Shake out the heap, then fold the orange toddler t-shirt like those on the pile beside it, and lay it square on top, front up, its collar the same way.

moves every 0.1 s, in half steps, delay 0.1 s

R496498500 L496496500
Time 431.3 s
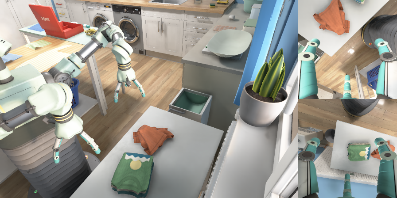C539 R422644364500600500573500568142t500418647i571541647m429541647e359601337 L462651453500600500427500431142t500582647i571459647m429459647e436591518

B500502501
B501509504
L498498502 B503518507
B504526511
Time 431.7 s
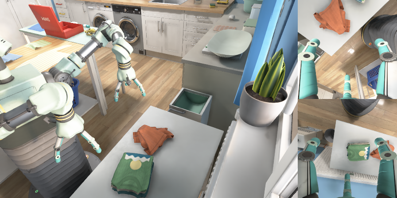C539 R424644365500600501572499569142t500418647i571541647m429541647e360601338 L463650455500600500428500431142t500582647i571459647m429459647e437591520

B504534515
B505542518
B506548520
B507552522
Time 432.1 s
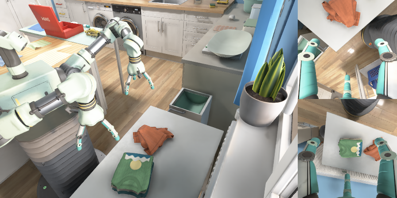C539 R441644380500600500569500572142t500418647i571541647m429541647e376601348 L476651471500600500431500428142t500582647i571459647m429459647e445591533

B507556524
B507559525
B507561526
R496496500 B507561526
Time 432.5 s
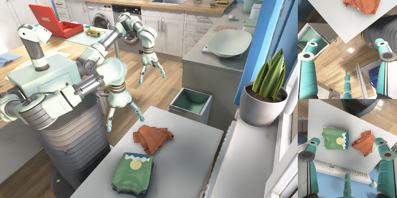C539 R465644403500600500564500577142t500418647i571541647m429541647e402601367 L493651497500600500436500423142t500582647i571459647m429459647e457591556

B507560526
B507557525
B507554523
B506549520
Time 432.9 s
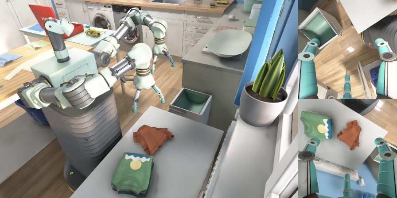C539 R487644430500600500558500582142t500418647i571541647m429541647e427601388 L508651526500600500443500418142t500582647i571459647m429459647e468591582

B505542518
B505535515
B504528512
B503520508
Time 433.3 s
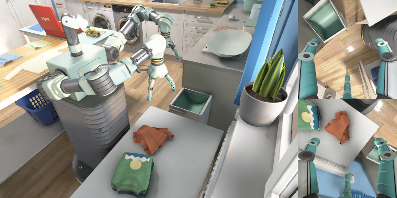C539 R502644449500600500553500585142t500418647i571541647m429541647e445601405 L518651545500600500447500415142t500582647i571459647m429459647e475591600

B501511505
hold
hold
hold
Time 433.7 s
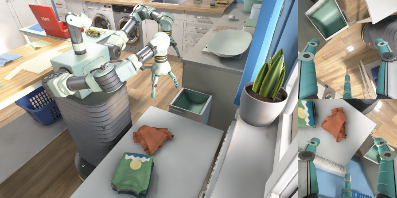C539 R505644453500600500552500585142t500418647i571541647m429541647e450601410 L519651550500600500448500415142t500582647i571459647m429459647e477591606

hold
hold
hold
hold
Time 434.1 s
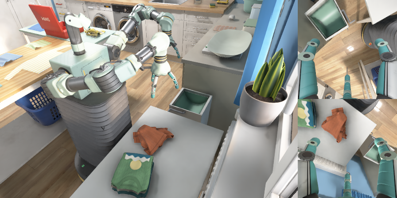C539 R505644453500600500552500585142t500418647i571541647m429541647e450601411 L519651550500600500448500415142t500582647i571459647m429459647e477591606

hold
hold
hold
hold
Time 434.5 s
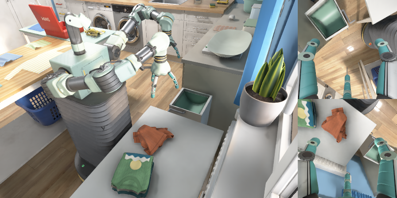C539 R504644453500600500552500585142t500418647i571541647m429541647e450601411 L519651550500600500448500415142t500582647i571459647m429459647e477591606

hold
R495510495500498500500t500507500i494496500m506496500
R495522489t500512500i490494500m510494500
R494532485500496500500t500511500i490494500m510494500
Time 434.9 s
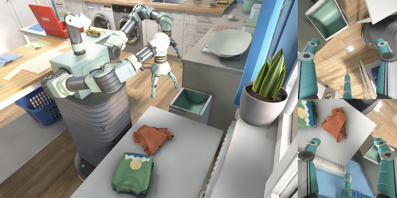C539 R504645453500600500552500586140t500422647i568539647m432539647e450601411 L519651550500600500448500415142t500582647i571459647m429459647e477591606

R496532484500496500500t500509499i491495499m509495499
R496532484500494500500t500506500i491495500m509495500
R496532486t500505500i490495500m510495500
R494532485500496500500t500506500i490494500m510494500
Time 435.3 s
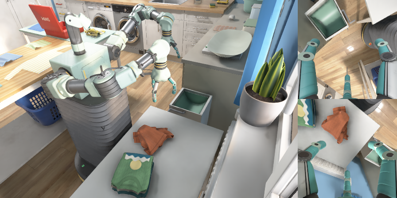C539 R504651450499600500549500587114t500434647i556532647m444532647e450605407 L519651550500600500448500415142t500582647i571459647m429459647e477591606

R494530485500496498500t500507500i490494500m510494500
R494532485500494498500t500508500i490494500m510494500
R496530484t500508500i490494500m510494500
R496532484500496500500t500508500i490494500m510494500
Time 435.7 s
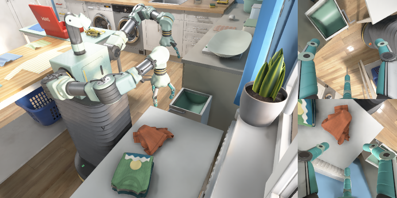C539 R504658447500600500547500588090t500442647i544525647m456525647e450610404 L519651550500600500448500415142t500582647i571459647m429459647e477591606

R496532486500496500500t500508500i490494500m510494500
R496532486500494500500t500509500i489494500m511494500
R496532486t500510500i489494500m511494500
R496530484500496500500t500512500i489494500m511494500
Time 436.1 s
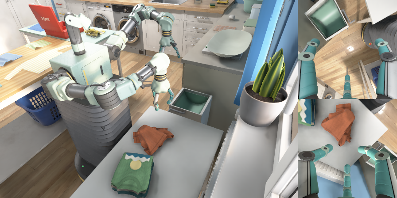C539 R504664445500600500544500590066t500452647i532519647m468519647e449614401 L519651550500600500448500415142t500582647i571459647m429459647e477591606

R494532485500496500500t500512500i495497500m505497500
R494532485500494500500t500512500i495497500m505497500
R494532487t500512500
R496530486500496500500t500506499i490494497m510494497
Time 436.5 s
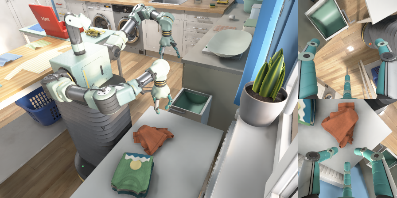C539 R503670442500600500541500591044t500466647i524514647m476514647e448618399 L519651550500600500448500415142t500582647i571459647m429459647e477591606

R496530484500496500500t500503500i499500500m501500500
R496530484500496500500t500503500
R494532485500496500500i504502501m496502501
R496532486500494500500t500502500
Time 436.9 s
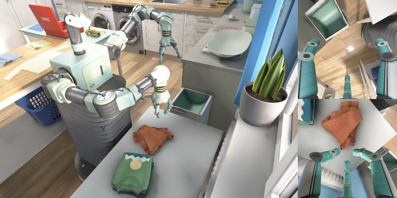C539 R503677439500600500539500592036t500472647i521513647m479513647e448622397 L519651550500600500448500415142t500582647i571459647m429459647e477591606

R496532486
R496532484500496498500
R496532484500496498500
R496530484500494500500
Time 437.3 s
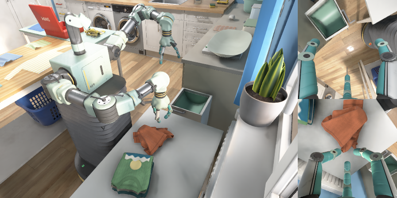C539 R503683437500600500536500593037t500474647i523513647m477513647e447626395 L519651550500600500448500415142t500582647i571459647m429459647e477591606

R494532487
R496532486500496500500
R496532484500496498500
R496532484500496498500
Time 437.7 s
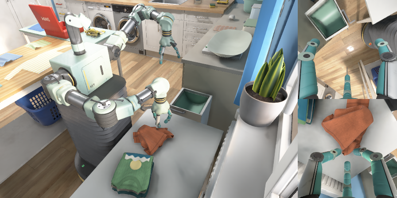C539 R503689434500600500533500594037t500474647i523513647m477513647e446630393 L519651550500600500448500415142t500582647i571459647m429459647e477591606

R496530484500496500500
R496530486500494500500
R496532486
R496532486500496500500
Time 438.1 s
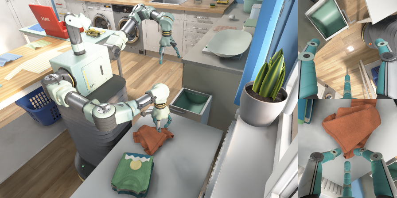C539 R502696432500600500530500595037t500474647i523513647m477513647e444634392 L519651550500600500448500415142t500582647i571459647m429459647e477591606

R494530487500496500500
R495520491
hold
R498498498
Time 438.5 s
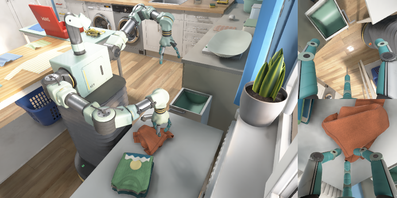C539 R502701430500600500528500596037t500474647i523513647m477513647e443638391 L519651550500600500448500415142t500582647i571459647m429459647e477591606

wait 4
R496494499
hold
hold
hold
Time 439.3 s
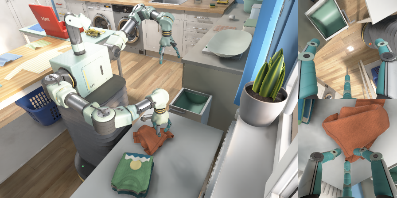C539 R502701429500600500528500596037t500474647i523513647m477513647e443638390 L519651550500600500448500415142t500582647i571459647m429459647e477591606

hold
R498502500
R498506500
R496510500
R496512499
R496512499
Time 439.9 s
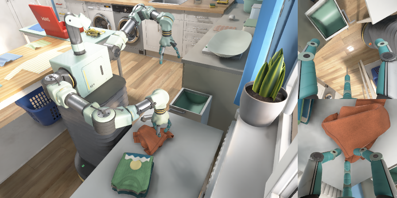C539 R502702429500600500528500596037t500474647i523513647m477513647e443639390 L519651550500600500448500415142t500582647i571459647m429459647e477591606

R498512498
R498510500
R498512500
R498510500
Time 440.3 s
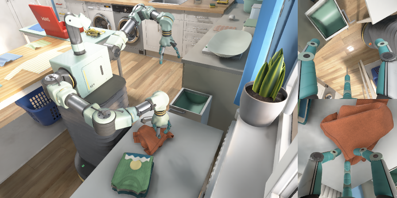C539 R502704429500600500528500596037t500474647i523513647m477513647e443640391 L519651550500600500448500415142t500582647i571459647m429459647e477591606

R498512500
R498510500
R498512500
R498510498
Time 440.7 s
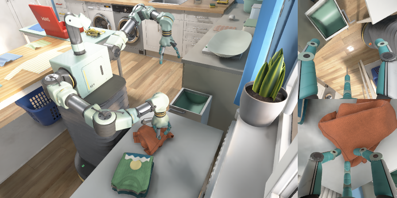C539 R502707429500600500528500596037t500474647i523513647m477513647e443642391 L519651550500600500448500415142t500582647i571459647m429459647e477591606

R498512498
R498510498
R498512500
R498510500
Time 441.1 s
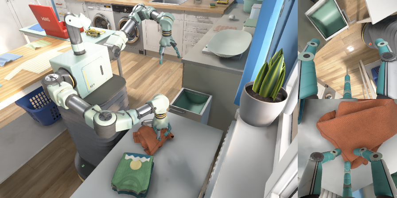C539 R502710429500600500528500596037t500474647i523513647m477513647e443644391 L519651550500600500448500415142t500582647i571459647m429459647e477591606

R498512500
R498510498
R496510500
hold
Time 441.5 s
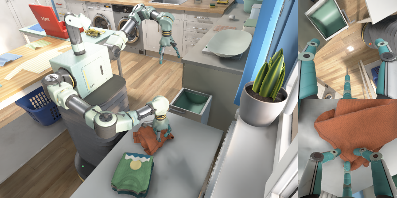C539 R502712429500600500528500596037t500474647i523513647m477513647e443645392 L519651550500600500448500415142t500582647i571459647m429459647e477591606

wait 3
R498498498
hold
R498500498
R498502498
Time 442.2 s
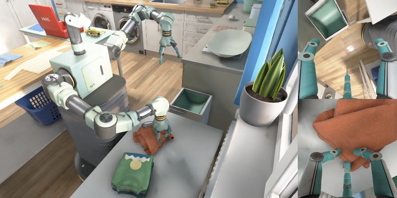C539 R502713429500600500528500596037t500474647i523513647m477513647e443646392 L519651550500600500448500415142t500582647i571459647m429459647e477591606

R498504498
R498504500i500501500
hold
R498502500
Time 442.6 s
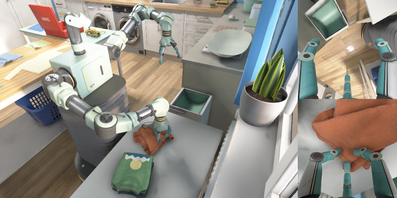C539 R502714429500600500528500596037t500474647i523513647m477513647e443646392 L519651550500600500448500415142t500582647i571459647m429459647e477591606

R496502499
R496504499
Ri501500500
hold
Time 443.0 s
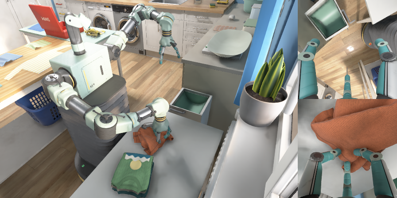C539 R502715429500600500528500596037t500474647i522514646m477513647e443647392 L519651550500600500448500415142t500582647i571459647m429459647e477591606

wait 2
Rt500505500i497498500m504498500
R498498500
Rt500505500i497498500m504498500
Rt500501500i499499500
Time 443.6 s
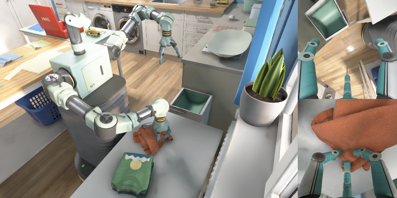C539 R502715429500600500528500596030t500478647i521512646m480512647e443647392 L519651550500600500448500415142t500582647i571459647m429459647e477591606

Rt500511495i487492494m514492493
Rt500519491i477487487m523487486
Rt500517492i479488488
Rt500508497i489494495m510494495
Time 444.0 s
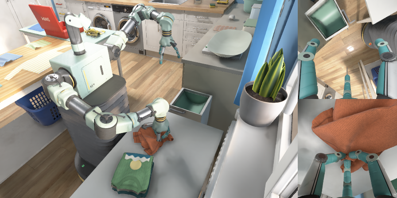C539 R502715429500600500528500596006t500489642i510505641m491505641e443647392 L519651550500600500448500415142t500582647i571459647m429459647e477591606

Rt500503500i496499499m505497499
Rt500500501i499501501m502499501
Rt500505499i494498498m507496498
Rt500514493i484492490m517490489
Rt500520488i477487482m524486481
Rt500519489i478488484m523487483
Rt500517490i480489486m521488485
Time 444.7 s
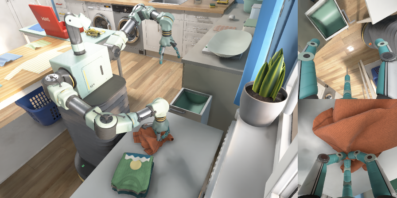C539 R502715429500600500528500596004t500490644i509504642m491505643e443647392 L519651550500600500448500415142t500582647i571459647m429459647e477591606

Rt500515491i481490487m520488486
Rt500518488i478488483m524486482
Rt500520488i476487482m525486481
hold
Rm525485480
Rt500520487i476487481
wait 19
R498496500
R496482502
R495466505
R495454507
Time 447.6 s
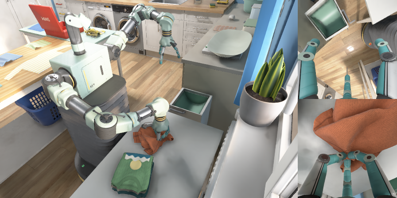C539 R502713430500600500528500596004t500490644i509504643m491505643e443647392 L519651550500600500448500415142t500582647i571459647m429459647e477591606

R495450507
R495450507
R495450507
R495450507
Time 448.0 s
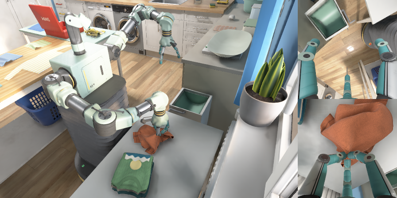C539 R501705431500600500528500596003t500490644i509504643m491505643e443641391 L519651550500600500448500415142t500582647i571459647m429459647e477591606

R495450507
R495450509
R495450509
R495450509
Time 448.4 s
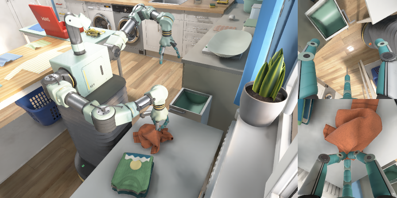C539 R501696432500600500528500596003t500490644i509504643m491505643e444636391 L519651550500600500448500415142t500582647i571459647m429459647e477591606

R495450507
R495450507
R495454507
R495468505e502490504
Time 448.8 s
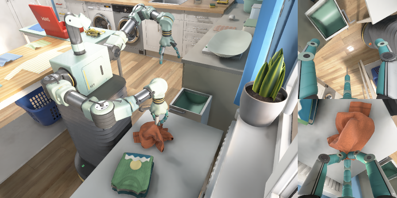C539 R500687434500600500528500596003t500490644i509504643m491505643e444630391 L519651550500600500448500415142t500582647i571459647m429459647e477591606

hold
hold
hold
hold
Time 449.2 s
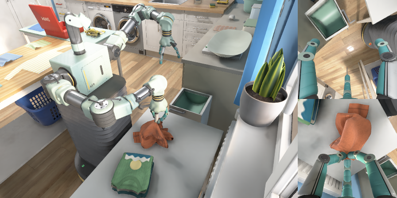C539 R500685434500600500528500596003t500490644i509504643m491505643e444628391 L519651550500600500448500415142t500582647i571459647m429459647e477591606

hold
hold
hold
hold
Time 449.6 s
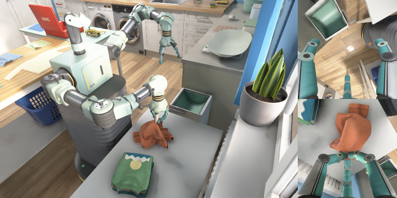C539 R500685434500600500528500596003t500490644i509504643m491505643e444628391 L519651550500600500448500415142t500582647i571459647m429459647e477591606

hold
hold
hold
hold
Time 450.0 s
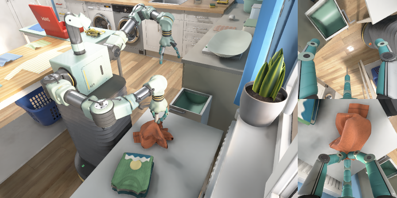C539 R500685434500600500528500596003t500490644i509504643m491505643e444628391 L519651550500600500448500415142t500582647i571459647m429459647e477591606

hold
hold
hold
R496478497509500495500
R495460493517500490500
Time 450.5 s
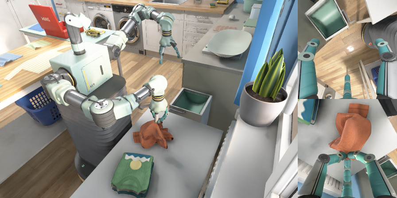C539 R500685434500600500528500596003t500490644i509504643m491505643e444628391 L519651550500600500448500415142t500582647i571459647m429459647e477591606

R493446489522500485500
R493446491524500485500
R493446491524500485500
R495446491522500485500
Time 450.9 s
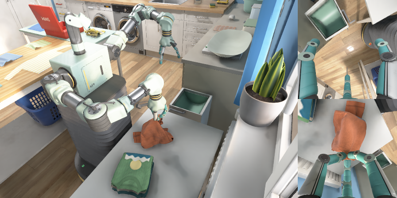C539 R500677433507599512528486595003t500490644i509504643m491505643e439628385 L519651550500600500448500415142t500582647i571459647m429459647e477591606

R495446491522500485500
R493446491524500485500
R493446491525500487500
R493446491525500487500
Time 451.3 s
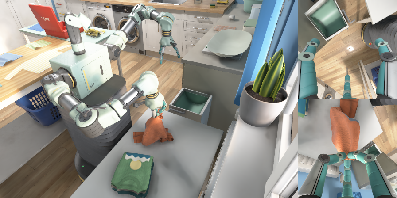C539 R499667432517595526526470592003t500490644i509504643m491505644e433630379 L519651550500600500448500415142t500582647i571459647m429459647e477591607

R495448491522500485500
R493448493522500485500
R493448491522500485500
R493446491525500487500
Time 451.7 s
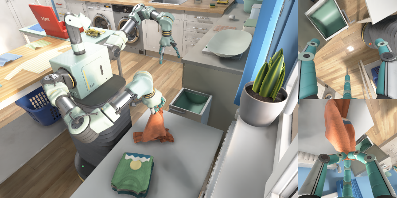C539 R499658431525588540522455586003t500490644i509504643m491505644e428632375 L519651550500600500448500415142t500582647i571459647m429459647e477591607

R493448491525500487500m526485479
R495448491524500485500
R495448491524500485500
R493448491524500485500
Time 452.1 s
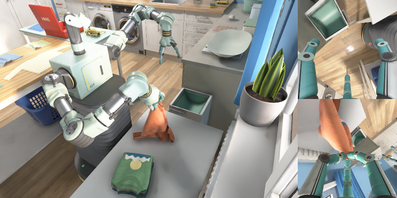C539 R498648430532579553518440578003t500490644i509504643m491505644e423634372 L519651550500600500448500415142t500582647i571459647m429459647e477591607

R493446493522500485500
R493446493522500485500
R493448493522500485500
R495448491524500485500
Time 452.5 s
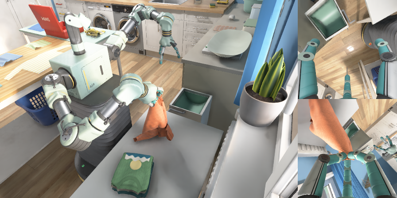C539 R498638429539567563512428569003t500491644i509504643m491505644e420637370 L519651550500600500448500415142t500582647i571459647m429459647e477591607

R495448491524500485500
R495450491523500487500
R493466495515500492500
hold
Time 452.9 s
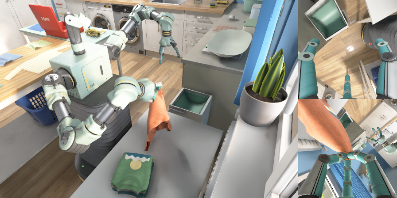C539 R498629427545553572505418557003t500491644i509504643m491505644e418641369 L519651550500600500448500415142t500582647i571459647m429459647e477591607

hold
R498496500502500498500
hold
hold
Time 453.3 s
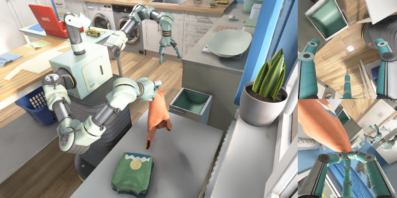C539 R497627427546550574503416555003t500491644i509504643m491505644e418642369 L519651550500600500448500415142t500582647i571459647m429459647e477591607

hold
hold
hold
hold
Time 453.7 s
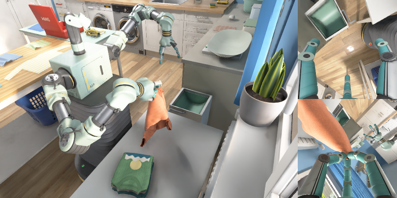C539 R497627427546549574503416554003t500491644i509504643m491505644e418642369 L519651550500600500448500415142t500582647i571459647m429459647e477591607

hold
hold
hold
hold
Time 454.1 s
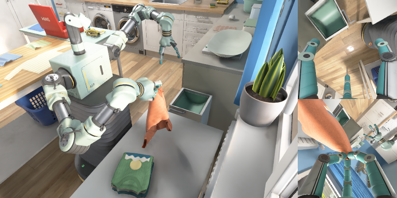C539 R497627427546549574503416554003t500491644i509504643m491505644e418642369 L519651550500600500448500415142t500582647i571459647m429459647e477591607

hold
hold
hold
hold
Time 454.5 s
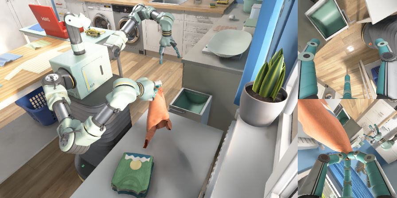C539 R497627427546549574503416554003t500491644i509504643m491505644e418642369 L519651550500600500448500415142t500582647i571459647m429459647e477591607

hold
hold
hold
hold
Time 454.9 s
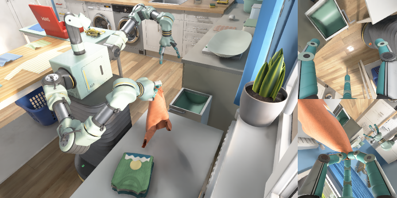C539 R497627427546549574503416554003t500491644i509504643m491505644e418642369 L519651550500600500448500415142t500582647i571459647m429459647e477591607

hold
hold
hold
hold
hold
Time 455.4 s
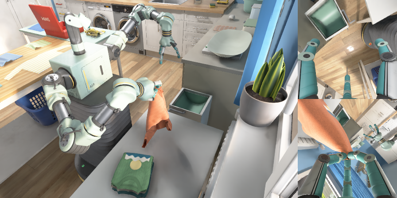C539 R497627427546549574503416554003t500491644i509504643m491505644e418642369 L519651550500600500448500415142t500582647i571459647m429459647e477591607

hold
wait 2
R496494499493490489500
R494490499483482480500
R492486497478478472500
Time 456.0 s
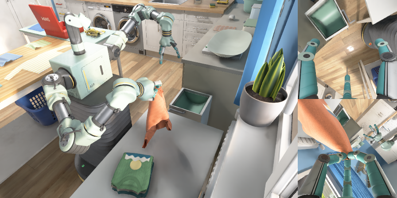C539 R497627427546550574501417555003t500491644i509504643m491505644e418642369 L519651550500600500448500415142t500582647i571459647m429459647e477591607

R492486499478478470500
R494488497478478470500
R494488497478476470500
R494486497478476470500
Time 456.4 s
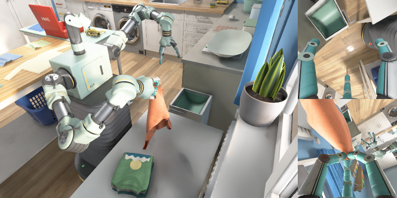C539 R497625427544552573478427565003t500491644i508504643m491505644e418638369 L519651550500600500448500415142t500582647i571459647m429459647e477591607

R494488497478478472500
R492488497478478472500
R492488497478478470500
R492488499478476470500
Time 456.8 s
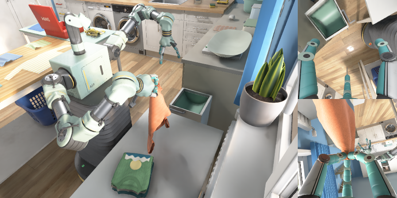C539 R496623426543554572456443569003t500491644i508504643m491505644e418635368 L519651550500600500448500415142t500582647i571459647m429459647e477591607

R494488499478476470500
R494488499478476470500
R494490499478478472500
R494490497478478472500
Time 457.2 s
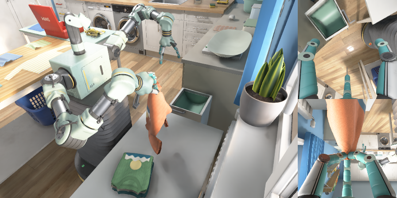C539 R495621426542556571437463568003t500491644i508504643m491505644e418632368 L519651550500600500448500415142t500582647i571459647m429459647e477591607

R494490497480476472500
R494492497481476474500
R494492497481476474500
R494490497481476474500
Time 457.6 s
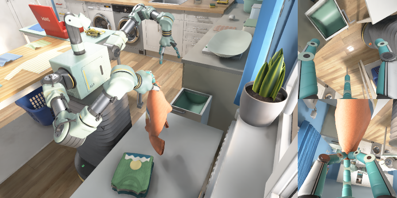C539 R495620426542558570422483561003t500491644i508504643m491504644e418630368 L519651550500600500448500415142t500582647i571459647m429459647e477591607

R494490499481474474500
R492492499481474474500
R492492499481474474500
R494492497480476472500
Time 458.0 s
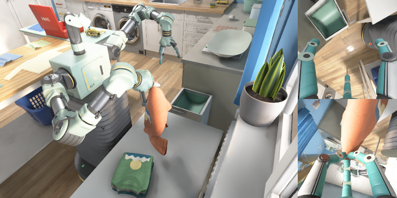C539 R494619425540560569412504548003t500491644i508504643m490504644e418627368 L519651550500600500448500415142t500582647i571459647m429459647e477591607

R494492497480476472500
R494492497481476474500
R494492499481476474500e509494505
R494492499481476474500e504498503
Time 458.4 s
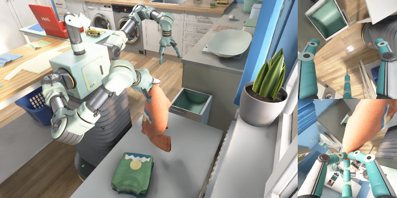C539 R493618425540562567408524532003t500491644i508505643m490504644e417625368 L519651550500600500448500415142t500582647i571459647m429459647e477591607

R494494499481474474500e504494503
R494494497481474474500
R494494497483476476500
R494494499488484483500
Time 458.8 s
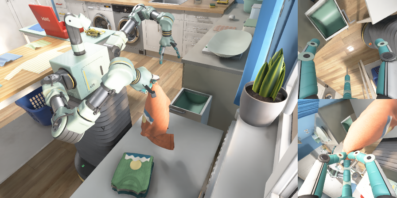C539 R493617425539564566410542513003t500491644i507505643m490504644e418624368 L519651550500600500448500415142t500582647i571459647m429459647e477592606

R496496499
hold
hold
hold
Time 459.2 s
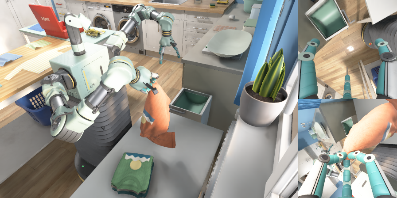C539 R493617424539565565413549504003t500491644i507505643m490504644e417623368 L519651550500600500448500415142t500582647i571459647m429459647e477591606

hold
hold
hold
hold
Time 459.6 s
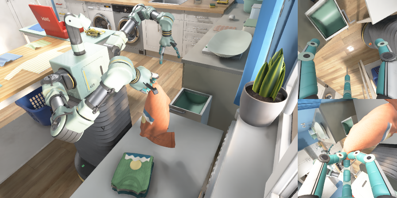C539 R493617424539565565413549504003t500491644i507505643m490504644e417623368 L519651550500600500448500415142t500582647i571459647m429459647e477592606

hold
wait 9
L498500498498496500500
L498504496496492499500
L500510496492486499500e503514508
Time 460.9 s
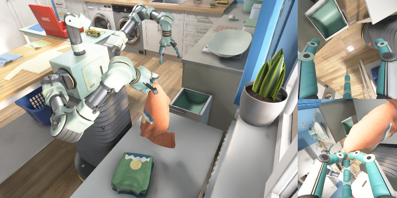C539 R493617424539565565413549504003t500491644i507505643m490504644e417623368 L519651550500600500448500414142t500582647i571459647m429459647e477592607

L501516494488480499500e499518512
L501522490484472500500e500524514
L502526484480466500500e500532516
L501530478476462503500e502542518
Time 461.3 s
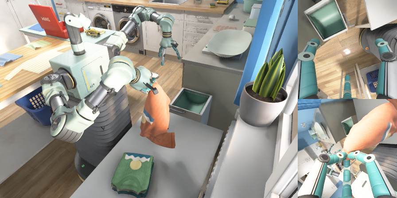C539 R493617424539565565413549504003t500491644i507505643m490504644e417623368 L520654548500600493459493409142t500582647i571459647m429459647e477595609

L503532471472458505500e502548520
L502534466469454508500e504556520
L501534458465450512500e506560517
L500534448464448515500e508566515
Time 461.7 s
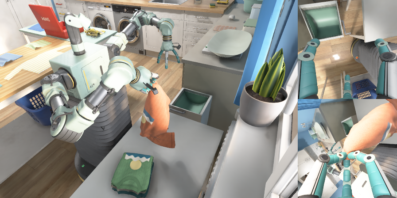C539 R493617424539565565413549504003t500491644i507505643m490504644e417623368 L521660543501597476485477404142t500582647i571459647m429459647e477604613

L499532440460446521500e509566511
L495530430459446525500
L495524424458446531500
L492518416458448535500
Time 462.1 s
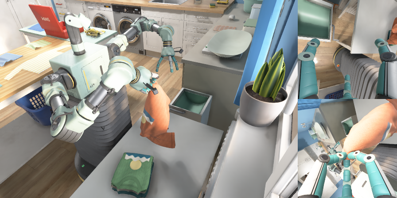C539 R493617424539565565413549504003t500491644i507505643m490504644e417623368 L521667531502589453521454414142t500582647i571459647m429459647e478616615

L489510413457450540500
L485504409457454544500
L482498407458458548500e528576482
L478492406460462551500e529572476
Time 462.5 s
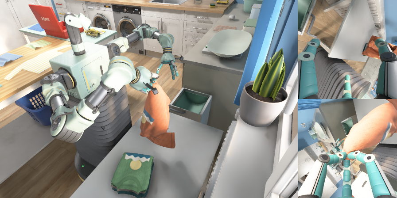C539 R493617424539565565413549504003t500491644i507505643m490504644e417623368 L520669515500573432558444441142t500582647i571459647m429459647e482629614

L478484408462466551500e531564470
L475480412464470553500e530562466
L474478419468476550500e530554464
L473476425472480548500e528546466
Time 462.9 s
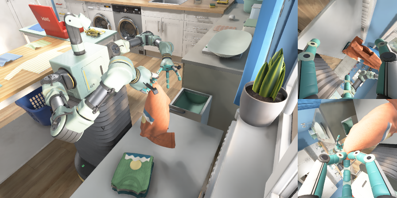C539 R493617424539565565413549504003t500491644i507505643m490504644e417623368 L517667497496553416585457469142t500582647i571459647m429459647e487641610

L474474433473484546500e526540467
L476474440477488543500e524534469
L477476448481492539500e523526471
L478478456486494532500
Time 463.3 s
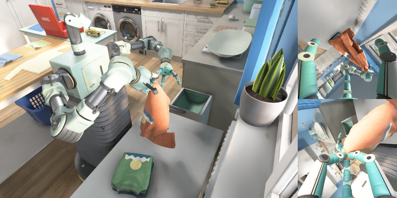C539 R493617424539565565413549504003t500491644i507505643m490504644e417623368 L512662484492536407597481485142t500582647i571459647m429459647e491648604

L482482466489496526500
L485486476492498517500
L490490485493498511500
hold
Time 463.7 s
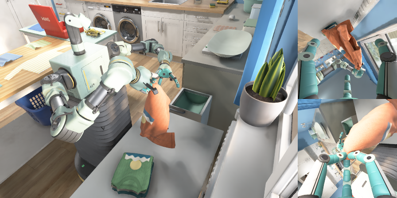C539 R493617424539565565413549504003t500491644i507505643m490504644e417623368 L509659477489527404599498488142t500582647i571459647m429459647e494652600

hold
L498496500500500500500
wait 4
L494496499
hold
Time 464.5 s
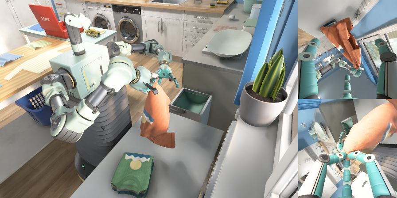C539 R493617424539565565413549504003t500491644i507505643m490504644e417623368 L509658476489526404599500489142t500582647i571459647m429459647e494652599

hold
hold
L498496496494500497500t500493500i494503500m506503500
L497496494489500495500t500488500i489506500m511506500
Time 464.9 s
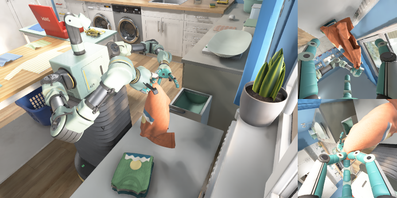C539 R493617424539565565413549504003t500491644i507505643m490504644e417623368 L508658476489525404599500489142t500582647i571459647m429459647e494652599

L497498492485498494500t500488500i490506500m510506500
L497498490483498492500t500491500i491506500m509506500
L495498491483498492500t500494500i491506500m509506500
L497498488483498492500t500495500i490506500m510506500
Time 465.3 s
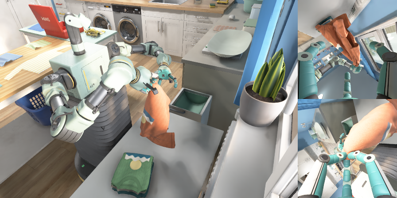C539 R493617424539565565413549504003t500491644i507505643m490504644e417623368 L508658474491517402599495490120t500568647i559466647m441466647e493656599

L497498488483498492500t500495500i490505500m510505500
L497498488483498492500t500494500i490505500m510505500
L497498488483500494500t500493500i490505500m510505500
L497496488483498494500t500492500i490506500m510506500
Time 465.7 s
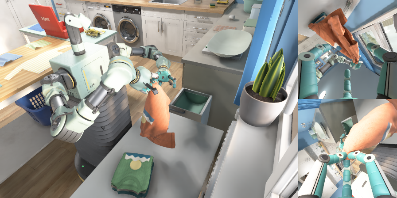C539 R493617424539565565413549504003t500491644i507505643m490504644e417623368 L508658472492506400599489492097t500561647i547473647m453473647e492662598

L497498488483498492500t500491500i490506500m510506500
L497498488483498492500t500491500i490506500m510506500
L496500486483498492500t500491500i489506500m511506500
L496498486483498494500t500491500i489506500m511506500
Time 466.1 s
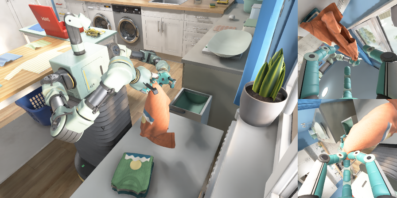C539 R493617424539565565413549504003t500491644i507505643m490504644e417623368 L508657470493496400599484494073t500551647i536479647m464479647e489672595

L496498486483498492500t500488500i489506500m511506500
L498498486483498492500t500488500i494504500m506504500
L498500486485498492500t500487500i495503500m505503500
L496498486485498494500t500487500i496502500m504502500
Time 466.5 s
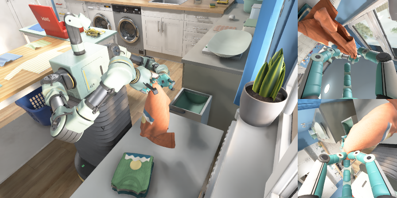C539 R493617424539565565413549504003t500491644i507505643m490504644e417623368 L508657468494485401598479498048t500537647i525485647m475485647e485683589

L496498486485498494500t500497499i495503498m505503498
L496498486483496494500t500489496i484510493m516510493
L498500484483494492500t500497499i497502499m503502499
L498500484485494492500t500489497i490506496m510506496
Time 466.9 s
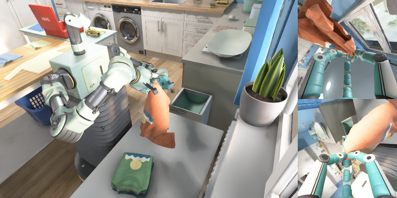C539 R493617424539565565413549504003t500491644i507505643m490504644e417623368 L508657465495476403597475502026t500526645i516491644m484491644e481692583

L498498482485494492500t500502502i508495503m492495503
L496498484485494492500t500501502
L496498482485494492500i508495503m492495503
L496498482485494492500
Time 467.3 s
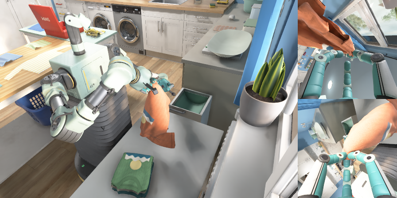C539 R493617424539565565413549504003t500491644i507505643m490504644e417623368 L508657462497466406595470508031t500525646i519489646m481489646e476700575

L498498482485494494500
L496500482485494494500
L498500482485494492500
L498498482485494492500
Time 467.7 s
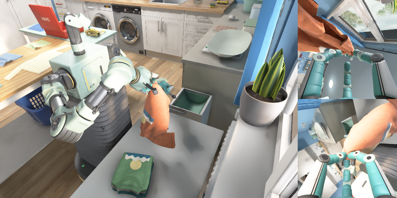C539 R492617424539565565413549504003t500491644i507505643m490504644e417623368 L508657459499458409593467515034t500525647i521488646m479488646e471707566

L498498480485494492500
L496498480485494494500
L496498480483494492500
L498498480483494492500
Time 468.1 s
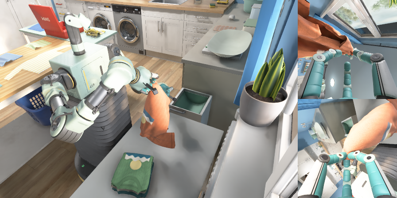C539 R492617424539565565413549504003t500491644i507505643m490504644e417623368 L507657455500449414591464522034t500525647i521488646m479488646e465713556

L498498480485494492500
L498498480485494494500
L500500480485494494500
L500500480485494494500
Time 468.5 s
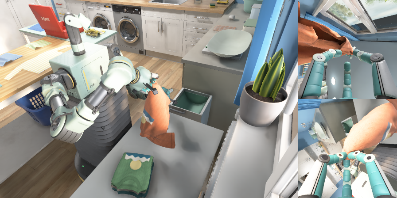C539 R492617424539565565413549504003t500491644i507505643m490504644e417623368 L507657451501440420588463529034t500525647i521488646m479488646e460716546

L498498486
L497498494496498497500
hold
hold
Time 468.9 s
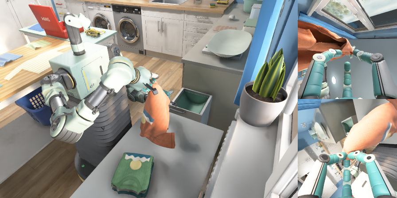C539 R492617424539565565413549504003t500491644i507505643m490504644e417623368 L507657449501436423586462533034t500525647i521488646m479488646e457718539

hold
hold
hold
L500496502
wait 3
L498498502
L498498496
L498496484
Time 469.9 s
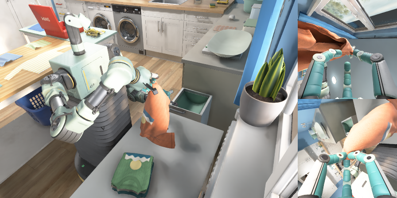C539 R492617424539565565413549504003t500491644i507505643m490504644e417623368 L508657449501436423586462533034t500525647i521488646m479488646e457718539

L499492472
L498488468
L498488470
L499488474
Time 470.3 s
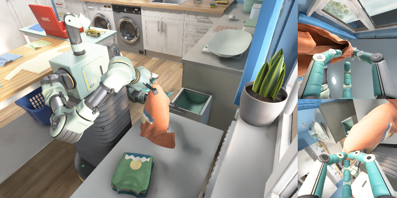C539 R492617424539565565413549504003t500491644i507505643m490504644e417623368 L507656444501436423586462533034t500525647i521488646m479488646e458717535

L497488478
L498486480
L498486484
L498484486
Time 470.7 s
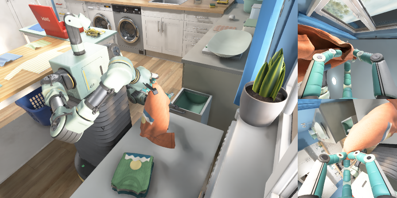C539 R492617424539565565413549504003t500491644i507505643m490504644e417623368 L507654440501436423586462533034t500525647i521488646m479488646e460716532

L499482490
L499480490
L497478492
L497478494
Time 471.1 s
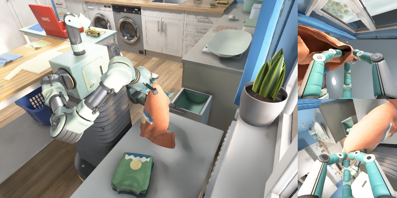C539 R492617424539565565413549504003t500491644i507505643m490504644e417623368 L507652437501436423586462533034t500525647i521488646m479488646e461716530

L498480498
hold
hold
hold
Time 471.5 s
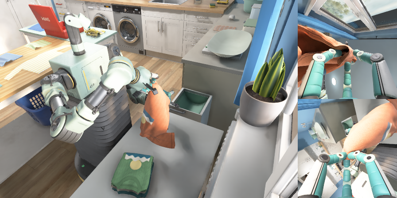C539 R492617424539565565413549504003t500491644i507505643m490504644e417623368 L507649436501436423586462533034t500525647i521488646m479488646e463715529

Lt500496499i498501500m502501500
Lt500494499i496502500m504502500
Lt500494500
Lt500496500i496502500m504502500
Lt500496500i496502500m504502500
Lt500495500i496502500m504502500
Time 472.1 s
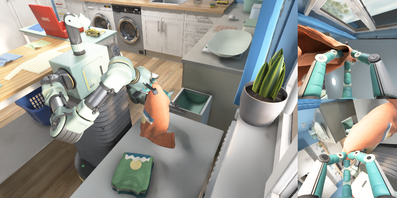C539 R492617424539565565413549504003t500491644i507505643m490504644e417623368 L507649436501436423586462533023t500519646i517490646m483490646e463715529

Li496502500m504502500
Lt500496500i496503500m504503500
Lt500495500i496503500m504503500
Li496503500m504503500
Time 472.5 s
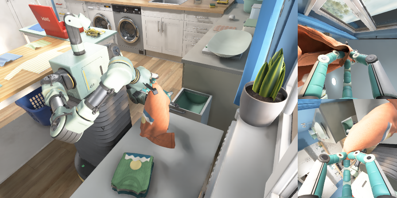C539 R492617424539565565413549504003t500491644i507505643m490504644e417623368 L507649436501436423586462533013t500514646i513492646m487492646e463715529

Lt500495500i496502500m504502500
Lt500495500i496502500m504502500
Lt500495500i496502500m504502500
Lt500495500i496503500m504503500
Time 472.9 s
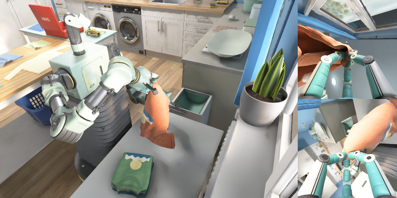C539 R492617424539565565413549504003t500491644i507505643m490504644e417623368 L507649436501436423586462533004t500508647i509494647m491495647e463715529

Lt500494500i495504500m505503500
Lt500493499i494504499m506503499
Lt500497498i497502498m507504499
Lt500494497i495504497m505503498
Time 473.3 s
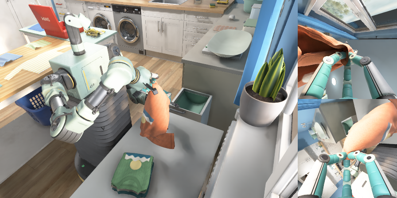C539 R492617424539565565413549504003t500491644i507505643m490504644e417623368 L507649436501436423586462533002t500507649i509494649m492496649e463715529

Lt500485492i483511489m516509490
Lt500476485i471517478m526515478
Lt500469478i463522467m534520467
Lt500470479m534519468
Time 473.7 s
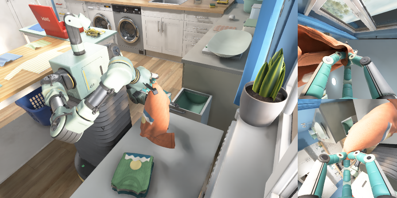C539 R492617424539565565413549504003t500491644i507505643m490504644e417623368 L507649436501436423586462533000t500506648i509494649m494497648e463715529

Li464522468
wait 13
R498498502504504501500 L501490508507508509500
R498500502506506503500 L504482516514518518500
R498500500509508505500 L506476519519524526500
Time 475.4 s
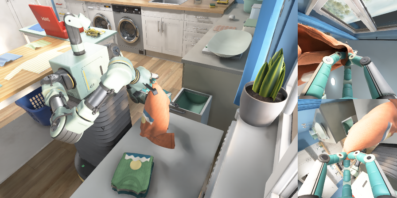C539 R492617424540564566413548506003t500491644i507505643m490504644e417623368 L507648437501438422588464529000t500505648i509494648m494497648e464715530

R498500502509508507500 L509476521522526528500
R498500500509510507500 L507478521522526528500
R498500500509510507500 L506476519521526526500
R498500500509508507500 L504476518521528526500
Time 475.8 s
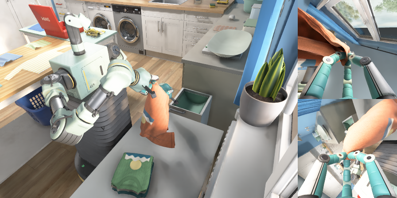C539 R493618424541562567411544514003t500491644i507505643m490504644e417625368 L509645440497449414597477510000t500505648i509494648m494497648e478708544

R498500500509508507500 L506476517521528526500
R500502500509508507500 L506476517521526526500
R498500500509508507500 L506476519521526526500
R498500500509508507500 L504476518521526526500
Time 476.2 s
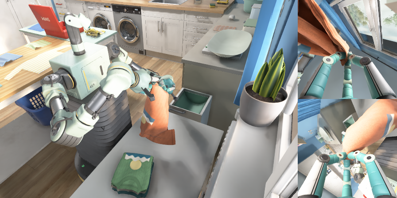C539 R493618424542560568410539521003t500491644i508504643m490504644e416627367 L510641443489460409599493491000t500505648i509494648m494497648e491696555

R498500498509510507500 L504476518521526526500
R498502498509510507500 L504476516521526526500
R498502500509508507500 L504476516521526526500
R498502500509508507500 L504476514525522525500
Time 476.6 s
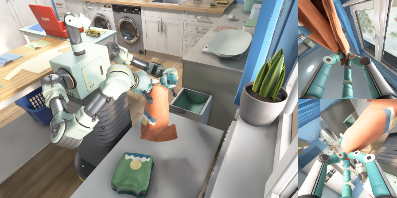C539 R493619423543558569410533528003t500491644i508504643m490504644e415629367 L511638446480470407596512475000t500505648i509494648m494497648e500683562

R498500502509508509500 L504476514527516523500
R498500500509508509500 L502474516529512521500
R496500500509508509500 L502474516530510518500
R498502500509508509500 L502474516530510518500
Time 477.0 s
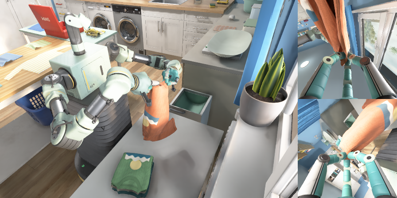C539 R493619423544556570410526535003t500491644i508504643m490504644e415630367 L512634448473482405590531469000t500505648i509494648m494497648e507670567

R498502500509508509500 L504476514530510518500
R498502500509508509500 L502476514531510520500
R498502500509508509500 L502474514531510520500
R498502500509508509500 L502474514531512520500
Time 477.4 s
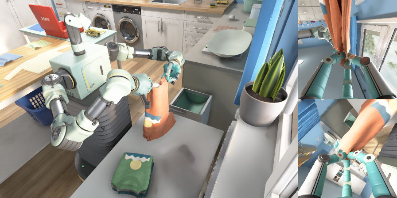C539 R493620423544555571411519541003t500491644i508504643m490504644e415632367 L513631451468498405583548471000t500505648i508494648m494497648e511655571

R498502500509508509500 L501474512531512520500
R498502500509508509500 L501474512530512518500
R498502500509508509500 L501474512530510518500
R496502500511508509500 L499474512531512520500
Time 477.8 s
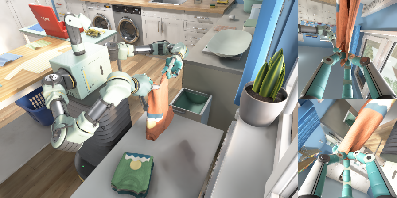C539 R493621423544553572412511546003t500491644i508504643m490504644e415634366 L513627453461511409574563476000t500505648i508494648m494497648e514644570

R496502500511508509500 L499474510531512520500
R498502500509508509500 L499474510531512520500
R498502500507508507500 L499476510529510519500
R498500500505506505500 L499482506520506512500
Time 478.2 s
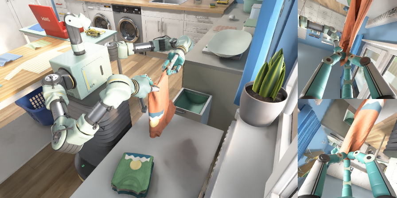C539 R493622423545551573414503551003t500491644i508504643m491504644e414636366 L514623456452523415563576485000t500505648i508494648m494497648e516635567

hold
R496496500502500500500
hold
hold
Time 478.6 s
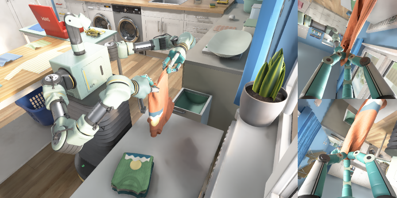C539 R493622423546550574415500553003t500491644i508504643m491504644e414637366 L514622456450527418560579489000t500505648i508494648m494497648e516631565

R498498500
hold
L496498500
R498500502
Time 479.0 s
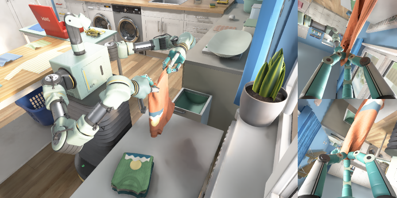C539 R493622423546550574415500552003t500491644i508504643m491504644e414637366 L514622456450526418560579489000t500505648i508494648m494497648e516632565

L496498500
hold
hold
hold
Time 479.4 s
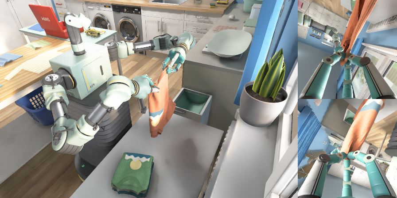C539 R494622423546550574415500552003t500491644i508504643m491504644e414637366 L514622456450526418560579489000t500505648i508494648m494497648e516632565

hold
hold
hold
hold
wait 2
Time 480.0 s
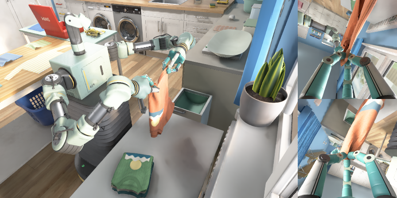C539 R494622423546550574415500552003t500491644i508504643m491504644e414637366 L514622456450526418560579489000t500505648i508494648m494497648e516632565

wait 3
R496500499 L493486493504500500500
R496502497504500498500 L490476487510500497500
R495502495506500497500 L488468481513500494500
R495504495506500497500 L486466482513500492500
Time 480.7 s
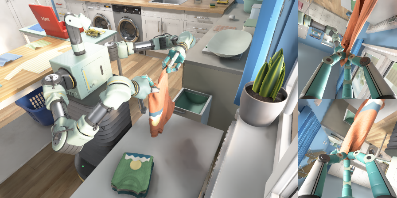C539 R493622423546549574415500552003t500491644i508504643m491504644e413638366 L513620455450529418561579491000t500505648i508494648m494498648e517630563

R495504495506500497500 L486466482513498492500
R498504496506500497500 L488468481513498494500
R498504496506500497500 L488468481513500494500
R498502496505500495500 L488468481513500494500
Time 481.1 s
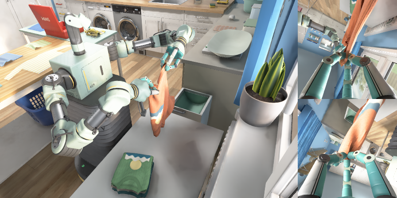C539 R493624422547546576415500552003t500491644i508504643m491504644e412641366 L511615452452538421564577498000t500505648i508494648m494498648e517622559

R496504497 L488466483513500492500
R496504497504500498500 L488468483513498492500
R496504497506500497500 L488468481513498492500
R498502496506500497500 L486468482513498494500
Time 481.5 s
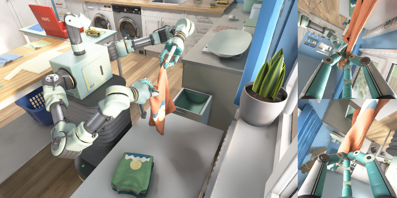C539 R493625421548543577415500552003t500491644i508504643m491504644e411643366 L510610448454546424567574504000t500505648i508494648m494497648e517614553

R498504496505500495500 L488468481513500494500
R498504496505500495500 L488466483513500494500
R496504499506500497500 L488466483513500494500
R496504499506500497500 L488468483513498492500
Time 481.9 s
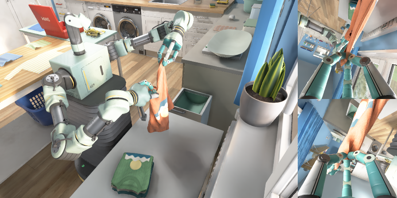C539 R493626420549539578415500552003t500491644i508504643m491504644e410646366 L508605445456555429570571511000t500505648i508494648m494497648e516605547

R496502497 L486468482513498492500
R498502496504500498500 L488470483513498494500
R498502498504500498500 L491478489510500497500
hold
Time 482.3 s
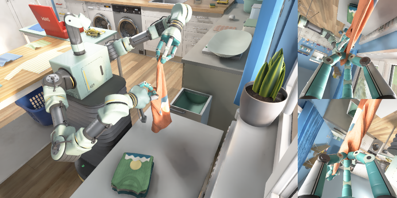C539 R493626420549536580415500552003t500491644i508504643m491504644e409649366 L506599442459562433573566517000t500505648i508494648m494497648e513597540

hold
L499496504
hold
hold
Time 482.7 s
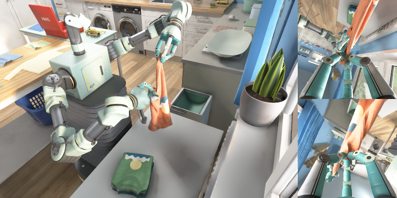C539 R493627420549534580415500552003t500491644i508504643m491504644e409650366 L506598441459564435573565519000t500505648i508494648m494497648e512595538

hold
hold
hold
L499496504
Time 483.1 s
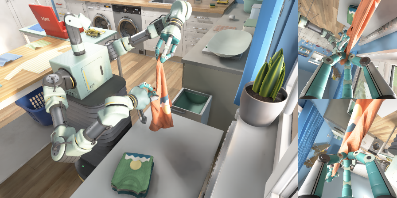C539 R493627420549534580415500552003t500491644i508504643m491504644e409650366 L506598441459564435573565519000t500505648i508494648m494497648e512595538

hold
hold
hold
hold
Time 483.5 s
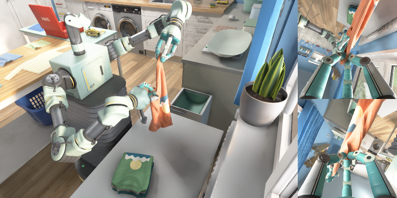C539 R493627420549534580415500552003t500491644i508504643m491504644e409650366 L506598441459564435573565519000t500505648i508494648m494497648e512595539

Rt500518489i478488483m525487481
Rt500507495i490494492m513494490
Rt500490501i507504501m495504500
Rt500482503i516510504m486509503
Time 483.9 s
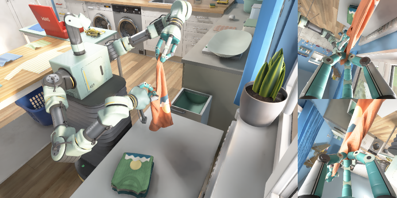C539 R493627420549534580415500552003t500491644i508504643m490504644e409650366 L506598441459564435573565519000t500505648i508494648m494497648e512595539

Rt500480503i518511504m484511503
Rt500487503i514509504
Rt500496501i506503501m494504501
Ri501501500m499500500
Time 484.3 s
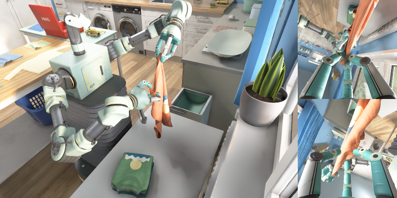C539 R493627420549534580415500552039t500471646i524513646m477514646e409650366 L506598441459564435573565519000t500505648i508494648m494497648e512595539

hold
Ri499500500
hold
hold
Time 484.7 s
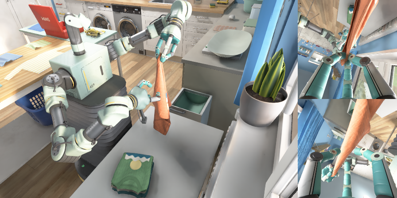C539 R493627420549534580415500552041t500471647i525514646m475514647e409650366 L506598441459564435573565519000t500505648i508494648m494497648e512595539

hold
hold
hold
hold
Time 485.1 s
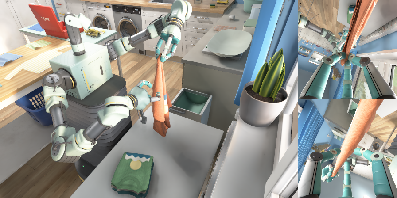C539 R493627420549534580415500552040t500472647i524514647m475514647e409650366 L506598441459564435573565519000t500505648i508494648m494497648e512595539

hold
hold
R496498500
R494500497503502496500
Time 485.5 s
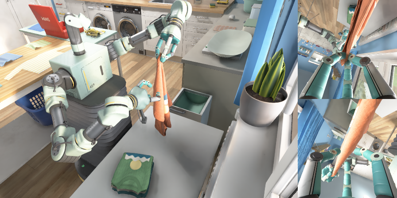C539 R493627420549534580415500552040t500472647i524514647m475514647e409650366 L506598441459564435573565519000t500505648i508494648m494497648e512595539

R489504493509502491500
R484510488511504489500
R479516480510504487500 L496498500
R473520475510502487500
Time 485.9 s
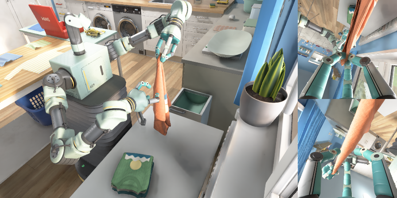C539 R492628418552529581416501554040t500472647i524514647m475514647e406654365 L506598441459564435573565519000t500505648i508494648m493497648e512595539

R468526468510502487500
R463528464511502489500e452552504
R461532459511504489500
R456536455511502489500
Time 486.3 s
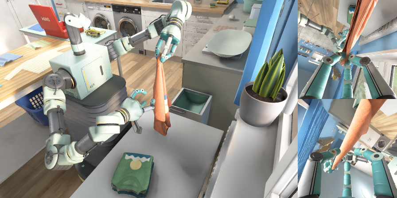C539 R486632412555519581417505555040t500472647i524514647m475514647e397663365 L506598441459564435573565519000t500505648i508494648m493497648e512595539

R454540451511502489500
R449542450511502489500
R447542448511504489500
R447544444511504489500
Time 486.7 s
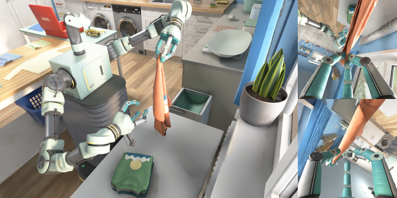C539 R478640403558509581418507557040t500472647i524514647m475514647e385671366 L506598441459564435573565519000t500505648i508494648m493497648e512595539

R454538451509502489500
R470524471
hold
hold
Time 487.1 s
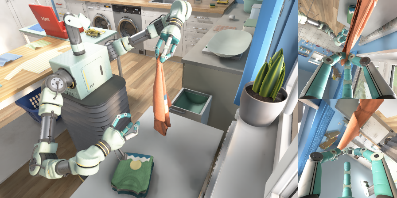C539 R470647394560501580420509559040t500472647i524514647m476514647e375676368 L505598441459564435573565519000t500505648i508494648m493497648e512595539

R500496504500500500500
hold
hold
hold
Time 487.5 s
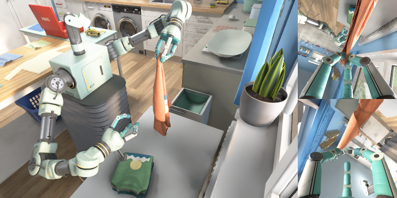C539 R470647394559500580420509559040t500472647i524514647m476514647e374676368 L506598441459564435573565519000t500505648i508494648m493497648e512595538

hold
hold
hold
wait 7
R499498508501504494500t500502500i499499500m502499500 L498492502498488500500
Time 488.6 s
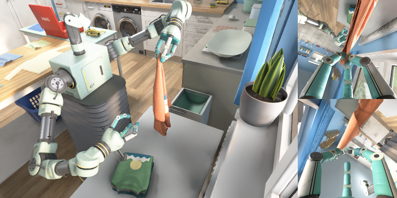C539 R470647394559500580420509559040t500472647i524514647m476514647e374676368 L506598441459564435573565519000t500505648i508494648m493498648e512595538

R499500512501508488500t500504499i496497499m504498499 L496486502498478500500
R500502518500510484500t500501500i500499500m501500500 L496482502498470498500
R500500518500512482500i500499500 L496482500498468498500
R502500518502512484500t500499500i501501500 L496484500498468500500
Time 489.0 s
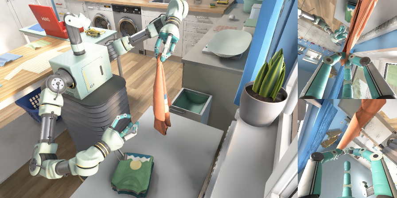C539 R470647395563497578423513562035t500474647i522513646m478513646e373679370 L506597441467564430571565526000t500505648i508494648m493498648e512594542

R502500516502512484500 L496484499496468500500
R502502516500510484500 L498484498496468500500
R500502516500510482500 L498482498496468499500
R500500518500512482500 L496482500498468500500
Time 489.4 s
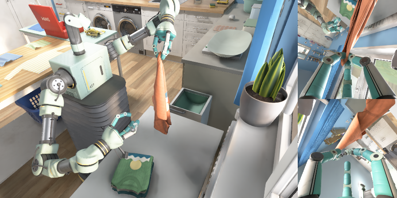C539 R471648398567489573430521568037t500473647i523513646m477513646e371686374 L506594440482562424564566539000t500505648i508494648m493498648e511591546

R500500516502512484500 L496482500498468500500
R502500518502512484500 L496482499498468500500
R502500516500512484500 L496482499498468498500
R502502518500512482500 L496484499498468500500
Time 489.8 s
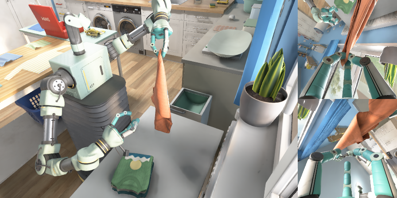C539 R471648401571481568438528573037t500473647i523513646m477513646e370692379 L506591439498561421555566550000t500505648i508494648m493498648e508587548

R502500516500512482500 L496484499498468500500
R502502518502510482500 L496484499498468500500
R502502516502510484500 L496482499498468498500
R502500516500512484500 L496482497498468498500
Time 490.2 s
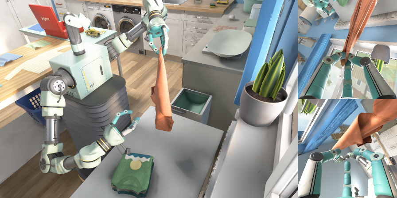C539 R472648403573473562447534577037t500473647i523513646m477513646e370698385 L506588438515560422544567560000t500505648i508494648m493498648e505581549

R500500516500512484500 L496482497498468498500
R500500518500512484500 L496484497498468500500e481474480
R502502516502512484500 L496484497498468500500e503502459
R502500516502512482500 L498484496498468498500e526532436
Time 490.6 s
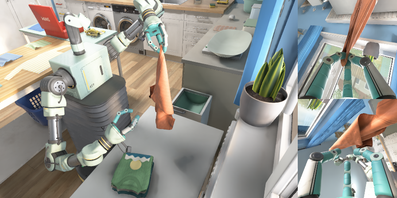C539 R472649406575465557456539581037t500473647i523513646m477513646e371704392 L506586438531559425532568567000t500505648i508494648m493498648e500574546

R502500516500512482500 L498484496498468498500e531542424
R502502516500510484500 L498484496496468500500e521534425
R502502516500510486500 L496484499496470500500e508520435
R499500512501508490500 L496488500496478500500e501510458
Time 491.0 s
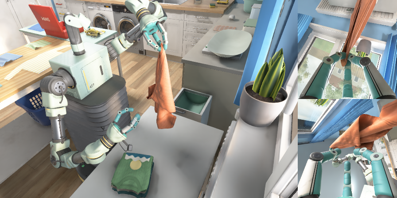C539 R473649408574457551467543584037t500473647i523513646m477513646e372709400 L506583437545558432518569571000t500505648i508494648m493498648e504580534

L496492502
R499496504500500498500
R500496502
hold
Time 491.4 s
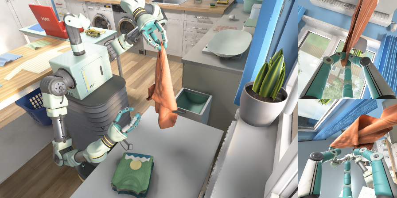C539 R473649409574453548472544585037t500473647i523513646m477513646e373712404 L506582437551557436511570571000t500505648i508494648m493498648e504581529

hold
hold
R499496504
hold
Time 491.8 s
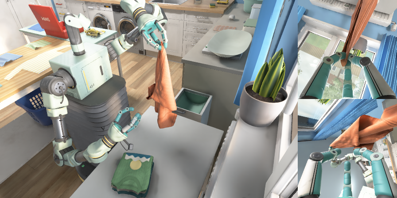C539 R473649409574453549472544585037t500473647i523513646m477513646e374712404 L506582437551557436511570571000t500505648i508494648m493498648e504581529

hold
hold
hold
hold
hold
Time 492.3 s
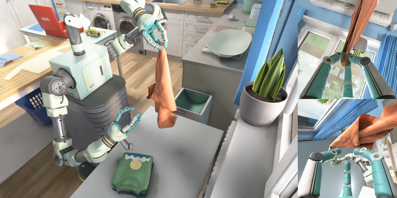C539 R473649410574453549472544585037t500473647i523513646m477513646e374712404 L506582437551557436511570571000t500505648i508494648m493498648e504581529

hold
hold
hold
hold
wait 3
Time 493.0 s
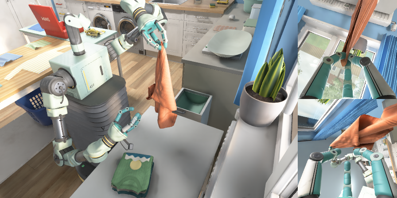C539 R473649410574453549472544585037t500473647i523513646m477513646e374712404 L506582437551557436511570571000t500505648i508494648m493498648e504581529

hold
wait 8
R509500511502496498500t500502500i499499500m502499500
R518502518503492494500t500503499i497498499m503498499
R527502523505490493500t500509497i489494496m511493496
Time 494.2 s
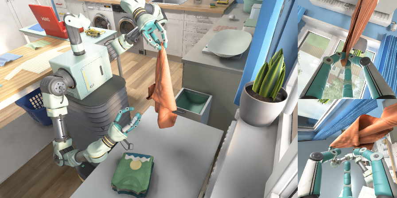C539 R474649410573453549471544585037t500473647i523513646m477513646e374712404 L506582437551557436511570571000t500505648i508494648m493498648e504581529

R527502521505490493500t500502499i498499499m503498499
R527502521505490493500t500507498i492495497m508495497
R525502521505488493500t500496502i504502503m495503503
R525502521505488493500
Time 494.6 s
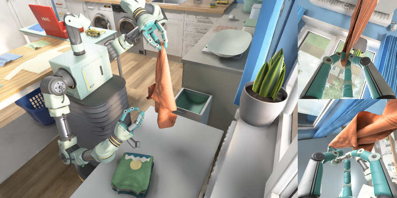C539 R479650414568448552468542585024t500479645i517510644m484509644e381713408 L506582437551557436511570571000t500505648i508494648m493498648e504581529

R527504523505490493500
R527504523507490491500m497502501
R527504523507490493500
R525502521505490493500
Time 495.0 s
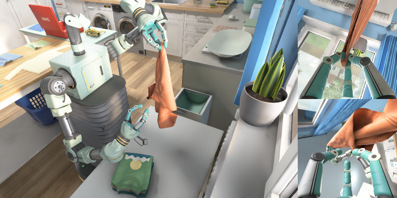C539 R484651418561443554464541584032t500476647i520512647m479512647e389713411 L506582437551557436511570571000t500505648i508494648m493498648e504581529

R525502519503490494500
R516500514
R507498507502496498500
hold
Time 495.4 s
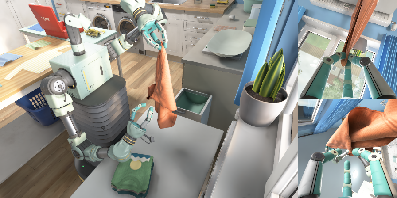C539 R488652421555439556460540583032t500476647i520512647m479512647e395713413 L506582437551557436511570571000t500505648i508494648m493498648e504581529

hold
hold
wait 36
R505494511
R511492521e518500516
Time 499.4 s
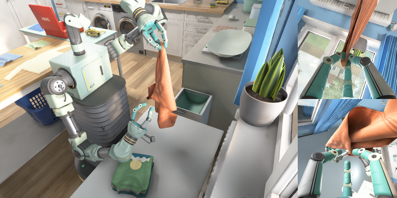C539 R488652421555438556460540583032t500476647i520512647m479512647e395713414 L506582437551557436511570571000t500505648i508494648m493498648e504581530

R516488528
R515488526
R515486524
R511486521
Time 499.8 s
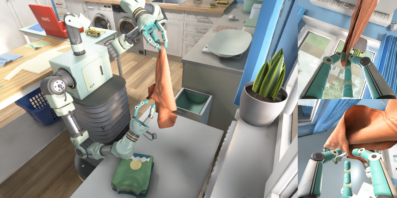C539 R491650425555438556460540583032t500476647i520512647m479512647e398713416 L506582437551557436511570571000t500505648i508494648m493498648e504580529

R508484515
R507484511
R505482509
R503482508
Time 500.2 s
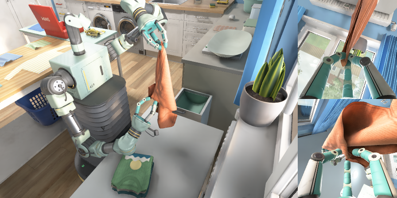C539 R493648428555438556460540583032t500476647i520512647m479512647e400713417 L506582437551557436511570571000t500505648i508494648m493498648e504580529

R503480506
R502478504
R500476502
R500476500
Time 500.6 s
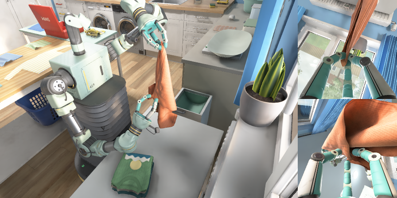C539 R494645429555438556460540583032t500476647i520512647m479512647e402712417 L506582437551557436511570571000t500505648i508494648m493498648e504580530

R498482500
hold
hold
hold
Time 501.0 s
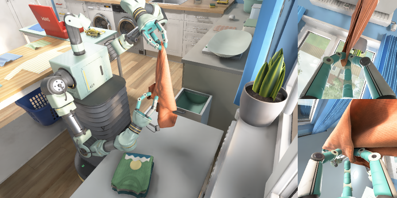C539 R495642429555438556460540583032t500476647i520512647m479512647e403711416 L506582437551557436511570571000t500505648i508494648m493498648e504580530

hold
hold
R498498500
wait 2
R500496500t500505500i495497500m505497500
hold
R502494500t500505500m505497500
R502494500t500501500i498499499m502499499
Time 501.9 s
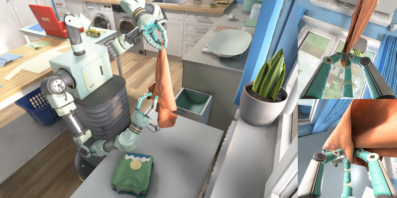C539 R495642429555438556460540583024t500480647i517510647m482510647e403711416 L506582437551557436511570571000t500505648i508494648m493498648e504580530

Rt500506498i492495496m508495496
R500494500t500502500i499499500m502499500
Rt500505498i494497497m506496497
R498496500t500501501i500501502m500500502
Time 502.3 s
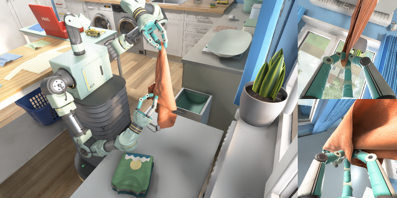C539 R495641429555438556460540583014t500484646i512507645m487507646e404711416 L506582437551557436511570571000t500505648i508494648m493498648e504580530

Rt500503501i498499501m503499501
hold
Rt500504500i497498500m504498500
Rt500505500i496498500m504497500
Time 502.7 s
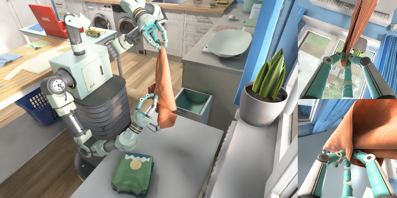C539 R495641429555438556460540583010t500486647i511506646m489507647e404711415 L506582437551557436511570571000t500505648i508494648m493498648e504580530

Rt500505500i496498500m504497500
Rt500505500i496498500m504497500
Rt500505500i495497500m505497500
Rt500506499m506497499
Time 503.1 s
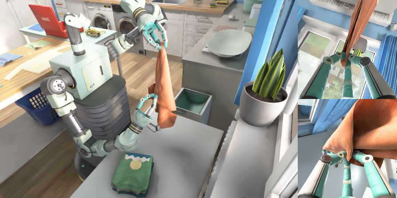C539 R495641429555438556460540583003t500491647i509505648m492504648e404711415 L506582437551557436511570571000t500505648i508494648m493498648e504580530

Rt500507499i493496499m507496499
Rt500505498i494496497m507497497
Rt500515492i480488487m520489487
Rt500526483i468481474m532482474
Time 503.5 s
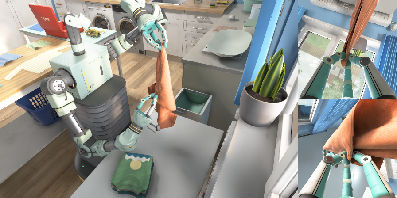C539 R495641429555438556460540583002t500492649i509506649m492504649e404711415 L506582437551557436511570571000t500505648i508494648m493498648e504580530

Rt500530479i463478466m537480466
hold
hold
Ri464478467
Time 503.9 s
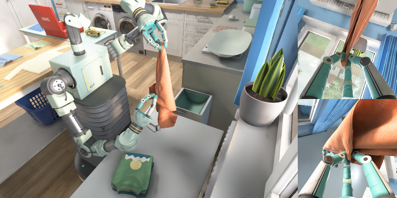C539 R495641429555438556460540583000t500493648i508506649m493503649e404711415 L506582437551557436511570571000t500505648i508494648m493498648e504580530

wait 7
R496488497501494510500 L503498512498508498500
R493480491503490522500 L509500521496516499500
R491476489504486530500 L514502531494522499500
R491476489504484532500 L514504531494524499500
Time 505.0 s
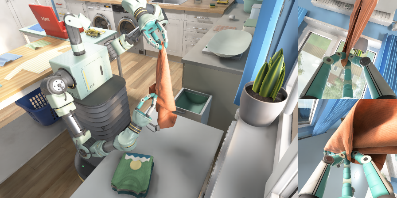C539 R495640428557441557455536582000t500493648i508506649m493503649e403709412 L507582438549556433514570570000t500505648i508494648m493498648e506583532

R491476489506484532500 L514506529494524497500
R491474489506484530500 L513508527494524497500
R493476489504484530500 L511508527494524497500
R493474489504484530500 L511508527494524499500
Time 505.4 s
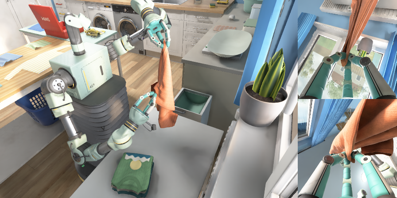C539 R494637426562451562441523577000t500493648i508505649m493503649e400704400 L510583443539553424526573564000t500505648i508494648m493498648e511592540

R493476489504484532500 L511510527494524499500
R491476489504484532500 L511512527494524499500
R491476489504484532500 L511512525494524499500
R493476489504484530500 L511514525492524499500
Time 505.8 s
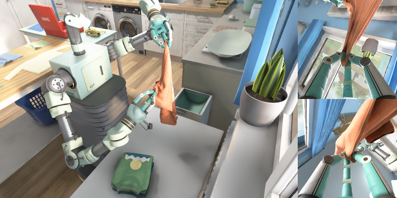C539 R493633424564462567430508571000t500493648i508505649m493503649e398696389 L512586448527549417536575556000t500505648i508494648m493498648e515601547

R493476491506484530500 L511514523492522499500
R493476491506484532500e507454463 L511514523494522497500
R493478491504484532500 L509514523494524497500
R493478491504484532500 L509514523494524497500
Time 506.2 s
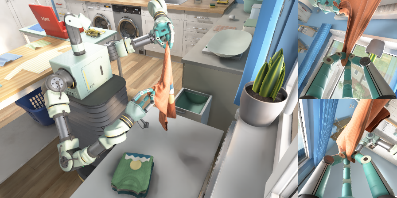C539 R492629422563472572423492563000t500493648i508505649m493503649e398687380 L514589452515545412544577547000t500505648i508494648m493498648e517610552

R493478491504488532500 L509516523494524499500
R495478493504494532500m536483468 L509518521494524501500
R493476493502496532500 L508520519492524501500
R493478493502496534500 L508522519492524501500
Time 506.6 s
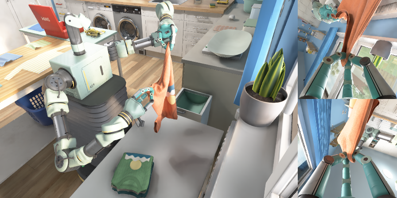C539 R491626420562483577422474557000t500494647i508506649m493500648e398678373 L516592456502541409551578536000t500505648i508494648m493498648e517618557

R493476493502496534500 L508522519492524501500
R493478493502496534500 L508524519494524501500
R493478495502496534500 L506526519494524501500
R495478493502496534500 L506528519494524501500
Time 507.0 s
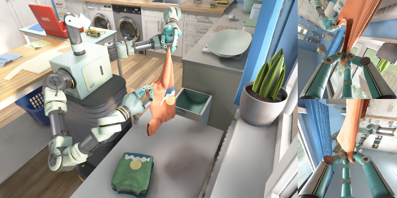C539 R490622419562495578428456554000t500494647i508506649m493500648e398668367 L517596459487537408555580524000t500505648i508494648m493498648e518626559

R495478493502496534500 L506530517492524501500
R495478493502498534500 L506532517492524501500
R495478495502498534500 L506534515492524501500
R495478495502496534500 L506534517494524501500
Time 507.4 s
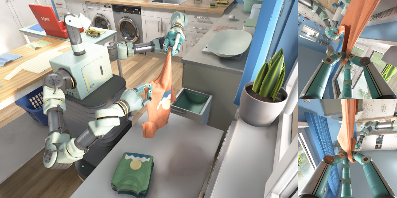C539 R490619417560507580438441552000t500494647i508506649m493500648e399657364 L519602462473533409558581512000t500505648i508494648m493498648e517633561

R495480495502496534500 L506536515494524501500
R495480495502496532500 L506538515494524501500
R495480495502496532500 L504540514494524501500
R496480497502496532500 L504536514494524501500
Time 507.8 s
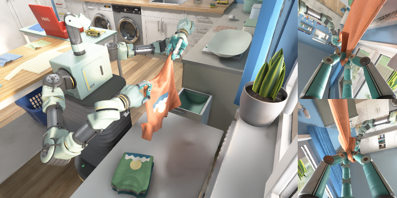C539 R489616416555519581452428550000t500494647i508506649m493500648e401648362 L520609465459529413558581500000t500505648i508494648m493497648e517639561

R496486499501498522500 L501524508496516500500
hold
hold
hold
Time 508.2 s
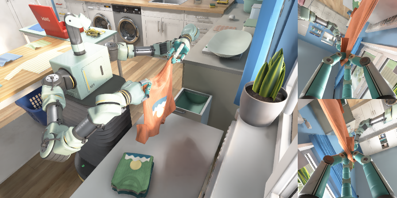C539 R489614416551526582462421548000t500494647i508506649m493500648e403641362 L520615467450526418557582491000t500505648i508494648m493497648e517642560

hold
hold
hold
L498498500
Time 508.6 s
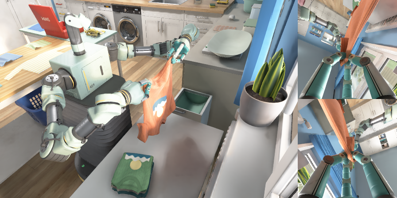C539 R489614416551526582462421548000t500494647i508506649m493500648e403641362 L520614467450526418557582491000t500505648i508494648m493498648e517642560

hold
hold
hold
hold
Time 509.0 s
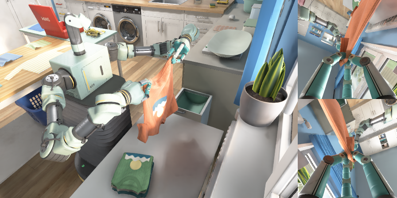C539 R489614416551526582462421548000t500494647i508506649m493500648e403641362 L520615467450526418557582491000t500505648i508494649m493498648e517642560

hold
hold
hold
hold
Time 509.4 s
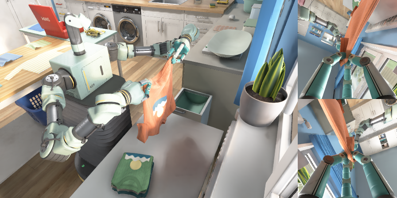C539 R489614416551526582462421548000t500494647i508506649m493500648e403641362 L520615467450526418557582491000t500505648i508494648m493498648e517642560

hold
hold
hold
hold
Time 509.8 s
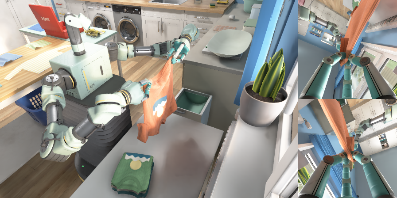C539 R489614416551526582462421548000t500494647i508506649m493500648e403641362 L520615467450526418557582491000t500505648i508494648m493498648e517642560

hold
hold
hold
hold
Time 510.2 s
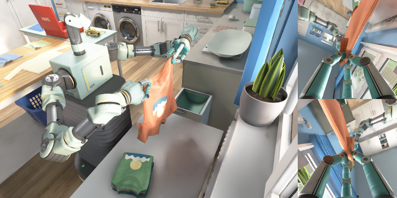C539 R489614416551526582462421548000t500494647i508506649m493500648e403641362 L520615467450526418557582491000t500505648i508494648m493498648e517642560

hold
hold
hold
hold
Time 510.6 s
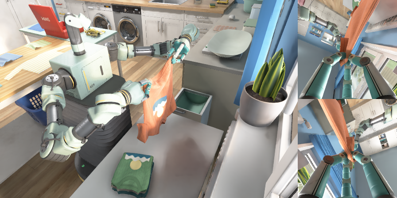C539 R489614416551526582462421548000t500494647i508506649m493500648e403641362 L520615467450526418557582491000t500505648i508494648m493498648e517642560

hold
hold
R515426488 L517426490e512454454
R533354476 L538354481
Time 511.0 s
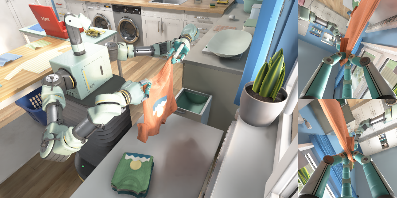C539 R489614416551526582462421548000t500494647i508506649m493500648e403641362 L520615467450526418557582491000t500505648i508494648m493498648e517642560

R537328471 L540328479
R522390483 L523390487
R498480498500500500500 L498482500
R476586515 L475586513
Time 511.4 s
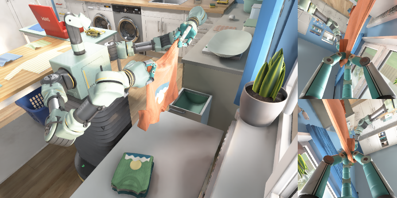C539 R495590411550526582462421548000t500494647i508506649m493500648e413622366 L527590464450526418557582491000t500505648i508494648m493498648e519623548

R457660526e440636473 L459660525e487622590
R461648525 L461646523e481602587
L474576515
R502466498 L502466498
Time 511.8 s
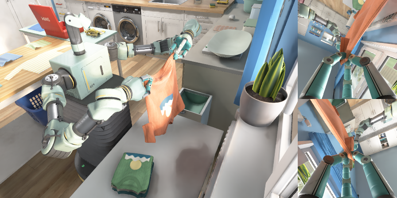C539 R490612414551526582462421548000t500494647i508506649m493500648e404640362 L522612467450526417557582492000t500505648i508494648m493498648e517639560

R528376480 L528376482
R541330475 L541330473
R528372482 L526372481
R506456497 L503456496
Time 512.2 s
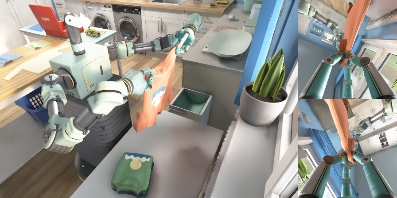C539 R493597412550526583462421548000t500494647i508506649m493500648e411628364 L526597464450526418557582491000t500505648i508494648m493498648e519626553

R479568513 L479568513
R461648523 L461650525
R459656523 L459656525
R470592516 L470592518
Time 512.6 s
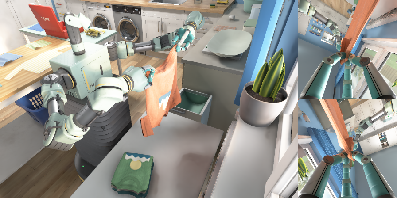C539 R492602413551526582462421548000t500494647i508506649m493500648e408632363 L524602465450527417557582492000t500505648i508494648m493498648e518631556

R496490502 L496488500
R524390485 L524390485
R541332475 L539332473
R532360480 L530362478
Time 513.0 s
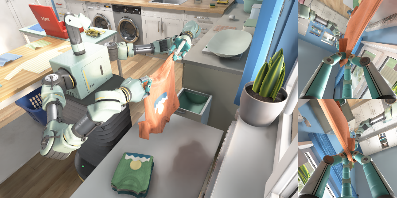C539 R490607414551526582462421548000t500494647i508506649m493500648e406636363 L523607466450526417557582491000t500505648i508494648m493498648e518634558

R511436493 L509436491
R483548510 L483548510
R463634523 L465634523
R455662526e438636475 L457662528
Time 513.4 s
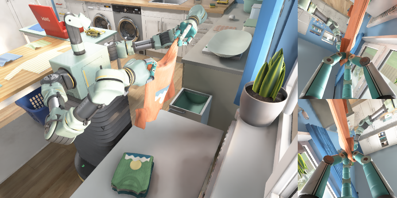C539 R494593412550526582462421548000t500494647i508506649m493500648e412624365 L526593464450527418557581491000t500505648i508494648m493498648e519623551

R468608518 L468606518
R483542508 L483542510
hold
hold
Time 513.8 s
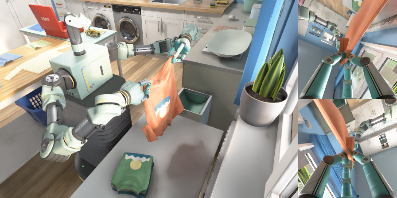C539 R488614415551526582462421548000t500494647i508506649m493500648e403642362 L521614467450526417557582491000t500505648i508495648m493498648e517640563

hold
hold
hold
hold
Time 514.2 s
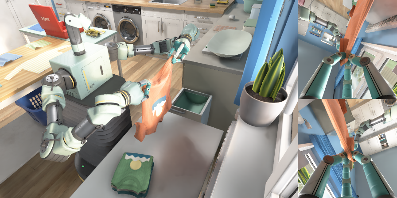C539 R488614415551526582462421548000t500494647i508506649m493500648e403642362 L521615467450526417557582491000t500505648i508495648m493498648e516640563

hold
hold
hold
hold
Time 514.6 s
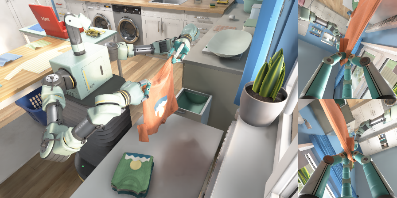C539 R488614415550526582462421548000t500494647i508506649m493500648e403642362 L521615467450526418557582491000t500505648i508495648m493498648e517640563

hold
hold
hold
hold
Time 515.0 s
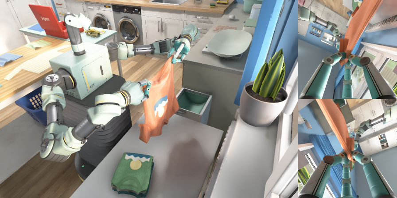C539 R488614415550526582462421548000t500494647i508506649m493500648e403642362 L521615467450526418557582491000t500505648i508495648m493498648e516640563

hold
hold
hold
hold
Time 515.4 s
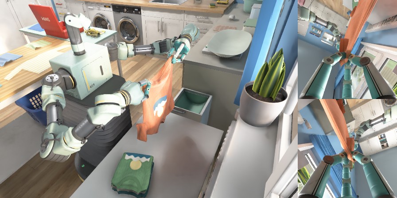C539 R488614415550526582462421548000t500494647i508506649m493500648e403642362 L521615467450526418557582491000t500505648i508495648m493498648e516640563

hold
hold
hold
hold
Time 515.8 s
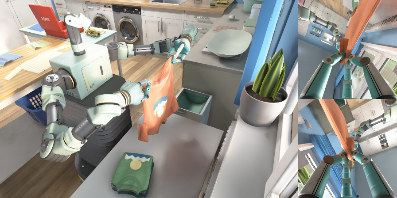C539 R488614415550526582462421548000t500494647i508506649m493500648e403642362 L521615467450526418557582491000t500505648i508495648m493498648e516640563

hold
hold
hold
hold
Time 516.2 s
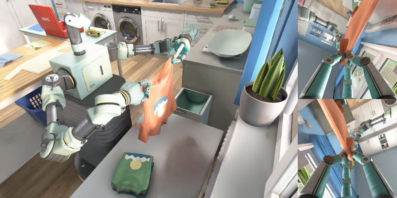C539 R488614415550526582462421548000t500494647i508506649m493500648e403642362 L521615467450526418557582491000t500505648i508495648m493498648e516640563

hold
hold
hold
hold
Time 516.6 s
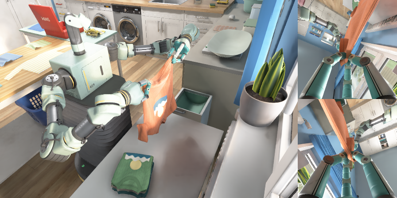C539 R488614415550526582462421548000t500494647i508506649m493500648e403642362 L521615467450526418557582491000t500505648i507495648m493498648e516640563

hold
hold
hold
hold
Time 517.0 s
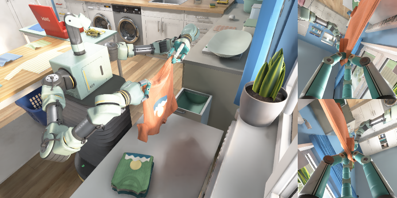C539 R488614415550526582462421548000t500494647i508506649m493500648e403642362 L521615467450526418557582491000t500505648i507495648m493498648e516640563

hold
hold
hold
hold
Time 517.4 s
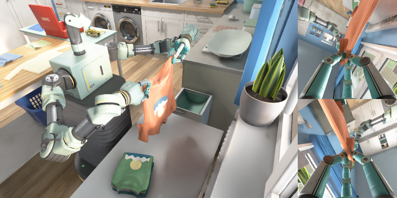C539 R488614415550526582462421548000t500494647i508506649m493500648e403642362 L521615467450526418557582491000t500505648i507495648m493498648e516640563

hold
hold
hold
hold
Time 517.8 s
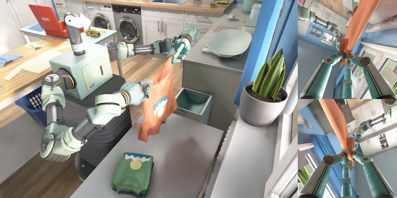C539 R488614415550526582462421548000t500494647i508506649m493500648e403642362 L521615467450526418557582491000t500505648i507495648m493498648e516640563

hold
hold
hold
hold
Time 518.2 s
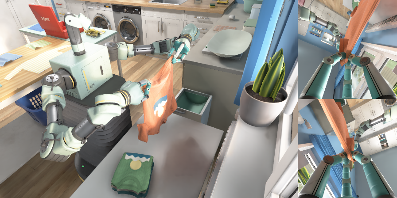C539 R488614415550526582462421548000t500494647i508506649m493500648e403642362 L521615467450526418557582491000t500505648i507494648m493498648e516640563

hold
hold
hold
R483502510500500502500 L481502508500500502500
R466508520501502506500 L466506516502500502500
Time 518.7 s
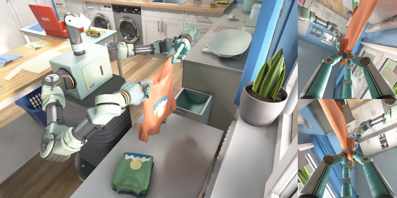C539 R488614415550526582462421548000t500494647i508506649m493500648e403642362 L521615467450526418557582491000t500505648i507494648m493498648e516640563

R455512526503502508500 L455510524504498501500
R453514524503502508500 L453512526504498501500
R457514524503502508500 L455514524504500503500
R459514523501502508500 L456516522504500503500e489520524
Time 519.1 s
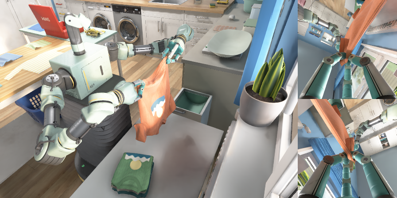C539 R481617419550527582466419548000t500494647i508506649m493500648e398644360 L513617472450527418556583494000t500505648i507494648m493498648e515642568

R461516523501502508500 L458514521504500503500
R458516521503502506500 L458516521
R458516521503502506500 L461516523502500504500
R461516523503502508500 L461516523504500503500
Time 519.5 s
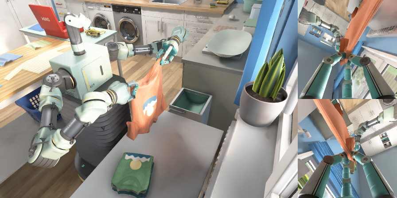C539 R474620423551528582471417547000t500494647i508506649m493500648e391646359 L506620475450528418554584496000t500505648i507494648m493498648e512645574

R461518523501500508500 L461516523506498503500
R461518523501502510500 L461518523507498505500
R459520523501502510500 L459520523507498505500
R459520525503502508500 L457520526507498505500
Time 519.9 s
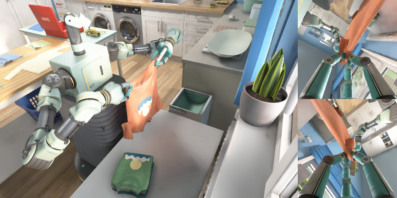C539 R467624427550530581476415547000t500494647i508506649m493500648e386647358 L499624480450530419552585500000t500505648i507494648m493498648e509646581

R457520526503502508500 L457520526507498505500
R459520525503502508500 L459520525507498507500
R461522523501502510500 L461522523507498507500
R465522523501502510500 L464522521507498505500
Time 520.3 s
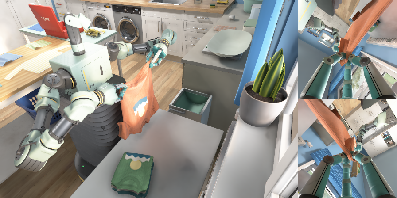C539 R460628432550531581481413545000t500494647i508506649m493500648e379649358 L491628484450531419549587504000t500505648i507494648m493498648e504647588

R468524518501502510500 L468524518507498505500
R472524516503502508500 L472524516507498505500
R477526513503502508500 L479526513507496505500
R485526508503504508500 L487526508507496507500
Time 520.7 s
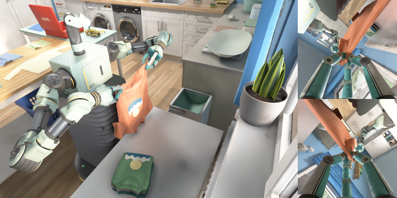C539 R454633435549533581487411544000t500494647i508506649m493500648e374649358 L486633487451533420545589509000t500505648i507494648m493498648e500646594

R496530502501506512500 L496530502509494507500
R505532495502508514500 L505532495511492509500
R515534490502510516500 L513534490513490510500
R521536487504512516500 L519536488513488510500
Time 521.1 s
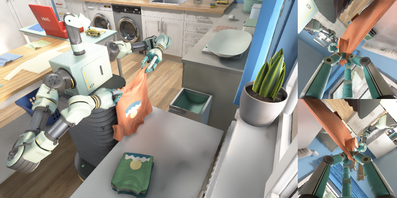C539 R454639435550536579496410543000t500494647i508506649m493500648e371650358 L486639487452535420540590516000t500504648i507494648m493498648e498646597

R524536485504514516500 L524536485511488511500
R526536483504514516500 L528536482511486511500
R530536480504514516500 L530536480511486511500
R534536480506514515500 L532536480513486510500
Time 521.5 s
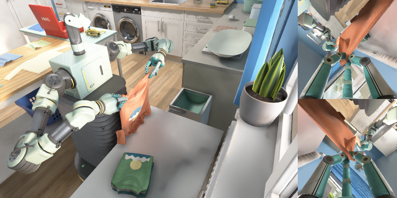C539 R459647432552539576509409541000t500494647i508506649m493500648e371652358 L491646484456538419532591526000t500504647i507494648m493498648e499648596

R537536477506514515500 L535536477513486510500
R539536477504514516500 L539536475511486511500
R541536475504514516500 L541536475511486511500
R541538475504514516500 L543538474512486513500
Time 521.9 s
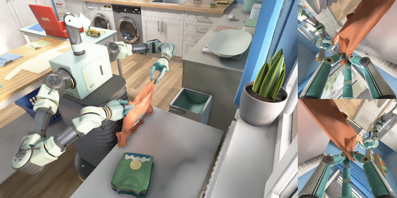C539 R466654428555542573521409536000t500494647i508506649m493500648e374654359 L498654480460542418523591535000t500504647i507494648m493498648e501650592

R543538472504514516500 L543538474512486513500
R543540472504514516500 L543538472512486513500
R543540472506516517500 L543538472514484512500
R543540474506518517500 L543540472514482512500
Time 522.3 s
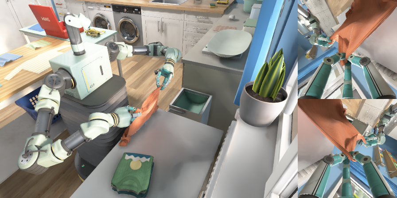C539 R475662423556545569533411531000t500494647i508506649m493500648e378656360 L507661475464545418512589544000t500504647i507494648m493498648e503653587

R543542474506520519500 L543542472514480514500
R545542474506520519500 L543542472512480515500
R545542472508520519500 L545544472512480515500
R547544472508518517500 L547544470514480514500
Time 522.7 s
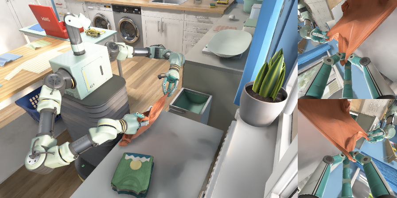C539 R483670418559549564547415522000t500494647i508506649m493500648e383659361 L515670469469548418498586551000t500503647i507494648m493498648e506656581

R549546470506518517500 L549544470514480514500
R545544472506518517500 L545542470512482515500
R530526480503514512500 L530528482507488509500
R513510492 L511512493504494503500
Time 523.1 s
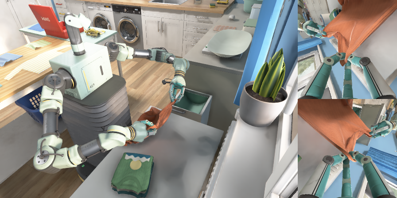C539 R492679412560553560559420512000t500494647i507506649m493500648e389661363 L524678464474552419484580557000t500503647i507494648m493497648e508659575

hold
L496496500
hold
R498498500
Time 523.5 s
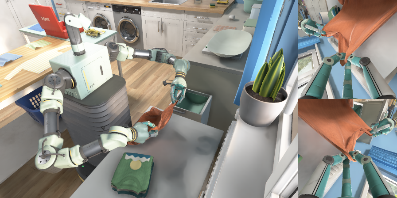C539 R493679411560554559560421511000t500494647i507506649m493500648e390662363 L525679463475553419482580558000t500503647i507494648m493497648e509659573

hold
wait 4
R509494493502504502500 L509494495500496504500
R520488485505508505500 L521488487503492506500
R528486482507510507500 L528486482505490507500
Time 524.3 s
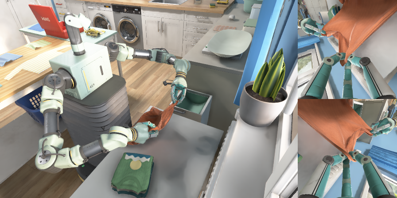C539 R494679411561553559560421510000t500494647i507506649m493500648e390662363 L526679463475553419481579558000t500503647i507494648m493497648e509659573

R528488482507510507500 L528488482505490507500
R526490483505510507500 L528490482505490509500
R526492483505510507500 L526492483503490510500
R528494482505512507500 L528494482505488507500
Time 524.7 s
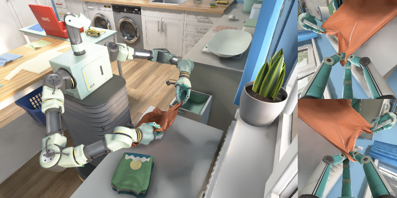C539 R500677407562554557565424503000t500494647i507506649m493500648e395660364 L532677459477554419473576559000t500503647i507493648m493498648e511658568

R528494482505512507500 L528494482505488507500
R528494482505510507500 L528494482505488507500
R526496485505510507500 L526496483503490508500
R526498483505510507500 L526498483503490508500
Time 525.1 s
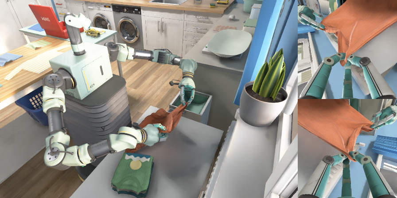C539 R506677404563555555568427496000t500494647i507506649m493500648e399659365 L538677456480555419465573559000t500503647i506493648m493498648e513657563

R526500485505512505500 L526500485505490505500
R526504485503510506500 L526502483505490505500
R526506485503510506500 L526506483505490505500
R526508483503510506500 L526510483503488506500
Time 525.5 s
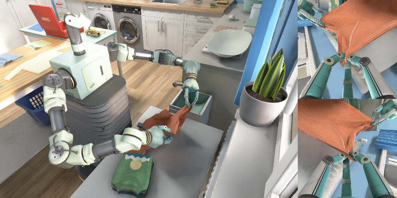C539 R511678400564557552571430489000t500494647i507506649m493500648e403658366 L543678453483557420458570558000t500503647i506493648m493498648e514656559

R526510483503512506500 L526510483503488506500
R526512483503512506500 L524512485505488505500
R525514487503510506500 L522512485505490505500
R515510490502506504500 L515508490
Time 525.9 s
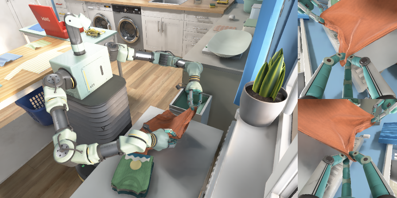C539 R516680397565558549572433483000t500494647i507506649m493500648e408658367 L548680449486558420451566557000t500503647i506493648m493498648e515656554

hold
hold
hold
hold
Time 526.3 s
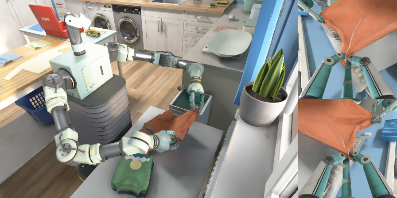C539 R518682396565558548573434481000t500494647i507506649m493500648e409658368 L550681448487559420450565556000t500503647i506493648m493498648e516656552

L498498500
hold
R500498500
R504508498500502502500 L502510498502498502500
R509522493500504504500 L509524493502496502500
R513534488501506506500 L513536488504494503500
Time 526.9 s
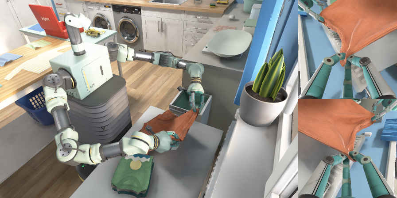C539 R518683396565559548573435480000t500494647i507506649m493500648e410658369 L551683448487559420449565556000t500503647i506493648m493498648e516656551

R514540486503508506500 L514540486504494503500
R514540486503508506500 L515540488504492503500
R515540488501508506500 L513540488504492503500
R515538490500508504500 L513540490504492503500
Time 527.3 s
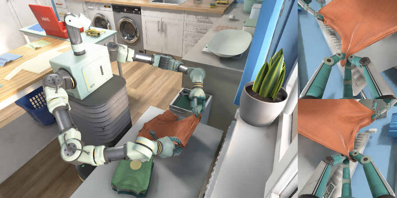C539 R522691393565561546575438476000t500494647i507506649m493500648e412660371 L554691446489561421445562556000t500503647i506493648m493498648e515658547

R513540492500506504500 L513540490504494503500
R513542492501506506500 L515542492504492503500
R513542490501508506500 L513542490504492503500
R513542492501508506500 L511542493504492503500
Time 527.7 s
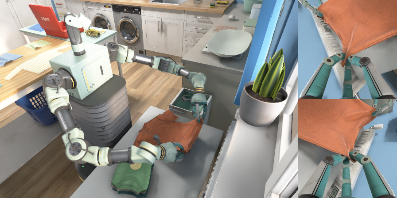C539 R525699391565563544576441473000t500494647i507506649m493500648e415663373 L557699444491563423441559555000t500503647i506493648m493498648e515661542

R509542493500508504500 L509540493504492501500
R508538497500506504500 L509538495504494501500
R508538497500506504500 L507538495504494501500
R505536495500508504500 L505536495504494503500
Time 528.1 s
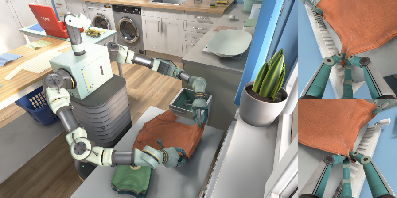C539 R527707390565564541576443469000t500494647i507506649m493500648e418666376 L559707442493565424438557554000t500503647i506493648m492498648e514663538

R506536497501508506500 L503536496504492503500
R504534498 L503534496
R504532498500506504500 L502534498504494501500
R500522500 L500522500
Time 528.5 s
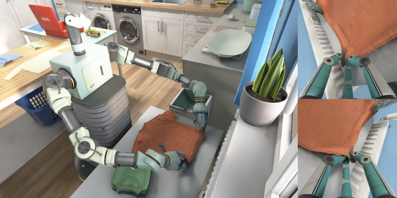C539 R528714389564566539577446466000t500494647i507506649m493500648e421668379 L561714441494566425435554553000t500503647i506493648m492498648e513666534

R498510500
hold
hold
hold
R498496502
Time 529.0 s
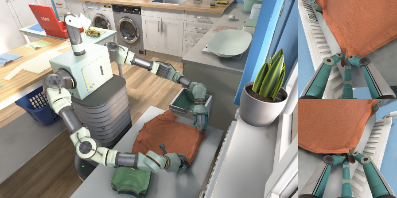C539 R529717388564567538577446464000t500494647i507506649m493500648e422669381 L561717441495567426434553553000t500503647i506493648m492498648e512667533

hold
R498494502
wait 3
R496496502
R491496505 L493498505 B503500500
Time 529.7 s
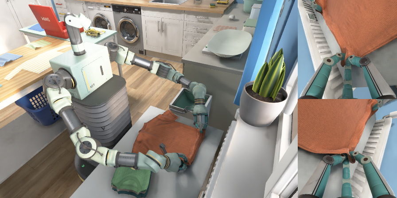C539 R529716389564567538577446464000t500494647i507506649m493500648e422669381 L561717441495567426434553553000t500503647i506493648m492498648e512667533

R485496510 L485498508 B506500500
R481498510 L479500511 B510500500
R478500515 L475498513 B512500500
R474498515 L474498517 B513500500
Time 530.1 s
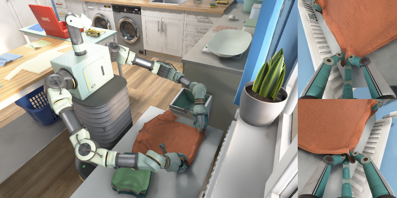C539 R529716389564567538576446464000t500494647i507506649m493500648e421670378 L561717441495567426434553553000t500503647i506493648m492498648e514668534

R472496516 L472496516 B513500500
R472494516 L472496516 B512500500
R477496513 L477496513 B509500500
R485496512 L485496510 B506500500
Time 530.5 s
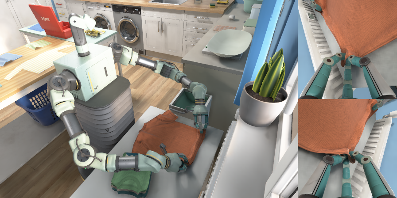C539 R529716388564567538577446464000t500494647i507506649m493500648e421671372 L561717441495567426434553553000t500503647i506493648m492498648e518669538

R491496507
L494496503
hold
hold
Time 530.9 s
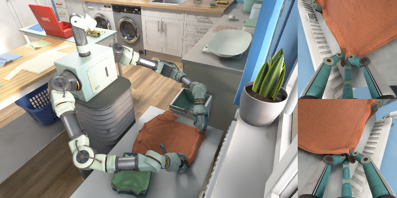C539 R529716389564567538576446464000t500494647i507506649m493500648e420672371 L561717441495567426434553553000t500503647i506493648m492498648e519669540

R498498500
hold
hold
hold
Lt500473481m535518469
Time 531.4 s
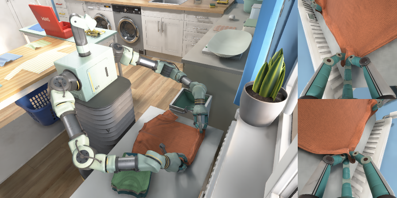C539 R529716389564567538577446464000t500494647i507506649m493500648e420672371 L561717441495567426434553553000t500503647i506493648m492498648e519669540

Lt500481486i474519477m527514477
Lt500500496i493508491m509503491
Lt500514500i509499498m493494498
Lt500515500i511497498m490492499
Lt500517501i511496499m489491500
Lt500509501i507497500m493495501
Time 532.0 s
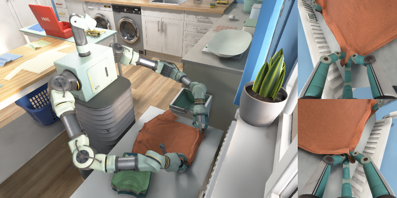C539 R529716389564567538577446464000t500494647i507506649m493500648e420672371 L561717441495567426434553553010t500513646i512493646m489494645e519669540

Lt500503501i503499501m498498501
hold
Lt500495498i493503497m506504497
Lt500489496i487507494m513508494
Lt500491496m511507494
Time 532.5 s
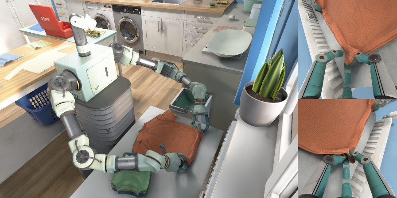C539 R529716389564567538577446464000t500494647i507506649m493500648e420672371 L561717441495567426434553553024t500520647i517490646m483490646e519669540

Lt500496498i495503498m505503498
Lt500501501i500500501m499499501
Li502498502m498498502
Lt500503502i503498502m497498502
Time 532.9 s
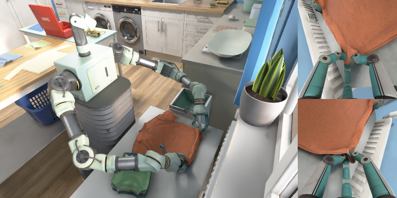C539 R529716389564567538577446464000t500494647i507506649m493500648e420672371 L561717441495567426434553553006t500513643i509495642m491495643e519669540

Li503498502m497498502
Li503498502
Lt500501501m498499502
Lt500501501i502499501m498499501
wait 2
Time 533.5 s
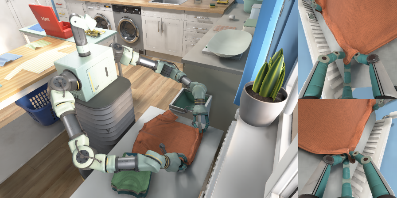C539 R529716389564567538577446464000t500494647i507506649m493500648e420672371 L561717441495567426434553553015t500516646i513492646m487492646e519669540

L506496513
L513496527t500503500i503498500m497499500
L518494534t500505500i505497501m495497501
L516494532t500506500i506497501m494497501
L514492529
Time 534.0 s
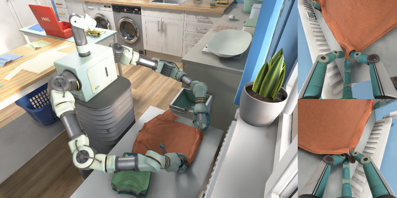C539 R529716389564567538577446464000t500494647i507506649m493500648e420672371 L563717445495567426434553553020t500519646i515491646m484491646e519669542

L513490527
L511490521i501499500m499499500
L506488515t500504500i504497500m497498500
L501480512506504497500
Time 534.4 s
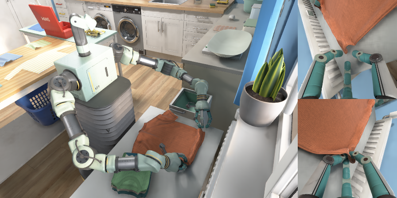C539 R529716389564567538577446464000t500494647i507506649m493500648e420672371 L566716450495567426434553553029t500523646i519489647m480489647e520668544

L497466508511510493500i503498500m497498500
L493450509517512490500
L487438510517514490500
L483426512517512490500
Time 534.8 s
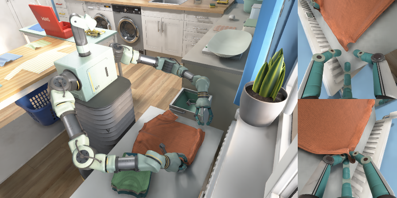C539 R529716389564567538577446464000t500494647i507506649m493500648e420672371 L566711452494571430438552559037t500526646i523487647m477487647e521663545

L479422513517514490500
L478422515517512492500
L475424513517514492500
L473430507519518490500
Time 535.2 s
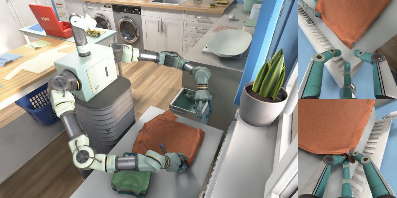C539 R529716389564567538577446464000t500494647i507506649m493500648e420672371 L563698454494579439447549569037t500526646i523487647m477487647e524652547

L466434502521522487500
L455438494523524487500
L446440487525526489500
L437440478525526489500
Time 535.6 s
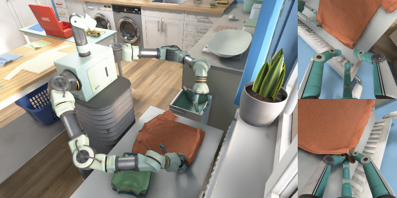C539 R529716389564567538577446464000t500494647i507506649m493500648e420672371 L557686455493586450460543581037t500526646i523487647m477487647e527642546

L428442471525526489500
L419442464523526487500
L412444459523526487500
L408444453523526487500
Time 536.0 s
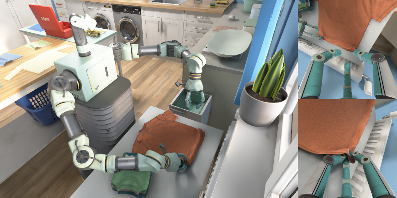C539 R529716389564567538577446464000t500494647i507506649m493500648e420672371 L545676451493594465477532592037t500526646i523487647m477487647e528630538

L408448455523524489500
L436464470515516492500
L468482488
hold
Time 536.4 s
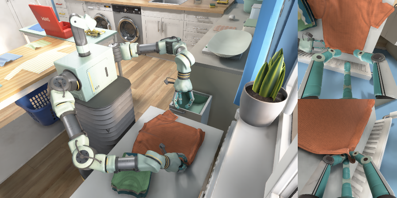C539 R528716389564567538576446464000t500494647i507506649m493500648e420672371 L530667443496598479493521598037t500526646i523487647m477487647e527620525

hold
hold
L470502488502506500500
L441506477506510499500
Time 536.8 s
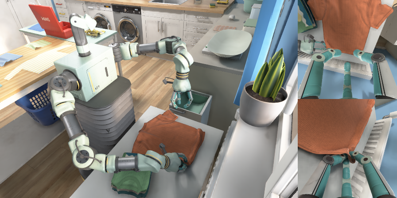C539 R529716389564567538577446464000t500494647i507506649m493500648e420672371 L529667443496598479493520598037t500526646i523487647m477487647e526619525

L421512467508514497500
L421514467508516497500
L424516469508516497500
L426518471508516497500
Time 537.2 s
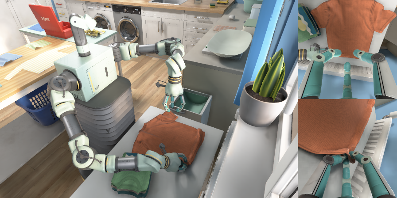C539 R528716389564567538576446464000t500494647i507506649m493500648e420672371 L517669438496599484501516599037t500526646i523487647m477487647e525619517

L428520471508514497500
L430522468508516497500
L432524468508516497500
L436526470508516497500
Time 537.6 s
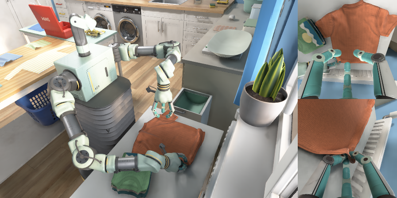C539 R528716389564567538576446464000t500494647i507506649m493500648e420672371 L504673432497599489511511599037t500526646i523487647m477487647e523619507

L438528469506514497500
L442528471506514497500
L444530471506514499500
L446532470504512500500
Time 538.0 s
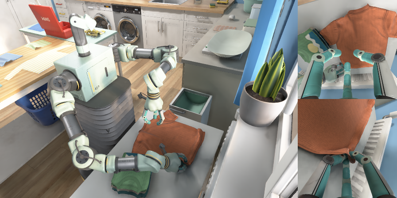C539 R528716388564567538576446464000t500494647i507506649m493500648e420672371 L493679426498600494521506598037t500526646i523487647m477487647e518621496

L446536470502510500500
L448538470502510498500
L450542470502512498500
L452544470502512498500
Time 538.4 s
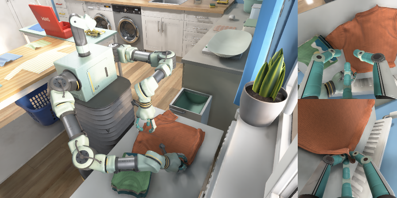C539 R528716388564567538576446464000t500494647i507506649m493500648e420672371 L483685421498600497528503596037t500526646i523487647m477487647e513625486

L454548471502510500500
L456550473502510500500
L460554473502510498500
L464552472502510498500
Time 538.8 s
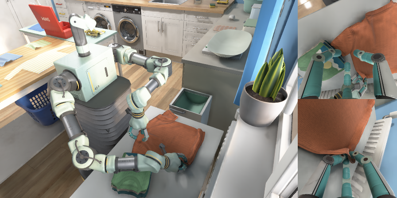C539 R528716388564567538576446464000t500494647i507506649m493500648e420672371 L474695415499600499535501594037t500526646i523487647m477487647e507631477

L476534483
L487514494500504500500
hold
hold
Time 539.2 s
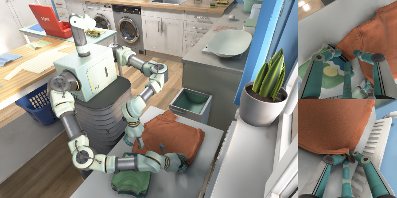C539 R528716388564566538576446464000t500494647i507506649m493500648e420672371 L469702411499600500539500592037t500526646i523487647m477487647e503635472

hold
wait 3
L500496504
hold
hold
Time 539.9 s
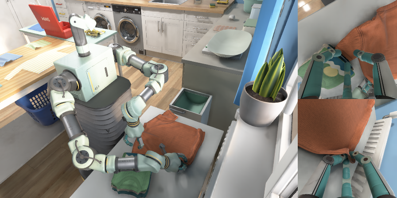C539 R528716388564566538576446464000t500494647i507506649m493500648e420672371 L469702411499600500540500592037t500526646i523487647m477487647e503635472

hold
L500510502500498500500
L502524504500496500500
L502532504500494500500
L502532504500492498500
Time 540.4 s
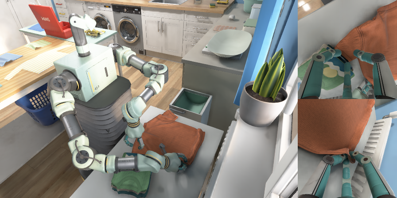C539 R528716388564566538576446464000t500494647i507506649m493500648e420672371 L470704411499600500539500592037t500526646i523487647m477487647e503636472

L502532504500492498500
L502532502500494498500
L502534504498494500500
L502530504498494500500
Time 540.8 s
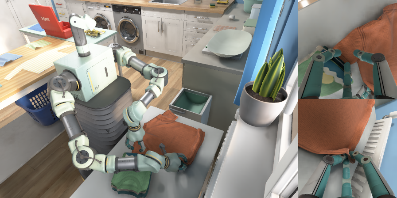C539 R528716388564566538576446464000t500494647i507506649m493500648e420672371 L470711411500600500534500594037t500526646i523487647m477487647e502641472

L502520504
hold
hold
hold
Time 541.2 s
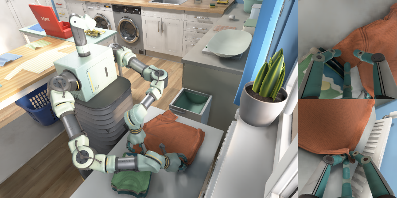C539 R528716388564567538576446464000t500494647i507506649m493500648e420672371 L471715411500600500532500595037t500526646i523487647m477487647e502644473

hold
L498500502
L498504502
L498506502
L498506502
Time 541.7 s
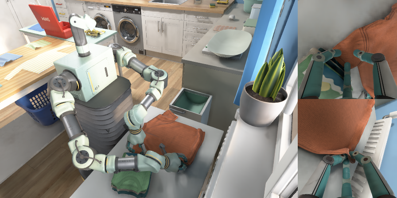C539 R528716388564566538576446464000t500494647i507506649m493500648e420672371 L471716411500600500532500595037t500526646i523487647m477487647e502645473

L498506502
L499506504
L499506504
L500506504
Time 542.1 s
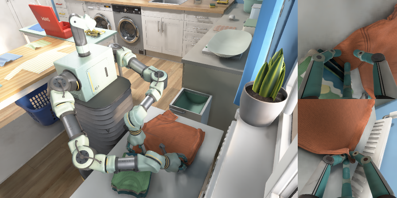C539 R528716388564566538576446464000t500494647i507506649m493500648e420672371 L470717411500600500532500595037t500526646i523487647m477487647e502646473

L500506502
L500506502
L498506502
L498506502
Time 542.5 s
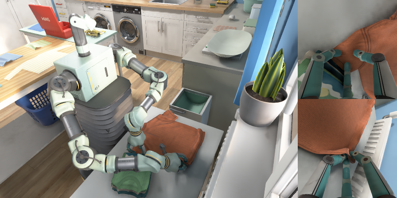C539 R528716388564566538576446464000t500494647i507506649m493500648e420672371 L471719411500600500532500595037t500526646i523487647m477487647e502647473

L498506502
L500498502
hold
hold
hold
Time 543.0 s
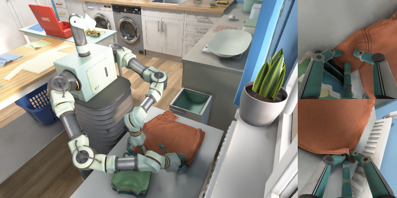C539 R528716388564566538576446464000t500494647i507506649m493500648e420672371 L471719411500600500532500595037t500526646i523487646m477487647e502647473

Lt500500501
Lm500499500
Li501500501
hold
L498500502t500498500i499501500m502501500
Lt500495498i495503498m505503498
L498502502t500489496i488507495m512507495
Lt500487495i484509493m515509493
Lt500491497i489506496m510506496
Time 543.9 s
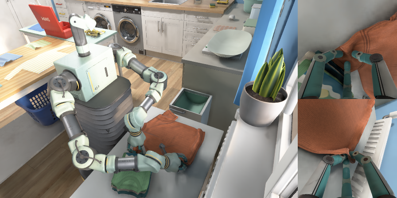C539 R528716388564566538576446464000t500494647i507506649m493500648e420672371 L470720411500600500532500595022t500519645i516491644m484491644e502647473

Lt500497500i497502500m503502500
L498500502t500501501i502499502m498499502
L500502502t500502502i504498503m497498503
L500504502t500502502m497498503
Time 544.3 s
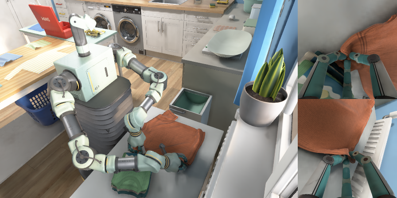C539 R528716388564566538576446464000t500494647i507506649m493500648e420672371 L470720411500600500532500595010t500514643i510494643m489494643e502647473

Lt500503502i504498502m496498502
hold
Li504498502m497498502
L500502504t500504503i504498503m497498503
Lt500502501i500499501m500500501
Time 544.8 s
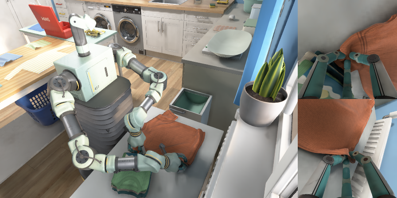C539 R528716388564566538576446464000t500494647i507506649m493500648e420672371 L470720411500600500532500595014t500514644i513493644m487492644e501648473

Lt500498500i496502499m504502499
Lt500497499i495502498m504503498
L499502504
Lt500494498i492505496m508505496
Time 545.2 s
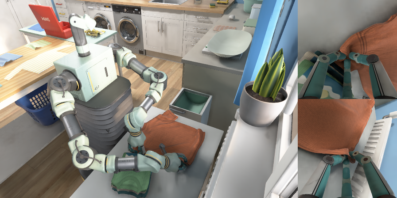C539 R528716388564566538576446464000t500494647i507506649m493500648e420672371 L471720411500600500532500595008t500513644i510494644m490494644e502648473

Lt500490495i487508492m513508492
Lt500483490i479512484m521512484
Lt500482489i478512483m523513482
L500502502t500483490m522513483
Li479512484
Lm522512484
Lt500483490i478512483m523513483
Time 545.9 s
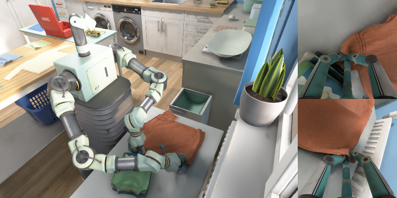C539 R528716389564566538576446464000t500494647i507506649m493500648e420672371 L471720411500600500532500595003t500510643i508496642m492495643e502648473

Lt500482489i477513482m524514481
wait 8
R500494504490496501500 L500492504496500502500
R501490506480492502500 L503480506491500505500
R503486508472488501500 L503472510489500507500
R503486508470488502500m537483467 L506468513487502508500
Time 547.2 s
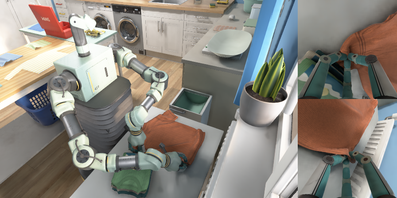C539 R529716389563570535578444471000t500494647i507506649m493500648e421670371 L471718411498600497532504595002t500509643i507496643m492495643e503648474

R503488508472488501500 L506470513487502508500
R503488510472488503500 L508472515487502508500
R503486510472488505500 L508472517485500510500
R503486512471488508500 L510474519483502510500
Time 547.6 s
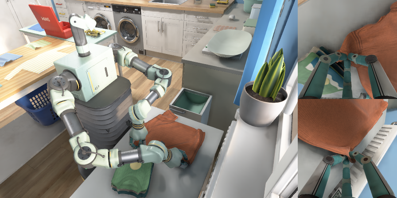C539 R529714390559576526580442488000t500494647i507507649m493500648e424665370 L472713413493599488533513594002t500509643i507496643m492495643e508647481

R503486512469490508500 L511476523481502510500
R506488513469490508500e532482514 L513478527481502510500
R506488515471490508500e530486516 L514478529481502512500
R506488515471490508500e532486518 L516482528481502512500
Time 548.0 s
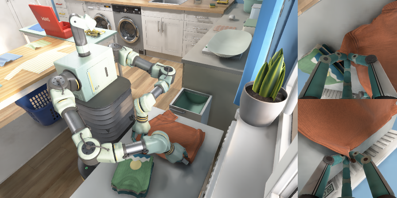C539 R530713391554583515583445504000t500494647i507507649m493500648e428660370 L474709417486596477532526591002t500509643i507496643m492495643e514650491

R506490515471492510500 L514486529483502510500
R506490515471492512500 L514488529483502510500
R506492515471494514500 L514488529483502510500
R508490515473494513500 L516490528481500510500t500482489
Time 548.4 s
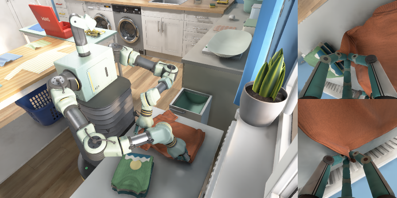C539 R531712393548588502586453518000t500494647i507507649m493500648e434656373 L477707422479592467531538587002t500509643i507496643m492495643e519653503

R508492517474494515500 L516492528481500510500
R508492517474494515500 L516492528481500510500
R508494517471492514500 L514494529483502510500i476514481
R506494517473494513500 L514496529483502510500
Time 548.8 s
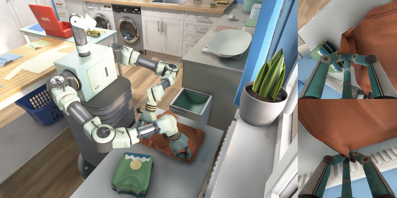C539 R533711396540591489589465529000t500494647i507507649m493500648e442650378 L480705426473586456528550582002t500509643i507496643m492495643e521659515

R506498517473496513500 L514498529483502508500
R508498517475500511500 L514502529483502508500
R508500519477500511500 L514504529483502508500m525514480
R508500519477502509500 L514508529483502508500
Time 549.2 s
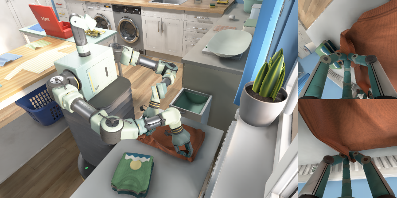C539 R535711398533591474591477536000t500494647i507507649m493500648e450646385 L482705431468579448526560575002t500509643i507496643m492495643e521664527

R506502519477502511500 L513508527483502508500
R506504517477502511500 L513510527483502508500
R506504515477500511500 L513510525481502508500
R506506515477500511500 L511512525483502508500
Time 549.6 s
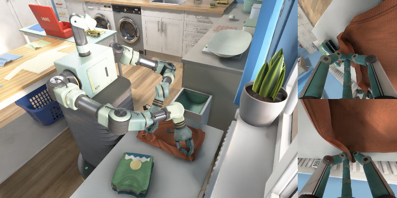C539 R536712401526588461592489537000t500494647i507507649m493500648e457643395 L485707436463571440524570568002t500509643i507496643m492495643e519669539

R506508515479502511500 L511514523485502506500e487516544
R506508515481504510500 L509514521487502506500
R506508513483506510500 L508516519486502504500
R505508511483504508500 L506516517486502504500
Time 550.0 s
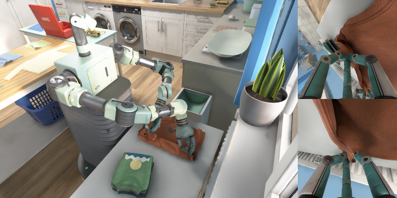C539 R538714404519584449593501537000t500494647i507507649m493500648e463644406 L487710440459563434521577560002t500509643i507496643m492495643e517673548

R503510512483504508500 L506518517488502503500
R503510510483504508500 L506518515488502503500
R501506508 L503512510
R498500502494502503500
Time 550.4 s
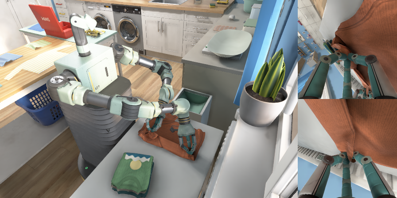C539 R539716405513579440594510534000t500494647i507507649m493500648e467646418 L489713443457557430520582554002t500509643i507496643m492495643e514676554

hold
L498498498
L498498498
hold
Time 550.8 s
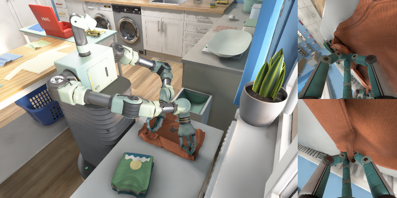C539 R539716405512578439594511533000t500494647i507507649m493500648e467647421 L489714443457556429520582553002t500509643i507496643m492495643e513677555

hold
L496498499
R494498499 L496498497
hold
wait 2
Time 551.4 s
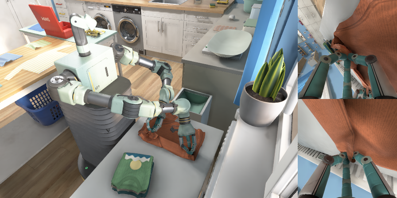C539 R539716405512578439594511533000t500494647i507507649m493500648e467647421 L489714443457556429520582553002t500509643i507496643m492495643e513677554

R498496502 L498498502
R499498504 L501500506
R499500506 L501502508
R499500504 L503502508
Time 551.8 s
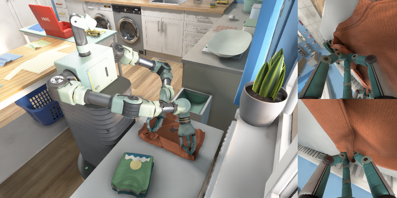C539 R539716406512579439594511533000t500494647i507507649m493500648e467647421 L489714443457556429520582553002t500509643i507496643m492495643e513677555

R498500502 L501500506
R498498502t500527481m536483468 Li477513481m524514481
Rt500518487i474482478m527488478 Lt500490494i485509489m516510488
Rt500500496i494494492m507500492 L498498500t500506501i502499499m499500499
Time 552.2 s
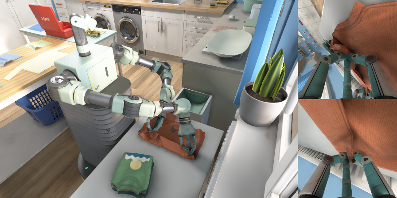C539 R540717406512579439594511533000t500494647i507507649m492500648e468648423 L490715444457556429520582553002t500509643i507496643m492495643e513677556

Rt500487500i509502498m492509498 Lt500517503i515491503m486492503
Rt500485500i511504498m489510499 Lt500519504i518489504m483490504
Rt500484501i513505499m488512500 Lt500516503m484490504
Rt500493501i507504501m493506501 Lt500506501i508495502m492495501
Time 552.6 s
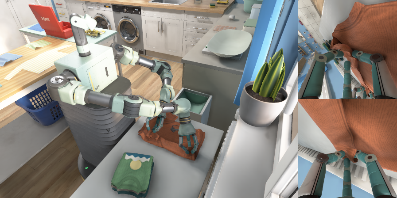C539 R540717406512578439594511533017t500482646i514508646m486507646e468648423 L490715445457556429520582553032t500525646i520488646m480489646e513677556

Rt500499501i503501501m498502501 Lt500503500i502499500m498499500
Rt500501500i500500501m501499500
Rt500508497i492495497m509494496 Lt500503501
R496498499t500513495i486492493m516490492
Rt500509496i489494494m512493494 Lt500504501
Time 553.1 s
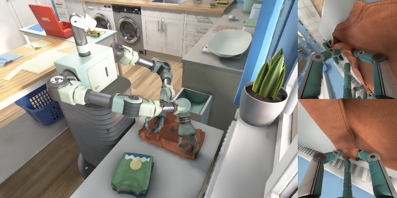C539 R540717407512578439594511533023t500480646i516509646m483510646e468648423 L490715445457556429520582553039t500527646i524486646m476486647e513677556

Rt500495502i506504503m494503503 Lt500504501
Rt500490504i510507505m489507505
Ri511507506m489507506 Lt500504501
Rt500497501i505503502m495503502
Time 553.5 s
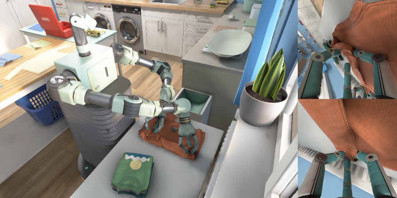C539 R540717406512578439594511533017t500482645i514508645m486508645e468648423 L490715445457556429520582553039t500527646i524486646m476486647e513677556

Rm499501500 Lt500505501
hold
Lt500505502
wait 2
R499490508502500500500t500494500i509504500m495503500 L503494508502500500500
R502482516504500500500i510505500 L506490513504498500500t500505501
R503476522i510505500 L511486521506498499500t500505501
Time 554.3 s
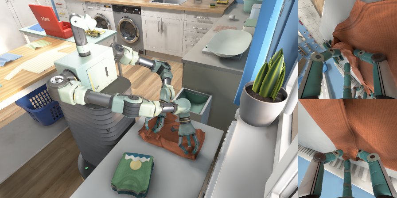C539 R540717407512579439594511533026t500478646i517510646m481511646e468648423 L490714445457556430520582553040t500528647i524486646m476486647e513676556

R501474522504498500500i504502500 L511482523506498499500
R497472521i499500500 L513480523506498499500
R494470515504500498500i497499500 L513478521t500497499
R492468513504500498500 L515478522506498499500t500496499
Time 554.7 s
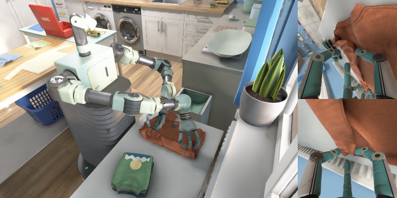C539 R541713411513580441593510534039t500473646i526515646m477513646e468645424 L493712449458559431519580557043t500532648i524486646m476486647e514673559

R489468511506500499500 L515476524506500499500
R485466510510496501500 L517474524510498497500
R481464508514494502500 L519472524511496495500
R479462507516492502500 L521468524511494493500
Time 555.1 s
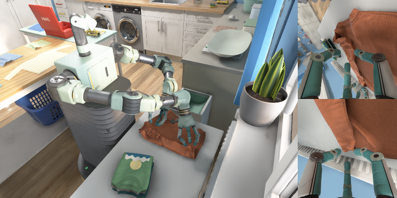C539 R539707413514582444593508535038t500473646i523514646m477513646e468640420 L496708453459562433519578560040t500529647i524486646m476486647e515669563

R477460507518492502500 L525468523513494490500
R473458507518490502500 L529466521513496492500
R471458510521490503500 L535464520513496492500
R467456508519490504500 L539462519513496492500
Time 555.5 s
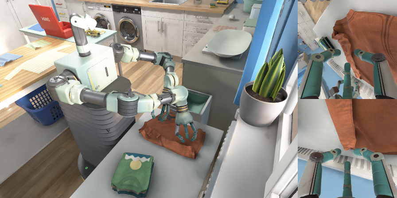C539 R536701415516588455591505541038t500473646i523514646m477513646e465634410 L501703458465569437521572567040t500528647i524486646m476486647e517662565

R465456508519492504500 L541460519513494492500
R461452511519492504500 L545458519513494492500
R459450509521492503500 L547456518513494492500
R457450509521492503500 L550454516513496490500
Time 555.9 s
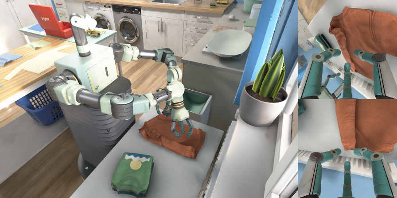C539 R530693417516593466588502547038t500473646i523514646m477513646e461628400 L510696462470576442522565573040t500528647i524486646m476486647e519655566

R455448508519490504500 L552452516513496490500
R451448508519490504500 L556450515513496492500
R446446507519490504500 L559450517513494492500
R444444505521492503500 L559448517513494492500
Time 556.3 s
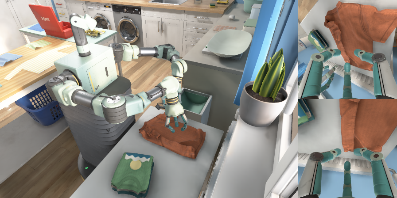C539 R522684420516596479585497552038t500473646i523514646m477513646e455624391 L520688465476582448523557579040t500528647i524486646m476486647e521647565

R446446505518492502500 L556448515511496493500
R462462503512494502500 L538462511507498495500
R480480500
L502496502
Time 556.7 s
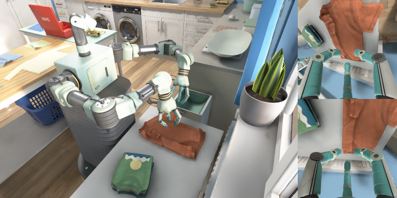C539 R513675421515598491583492556038t500473646i523514646m477513646e448620383 L531680468481586453523551583040t500528647i524486646m476486647e523640563

hold
hold
hold
L496496499
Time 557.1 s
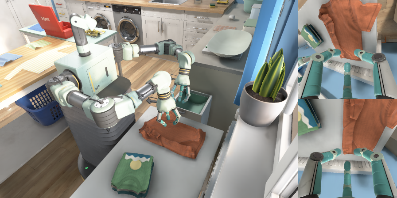C539 R513674421514599491583493556038t500473646i523514646m477513646e448620383 L531680468481586453523550583040t500528647i524486646m476486647e523639563

L496496499
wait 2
R484510504504494498500 L510506487505502495500t500497499i498501499m503501499
R471522510510486497500 L525516475509506491500t500494498i493504498m507504498
R461532511513482494500 L534522466511508489500t500498499i498501499m502501499
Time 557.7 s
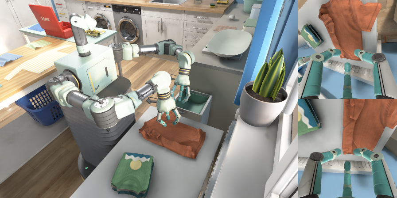C539 R512675421515599492582492557038t500473646i523514646m477513646e448620382 L532680468481587454524550583040t500528647i524486646m476486646e523639562

R459532511513482494500 L536522465510508487500t500495499i494503498m506504498
R459532513514482496500 L536522467510508487500t500502501i503498501m497498501
R460530515512480497500 L536522469508508487500
R460532515514480496500 L536524469508508487500i504498502
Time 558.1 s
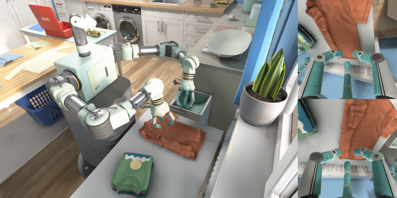C539 R505681424518598502575485565038t500473646i523514646m477513646e442628376 L539685462486591461531542585029t500523645i519489645m481489645e526638552

R459530513514480496500 L536524467510508487500m498499501
R459532513514482496500 L536524467510508487500
R461532513513482494500 L536522467511508489500
R461532513513482494500 L536522467511508489500
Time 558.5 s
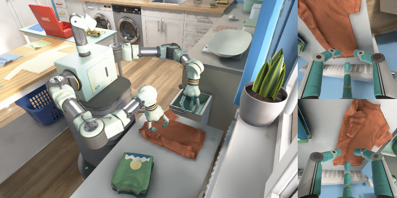C539 R498687427520597512566478572038t500473646i523514646m477513646e436636371 L546690456491594467539534586037t500526646i523487646m477487646e527638542

R461532513512480497500 L536522467510508487500
R460530515512480497500 L536522467510508487500
R460532515514480496500 L536524469508508487500
R460532515514480496500e464536484 L536524467509508489500
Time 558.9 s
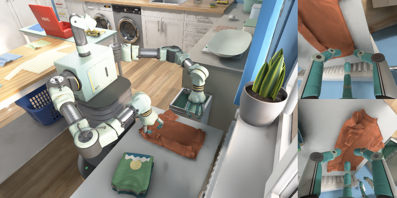C539 R492694429520595522556470578038t500473646i523514646m477513646e430644367 L554695450496596474546525585037t500526646i523487647m477487647e527637530

R463530513512482497500e466532486 L535522470509508489500
R475518509508488497500e479520493 L524512479507506491500
L509504493
hold
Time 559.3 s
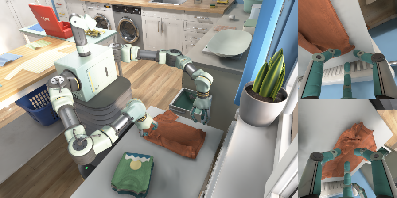C539 R485699432520593532546463581038t500473646i523514646m477513646e424649364 L560699444501598479552517584037t500526646i523487647m477487647e526637519

R498498502
hold
hold
hold
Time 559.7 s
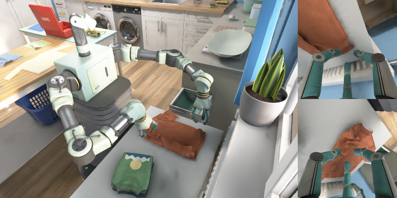C539 R485700432520593532545462581038t500473646i523514646m477513646e424650364 L561699444502598479552517584037t500526646i523487647m477487647e526637519

hold
R500498502 L498498502
hold
hold
hold
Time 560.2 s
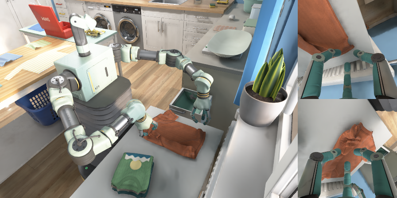C539 R485700432520593532546462581038t500473646i523514646m477513646e424650364 L561700445502598479552517584037t500526646i523487647m477487647e526637519

R499508504496500502500t500503500i497498500m503498500
R499516506492500503500t500505499i493496498m507496498
R499524510491500505500t500503500i498499500m502499500
R499524510491500505500t500506498i492495497m508495497
R499524510491500505500t500513495i485491493m515491493
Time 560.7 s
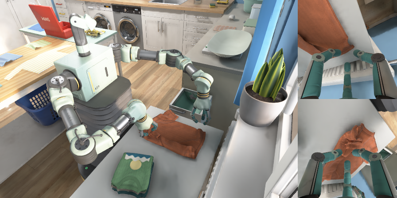C539 R485703433518594529546466582029t500477646i519511645m481511646e426650366 L561700445502598479552517584037t500526646i523487647m477487647e526637519

R499524508491500505500t500499501i502501501m498501501
R499526510491500505500t500495502
R499524510491500505500
R499524510491500505500m495503502
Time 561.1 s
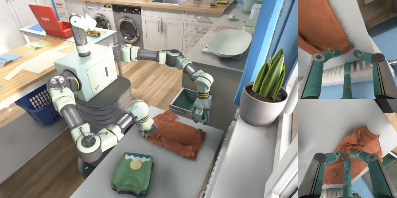C539 R485708435514596523547473584021t500480646i516509645m484509645e430651369 L561700445502598479552517584037t500526646i523487647m477487647e526637519

R499524508491500505500
R501526508491500505500
R499524508491500505500
R499514508
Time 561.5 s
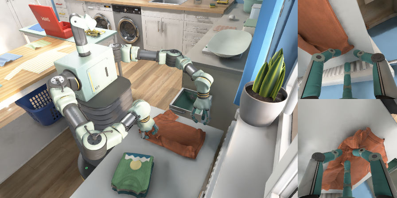C539 R486713436511598517548479585031t500477646i520512646m480512647e434652372 L561700445502598479552517584037t500526646i523487647m477487647e526637519

hold
hold
R498498500
hold
hold
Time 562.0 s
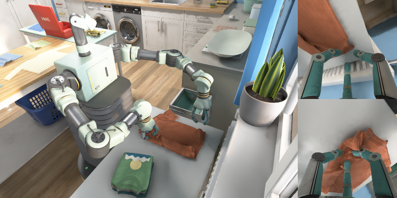C539 R486715437509598515548482586031t500477646i520512646m480512647e436652374 L561700445502598479552517584037t500526646i523487647m477487647e526637519

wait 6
Rt500505500i496498500m504498500
hold
Rt500505500m505497500
Rt500505500i496498500m505497500
Rt500505500i496498500m505497500
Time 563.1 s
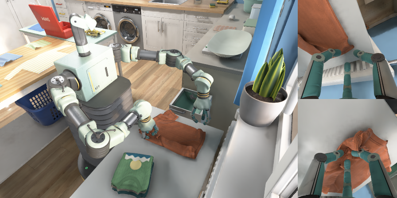C539 R486715437509598515548482586023t500481646i517510646m483510647e436652374 L561700445502598479552517584037t500526646i523487647m477487647e526637519

Rt500505500i496498500m505497500
Rt500505500i496497500m505497500
Rt500505500i496497500m505497500
Rt500505500i496497500m505497500
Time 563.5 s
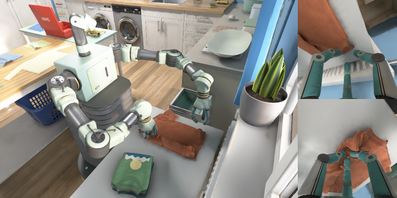C539 R486715437509598515548482586012t500487647i513508646m488507647e436652374 L561700445502598479552517584037t500526646i523487647m477487647e526637519

Rt500505500i496498500m505497500
Rt500505500i496498500m505497499
Rt500505500i496498500m506497499
Rt500506500i495497500m506496499
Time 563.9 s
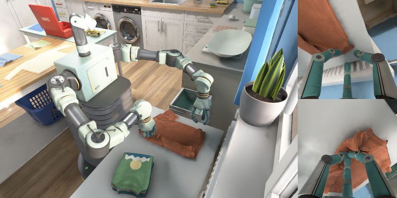C539 R486715437509598515548482586002t500492647i509505647m493504648e436652374 L561700445502598479552517584037t500526646i523487647m477487647e526637519

Rt500506499i494497499
Rt500505499i493496499m503498498
Rt500505498i495497498m506497497
Rt500516491i482489488m519489487
Rt500525484i471483476m530483476
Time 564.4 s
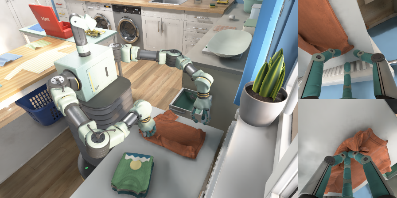C539 R486715437509598515548482586000t500495648i507504648m494503648e436652374 L561700445502598479552517584037t500526646i523487647m477487647e526637519

Rt500531478i465479467m536479466
Rt500530479i466480469m536479467
Rt500529479
hold
R498498502
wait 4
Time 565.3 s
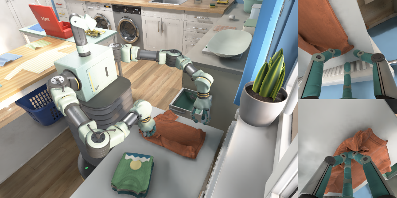C539 R486715437509598515548482586000t500496647i506504648m495504648e436652374 L561700445502598479552517584037t500526646i523487647m477487647e526637519

hold
R498498502
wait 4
R497490494506500497500t500524482i470483473m531480471
R495484491509500495500t500506493i486492487m514490486
R492480485513500492500t500486499i507504497m492503496
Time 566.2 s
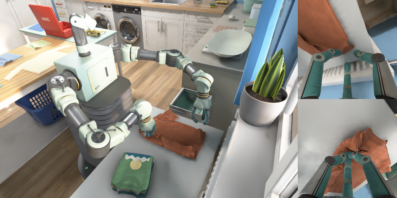C539 R486715437510598516548482586000t500496647i506504648m495504648e436653373 L561700445502598479552517584037t500526646i523487647m477487647e526637519

R492478485513500490500t500482500i514509499m484508498
R492478485515500490500i515509502m484509501
R494480487515500492500t500489500
R494480487513500492500t500495500i505503501m495503501
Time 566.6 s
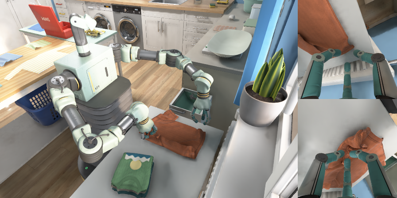C539 R485711435515596524547472584022t500480647i516509646m484509645e429654369 L561700445502598479552517584037t500526646i523487647m477487647e526637519

R492480487513500492500t500498500
R492480485513500490500
R492482487513500492500
R495486491509500495500
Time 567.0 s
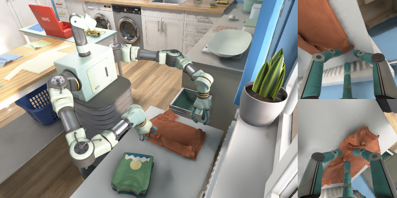C539 R484708432520593532545462581032t500476647i521512647m479512647e422655365 L561700445502598479552517584037t500526646i523487647m477487647e526637519

hold
hold
hold
hold
hold
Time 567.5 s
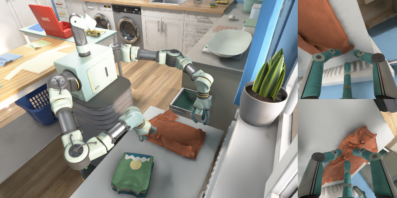C539 R484706431522591536544458579032t500476647i521512647m479512647e418656363 L561700445502598479552517584037t500526646i523487647m477487647e526637519

R499498504
hold
hold
hold
R501486508496486497500t500498500i502501500m498501500 L500498504496500500500t500496500i497502500m504502500
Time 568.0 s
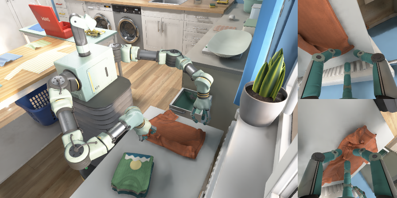C539 R484706431522591536544458579032t500476647i521512647m479512647e419656363 L561700445502598479552517584037t500526646i523487647m477487647e526637519

R506474515489470493500 L501500508494500503500i496502500
R511466521487460490500t500498500 L501502512493500505500t500496500i496502500m504503500
R513466525485460490500 L501502512491502505500t500496500i496502500m504502500
R513468525485460490500e544458517 L501502510491502505500t500494498i492504497m508505497
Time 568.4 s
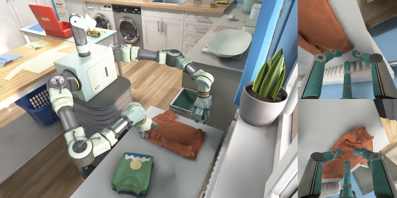C539 R485702434519592534528461588036t500474647i523513647m477513647e423652364 L561700446500597476552520583029t500522646i520489647m481489647e526638521

R513470527485460490500e545458519 L501502508491500505500t500498500i498501500m502501500
R515474526487460490500e543462521 L501502508493500505500t500495498i493504497m507504497
R516478528487460490500 L499504508492500503500t500502501i502499501m498499501
R516482530487460490500 L499502508490500503500
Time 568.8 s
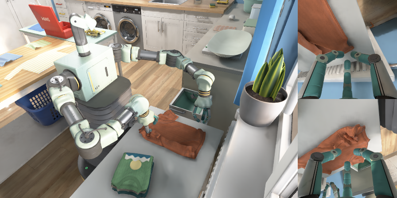C539 R488698439517594530502469595037t500474647i523513647m477513647e431645368 L562701447497596471551527581017t500517645i514491645m486492645e527640524

R516486530485460490500 L499502508490500503500
R518490534487458492500 L501502508491502505500i502499501
R521492536487458494500 L499504506493502505500
R523494537489458495500 L501506506493500505500
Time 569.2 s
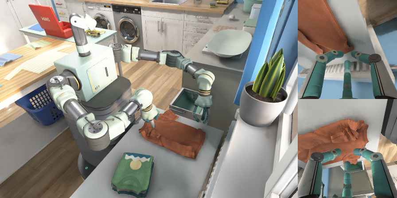C539 R492696444515595526475478594037t500474647i523513647m477513647e439639373 L562702448494593465551533579023t500520646i517490646m484491646e527643528

R525494539489458495500 L499506506493500505500
R526494543489458495500 L499504506491500505500
R528494547487458494500 L499504506491500505500
R530494547487458494500 L499504504490500503500
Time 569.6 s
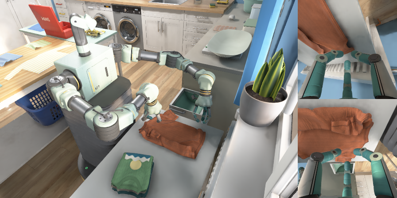C539 R497695452511597523449486585037t500474647i523513647m477513647e447635381 L562703449491591460550539578023t500520646i517490646m484491646e527645529

R530494549489458493500 L498504502492502503500
R530496547489458495500 L498506502493502505500
R530496545489458495500 L498506502493500505500
R529496543489458495500 L496506502491500505500
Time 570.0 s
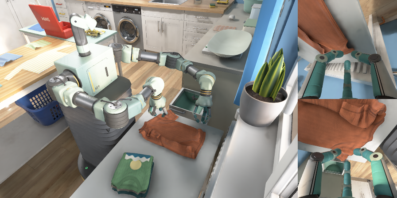C539 R503695460509598518428494569037t500474647i523513647m477513647e456630392 L563705449488589456549544575023t500520646i517490646m484491646e526647531

R527496541489458493500 L496506502490500503500
R523496539489458493500 L497506504490500503500
R521496536489460493500 L498506502492500503500
R520496532489460495500 L498504500493502505500
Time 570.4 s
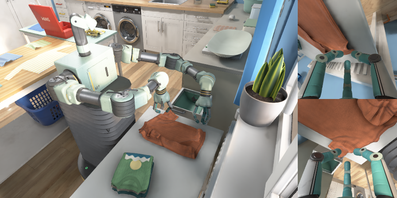C539 R508695468508599513412501547037t500474647i523513647m477513647e462627402 L563706450485586450548550572023t500520646i517490646m484491646e526650533

R518500528492460497500 L496508499495502505500
R517500526494460499500 L494508499495500505500
R515502524496460499500 L496508500494500503500
R515504524494460497500 L496506500494500503500
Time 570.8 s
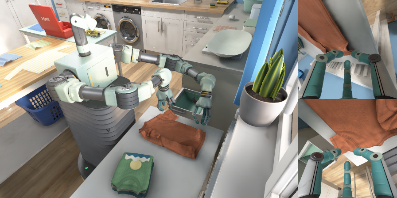C539 R512695473506599510403504523037t500474647i523513647m477513647e466625411 L562708450482583447547554570023t500520646i517490646m484491646e525652533

R515506526494460497500 L496508500494500503500
R515508524494460499500 L496510500497500504500
R513510523494460499500 L496510500496502502500
R511510521494460499500 L496508499494502503500
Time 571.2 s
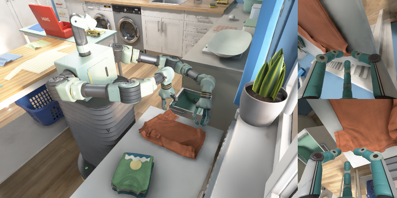C539 R515697478505600507400505497037t500474647i523513647m477513647e468624419 L562711450480581445546557568023t500520646i517490646m484491646e525655533

R511510521496460497500 L496510499494500503500
R510512517496460497500 L496510499495500505500
R510514517494460499500 L494510499495500505500
R508514515494460499500 L494510497494500503500
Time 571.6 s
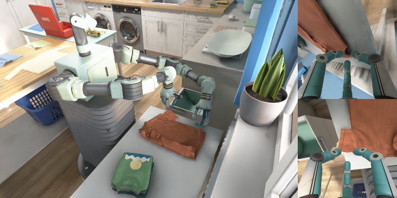C539 R518699481505600505404506471037t500474647i523513647m477513647e470625426 L562713450478578442545561566023t500520646i517490646m484491646e524657532

R506514513494464499500 L494510497496500502500
R503508508496476499500 L496506499
hold
R498498500 L496498500498500500500
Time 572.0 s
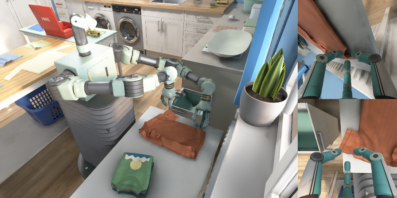C539 R520702484504600502412505453037t500474647i523513647m477513647e471626431 L562715449477577440543563564023t500520646i517490646m484491646e523659531

hold
hold
hold
hold
R496496497
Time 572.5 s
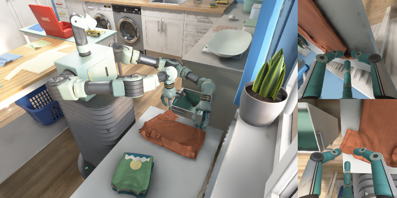C539 R520702484504600502412505452037t500474647i523513647m477513647e471626432 L562715449476576440543564564023t500520646i517490646m484491646e523659531

hold
hold
hold
R498508498 L493498495
R498518498500498502500 L491500491
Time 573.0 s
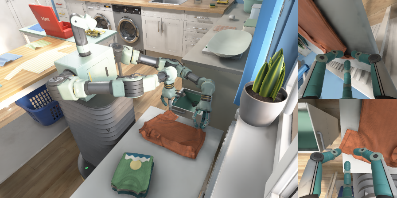C539 R519702483504600502412505452037t500474647i523513647m477513647e471626431 L562715449476576440543564564023t500520646i517490646m484491646e523659531

R500526500 L488502487
R500526500498500502500 L488502485
R500528500498500502500 L488500485
R500526500498500502500 L486498484
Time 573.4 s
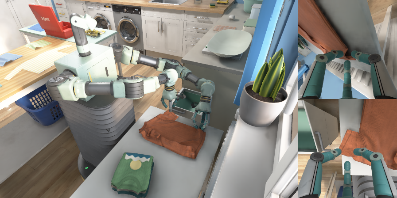C539 R520706483503600502412503452037t500474647i523513647m477513647e471629433 L561716447477576440543564564023t500520646i517490646m484491646e523660530

R500526500 L486496484
R500526500498500502500 L486496482
R502526500e500536516 L486496482
R500526500498500502500e500540516 L486496482
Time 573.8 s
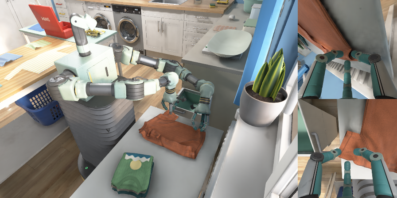C539 R520712483501600501412502452037t500474647i523513647m477513647e471633435 L559716444476576440543564564023t500520646i517490646m484491646e523660529

R498516500
hold
hold
L496496500
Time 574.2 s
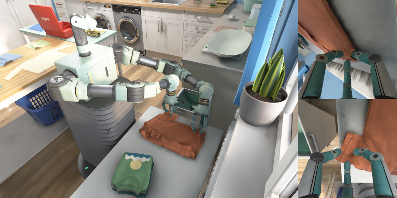C539 R521716483500600500412500452037t500474647i523513647m477513647e471637437 L558716442477576440543564564023t500520646i517490646m484491646e523660528

hold
R498498498 Lt500497500i497502500m503502500
R498500498 Lt500496500i496502500
R496502499 Lt500496500i496502500m504502500
R496504499 L496496499t500496500i496503500m504502500
R496504499 Lt500496500i496503500m504502500
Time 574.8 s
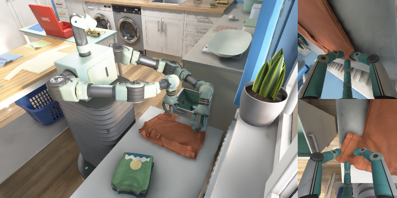C539 R521716483500600500412500452037t500474647i523513647m477513647e471638437 L558716442477576440543564564017t500517646i514491646m486492646e523660528

R498504498 Lt500496500i496503500m504502500
R498502500 Lt500496500i496502500m504502500
R498502500 Lt500496500i496502500m504502500
R496504500 Lt500496500i496502500m504502500
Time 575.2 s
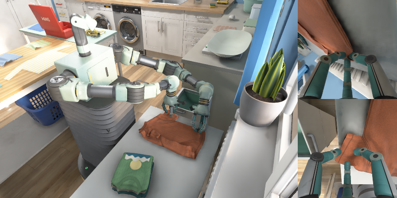C539 R521717483500600500412500452037t500474647i523513647m477513647e471638437 L558716441477576440543564564007t500512646i510494647m490494646e523660528

R496504499e498518502 Lt500496500i495503500m504503500
R496504499 Lt500495500i495503500m505503500
R498502498 L494496499t500494499i494504499m506504499
R498504500 Lt500498499i492505498m507504499
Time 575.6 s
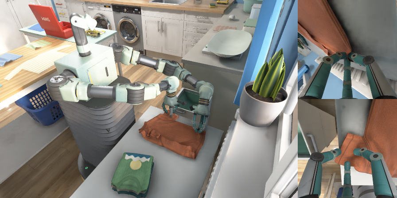C539 R521718483500600500412500452037t500474647i523513647m477513647e471640437 L558716441477576440543564564003t500510648i508495648m492495648e523660527

Lt500492496i490506494m509505495
Lt500481490i478514484m521513485
R496498499 Lt500471482i468519471m530518472
Lt500469479i465522466m533520468
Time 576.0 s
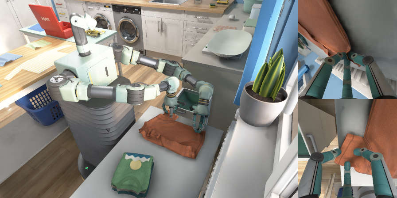C539 R521719483500600500412500452036t500474647i523513647m477513646e471641437 L557716441477576440543564564001t500510648i506495649m495496648e523660528

Lt500470480i465522467
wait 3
R498500500t500502500i498499500m502499500
Rt500508497i490495496m509495496
R496502500t500514494i483490492m517490492
Rt500515494i482490491m518490491
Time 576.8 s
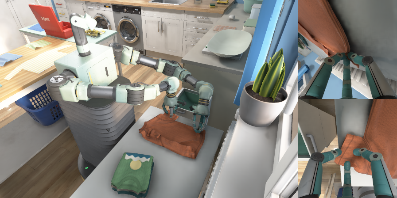C539 R521719483500600500412500452032t500476646i521512646m479512646e471641437 L557716441477576440543564564000t500509648i506494649m496495648e523660528

Rt500508497i491494496m510495496
R498498498t500501501i500500501m500500501
Rt500497502i503502503m497502503
R498502498t500497503i504503504m496503504
Rt500497502i504503503m496503503
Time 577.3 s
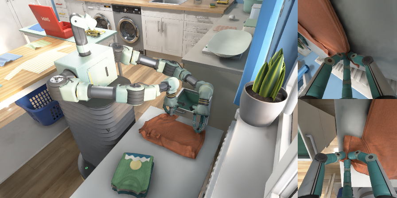C539 R521720483500600500412500452007t500486643i509505641m490505642e471642437 L557716441476576440543564564000t500509648i506494649m496495648e523660528

R496504499t500497502i504503503m496502503
hold
R496502499i504502503m496502503
hold
Rt500497502i505503503m495503503 L498496500
hold
R496502499t500497502i506503503m494504503
Rt500499501i503502502m497502502
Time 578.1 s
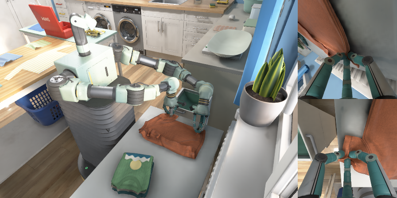C539 R521720483500600500412500452014t500483646i512507644m488507644e471642437 L557716441477576440543564564000t500509648i506494649m496495648e523660527

R496502499t500507497i492496497m507496497
Rt500514493i483491490m517490490
Rt500517491i480489487m520489487
R498498500t500518490i478488484m522487484
R498498500t500518489i478488482m523487482
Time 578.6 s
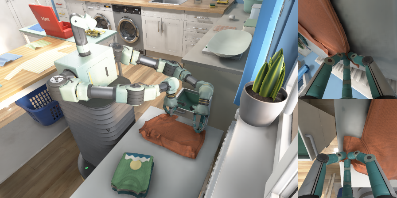C539 R521720483500600500412500452003t500489643i508504642m492504642e471642437 L557716441476576440543564564000t500509648i506494649m496495648e523660527

R498500500t500518489i477487482m524487482
Ri478487483m523487482
R496500499t500517490m523487483
R496502499i479488484m522487483
Rt500518489i477487482m524487482
Rm524486481
hold
R498500498
hold
hold
R496502499
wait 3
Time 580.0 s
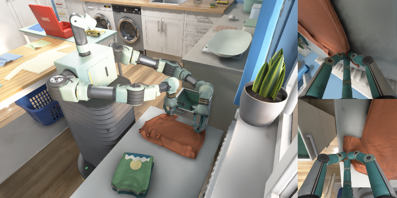C539 R521720483500600500412500452002t500490643i507504642m492504643e471642437 L557716441477576440543564564000t500509648i506494649m496495648e523660527

Re498514502
hold
R496492499504498498500 L496494499505500495500
R493480495507496495500 L496492499511500493500
R491470491511494493500 L496488497515498488500
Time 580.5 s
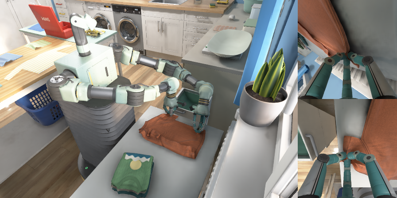C539 R521720483500600501413501452002t500490643i507504642m492504643e470643436 L557716441477577440544563564000t500509648i506494649m496495648e523660528

R489466489513494492500t500519488 L494488497515498488500
R488466487515494490500 L494488497515498488500
R488468487515494490500 L494490497517498488500
R488468485515492490500 L493490495517498488500
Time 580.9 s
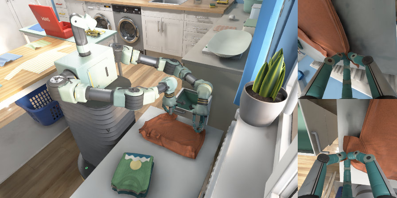C539 R520715482505599509415509449002t500490643i507504642m492504643e470640427 L557715441483583447547554570000t500509648i506494649m496495648e524656527

R486470482517492490500 L491488493516498486500
R483470478517492488500 L493488491516498486500
R481472476519494488500 L491488489516498486500
R481474474519494488500 L491490489516498486500
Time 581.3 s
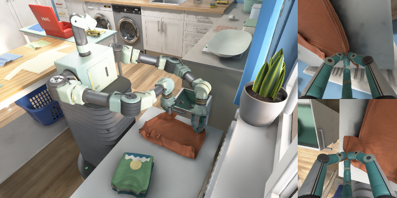C539 R518710479512597519418520446002t500490643i507504642m492504643e467640414 L557713440491590456550542576000t500509648i506495649m496495648e525652526

R480478472519494488500 L491490489516498486500
R480482472517492488500 L491490489518498486500
R478484472516492486500 L491492489518498486500
R478486470514492486500 L489492489518498486500
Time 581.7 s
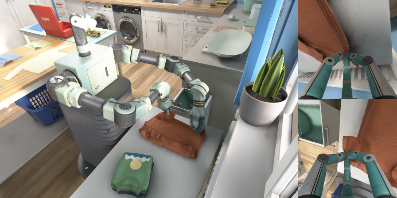C539 R515706475518593530423533446002t500490643i507504642m492504643e461642402 L556712438500594466552529580000t500509648i506495649m496496648e525648522

R476488469516494486500 L489494489518496486500
R478488468516494486500 L488494487518496486500
R478490466516492486500 L488496487519498488500
R478492466514492486500 L488494485519498488500
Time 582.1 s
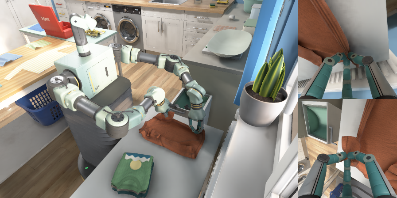C539 R511703469525588540429545446002t500490643i507503642m492504643e454646390 L555712437509597477553515584000t500509648i506495649m496496648e525645516

R478494466514492486500 L490496487520498485500
R476498467514494486500 L490496485520498485500
R476500467512494486500 L488498487520498485500
R476504467513494488500 L488498487520496483500
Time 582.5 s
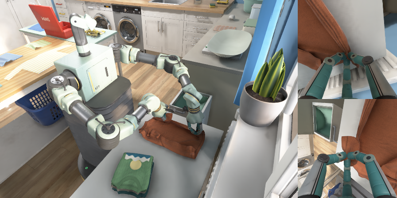C539 R508702463531581550436556448002t500490643i507503642m492504643e444651381 L553712434518598490552500585000t500509648i506495649m496496648e523641507

R478506466513494488500 L488500487522496483500
R478508466510494487500 L488502485522498483500
R478510466510494487500 L488502485522498483500
R478512468510494487500 L488502487520498483500
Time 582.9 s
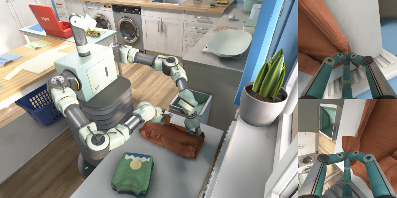C539 R504704457535574557443565450002t500490643i507503642m492504643e434656373 L552712432528596503550483585000t500509648i506495649m496496648e519639497

R478512470512494486500 L491504489520496485500
R480510472510494487500 L491506491520496485500
R483512474507496489500 L491506491518498486500
R483514476505496491500 L491506493514498486500
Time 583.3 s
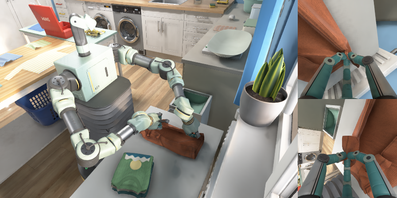C539 R500706451539567563450573453002t500490643i507503642m492504643e424661368 L551713430537592516546467583000t500509648i506495649m496496648e513639486

R483514478505496493500 L493504493512498486500
R485514480505496493500 L493506495513498488500
R486516482503496492500 L491506495515500488500
R486518484503496492500 L493506495514500486500
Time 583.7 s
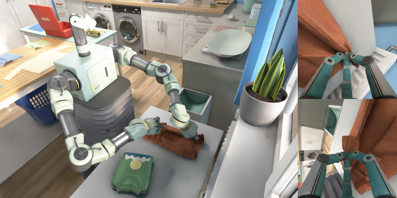C539 R498709447540563567455577454002t500490643i507503642m492504643e418664366 L550715428544586525541456580000t500509648i506495649m496496648e508640479

R488518483505498491500 L493506495514498486500
R491514489 L494504497509498491500
hold
hold
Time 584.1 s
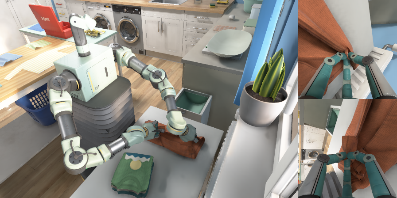C539 R496712443542559569460580456002t500490643i507503642m492504643e412668365 L549716427550580533537446576000t500509648i506495649m496496648e501643472

hold
hold
hold
R500496504 L499496504
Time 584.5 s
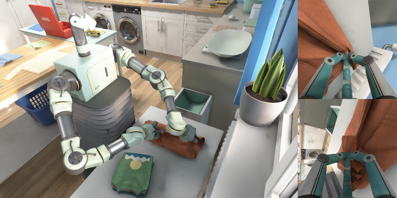C539 R495713443543559569460580456002t500490643i507503642m492504643e412668365 L549716427550580533537446575000t500509648i506495649m496496648e501644471

R501496506500498500500 L499496506
hold
hold
hold
hold
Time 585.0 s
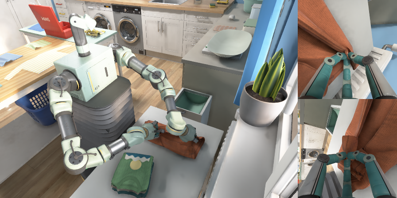C539 R496712444542559569461581456002t500490643i507503642m492504643e412668365 L549716427550580533537446575000t500509648i506495649m496496648e501643472

R499500504 L500500504
L500502502
R500502504
Rm524487481 L498500502i466522468m531520470
Rt500511493i485492489m516492489 Lt500479486i475516478m523515479
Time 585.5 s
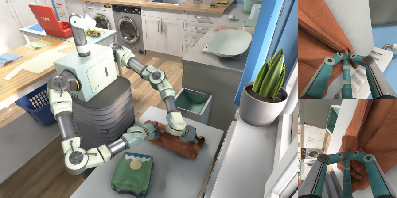C539 R496713444542559569461581456002t500490643i507503642m492504643e412668365 L549717427550580533537446575000t500509648i506495649m496496648e501644471

Rt500496500i502502500m499501499 Lt500496495i494505492m503504493
Rt500485503i514509504m487509504 Lt500509499i509497498m489496499
Rt500483503i517511504m484510504 Lt500511500i512495499m486494500
Rt500486503i516510504m485510504 Lt500512500i513494500m485494501
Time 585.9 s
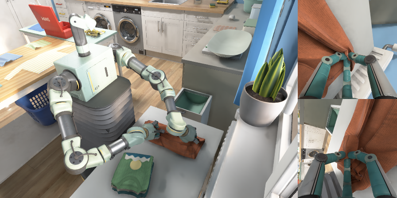C539 R496713444542559569461581456016t500482645i513507644m487507644e413668366 L549717427550580533537446575006t500513646i508494646m492495645e501644471

Rt500495501i508504502m493504502 Lt500505500i507496501m492496501
Ri502501500m498501500 Lt500501500i502499500m498499500
hold
Ri499500500 Lt500499500
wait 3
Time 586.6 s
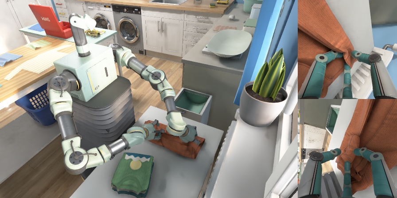C539 R496713444542559569461581456037t500473647i523513647m477513646e413668366 L549717427550580533537446575024t500520646i517490646m482490646e501644471

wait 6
R493492495498500500500 L492490499t500504500i504498500m497498500
R488486487 L487482494
R485480480496500500500 L482474488498500502500
R483478480 L485472490496500502500
R483476480 L485470494497500504500
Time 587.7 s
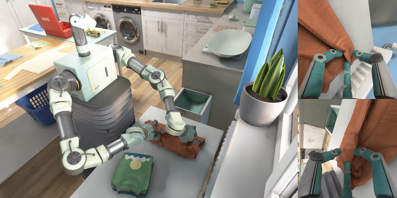C539 R494711441542560569460580455037t500473647i523513647m477513646e411667364 L547715426550580533537446576031t500524646i520488646m480489646e500643470

R485474480498500502500 L488470498497500504500
R485472480496500502500 L488468499
R485470480496502502500t500503500i498499500m502499500 L490468503497500504500
R483468480499510512500t500505499i494497498m505497499 L491466507493500509500
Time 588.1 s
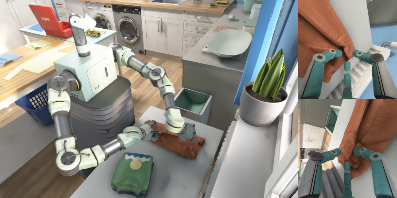C539 R492707437541561568460579454037t500473647i523513647m477513646e407663361 L545710424548582531538448577032t500524646i521488646m480488646e501638471

R483464478501520522500t500502500i498499500m502499500 L493462509488500514500
R483460480501526528500t500505498i494496497m506497498 L494458513486500516500
R481458480500528530500t500499501i502501501m499501501 L494454515484502516500
R481454480500528532500 L492454517484502516500
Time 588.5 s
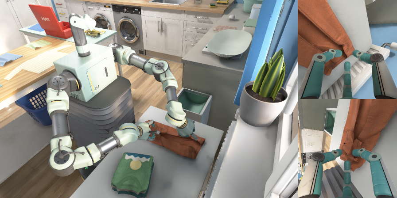C539 R489701433541565564447574459029t500477646i519512646m480511646e405657358 L544704425542587526542456579032t500524646i521488646m480488646e507632477

R481452480502528532500 L492454517484502516500
R482452482502528532500t500499500 L494454517486500518500
R482456482502528532500 L496456519486500518500
R484458482502526532500 L498460520486500518500
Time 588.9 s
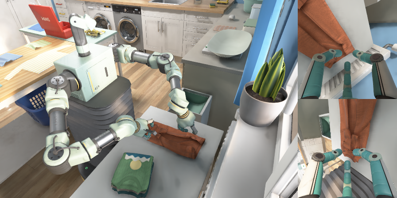C539 R485693428538573557426561471032t500476647i521512647m479512647e404649356 L542696427533593516547469583032t500524646i521488646m480488646e513626486

R486462484502526530500 L498462520484502516500
R488464485499530528500 L501466522482502516500
R490468487499534526500 L503468526478502517500
R492470487499536524500 L508470531476502519500
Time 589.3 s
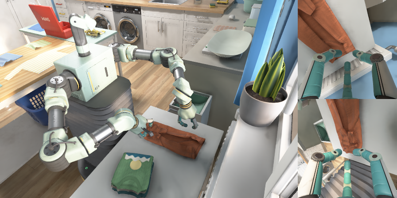C539 R482687424533579552412545486032t500476647i521512647m479512647e405642355 L542689430523597507550482585032t500524646i521488646m480488646e518623496

R494472485499536522500e510466501 L511472537476502519500
R496472484499534522500 L515474542476502519500
R498474484499534524500 L518476546476502519500
R500474486499536524500 L520476550476502517500
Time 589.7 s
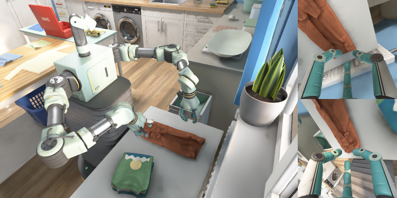C539 R481682421531584544405531507032t500476647i521512647m479512647e406636355 L543684435511599492552501585032t500524646i521488646m480488646e524624510

R500478486499536524500 L523478552476502517500
R502480486499536522500 L525482555476502519500
R504482487498534520500 L525482553476502517500
R503486492498522514500 L517488538483502512500
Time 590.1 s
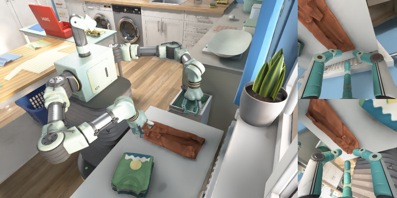C539 R481678418527589537406517529032t500476647i521512647m479512647e408631355 L548681444500597477552520583032t500524646i521488646m480488646e527628525

hold
hold
hold
hold
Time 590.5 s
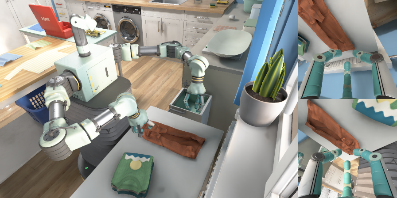C539 R482677416525591534408511538032t500476647i521512647m479512647e410629356 L550679449494595469551529581032t500524646i521488646m480488646e528630532

R498498502
hold
L498498500
hold
hold
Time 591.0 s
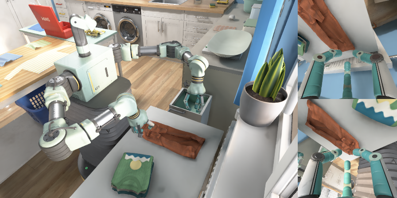C539 R482677416525591534408511538032t500476647i521512647m479512647e410629356 L550679448494595470551529581032t500524646i521488646m480488646e528630532

R515500494502514504500t500499500m499501500 L498502496502500500500t500501500m499499500
R533500486503528510500 L499506492
R546502480504536514500 L501510488502500500500
R548504480504536514500 L503510490502500500500
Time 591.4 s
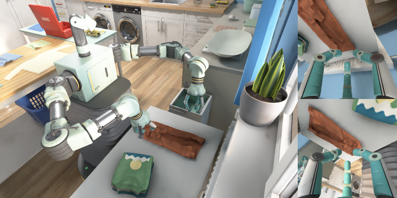C539 R486677415525591532412507548034t500475647i521512647m479513647e412629357 L550680447494595471551528581033t500525646i521488646m479488646e528630531

R546506482503536512500 L503510490
R544506484503536512500 L501510490502500500500
R544508484503536512500 L501510488
R544508484504536514500 L501512488502498500500
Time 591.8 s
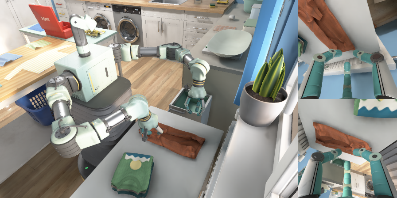C539 R495679411524593529425498567034t500475647i521512647m478513647e418629359 L551683445494596472552527581033t500525646i521488646m479487646e527631528

R544510484504538514500 L501512488504500500500
R544512484503538512500 L502514488
R543514487503536512500 L502512488502500498500
R543514489503536512500 L501514488
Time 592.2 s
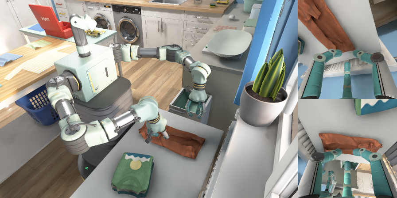C539 R503681408523594526444491582034t500475647i521512647m478513647e425630363 L551686442494596474551526582033t500525646i521488646m479487646e527631524

R541512489503536512500 L501514488502500500500
R541514489503536512500 L501516488502500500500
R539516491503536512500 L502516488504500500500
R539516491501536510500 L502518486
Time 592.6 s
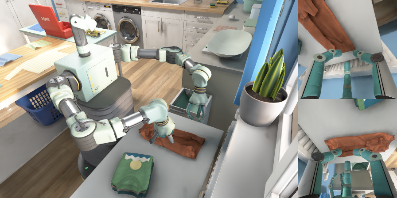C539 R511684405521595524465485592034t500475647i521512647m478513647e432631367 L552689440495597475551524582033t500525646i521488646m479487646e527633520

R539518493501536508500 L502518488504500498500
R539520493501536508500 L500518486502502498500
R538524495501538508500 L501518488502502498500
R538526495499538508500 L502520486502502498500
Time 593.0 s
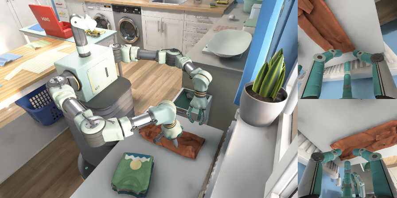C539 R519689404520596520488482598034t500475647i521512647m478513647e438632372 L553693437495597477552522582033t500525646i521488646m479487646e526634516

R538528495499536506500 L502522486504502498500
R538530495501536506500 L502522486
R536532498501536508500 L502524486504500498500
R536534498501536508500 L502524486
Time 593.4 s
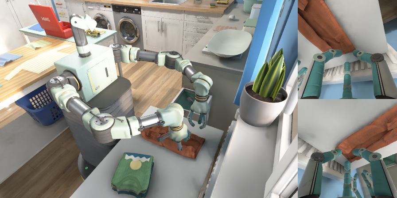C539 R526694402519597516513482597034t500475647i521512647m478513647e445635378 L554697434496598479553520582033t500525646i521488646m479487646e525636511

R536534500501536508500 L502526486502502498500
R536536500501536506500 L502526486502502498500
R536538502501536506500 L502526486504502498500
R532536502501534506500 L500524486
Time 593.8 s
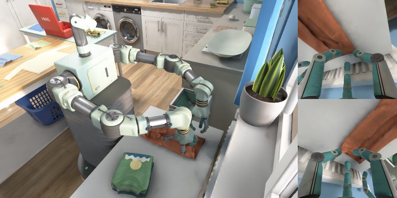C539 R534702402517598513536482592034t500475647i521512647m478513647e452638387 L555703432497598480554518582033t500525646i521488646m479487646e523639506

R521524503501524506500 L499516492502500498500
hold
hold
hold
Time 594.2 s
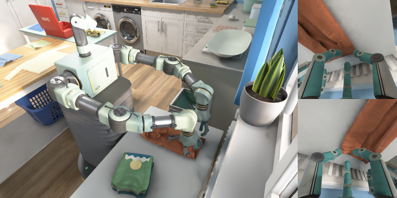C539 R538706402515598511548483586034t500475647i521512647m478513647e458641396 L555706430498598481554517582033t500525646i521488646m479487646e521641502

hold
hold
R494496499
R494496497 L496496500
hold
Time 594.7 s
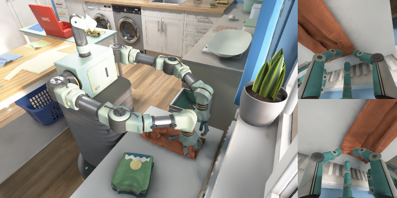C539 R538706402515598511548483586034t500475647i521512647m478513647e458641395 L555706430498598481554517582033t500525646i521488646m479487646e521641503

hold
hold
R496510502 L498510500
R496522502 L498522500
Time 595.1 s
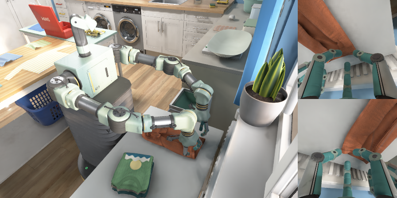C539 R537706402515598511548483586034t500475647i521512647m478513647e457641395 L555706430498598481554517582033t500525646i521488646m479487646e521641502

R498530502 L498530500
R498530500 L498528502
R498526502 L498526502
R496522502 L498522502
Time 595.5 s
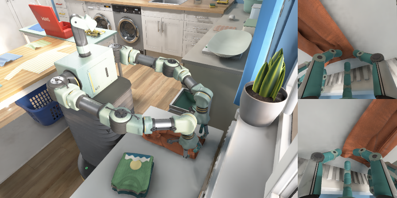C539 R538712402515598511548483586034t500475647i521512647m478513647e458644397 L555712430498598481554517582033t500525646i521488646m479487646e521644501

R496518502 L496518500
R496516500 L496516500
R496512500 L496512500
R496508502 L498510502
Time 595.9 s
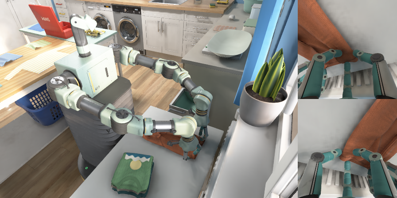C539 R538716402515598511548483586034t500475647i521512647m478513647e459647398 L555716430498598481555517582033t500525646i521488646m479487646e520646500

R494506503 L496506502
R494506501 L496506502
R494506501 L496504502
R494504501 L496504502
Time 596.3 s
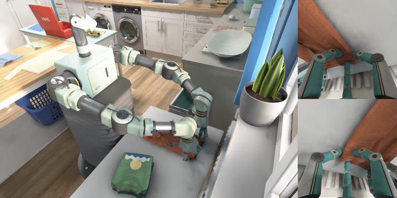C539 R538717402515598511548483586034t500475647i521512647m478513647e459648399 L556717430498598481554517582033t500525646i521488646m479487646e519647500

R494502503 L496502500
hold
hold
L496498502
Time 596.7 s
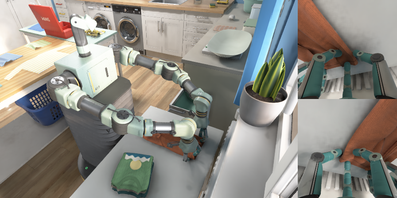C539 R538718402515598511548483586034t500475646i521512647m478513647e459648399 L556718430498598481554517582033t500525646i521488646m479487646e519648500

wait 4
R496500502 L496498500
Rt500502500i498499500m502498500 L496500500t500498500i499501500m501501500
Rt500503499i496497498m505497498 Lt500497499i496502499m504502499
Rt500508497i489493495m511493495 L496502500t500491497i488507495m511507495
R494500501t500513494i483490491m517490491 Lt500485494i481511491m518511491
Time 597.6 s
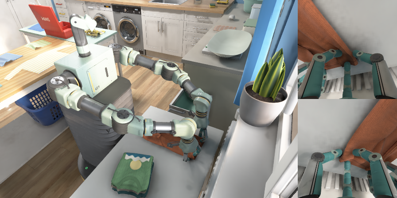C539 R538718402515598511548483586031t500477646i520512646m480512647e459648400 L556719430498598481554517582031t500523646i520488646m479488646e519648500

R496500500t500510496i488493494m512493494 Li484509492
Rt500502500i497499500m502499500 L496498502t500494498i493504497m507504497
R496500502t500497502i503502503m497502503 L496498502t500500501i500500501m500499502
R494500503t500497502i504503503m496503503 L498500502t500502502i502499502m498498503
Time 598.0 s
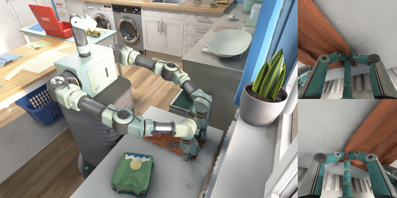C539 R538719402515598511548483586007t500486642i509505641m491505641e459649400 L555719430498598481554517582005t500513642i508495641m492496640e519649500

R494502503t500497502i504502503m496503503 L498502500t500502502i503498503m497498503
Ri504502502m496502502 L496504499m496498503
Rt500497502i504502502m497502502 Lt500502501i503498502
Lt500502502i503498502m497498502
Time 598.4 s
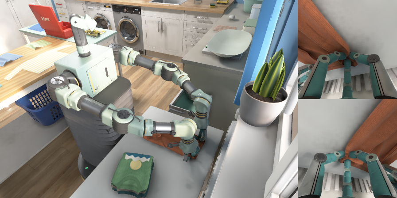C539 R538719402516598511548483586014t500484644i512507644m487508645e459649401 L556720430498598481554517582010t500514644i510494643m489494644e519649499

R496504500i503502502
Rt500497502i503502502m499501501 L496502500t500503502i504498502m497498501
Rt500498502m499500501 Lt500504502i505498502m497499501
R494502501t500500501i498499499m504497498 Lt500504502i505498503m497499502
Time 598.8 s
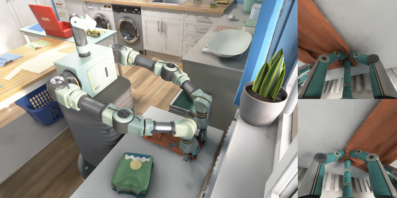C539 R538719402515598511548483586016t500484644i513508644m485509646e460649401 L556719429498598481554517582012t500514645i511493644m487492645e518649499

Rt500506497i491494495m513493493 Li505498503
Rt500510495i485491492m518490490 Lt500504502i506498503m498499501
Rt500510495 L496502502t500502503i503499503m501501501
R496500500t500514492i481489487m519489486 Lt500498500i497502499m506504497
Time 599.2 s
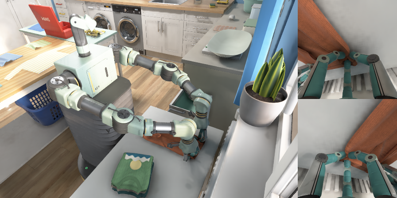C539 R538720402515598511548483586005t500488643i509505642m492505643e460649401 L556719429498598481554517582015t500515645i512493645m485491647e518649498

Rt500514493m519490487 Lt500491496i488507494m515508492
Ri482490488m518490487 Lt500487494i483510490m519511489
R496500500t500515492i481490487m520489486 Lt500490495i487508492m514508492
Rt500518490i477487483m523487482 Lt500486492i482511487m518510487
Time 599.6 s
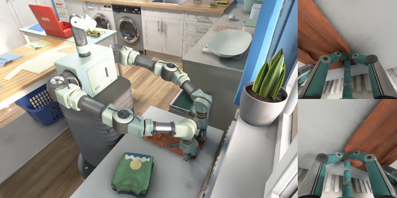C539 R538720402515598511548483586004t500489643i508504642m492504643e460649401 L556720429498598481554517582004t500511644i508495644m492495644e519649499

Rt500518489i477487482m524487481 Li482510488m518510488
Ri476487482 L496502502i483510488
Rt500518489m524486481 Lt500487493i483510489m517509489
hold
R496502502 L498502502t500486492i482511487m518510487
Lt500480487i476514480m525514480
Li475515479m526514479
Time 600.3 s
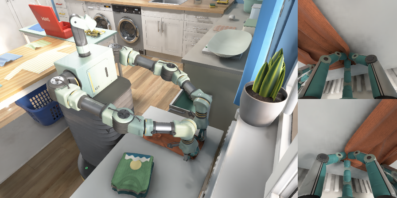C539 R538720402515598511548483586003t500489643i508504643m492504643e460649401 L555720429498598481554517582004t500511644i508495644m492496644e519649499

hold
R496500500 L496504502t500480487
hold
R496502500
L498502502
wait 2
R494492501503490492500 L497492504494510499500
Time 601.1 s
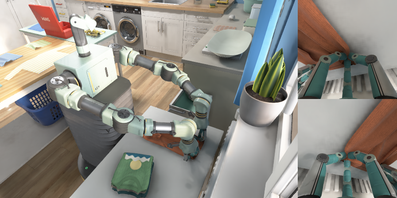C539 R538720402515598511548483586003t500489643i508504643m492504643e460649402 L555720429498598481554517582003t500510644i508495644m492496643e518649499

R492482501506482485500t500519489i476486481 L495484507486520498500
R488474501508476481500 L493476509480526498500
R488468503508474481500 L491470507478526499500
R486466504510472481500m525486480 L489466509478526501500
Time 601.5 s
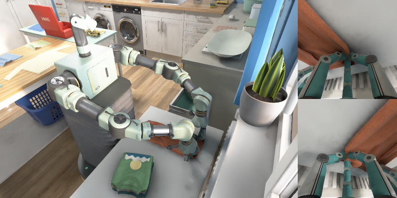C539 R538718402521597515539477589003t500489643i508504643m492504643e455650394 L555718430496597475562522575003t500510644i508495644m492496643e521649505

R486468504510472481500t500519488 L489468509478528501500
R485470506510474481500 L487470510480528500500
R485470506510474481500 L487470510480528498500
R483468506507470479500 L485468510477530497500
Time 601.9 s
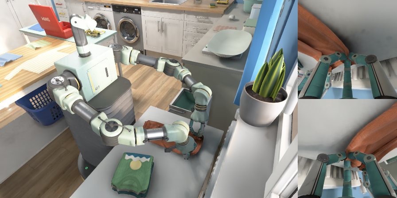C539 R536712403529592525520469593003t500489643i508505643m491504643e449650385 L553713431491592463574532559003t500510644i508495644m492496643e523650514

R481468506505468475500 L483468512477532493500
R479468509503466475500 L482466514477534491500
R477466511503466475500 L478466515477534491500
R473466513503464475500 L476466515477534493500
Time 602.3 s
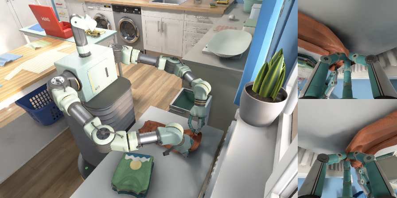C539 R534707404536587535496464593003t500489643i507505643m491504643e442652378 L551707432486587452585535539003t500510644i508495644m492496643e525651522

R471468514503464475500 L474468517477534491500
R471470514503466475500 L474468517477534491500
R471470514503466475500 L472470518477534491500
R470470516501466474500 L472472518478534489500
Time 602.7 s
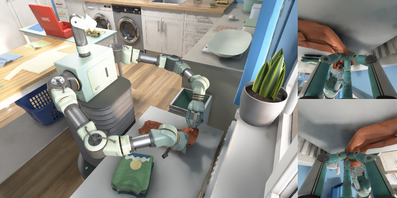C539 R529701407540580545470466589003t500490643i507505643m491504644e435653373 L546701435479580444593534514003t500510644i507495644m492496643e525652531

R468472516497466474500 L470472520478534487500
R466472516495466474500 L468472520480534484500
R466472518495466474500 L466472520480534482500
R464474519495466474500 L466474520480534482500
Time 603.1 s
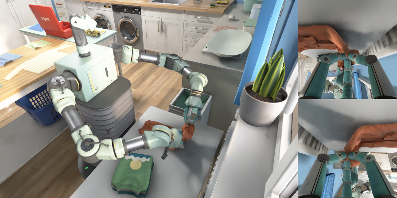C539 R524696410542574552446474580003t500490643i507505643m491504644e429654369 L541696438472574439596526489003t500510644i507495643m492496643e525653538

R464478519495466474500 L466476520480534482500
R462482521495466474500 L464482521480534484500
R462486521495466474500 L463486523480534482500
R460492521493468473500 L461494523479532480500
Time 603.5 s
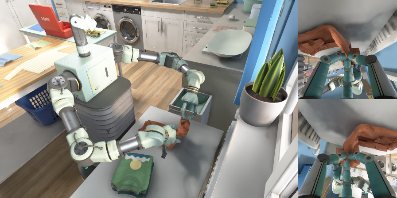C539 R518692414542569559427487567003t500490643i507505643m491504644e424656366 L535692442467569436593513466003t500510644i507495643m492496643e525654544

R460496521488470471500 L461496523481532476500
R459498523486470471500 L458496521481530476500
R459496523486470471500 L459496523483530474500
R457498524487468473500 L459498523481530474500
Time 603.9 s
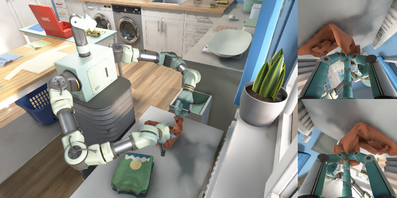C539 R511691418542566563414506551003t500490643i506505643m490503644e418658363 L528691446463566435584494447003t500510644i507495643m492496643e523656550

R459498523486468471500m527487479 L459498525483530474500
R459498523484470472500 L457498524483532476500
R459498523484470472500 L459498523483530474500
R457500524484470472500 L457502524481530474500
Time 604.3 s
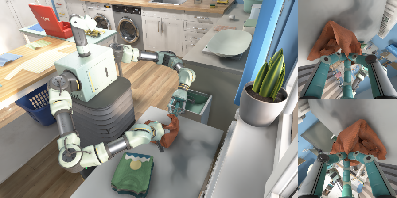C539 R503691422541564565409525532003t500490643i506505643m490503644e413659362 L521691450461565434570474433003t500510644i507495643m492496643e522657556

R459504523484470472500 L459504523482528472500
R459508523484472472500 L459508523482528472500
R459514523484472472500 L459512523482528472500
R459518523482472472500 L459516523482528472500
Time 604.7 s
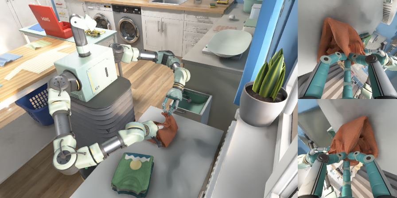C539 R496692426540564566411544511003t500490643i506505643m490503644e408660360 L513692455460564434551456426002t500510644i507495643m492496643e520658562

R461520523482472472500 L461520523482528472500
R463520523482472472500 L462522521482528472500
R464520521484472472500 L464522521484528472500
R468520518485474474500 L468520518485528474500
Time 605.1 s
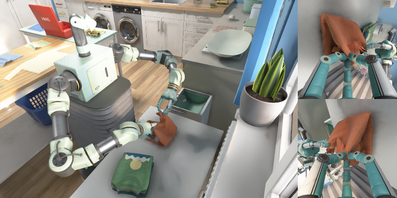C539 R489696431540564566420560490003t500490643i506505643m490503644e403662359 L506696459460564434528440425002t500510644i507495643m492496643e517660567

R470522518485476474500 L470520516485526474500
R472522516485476476500 L472522516485524476500
R472522516485476476500 L472524516485524476500
R473524513485476476500 L474524515485524476500
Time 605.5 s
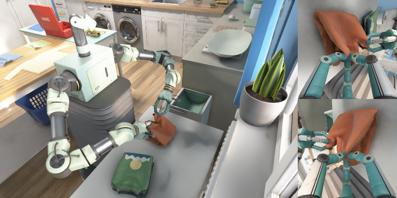C539 R483700434540564566435570472003t500490643i506505643m490503644e399664359 L501700462460564434504430429002t500510644i507495643m492496643e515662570

R474526515485474476500 L475524513485524476500
R477526513485476474500 L477526513485524476500
R479526511485476476500 L481526510485524476500
R487518508490484483500 L487518508490516483500
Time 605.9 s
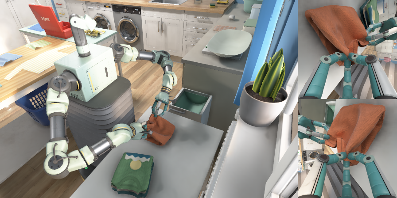C539 R479705436539564566452575455003t500490643i506505643m490503644e397666359 L496705464460564434482424437002t500510644i507495643m492496643e513664573

hold
Ri478485481
R498498500
hold
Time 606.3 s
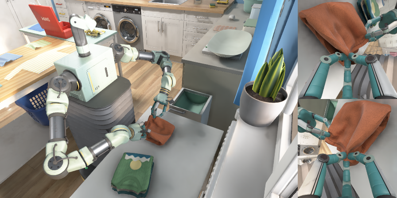C539 R478708437539564566461577449003t500490643i506505643m490503644e396667359 L495708465460564434472423442002t500510644i507495643m492496643e512665574

hold
hold
hold
R500498500
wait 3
R493500505 L494502503
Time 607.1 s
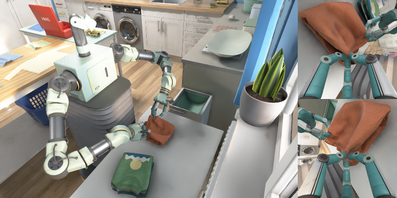C539 R478708437539564566461577449003t500490643i505505643m490503644e396667360 L495708465460564434473423442002t500510644i507495643m492496643e512665574

R487504508 L489506505
R485508510500502500500 L485508508502500498500
R485508508 L485508508
R487508508500500498500 L487508508
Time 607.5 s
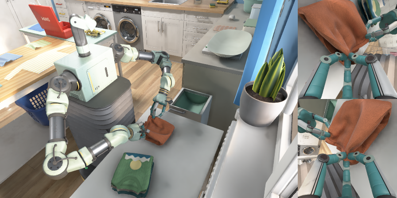C539 R476709438540564566461577449003t500490643i505505643m490503644e395668360 L493709466460564435472424442002t500510644i507495643m492496643e512665574

R489508505 L489508507500502498500
R491510505498498498500 L491508505498502498500
R490510503498498498500 L493508505498502496500
R492508503498498496500 L495508505
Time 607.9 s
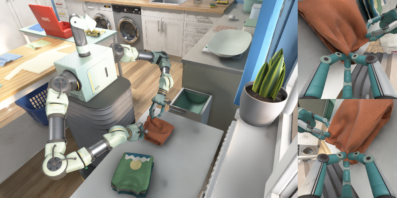C539 R474711439540564565462577448003t500490643i505505643m490503644e393669360 L492711467460564435471424442002t500510644i507495643m492496643e511666576

R494508503 L495508505500504498500
R496504502500498498500 L496504502500502498500
hold
R498498500 L498498500
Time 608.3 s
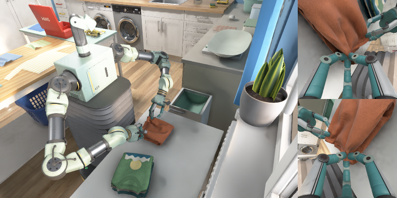C539 R473713439540564565463577447003t500490643i505505643m490503644e393670360 L491713468460565435469424443002t500510644i507495643m492496643e510666576

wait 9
Rt500517490i479486483m526488481 Lt500481488i477514481m524513481
R498498500498500500500t500509495i489492491m516494490 L498496500498502500500t500490494i487509490m514508490
Rt500494502i506501501m499504500 Lt500505501i504499500m497498500
Rt500488503i514506503m491509502 L498498502t500512503i513494503m489493503
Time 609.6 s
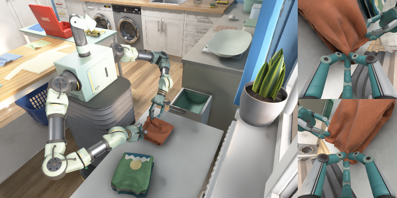C539 R473713439540564565463576447003t500490643i506505643m490503644e393670360 L491713468460564435469423444003t500511644i507495643m492496644e510666576

Rt500486504i516507504m489510503 Lt500513503i514492504m487491504
hold
Rt500497501i505503502m496503502 Lt500504500i505497501m495497501
Rt500498499i503502500m497501500 Lt500502500i503499500m497499500
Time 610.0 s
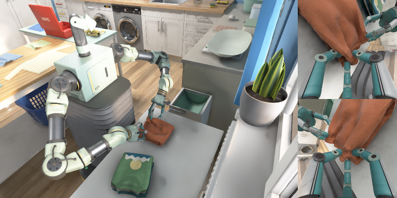C539 R473713439540565565463576447031t500476647i520511646m480512647e393669360 L491713468460564435469423444031t500524647i520488647m480488647e510666576

R498498500t500499499i501501500
Rm499500500
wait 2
R496498499 L500498502
R495498495t500498500i502501500m498501500 L501496506t500503500i502499500m498499500
R493496491 L503496510
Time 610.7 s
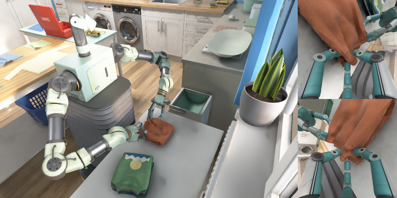C539 R473713439540565565463576447034t500475646i521512646m478512647e393669360 L491713468460564435469423444034t500525647i522488647m478488647e510666576

R490496487 L506496513t500502500
R488494481 L510496519m499499500
R485492476 L513492525
R485490476 L513490527
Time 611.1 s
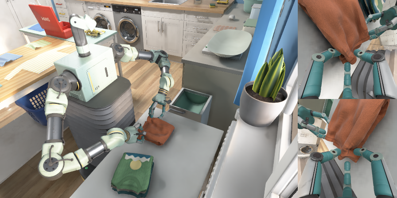C539 R472713436540565565463576447038t500473646i523513646m477513647e390668359 L493713471460564435469423444038t500527647i524487647m476487647e510665578

R485488476t500495500i504502500m496502499 L515488524t500504500i503498500m497498500
R489482477494498503500 L516482518506500497500i504497500m496498500
R495474476488498503500i504502500m497502500 L518474514509500493500t500504500
R503464477487498506500 L521464505513502490500
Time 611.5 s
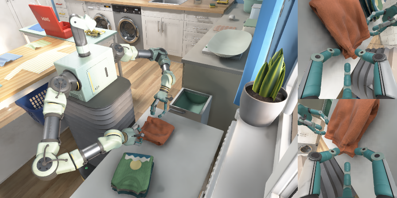C539 R469710431539566564463575445045t500469646i526515647m474515646e386665358 L496710475460566436468425443045t500531647i526485647m474485647e509662582

R510460481485498506500t500496500i504503500m496503500 L520460500513502490500t500503500i503498500m497498500
R514460484483498508500t500493500i507504500m493504500 L521458491515502490500t500508500i507496500m493496500
R519462490481498510500e550456494 L519462488517502488500t500507500
R523464493481498510500 L518466484519502488500
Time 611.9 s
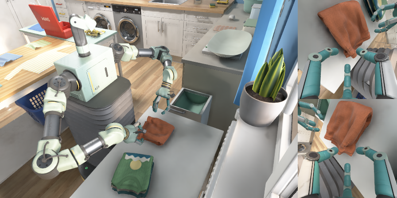C539 R471704428535574557460567438056t500464646i531518647m469518646e390659356 L500704475464573442463432437055t500536647i531482647m469482647e512657580

R530466494481498510500 L517468478519500488500i502499500
R532470498481498510500 L519468471519500488500
R534470500481500508500 L516470468517502488500
R524480501487500506500 L509478477511502491500
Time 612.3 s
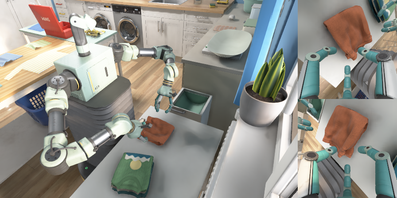C539 R477699426529583548457556430062t500461646i534519647m466519646e401651356 L504699471470582452458443430062t500539647i534480647m466481647e518653571

R510488501494500503500
hold
hold
hold
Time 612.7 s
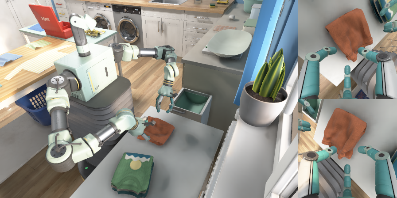C539 R479697426528585545456553427062t500461646i534519647m466519646e407648357 L505697469472585455455447428062t500539647i534480647m466481647e520651566

R487502506505500495500 L485504510495500505500
R475508513511500493500 L472508520489500507500
R466512518517500490500 L461512527485500510500
R464512519517500490500 L461512527483498510500
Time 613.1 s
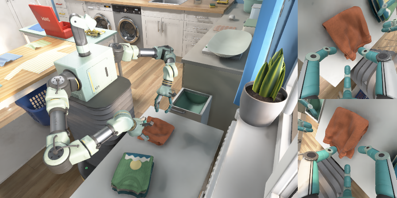C539 R477698428530582548457557430062t500461646i534519647m466519646e404650356 L502698471470582451457443430062t500539647i534480647m466481647e519652569

R466514516517500490500 L463516525483498510500
R470516516517500490500 L466518522483500510500
R472518516517500490500 L468520520483500510500
R474520515517500490500 L470520520485500508500
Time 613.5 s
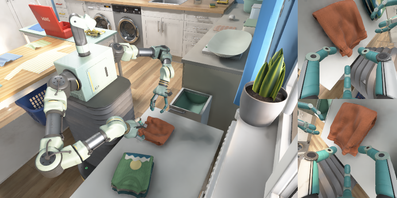C539 R471701431535574557462567436062t500461646i534519647m466519646e395656356 L496701475465574443462433437062t500539647i534480647m466481647e513655578

R473520513513500492500 L470520518489500507500
R475522513509500495500 L472520516491500505500
R478524515508500497500 L473524511493500505500
R480526517506500497500 L473526509492500503500
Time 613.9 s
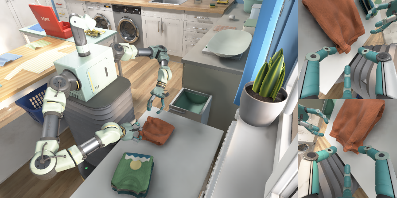C539 R467705434538568563465573442062t500461646i534519647m466519646e387661356 L491705478462568437465427442062t500539647i534480647m466481647e509658584

R482528516505500495500 L473528507494500503500
R484528514505500495500 L477526507494500503500
R487520510 L484518504
L492508503
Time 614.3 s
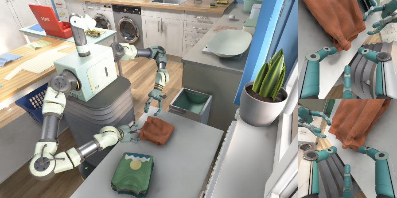C539 R464710437540565565466576445062t500461646i534519647m466519646e384665357 L486710479460565435466424445062t500539647i534480647m466481647e506660587

hold
hold
hold
R503502506 L493504493
R505506509 L490508485
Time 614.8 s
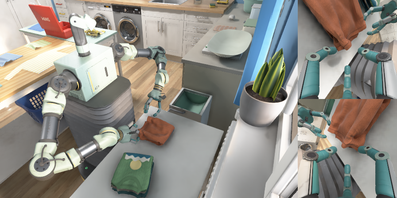C539 R464711437540564565466577445062t500461646i534519647m466519646e383666358 L486711479460564435467423445062t500539647i534480647m466481647e505661587

R506506515 L488510481
R508504515 L488506481e510510481
R508500517 L488502481
R508498515 L488498481500500500500
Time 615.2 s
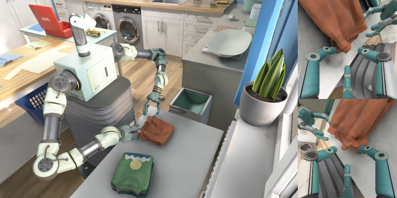C539 R465712439540564565466577445062t500461646i534519647m466519646e385667359 L484713476460564435467424445062t500539647i534480647m466481647e506663584

R508496515 L488496481
R508496517 L488494483
R508496517 L488494483
R506496517 L488496485
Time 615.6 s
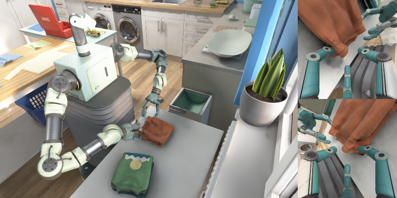C539 R467712442540564565467577445062t500461646i534519647m466519646e388669360 L482713473460564435467423445062t500539647i534480647m466481647e508665581

R506496517 L488496485
R508494517 L490496485
R508494515 L488494485
R508494515 L488494485
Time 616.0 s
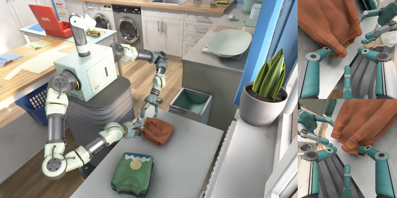C539 R469712445540564565467577445062t500461646i534519647m466519646e391671361 L480712470460564435467423445062t500539647i534480647m466481647e509667578

R506496517 L488492485
R506496515 L490494487
R503496512 L493494491
hold
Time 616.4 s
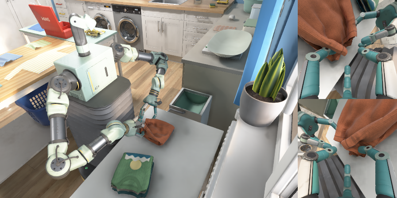C539 R470711448540564565466577445062t500461646i534519647m466519646e394672362 L478712467460564435467423445062t500539647i534480647m466481647e509668576

hold
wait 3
R498502500 L500502502
R496506499 L500506502
R496508497 L500506502
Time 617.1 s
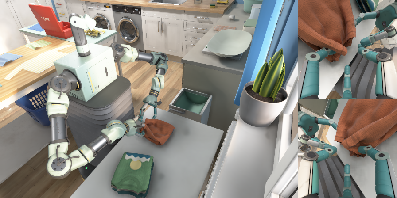C539 R470711448540564565467577445062t500461646i534519647m466519646e395672362 L478712467460564435467423445062t500539647i534480647m466481647e510668575

R496506497 L500504502
R496504497
R494502497 L498500502
R493500495 L498498502
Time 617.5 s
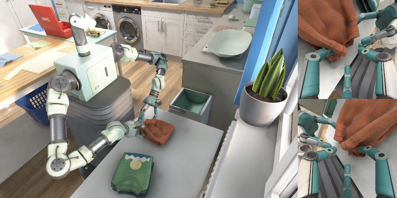C539 R470713447540564565467577445062t500461646i534519647m466519646e394673362 L479713467460564435467423445062t500539647i534480647m466481647e509669575

R493498493 L499498504
R493498493
R495498491 L500498502
R493498491
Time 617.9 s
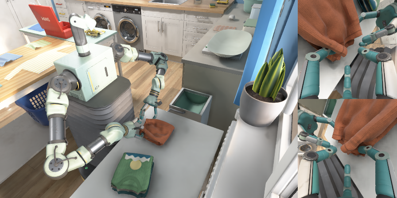C539 R469713446540564565466577445062t500461646i534519647m466519646e392672362 L479713468460564435467423445062t500539647i534480647m466481647e509669576

R495498489 L500498502
R495498493
hold
hold
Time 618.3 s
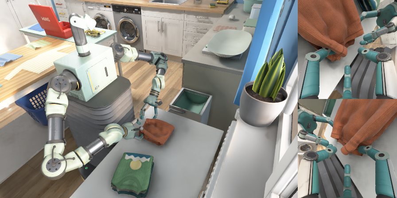C539 R468713444540564565466577445062t500461646i534519647m466519646e391671361 L479713468460564435467423445062t500539647i534480647m466481647e509668576

hold
L498498502
R498498502 L500498504
L501498506
L503498508
L503498510
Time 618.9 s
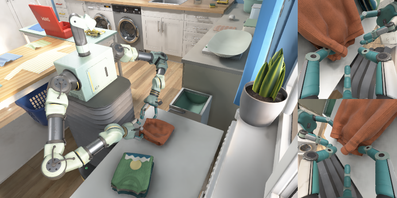C539 R468713444540564565466577445062t500461646i534519647m466519646e391671361 L480713469460564435467423445062t500539647i534480647m466481647e509668577

L505498511498502498500
R496496499 L505496511
R495492495 L508492513
R493488489 L508488515
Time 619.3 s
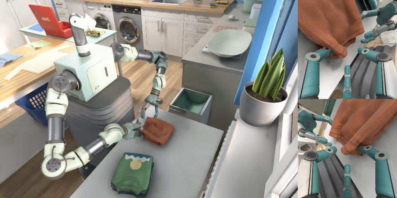C539 R468713444540564565466577445062t500461646i534519647m466519646e391671361 L481713471460564434466423446062t500539647i534481647m466481647e508667579

R492486485 L510486517
R490488481 L513488523
R488488481 L515488526
R487488479 L516490530
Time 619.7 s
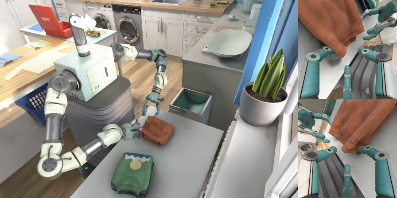C539 R467711441540564565467577445062t500461646i534519647m466519646e388669360 L483711474460564434466423446062t500539647i534481647m466481647e508664582

R487484479e484476488 L518486528502500500500
R491478479496498502500 L519480522506500497500
R498470480493500505500 L520470512507500495500
R506464483491500507500 L523464503509500495500
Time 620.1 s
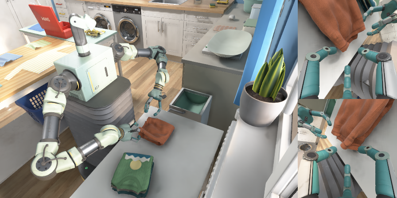C539 R465708437539565565466576444062t500461646i534519647m466519646e385665358 L487709479460566436465425444062t500539647i534481647m466481647e507660586

R512460484489500507500 L524460495511500493500
R518464486485500510500 L525462487515500490500
R525468489481500510500 L524466479519500490500
R531472492479500513500 L524472469521500487500
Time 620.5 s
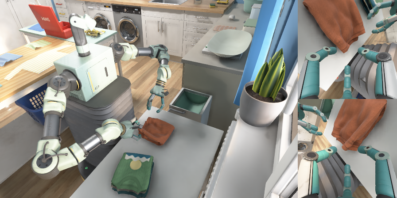C539 R467702434536572559462569438062t500461646i534519647m466519646e390659356 L492702478464572441461431439062t500539647i534481647m466481647e510656584

R535474494479500513500 L526474463521500487500
R540478495479500513500 L526476452521500487500
R540480497481500510500 L524478451519500488500
R528486501487500508500 L516486464
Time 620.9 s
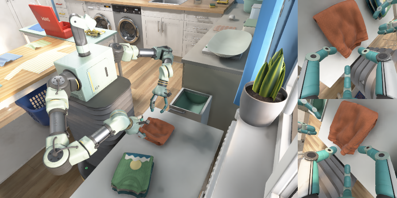C539 R474698433529582549457557430062t500461646i534519647m466519646e403653357 L497698471470582451457443430062t500539647i534481647m466481647e517654571

L506492483505500495500
hold
hold
hold
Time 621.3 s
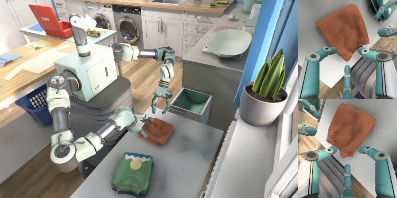C539 R477697432527585545456553428062t500461646i534519647m466519646e410650358 L499697467472585455455447428062t500539647i534481647m466481647e520652564

R520500500505500495500t500503500i496498500m503498500 L510500483496498502500t500496500i496502500m504502500
R540500499509500493500t500506499i492495498m508495498 L522500465491498505500t500494499i492504498m508504498
R552500498511500493500t500502500i497499500m503499500 L527500454489500507500t500497500i497502500m503502500
R550500498511500493500t500507499i491495498m510495498 L527500456487500508500t500493498i491505497m509505497
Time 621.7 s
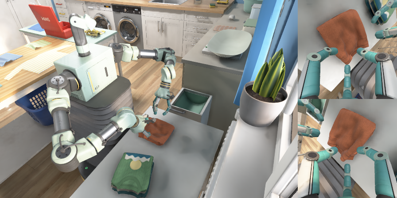C539 R482697432529582548457557430053t500465646i529517646m470517646e410651359 L501697463471583452457444430053t500535646i530483646m470483646e521653562

R546502498513500490500t500499501i502501501m498501501 L523500461487500508500t500501501i502499501m499499501
R540502499513500490500t500499501m498501501 L520504465487498508500t500501500
R536508498513500492500 L518510468489498507500t500503501
R532516496511500493500 L516516470489498507500
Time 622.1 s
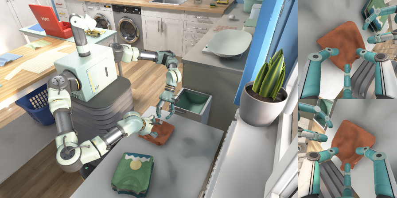C539 R491698432533577555460564434052t500465647i529517646m471517646e412655360 L505698456466577446460436434052t500534647i529483647m471483647e521657558

R526524497511500493500 L515524476489500505500
R520530498511500493500 L512530482489500505500
R512532499 L507532491
R504534500 L501532496496500502500
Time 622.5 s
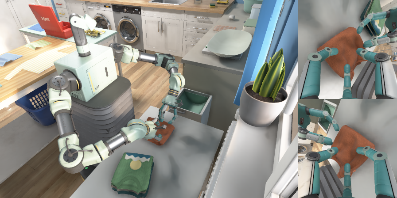C539 R496703431536571560463570439054t500465647i530517647m470517647e412661362 L508703451463572440463430439054t500535647i530482647m470483647e520662556

R500532500 L500532500498500500500
R498532500 L498532500
R498520500 L498522500
hold
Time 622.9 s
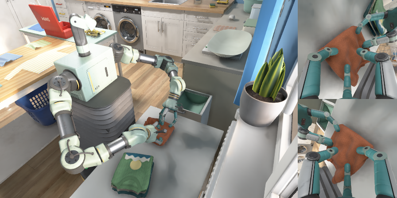C539 R496709431537571561463571440054t500465647i530517647m470517647e412665364 L509709451463571440463429440054t500535647i530482647m470483647e518666556

hold
R498498500
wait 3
R498502502 L498500500
R498504502 L498502500
R498506500 L498506500
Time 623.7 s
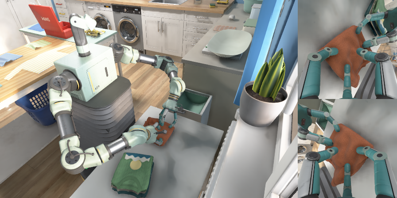C539 R496710431537571561463571440054t500465647i530517647m470517647e412665364 L509710451463571440463429440054t500535647i530482647m470483647e518666556

R498504500 L498506500
R498506500 L498506500
R498506502 L498504502
R498506502 L498504502
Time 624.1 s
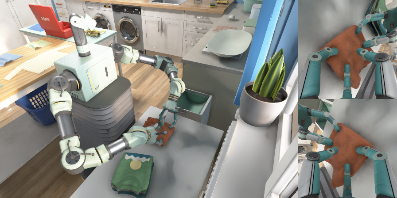C539 R496712431537571561463571440054t500465647i530517647m470517647e412666364 L509712451463571440463429440054t500535647i530482647m470483647e518667556

R498504500 L498504500
R498504500500502498500 L498506500
R498504500 L498506500
R498506500 L498506500
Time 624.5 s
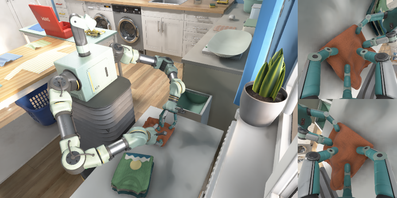C539 R496713431537571560463571440054t500465647i530517647m470517647e411667364 L509713451463571440463429440054t500535647i530482647m470483647e518668556

R498506500i500501500 L498504500
R498506500 L498504500
R498506502 L498504500
R498506502 L498506500m499500500
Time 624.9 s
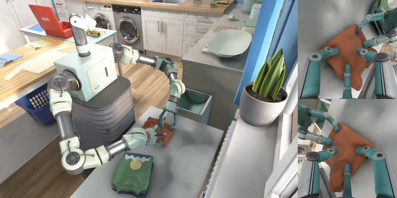C539 R496714431538570560463571440053t500465647i530517646m470517647e411668365 L509714451463571440463429440054t500535647i531483647m470483647e517668556

R498506502 L498506500i500499500
R498504500
R498498500i500502501 L498496500m499498500
Ri500503501m499503501 L498496500i500498500
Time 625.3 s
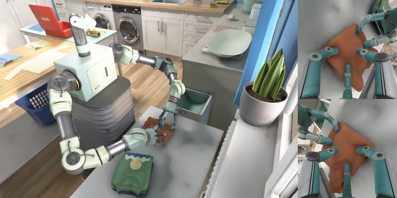C539 R496715431538570560464571440053t500465647i530516646m470516646e411668365 L509715451463571440463429440053t500535647i530484646m470484647e517669556

Lm499497500
Li500498500
Ri501503500m499503500
Li501497500m499497500
Rm499503500 L496498500
R493500505 L492498503
R489500507 L489500507
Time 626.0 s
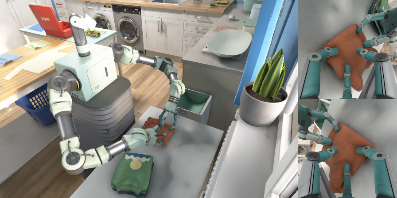C539 R496715431538570560463571440053t500465647i530517646m470517646e411668365 L509715451463571440463429440054t500535647i530483646m470482646e517669556

R485500510m499503501 L485500510i500498501
R483500510i500503501 L483500510
R481500510m498503501 L483500510m498498501
R481502508 L483500510m498499501
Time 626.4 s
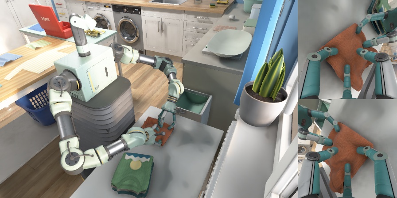C539 R494715433538570560464571440054t500465647i531518647m471518646e410668364 L507715452463571439463429440054t500535647i531482647m470482646e517669557

R483502510 L483500510
R483502510m497502501 L483500508m498499501
R483502510i500502500 L483502508i499498500
R483502508 L483500508
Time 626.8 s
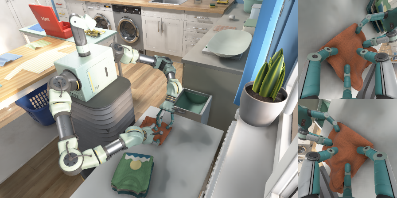C539 R492715434538570560464571440054t500465647i531518647m471518646e408669364 L504715454463571439463429440054t500535647i531482647m470482646e516669559

R487500508i499502500m496503501 L487500508
Lm497498501
Ri499502500
R498502500 Li499498500
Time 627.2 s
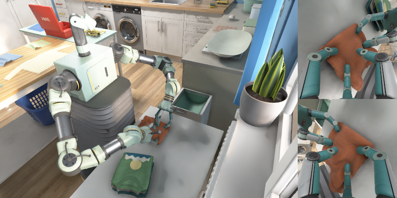C539 R490715435538570560464571440054t500465647i531518647m470517647e407669364 L502715455463571439463429440054t500535647i531482647m470483647e516669560

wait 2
Ri500502500
hold
B499500500
Rm497504501 B497500500
B496500500
B495500500
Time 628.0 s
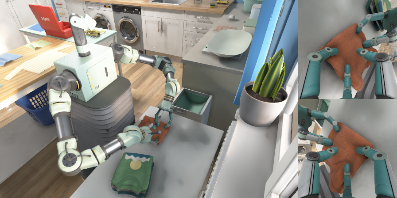C539 R490715435538570560463571440053t500465647i530517647m470517647e407669364 L502715455463571440463429440054t500535647i530483646m470483647e515669561

B493500500
B492500500
Ri500503500m496504501 B492500500
B491500500
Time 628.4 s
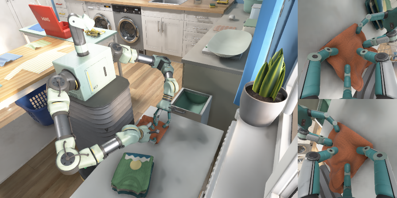C539 R487715437538570560464571440054t500465647i530517647m470517647e405669365 L500715457463571440463429440054t500535647i530483646m470483647e513669562

B490500500
B490500500
B490500500
B489500500
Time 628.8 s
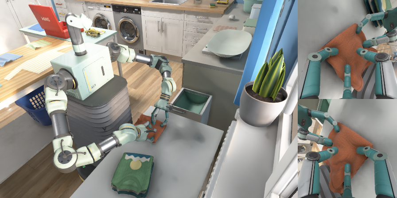C539 R484715439538570560464571440054t500465647i530518646m470517647e401669368 L496715459463571440463429440054t500535647i530482646m470483647e509669564

B489500500
Li500498501 B490500500
B491500500
Lm498497501 B492500500
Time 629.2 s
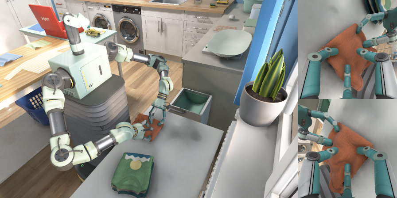C539 R480715441538570560464571440054t500465647i530518646m470518647e397669370 L492715461463571439463429440054t500535647i530482647m470483647e506669567

Li500498500m498497500 B493500500
B493500500
B494500500
Ri501502501 B496500500
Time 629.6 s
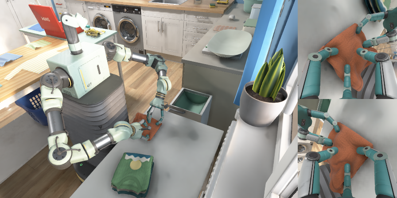C539 R477715443538570560463571440054t500465647i530518646m470517647e394669372 L489715463463571440463429440054t500535647i530483647m470482646e503669568

B498500500
B499500500
B495500500
Ri500502500 B486500500
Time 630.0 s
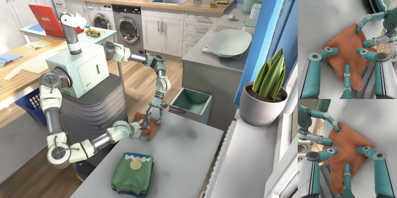C539 R476715444538570560464571440054t500465647i531518647m469518647e393669372 L488715463463571440463429440054t500535647i530483647m470482646e502669569

Lm497498501 B480500500
Li500497500 B484500500
hold
Lm498498501
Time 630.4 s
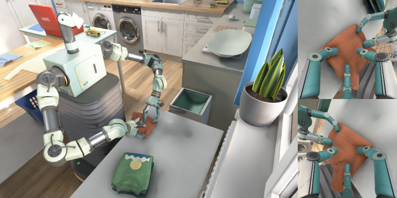C539 R470714448538570560464571440055t500465647i530518647m469518647e388669376 L482714467463571439463429440054t500535647i530482647m469482646e496669572

Rm498503501
Lm499499501
Rm501504501 Lm500498501
Ri503503501m502504500 Li503497501
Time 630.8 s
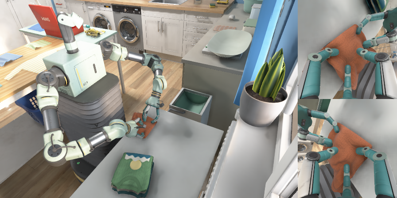C539 R471715447537570561463571440054t500465647i528517646m466517647e388669376 L483715467463571440464429439054t500535647i528483646m467483647e496669572

Ri503503501m502504500 Li503497501m501498500
Ri503503501m502504500 Li503498501
hold
R498500500m502504500 Li503498501m501497500
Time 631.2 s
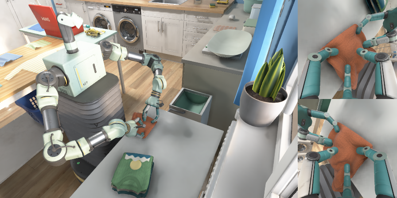C539 R470715447537570560463571440054t500465647i530518647m469518647e388669376 L483715467463571440463429440054t500535647i530483646m469483647e496669572

Ri503503501 Li503497501
hold
R500498500i503502501 L498498500i503497501
hold
Rm502503500
Li503497501
hold
hold
Rm501502500
Lm500499500
Ri502502500
Li503498500
Rm500501501
hold
Lm500499500
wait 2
R498496500m500501500
R498484500500498498500
R496472499498496498500
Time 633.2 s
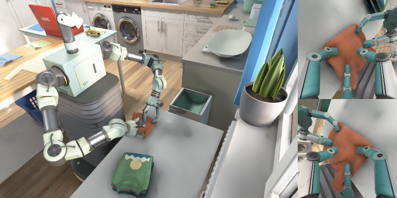C539 R470715447537570560463571440054t500465647i531518647m470518647e388669376 L482715467463571440463429440054t500535647i531482646m470483647e496669572

R496464499498496496500 L500498500
R492464497497494494500t500496500i503502500m496502500 Li502498501m500498500
R486466498494488487500t500490500i507504500m491504500
R479470497489478477500
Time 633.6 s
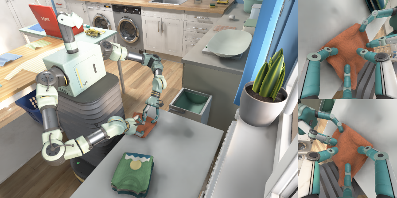C539 R469709447537571560466571438057t500464647i532519647m470519647e388666374 L482715467463571440463429440054t500535647i531483646m470483647e496669572

R469472496488472469500i505502500
R461476495488470467500
R453478496488470467500
R449480496488470467500 Li502497501
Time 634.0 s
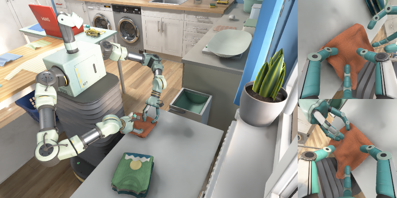C539 R465704446540568561489570430073t500455647i539522647m462522647e382663371 L483715467463571440463429440054t500535647i531483647m470482646e496669572

R449484494488470467500
R447490495486472467500t500496500i503502500m496502500
R445496497486474467500t500492500i507504500m493504500
R441502497486476467500t500493500
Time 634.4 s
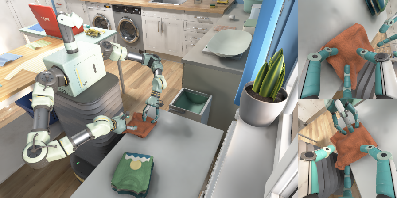C539 R456702445542565563517563424074t500455647i539522647m461523647e373661369 L482715467463571440463429440054t500535647i531482647m470482646e496669572

R439506497486476467500
R439510497486476466500
R445514497486478467500
R453516496488480469500
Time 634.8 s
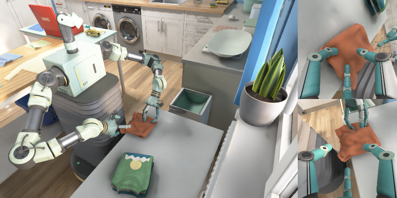C539 R445703444546562564541549423088t500448647i545526647m455526647e360660367 L482715467463571440463429440054t500535647i530482647m470482646e496669572

R467520496494486481500 Li501498501
R479524495499494492500 Lm499499500
R487530496504502500500
R492534497 Li502498500
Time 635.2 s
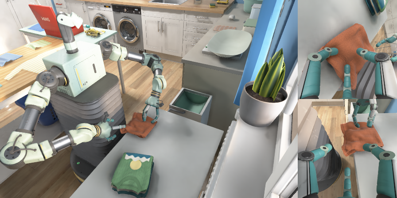C539 R438707443548558566554539426088t500448647i545526647m455526647e352659368 L482715467463571440463429440054t500535647i530482647m470482646e496669572

R494524499
R498510500 Li502498500
hold
Lm500499501
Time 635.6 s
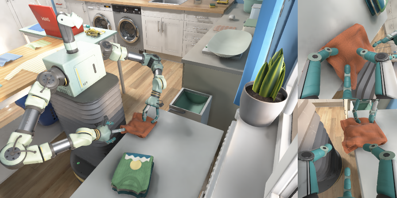C539 R437711443549557566553540425088t500448647i545526647m455526647e350661369 L482715467463571440463429439054t500535647i530482647m469482646e496669572

hold
R500498504t500504500i497498500m503498500
R509502509497500504500t500505500i496498500m504498500
R520506516491500507500 Lm500499500
R527508521489500509500t500504500i496498500m504498500 Li502498500
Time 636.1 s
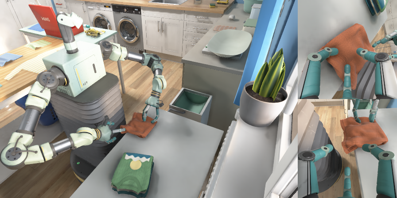C539 R438712443548559565552540425082t500451647i543525647m457525647e351662369 L482715467463571440463429439054t500535647i530482647m470483647e496669572

R527508521487500510500t500504499i495497499m504497499
R523506521487500510500t500513498i484491497m516490497 Lm500499500
R519506520487500510500t500505500i496497500m504497500 Li503498501
R517506520487502510500t500501500i499500500
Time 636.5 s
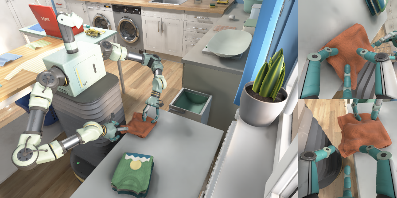C539 R443714447544567560550538422063t500460646i534519645m466519646e361665369 L483715467463571440463429439054t500535647i530482646m470483647e496669572

R514506518489502507500t500505500i494497500m506497500e551504506
R512506517489500507500t500503500i498499500m502499500e547502506
R510506517489500507500t500506499i493496499m508496498e545502506
R508504517489500507500t500501501i499499501m501500501 Li502498501
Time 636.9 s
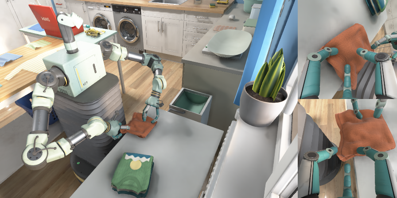C539 R446716450540573555548534419055t500464646i531518646m470517646e370666370 L482715467463571440463429440054t500535647i531483646m470483647e496669572

R506504515491500507500t500507499i491495498m509495498
R506504513t500517495i480488492m520488492
R505504511t500527489i468481482m532481482 Lm500498500
R503504510500500498500t500524490i472484484m528483483
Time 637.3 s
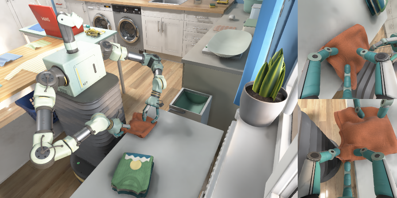C539 R447717452537577551546532417028t500475643i518511642m483510642e376667372 L483715467463571440463429440054t500535647i531483647m470483647e496669572

R501504510502500498500t500515495i483490492m517490492
R499502510t500504501i492498499m508497499
R499502510502500498500t500503501i494499500m506499500
R501500510502500498500t500503501i494499500m505499500
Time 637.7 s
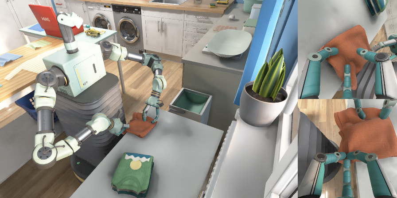C539 R448718454538577552547532418003t500488641i508502639m493502639e377668373 L482715467463571440463429440054t500535647i531483647m470482647e496669572

R501500510504500498500t500504499i495499500m505499500
R501500508506500497500t500502500i498501501m502501501
R499500506505500495500t500499501i503504503m497504503
R499500506507500495500t500495504i506506505m493506505
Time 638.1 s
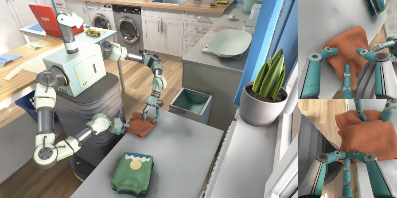C539 R448719456539575554547534419004t500488643i509503642m492503642e377670373 L483715467463571440463429440054t500535647i531483647m470482647e496669572

R499500508507500493500t500497504i504504505m495504505 Li501498500
R501500508507500495500t500502500i498499500m501499500
R501498508507500495500t500511495i488493493m512493493
R501498508507500495500t500514493i484491490m516490490
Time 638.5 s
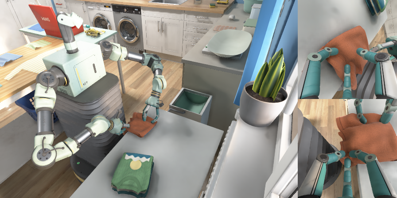C539 R449719457542571557548536420010t500486645i511506645m489507645e375672374 L483715467463571440463429440054t500535647i530483646m470482647e496669572

R499498508507500493500t500508497i491495495m510494495
Rt500504499i494498498m507496497
R498498502t500503500i496500499m506497498
Rt500502500i498501500m504498499 Lm500499500
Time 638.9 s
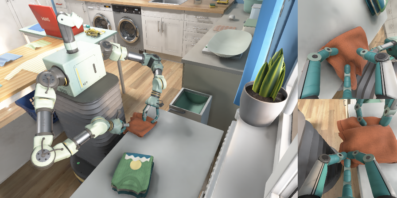C539 R449719458544567560550537422002t500491644i507502643m491505644e373673374 L483715467463571440463429440054t500535647i530483646m470482647e496669572

Rt500501500i499502500m503499499 Li502497501
Rt500500501i500502501m502499500
Rt500499500i501502501m501500500
Ri501502501m500500501
Rt500499500i501502501
hold
Ri501501501
Ri501501501m499500500
Li502498501
Rt500504499i495497498m506497497
Rt500513494i484491490m516491490
Rt500521487i475486480m526485480 Lm500499501
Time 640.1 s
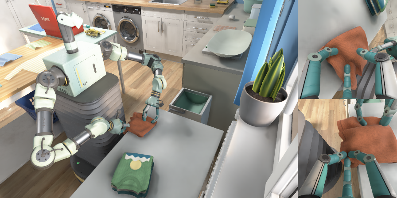C539 R449719458544567560550537422005t500490645i510505646m490505646e373673374 L482715467463571440463429440054t500535647i530482647m470483646e496669572

Rt500523485i473485477m529483476
Ri475488479
Li502498500
R500496500i475489480
R500492500
R502488498
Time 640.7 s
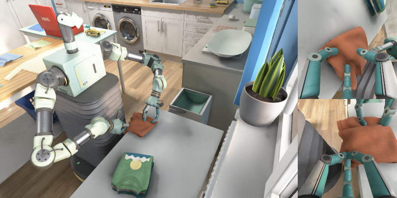C539 R449719458544567560550537422000t500493645i506500643m491506645e373673374 L483715467463571440463429440054t500535647i530483647m470483647e496669572

R504484498 Lm499498500
R505484495
R505486495
R507490495
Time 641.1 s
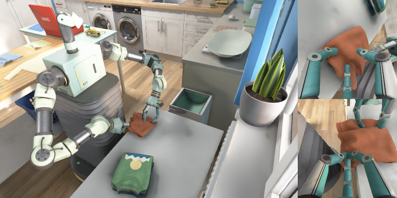C539 R450716457544567560550537422000t500493645i506500643m491506645e374672374 L483715467463571440463429440054t500535647i530482646m470482647e496669572

R507492493 Lm500499500
R507492495
R509492493
R507494495
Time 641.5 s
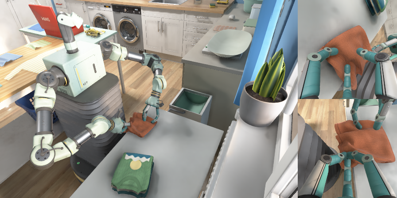C539 R451715456544567560550537422000t500493645i506500643m491506645e374671373 L483715467463571440463429440054t500535647i530482646m470483647e496669572

Lm500498500
R500498500
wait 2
Li501498501
hold
Lm500499500
R500496502502500500500t500517489i480491486m524486482
R500492502t500506496i492498496m511493493
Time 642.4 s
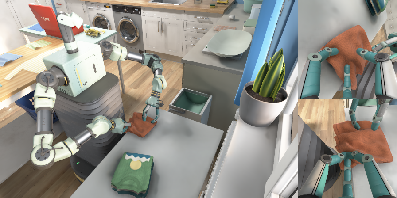C539 R452715455544567560550537422000t500493645i506500643m491506645e375670373 L483715467463571440463429440054t500535647i530483647m470482647e496669572

R500490502t500492501i507507503m496502500
R498490502502500498500t500493502i507507504m496502501
R498490502t500486502i514512504m489506502
R496490500502500498500t500495502i507506503m494503502 Li502498500
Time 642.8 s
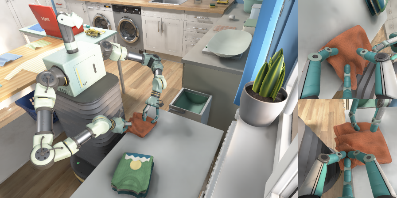C539 R453713456545566561550538422010t500486646i511506645m489507645e375670373 L483715467463571440463429440054t500535647i530483647m470483646e496669572

R496490499502500498500t500491500i509505501m491505501
R493490495504500498500t500499500i502501500m498501500
R489490491504500498500t500493500i506503500m493504500
R484488486503500496500t500499500i501501500m499501500
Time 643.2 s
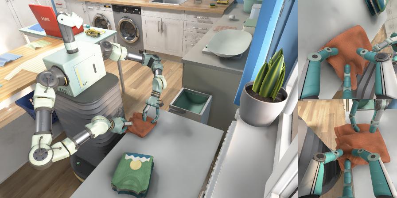C539 R452712455545564562550539423028t500478647i519511647m481511647e373669372 L483715467463571440463429440054t500535647i530483646m470483646e496669572

R480488482503500496500t500492500i507504500m493504500
R477490479505500495500t500499500i501501500m499500500 Lm499499500
R477492479506500497500t500492500i507504500m493504500
R477494481506500497500t500499500i501500500m499500500
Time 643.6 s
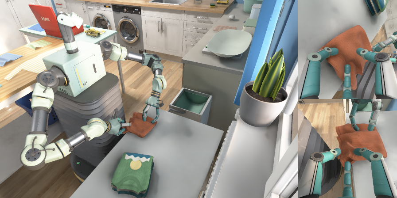C539 R448710452547561563551539424038t500473647i523514647m477514647e367667371 L483715467463571440463429440054t500535647i530482646m470483646e496669572

R480498482504500498500t500491500i508504500m492504500
R480502484505500495500t500499500i501500500m499501500 Li502498501
R480504484505500495500t500491500i508505500m492505500
R480506482505500495500t500499499i501501499m499501499
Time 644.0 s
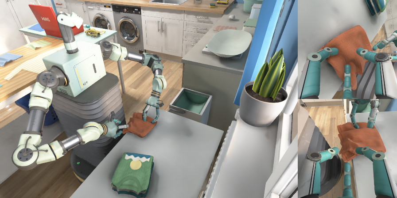C539 R445710448548558565552541425049t500467647i528516647m472516647e361665369 L483715467463571440463429440054t500535647i530482647m469483646e496669572

R482508486505498495500t500491499i508505499m492504499 Lm500498500
R487510490505500495500t500499500i501501500m499501500
R493508495506500497500t500492500i508504500m492504500
R498508498504500498500t500498500i503501500m497502500 Lm500499501
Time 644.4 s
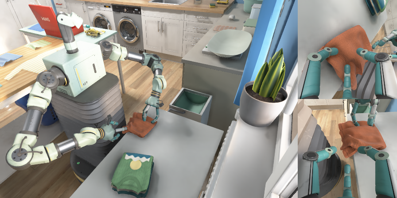C539 R442712446550555567553542427061t500461647i533519647m467519647e355664369 L482715467463571440463429440054t500535647i530482647m470482646e496669572

R500508500504500498500t500492500i508504500m492504500
R500510502t500498500i502501500m498501500
R500510500502500498500t500492500i507504500m493504500
R500510500502500498500t500498500i502501500m498501500
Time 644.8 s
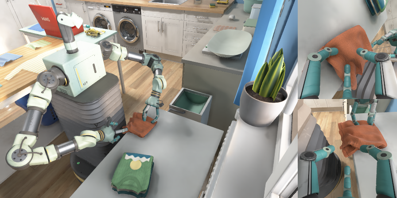C539 R442714445551552569554543427073t500455647i539522647m461522647e354665370 L482715467463571440463429440054t500535647i530482647m470482647e496669572

R500510500504500498500t500492500i507504500m493504500
R500508500t500498500i502501500m498501500
R500508500502500498500t500492500i507504500m493504500
R500508500502500498500t500498500i502502500m498501500
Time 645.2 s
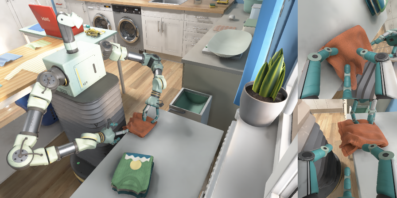C539 R442716445551551569555543428085t500449647i544525647m456525647e354667370 L482715467463571440463429440054t500535647i530482647m470482647e496669572

R500508502504500498500t500492500i507504500m493504500 Li501498500
R500506502t500498500i502502500m498502500
R502504502502500498500t500493500i507504500m493504500
R502502502t500498500i502501500m498501500 Lm500499500
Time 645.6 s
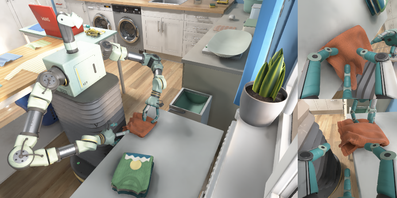C539 R443718445552549570555544429096t500443647i549528647m452528647e353668371 L483715467463571440463429440054t500535647i530483646m470482647e496669572

R502502504t500493500i507504500m493504500
R503502506502500500500t500498500i501501500m498501500
R505502507t500492500i507504500m493504500 Li502498501
R505502509t500499500i501501500m499501500
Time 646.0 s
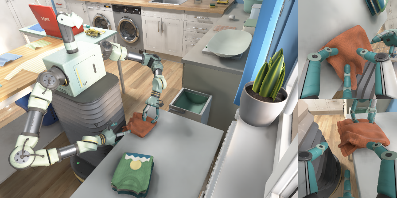C539 R443719446552548571555544430108t500438647i553531647m446531647e354669371 L483715467463571440463429440054t500535647i530483646m470483647e496669572

R507500511500500498500t500492500i507504500m493504500
R507500511
R508500513
R508498513i502501499
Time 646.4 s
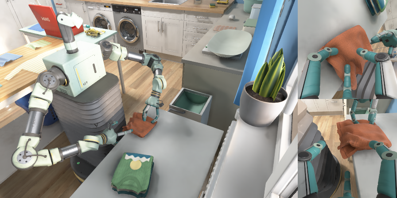C539 R445719447552547571556544430122t500431647i560535647m440535647e355671372 L482715467463571440463429440054t500535647i530482647m470483647e496669572

R505498509
hold
R500498502
Lm499498500
hold
Lm499498499
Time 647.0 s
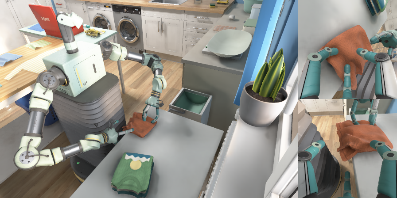C539 R446719449552547571556544430124t500430647i561535646m439535647e357672372 L483715467463571440463429440054t500535647i530482647m470482647e496669572

R498486502502500500500e505492495
R500474504
R501466508 Lm500499500
R503466510 Lm500499501
R504470514
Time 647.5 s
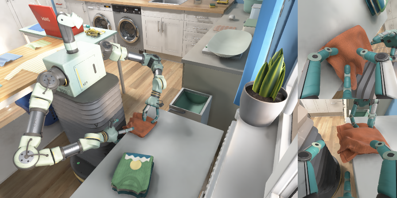C539 R446716449552547571556545430124t500430647i561535646m439535647e358670371 L483715467463571440463429440054t500535647i530482647m469482646e496669572

R506476513
R508482519
R511486521
R513490525 Lm500499501
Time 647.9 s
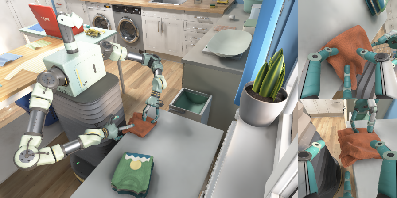C539 R447712451552547571556545430124t500430647i561535646m439535647e360669371 L483715467463571440463429440054t500535647i530482647m470482646e496669572

R513494525
R513496525
R513498525
R510498519
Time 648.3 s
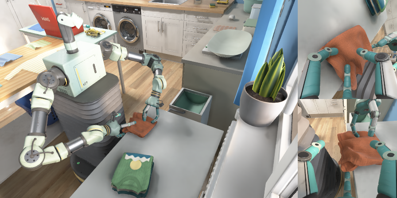C539 R450711456552547571556545430124t500430647i561535646m439535647e364671372 L483715467463571440463429440054t500535647i530482647m470483647e496669572

R508498513
R503498508
R500500504
R496506497
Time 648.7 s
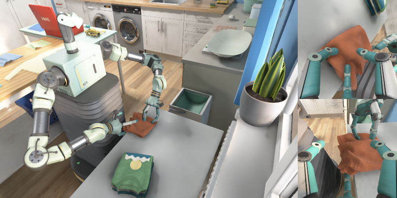C539 R452711458552547571556545430124t500430647i561535646m439535647e367673373 L483715467463571440463429440054t500535647i530482647m470483647e496669572

R493510493
R493514489 Lm500499500
R493518491
R495522493
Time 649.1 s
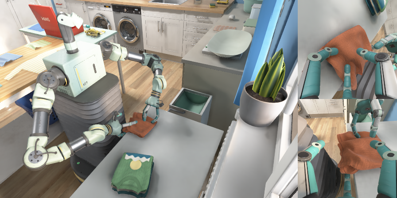C539 R451712457552547571556545430124t500430647i561535646m439535647e365673373 L483715467463571440463429440054t500535647i530482647m470483647e496669572

R496526499 Li501498500
R498526502
R500522504
R503512506 Li502498500
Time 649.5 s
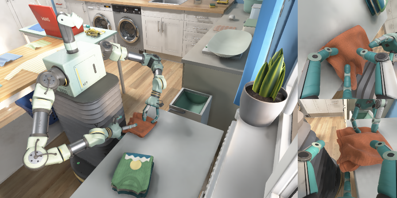C539 R451717456552546571556545430124t500430647i561535646m439535647e365674374 L483715467463571440463429440054t500535647i530483646m470483647e496669572

R505504509 Lm499498499
R508498513
R510496517
R511496523
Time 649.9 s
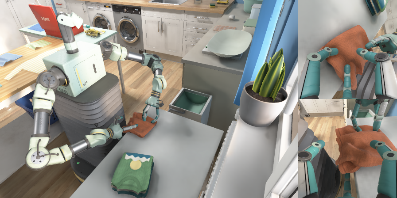C539 R452719457552546571556545430124t500430647i561535646m439535647e366676375 L483715467463571440463429440054t500535647i530483646m470482646e496669572

R513494527500502500500 Li502498501m500499501
R511494521
hold
hold
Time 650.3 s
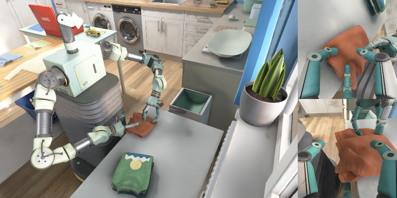C539 R454719461553547571555545430124t500430647i561535646m439535647e369679377 L483715467463571440463429440054t500535647i530482646m469482646e496669572

hold
Li501498501
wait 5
Lm500499501
hold
R498498502t500505499i496497500m503498499
R499498506
R499496508498498500500t500506500i495497501m503498500
Ri496498500m504498500
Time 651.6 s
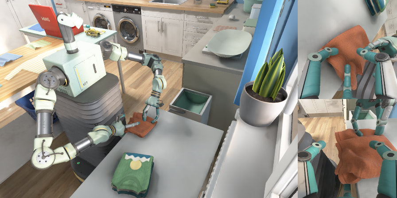C539 R454719462553547571555545430118t500433646i558533646m442534646e369679377 L483715467463571440463429440054t500535647i530483647m470483647e496669572

R497494504i495498500m505497500 Li502498500
R495494505t500501500i496498500
R492490503t500504500i496497500m505497500 Lm500498500
R494490503498500500500t500503500i496498500m504497500
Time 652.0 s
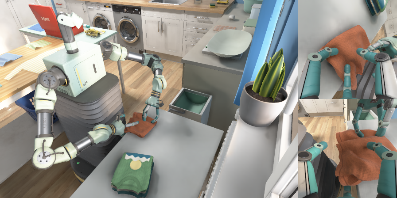C539 R454718463552547571556544430109t500436647i553531646m446531646e370679377 L483715467463571440463429440054t500535647i530483647m470483647e496669572

R494490503t500509500i496497500m505497500
R496490502498500500500t500503500i496498500m505497500
R494488501t500508500i495497500m505497500 Lm500499500
R496488499498500502500t500501500m504498500 Lm500499499
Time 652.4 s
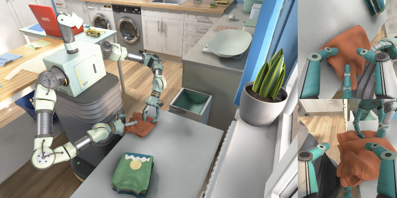C539 R453717463552548571556544429097t500443647i549528647m451528646e369679377 L483715467463571440463429440054t500535647i530482646m470482647e496669572

R496490499t500508500i495498500m505497500
R498490500496500502500t500499500i497498500m504498500
R498490500t500507500i487493499m513493499
R498490500t500503500i496497500m504498500 Lm499499500
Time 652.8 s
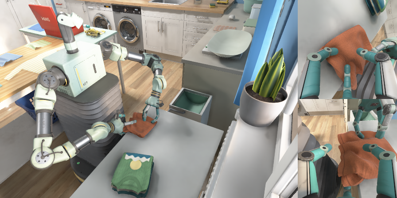C539 R453715463551550570555543429086t500448647i544526646m456525646e369678376 L483715467463571440463429440054t500535647i530482646m470483646e496669572

R498492498498500500500i496497500m505498500
R496494499t500505500i500500501 Lm499499501
R496494499498500502500i497498501m503498501 Li502498501
R498496498498500502500t500505500i497498500
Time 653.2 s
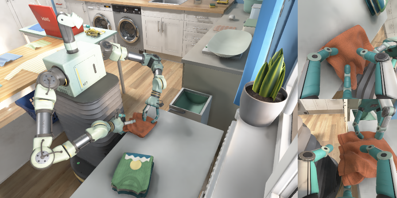C539 R453714462551551569555543428075t500452647i538522646m462522646e370678376 L483715467463571440463429440054t500535647i530482646m469483646e496669572

R498498498t500505500i495498500m504497500
R498500498498500500500t500505500i496498500m504498500
R498502498t500505500i495498500m505497500 Li501498501
R498502496t500506500i496498500m504498500
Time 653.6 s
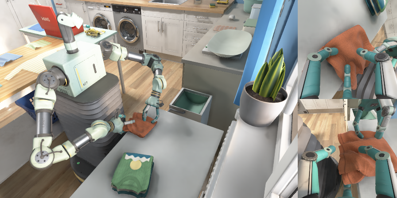C539 R452714462551552569555543428064t500458647i534520647m465520647e370677376 L483715467463571440463429440054t500535647i530482647m469483647e496669572

R498504496498500500500t500503499i497498499m503499499
R498506496t500509498i489494497m510494497 Lm500498501
Rt500501500i499499500m501500500e506492497
Rt500505499i495497499m506497499 Li502498500
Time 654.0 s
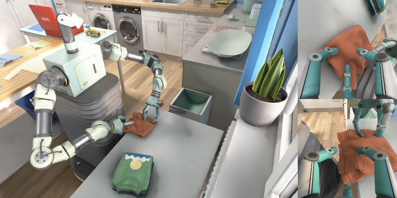C539 R452715461551553568555542427053t500464646i529517646m470517646e369677375 L483715467463571440463429440054t500535647i530483647m469483647e496669572

Rt500498501i505502501m496502501
Lm500499500
Ri504502501
hold
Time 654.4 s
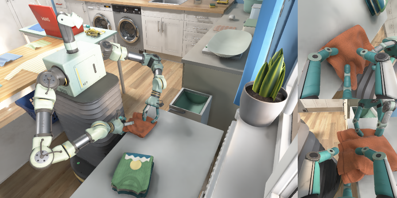C539 R452716461551553568554542427050t500466646i528516646m471516646e370676375 L483715467463571440463429440054t500535647i530482647m470482647e496669572

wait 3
Lm500499499
hold
hold
R500500502t500504500i496498500m504498500 Lm499499500
R500500504500500502500t500505500
R500502504t500505500i495498500
Rt500505500i495498500m504498500
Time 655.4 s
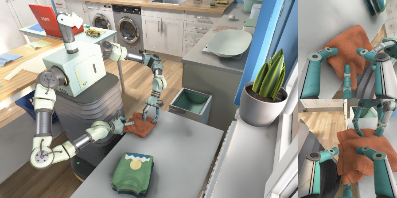C539 R452716461550553568554542427048t500468647i528516647m471516646e370676375 L483715467463571440463429440054t500535647i530483647m470483646e496669572

R500502502t500505500i496498500m504498500 Lm499498501
R499502504t500505500i496497500
R498502502t500505500i496497500m504498500
R500502502t500505500i496497500m507496500 Lm500499501
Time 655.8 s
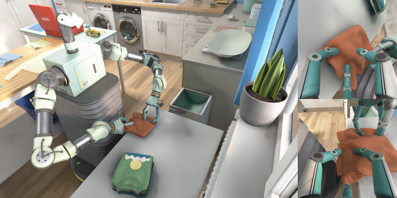C539 R453717461550553568554543427038t500474647i523514647m475514646e370677376 L483715467463571440463429440054t500535647i530483647m469482646e496669572

R500504500498500502500t500505500i496498500m504498500
R500504500t500505500i495498500m507497500
R500504500t500505500i495498500m504498500
R500504500t500505500i495497500m504498500
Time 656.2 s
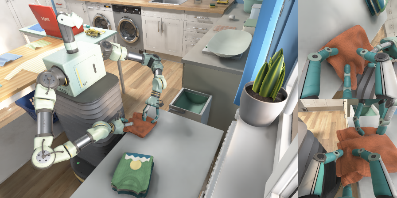C539 R453718461549554568554543427027t500480647i519511647m480511646e371677376 L483715467463571440463429440054t500535647i530483647m470483647e496669572

R500504500498500500500t500505500i495497500m504498500
R500504500t500505500i495497500m504498500
R500504500t500504500i495497500m504498500
Rt500505500i494497499m505497500 Li502498500
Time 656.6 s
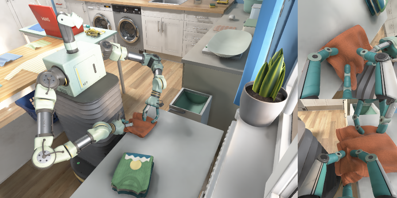C539 R453719461549555568554542427016t500486647i514508647m485509647e371677376 L483715467463571440463429440054t500535647i530483647m470483647e496669572

R498502500498500502500t500505500i494497499m505497500 Lm500498500
R496502500t500506500i494497499m505497500
R496502499t500506499i494497499m506497499
R494502499498500500500t500507499i495498499m507496499
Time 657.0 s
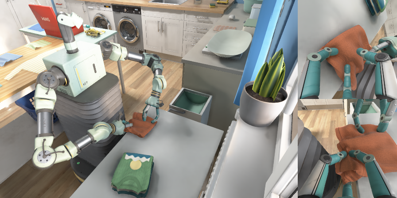C539 R453720461549555567553542427009t500490648i512506648m487507648e372677376 L483715467463571440463429440054t500535647i530482646m470482647e496669572

R496502499i497499498m504498498 Li502498501m499499500
Rt500513493i483492490m516490490
Rt500523486i470485479m528483479
Rt500529479i463481469m536478469 Lm499499500
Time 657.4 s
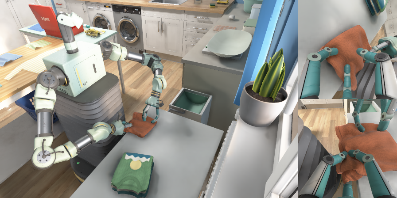C539 R453720461549556567553542426005t500493647i511504648m489508648e371677376 L483715467463571440463429440054t500535647i530482647m470483647e496669572

Rt500528480i464482470m535478470
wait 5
L498486502500502498500t500504500i506496501m496496500
L499472504i507495501m495496500
L499462506498504496500t500506500i509494500m492494500
L499462508495506495500t500503500i505497500m495497500
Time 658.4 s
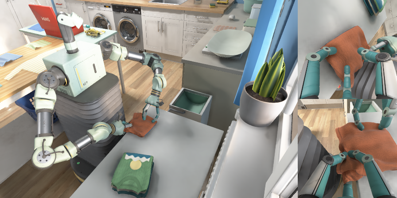C539 R453720461549556567553542426004t500494647i510504647m490508648e371677376 L483712467463571440462430440063t500538647i535479647m466480647e497668572

L498466514491514489500t500505500i503499499m496498500
L495470521483522480500t500505500m497499500
L492472529479528474500t500506500i502499500m497499500
L489472538476530473500i502499500m497499500
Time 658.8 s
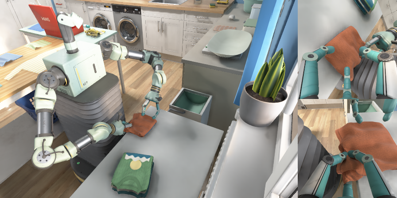C539 R453720461549556567553542426004t500494647i510504647m490508648e371677376 L482706470463570438450429450073t500544647i539478647m462477647e497665576

L486474546477530475500t500505500i504498500m496498500
L484478550477528475500
L480484551477528475500t500505500i505497500m495498500
L480488551476528473500i503498500
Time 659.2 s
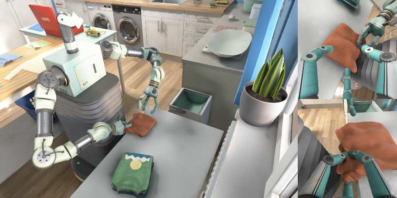C539 R453720461549556567553542426004t500494647i510504647m490508648e371677376 L480702478463566435431433471082t500549647i542476647m458475647e494662585

L478496553476526473500t500505500i505497500m495497500
L477500555477524475500i503498500m497498500
L473506558477522475500t500506500i505497500m495497500
L473508556477520475500t500504500m497498500
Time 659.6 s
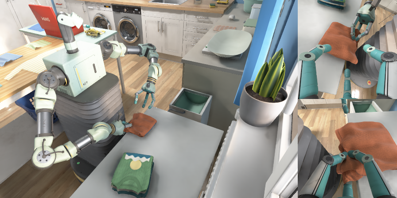C539 R453720461549556567553542426004t500494647i510504647m490508648e371677376 L476701488463563431418444493092t500554647i547473647m453473647e489659597

L476512547477520475500t500505500i505497500m495497500
L482514534479520476500m497498500
L488516518484514486500t500504500i504498500m496498500
L495518505489506495500
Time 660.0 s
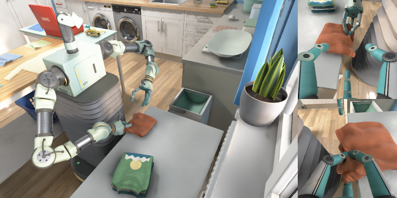C539 R453720461549556567553541426004t500494647i510504647m490508648e371677376 L472704496464558427410458511102t500559647i551470647m449470647e482655606

L498520496492502501500t500504500i504498500m496498500
L497522490492500503500i502499500
L497524488494500503500t500504500i504498500m496497500
L496526486494500503500i502499500m498499500
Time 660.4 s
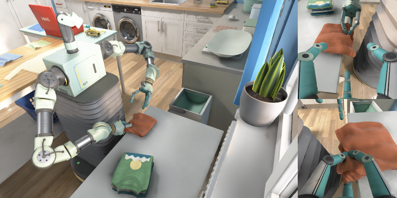C539 R453720461549556567553542426004t500494647i510504647m490508648e371677376 L472708496462554424411458515110t500563647i554469647m445469647e481658607

L496526486494500503500t500504500i504498500m497498500
L496524486494500503500
L496522486496500502500t500503500i503498500m497498500
L494520487496500502500t500503500i503498500m497498500
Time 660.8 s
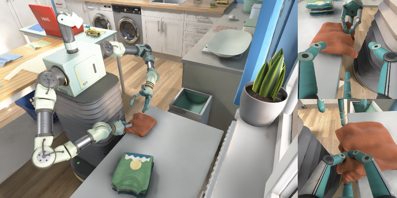C539 R453720461549556567553542426004t500494647i510504647m490508648e371677376 L472713493461550423411457516118t500567647i558467647m442467647e480663605

L494518485
L494518485496500500500
L494518485
L494516485496500502500
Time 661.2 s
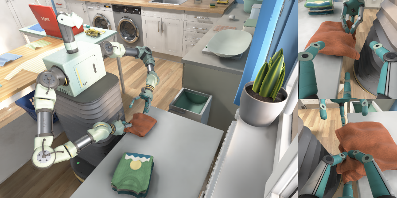C539 R453720461549556567553542426004t500494647i510504647m490508648e371677376 L471717490461548422412456517123t500570647i560465647m440465647e480667602

L495510489
hold
hold
hold
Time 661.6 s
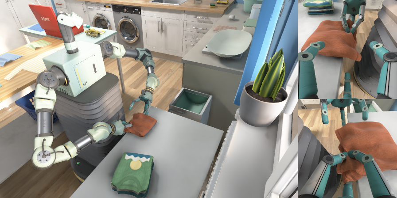C539 R453720461549556567553542426004t500494647i510504647m490508648e371677376 L470719488460547421412455518123t500570647i560465647m440465647e480670600

L497496494500498500500t500508500i507496500m493496500
L497492490500496500500t500504500i503498500m496498500
L494492485498494500500t500511500i509495500m490495500
L494492485498494498500
L492496483498494500500
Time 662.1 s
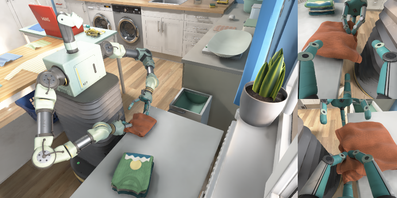C539 R453720461549556567553542426004t500494647i510504647m490508648e371677376 L470718487462546420412455516136t500576647i566462647m434462647e480670600

L492496481500494500500m499499500
L489496479
L487498477
L485500476
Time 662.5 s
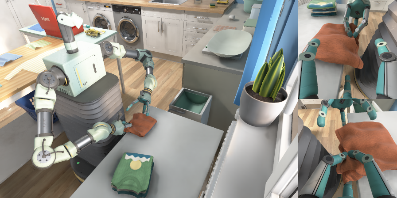C539 R453720461549556567553542426004t500494647i510504647m490508648e371677376 L469718483465546419412455513142t500582647i571459647m429459647e481672598

L483500474
L480500472e513510474
L480500472t500499500i499500500m501501500
L483500474m501500500
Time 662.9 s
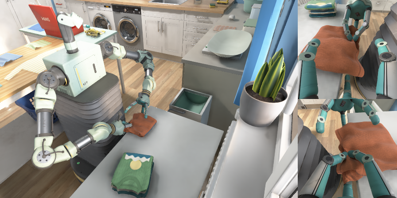C539 R453720461549556567553542426004t500494647i510504647m490508648e371677376 L466718479465546419411455513142t500582647i571459647m429459647e482674595

L485500476
L485500480t500496501i495503502m505503502
L486498482t500499500i500500499m501501500
L488498483t500497501i496503502m505503502
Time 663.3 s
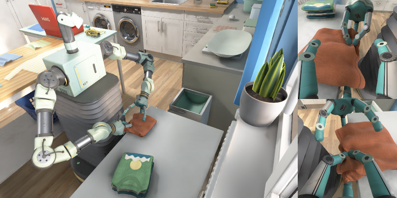C539 R453720461549556567553542426004t500494647i510504647m490508648e371677376 L463719474465546419412455513142t500581647i569460647m431460647e484676590

L488498483t500499499i500500499m500500499
L490498487t500495501i494503502m505503502
L493496491t500488503i484509504m516509504
Lt500497499i499501498m501501498
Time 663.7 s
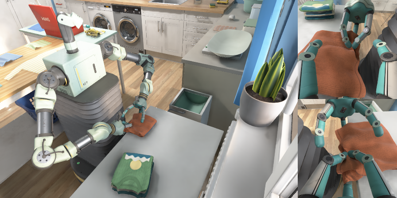C539 R453720461549556567553542426004t500494647i510504647m490508648e371677376 L461719471465546418411455513137t500577647i566462648m434462648e484678588

L494494499t500498500i498501500m502501500
L494492503502500498500t500490501i489507501m511506501
L494488503t500499499i501499498m499499498
L495486505t500499498m497498497
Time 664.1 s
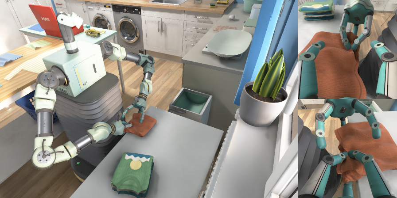C539 R453720461549556567553542426004t500494647i510504647m490508648e371677376 L461718471465546419411456513122t500571648i559466649m441466649e484678587

L492486503t500501497i506497496m494497496
L493488505502500500500t500498499i501500498m499500498
L493488505t500495499i498502499m503502499
L495488507502502500500t500496500i496502500m504502500
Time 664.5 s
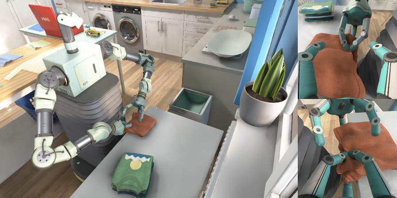C539 R453720461549556567553542426004t500494647i510504647m490508648e371677376 L460716471465547419411456513120t500567647i559466647m440466647e484677588

L495488507t500495500i496502500m505502500
L497490504502502498500t500498500i495502500m505503500
L497490504502502498500i496502500m505503500
L499490504t500499500i496503500m505503500
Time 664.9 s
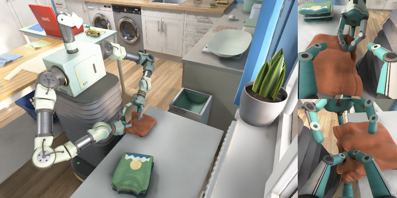C539 R453720461549556567553542426004t500494647i510504647m490508648e371677376 L459715472465548420411456513110t500562647i555468647m445468646e485676589

L499490504502502500500t500494500i496503500m505503500
L498492502502502500500t500497500i495503500m504503500
L498492500504502500500t500493500i495502500m505503500
L498494502t500498500i495502500
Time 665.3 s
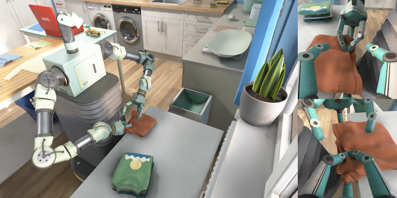C539 R453720461549556567553542426004t500494647i510504647m490508648e371677376 L459713473464549421411457514099t500558646i550471646m451472646e486674589

L498494502502502498500t500494500i495503500m505503500
L498494502502502498500t500498500i496503500m504502500
L498494502t500494500i496503500m505502500
L500496502t500493500i496503500m504502500
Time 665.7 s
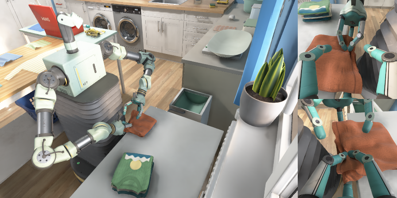C539 R453720461549556567553542426004t500494647i510504647m490508648e371677376 L459713473463551422411457514088t500554646i545474646m455475646e486674589

L500498502502500500500t500495500i491505499m509505499
L500500502502502500500i497501500m503502500
L500500504502502498500t500495500i496502500m504503500
L500502504502502498500i497501501m502502501
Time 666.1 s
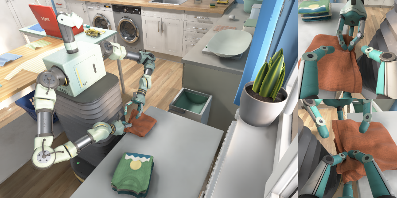C539 R453720461549556567553542426004t500494647i510504647m490508648e371677376 L460713474463552423411457514075t500548646i538478646m462478646e487673589

L500502504t500495500
L500504502i496502500m504502500
L502504502502502500500t500491499i490506498m511506498
Lt500498500i500501500m501500500
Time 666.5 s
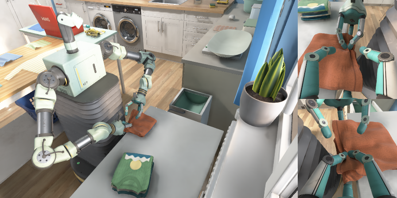C539 R453720461549556567553542426004t500494647i510504647m490508648e371677376 L460714474463553424410458514068t500543646i535479647m464480647e487673589

Li502499500
hold
hold
Lm499499500
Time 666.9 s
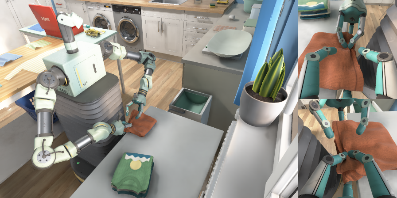C539 R453720461549556567553542426004t500494647i510504647m490508648e371677376 L460714474462553424411458515064t500540646i534480646m466480647e487673588

hold
Lt500499500m501501500
L498498500t500495500i496502500m504503500
L498500502
L498502502t500495500i496502500m505502500
L498504502t500495500i496502500m505502500
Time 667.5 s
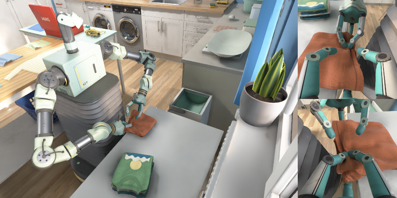C539 R453720461549556567553542426004t500494647i510504647m490508648e371677376 L460714475462553424411458515058t500537646i532481646m468482647e487673588

L498504502t500495500i496502500m505502500
L498504502t500495500i496502500m505503500
L498504502498498500500t500495500i496502500m505503500
L500504502t500495500i496503500m505503500
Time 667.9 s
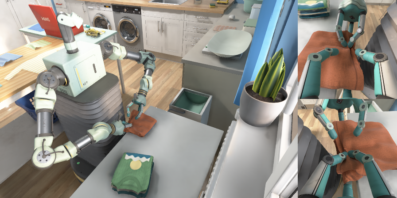C539 R453720461549556567553542426004t500494647i510504647m490508648e371677376 L460716475462553424411458515047t500531646i528483646m473484647e487673589

L500502502t500495500i496503500m505503500
L500502502t500495500i496503500m504503500
L500504502t500495500i496502500m505503500
L500504502502500498500t500495500i496502500
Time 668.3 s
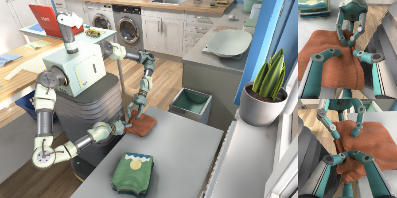C539 R453720461549556567553542426004t500494647i510504647m490508648e371677376 L461717475463553424411458514036t500525646i524486646m478488647e486673589

L500504502t500495500i496502500m505503499
L500502502t500496500i496503500m504502499
L500502502t500496500i496502500m505503500
L500502502502500500500t500496500i496502500m504502500
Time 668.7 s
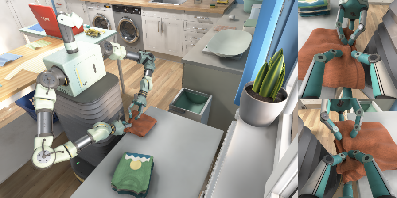C539 R453720461549556567553542426004t500494647i510504647m490508648e371677376 L461718476463553424410458514025t500519646i520489646m483490646e486673589

L500504502t500496500i496502500m504502500
L500502502t500496500i496502500m504502500
L500502502t500495500i496502500m505503500
L500502502502500500500i496503500
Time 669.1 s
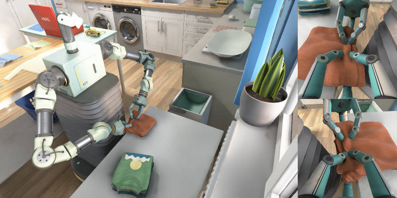C539 R453720461549556567553542426004t500494647i510504647m490508648e371677376 L461719476463554424410458514016t500514647i516491647m487492647e486673589

L500502504t500495500i495503500m505503500
L500500504502500498500t500495500i495503500m506503500
L500500504t500495500i494503499m506503499
L500500502t500494500i493504499m507504499
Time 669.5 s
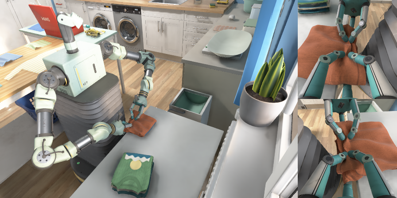C539 R453720461549556567553542426004t500494647i510504647m490508648e371677376 L462719476464555425410459513010t500511648i513493648m490494648e486673589

L500500502502500500500t500492499i492504499m504503498
Lt500495498i494503498m506504497
Lt500483491i480511488m521513487
Lt500474483i469517476m532520475
Lt500469479i463520468m537523467
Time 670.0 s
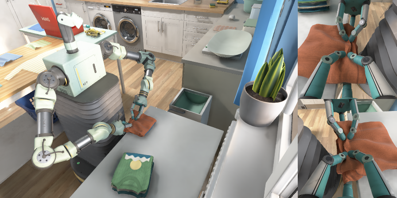C539 R453720461549556567553542426004t500494647i510504647m490508648e371677376 L462720477464556425410459513005t500508648i511495648m491494649e486673590

hold
Li465519470
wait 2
R498488500503504506500 L500492500502498504500
R498478500507508509500 L500484500505494509500
R500470498510512513500 L502474498508490515500
R504468498512514515500i465482471 L502470498508488517500t500471480
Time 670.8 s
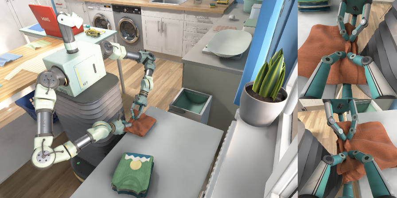C539 R453718461549556567549545426004t500494647i510504647m490508648e371677376 L462718477463556426411455510004t500507648i510495648m492493648e486673589

R506466497512516519500 L505466495511484521500
R507462495515518522500 L507464495513482523500
R511460493517520524500 L511460493515480526500
R515458490517522526500 L515456490516478528500
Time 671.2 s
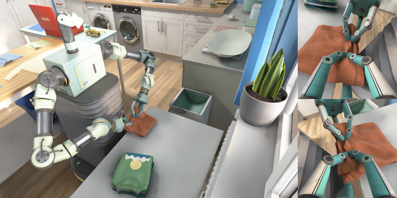C539 R454712460549557566535557426003t500494647i510504647m490509648e371676375 L464712476463556426418443498004t500507648i510495648m492493648e487671589

R519456490518524528500 L517456488516476530500
R521456487518524530500 L520456485516476530500
R524456485520526530500 L522458485518476530500
R526458483518526530500 L528456482518476530500
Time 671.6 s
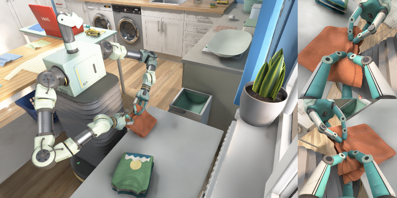C539 R458705457548558566512570430003t500494647i509504647m491509648e374674375 L467705473463557427432430480003t500507648i510495648m492493648e490669587

R528458480518526528500 L530456480518476530500
R530458478518526528500 L532456478516478528500
R532458478518526528500 L534458478516478528500
R532456478516528528500 L535458475516478528500
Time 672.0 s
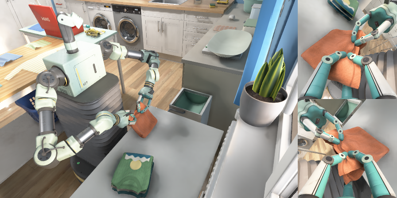C539 R463697454548559565487578439003t500494647i509504647m491509648e378672374 L473697470463558428450422462003t500507648i510495648m493493648e493667583

R530458478516528528500 L533458476518478528500
R526460481515526526500 L530460478517480526500e522478467
R516472486510518519500 L518472486512488517500
L509486493505494507500
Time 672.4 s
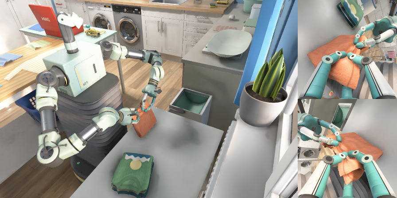C539 R469690450548561563464579451003t500494647i509504647m491510648e383669374 L480690465462559429470420448003t500507648i510496648m493492648e497664577

hold
hold
hold
hold
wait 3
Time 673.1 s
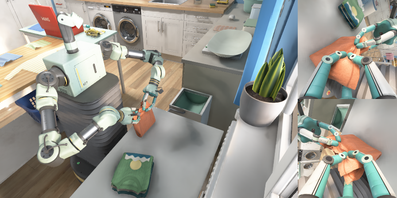C539 R470690449548562562461579452003t500494647i509503647m492510648e384668374 L480690464462559429472420447003t500507648i510496648m493492648e498663576

hold
hold
hold
hold
Rt500527481
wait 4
R507482493507512507500 L509482493507494509500
R516468484512522517500 L522468483514486518500
R522460479515528522500 L527458476517484522500
R520460479515528522500 L525458477517484522500
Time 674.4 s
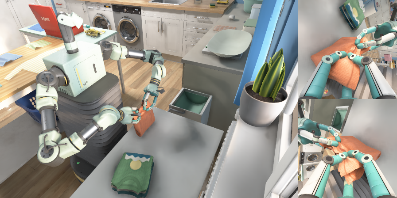C539 R471687448549562561455579458003t500494647i509503647m492510648e385667374 L482687463462560430479420443003t500507648i510496648m493492648e499661574

R512460480513530521500 L521460475517488520500
R505460479513532521500 L515460472516490518500
R499460476511534521500 L510460467516494516500
R495462472510534519500 L506460465514498514500
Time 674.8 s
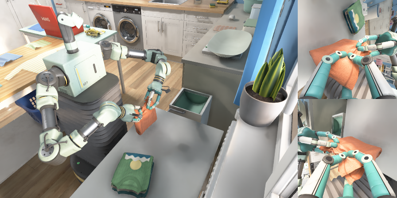C539 R474680444552563557438574475003t500494647i509503647m492510648e388664373 L486680458459562433494425434003t500507648i510496648m493492648e502657566

R490466471508532515500 L503464461512502513500
R486470471506528513500 L499470460511506509500
R486474469503526510500 L499474458509508505500
R484476470501524508500 L497476458506512501500
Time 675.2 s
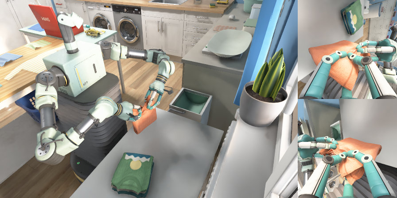C539 R473675439556566550427568493003t500494647i510503647m493511647e386660371 L487674451453564439500431428003t500507647i511496648m493492648e505653555

R484480470499522506500 L495480456506512499500
R482480468499520506500 L494482454504514500500
R480484466500520504500 L492482453504516500500
R477484465500520504500 L490484451504516500500
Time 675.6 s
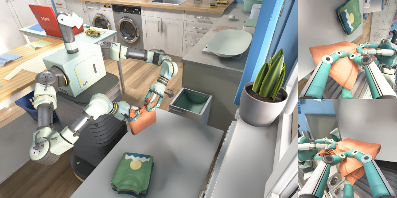C539 R471671433560568542424564504003t500494647i510502647m493511647e383656369 L486671443448566445495434425003t500507647i510496648m493492648e507648543

R475486463500520504500 L488484449504518498500
R475486463499520504500 L485488447504518498500
R473492463499520504500 L483490446504520498500
R473494465498520502500 L481492448502518498500
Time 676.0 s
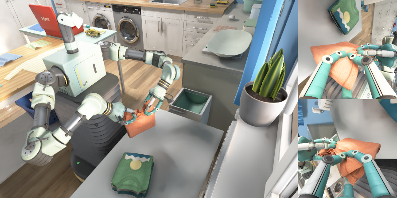C539 R467669425563570534423563514003t500494647i510502647m493511647e377654367 L484669433442567453486436425003t500507647i510496648m493492648e506644529

R479496476500514502500 L488494465500512498500
R489496489 L494496485500506498500
hold
hold
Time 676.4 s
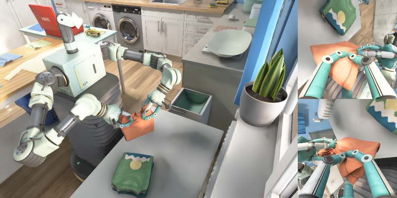C539 R464668420565570528424562522003t500494647i510502647m493511647e372652366 L481668426439568460479437426003t500507647i510496648m493492648e503641518

hold
hold
L500498504
hold
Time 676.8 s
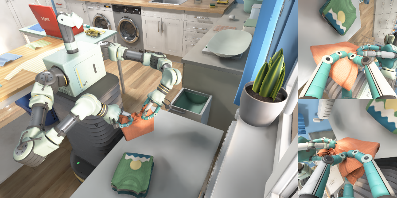C539 R464668420565570528424562522003t500494647i510502647m493511647e372652366 L481668426439568460478437426003t500507647i510496648m493492648e503640518

hold
hold
hold
hold
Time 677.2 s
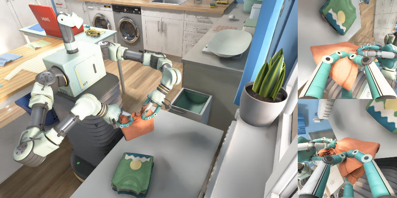C539 R464668420565570528424562522003t500494647i510502647m493511647e372652366 L481668426439568460478437426003t500507647i510496648m493492648e503640518

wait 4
L503498506
R500498504 B500500499
R501498506 L505498509 B500500498
R503498510500498500500 L505498511500498498500 B501500497
R503496512 L506498513500496498500 B501500496
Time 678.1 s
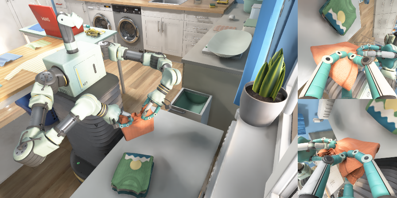C539 R464668420565570528424562522003t500494647i510502647m493511647e372652366 L481668426439568460478437426003t500507647i510496648m493492648e503640518

R505496511498496500500 L508498515 B501499494
R506496513498496500500 L508498517500496500500 B501499493
R506498515500496500500 L508496519500496500500 B501500492
R508498517500496500500 L511498521500496500500 B501500491
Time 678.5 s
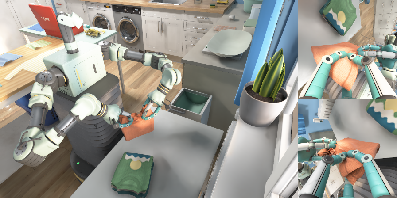C539 R464668419565570528424562522003t500494647i510502647m493511647e372652366 L481668426439568460478437426003t500507647i510496648m493492648e504641518

R511498521500494500500 L513498527500494500500 B501499490
R511496523498494500500 L511498527500494500500 B502499489
R511498523500494500500 L514498529500494498500 B502499488
R513498525500494502500 L516498528500494498500 B502499487
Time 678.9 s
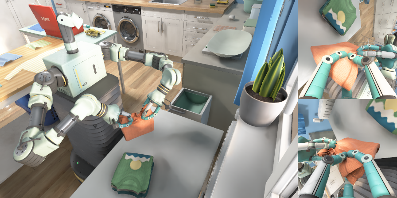C539 R464668420566570528425562522003t500494647i510502647m493511647e372653367 L481668426439568460478437426003t500507647i510496648m493492648e506641518

R515498526500492502500 L516498532500492500500 B502499487
R516496528500492500500 L516498534500492500500 B502500486
R516498530500492500500 L517498536500492500500 B502499484
R518498532500492500500 L517496538500492500500 B503499483
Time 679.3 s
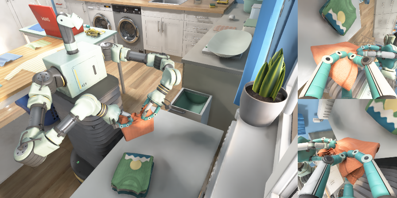C539 R464668419565570528424562522003t500494647i510502647m493511647e372653367 L481668425439568460478437426003t500507647i510496648m493492648e509642518

R518498530498492500500 L519496540500490500500 B503499482
R520498532498490500500 L521498540500490500500 B503499482
R521496536500490500500 L522498544498490498500 B503499481
R521496538500490500500 L522498544500490498500 B503499480
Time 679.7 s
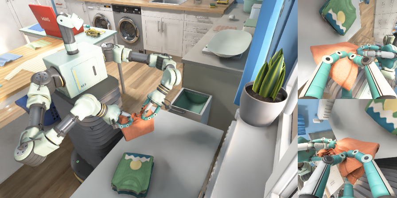C539 R464668419565571527424562522003t500494647i510502647m493511647e371654368 L481668425439568460478437426003t500507647i510496648m493492648e512643518

R521498538500490500500 L522498546500490500500 B503499479
R523498537500490500500 L522498546500490500500 B503498479
R523498537500490500500 L522498548500490500500 B503498479
R523496539500488500500 L524498549500490500500 B503499478
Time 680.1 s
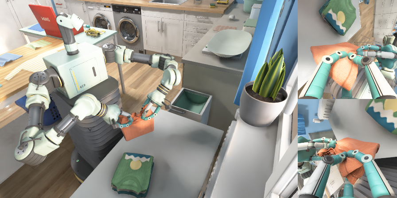C539 R464668419565570528424562522003t500494647i510502647m493511647e371654369 L481668425439568460478437426003t500507647i510496648m493492648e516644518

R523496541500488500500 L525498551500488500500 B504499477
R526496543500488500500 L525498551500488498500 B504499476
R527498541500488500500 L525498551500488498500 B504498476
R525498541498488500500 L525498551500488500500 B503498476
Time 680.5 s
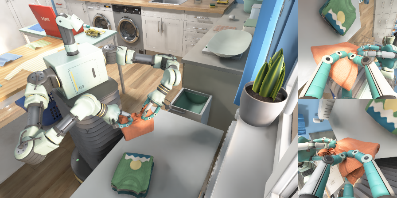C539 R464668419566570528424562522003t500494647i510502647m493511647e370655370 L481668425439568460478436426003t500507647i510496648m493492648e519645517

R526498543498488500500 L525496553500488500500 B503498476
R526496545500488500500 L525496553500488500500 B504499476
R526496545500488500500 L525496555500488500500 B504499475
R528498543500488500500 L527498553500488500500 B504499475
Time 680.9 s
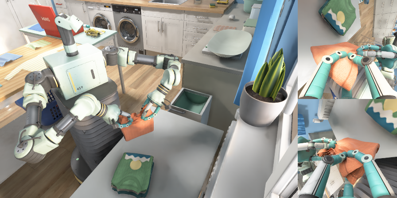C539 R464668419565570527424562522003t500494647i510502647m493511647e369654371 L481668425439568460478436426003t500507647i510496648m493492648e522645517

R526498543500488500500 L525498553500488498500 B504498475
R526498545500488500500 L525496553500488498500 B504498475
R526498545500486500500 L525498555502488500500 B503498475
R526496545500486500500 L525498555502488500500 B503499475
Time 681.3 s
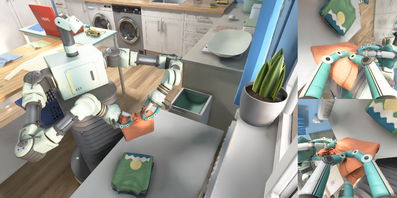C539 R464668419566570527424562522003t500494647i510502647m493511647e368654373 L481668425439568460478436426003t500507647i510496648m493492648e525644517

R526496545500488500500 L525498555500486500500 B504499475
R526496543500488500500 L525496553500486498500 B504499475
R526498543500488500500 L525498553500488500500 B504498475
R526498543500488500500 L523496552500488498500 B504498475
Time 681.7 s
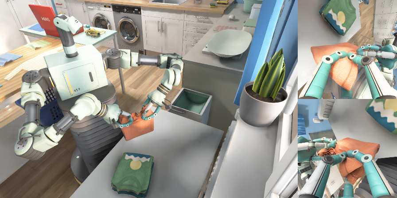C539 R464668420565570528424562522003t500494647i510502647m493511647e368654374 L482668426439568460478437426003t500507647i510496648m493492648e527643517

R523498541498488500500 L523496554500488500500 B504498476
R523496541498488500500 L525498551500488498500 B503499476
R526496543500488500500 L525498551500490500500 B503499477
R525498541500488500500 L523496552500490500500 B504499477
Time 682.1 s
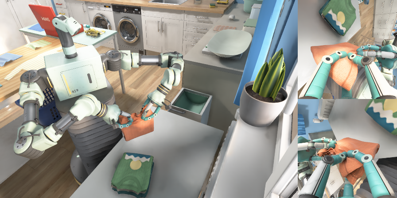C539 R464668419565571527424562522003t500494647i510502647m493511647e366654376 L481668425439568460478436426003t500507647i510496648m493492648e528640518

R523498541500488500500 L522496550500488500500 B504498478
R521498538500488500500 L520498548502488498500 B503498478
R521496538500490500500 L520496546502490498500 B503499478
R521496538500490500500 L520496546500490498500 B503499479
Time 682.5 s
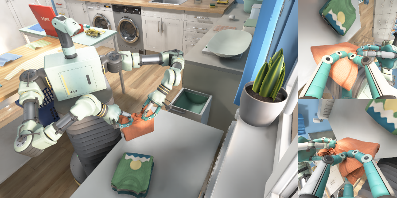C539 R464668419565571528424561522003t500494647i510502647m493511647e365653378 L482668425439568460478436426003t500507647i510496648m493492648e529636518

R523498535498490500500 L522498546500490500500 B503499480
R520498534498490500500 L520498544500490500500 B503499481
R518496534500490500500 L517496542500492500500 B503499481
R516496532500492500500 L517496538500492498500 B503499482
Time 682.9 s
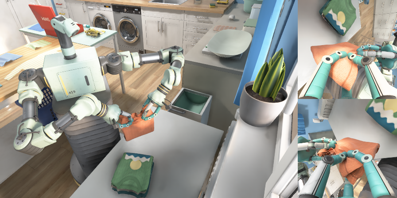C539 R464668419565571528424562522003t500494647i510502647m493511647e365653380 L482668425439568460478436426003t500507647i510496648m493492648e529631519

R516498530500492500500 L517498538500492498500 B503499483
R516498530500492500500 L515498536500492500500 B502499484
R516498528500492500500 L514498534500492500500 B502499485
R514496529500492500500 L514496533500492498500 B502499486
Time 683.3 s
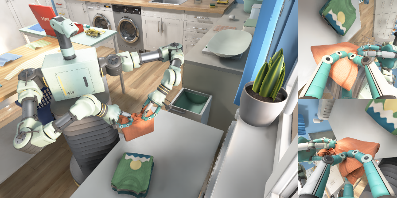C539 R464668419565570528424561522003t500494647i510502647m493511647e364653381 L482668425439568460478436426003t500507647i510496648m493492648e528626519

R513496525498494500500 L514496531502492498500 B502499487
R511496523498494500500 L512496529 B502499488
R511498521500494500500 L509496527500494500500 B502499489
R508498519500494500500 L509498525 B501499490
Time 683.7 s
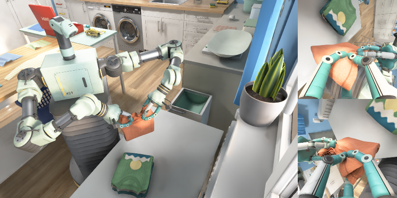C539 R464668420565571527424562522003t500494647i510502647m493511647e364652382 L482668425439568460478437426003t500507647i510496648m493492648e526622519

R508498517500494500500 L509498523500496500500 B501500491
R506496517 L507496521500496498500 B501500492
R506498513500496500500 L508496517500496498500 B501500493
R505498511 L506496515 B501499494
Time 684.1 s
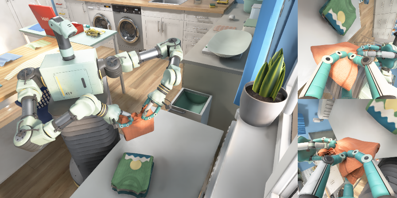C539 R464668420565570528424562522003t500494647i510502647m493511647e363652383 L482668426439568460478436426003t500507647i510496648m493492648e525620519

R503496510 L504496514500498500500 B501499495
R501496510498498500500 L501496512 B501500497
L501498508500498498500 B500500498
hold
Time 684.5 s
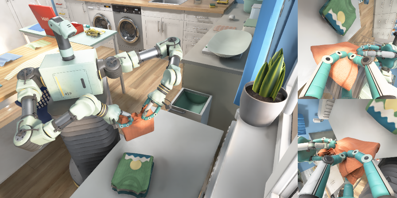C539 R464668420565570528424562522003t500494647i510502647m493511647e363652384 L482668426439568460478436426003t500507647i510496648m493492648e525618519

L501498506
hold
L499496504
hold
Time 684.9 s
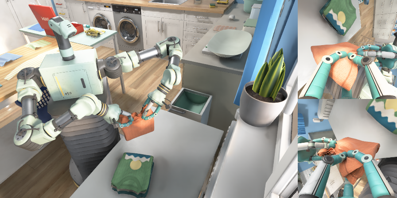C539 R464668420565571528424562521003t500494647i510502647m493511647e363652384 L482668426439568459478436426003t500507647i510496648m493492648e524618520

hold
L498498502
hold
L498498502500500500500
hold
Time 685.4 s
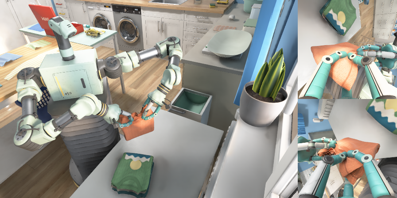C539 R464668420565571528424562521003t500494647i510502647m493511647e363652384 L482668426439568459478436426003t500507647i510496648m493492648e524618519

R498498498500504500500 L499498494500504500500
R499502490500510500500 L502500480500514500500
R500504482500516500500 L504504465502524500500
R499506478500520500500 L505506457502530498500
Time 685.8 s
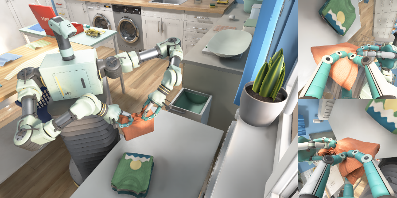C539 R464669419566570526425562523003t500494647i510502647m493511647e363652384 L482669425437568461476436427003t500507647i510496648m493492648e525620517

R500508480500522498500 L503506457500530498500
R500508482500524498500 L501506462500530498500
R500508486500524498500 L500508466500528500500
R501508488500522500500 L500508468500528500500
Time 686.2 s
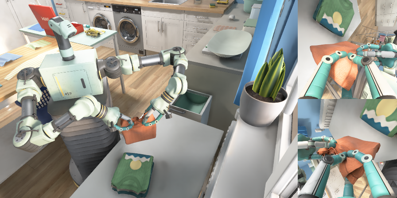C539 R465670415569570517429562534003t500494647i510502647m493511647e361654384 L483670417431568474462437432003t500507647i510496648m493492648e530628502

R501510488500522500500 L500510468500526500500
R501512490500522498500 L501512472500526498500
R499514494502524498500 L501514474500526500500
R500516496502524498500 L499514476500526500500
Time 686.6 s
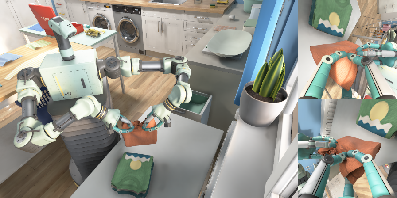C539 R465673412571570507435562544003t500494647i510502647m494511647e361655384 L483673411428568487451437440003t500507647i510496648m493492649e531635489

R501516496502524498500 L499516478500526500500
R501518496502522498500m530475471 L500518480502524500500
R501514494502520498500 L498516482502520502500
R499512490502516500500 L496512482504512501500
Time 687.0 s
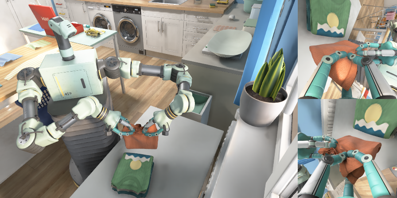C539 R466676410573568497443563554003t500494647i510502647m494511647e362658385 L483676407426568499442436448003t500507647i510496648m493492649e530641478

R496508486502512500500 L496506480504506500500
R496504482504508500500 L496504480504500500500
R493502479506508499500 L493502479506496499500
R491500477510508499500 L491500477508492499500
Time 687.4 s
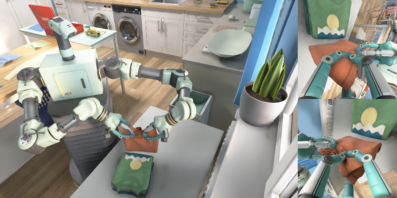C539 R466679408573568492448562559003t500494647i510502647m494511647e362660386 L483678403426567505440437450003t500507647i510496648m493492649e529643471

R491498475512510499500 L491498473510490499500
R489498473512512499500 L491498473512488499500
R489500473514514498500 L491500473514488498500
R491504475516514498500 L491502475516486498500
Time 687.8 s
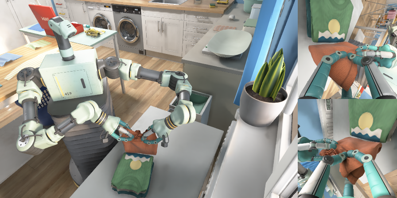C539 R465679403573568492453558566003t500494647i510502647m494512647e359662386 L482679398426567505443441443003t500507647i510496648m493492649e527645466

R491504475518516498500 L491504475518484498500
R491504475518518498500 L491504475520482498500
R491506475520520498500 L491506475522480497500
R491506475522522497500 L491506477522478497500
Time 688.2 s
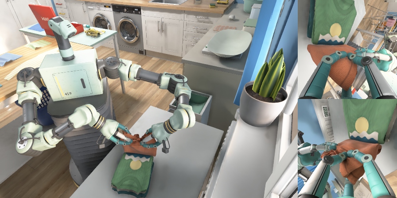C539 R464680398573568493460551577003t500494647i510502647m494512647e357665386 L481680393426567505449449431003t500507647i510496648m493492649e526646461

R491508475524522497500 L493508477524478499500
R491510477524524497500 L491508477524478499500
R492508481520520498500 L491508479520482500500
R495504489 L495504489512488499500
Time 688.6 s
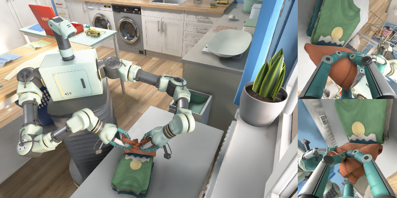C539 R462682393573568493473539588003t500494647i510502647m495512647e356670388 L479682388426567505459461418003t500507647i510497648m493491649e524647456

R496498497504504500500
hold
hold
L498496502
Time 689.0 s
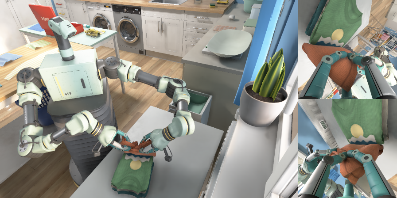C539 R462683391573568492477535591004t500494647i510502647m495512647e355671388 L479683387426567505463465414003t500507647i510497648m493491649e523648454

hold
R496496502
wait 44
R495504493510508499500 L495502493508492501500
R492510483520518496500 L494508483518484502500
R491516477526524495500e489522509 L491512475524478501500
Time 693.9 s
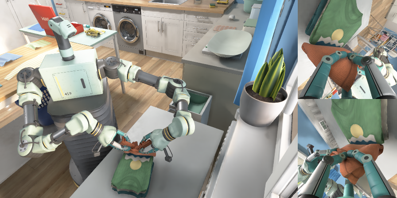C539 R462683390573568493480532593003t500494647i510502647m495512647e355672389 L479684386425566505465467412003t500507647i510497648m493491649e523648454

R491516475526524495500e486514504 L491514475526478501500
R491516477526524495500e488512503 L493516477526478499500
R489518477526524497500e491522509 L493516479526478499500
R491518479526524497500 L493516479526476499500
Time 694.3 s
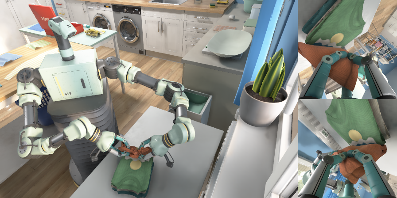C539 R461687385574567492496516599004t500494647i510502647m495512647e353675390 L478687381424565505478483404003t500506647i510497648m493491648e521650449

R491518479526522497500 L491518479526476499500
R491518479526522495500 L491520479526478501500
R491518477526522495500 L493520479526478501500
R491522479526522495500m528474472 L493520477526478501500
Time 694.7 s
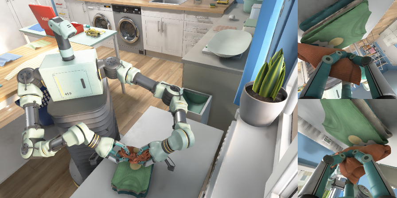C539 R459691381575566493510500599004t500494647i510502647m496512647e352680392 L476691377424564506493500400003t500506647i510497647m494491648e518652445

R491522479524522495500 L493522477526478499500
R491524479524522495500 L491522479524478499500
R491520479522520495500 L494520481522480499500
R494512487516514496500 L495512489514486500500
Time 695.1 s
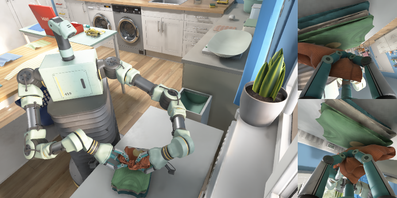C539 R458696377576565493523484596004t500494647i511501647m496513646e351685396 L475696372423563505506516402003t500506647i510497647m494491648e514654440

R496504497
L498498500502498500500
hold
hold
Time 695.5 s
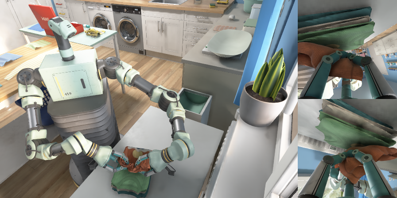C539 R458697376576564493527478594004t500494647i511501647m496513646e351687398 L475697371422563505511521403003t500506647i510497647m494491648e513655438

hold
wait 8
R495502495504506500500 L498500496506496499500
R495506489510512499500e498498500 L495504491510494501500
R494510485512514499500e496498499 L494508487514492500500
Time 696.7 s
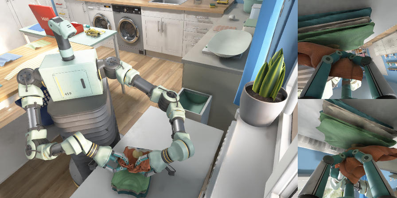C539 R458697375576564492529477593004t500494647i511501647m496513646e351687398 L475697371422563506512523403003t500506647i510497647m494491648e513654438

R494510485514514496500e494498497 L494510487512492501500
R494510487512512497500 L494510487512492501500
R495508489512510497500 L494508487510492501500
R495508489510510497500 L495506489510492501500
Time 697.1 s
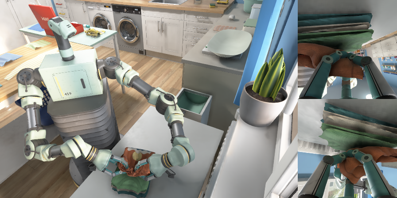C539 R457700372577563491536469588004t500494647i511501647m497513646e350688397 L474700368422562507516531406003t500506647i510497647m494490648e509655434

R495508491510510497500 L497506490510494501500
R495508491508508497500 L495506491508496501500
R495508491506508497500 L495506489508496499500
R495506489506508497500 L495506489506496499500
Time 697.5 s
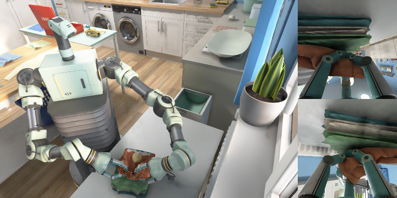C539 R457702369577563490540464584004t500494647i511501647m497513646e349689399 L474702365421561508519537409003t500506647i510497647m494490648e506655430

R495506491506508497500 L497506490506496501500
hold
R496500499
R496498500t500525483i466486474m524474476 L496496502
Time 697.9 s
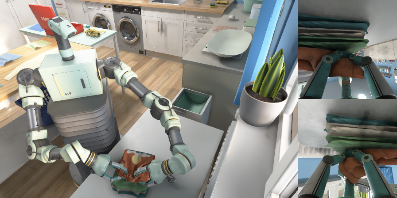C539 R456703368578562489543461581004t500494647i511501647m497513646e349691400 L474703363420560509520540411003t500506647i510497647m494490648e503655426

Rt500523485i469487477m522476479
Ri468486476m523475478
Rt500526482i465485472m526474474
Rt500527481i464484470m527473472
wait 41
R498494500500500504500 L496494502499498494500
R498490498501500506500 L496490500499498492500
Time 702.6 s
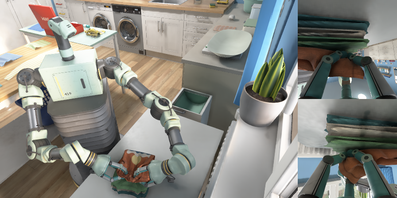C539 R456703368578562489543461581004t500494647i511501647m497513646e349691400 L474703363420560509520540411003t500506647i510497647m494490648e503655426

R498488496501500508500 L496488499499496490500
R496490497501498508500t500524483i467486474m524475476 L496488499499496492500t500473481i466516471m533526468
R496490499501500506500t500517489i475490483m517479484 L496490500499496494500t500481487i474512480m525521478
R496492500500500504500t500501496i491500494m501488495e502480486 L496490502500496496500t500498495i490502493m506510492
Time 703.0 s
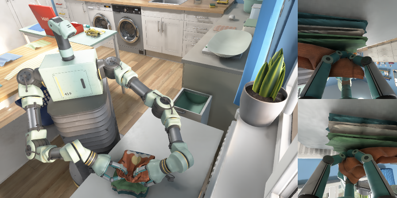C539 R456702367575565489544462581004t500494647i511501647m497513646e350688398 L473702363423564507524538411003t500506647i510497647m494490648e505654428

R498492502500502504500t500490499i503507499m489495500e498480484 L498492502500496496500t500510499i503495499m492502498
R496492502500502504500t500489499i504509499m487496500e498478484 L498492502500496496500t500511500i505493500m490500499
R496494502500502504500t500490500i504510500m487496501e501486490 L499494504500496496500t500510500i505492500m490499499
R496494502500502502500i504508501m491498501 L499494504500496496500t500506500i505494500m492499499
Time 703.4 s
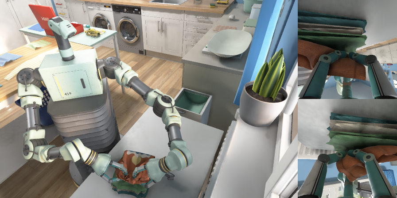C539 R456701367573567489546463581012t500486646i512504646m489510646e350685395 L473701362425566505527537411012t500514646i513494646m489492646e506654429

R496496502500502502500t500499501i502504501m497500501 Lt500501500i502498500m498500500
Ri500499499m502501499 L498496502500498498500i499501500
R494496503500502502500t500506498i493494496m510497496 L500496502500496498500t500494498i491506496m509504497
R492498503t500511495i486490493m516493492 L504496501t500488494i483510491m517509491
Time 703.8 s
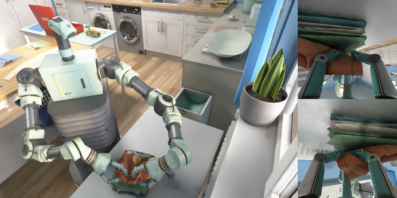C539 R456701367572568489547464580023t500481647i516511647m482508647e350683395 L474701362426567503529537412022t500519646i516490646m483491646e507654430

R490496503t500511495i486491493m515492493 L506496501500496496500t500485492i481511488m520510488
R489496505500502500500t500506497i491495496m510495495 L508496499t500491496i489507493m512506493
R487496506t500503499i495498498m507497497 L510496499t500495498i493504496m508503496
R485498506500502502500t500501500i497499499m505498498 L514496498502498498500t500498500i495502498m506502498
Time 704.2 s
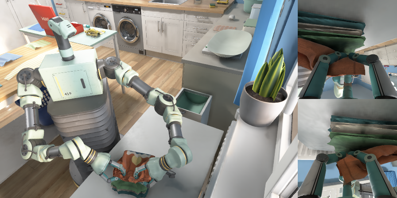C539 R455701367571569488548464580007t500488644i509504643m489506644e349684394 L475701362427569502532536412005t500511643i509496643m490496643e508654431

R482498504500502502500t500499500i499500500m503499499 L516496498500496498500t500499500i496501499m505501499
R480498504t500499501i500501501m503499500e483492492 L518496498500496498500t500499500i498501500m503501499
R481498506500502500500t500498501i501502501m502499499e478490489 L520496500500496498500t500501501i499500501m502500500
R481498506i501502501m502500499e478490489 L518496500i500500501m501500500
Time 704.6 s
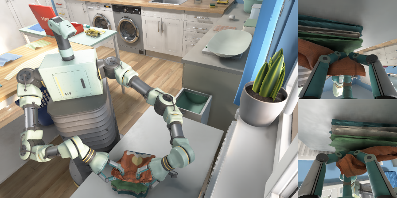C539 R452701368571569487550464579010t500486645i510505644m487507646e347684394 L478701361428569501534536413008t500512644i510495644m489494645e507653430

L510496501500498498500t500501501
R492496503m502499500 Lm501501500
Rt500499501i501500501 L500496502t500501501i500499500m501501500
Lm501501500
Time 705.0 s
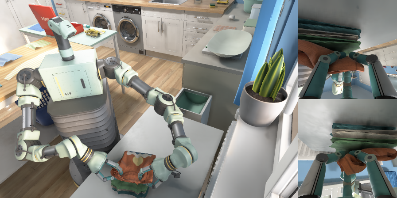C539 R450701368571569487550464579014t500485646i511507646m486508647e344683393 L480701361428570500535536414011t500514646i511494646m488493646e507652430

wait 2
Rt500501500i499500500 Lm501501499
L494496503
L495496505
Lm501501500
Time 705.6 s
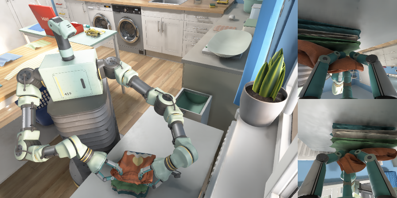C539 R450701368571569487550464579015t500484647i513507647m486508647e344683393 L480701361428570500535536414013t500515646i511493646m487492647e507652430

R496496502m503499499
hold
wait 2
R496496502500502502500m502499499 L498494502t500501500i501500500m501501499
R496492502t500499500i501501500m500500499 L498492502t500502500i503499500m499500499
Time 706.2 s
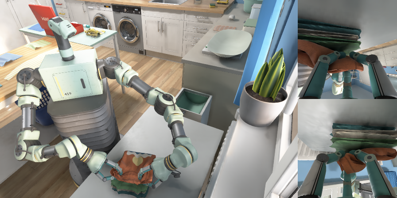C539 R450701368571569487550464579014t500485647i512507647m486508647e343682393 L480701361428570500535536414013t500515646i511493646m487492647e507652430

R496490502t500493500i507504500m494504499 Lt500508501i508496501m494497500
R496492502500502500500t500497500i504503500m498502499 L496492502500498498500t500504501i505497501m497498500
R494492503t500491500i509506500m491506500 L496492502t500509500i509495501m491495500
R494492503502502502500t500497500i503502500m497502500 L496490502500496498500t500503500i503498500m497498500
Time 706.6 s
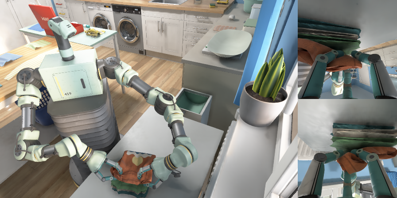C539 R449700368570570486552465578023t500480647i517509647m483510646e344682392 L480700361429570499536536414024t500520647i517490647m483490647e508652430

R494494503t500492500i507505500m493504500 L496492502500496498500t500508500i507496500m493496500
R494494503500502502500i505503500 L496494502500496498500t500505500
R492496503t500495500 L500496502500496498500
R488494503500502500500 L504494501500496496500
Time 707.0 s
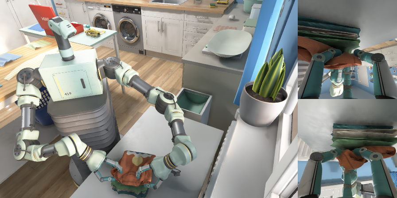C539 R449700369569571485553465577038t500473647i523514647m477514647e343681392 L480699361429571498538535415039t500528647i523487647m476486647e509652432

R483496506500504500500 L510494501500496496500
R477496509 L514494500501496496500
R473496509500504502500 L520496498501494494500
R471496508i501500500m499500500 L522494497501494494500t500501500i501499500
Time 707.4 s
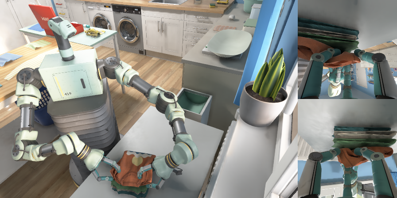C539 R446699369568571484554465576041t500471647i525514647m476514647e341682392 L483699360431572496541535416041t500529647i525486647m475486647e509651432

R471496508500502502500 L522494497499494492500
R471496510 L522494497499494492500
R471494510500502502500 L522494497501492492500
R471494510500500504500 L522492497501492492500
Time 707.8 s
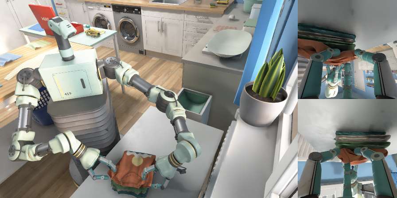C539 R441699371567572483556465575042t500471647i525514647m475514647e337682392 L487699359435576493546533418042t500529647i525485647m475486647e510650432

R471492510501500506500 L524492497501492492500
R471492510503500508500t500499500 L522490497501492490500m499499500
R475488509503500508500 L518488500502492488500
R481488508503500508500 L510486503502494486500
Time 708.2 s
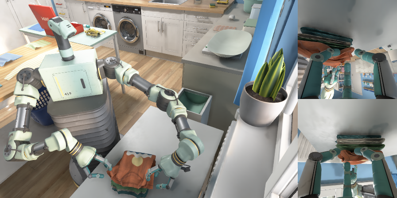C539 R435698372564575484557467575042t500471647i525514647m475514647e333680390 L492698358440579491552531421043t500529647i526485647m475485647e510648432

R489484507501500510500e504468481 L504484503502496486500
R497482506501500512500e511454474 L501482506502500486500
R501476506504500516500e520442469 L499476508502500484500
R503472508504500518500i501501500m499501500e529438470 L497472510502500482500
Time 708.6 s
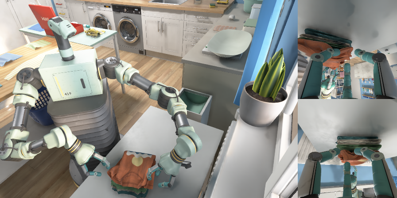C539 R434696373559579485560470574043t500470647i526514647m475514647e333675387 L494696358447584491556527422043t500529647i526485647m474485647e512645433

R503464512507500521500 L496464513503500479500
R504460514505500524500 L496460513503500479500
R506456513505500526500 L496456515505500477500
R506458513505500526500 L496458515505500477500
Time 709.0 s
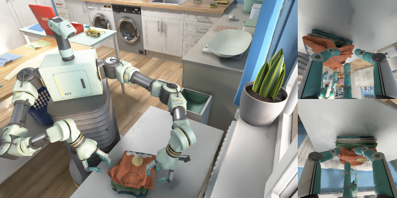C539 R434690375548587488564475573044t500470647i526515647m474515647e339663382 L494690360459591492560521423043t500529647i526485647m474485647e514641435

R503468510504500518500 L495468511
hold
hold
hold
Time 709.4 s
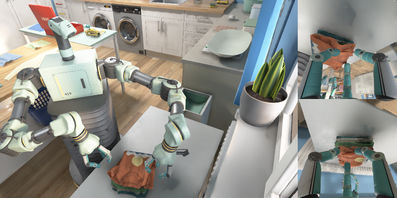C539 R435686376539592490566480573044t500470647i526515647m474515647e345653380 L494686362466594494561518423043t500529647i526485647m474485647e515636436

L498496502
hold
R500498502
hold
hold
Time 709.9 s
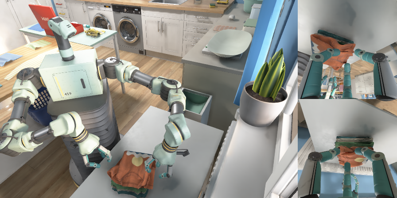C539 R435686376539592490566480573044t500470647i526515647m474515647e345653380 L494686362466594494561518423043t500529647i526485647m474485647e515636436

hold
L501502506500508500500t500504500i503498500m497499500
L503508510499514504500
L503514512499518506500t500511500i509495500m491495500
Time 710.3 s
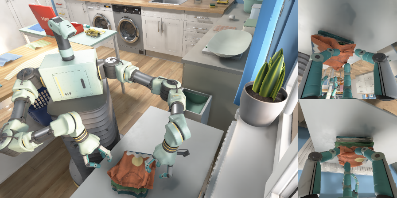C539 R435686376539592490566480573044t500470647i526515647m474515647e345653380 L495686362466594495559518421046t500531647i527484647m473484647e515636436

L501516512499518506500t500502500i503499500m497498500
L499516510499518506500t500509500i508495500m492495500
L497518510499520506500t500502500i503499500m498498500
L497518510499520506500t500509500i508496500m493496500
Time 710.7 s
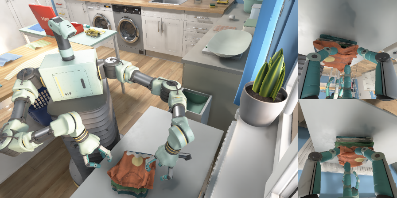C539 R435686376539592490566480573044t500470647i526515647m474515647e345653380 L495689364461592499549519415061t500539647i533481647m467481647e514637435

L497520510499518506500t500502500i502499500m498499500
L497522508500516504500t500506500i506496500m494497500
L493526509500514502500t500502500i502498500m497498500
L491528509500514502500t500506500i505497500m494497500
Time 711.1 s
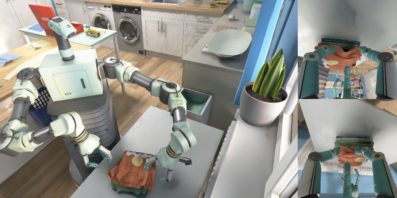C539 R435686376539592490566480573044t500470647i526515647m474515647e345653380 L495694365458591503538521410072t500544647i538478647m462478647e513639434

L491530509500512502500t500503500i503499500m497498500
L489526509500512502500
L489520509500512502500t500499500i500500499m500500499
L487510508500510502500
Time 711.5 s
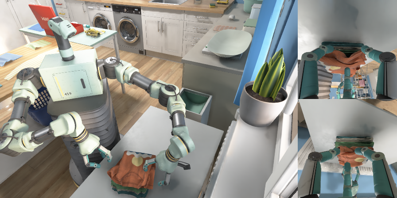C539 R435686376539592490566480573044t500470647i526515647m474515647e345653380 L494700367457590507530522407080t500548647i541477647m459476647e512642433

L487504508500508504500
L487500506500506504500t500496499i495503499m505503499
L487500506501504506500t500497499i498501500m503502500
L486498504501504506500t500494499i493504500m507504500
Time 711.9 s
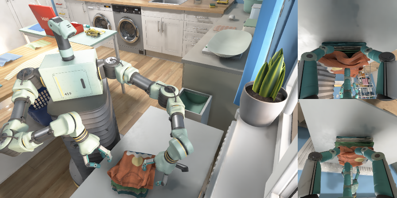C539 R435686376539592490566480573044t500470647i526515647m474515647e345653380 L492701368455589510525523406075t500545647i539478646m461477646e512643433

L489498505501502508500t500498500i499500501m501501501
L489496505501502508500t500496500i495503500m505503500
L489496505503500510500t500500501i499500500m501500500
L488496503503500510500t500496500i495503499m505503499
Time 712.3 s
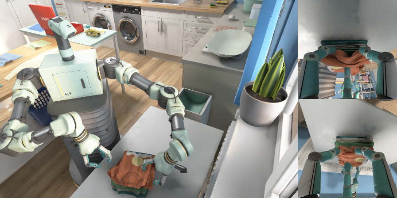C539 R435686376539592490566480573044t500470647i526515647m474515647e345653380 L490701368451587511522525406066t500541646i535480646m465480646e511644432

L490498503503500510500t500494499i492505498m508505498
L488498503501502510500i493504499m507504499
L489496505501502510500
L489496505501502510500t500498500
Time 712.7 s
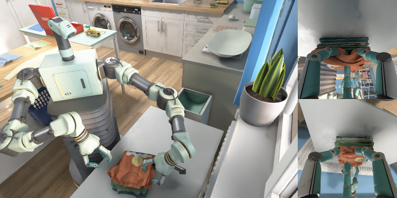C539 R435686376539592490566480573044t500470647i526515647m474515647e345653380 L488701368446583513520528406051t500536646i528484645m472484645e510644431

L490496503503500510500i500500501m500500501
L490498503503500510500
L492498503501500508500t500500501
L492498503501500506500
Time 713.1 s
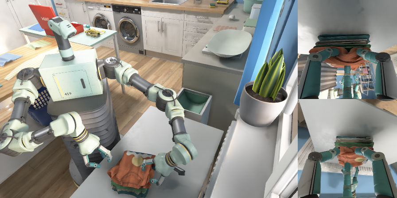C539 R435686376539592490566480573044t500470647i526515647m474515647e345653380 L487701369440579514518530406050t500534646i528484646m472484646e509645430

L494496503
hold
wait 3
L494498503
hold
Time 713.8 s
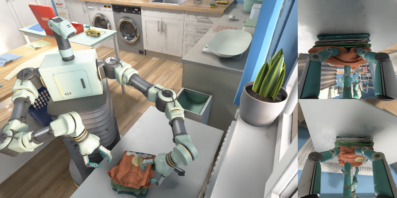C539 R435686376539592490566480573044t500470647i526515647m474515647e345653380 L486701369439578515517531407050t500534646i528484646m472484646e508646429

hold
hold
R503508492500498496500t500496500i503502500m497502500
R506520483499498492500
R507528477499500488500t500493500i505503500m495503500
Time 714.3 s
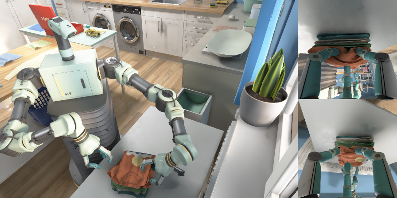C539 R436687375540591490565479573047t500469647i528516647m473516647e345653380 L486701369439578515517531406050t500534646i528484646m472484646e508646429

R507528479499500488500m496502500
R506526483497500488500t500497500
R503524490497500488500t500499500i502501500m498501500
R501524494497500490500
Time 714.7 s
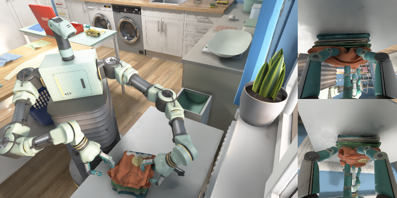C539 R438692372547588489563476573057t500463647i532518647m468518647e343660381 L486701369439578515517531406050t500534646i528484646m472484646e508646429

R500522498497500492500
R500522500497500494500
R500520502499500494500t500499500
R498520502499500494500
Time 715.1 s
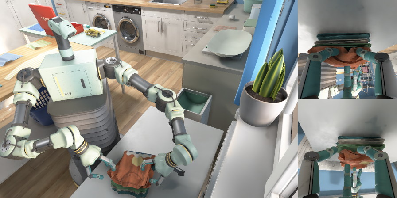C539 R438697371551585488562474574058t500463647i532519647m468519647e341666383 L486701369439578515517531406050t500534646i528484646m472484646e508646429

R498518502499500494500
R498518502499500494500
R498516502497500494500
R498512502
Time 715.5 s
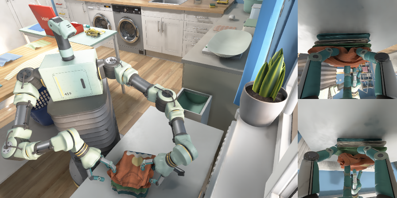C539 R438701371554583487561472574059t500462647i532519647m468519647e340670385 L486701369439578515517531406050t500534646i528484646m472484646e508646429

hold
hold
hold
R498494500t500504500i496497500m504498500
R500492500t500504499i494497498m505497499
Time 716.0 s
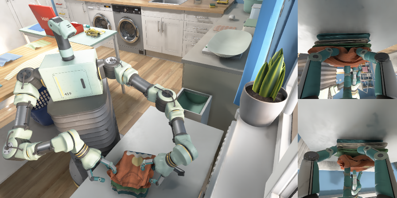C539 R439702371555583487561472574059t500462647i532519647m468519647e339672386 L486701369439578515517531406050t500534646i528484646m472484646e508646429

R502492500t500513497i483491495m516491495
R502492502t500505500i495497500m504497500
Rt500503501i498499501m503498501
R500492500t500501501i500500502m500500502
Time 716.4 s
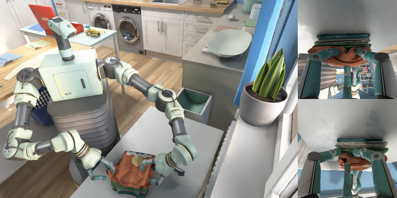C539 R439701371554583487561472574037t500471645i522513645m477513645e340672386 L486701369439578515517531406050t500534646i528484646m472484646e508646429

R500492500t500504501i498499501m503499501
R502492500i497498500m504498500
R502492502t500504500i496498500m504498500
Rt500505500i496497500m504497500
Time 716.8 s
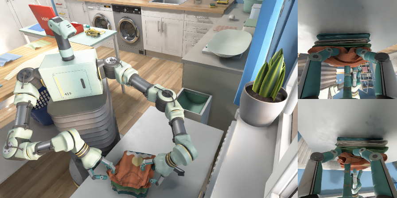C539 R440700370555583487561472574034t500474647i521512646m479512647e340671386 L486701369439578515517531406050t500534646i528484646m472484646e508646429

R500494502t500506500i496498500m504498500
R500494500t500505500i496498500m504498500
R500494500t500505500i496498500m504498500
R500494500t500509496i488493494m512493494
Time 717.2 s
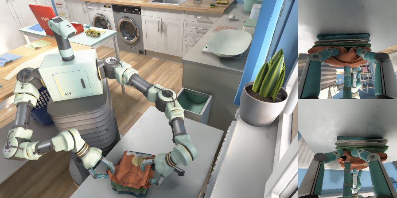C539 R440700370555583487561472574023t500480647i517510646m483510647e341671385 L486701369439578515517531406050t500534646i528484646m472484646e508646429

R500494502t500519490i477486485m523486485
R500494502t500525485i470482477m530482477
R500494502t500519489i477487483m523487482
R500494500
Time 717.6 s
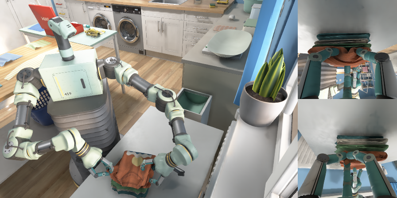C539 R440699370555583487561472574001t500491642i507501641m492504642e341670385 L486701369439578515517531406050t500534646i528484646m472484646e508646429

R500496500m523487483
R500496500
R500496502
R500496502t500517489i478491483m524486482
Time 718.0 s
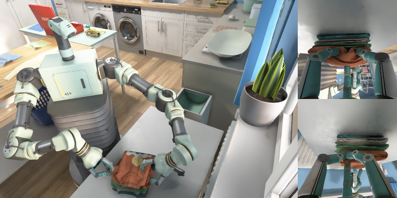C539 R441699370555583487561472574000t500491643i507500641m492504642e341670385 L486701369439578515517531406050t500534646i528484646m472484646e508646429

R500496502
hold
Ri477491483
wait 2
R494498503t500518489
R490500503
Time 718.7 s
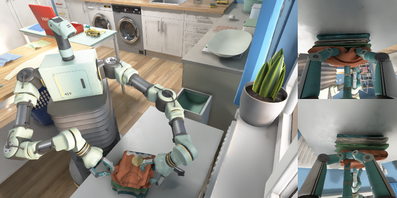C539 R441699370555583487561472574000t500491643i507500642m492504643e342670385 L486701369439578515517531406050t500534646i528484646m472484646e508646429

R486502504500500498500
R484502504500500496500m524486481
R486502504
R486502504500500496500
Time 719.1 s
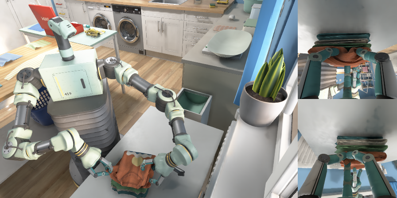C539 R439699371556582487560471574000t500491643i507500642m492504643e340671385 L486701369439578515517531406050t500534646i528484646m472484646e508646429

R488502503
R486502504500500496500
R486500504
R486502504
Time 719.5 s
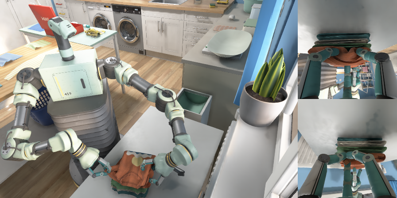C539 R437700371557581486560470574000t500491643i507500642m492504643e337673386 L486701369439578515517531406050t500534646i528484646m472484646e508646429

R486502504500500498500
R488502503500500496500
R488502503
R488500503
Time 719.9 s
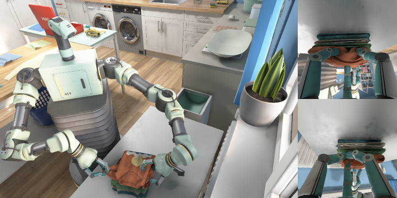C539 R435701371559580486559469574000t500491643i507500642m492505643e334674387 L486701369439578515517531406050t500534646i528484646m472484646e508646429

R490500503498500498500
hold
hold
hold
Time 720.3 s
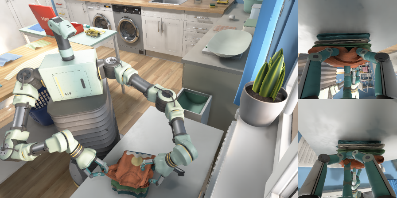C539 R434702371559579485559469575000t500491643i507500642m492505643e332676388 L486701369439578515517531407050t500535646i528484646m472484646e508646429

hold
R494498501500500498500
R492498503499502494500
R490500503499502492500
R490502503499500492500
R490502503497500492500
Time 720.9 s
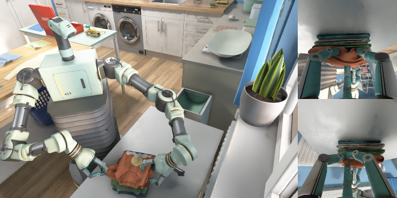C539 R433702372562577485559468574000t500491643i507500642m492505643e331677389 L486701369439578515517531407050t500535646i528484646m472484646e508646429

R490502503497500492500
R492504503497500490500
R492504503497500490500
R492504503497500488500
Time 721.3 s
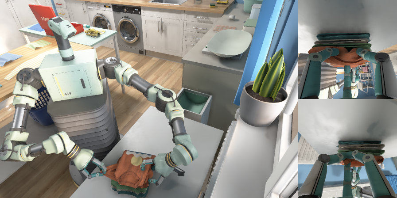C539 R432703372566574484557466575000t500491643i507500642m492505643e328681391 L486701369439578515517531407050t500535646i528484646m472484646e508646429

R492504503499500488500
R494506503499500488500
R496506502497500490500
R496504502
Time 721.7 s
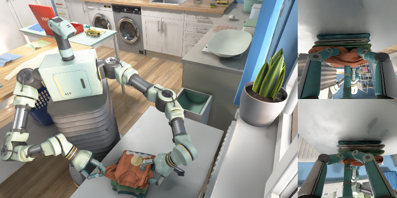C539 R431704372571568483554463575000t500492643i507500642m492505643e324685394 L486701369439578515517531407050t500535646i528484646m472484646e508646429

hold
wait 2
L502496502500500498500
L508494501500498496500
L510490501499498494500
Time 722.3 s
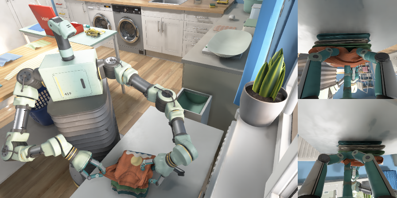C539 R431705372572567482554463576000t500492643i507500642m492505643e323687396 L486701369439578515517531407050t500535646i528484646m472484646e508646429

L508490503499496494500
L504488503499496494500i501499500m499499500
L502484502499496494500i502499501m498499501
L498476502497496490500
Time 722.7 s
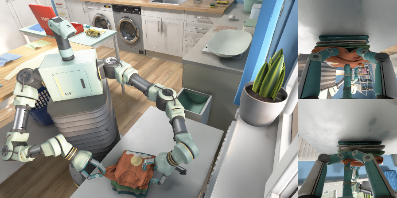C539 R431705372572567482554463576000t500492643i507500642m492505643e323687396 L488700368441580513520530407050t500535646i528484646m472484646e509645430

L494468503497496488500i500500501m500500501
L490458503496496486500t500496499i495503498m505503498
L486452502498498486500t500497500i498501500m502501500
L484454502498498484500t500495499i493504498m507504498
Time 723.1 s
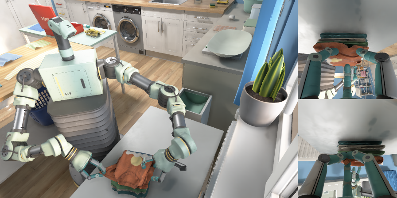C539 R431705372572567482554463576000t500492643i507500642m492505643e323687396 L488695368447584510524527407051t500534646i529483647m471483647e512642433

L478458501498498486500t500498501i499500501m501500501
L472470503496498484500t500497499i496503499m504503499
L462478505496498484500t500492498i490506497m510506497
L450484506498498484500t500499500i498501500m502501500
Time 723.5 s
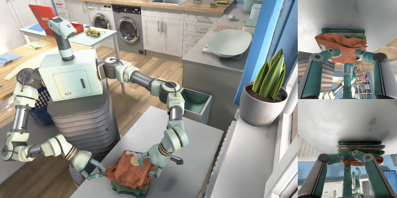C539 R431705372572567482554463576000t500492643i507500642m492505643e323687396 L485688368455589508528523407042t500530646i525486646m475486646e513638434

L438486508498500484500t500495499i494503498m506503498
L431488509498500484500t500502501i502499501m498499501
L427490509496500484500t500500501i503498502m497498502
L429492509496500484500t500500501i500500501m500500501
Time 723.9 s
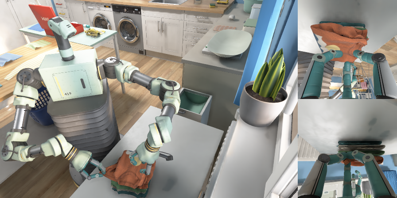C539 R431705372572567482554463576000t500492643i507500642m492505643e323687396 L475686369464593507531518407030t500525645i519489644m481489644e513637434

L433494510498500484500i502499501m498499501
L441496509498502486500t500498499i497502499m503502499
L447500509499502488500t500501500i501500500m499500500
L451506508499504490500t500500501i501499501
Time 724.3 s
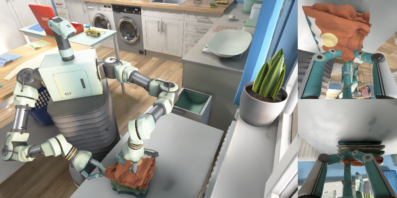C539 R431705372572567482554463576000t500492643i507500642m492505643e323687396 L464686371474596505532513406033t500525646i521488646m479488646e511636430

L455510508499504490500t500500501m498499501
L457514507497504490500i501499501
L461514507497504490500
L472510505
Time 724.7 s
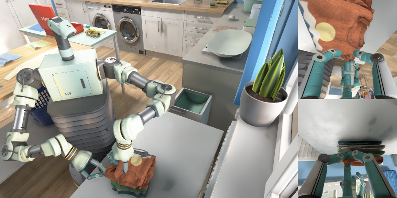C539 R431705372572567482554463576000t500492643i507500642m492505643e323687396 L455688372480598504531510405034t500525647i522487647m478488646e507637426

hold
hold
hold
hold
hold
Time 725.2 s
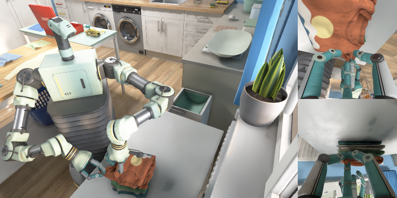C539 R431705372572567482554463576000t500492643i507500642m492505643e323687396 L452689372483598504530509405034t500525647i522487647m478488647e506637425

L500498502
hold
hold
L500496502
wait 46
L492506503t500501500i501500500m499499500
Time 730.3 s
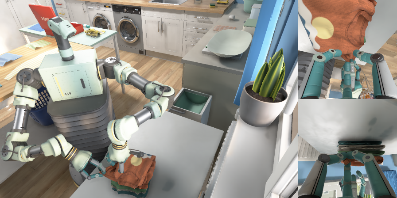C539 R431705372572567482554463576000t500492643i507500642m492505643e323687396 L453689372483598504530509405034t500525647i522487647m478488647e506637425

L488516503
L486522504
L488524503
L490524503
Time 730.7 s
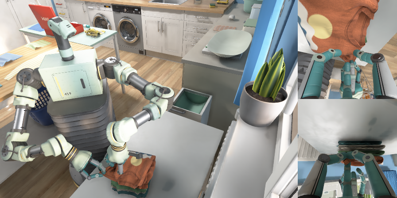C539 R431705372572567482554463576000t500492643i507500642m492505643e323687396 L451693372483598504530509405036t500526647i522487647m477487647e506639425

L494526503
L496526502
L499526504
L498516502
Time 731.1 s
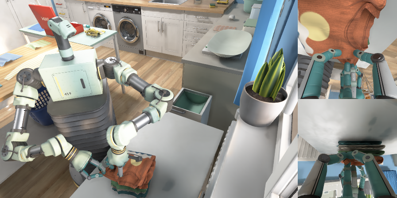C539 R431705372572567482554463576000t500492643i507500642m492505643e323687396 L450698373483598504530509405036t500526647i523487647m477487647e505642425

L498506502
hold
hold
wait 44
L496500500499500490500t500499500i499500500
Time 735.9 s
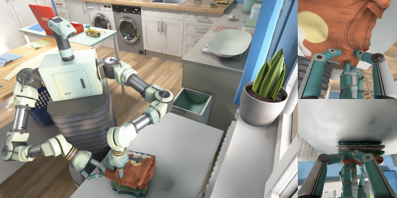C539 R431705372572567482554463576000t500492643i507500642m492505643e323687396 L450700373483598504530509405036t500526647i523487647m477487647e505644425

L496504499498500484500t500496500i497502500m504502500
L494504499495500478500t500491497i489506496m511506496
L496502499495498478500t500483492i478513488m522513488
L496498500496500484500t500475486i469518478m530518479
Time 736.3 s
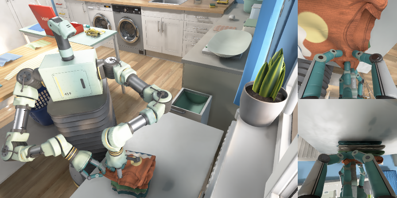C539 R431705372572567482554463576000t500492643i507500642m492505643e323687396 L450701372493600502531504405024t500520645i517490645m483490645e503642423

Lt500479489i475514482m524514483
L500496500i480510487m519510488
L502498500500500498500
L502498500t500485492i480511486m519511487
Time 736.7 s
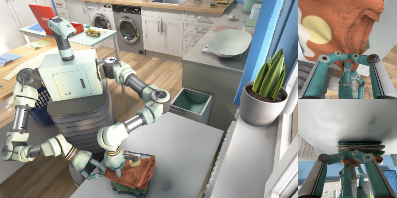C539 R431705372572567482554463576000t500492643i507500642m492505643e323687396 L450701372498600501531502405003t500511642i508496641m492496641e502641421

Lt500484491i479511484m520511485
L502496500500500498500t500483491i479512484m521511485
hold
L502498500498500498500t500483490
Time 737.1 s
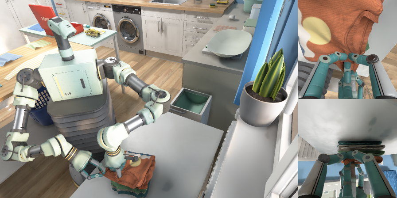C539 R431705372572567482554463576000t500492643i507500642m492505643e323687396 L451701372499600501531501405003t500511642i508496642m492496641e501640421

L502498502498500498500i478513483m522512484
L502498502500500498500t500482490
L500496502500500498500
L498498502500500498500t500482489i477513482m522513483
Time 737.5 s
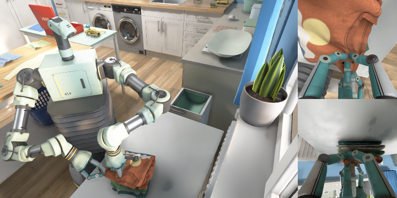C539 R431705372572567482554463576000t500492643i507500642m492505643e323687396 L452701371500600500531500405003t500511643i508496642m492496642e502640421

L498498502t500482489m523513483
hold
hold
Lt500481488i476513481m523513482
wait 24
L500486502500500502500
L504476501501500506500
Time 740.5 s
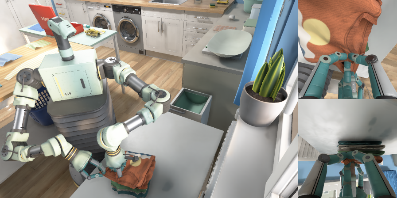C539 R431705372572567482554463576000t500492643i507500642m492505643e323687396 L452701371500600500531500405003t500510643i508496643m492495642e501640421

L506468503501500510500
L508470503501500510500
L508470503501500510500
L510472503503500510500
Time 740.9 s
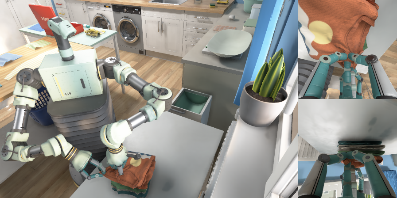C539 R431705372572567482554463576000t500492643i507500642m492505643e323687396 L453696372495600501531502405003t500510643i508496643m492495642e503638423

L511474505503500510500
L513474504503500512500
L514476502502500514500
L517476504502500516500
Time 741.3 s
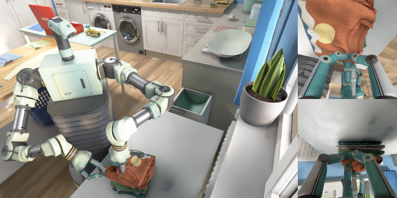C539 R431705372572567482554463576000t500492643i507500642m492505643e323687396 L455691372488599503531507405003t500510643i508496643m492495642e506637425

L517478504502500516500
L519478504504500514500
L521480503504500514500
L519482504504500514500
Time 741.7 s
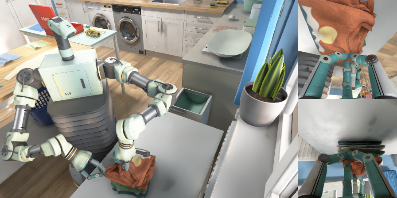C539 R431705372572567482554463576000t500492643i507500642m492505643e323687396 L458688373478597505530511405003t500510643i508496643m492495642e509637428

L513486504
L504492503500500504500
hold
hold
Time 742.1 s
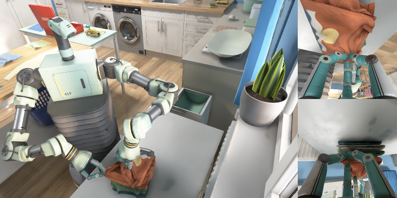C539 R431705372572567482554463576000t500492643i507500642m492505643e323687396 L461686373473596506529514405003t500510643i508496643m492495642e511636431

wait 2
R492496503 L498498502
R486496504500500498500
R484494504
R488492501
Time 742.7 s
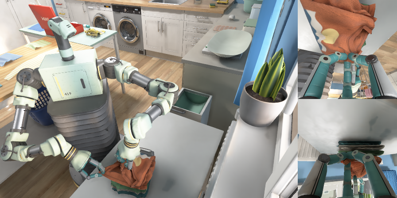C539 R430704372572567482554463576000t500492643i507500642m492505643e323687396 L461686373473596506529514405003t500510643i508496643m492495642e511637431

R496484500
R502478500500500502500
R506470499
R510468499
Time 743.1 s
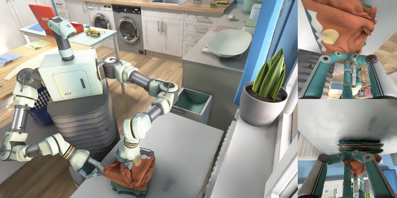C539 R430702372572567482554463576000t500492643i507500642m492505643e322686395 L461686373473596506529514405003t500510643i508496643m492495642e511637431

R514466496500498502500
R516468496
R520468496500500504500
R524474495
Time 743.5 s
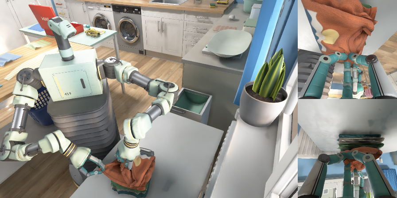C539 R432696371571568483554463576000t500492643i507500642m492505643e325682392 L461686373473596506529514405003t500510643i508496643m492495642e511637431

R528476495500500502500
R530482494500500502500
R530484494500500502500
R532488494500500502500
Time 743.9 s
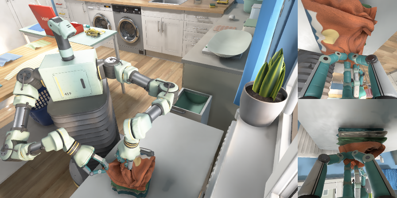C539 R438693370570570483555464576000t500492643i507500642m492505643e331678389 L461686373473596506529514405003t500510643i508496643m492495642e511637431

R532496494500500502500
R532502494500500502500
R528510495500500502500
R526512495500500502500
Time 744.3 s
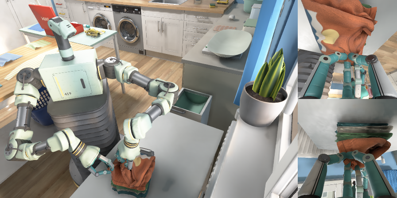C539 R444693368569571483555465576000t500492643i507500642m492505643e338676388 L461686373473596506529514405003t500510643i508496643m492495642e511637431

R522514495500500504500
R520514496
R518516496500500504500
R516516498
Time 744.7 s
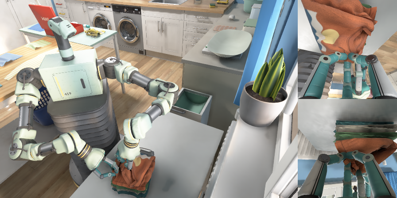C539 R448696367567572484556465576000t500492643i507500642m492505643e343676388 L461686373473596506529514405003t500510643i508496643m492495642e511637431

R512518499500502504500
R508516499
R504510500500500502500
hold
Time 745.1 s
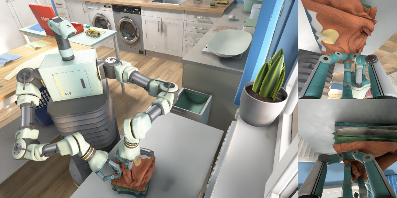C539 R451700367565574484557466575000t500491643i507500642m492505643e346676389 L461686373473596506529514405003t500510643i508496643m492495642e511637431

R498498502
hold
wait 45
R492502503500500496500
R488508503499500492500
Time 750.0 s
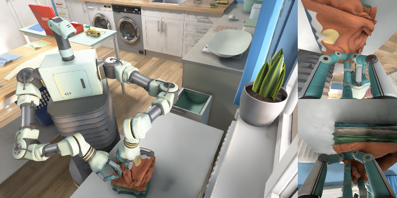C539 R451700367565574484557466575000t500492643i507500642m492505643e346677389 L461686373473596506529514405003t500510643i508496643m492495642e511637431

R486510504499500490500
R488506503497500490500t500517490i478491484m523487483
R492504503497500492500t500515491i480493486m521488485
R496500502497500494500t500513492i482493488m519489487
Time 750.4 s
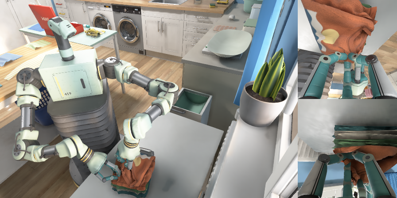C539 R449702367569570483555464576000t500492643i507500642m492505643e343681391 L461686373473596506529514405003t500510643i508496643m492495642e511637431

R498498502499500494500t500509495i487496492m514491491
Rt500498500i499503500m502499499
R498496502500500496500t500491503i508508504m493504503
R498494502498500496500t500489504i510510505m490505504
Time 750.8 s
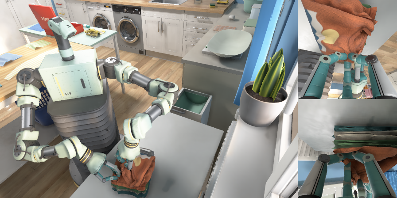C539 R449702367571568483554463576002t500490644i508501642m492505643e342683393 L461686373473596506529514405003t500510643i508496643m492495642e511637431

R500496502497500494500t500487503i513511504m488506503
R500496500t500493501i507506502m493504502
R500496500500500496500i504502500m497502500
R500494500500500496500
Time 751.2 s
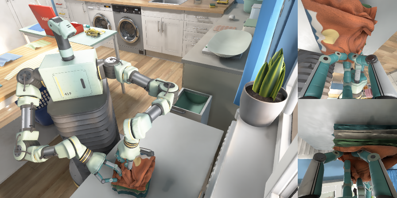C539 R450702367573566482553462576026t500479646i518511646m481511647e341684393 L461686373473596506529514405003t500510643i508496643m492495642e511637431

hold
Ri501500501
Rm501500500
Rt500504498i495498498m505497498
Rt500508497i491495496m509495496
hold
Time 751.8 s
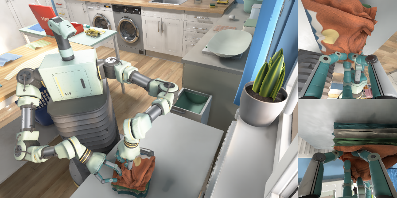C539 R450701367574564482552462576026t500479646i518510647m482510646e341685394 L461686373473596506529514405003t500510643i508496643m492495642e511637431

Rt500504499i496497498m504497498
Ri499500500m500500501
Rt500498502i502501502m498501502
Ri503502502m497502502
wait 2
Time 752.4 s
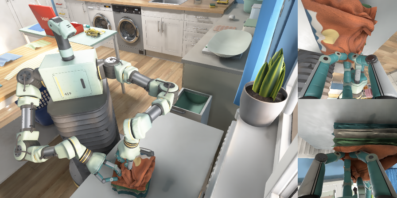C539 R450701367574564482552462576015t500484646i513508645m487508645e341685394 L461686373473596506529514405003t500510643i508496643m492495642e511637431

hold
Rt500499500m499500501
Ri501501501
Rm499501501
hold
Ri501500500
hold
Ri501500500
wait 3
R502496502500500498500t500499501
R508494501i501501501m498501501
R512492501500500496500t500498501i502501501
R514492500498502496500
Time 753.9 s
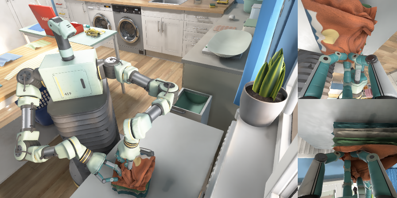C539 R451701367575564482552461576019t500482646i515509646m485509646e342685394 L461686373473596506529514405003t500510643i508496643m492495642e511637431

R514494500
R516496498498500496500
R516498498500500496500
R516498498500500496500
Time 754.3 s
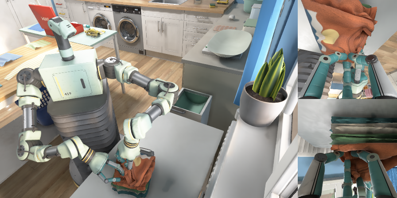C539 R454700366576562481551461576022t500481647i517510647m484510647e344685395 L461686373473596506529514405003t500510643i508496643m492495642e511637431

R514498500500500496500e512498501
R512498499
R508500499500500498500
R506500499
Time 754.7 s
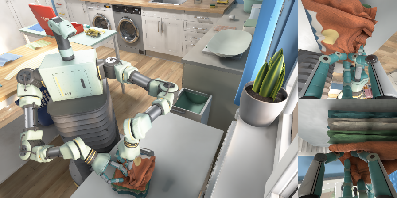C539 R457701366577561481550460577022t500481647i517510647m484509647e346685395 L461686373473596506529514405003t500510643i508496643m492495642e511637431

R504504501m499500500
R502506502
hold
hold
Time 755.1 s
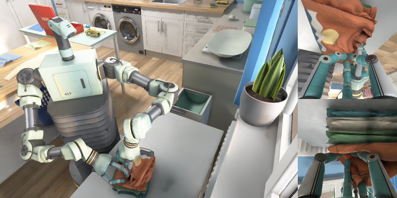C539 R458702365578560481550460577023t500481647i517510647m483509647e347686395 L461686373473596506529514405003t500510643i508496643m492495642e511637431

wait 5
Rm500501500
Rm500501499
Ri502500501
hold
Rm500501500
hold
Ri503499501
Rm501500501
hold
hold
hold
Ri503500501
hold
hold
hold
hold
R496498500i504500501m499500500
R492498501498500498500
R488498503498500500500
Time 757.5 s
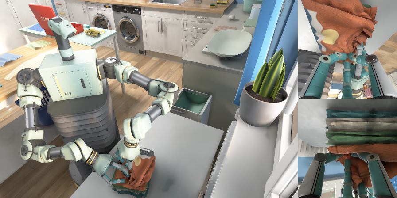C539 R458702365577560481550460577022t500481647i516510647m484510647e347686395 L461686373473596506529514405003t500510643i508496643m492495642e511637431

R484498504
R482498504
R480498504
R481498506
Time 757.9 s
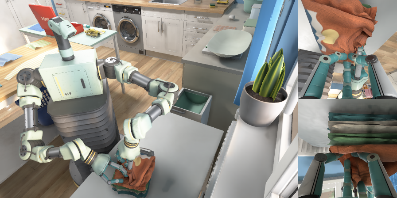C539 R456702366577560481550460577023t500481647i517510647m483510647e345686395 L461686373473596506529514405003t500510643i508496643m492495642e511637431

R479498509500500502500
R479498509
R479498507i503499501
R485498506
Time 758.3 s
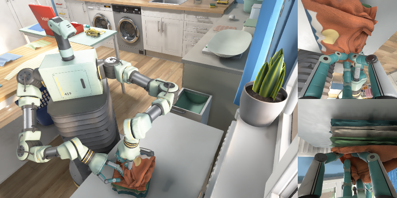C539 R452702367577561480551461577023t500481647i517510647m483510647e342687395 L461686373473596506529514405003t500510643i508496643m492495642e511637431

hold
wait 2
Ri503499500
hold
hold
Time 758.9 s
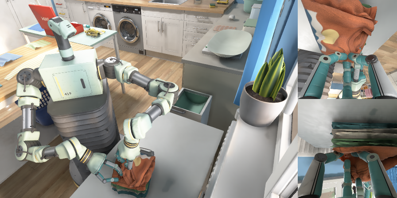C539 R451702367577561481551461577023t500481647i517510646m483510647e340687395 L461686373473596506529514405003t500510643i508496643m492495642e511637431

hold
hold
hold
Ri502499501
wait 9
Ri501499500
hold
hold
hold
hold
hold
hold
Ri501500501
hold
hold
Ri501500500
hold
hold
Rt500500499i502500500
hold
hold
hold
Rt500500501
hold
hold
hold
hold
hold
hold
Ri501499501
hold
hold
hold
hold
hold
hold
Ri501500500
hold
hold
hold
hold
Ri502499500
hold
hold
hold
hold
hold
hold
Ri501500500
hold
hold
hold
hold
hold
hold
hold
R492488503500500504500t500502499i499499500m503499499
R489480505501500508500t500506498i494497498m507496497
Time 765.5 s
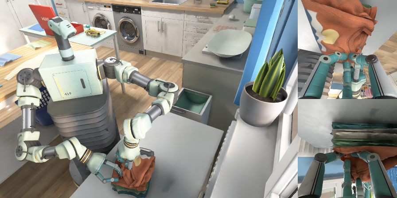C539 R451702367577561481551461577023t500481647i517510646m483510647e340687395 L461686373473596506529514405003t500510643i508496643m492495642e511637431

R485472508503500508500t500509496i490494495m512493494
R481474512503498508500t500511495i486492492m514492492
R476476521503498508500i490494495m510494495
R474478531t500494503i506504504m492504504
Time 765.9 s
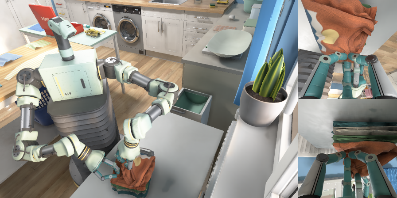C539 R448698368574565482552462576003t500489643i508505642m493504642e340683393 L461686373473596506529514405003t500510643i508496643m492495642e511637431

R481484525500500504500t500492504m491506505
R490490513
Ri504502502m496503502
hold
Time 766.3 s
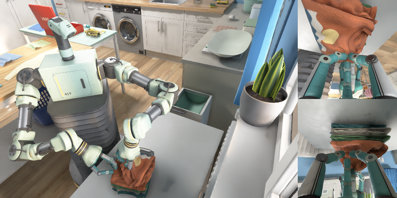C539 R445696372572567482553463576015t500484646i513508646m487508645e338681391 L461686373473596506529514405003t500510643i508496643m492495642e511637431

R497496506
R492494519500500502500
R488492534
R491490539500500504500
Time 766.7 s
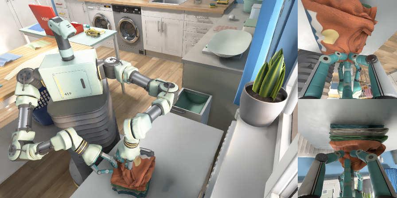C539 R444696374571568483554463576018t500483646i514508646m485509646e337681391 L461686373473596506529514405003t500510643i508496643m492495642e511637431

R495494541500500504500
R502496536500500504500
R504500534
R506502530500500504500
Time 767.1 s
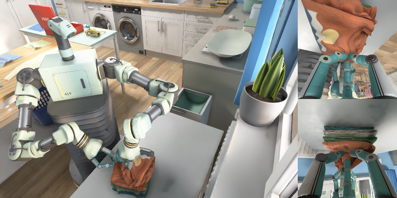C539 R444695381570569483554464576018t500483646i514508646m485509646e338681391 L461686373473596506529514405003t500510643i508496643m492495642e511637431

R507506527
R510506517500500502500e514494498
R513506510502500502500e513488494
R516506502e515482490
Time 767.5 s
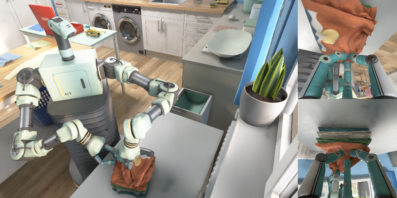C539 R446697385568571483555465576018t500483646i514508646m485509646e340681391 L461686373473596506529514405003t500510643i508496643m492495642e511637431

R518506500500500502500
R516508498
R514506498
R514508498
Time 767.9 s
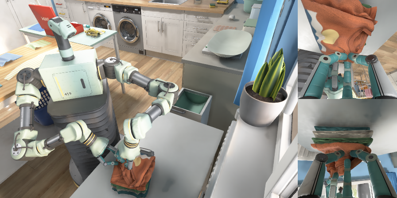C539 R449698385568572483556465575018t500483646i514508646m485509646e343679390 L461686373473596506529514405003t500510643i508496643m492495642e511637431

R512508499
R510508497
R508508497
R504508500
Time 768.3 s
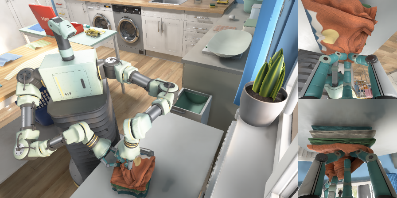C539 R452700384568572483556465576018t500483646i514508646m485509646e345680391 L461686373473596506529514405003t500510643i508496643m492495642e511637431

R502506502
R500506502
R500504502
hold
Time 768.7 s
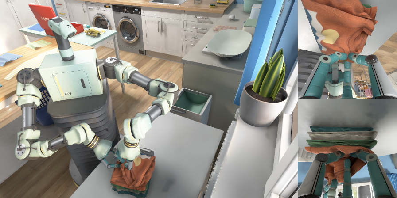C539 R453702384568572483556465576018t500483646i514508646m485509646e346680392 L461686373473596506529514405003t500510643i508496643m492495642e511637431

hold
Rt500499500
R498496502i502501500m499500500
R496490502t500498500
R492482503t500495500i504503500m497502500 L496498502
R486476504 L494498501
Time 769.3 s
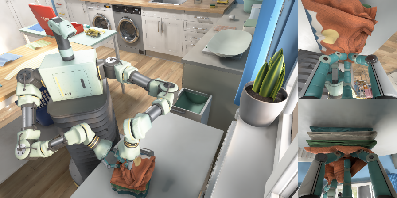C539 R453702384568572483556465576020t500482646i515509646m485509646e346681392 L461686373473596506529514405003t500510643i508496643m492495642e511637431

R483472506500500502500t500496500i504502500m496503500 L492500501
R476470505m496502500 L490504499500500496500
R470470504t500496500i504502500m495503500 L488508499497500494500
R462470503 L482514498497500492500
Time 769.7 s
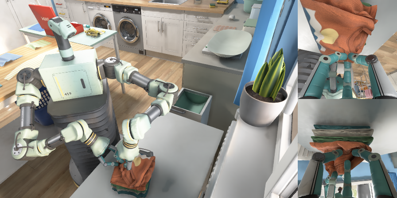C539 R449697385567572483556466575029t500477646i519511646m481511646e344678390 L460687373474596506529513405003t500510643i508496643m492495642e510637430

R458470501t500496500i504502500m496502500 L479518497497500490500
R458470499t500496500i504502500m497502500 L477522497499500490500
R460474499t500495500i504502500m496502500 L479522497499500490500
R464478500i504502500m496502500 L481522496499500490500
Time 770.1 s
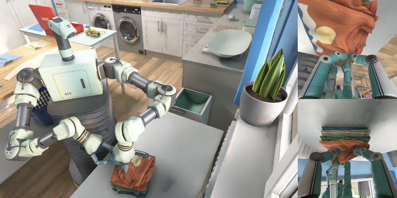C539 R442692384567572483556466575039t500472646i524514646m477514646e339675388 L456691372480598504530510405003t500510643i508496643m492495642e508638428

R470480502t500496500i504502500m496502500 L485520496497500490500
R474482501t500496500i504502500m496502500 L488518498497500490500
R476484501t500496500i504503500m496502500 L490516499497500490500
R476486499t500496500i504502500m496502500e477490495 L490516499499500490500
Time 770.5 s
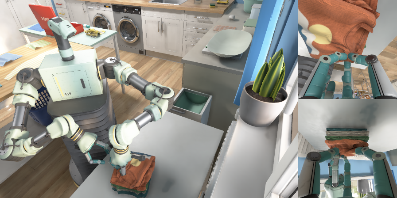C539 R437689384567572483556466575049t500467646i528516646m472516646e334673386 L454695371486599503530507405003t500510643i508496643m492495642e506639425

R478486499e477490495 L490518499499500490500
R480488498e481492496 L490518497499500492500
R484490500e484496498 L492516499497500492500
L494510501
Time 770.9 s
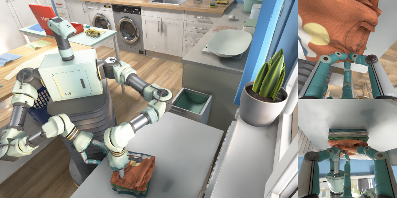C539 R433687384567572483556466575055t500464646i531518646m469518646e330672386 L453699370491600502531505405003t500510643i508496643m492495642e504640423

hold
R498498502 L498498500500500498500
hold
hold
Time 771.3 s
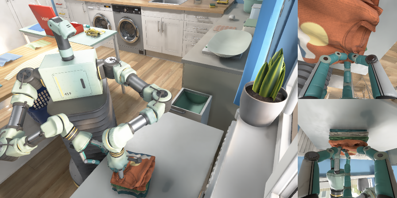C539 R432687384567572483556466575056t500464646i531518646m469518646e329671385 L453700370493600501531503405003t500510643i508496643m492495642e503641422

hold
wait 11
L496492502
L493486505
L487488506
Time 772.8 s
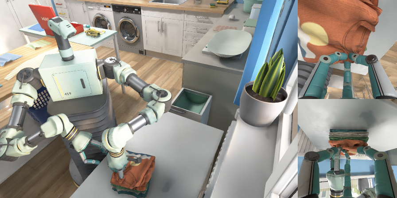C539 R432687384567572483556466575056t500464646i531518646m469518646e329671385 L453700370493600502531503405003t500510643i508496643m492495642e503640422

L485494506
L485498506
L489500505
L492504503
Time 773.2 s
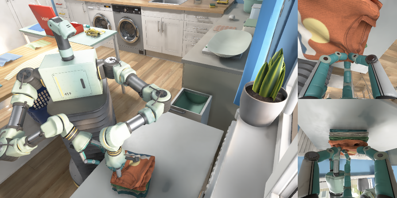C539 R432687384567572483556466575056t500464646i531518646m469518646e329671385 L450699371494600501531503405003t500510643i508496643m492495642e502640421

L496506502
L496506502500500498500
L498506502t500482489i477513482m523513483
L498504502500500496500i478513483m522513484
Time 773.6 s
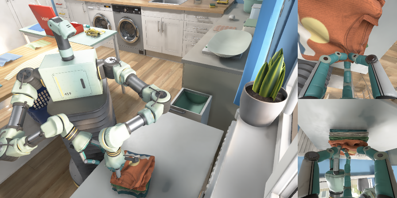C539 R432687384567572483556466575056t500464646i531518646m469518646e329671385 L450700371494600501531503405003t500510643i508496643m492495642e502641421

Lt500485491i480511486m519511487
Lt500489494i485508491m514508491
L498498500498500498500t500491495i488506492m512506493
Lt500494497i492504495m507504496
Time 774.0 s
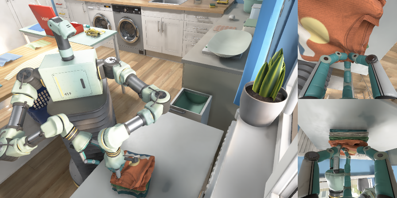C539 R432687384567572483556466575056t500464646i531518646m469518646e329671385 L450701371495600501531503405003t500511644i508496643m492496643e501641421

Lt500503501i502498501m498498501
L498498502500500498500t500509502i510494503m491494503
Lt500510503i510493504m490494504
L500498502500500496500t500511502i513492503m488493503
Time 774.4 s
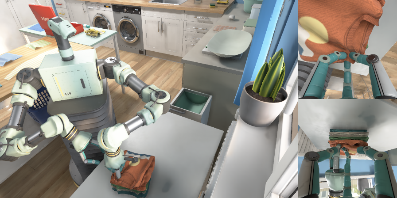C539 R432687384567572483556466575056t500464646i531518646m469518646e329671385 L450701371496600501531502405013t500516645i512494645m488493644e501641421

Li508495501m493496501
Lt500503500i506496500
Lt500501500
Li503498501
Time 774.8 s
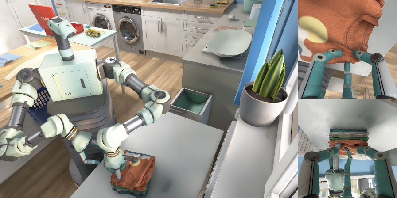C539 R432687384567572483556466575056t500464646i531518646m469518646e329671385 L450701371498600500531501405032t500524647i521488646m479488646e501640420

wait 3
L500484502
R498496502502500498500 L500470502500500504500t500501500m499500500
L502460500501500506500
L502460502501500508500t500502500m499499500
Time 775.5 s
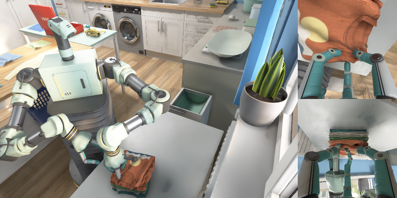C539 R432687384567572483556465575056t500464646i531518646m469518646e329671385 L450699371497600501531501405034t500524647i523487647m479488646e501639421

R498496500t500504499i494497499m506497499 L504460500501500506500t500501500i499501500
Rt500503500i497499500m502499500 L506462501501498508500t500501500m499499500
R502498498t500504500i494497499m506497499 L514464500503500512500
R505498495t500512497i485492495m514492495 L524466499504500518500t500501500i501500500m499499500
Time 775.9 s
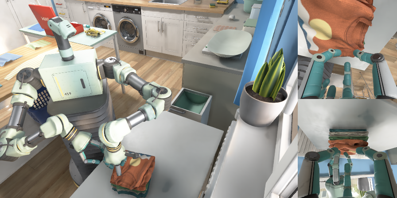C539 R432686384568572484556465575050t500467646i528516646m472516646e329672386 L451692371493600501531503405036t500526647i523487647m478487646e503636422

R513500490t500501500i499499500m501500500 L538466495505500522500
R518500486t500507498i491495497m509495497 L550468494505500524500t500501500m499500500
R524502483500500502500t500498502i504502503m496502503 L554472493505500524500
R526502481t500503500i496498500m503498500 L554478493505500524500t500501500i501499499m499500500
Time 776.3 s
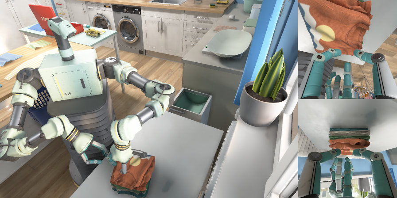C539 R435687382568572484556465575036t500472645i522512645m478513644e331672386 L457687370480598504530510405037t500527647i523487647m477486646e507635426

R528502480t500499502i504502503m497502503 L550488494505500522500
R528502480t500502500i497498500m503498500 L546494494505500524500i500499500
R526502483t500507498i491495497m509495497 L544498497503500524500
R526504485500500502500t500501500i498499500m501499500 L542500497503500524500
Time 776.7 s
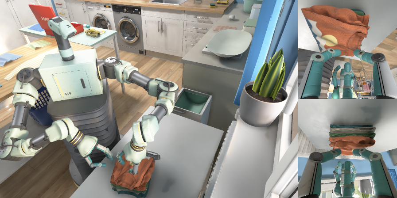C539 R440688378567573484556465575035t500474646i521512646m478513646e336671385 L466684368466594508528518406039t500527647i524486646m476486646e511635430

R526506485t500503500i496498499m504498499 L540502497505500522500
R528506484t500497502i506504503m495503503 L540502497505500522500
R528508484i505503502m496502502 L538502497505500524500
R527506487500500502500 L536502498505500522500
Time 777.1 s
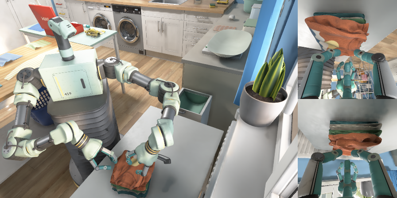C539 R445689375566574484556465575026t500477646i517510645m483510645e341670385 L474684367452587510525525406039t500527647i524486647m476486646e512637431

R517504492 L522500499504500516500i501500500
R508500497 L508498501
hold
hold
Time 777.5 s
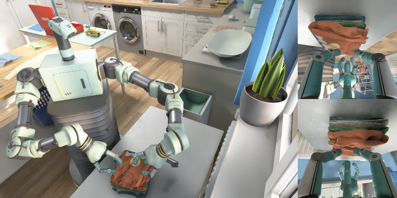C539 R449691372565574485557466575033t500475647i521512647m479512647e345670386 L479685367442581512522530407039t500527647i524486647m476486646e511638431

hold
hold
hold
R488498514498500496500t500497500i503502500m497502500 L513504506500500502500t500502500i501499500m498499500
R479500525497498492500 L529510508500500504500
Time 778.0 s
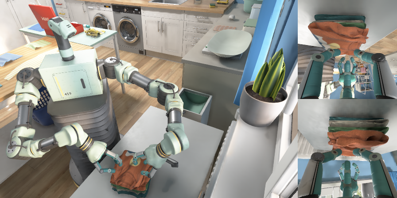C539 R449691373565574485557466575033t500475647i521512647m479512647e345670386 L479685367443581512522530407040t500527647i525486647m476486646e511638431

R474502533497498490500t500495500i504502500m496503500 L538516513501500506500t500502500
R476504533497496488500t500497500m497502500 L536516514501500506500
R479506529497496488500 L532518512501500506500
R483508526497496490500 L528520511501500506500
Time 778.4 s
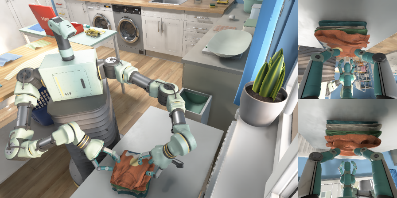C539 R446691377569570484554464576042t500471647i525514647m475515647e339675387 L485688368440579513521531407043t500530647i525485647m474485646e511638431

R489510524497496490500 L524524511501500508500
R493514523497496490500 L522528513501500508500
R495518521499496490500 L518532514501500506500
R496522519499498490500 L516534512501500506500
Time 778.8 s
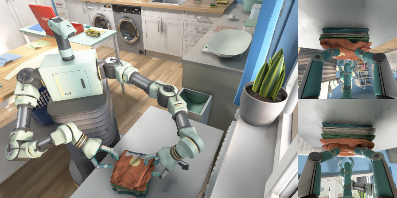C539 R444694382574565484550463578043t500470647i526515647m474515647e335681391 L490692370436576513519532407043t500530647i525485647m474485646e511641431

R496524515499498490500 L511532511501500506500
R498522512499496492500 L507528509501500506500
R501520508499496492500 L497524508501500506500
R506518503497498494500 L489518505501500506500
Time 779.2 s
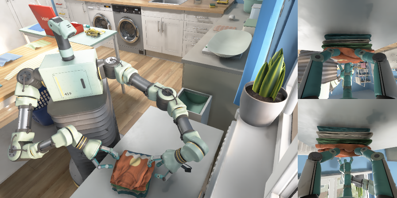C539 R444698384578561485546460580043t500470647i526515647m474515647e332687395 L493699372433573514518534408043t500530647i525485647m474485646e509644429

R508512499 L485510506
R510502499500500498500 L485502506502500504500
R510498499500500498500 L485498508502500504500
R510496499 L483496506500500504500
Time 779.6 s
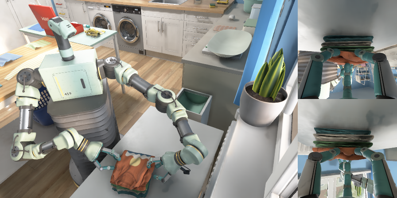C539 R445701384580559486544460580043t500470647i526515647m474515647e332690397 L492702372431571515516535408043t500530647i525485647m474485646e508647429

R510498499 L481496506500498504500
R512496499500500498500e512496497 L481496506500500504500
R512498499e512496497 L481496508500500504500
R512496497 L479496509500500504500
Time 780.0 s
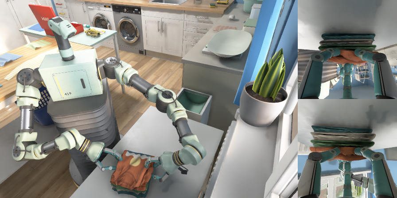C539 R448701384580558486544460580043t500470647i526515647m474515647e334690397 L489702373429569515516536408043t500530647i525485647m474485646e509648430

R512496499 L479494509500500504500
R512496499 L481494506500500504500
R508498499500500498500 L487494506i501500500
R504498500
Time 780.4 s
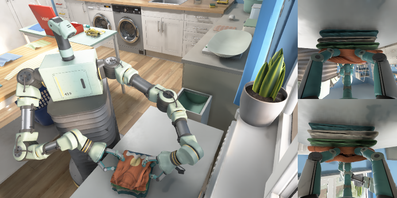C539 R450701383580558486543459580043t500470647i526515647m474515647e337689397 L486701374427567515515537408043t500530647i525485647m474485646e510649432

hold
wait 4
L494498503
hold
L495498505
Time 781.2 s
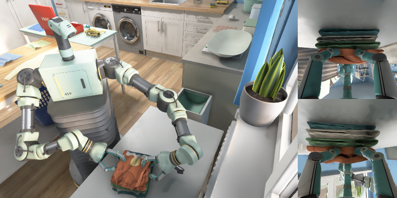C539 R451701383581557486543459580043t500470647i526515647m474515647e337690397 L485701374427566515515537408044t500530647i526485647m474485646e510649432

hold
hold
L496496502
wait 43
R498494502 L495494505
R498492502500500502500 L493490505
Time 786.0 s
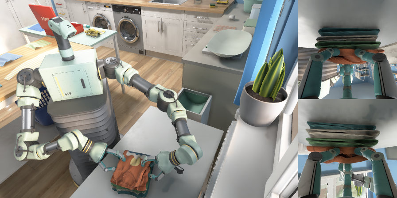C539 R451701383581557486543459580043t500470647i526515647m474515647e337690397 L485701374427566515515537408044t500530647i526485647m474485646e510649432

R500488502 L493486505
R500488502500500502500 L494484503
R498486502500500502500 L494484503500500498500
R496484502500500502500 L496482502
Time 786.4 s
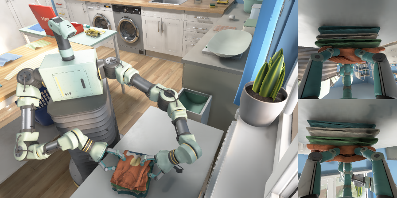C539 R451700383580558486544460580043t500470647i526515647m474515647e338688396 L484700374427566515514537408044t500530647i526485647m474485646e511648433

R494480503500502504500 L498480502500500496500
R490480503501502506500 L500478500499502494500
R487478506501502508500 L500476500499502492500
R485478506501502508500 L500476500499504492500
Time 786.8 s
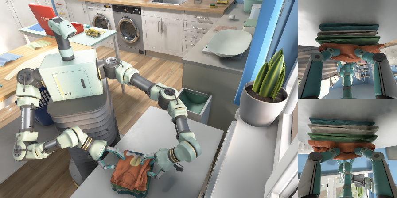C539 R451697383579560485545460580043t500470647i526515647m474515647e338686394 L484697374428568515515537408044t500530647i526485647m474485646e512646434

R490476503501504508500 L498476502497504492500
R496476502503502508500 L496478502497508490500
R502476502503502510500 L492480503497508490500
R506478501501502510500 L488478503497510490500
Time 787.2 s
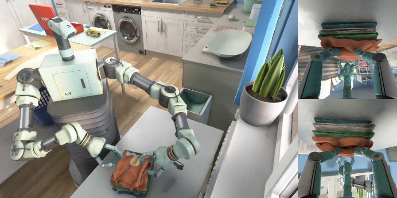C539 R449693384575564485549462579043t500470647i526515647m474515647e339681391 L485693374432572516514535407044t500530647i526485647m474485646e512643434

R512478501501502508500 L486480504499510492500
R514480500501502508500 L484482504499508492500
R510484503 L488486503
hold
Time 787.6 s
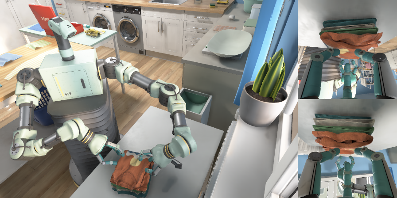C539 R451690383571569485552464578043t500470647i526515647m474515647e344676388 L483690374437576519511533406044t500530647i526485647m474485646e512640433

R498496502
hold
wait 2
R506498497500500496500 L489498505500502504500
R513500494499500492500 L481500506501502510500
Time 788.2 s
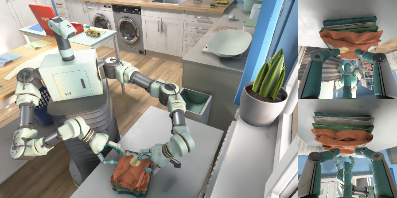C539 R452689383570569484552464577043t500470647i526515647m474515647e345674388 L483690374438576520510533406044t500530647i526485647m474485646e513640433

R517502494499498490500 L477502509504504514500
R516502496499498490500 L479504509504502516500
R512502497497500488500 L483506506506502515500
R508504499497500488500 L489508505504502514500
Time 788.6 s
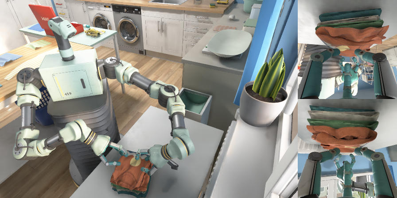C539 R455690382574565485550462578043t500470647i526515647m474515647e346677390 L479691375432570522506535407044t500530647i526485647m474485646e512642432

R504508500 L493512505503502512500
R502512500499500494500 L497514504503500508500
R500516500 L498516502503498506500
R500520502500500496500 L500514502500496504500
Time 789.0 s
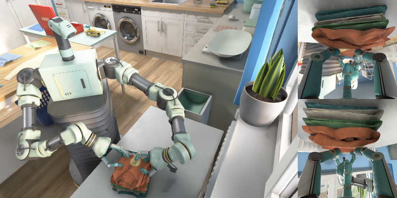C539 R456692382578561484548460578043t500470647i526515647m474515647e346681392 L478693376428565525502538408044t500530647i526485647m474485646e510645431

R498518502 L500514504
R498516502 L502512504500498502500
R498512500 L502510504
R498512502500500498500 L500508504500498502500
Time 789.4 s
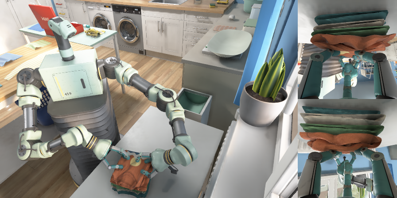C539 R456695382578560484547460579043t500470647i526515647m474515647e345685394 L479696376426563524503538408044t500530647i526485647m474485646e509647431

R496510502e495506505 L502508504
R496510502e494506503 L502506504
R498508502e496504502 L504504501
R498508500500500498500 L502504502500498502500
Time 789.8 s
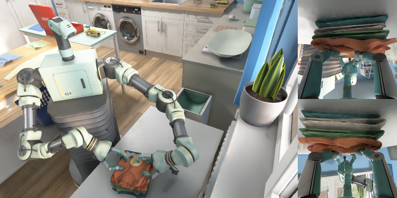C539 R456698382579559484547460579043t500470647i525515647m474515647e344686395 L480698376425562523504538408044t500530647i526485647m474485646e509648430

L502502502
L499500504500500500500
hold
Ri501500500
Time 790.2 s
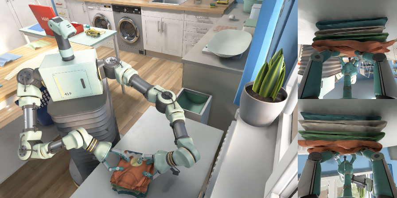C539 R456699382579559484546459579043t500470647i525515647m474515647e343687396 L481699376425562523504539408044t500530647i526485647m474485646e508648430

Ri502500499
Rt500499500
R498498502
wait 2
Ri501500501
Li500500499
R498500502 L496500502
R498502502t500499500 L498502502
R498504502 L498504502502500500500i501500500
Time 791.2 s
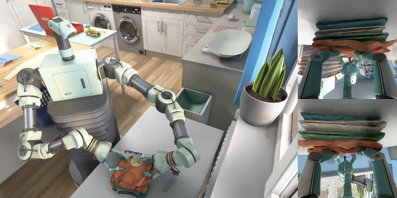C539 R456699382579559484546459579044t500470646i526515646m474515647e343687396 L481699375425562523504539408043t500530647i525485646m474485646e508648430

R498504502 L499504504
R498504502i502499501 L497502504
R498506502 L497504504500498500500t500501500i502500501
hold
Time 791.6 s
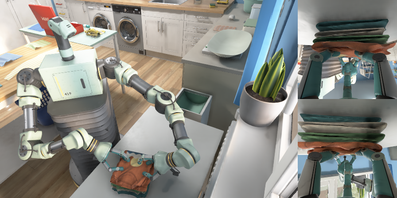C539 R456700382579559484546459579043t500471646i525515647m474515647e343688397 L481700376425562523504539408043t500529647i525485646m474485646e508649429

Rt500498501
hold
Li503500501
Ri503499500
Rt500497501
Ri504499500 Li503500501
hold
Lt500502500
Li504500501
Lt500502501
Rt500497501
Ri504499501
Li504500502
hold
hold
Ri504500501
Rt500496501
Li505500500
hold
hold
hold
Ri505500501
Lt500502501
Li505499501
hold
hold
Lt500503500
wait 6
Ri505499502
Lt500502501
hold
R498504500
hold
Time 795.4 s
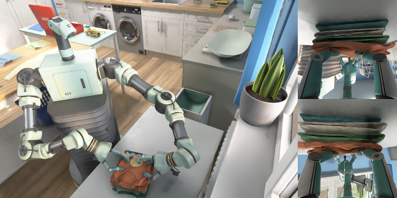C539 R456700382579558484546459579044t500470647i526515647m474515647e343688397 L481700376425562523504539408044t500530647i526485647m474485646e508649429

Ri505500500
hold
hold
hold
Ri504500501
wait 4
R498494502500502502500 L499490504
R496484502 L499480504
R498476502 L499474504500500498500
R498472500500500502500i503500500 L496472502t500501500
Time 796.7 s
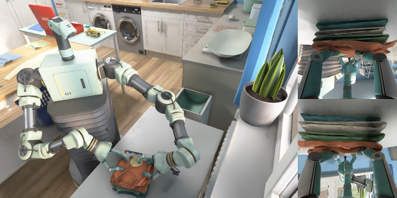C539 R456699382579559483547460578045t500469647i527515647m474515647e344687396 L481699376425562523505539408045t500531647i528485647m474485646e508648430

R498470502i501500500 L494472503500500498500t500499500i499500500
R496472500500500502500t500502500i498500500 L492474501500500498500t500498499i497500499
R496476497t500503499i497500499 L492478499i496501499
R495480493500502502500 L489480493500500496500
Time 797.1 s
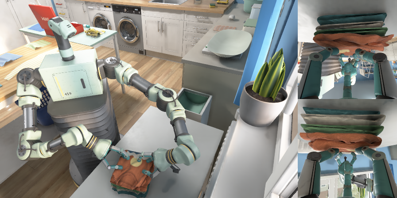C539 R456695382578560483548460578048t500467647i529515647m474515647e345684394 L481695375425563523505539408046t500531647i529484647m474485646e510646431

R494482483 L484484484
R491484475500502502500i499500500 L479484476498502496500i499500500
R488486467 L476486469498500496500
R486488467500502502500 L474488469500500496500
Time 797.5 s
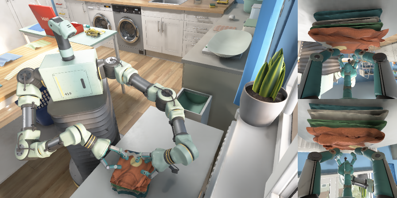C539 R455692379577561482549461578044t500470647i527515646m474515647e345681392 L479692373427564523506539408044t500530646i526485647m474485646e508644428

R489490477 L481492478
L489496491500500498500
L496496500
hold
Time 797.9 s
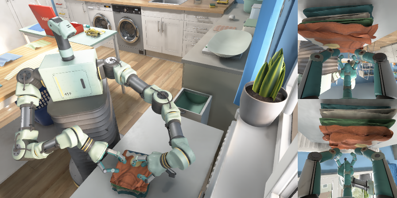C539 R454690374576562482550461577044t500470647i526515647m474515647e344679391 L476691368428565523506539408044t500530646i526485647m474485646e503643423

hold
R496498502500500502500t500498500i502502500m498501500 L489500493497502494500t500497500i496502500m503502500
R495500505500500504500t500496500i503502500m496502500 L484506482494502487500t500496500m504502500
R495500505501498506500i503502500 L479508476494504483500t500496500i496503500m504502500
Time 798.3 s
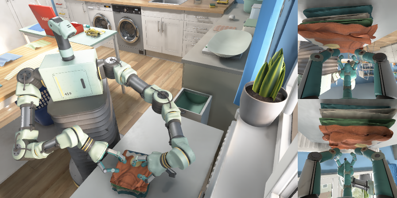C539 R454690374576562482550461577045t500470647i526515647m474515647e344679391 L476691367428566522506538408043t500529646i526485647m475485646e503643423

R495502507501498506500m498501500 L481510480494504481500t500496500i496503500m504502500
R497502504501500506500 L486510488494504481500t500496500i496502500m504502500
R497504504503500506500 L491512493494504481500t500494498i492504497m508504497
R498508502 L494514497494502487500t500498500i498501500m502501500
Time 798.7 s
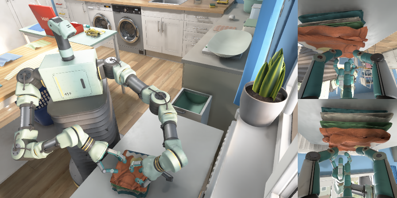C539 R453691375574565483551462577052t500466647i529517647m471517647e344678390 L473694363437575521508533406032t500524646i521488647m479488647e501642420

R498514502 L498516500t500494498i492505497m508505497
R498520502 L498516502498500496500t500501501i502499501m498499501
R496522502 L500514504m498499501
R496520500 L503510506
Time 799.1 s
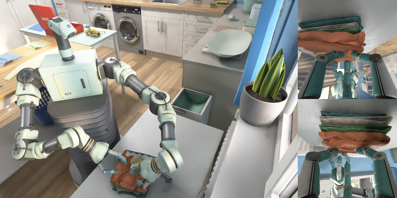C539 R453694375573567484552462577052t500466647i529517647m471517647e344679390 L473697362442579520509530405019t500519645i515492645m485491645e501642421

R496518500 L505506505500498498500
R498512502 L506502503500496498500
R498506502 L508502503
R498502502 L510502503500496500500
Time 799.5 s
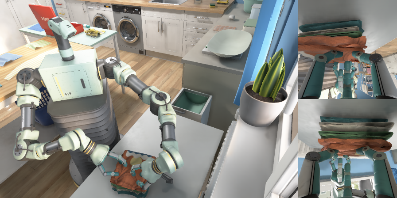C539 R453698375573567484552462577052t500466647i529517647m471517647e344681392 L474699362443580519510530405027t500522646i518489646m482489646e501643421

R498502502 L511502505
R498502500i501500500 L508500503
R498502500e500494496 L506500503500498500500
R498502502e500494496 L502500502
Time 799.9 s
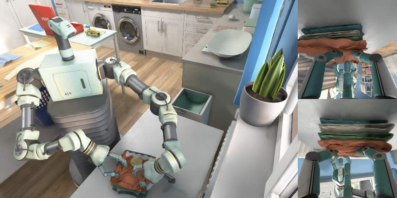C539 R453699375573567484552462577051t500466646i529517647m471517647e344681392 L477700362442580518512530405027t500522646i518489646m482489646e502644421

R498502500e502498498 L500502502
R498502502e502502502 L498502502
R498502502i502499500e502502502 L499504504t500500501i501500501
Re502502502 Lt500501501
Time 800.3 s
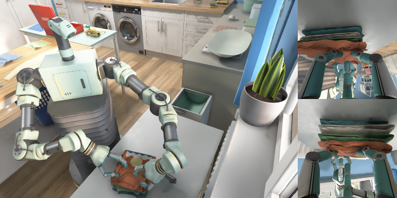C539 R453699375573567484552462577051t500466646i528518646m471517647e343681391 L477701362442580518513530405027t500522646i518489646m482489646e501644421

Ri503499501 Lt500501501
Li502500501
hold
Ri503499501
Rt500499501i504499501
Li503500500
Ri504499500
Lt500502500
hold
Rt500499500 Li503500501
hold
R498496502i504498501 L498494502t500502501i504499501m499499500
R498486502500500502500 L498486502
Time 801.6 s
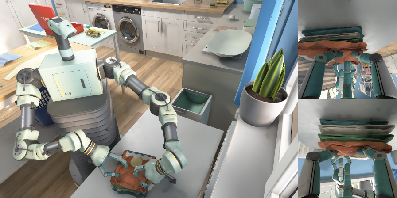C539 R453699375573567484552462577051t500466647i529517646m471517647e343681391 L477701362442580518512530405027t500522646i519489646m482489646e501644421

R498476502 L500476504t500503501i504499501
R498472502t500499500 L500472504m499500500
R498472502t500501500 L500472504500498502500t500503500i502499500m498499500
R498474502i499501500 L500476504t500501500i500499500
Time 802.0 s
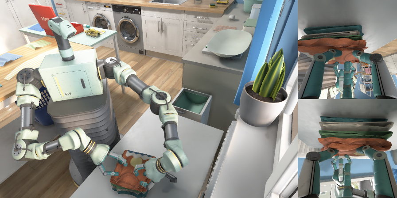C539 R453697375572567484552463577053t500466647i532515647m471517647e344679390 L478698362442580518513530405032t500524647i522488647m481488646e502642422

R500476504t500503499i495500499m503498499 L505480505t500502499i501499499m497498500
R505482507498498500500t500506498i490497497m508495497 L513484508500500504500
R510484513498498498500t500509497i487495496m511493496 L524486515501500506500t500502500i502499500m497498501
R516486518500496498500t500500501i499501500m499501500 L535488520503498508500m498499500
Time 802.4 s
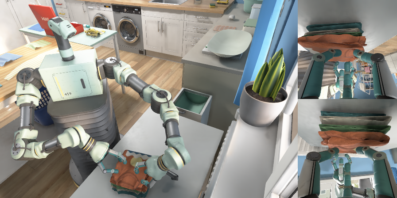C539 R453693375572567484552463577047t500468646i528515646m473515646e345677389 L479695362441579518513531406036t500526646i523487646m478487646e503641422

R521488520500496498500i503502502m496503502 L541490523503498508500t500502500i502499500m498499500
R525490521500496498500 L539492523503498508500i501499500
R525494519t500499500i502501501m498501501 L535494522t500502500i501499500m498499500
R522496517500498498500 L529498521500500504500t500501500i501499500
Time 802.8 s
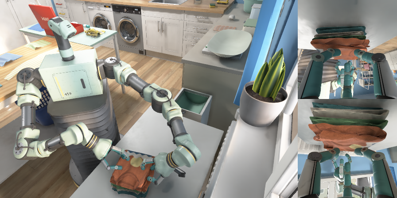C539 R457691379573566485550463578045t500469647i526515647m474515646e348676389 L487694366437575518512533406040t500528647i525486647m476486647e503640422

R522498513500498498500t500501500m501499500 L524502517t500501500
R522500511500498498500 L520510518i501499500
R523504509500498498500 L518514516
R523506509500498498500 L516520514500500502500
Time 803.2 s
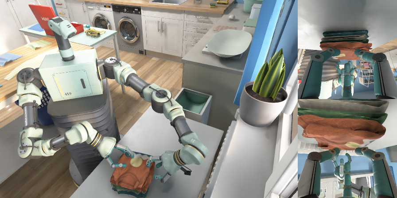C539 R462691381574566486548462579045t500470647i526515647m474515646e352676390 L493694368435574518512533406043t500530647i525485647m475485647e503640422

R519506506498498498500 L510518513
R511502505 L503510510
R502498502500500498500
R498498502 L495496507
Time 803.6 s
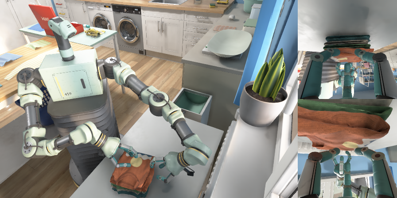C539 R466692382575565486547463580044t500470647i526515647m474515646e355677392 L496698369434573518511534407043t500530647i526485647m475485647e500643420

hold
hold
hold
R502500500 L489502507
R504504498 L485510508
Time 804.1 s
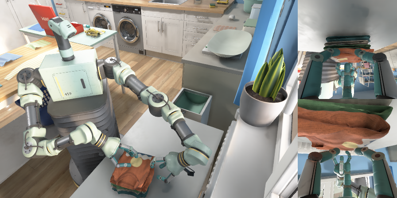C539 R466693382575565487547462580044t500470647i526515647m474515646e355678392 L496698369434573518511534407043t500530647i526485647m475485647e499643419

R506508497 L483514508502500500500
R506510497 L483512508
R502512500 L481508508
R500512500 L483506508
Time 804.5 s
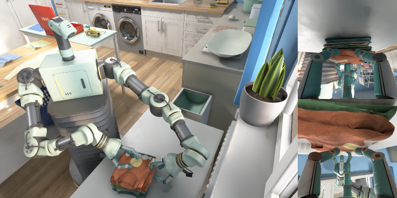C539 R467694381575565487547462580044t500470647i526515647m474515646e356679393 L494701370434573519511535407043t500530647i526485647m474485647e500644420

R500514502 L485504508
R500514502 L485502508
R498512502 L485500508
R498510500 L485498508500500502500
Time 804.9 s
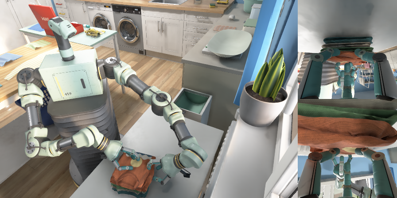C539 R468697381575565487547462580044t500470647i526515647m474515646e356680394 L492702370434573519511535407043t500530647i526485647m474485647e503645423

R498506500 L485498508
R498504502 L485498508
Ri500499500 L485498508500500502500
R498500502 L487496508
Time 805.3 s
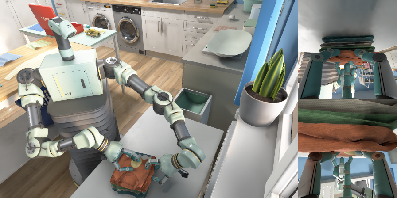C539 R468699381575565487547462580044t500470647i526515647m474515646e356681395 L490703371434572519511535407043t500530647i526485647m474485647e505646425

Ri500499500 L487496506
L485496506
L485496506
L487494508500500502500
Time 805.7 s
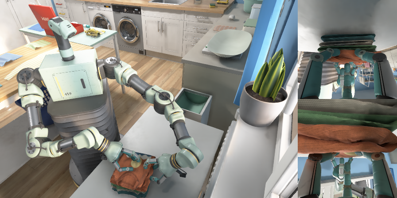C539 R468699381575565487547462580043t500470647i526515647m474515646e356681395 L488703371433572520511535407043t500530647i526485647m474485647e506646426

L487494508
L485494506
Rt500500499 L483496506
L483496506t500501500
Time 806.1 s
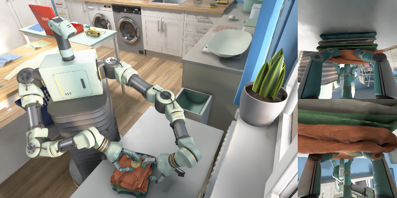C539 R468700381575565487547462580043t500470647i526515647m474515646e356681395 L486702372433571519510535407043t500529646i526485647m474485647e507646428

L489496505
hold
hold
Rt500499501i501500500
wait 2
Lt500500501
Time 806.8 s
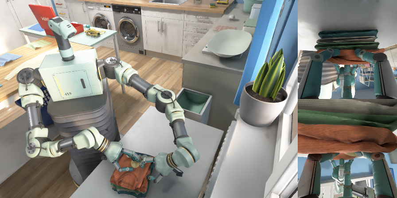C539 R468700381575565487547462580044t500470646i526515646m474515646e356681395 L485702372432571520510535407043t500530647i526485647m474485647e508646429

hold
hold
hold
hold
Lt500500499
hold
hold
Ri501500501
Rt500499501
hold
Ri501500500
hold
hold
hold
hold
Rt500500499
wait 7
Ri500499499
Rt500499501
hold
Ri501500500
hold
hold
Ri501500501
hold
Ri501500501
hold
hold
hold
hold
Ri501500500
hold
hold
L498494502
R498498502500498498500 L500492502500498502500
L504488500
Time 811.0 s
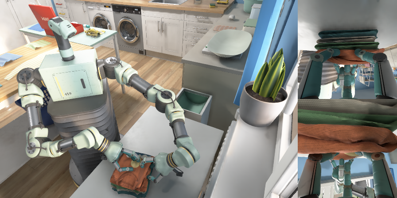C539 R468699381575565487547462580044t500470647i526515647m474515646e356681395 L485702372432571520510535407043t500530646i526485647m474485647e508646429

Rt500500499 L506488499
R498496502 L510484499500500498500
R496494502 L514482500500500496500t500501500i501500500m499500500
R496486502 L514478500497500494500
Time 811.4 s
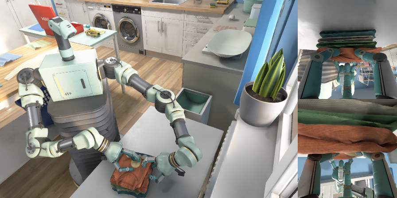C539 R468699381576564487546462580044t500470646i526515647m474515646e356682395 L487700372432571519511536407043t500530646i526485647m474485647e507645428

R492478503500500502500t500499500i501501500m499501500 L514476502497500494500m499499500
R490468503t500499501 L509474505497500494500
R484460502500500504500 L503472508499500494500t500501500i501499500m499499500
R480458502 L499470508499500492500
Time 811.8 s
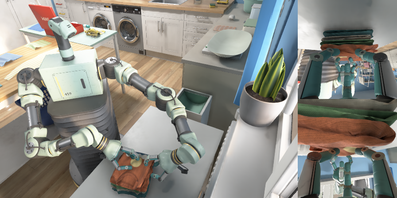C539 R467696381575565487546462580046t500469646i527516647m474515646e356680393 L490696371434573518512534407045t500531646i527485647m474484647e508642428

R474460503500502504500t500499500i501500500m499500500 L497468508499500492500
R467464506500502504500 L497464508497500492500m499500500
R458464505501502506500 L495462511497500494500
R450464506501502506500 L493462511497500494500
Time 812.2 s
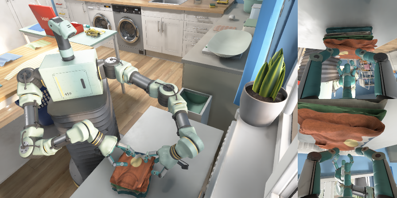C539 R462689382573567487548463579047t500468647i528516647m473516646e354675390 L490691372438577517514532406047t500531646i527484647m473484647e511639431

R448468506501502506500 L493462511499500494500
R462476505 L495472507
R480488502 L497484504500500498500
hold
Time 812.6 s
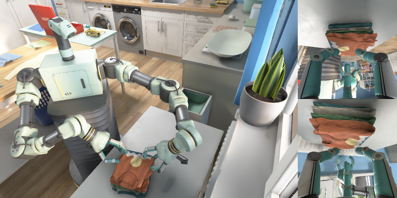C539 R454684382571569486550464579047t500468647i528516647m473516646e348671387 L489685374440579517515531406047t500531646i527484647m472484647e513636434

hold
hold
L479508497500504498500
L465520490500506496500
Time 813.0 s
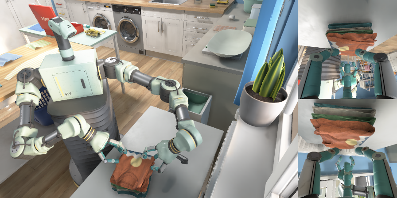C539 R454684382571569486550464579047t500468647i528516647m473516646e348671386 L490685373440579517515531406047t500531646i527484647m472484647e513635434

L458526487498508496500
L462526489498508496500
L471524492498508496500
L477522495500508496500
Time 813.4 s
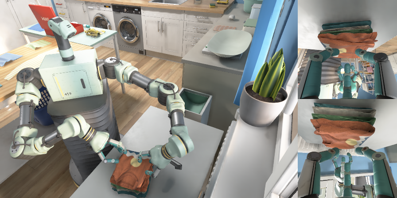C539 R454684382571569486550464579047t500468647i528516647m473516646e348671386 L483690371443580519511530405047t500532646i527484647m472484647e511638431

L486520498
L490520499500502496500
L494518501
L494516503498500498500
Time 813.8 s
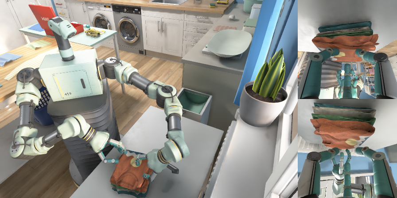C539 R454684382571569486550464579047t500468647i528516647m473516646e348671386 L481695370445581520509529405047t500532646i527484647m472484647e509640429

L494514503498500498500
L492512503
L492512503
L493510505
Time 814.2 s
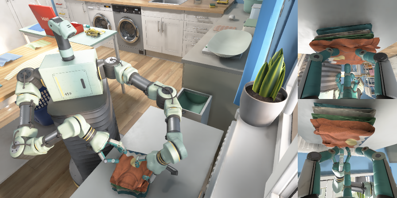C539 R454684382571569486550464579047t500468647i528516647m473516646e348671386 L480698370446582520509529405047t500531646i527484647m472484647e509641429

L493508505
hold
L494500503
L496498502
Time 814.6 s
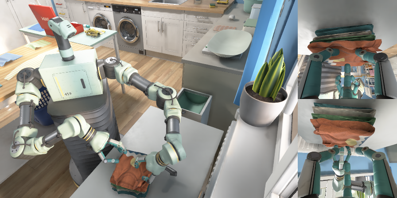C539 R454684382571569486550464579047t500468647i528516647m473516646e348671386 L479700370446582520509529405047t500531646i527484647m472484647e509643429

L498492502t500501501
L498486502i501500500
L500478504
L501470506
L501464506
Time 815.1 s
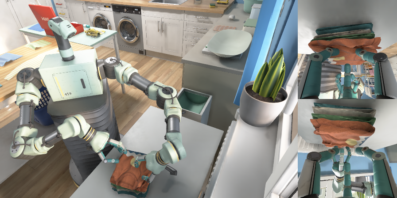C539 R454684382571569486550464579047t500468647i528516647m473516646e348671386 L480697370446582520509529405048t500532647i528484647m472484647e509642429

L503462506
L505462505500498500500
L511462507500496500500
L515462508500496500500
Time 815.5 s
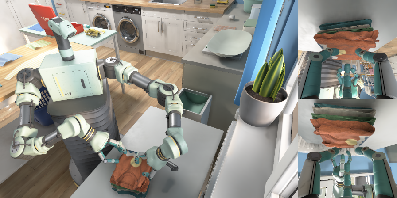C539 R454684382571569486550464579047t500468647i528516647m473516646e348671386 L481691371446582519509529405048t500532647i528484647m472484647e511638430

L519462508500496500500
L513472506
hold
hold
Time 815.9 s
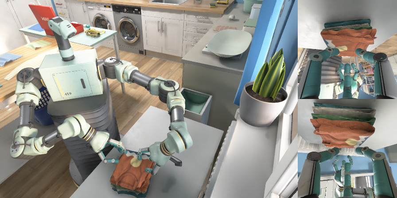C539 R454684382571569486550464579047t500468647i528516647m473516646e348671386 L484686372445582518512528405048t500532647i528484647m472484647e512635432

hold
R484486504500500502500t500496500i503502500m496502500 L496486519500498496500t500503500i503498500m497498500e510502515
R470476506500500504500 L494472535499498494500e522498530
R463468507501502506500t500491500i508505500m492505500e478468483 L494464547497500492500t500509500i508495500m492495500e527496541
R461470507503502506500t500497500i503502500m497502500 L492462547497500492500t500503500i502498500m497498500e525494537
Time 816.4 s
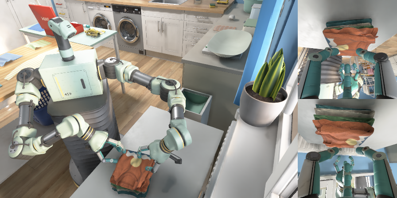C539 R452683382570570487551464579052t500465647i530517647m470517647e346669385 L484684374447583517513528405053t500534647i530483647m470483647e515635435

R460470505501502506500t500492500i508505500m492505500 L494466547497500492500t500509500i508495500m492495500e523492535
R460474505503500506500t500497500i503502500m497502500 L494468547499500494500t500502500i502499500m498499500e523486539
R462474505501500508500t500491500i508505500m492505500 L494470549499500494500t500509500i508496500m492496500e521486540
R462476505501500508500t500497500i503502500m497502500 L494472551499500494500t500502500i503499500m497499500
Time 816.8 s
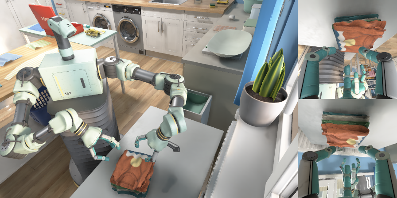C539 R445678383567573486553466578068t500458647i536521647m464521647e342664383 L483678383451586516514526404068t500542647i536479647m464479647e520633444

R464474504501502506500t500492500i507504500m493504500 L494472551497500492500t500508500i507496500m492496500
R464478504503502506500t500497500i503502500m497502500 L494476551497500492500t500502500i503498500m497498500
R464478504503502506500t500493500i507504500m493504500 L494480551497500492500t500508500i507496500m493496500
R466478502501500506500t500497500i503502500m497502500 L494482551499500494500t500503500i503498500m497498500
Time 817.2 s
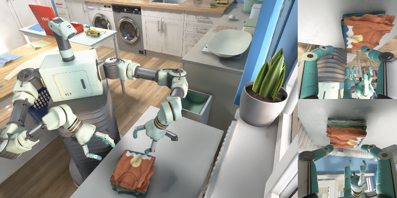C539 R438674384564576487555467577081t500451647i542524647m458524647e338659380 L483673392455588514515523404080t500548647i541476647m458476647e524631452

R466480502501500506500t500493500i506504500m494504500 L495484553499500494500t500508500i507496500m494496500
R466482502501502506500t500496500i503502500m497502500 L495484555499500492500t500504500i503498500m497498500
R466482502501502506500t500493500i506503500m494503500 L495484555497500492500t500507500i506496500m494496500
R466482502501502508500t500496500i504502500m496502500 L495484557497500492500t500504499
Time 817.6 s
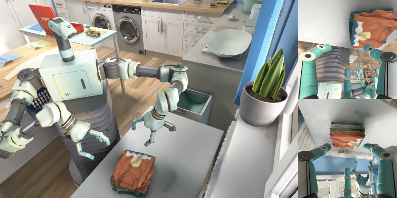C539 R432671384561578487557469576093t500445647i547527647m453527647e335655379 L482671401459590513517522404093t500555647i547473647m453473647e527630460

R466482500t500494500i506503500m494503500 L495484557497500494500t500507499i506496499m494496499
R468484502503502506500t500497500i503502500m497502500 L495486557499500494500t500503500i503498500m497498500
R468486500503502506500t500494500i506503500m494503500 L495486557499500492500t500506500i506497500m494497500
R468486500501502506500t500497500i502501500m498501500 L495488559499500492500t500502500i502499500m498499500
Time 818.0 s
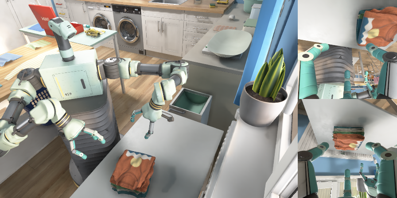C539 R426668384558581487559470575105t500439647i552530647m448530647e331651378 L482669412463592511518519403105t500561647i552470646m448470647e529629469

R468486500501500506500t500493500i506503500m494503500 L495490561499500492500t500506500i506497500m494497500
R468486500501500506500 L495492561497500494500
R470488500501502506500 L495492561497500492500
R472490501501502506500 L497494559
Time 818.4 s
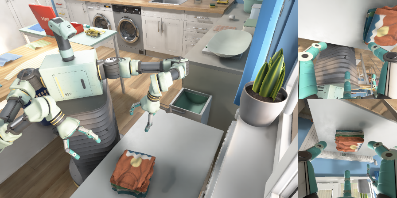C539 R420666384554583487560472575117t500433647i557533647m443533647e327648378 L482667422468594510519517403117t500566647i557467647m443467647e530629478

R480492500 L497496541500500496500
hold
hold
hold
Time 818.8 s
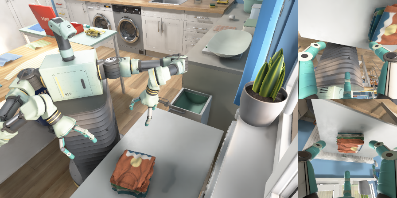C539 R417665384552584487562473574119t500432647i559534647m441534647e325646378 L482667430470595509519515403120t500568647i559466647m441466647e531629485

hold
hold
hold
L507500489500500502500t500495500i496502500m504502500
L515504478503502506500t500494500
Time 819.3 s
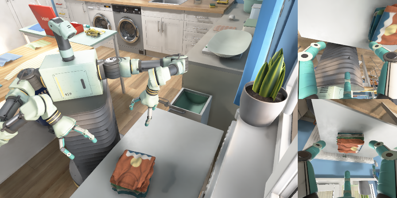C539 R417665384552584487562473574119t500432647i559534647m441534647e325646378 L482667430470595509519516403120t500568647i559466647m441466647e531629485

L522508467503502510500i496502500
L522510467503500510500t500494500i496502500m504502500
L520512467503500510500t500494500i496502500m504502500
L518512468503500510500t500496500i496502500m507504500
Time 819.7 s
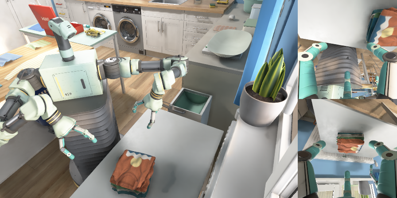C539 R417665384552585487562473574119t500432647i559534647m441534647e325646378 L485668425465593511518518403110t500561647i555468647m445468647e531630482

L518512466503500510500t500495500i496503500m504502500
L518512466503500510500i496503500m504502500
L518512466503500510500t500494500i496503500m504502500
L516514466501500510500t500493500i496502500
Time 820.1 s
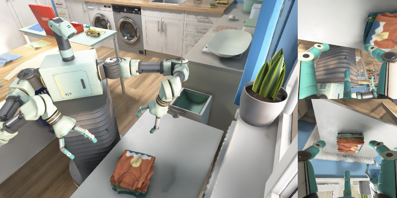C539 R417665384552584487562473574119t500432647i559534647m441534647e325646378 L489671418459590514516522404098t500555647i550471647m450471647e530631477

L514516466501500508500i496502500m504502500
L514516466501500508500t500494500i496502500m504503500
L514516464503500510500i496502500m504503500
L514518464503500510500t500496500i493504500m507504500
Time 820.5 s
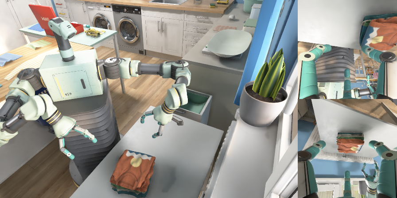C539 R417665384552584487562473574119t500432647i559534647m441534647e325646378 L492674412454587515515524404086t500548647i546474647m455473647e530632472

L513520462503500510500t500496500i496502500m504502500
L513520460503498510500t500495500i493504500m504502500
L513522458503498510500t500495500m504503500
L511524456501498510500t500495500m504503500
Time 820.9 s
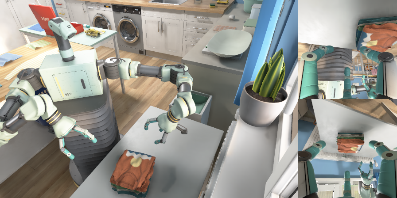C539 R417665384552584487562473574119t500432647i559534647m441534647e325646378 L495678404448584517513528405075t500543647i540477647m460477647e528634465

L509526459501500510500t500495500i496503500m504503500
L509526461501500510500t500494500i496503500m505502500
L507524463503500510500i496503500m505502500
L506524467503498508500t500495500i495502500m505502500
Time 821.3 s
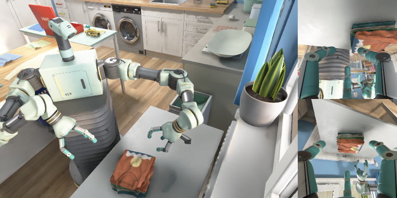C539 R417665384552585487562473574119t500432647i559534647m441534647e325646378 L497683396442579518512530405063t500537647i535480647m464480647e525636456

L503524471503498508500i495502500m505503500
L499524476503498508500t500495500i495502500m505503500
L498522482501500508500i495503500m505503500
L496522484501500506500t500495500i496503500m505503500
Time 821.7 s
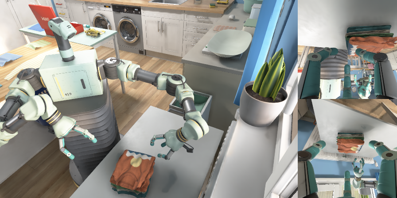C539 R417665384552584487562473574119t500432647i559534647m441534647e325646378 L498688390437575520511533406052t500532647i530482647m470482647e522639448

L494520487500500504500i496503500m505503500
L495520489500500504500t500496500i495503500m505503500
L495518489500500504500m505503500
L495520491500500504500t500496499i496502499m504503499
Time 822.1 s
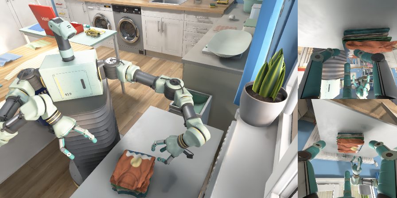C539 R417665384552584487562473574119t500432647i559534647m441534647e325646378 L498693387435573520509534406040t500527647i525486647m476486647e519641444

L495520491500500504500t500487495i486508494m514509493
L495520493502500504500t500495500i496502500m504503500
L495518495502500504500i498501501m502501501
L495518495t500502502i502499502m498499502
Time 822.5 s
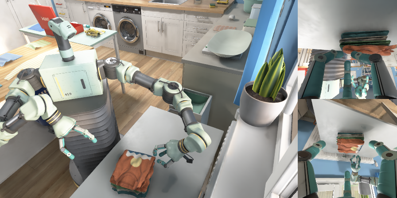C539 R417665384552584487562473574119t500432647i559534647m441534647e325646378 L497697385432571521508535407019t500517644i516491644m485492643e517643440

L496518497500498504500t500493497i491505496m509505496
L496516499t500501500i499500500m500500501
L496510500500500502500t500502501m498499501
hold
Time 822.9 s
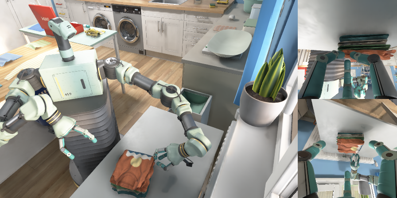C539 R417665384552584487562473574119t500432647i559534647m441534647e325646378 L497701384431569521508536407014t500516645i513492644m488493644e514646437

hold
hold
L490498503500500502500i501500501
L486500502
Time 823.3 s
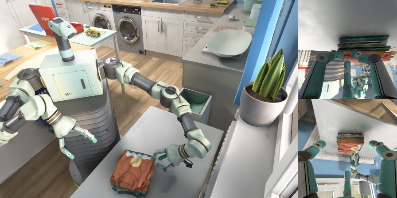C539 R417665384552584487562473574119t500432647i559534647m441534647e325646378 L497701384431569522507536407023t500520647i517490646m483490646e514646436

L482500502500498504500
L484498502
L486498504500500504500
L486498504
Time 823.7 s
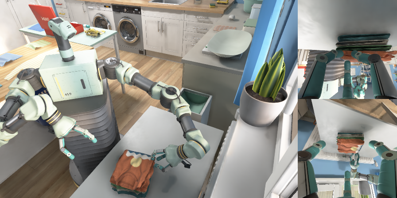C539 R417665384552584487562473574119t500432647i559534647m441534647e325646378 L495702384429567521507537407024t500520647i517490647m483490646e514647437

L486498504502500502500
L487496506
L487496506500500502500
L489496505500500502500
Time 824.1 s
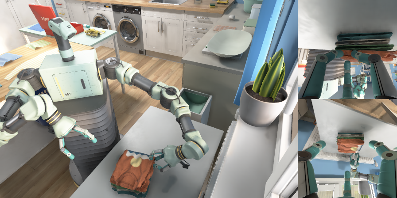C539 R417665384552584487562473574119t500432647i559534647m441534647e325646378 L493702384428566522506538408024t500520647i517490647m483490646e514648437

L489496505500500502500
L489496505500500502500
L489496505500500502500
L491498505
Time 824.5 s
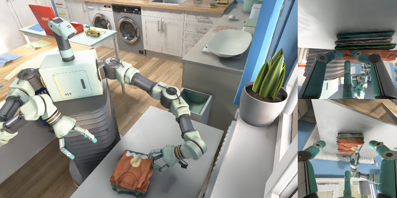C539 R417665384552584487562473574119t500432647i559534647m441534647e325646378 L491702384427565522506538408024t500520647i517490647m483490646e515648438

L493498505
hold
hold
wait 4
R511504505t500503500m501500500
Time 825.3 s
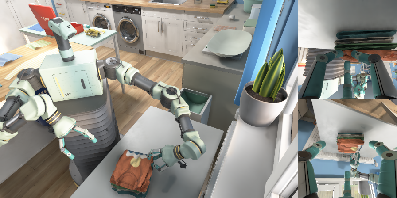C539 R417665384552584487562473574119t500432647i559534647m441534647e325646378 L490702385427564522506538408024t500520647i517490647m483490646e515649438

R523510505500498498500t500506500i497499500m504498500
R531514506500496498500
R533514506500496496500i494497500m507496500
R533514508500496496500i493496500m504498500
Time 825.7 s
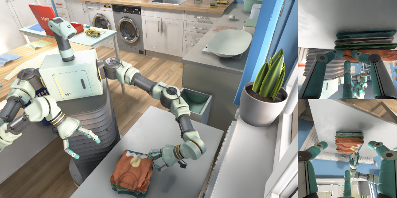C539 R421667384553584488561473575112t500437647i556533647m445532647e328647378 L490702385427564522506538408024t500520647i517490647m483490646e515649438

R531516508500496496500t500505500m504498500
R531514508500496496500t500498500i497498500m504498500
R531514508500496496500t500496500i497498500m504498500
R531514508m504498500
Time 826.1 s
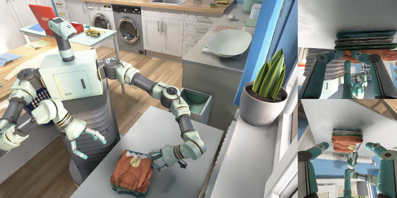C539 R428670385555583489558472576103t500439647i551529647m450529647e333650378 L490702385427564522506538408024t500520647i517490647m483490646e515649438

R531516508500498496500i494496500m504498500
R531516508498496496500i497498500m504498500
R531516508500496496500i494496500m504497500
R529516508500496496500i496498500m504497500
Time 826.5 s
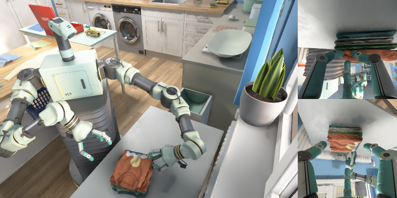C539 R434673387557582490556471578099t500434647i546527647m454527647e338654379 L490702385427564522506538408024t500520647i517490647m483490646e515649438

R530516510500496496500m504497500
R532516512500496496500i496498500m504498500
R532516512500498496500i496498500m504498500
R534518512500498496500i496498500m504498500
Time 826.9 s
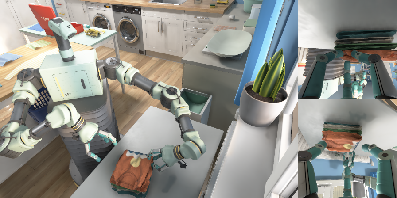C539 R440677388559580491553470579092t500434647i542524647m458524647e342657380 L490702385427564522506538408024t500520647i517490647m483490646e515649438

R531518510498496496500i496497500m504497500
R532518512498496496500i495497500m504497500
R530516512499496494500m504497500
R528518511i495497500m505498500
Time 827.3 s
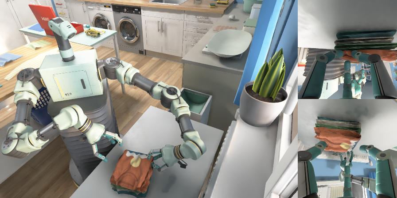C539 R447681390561579492551469581085t500434647i537521647m462521647e347660382 L490702385427564522506538408024t500520647i517490647m483490646e515649438

R525518509500496496500i495497500m505498500
R523518509500496496500i495497500m505498500
R521516507500496496500i494497500m505497500
R517514506500498496500i494497500m505497500
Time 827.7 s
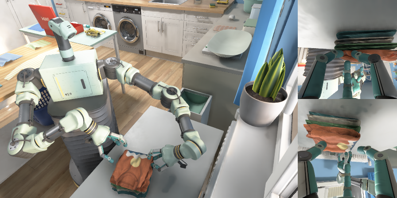C539 R452685392563577494548468582077t500434647i532518647m468519647e350664384 L490702385427564522506538408024t500520647i517490647m483490646e515648438

R515516504i494497500m505497500
R513516504500498498500i495497500m505497500
R513516504500498498500i494497500m505497500
R513514504m505497500
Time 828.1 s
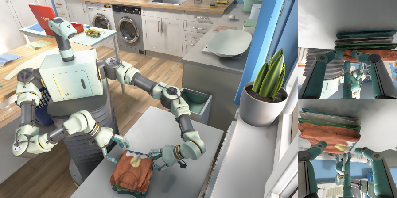C539 R455688392564577494547467582068t500434647i525515647m473516647e352667385 L490702385427564522506538408024t500520647i517490647m483490646e515649438

R513516504500498498500t500510500i495497498m504498499
R513516504500498498500t500521499i486492493m514492494
R510516503t500512500i495497500m505497500
R508514503500498496500t500513500
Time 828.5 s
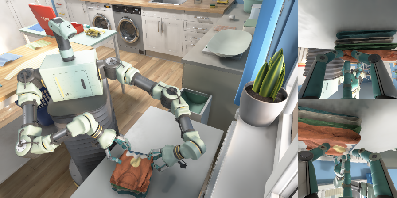C539 R458691393565576495545467583045t500448647i516510644m482511644e354670387 L490702385427564522506538408024t500520647i517490647m483490646e515649438

R506514503t500512500m499500503
R504512503m500500501
R502512502498498498500t500512500
R500512502t500512500
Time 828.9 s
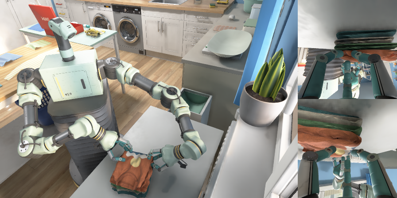C539 R459694393566575496544466583037t500461647i517510647m482510647e354673389 L490702385427564522506538408024t500520647i517490647m483490646e515649438

R498514500t500512500
R498512500t500513500
R498512500t500504498i493496497m507496497
R498510502t500510495i482489491m518490491
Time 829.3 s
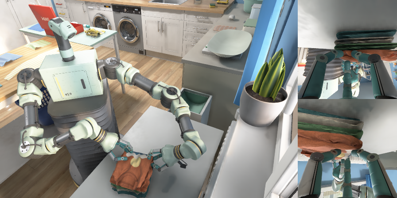C539 R460697393566575496543467584027t500475647i517510647m483510647e354675390 L490702385427564522506538408024t500520647i517490647m483490646e515649438

R498510502t500516492i474484484m526485485
R498510502t500514494i480488488m519489489
R498510500t500507498i488494494m512494494
R498506500t500493506i512511506m488510506
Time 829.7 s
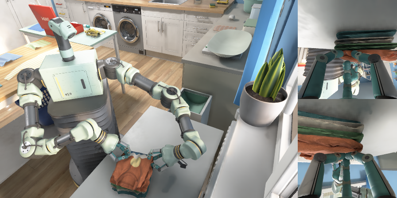C539 R460700393566575496543467584000t500487641i505499641m494499641e354676390 L490702385427564522506538408024t500520647i517490647m483490646e515649438

hold
R498498502
Ri507506502m494505502
Rt500498501i505504502
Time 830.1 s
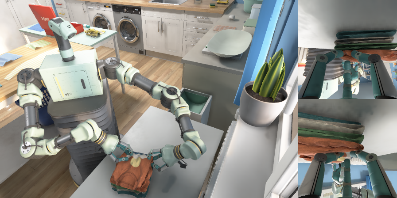C539 R460700393566575495543467584020t500481646i515508646m484508646e354677391 L490702385427564522506538408024t500520647i517490647m483490646e515649438

Ri504503501
R496498500i504502501
R494498501
R492498501t500498500
R490498501
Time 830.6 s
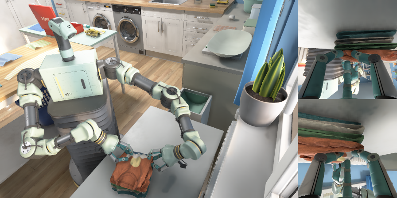C539 R460700393566575495543467584024t500480647i517511646m483510646e353677391 L490702385427564522506538408024t500520647i517490647m483490646e515649438

R490498499
R490498499i502500501
R490496501
R490496501
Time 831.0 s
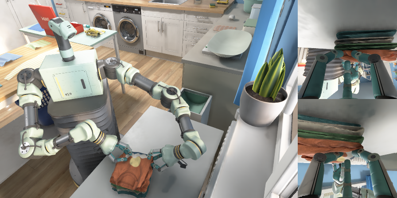C539 R458700392566575495543467584025t500480646i518511647m483510646e352677390 L490702385427564522506538408024t500520647i517490647m483490646e515649438

R492496501i501499500
R492498501500500498500
R492498501
hold
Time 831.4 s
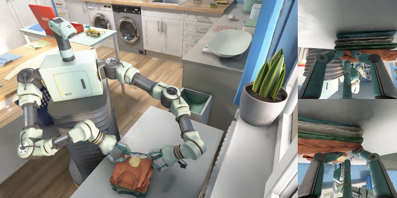C539 R457700392567574495543467584025t500480646i518511647m483510646e351677390 L490702385427564522506538408024t500520647i517490647m483490646e515649438

Ri501499500
hold
Rt500500501
Ri500499500
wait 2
Rt500498500i501500500m499501500 L504494501500500498500t500501500i501499500m499499500
R498496502t500495500i504501501m497502500 L512492499498500496500t500504500i503498500m497498500
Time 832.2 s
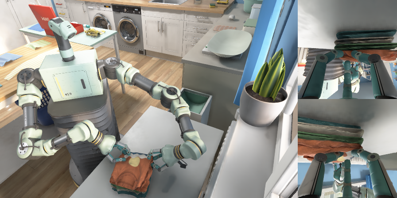C539 R457700392567574495543466584024t500480647i518510646m483510646e350678390 L490702385427564522506538408024t500520647i517490647m483490646e515649438

Ri504502501 L514490498497500494500
R498492500500500502500t500494500i505502501m497502500 L512486501497500494500i503498500m497498500
R498486500t500493500i507504500m496502500 L511480505497500492500t500503500i503498500m497498500
R498480500t500493500i507504500 L509474507497500492500t500503500i503498500m497498500
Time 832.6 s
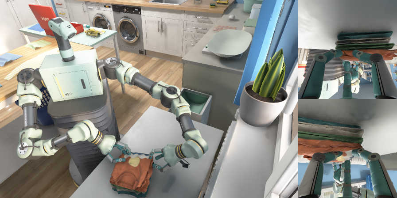C539 R457700392567574495543466584030t500477647i520511647m480511646e350677390 L493701384429567522507537407031t500524647i520488647m480489646e515647438

R496470502500502502500t500492500i508505500m496503500 L509464509497500490500t500505500i504498500m496497500
R496462502t500492500i504503500m496503500 L507458511497500490500m497498500
R496458500498502502500t500497500m495503500 L508454513497500488500t500505500i505497500m495497500
R496458500t500498500i502502500m494503500 L506454515497500488500i503498500m497498500
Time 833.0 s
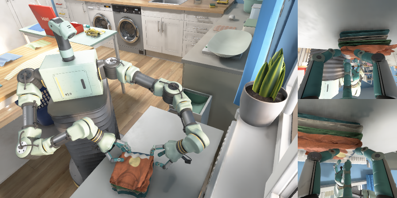C539 R456696392566575495544467583045t500468647i527516647m476514646e351674388 L496696385433571520509535407040t500528647i524486647m476486646e518643441

R492458501500502502500 L504456520497500488500t500505500i505497500m495497500
R486460500500504502500t500497500i504502500m495503500 L501458524497500488500t500503500
R475460497500504504500t500497500i504502500m496502500 L496460533497502488500t500506500i505497500m495497500
R465460496500506504500t500497500 L495460537497502488500t500503500i503498500m497499500
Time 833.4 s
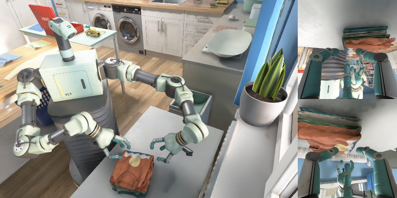C539 R455689392565576494546468583053t500465647i529517647m470517647e352669386 L497688388438576519511532406050t500533647i528484647m472483646e521639447

R457460495500504504500t500496500i504502500m496502500 L491460543497502488500t500506500i505497500m495497500
R453462496500504504500 L488462548497500488500t500503500i503498500m497498500
R451464494500504504500t500495500i505503500m495503500 L486464552497500488500t500506500i506497500m494497500
R451464494500504504500i503502500m497502500 L484466552497500488500t500503500i503498500m497498500
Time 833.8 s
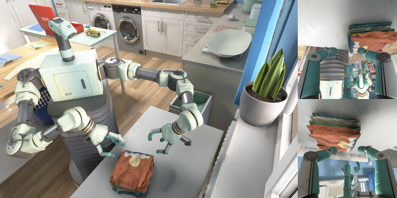C539 R448682391562578492549469581062t500461647i534519647m466519647e348663383 L496682395444581517513529405061t500539647i533481647m467481646e525635456

R451466494500504504500t500494500i505503500m495503500 L484468550497502488500t500506500i506497500m494497500
R453468494501504506500t500496500i503502500m497502500 L484470550497502488500t500503500i503498500m497498500
R455472494501504506500t500494500i505503500m495503500 L484472548497502488500t500506500i506497500m494497500
R457472493501506506500t500497500 L484472546497500488500t500503500i503498500m497498500
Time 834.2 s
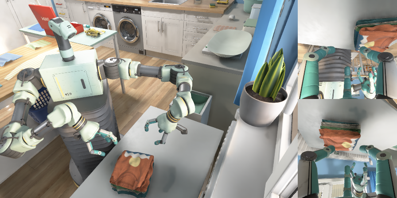C539 R439676389560580491552470580072t500455647i538522647m462522647e342658380 L494676405451586515514525404072t500544647i538478647m462478646e528633466

R459474495501506506500t500494500i506503500m494503500 L482474547499500490500t500507500i506497500m494497500
R459476495501506506500t500497500i503502500m497502500 L482476547499500490500t500503500i503498500m497498500
R459478495501504506500t500494500i506503500m495503500 L480478549497500490500t500507500i506497500m494497500
R459478493500506504500i503502500 L478480549497500490500t500503500i503498500m497498500
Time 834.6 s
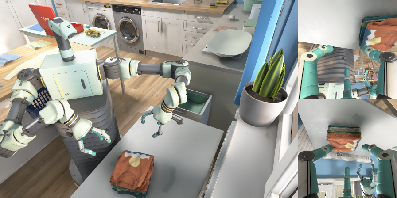C539 R432672388556582489556472578083t500450647i543525647m457525647e337653379 L492672413457589514516522404083t500550647i543475647m457475646e530631473

R461478493500506504500t500494500i506503500m494503500 L476480549497500490500t500507500i506497500m494497500
R459480495503506506500 L476482549497500490500t500504500
R459482495503504506500 L476482549497500490500
R461484495501504506500 L475486545497500490500
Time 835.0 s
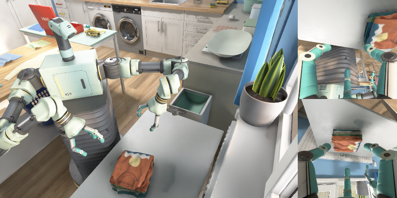C539 R425668387553584488560473575095t500444647i548528647m452528647e332649378 L488669422463592511518519403095t500556647i548473647m452473647e531630480

R473490495 L482490532
L490494515
hold
hold
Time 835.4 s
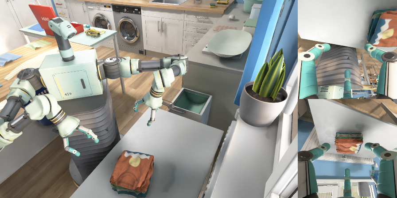C539 R420666386551585487562474574097t500443647i549528647m451528647e328647377 L485668428467594510519516403097t500556647i549472647m451472647e531630485

hold
hold
hold
hold
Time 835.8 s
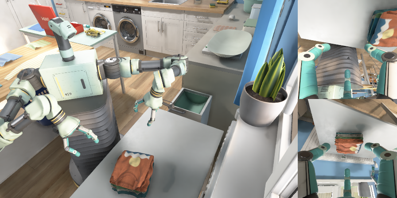C539 R420667385551585487562474574097t500443647i549528647m451528647e329647377 L485668428467594510518517403097t500556647i549472647m451472647e531630485

hold
hold
hold
hold
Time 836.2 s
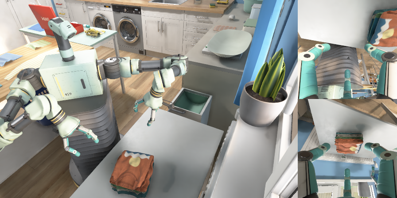C539 R420667385551585487562474574097t500443647i549528647m451528647e329647377 L485668428467594510518517403097t500556647i549472647m451472647e531630485

hold
hold
hold
hold
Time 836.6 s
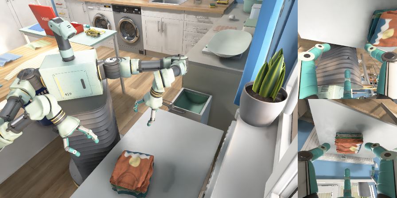C539 R420667385551585487562474574097t500443647i549528647m451528647e329647377 L485668428467594510518517403097t500556647i549472647m451472647e531630485

done
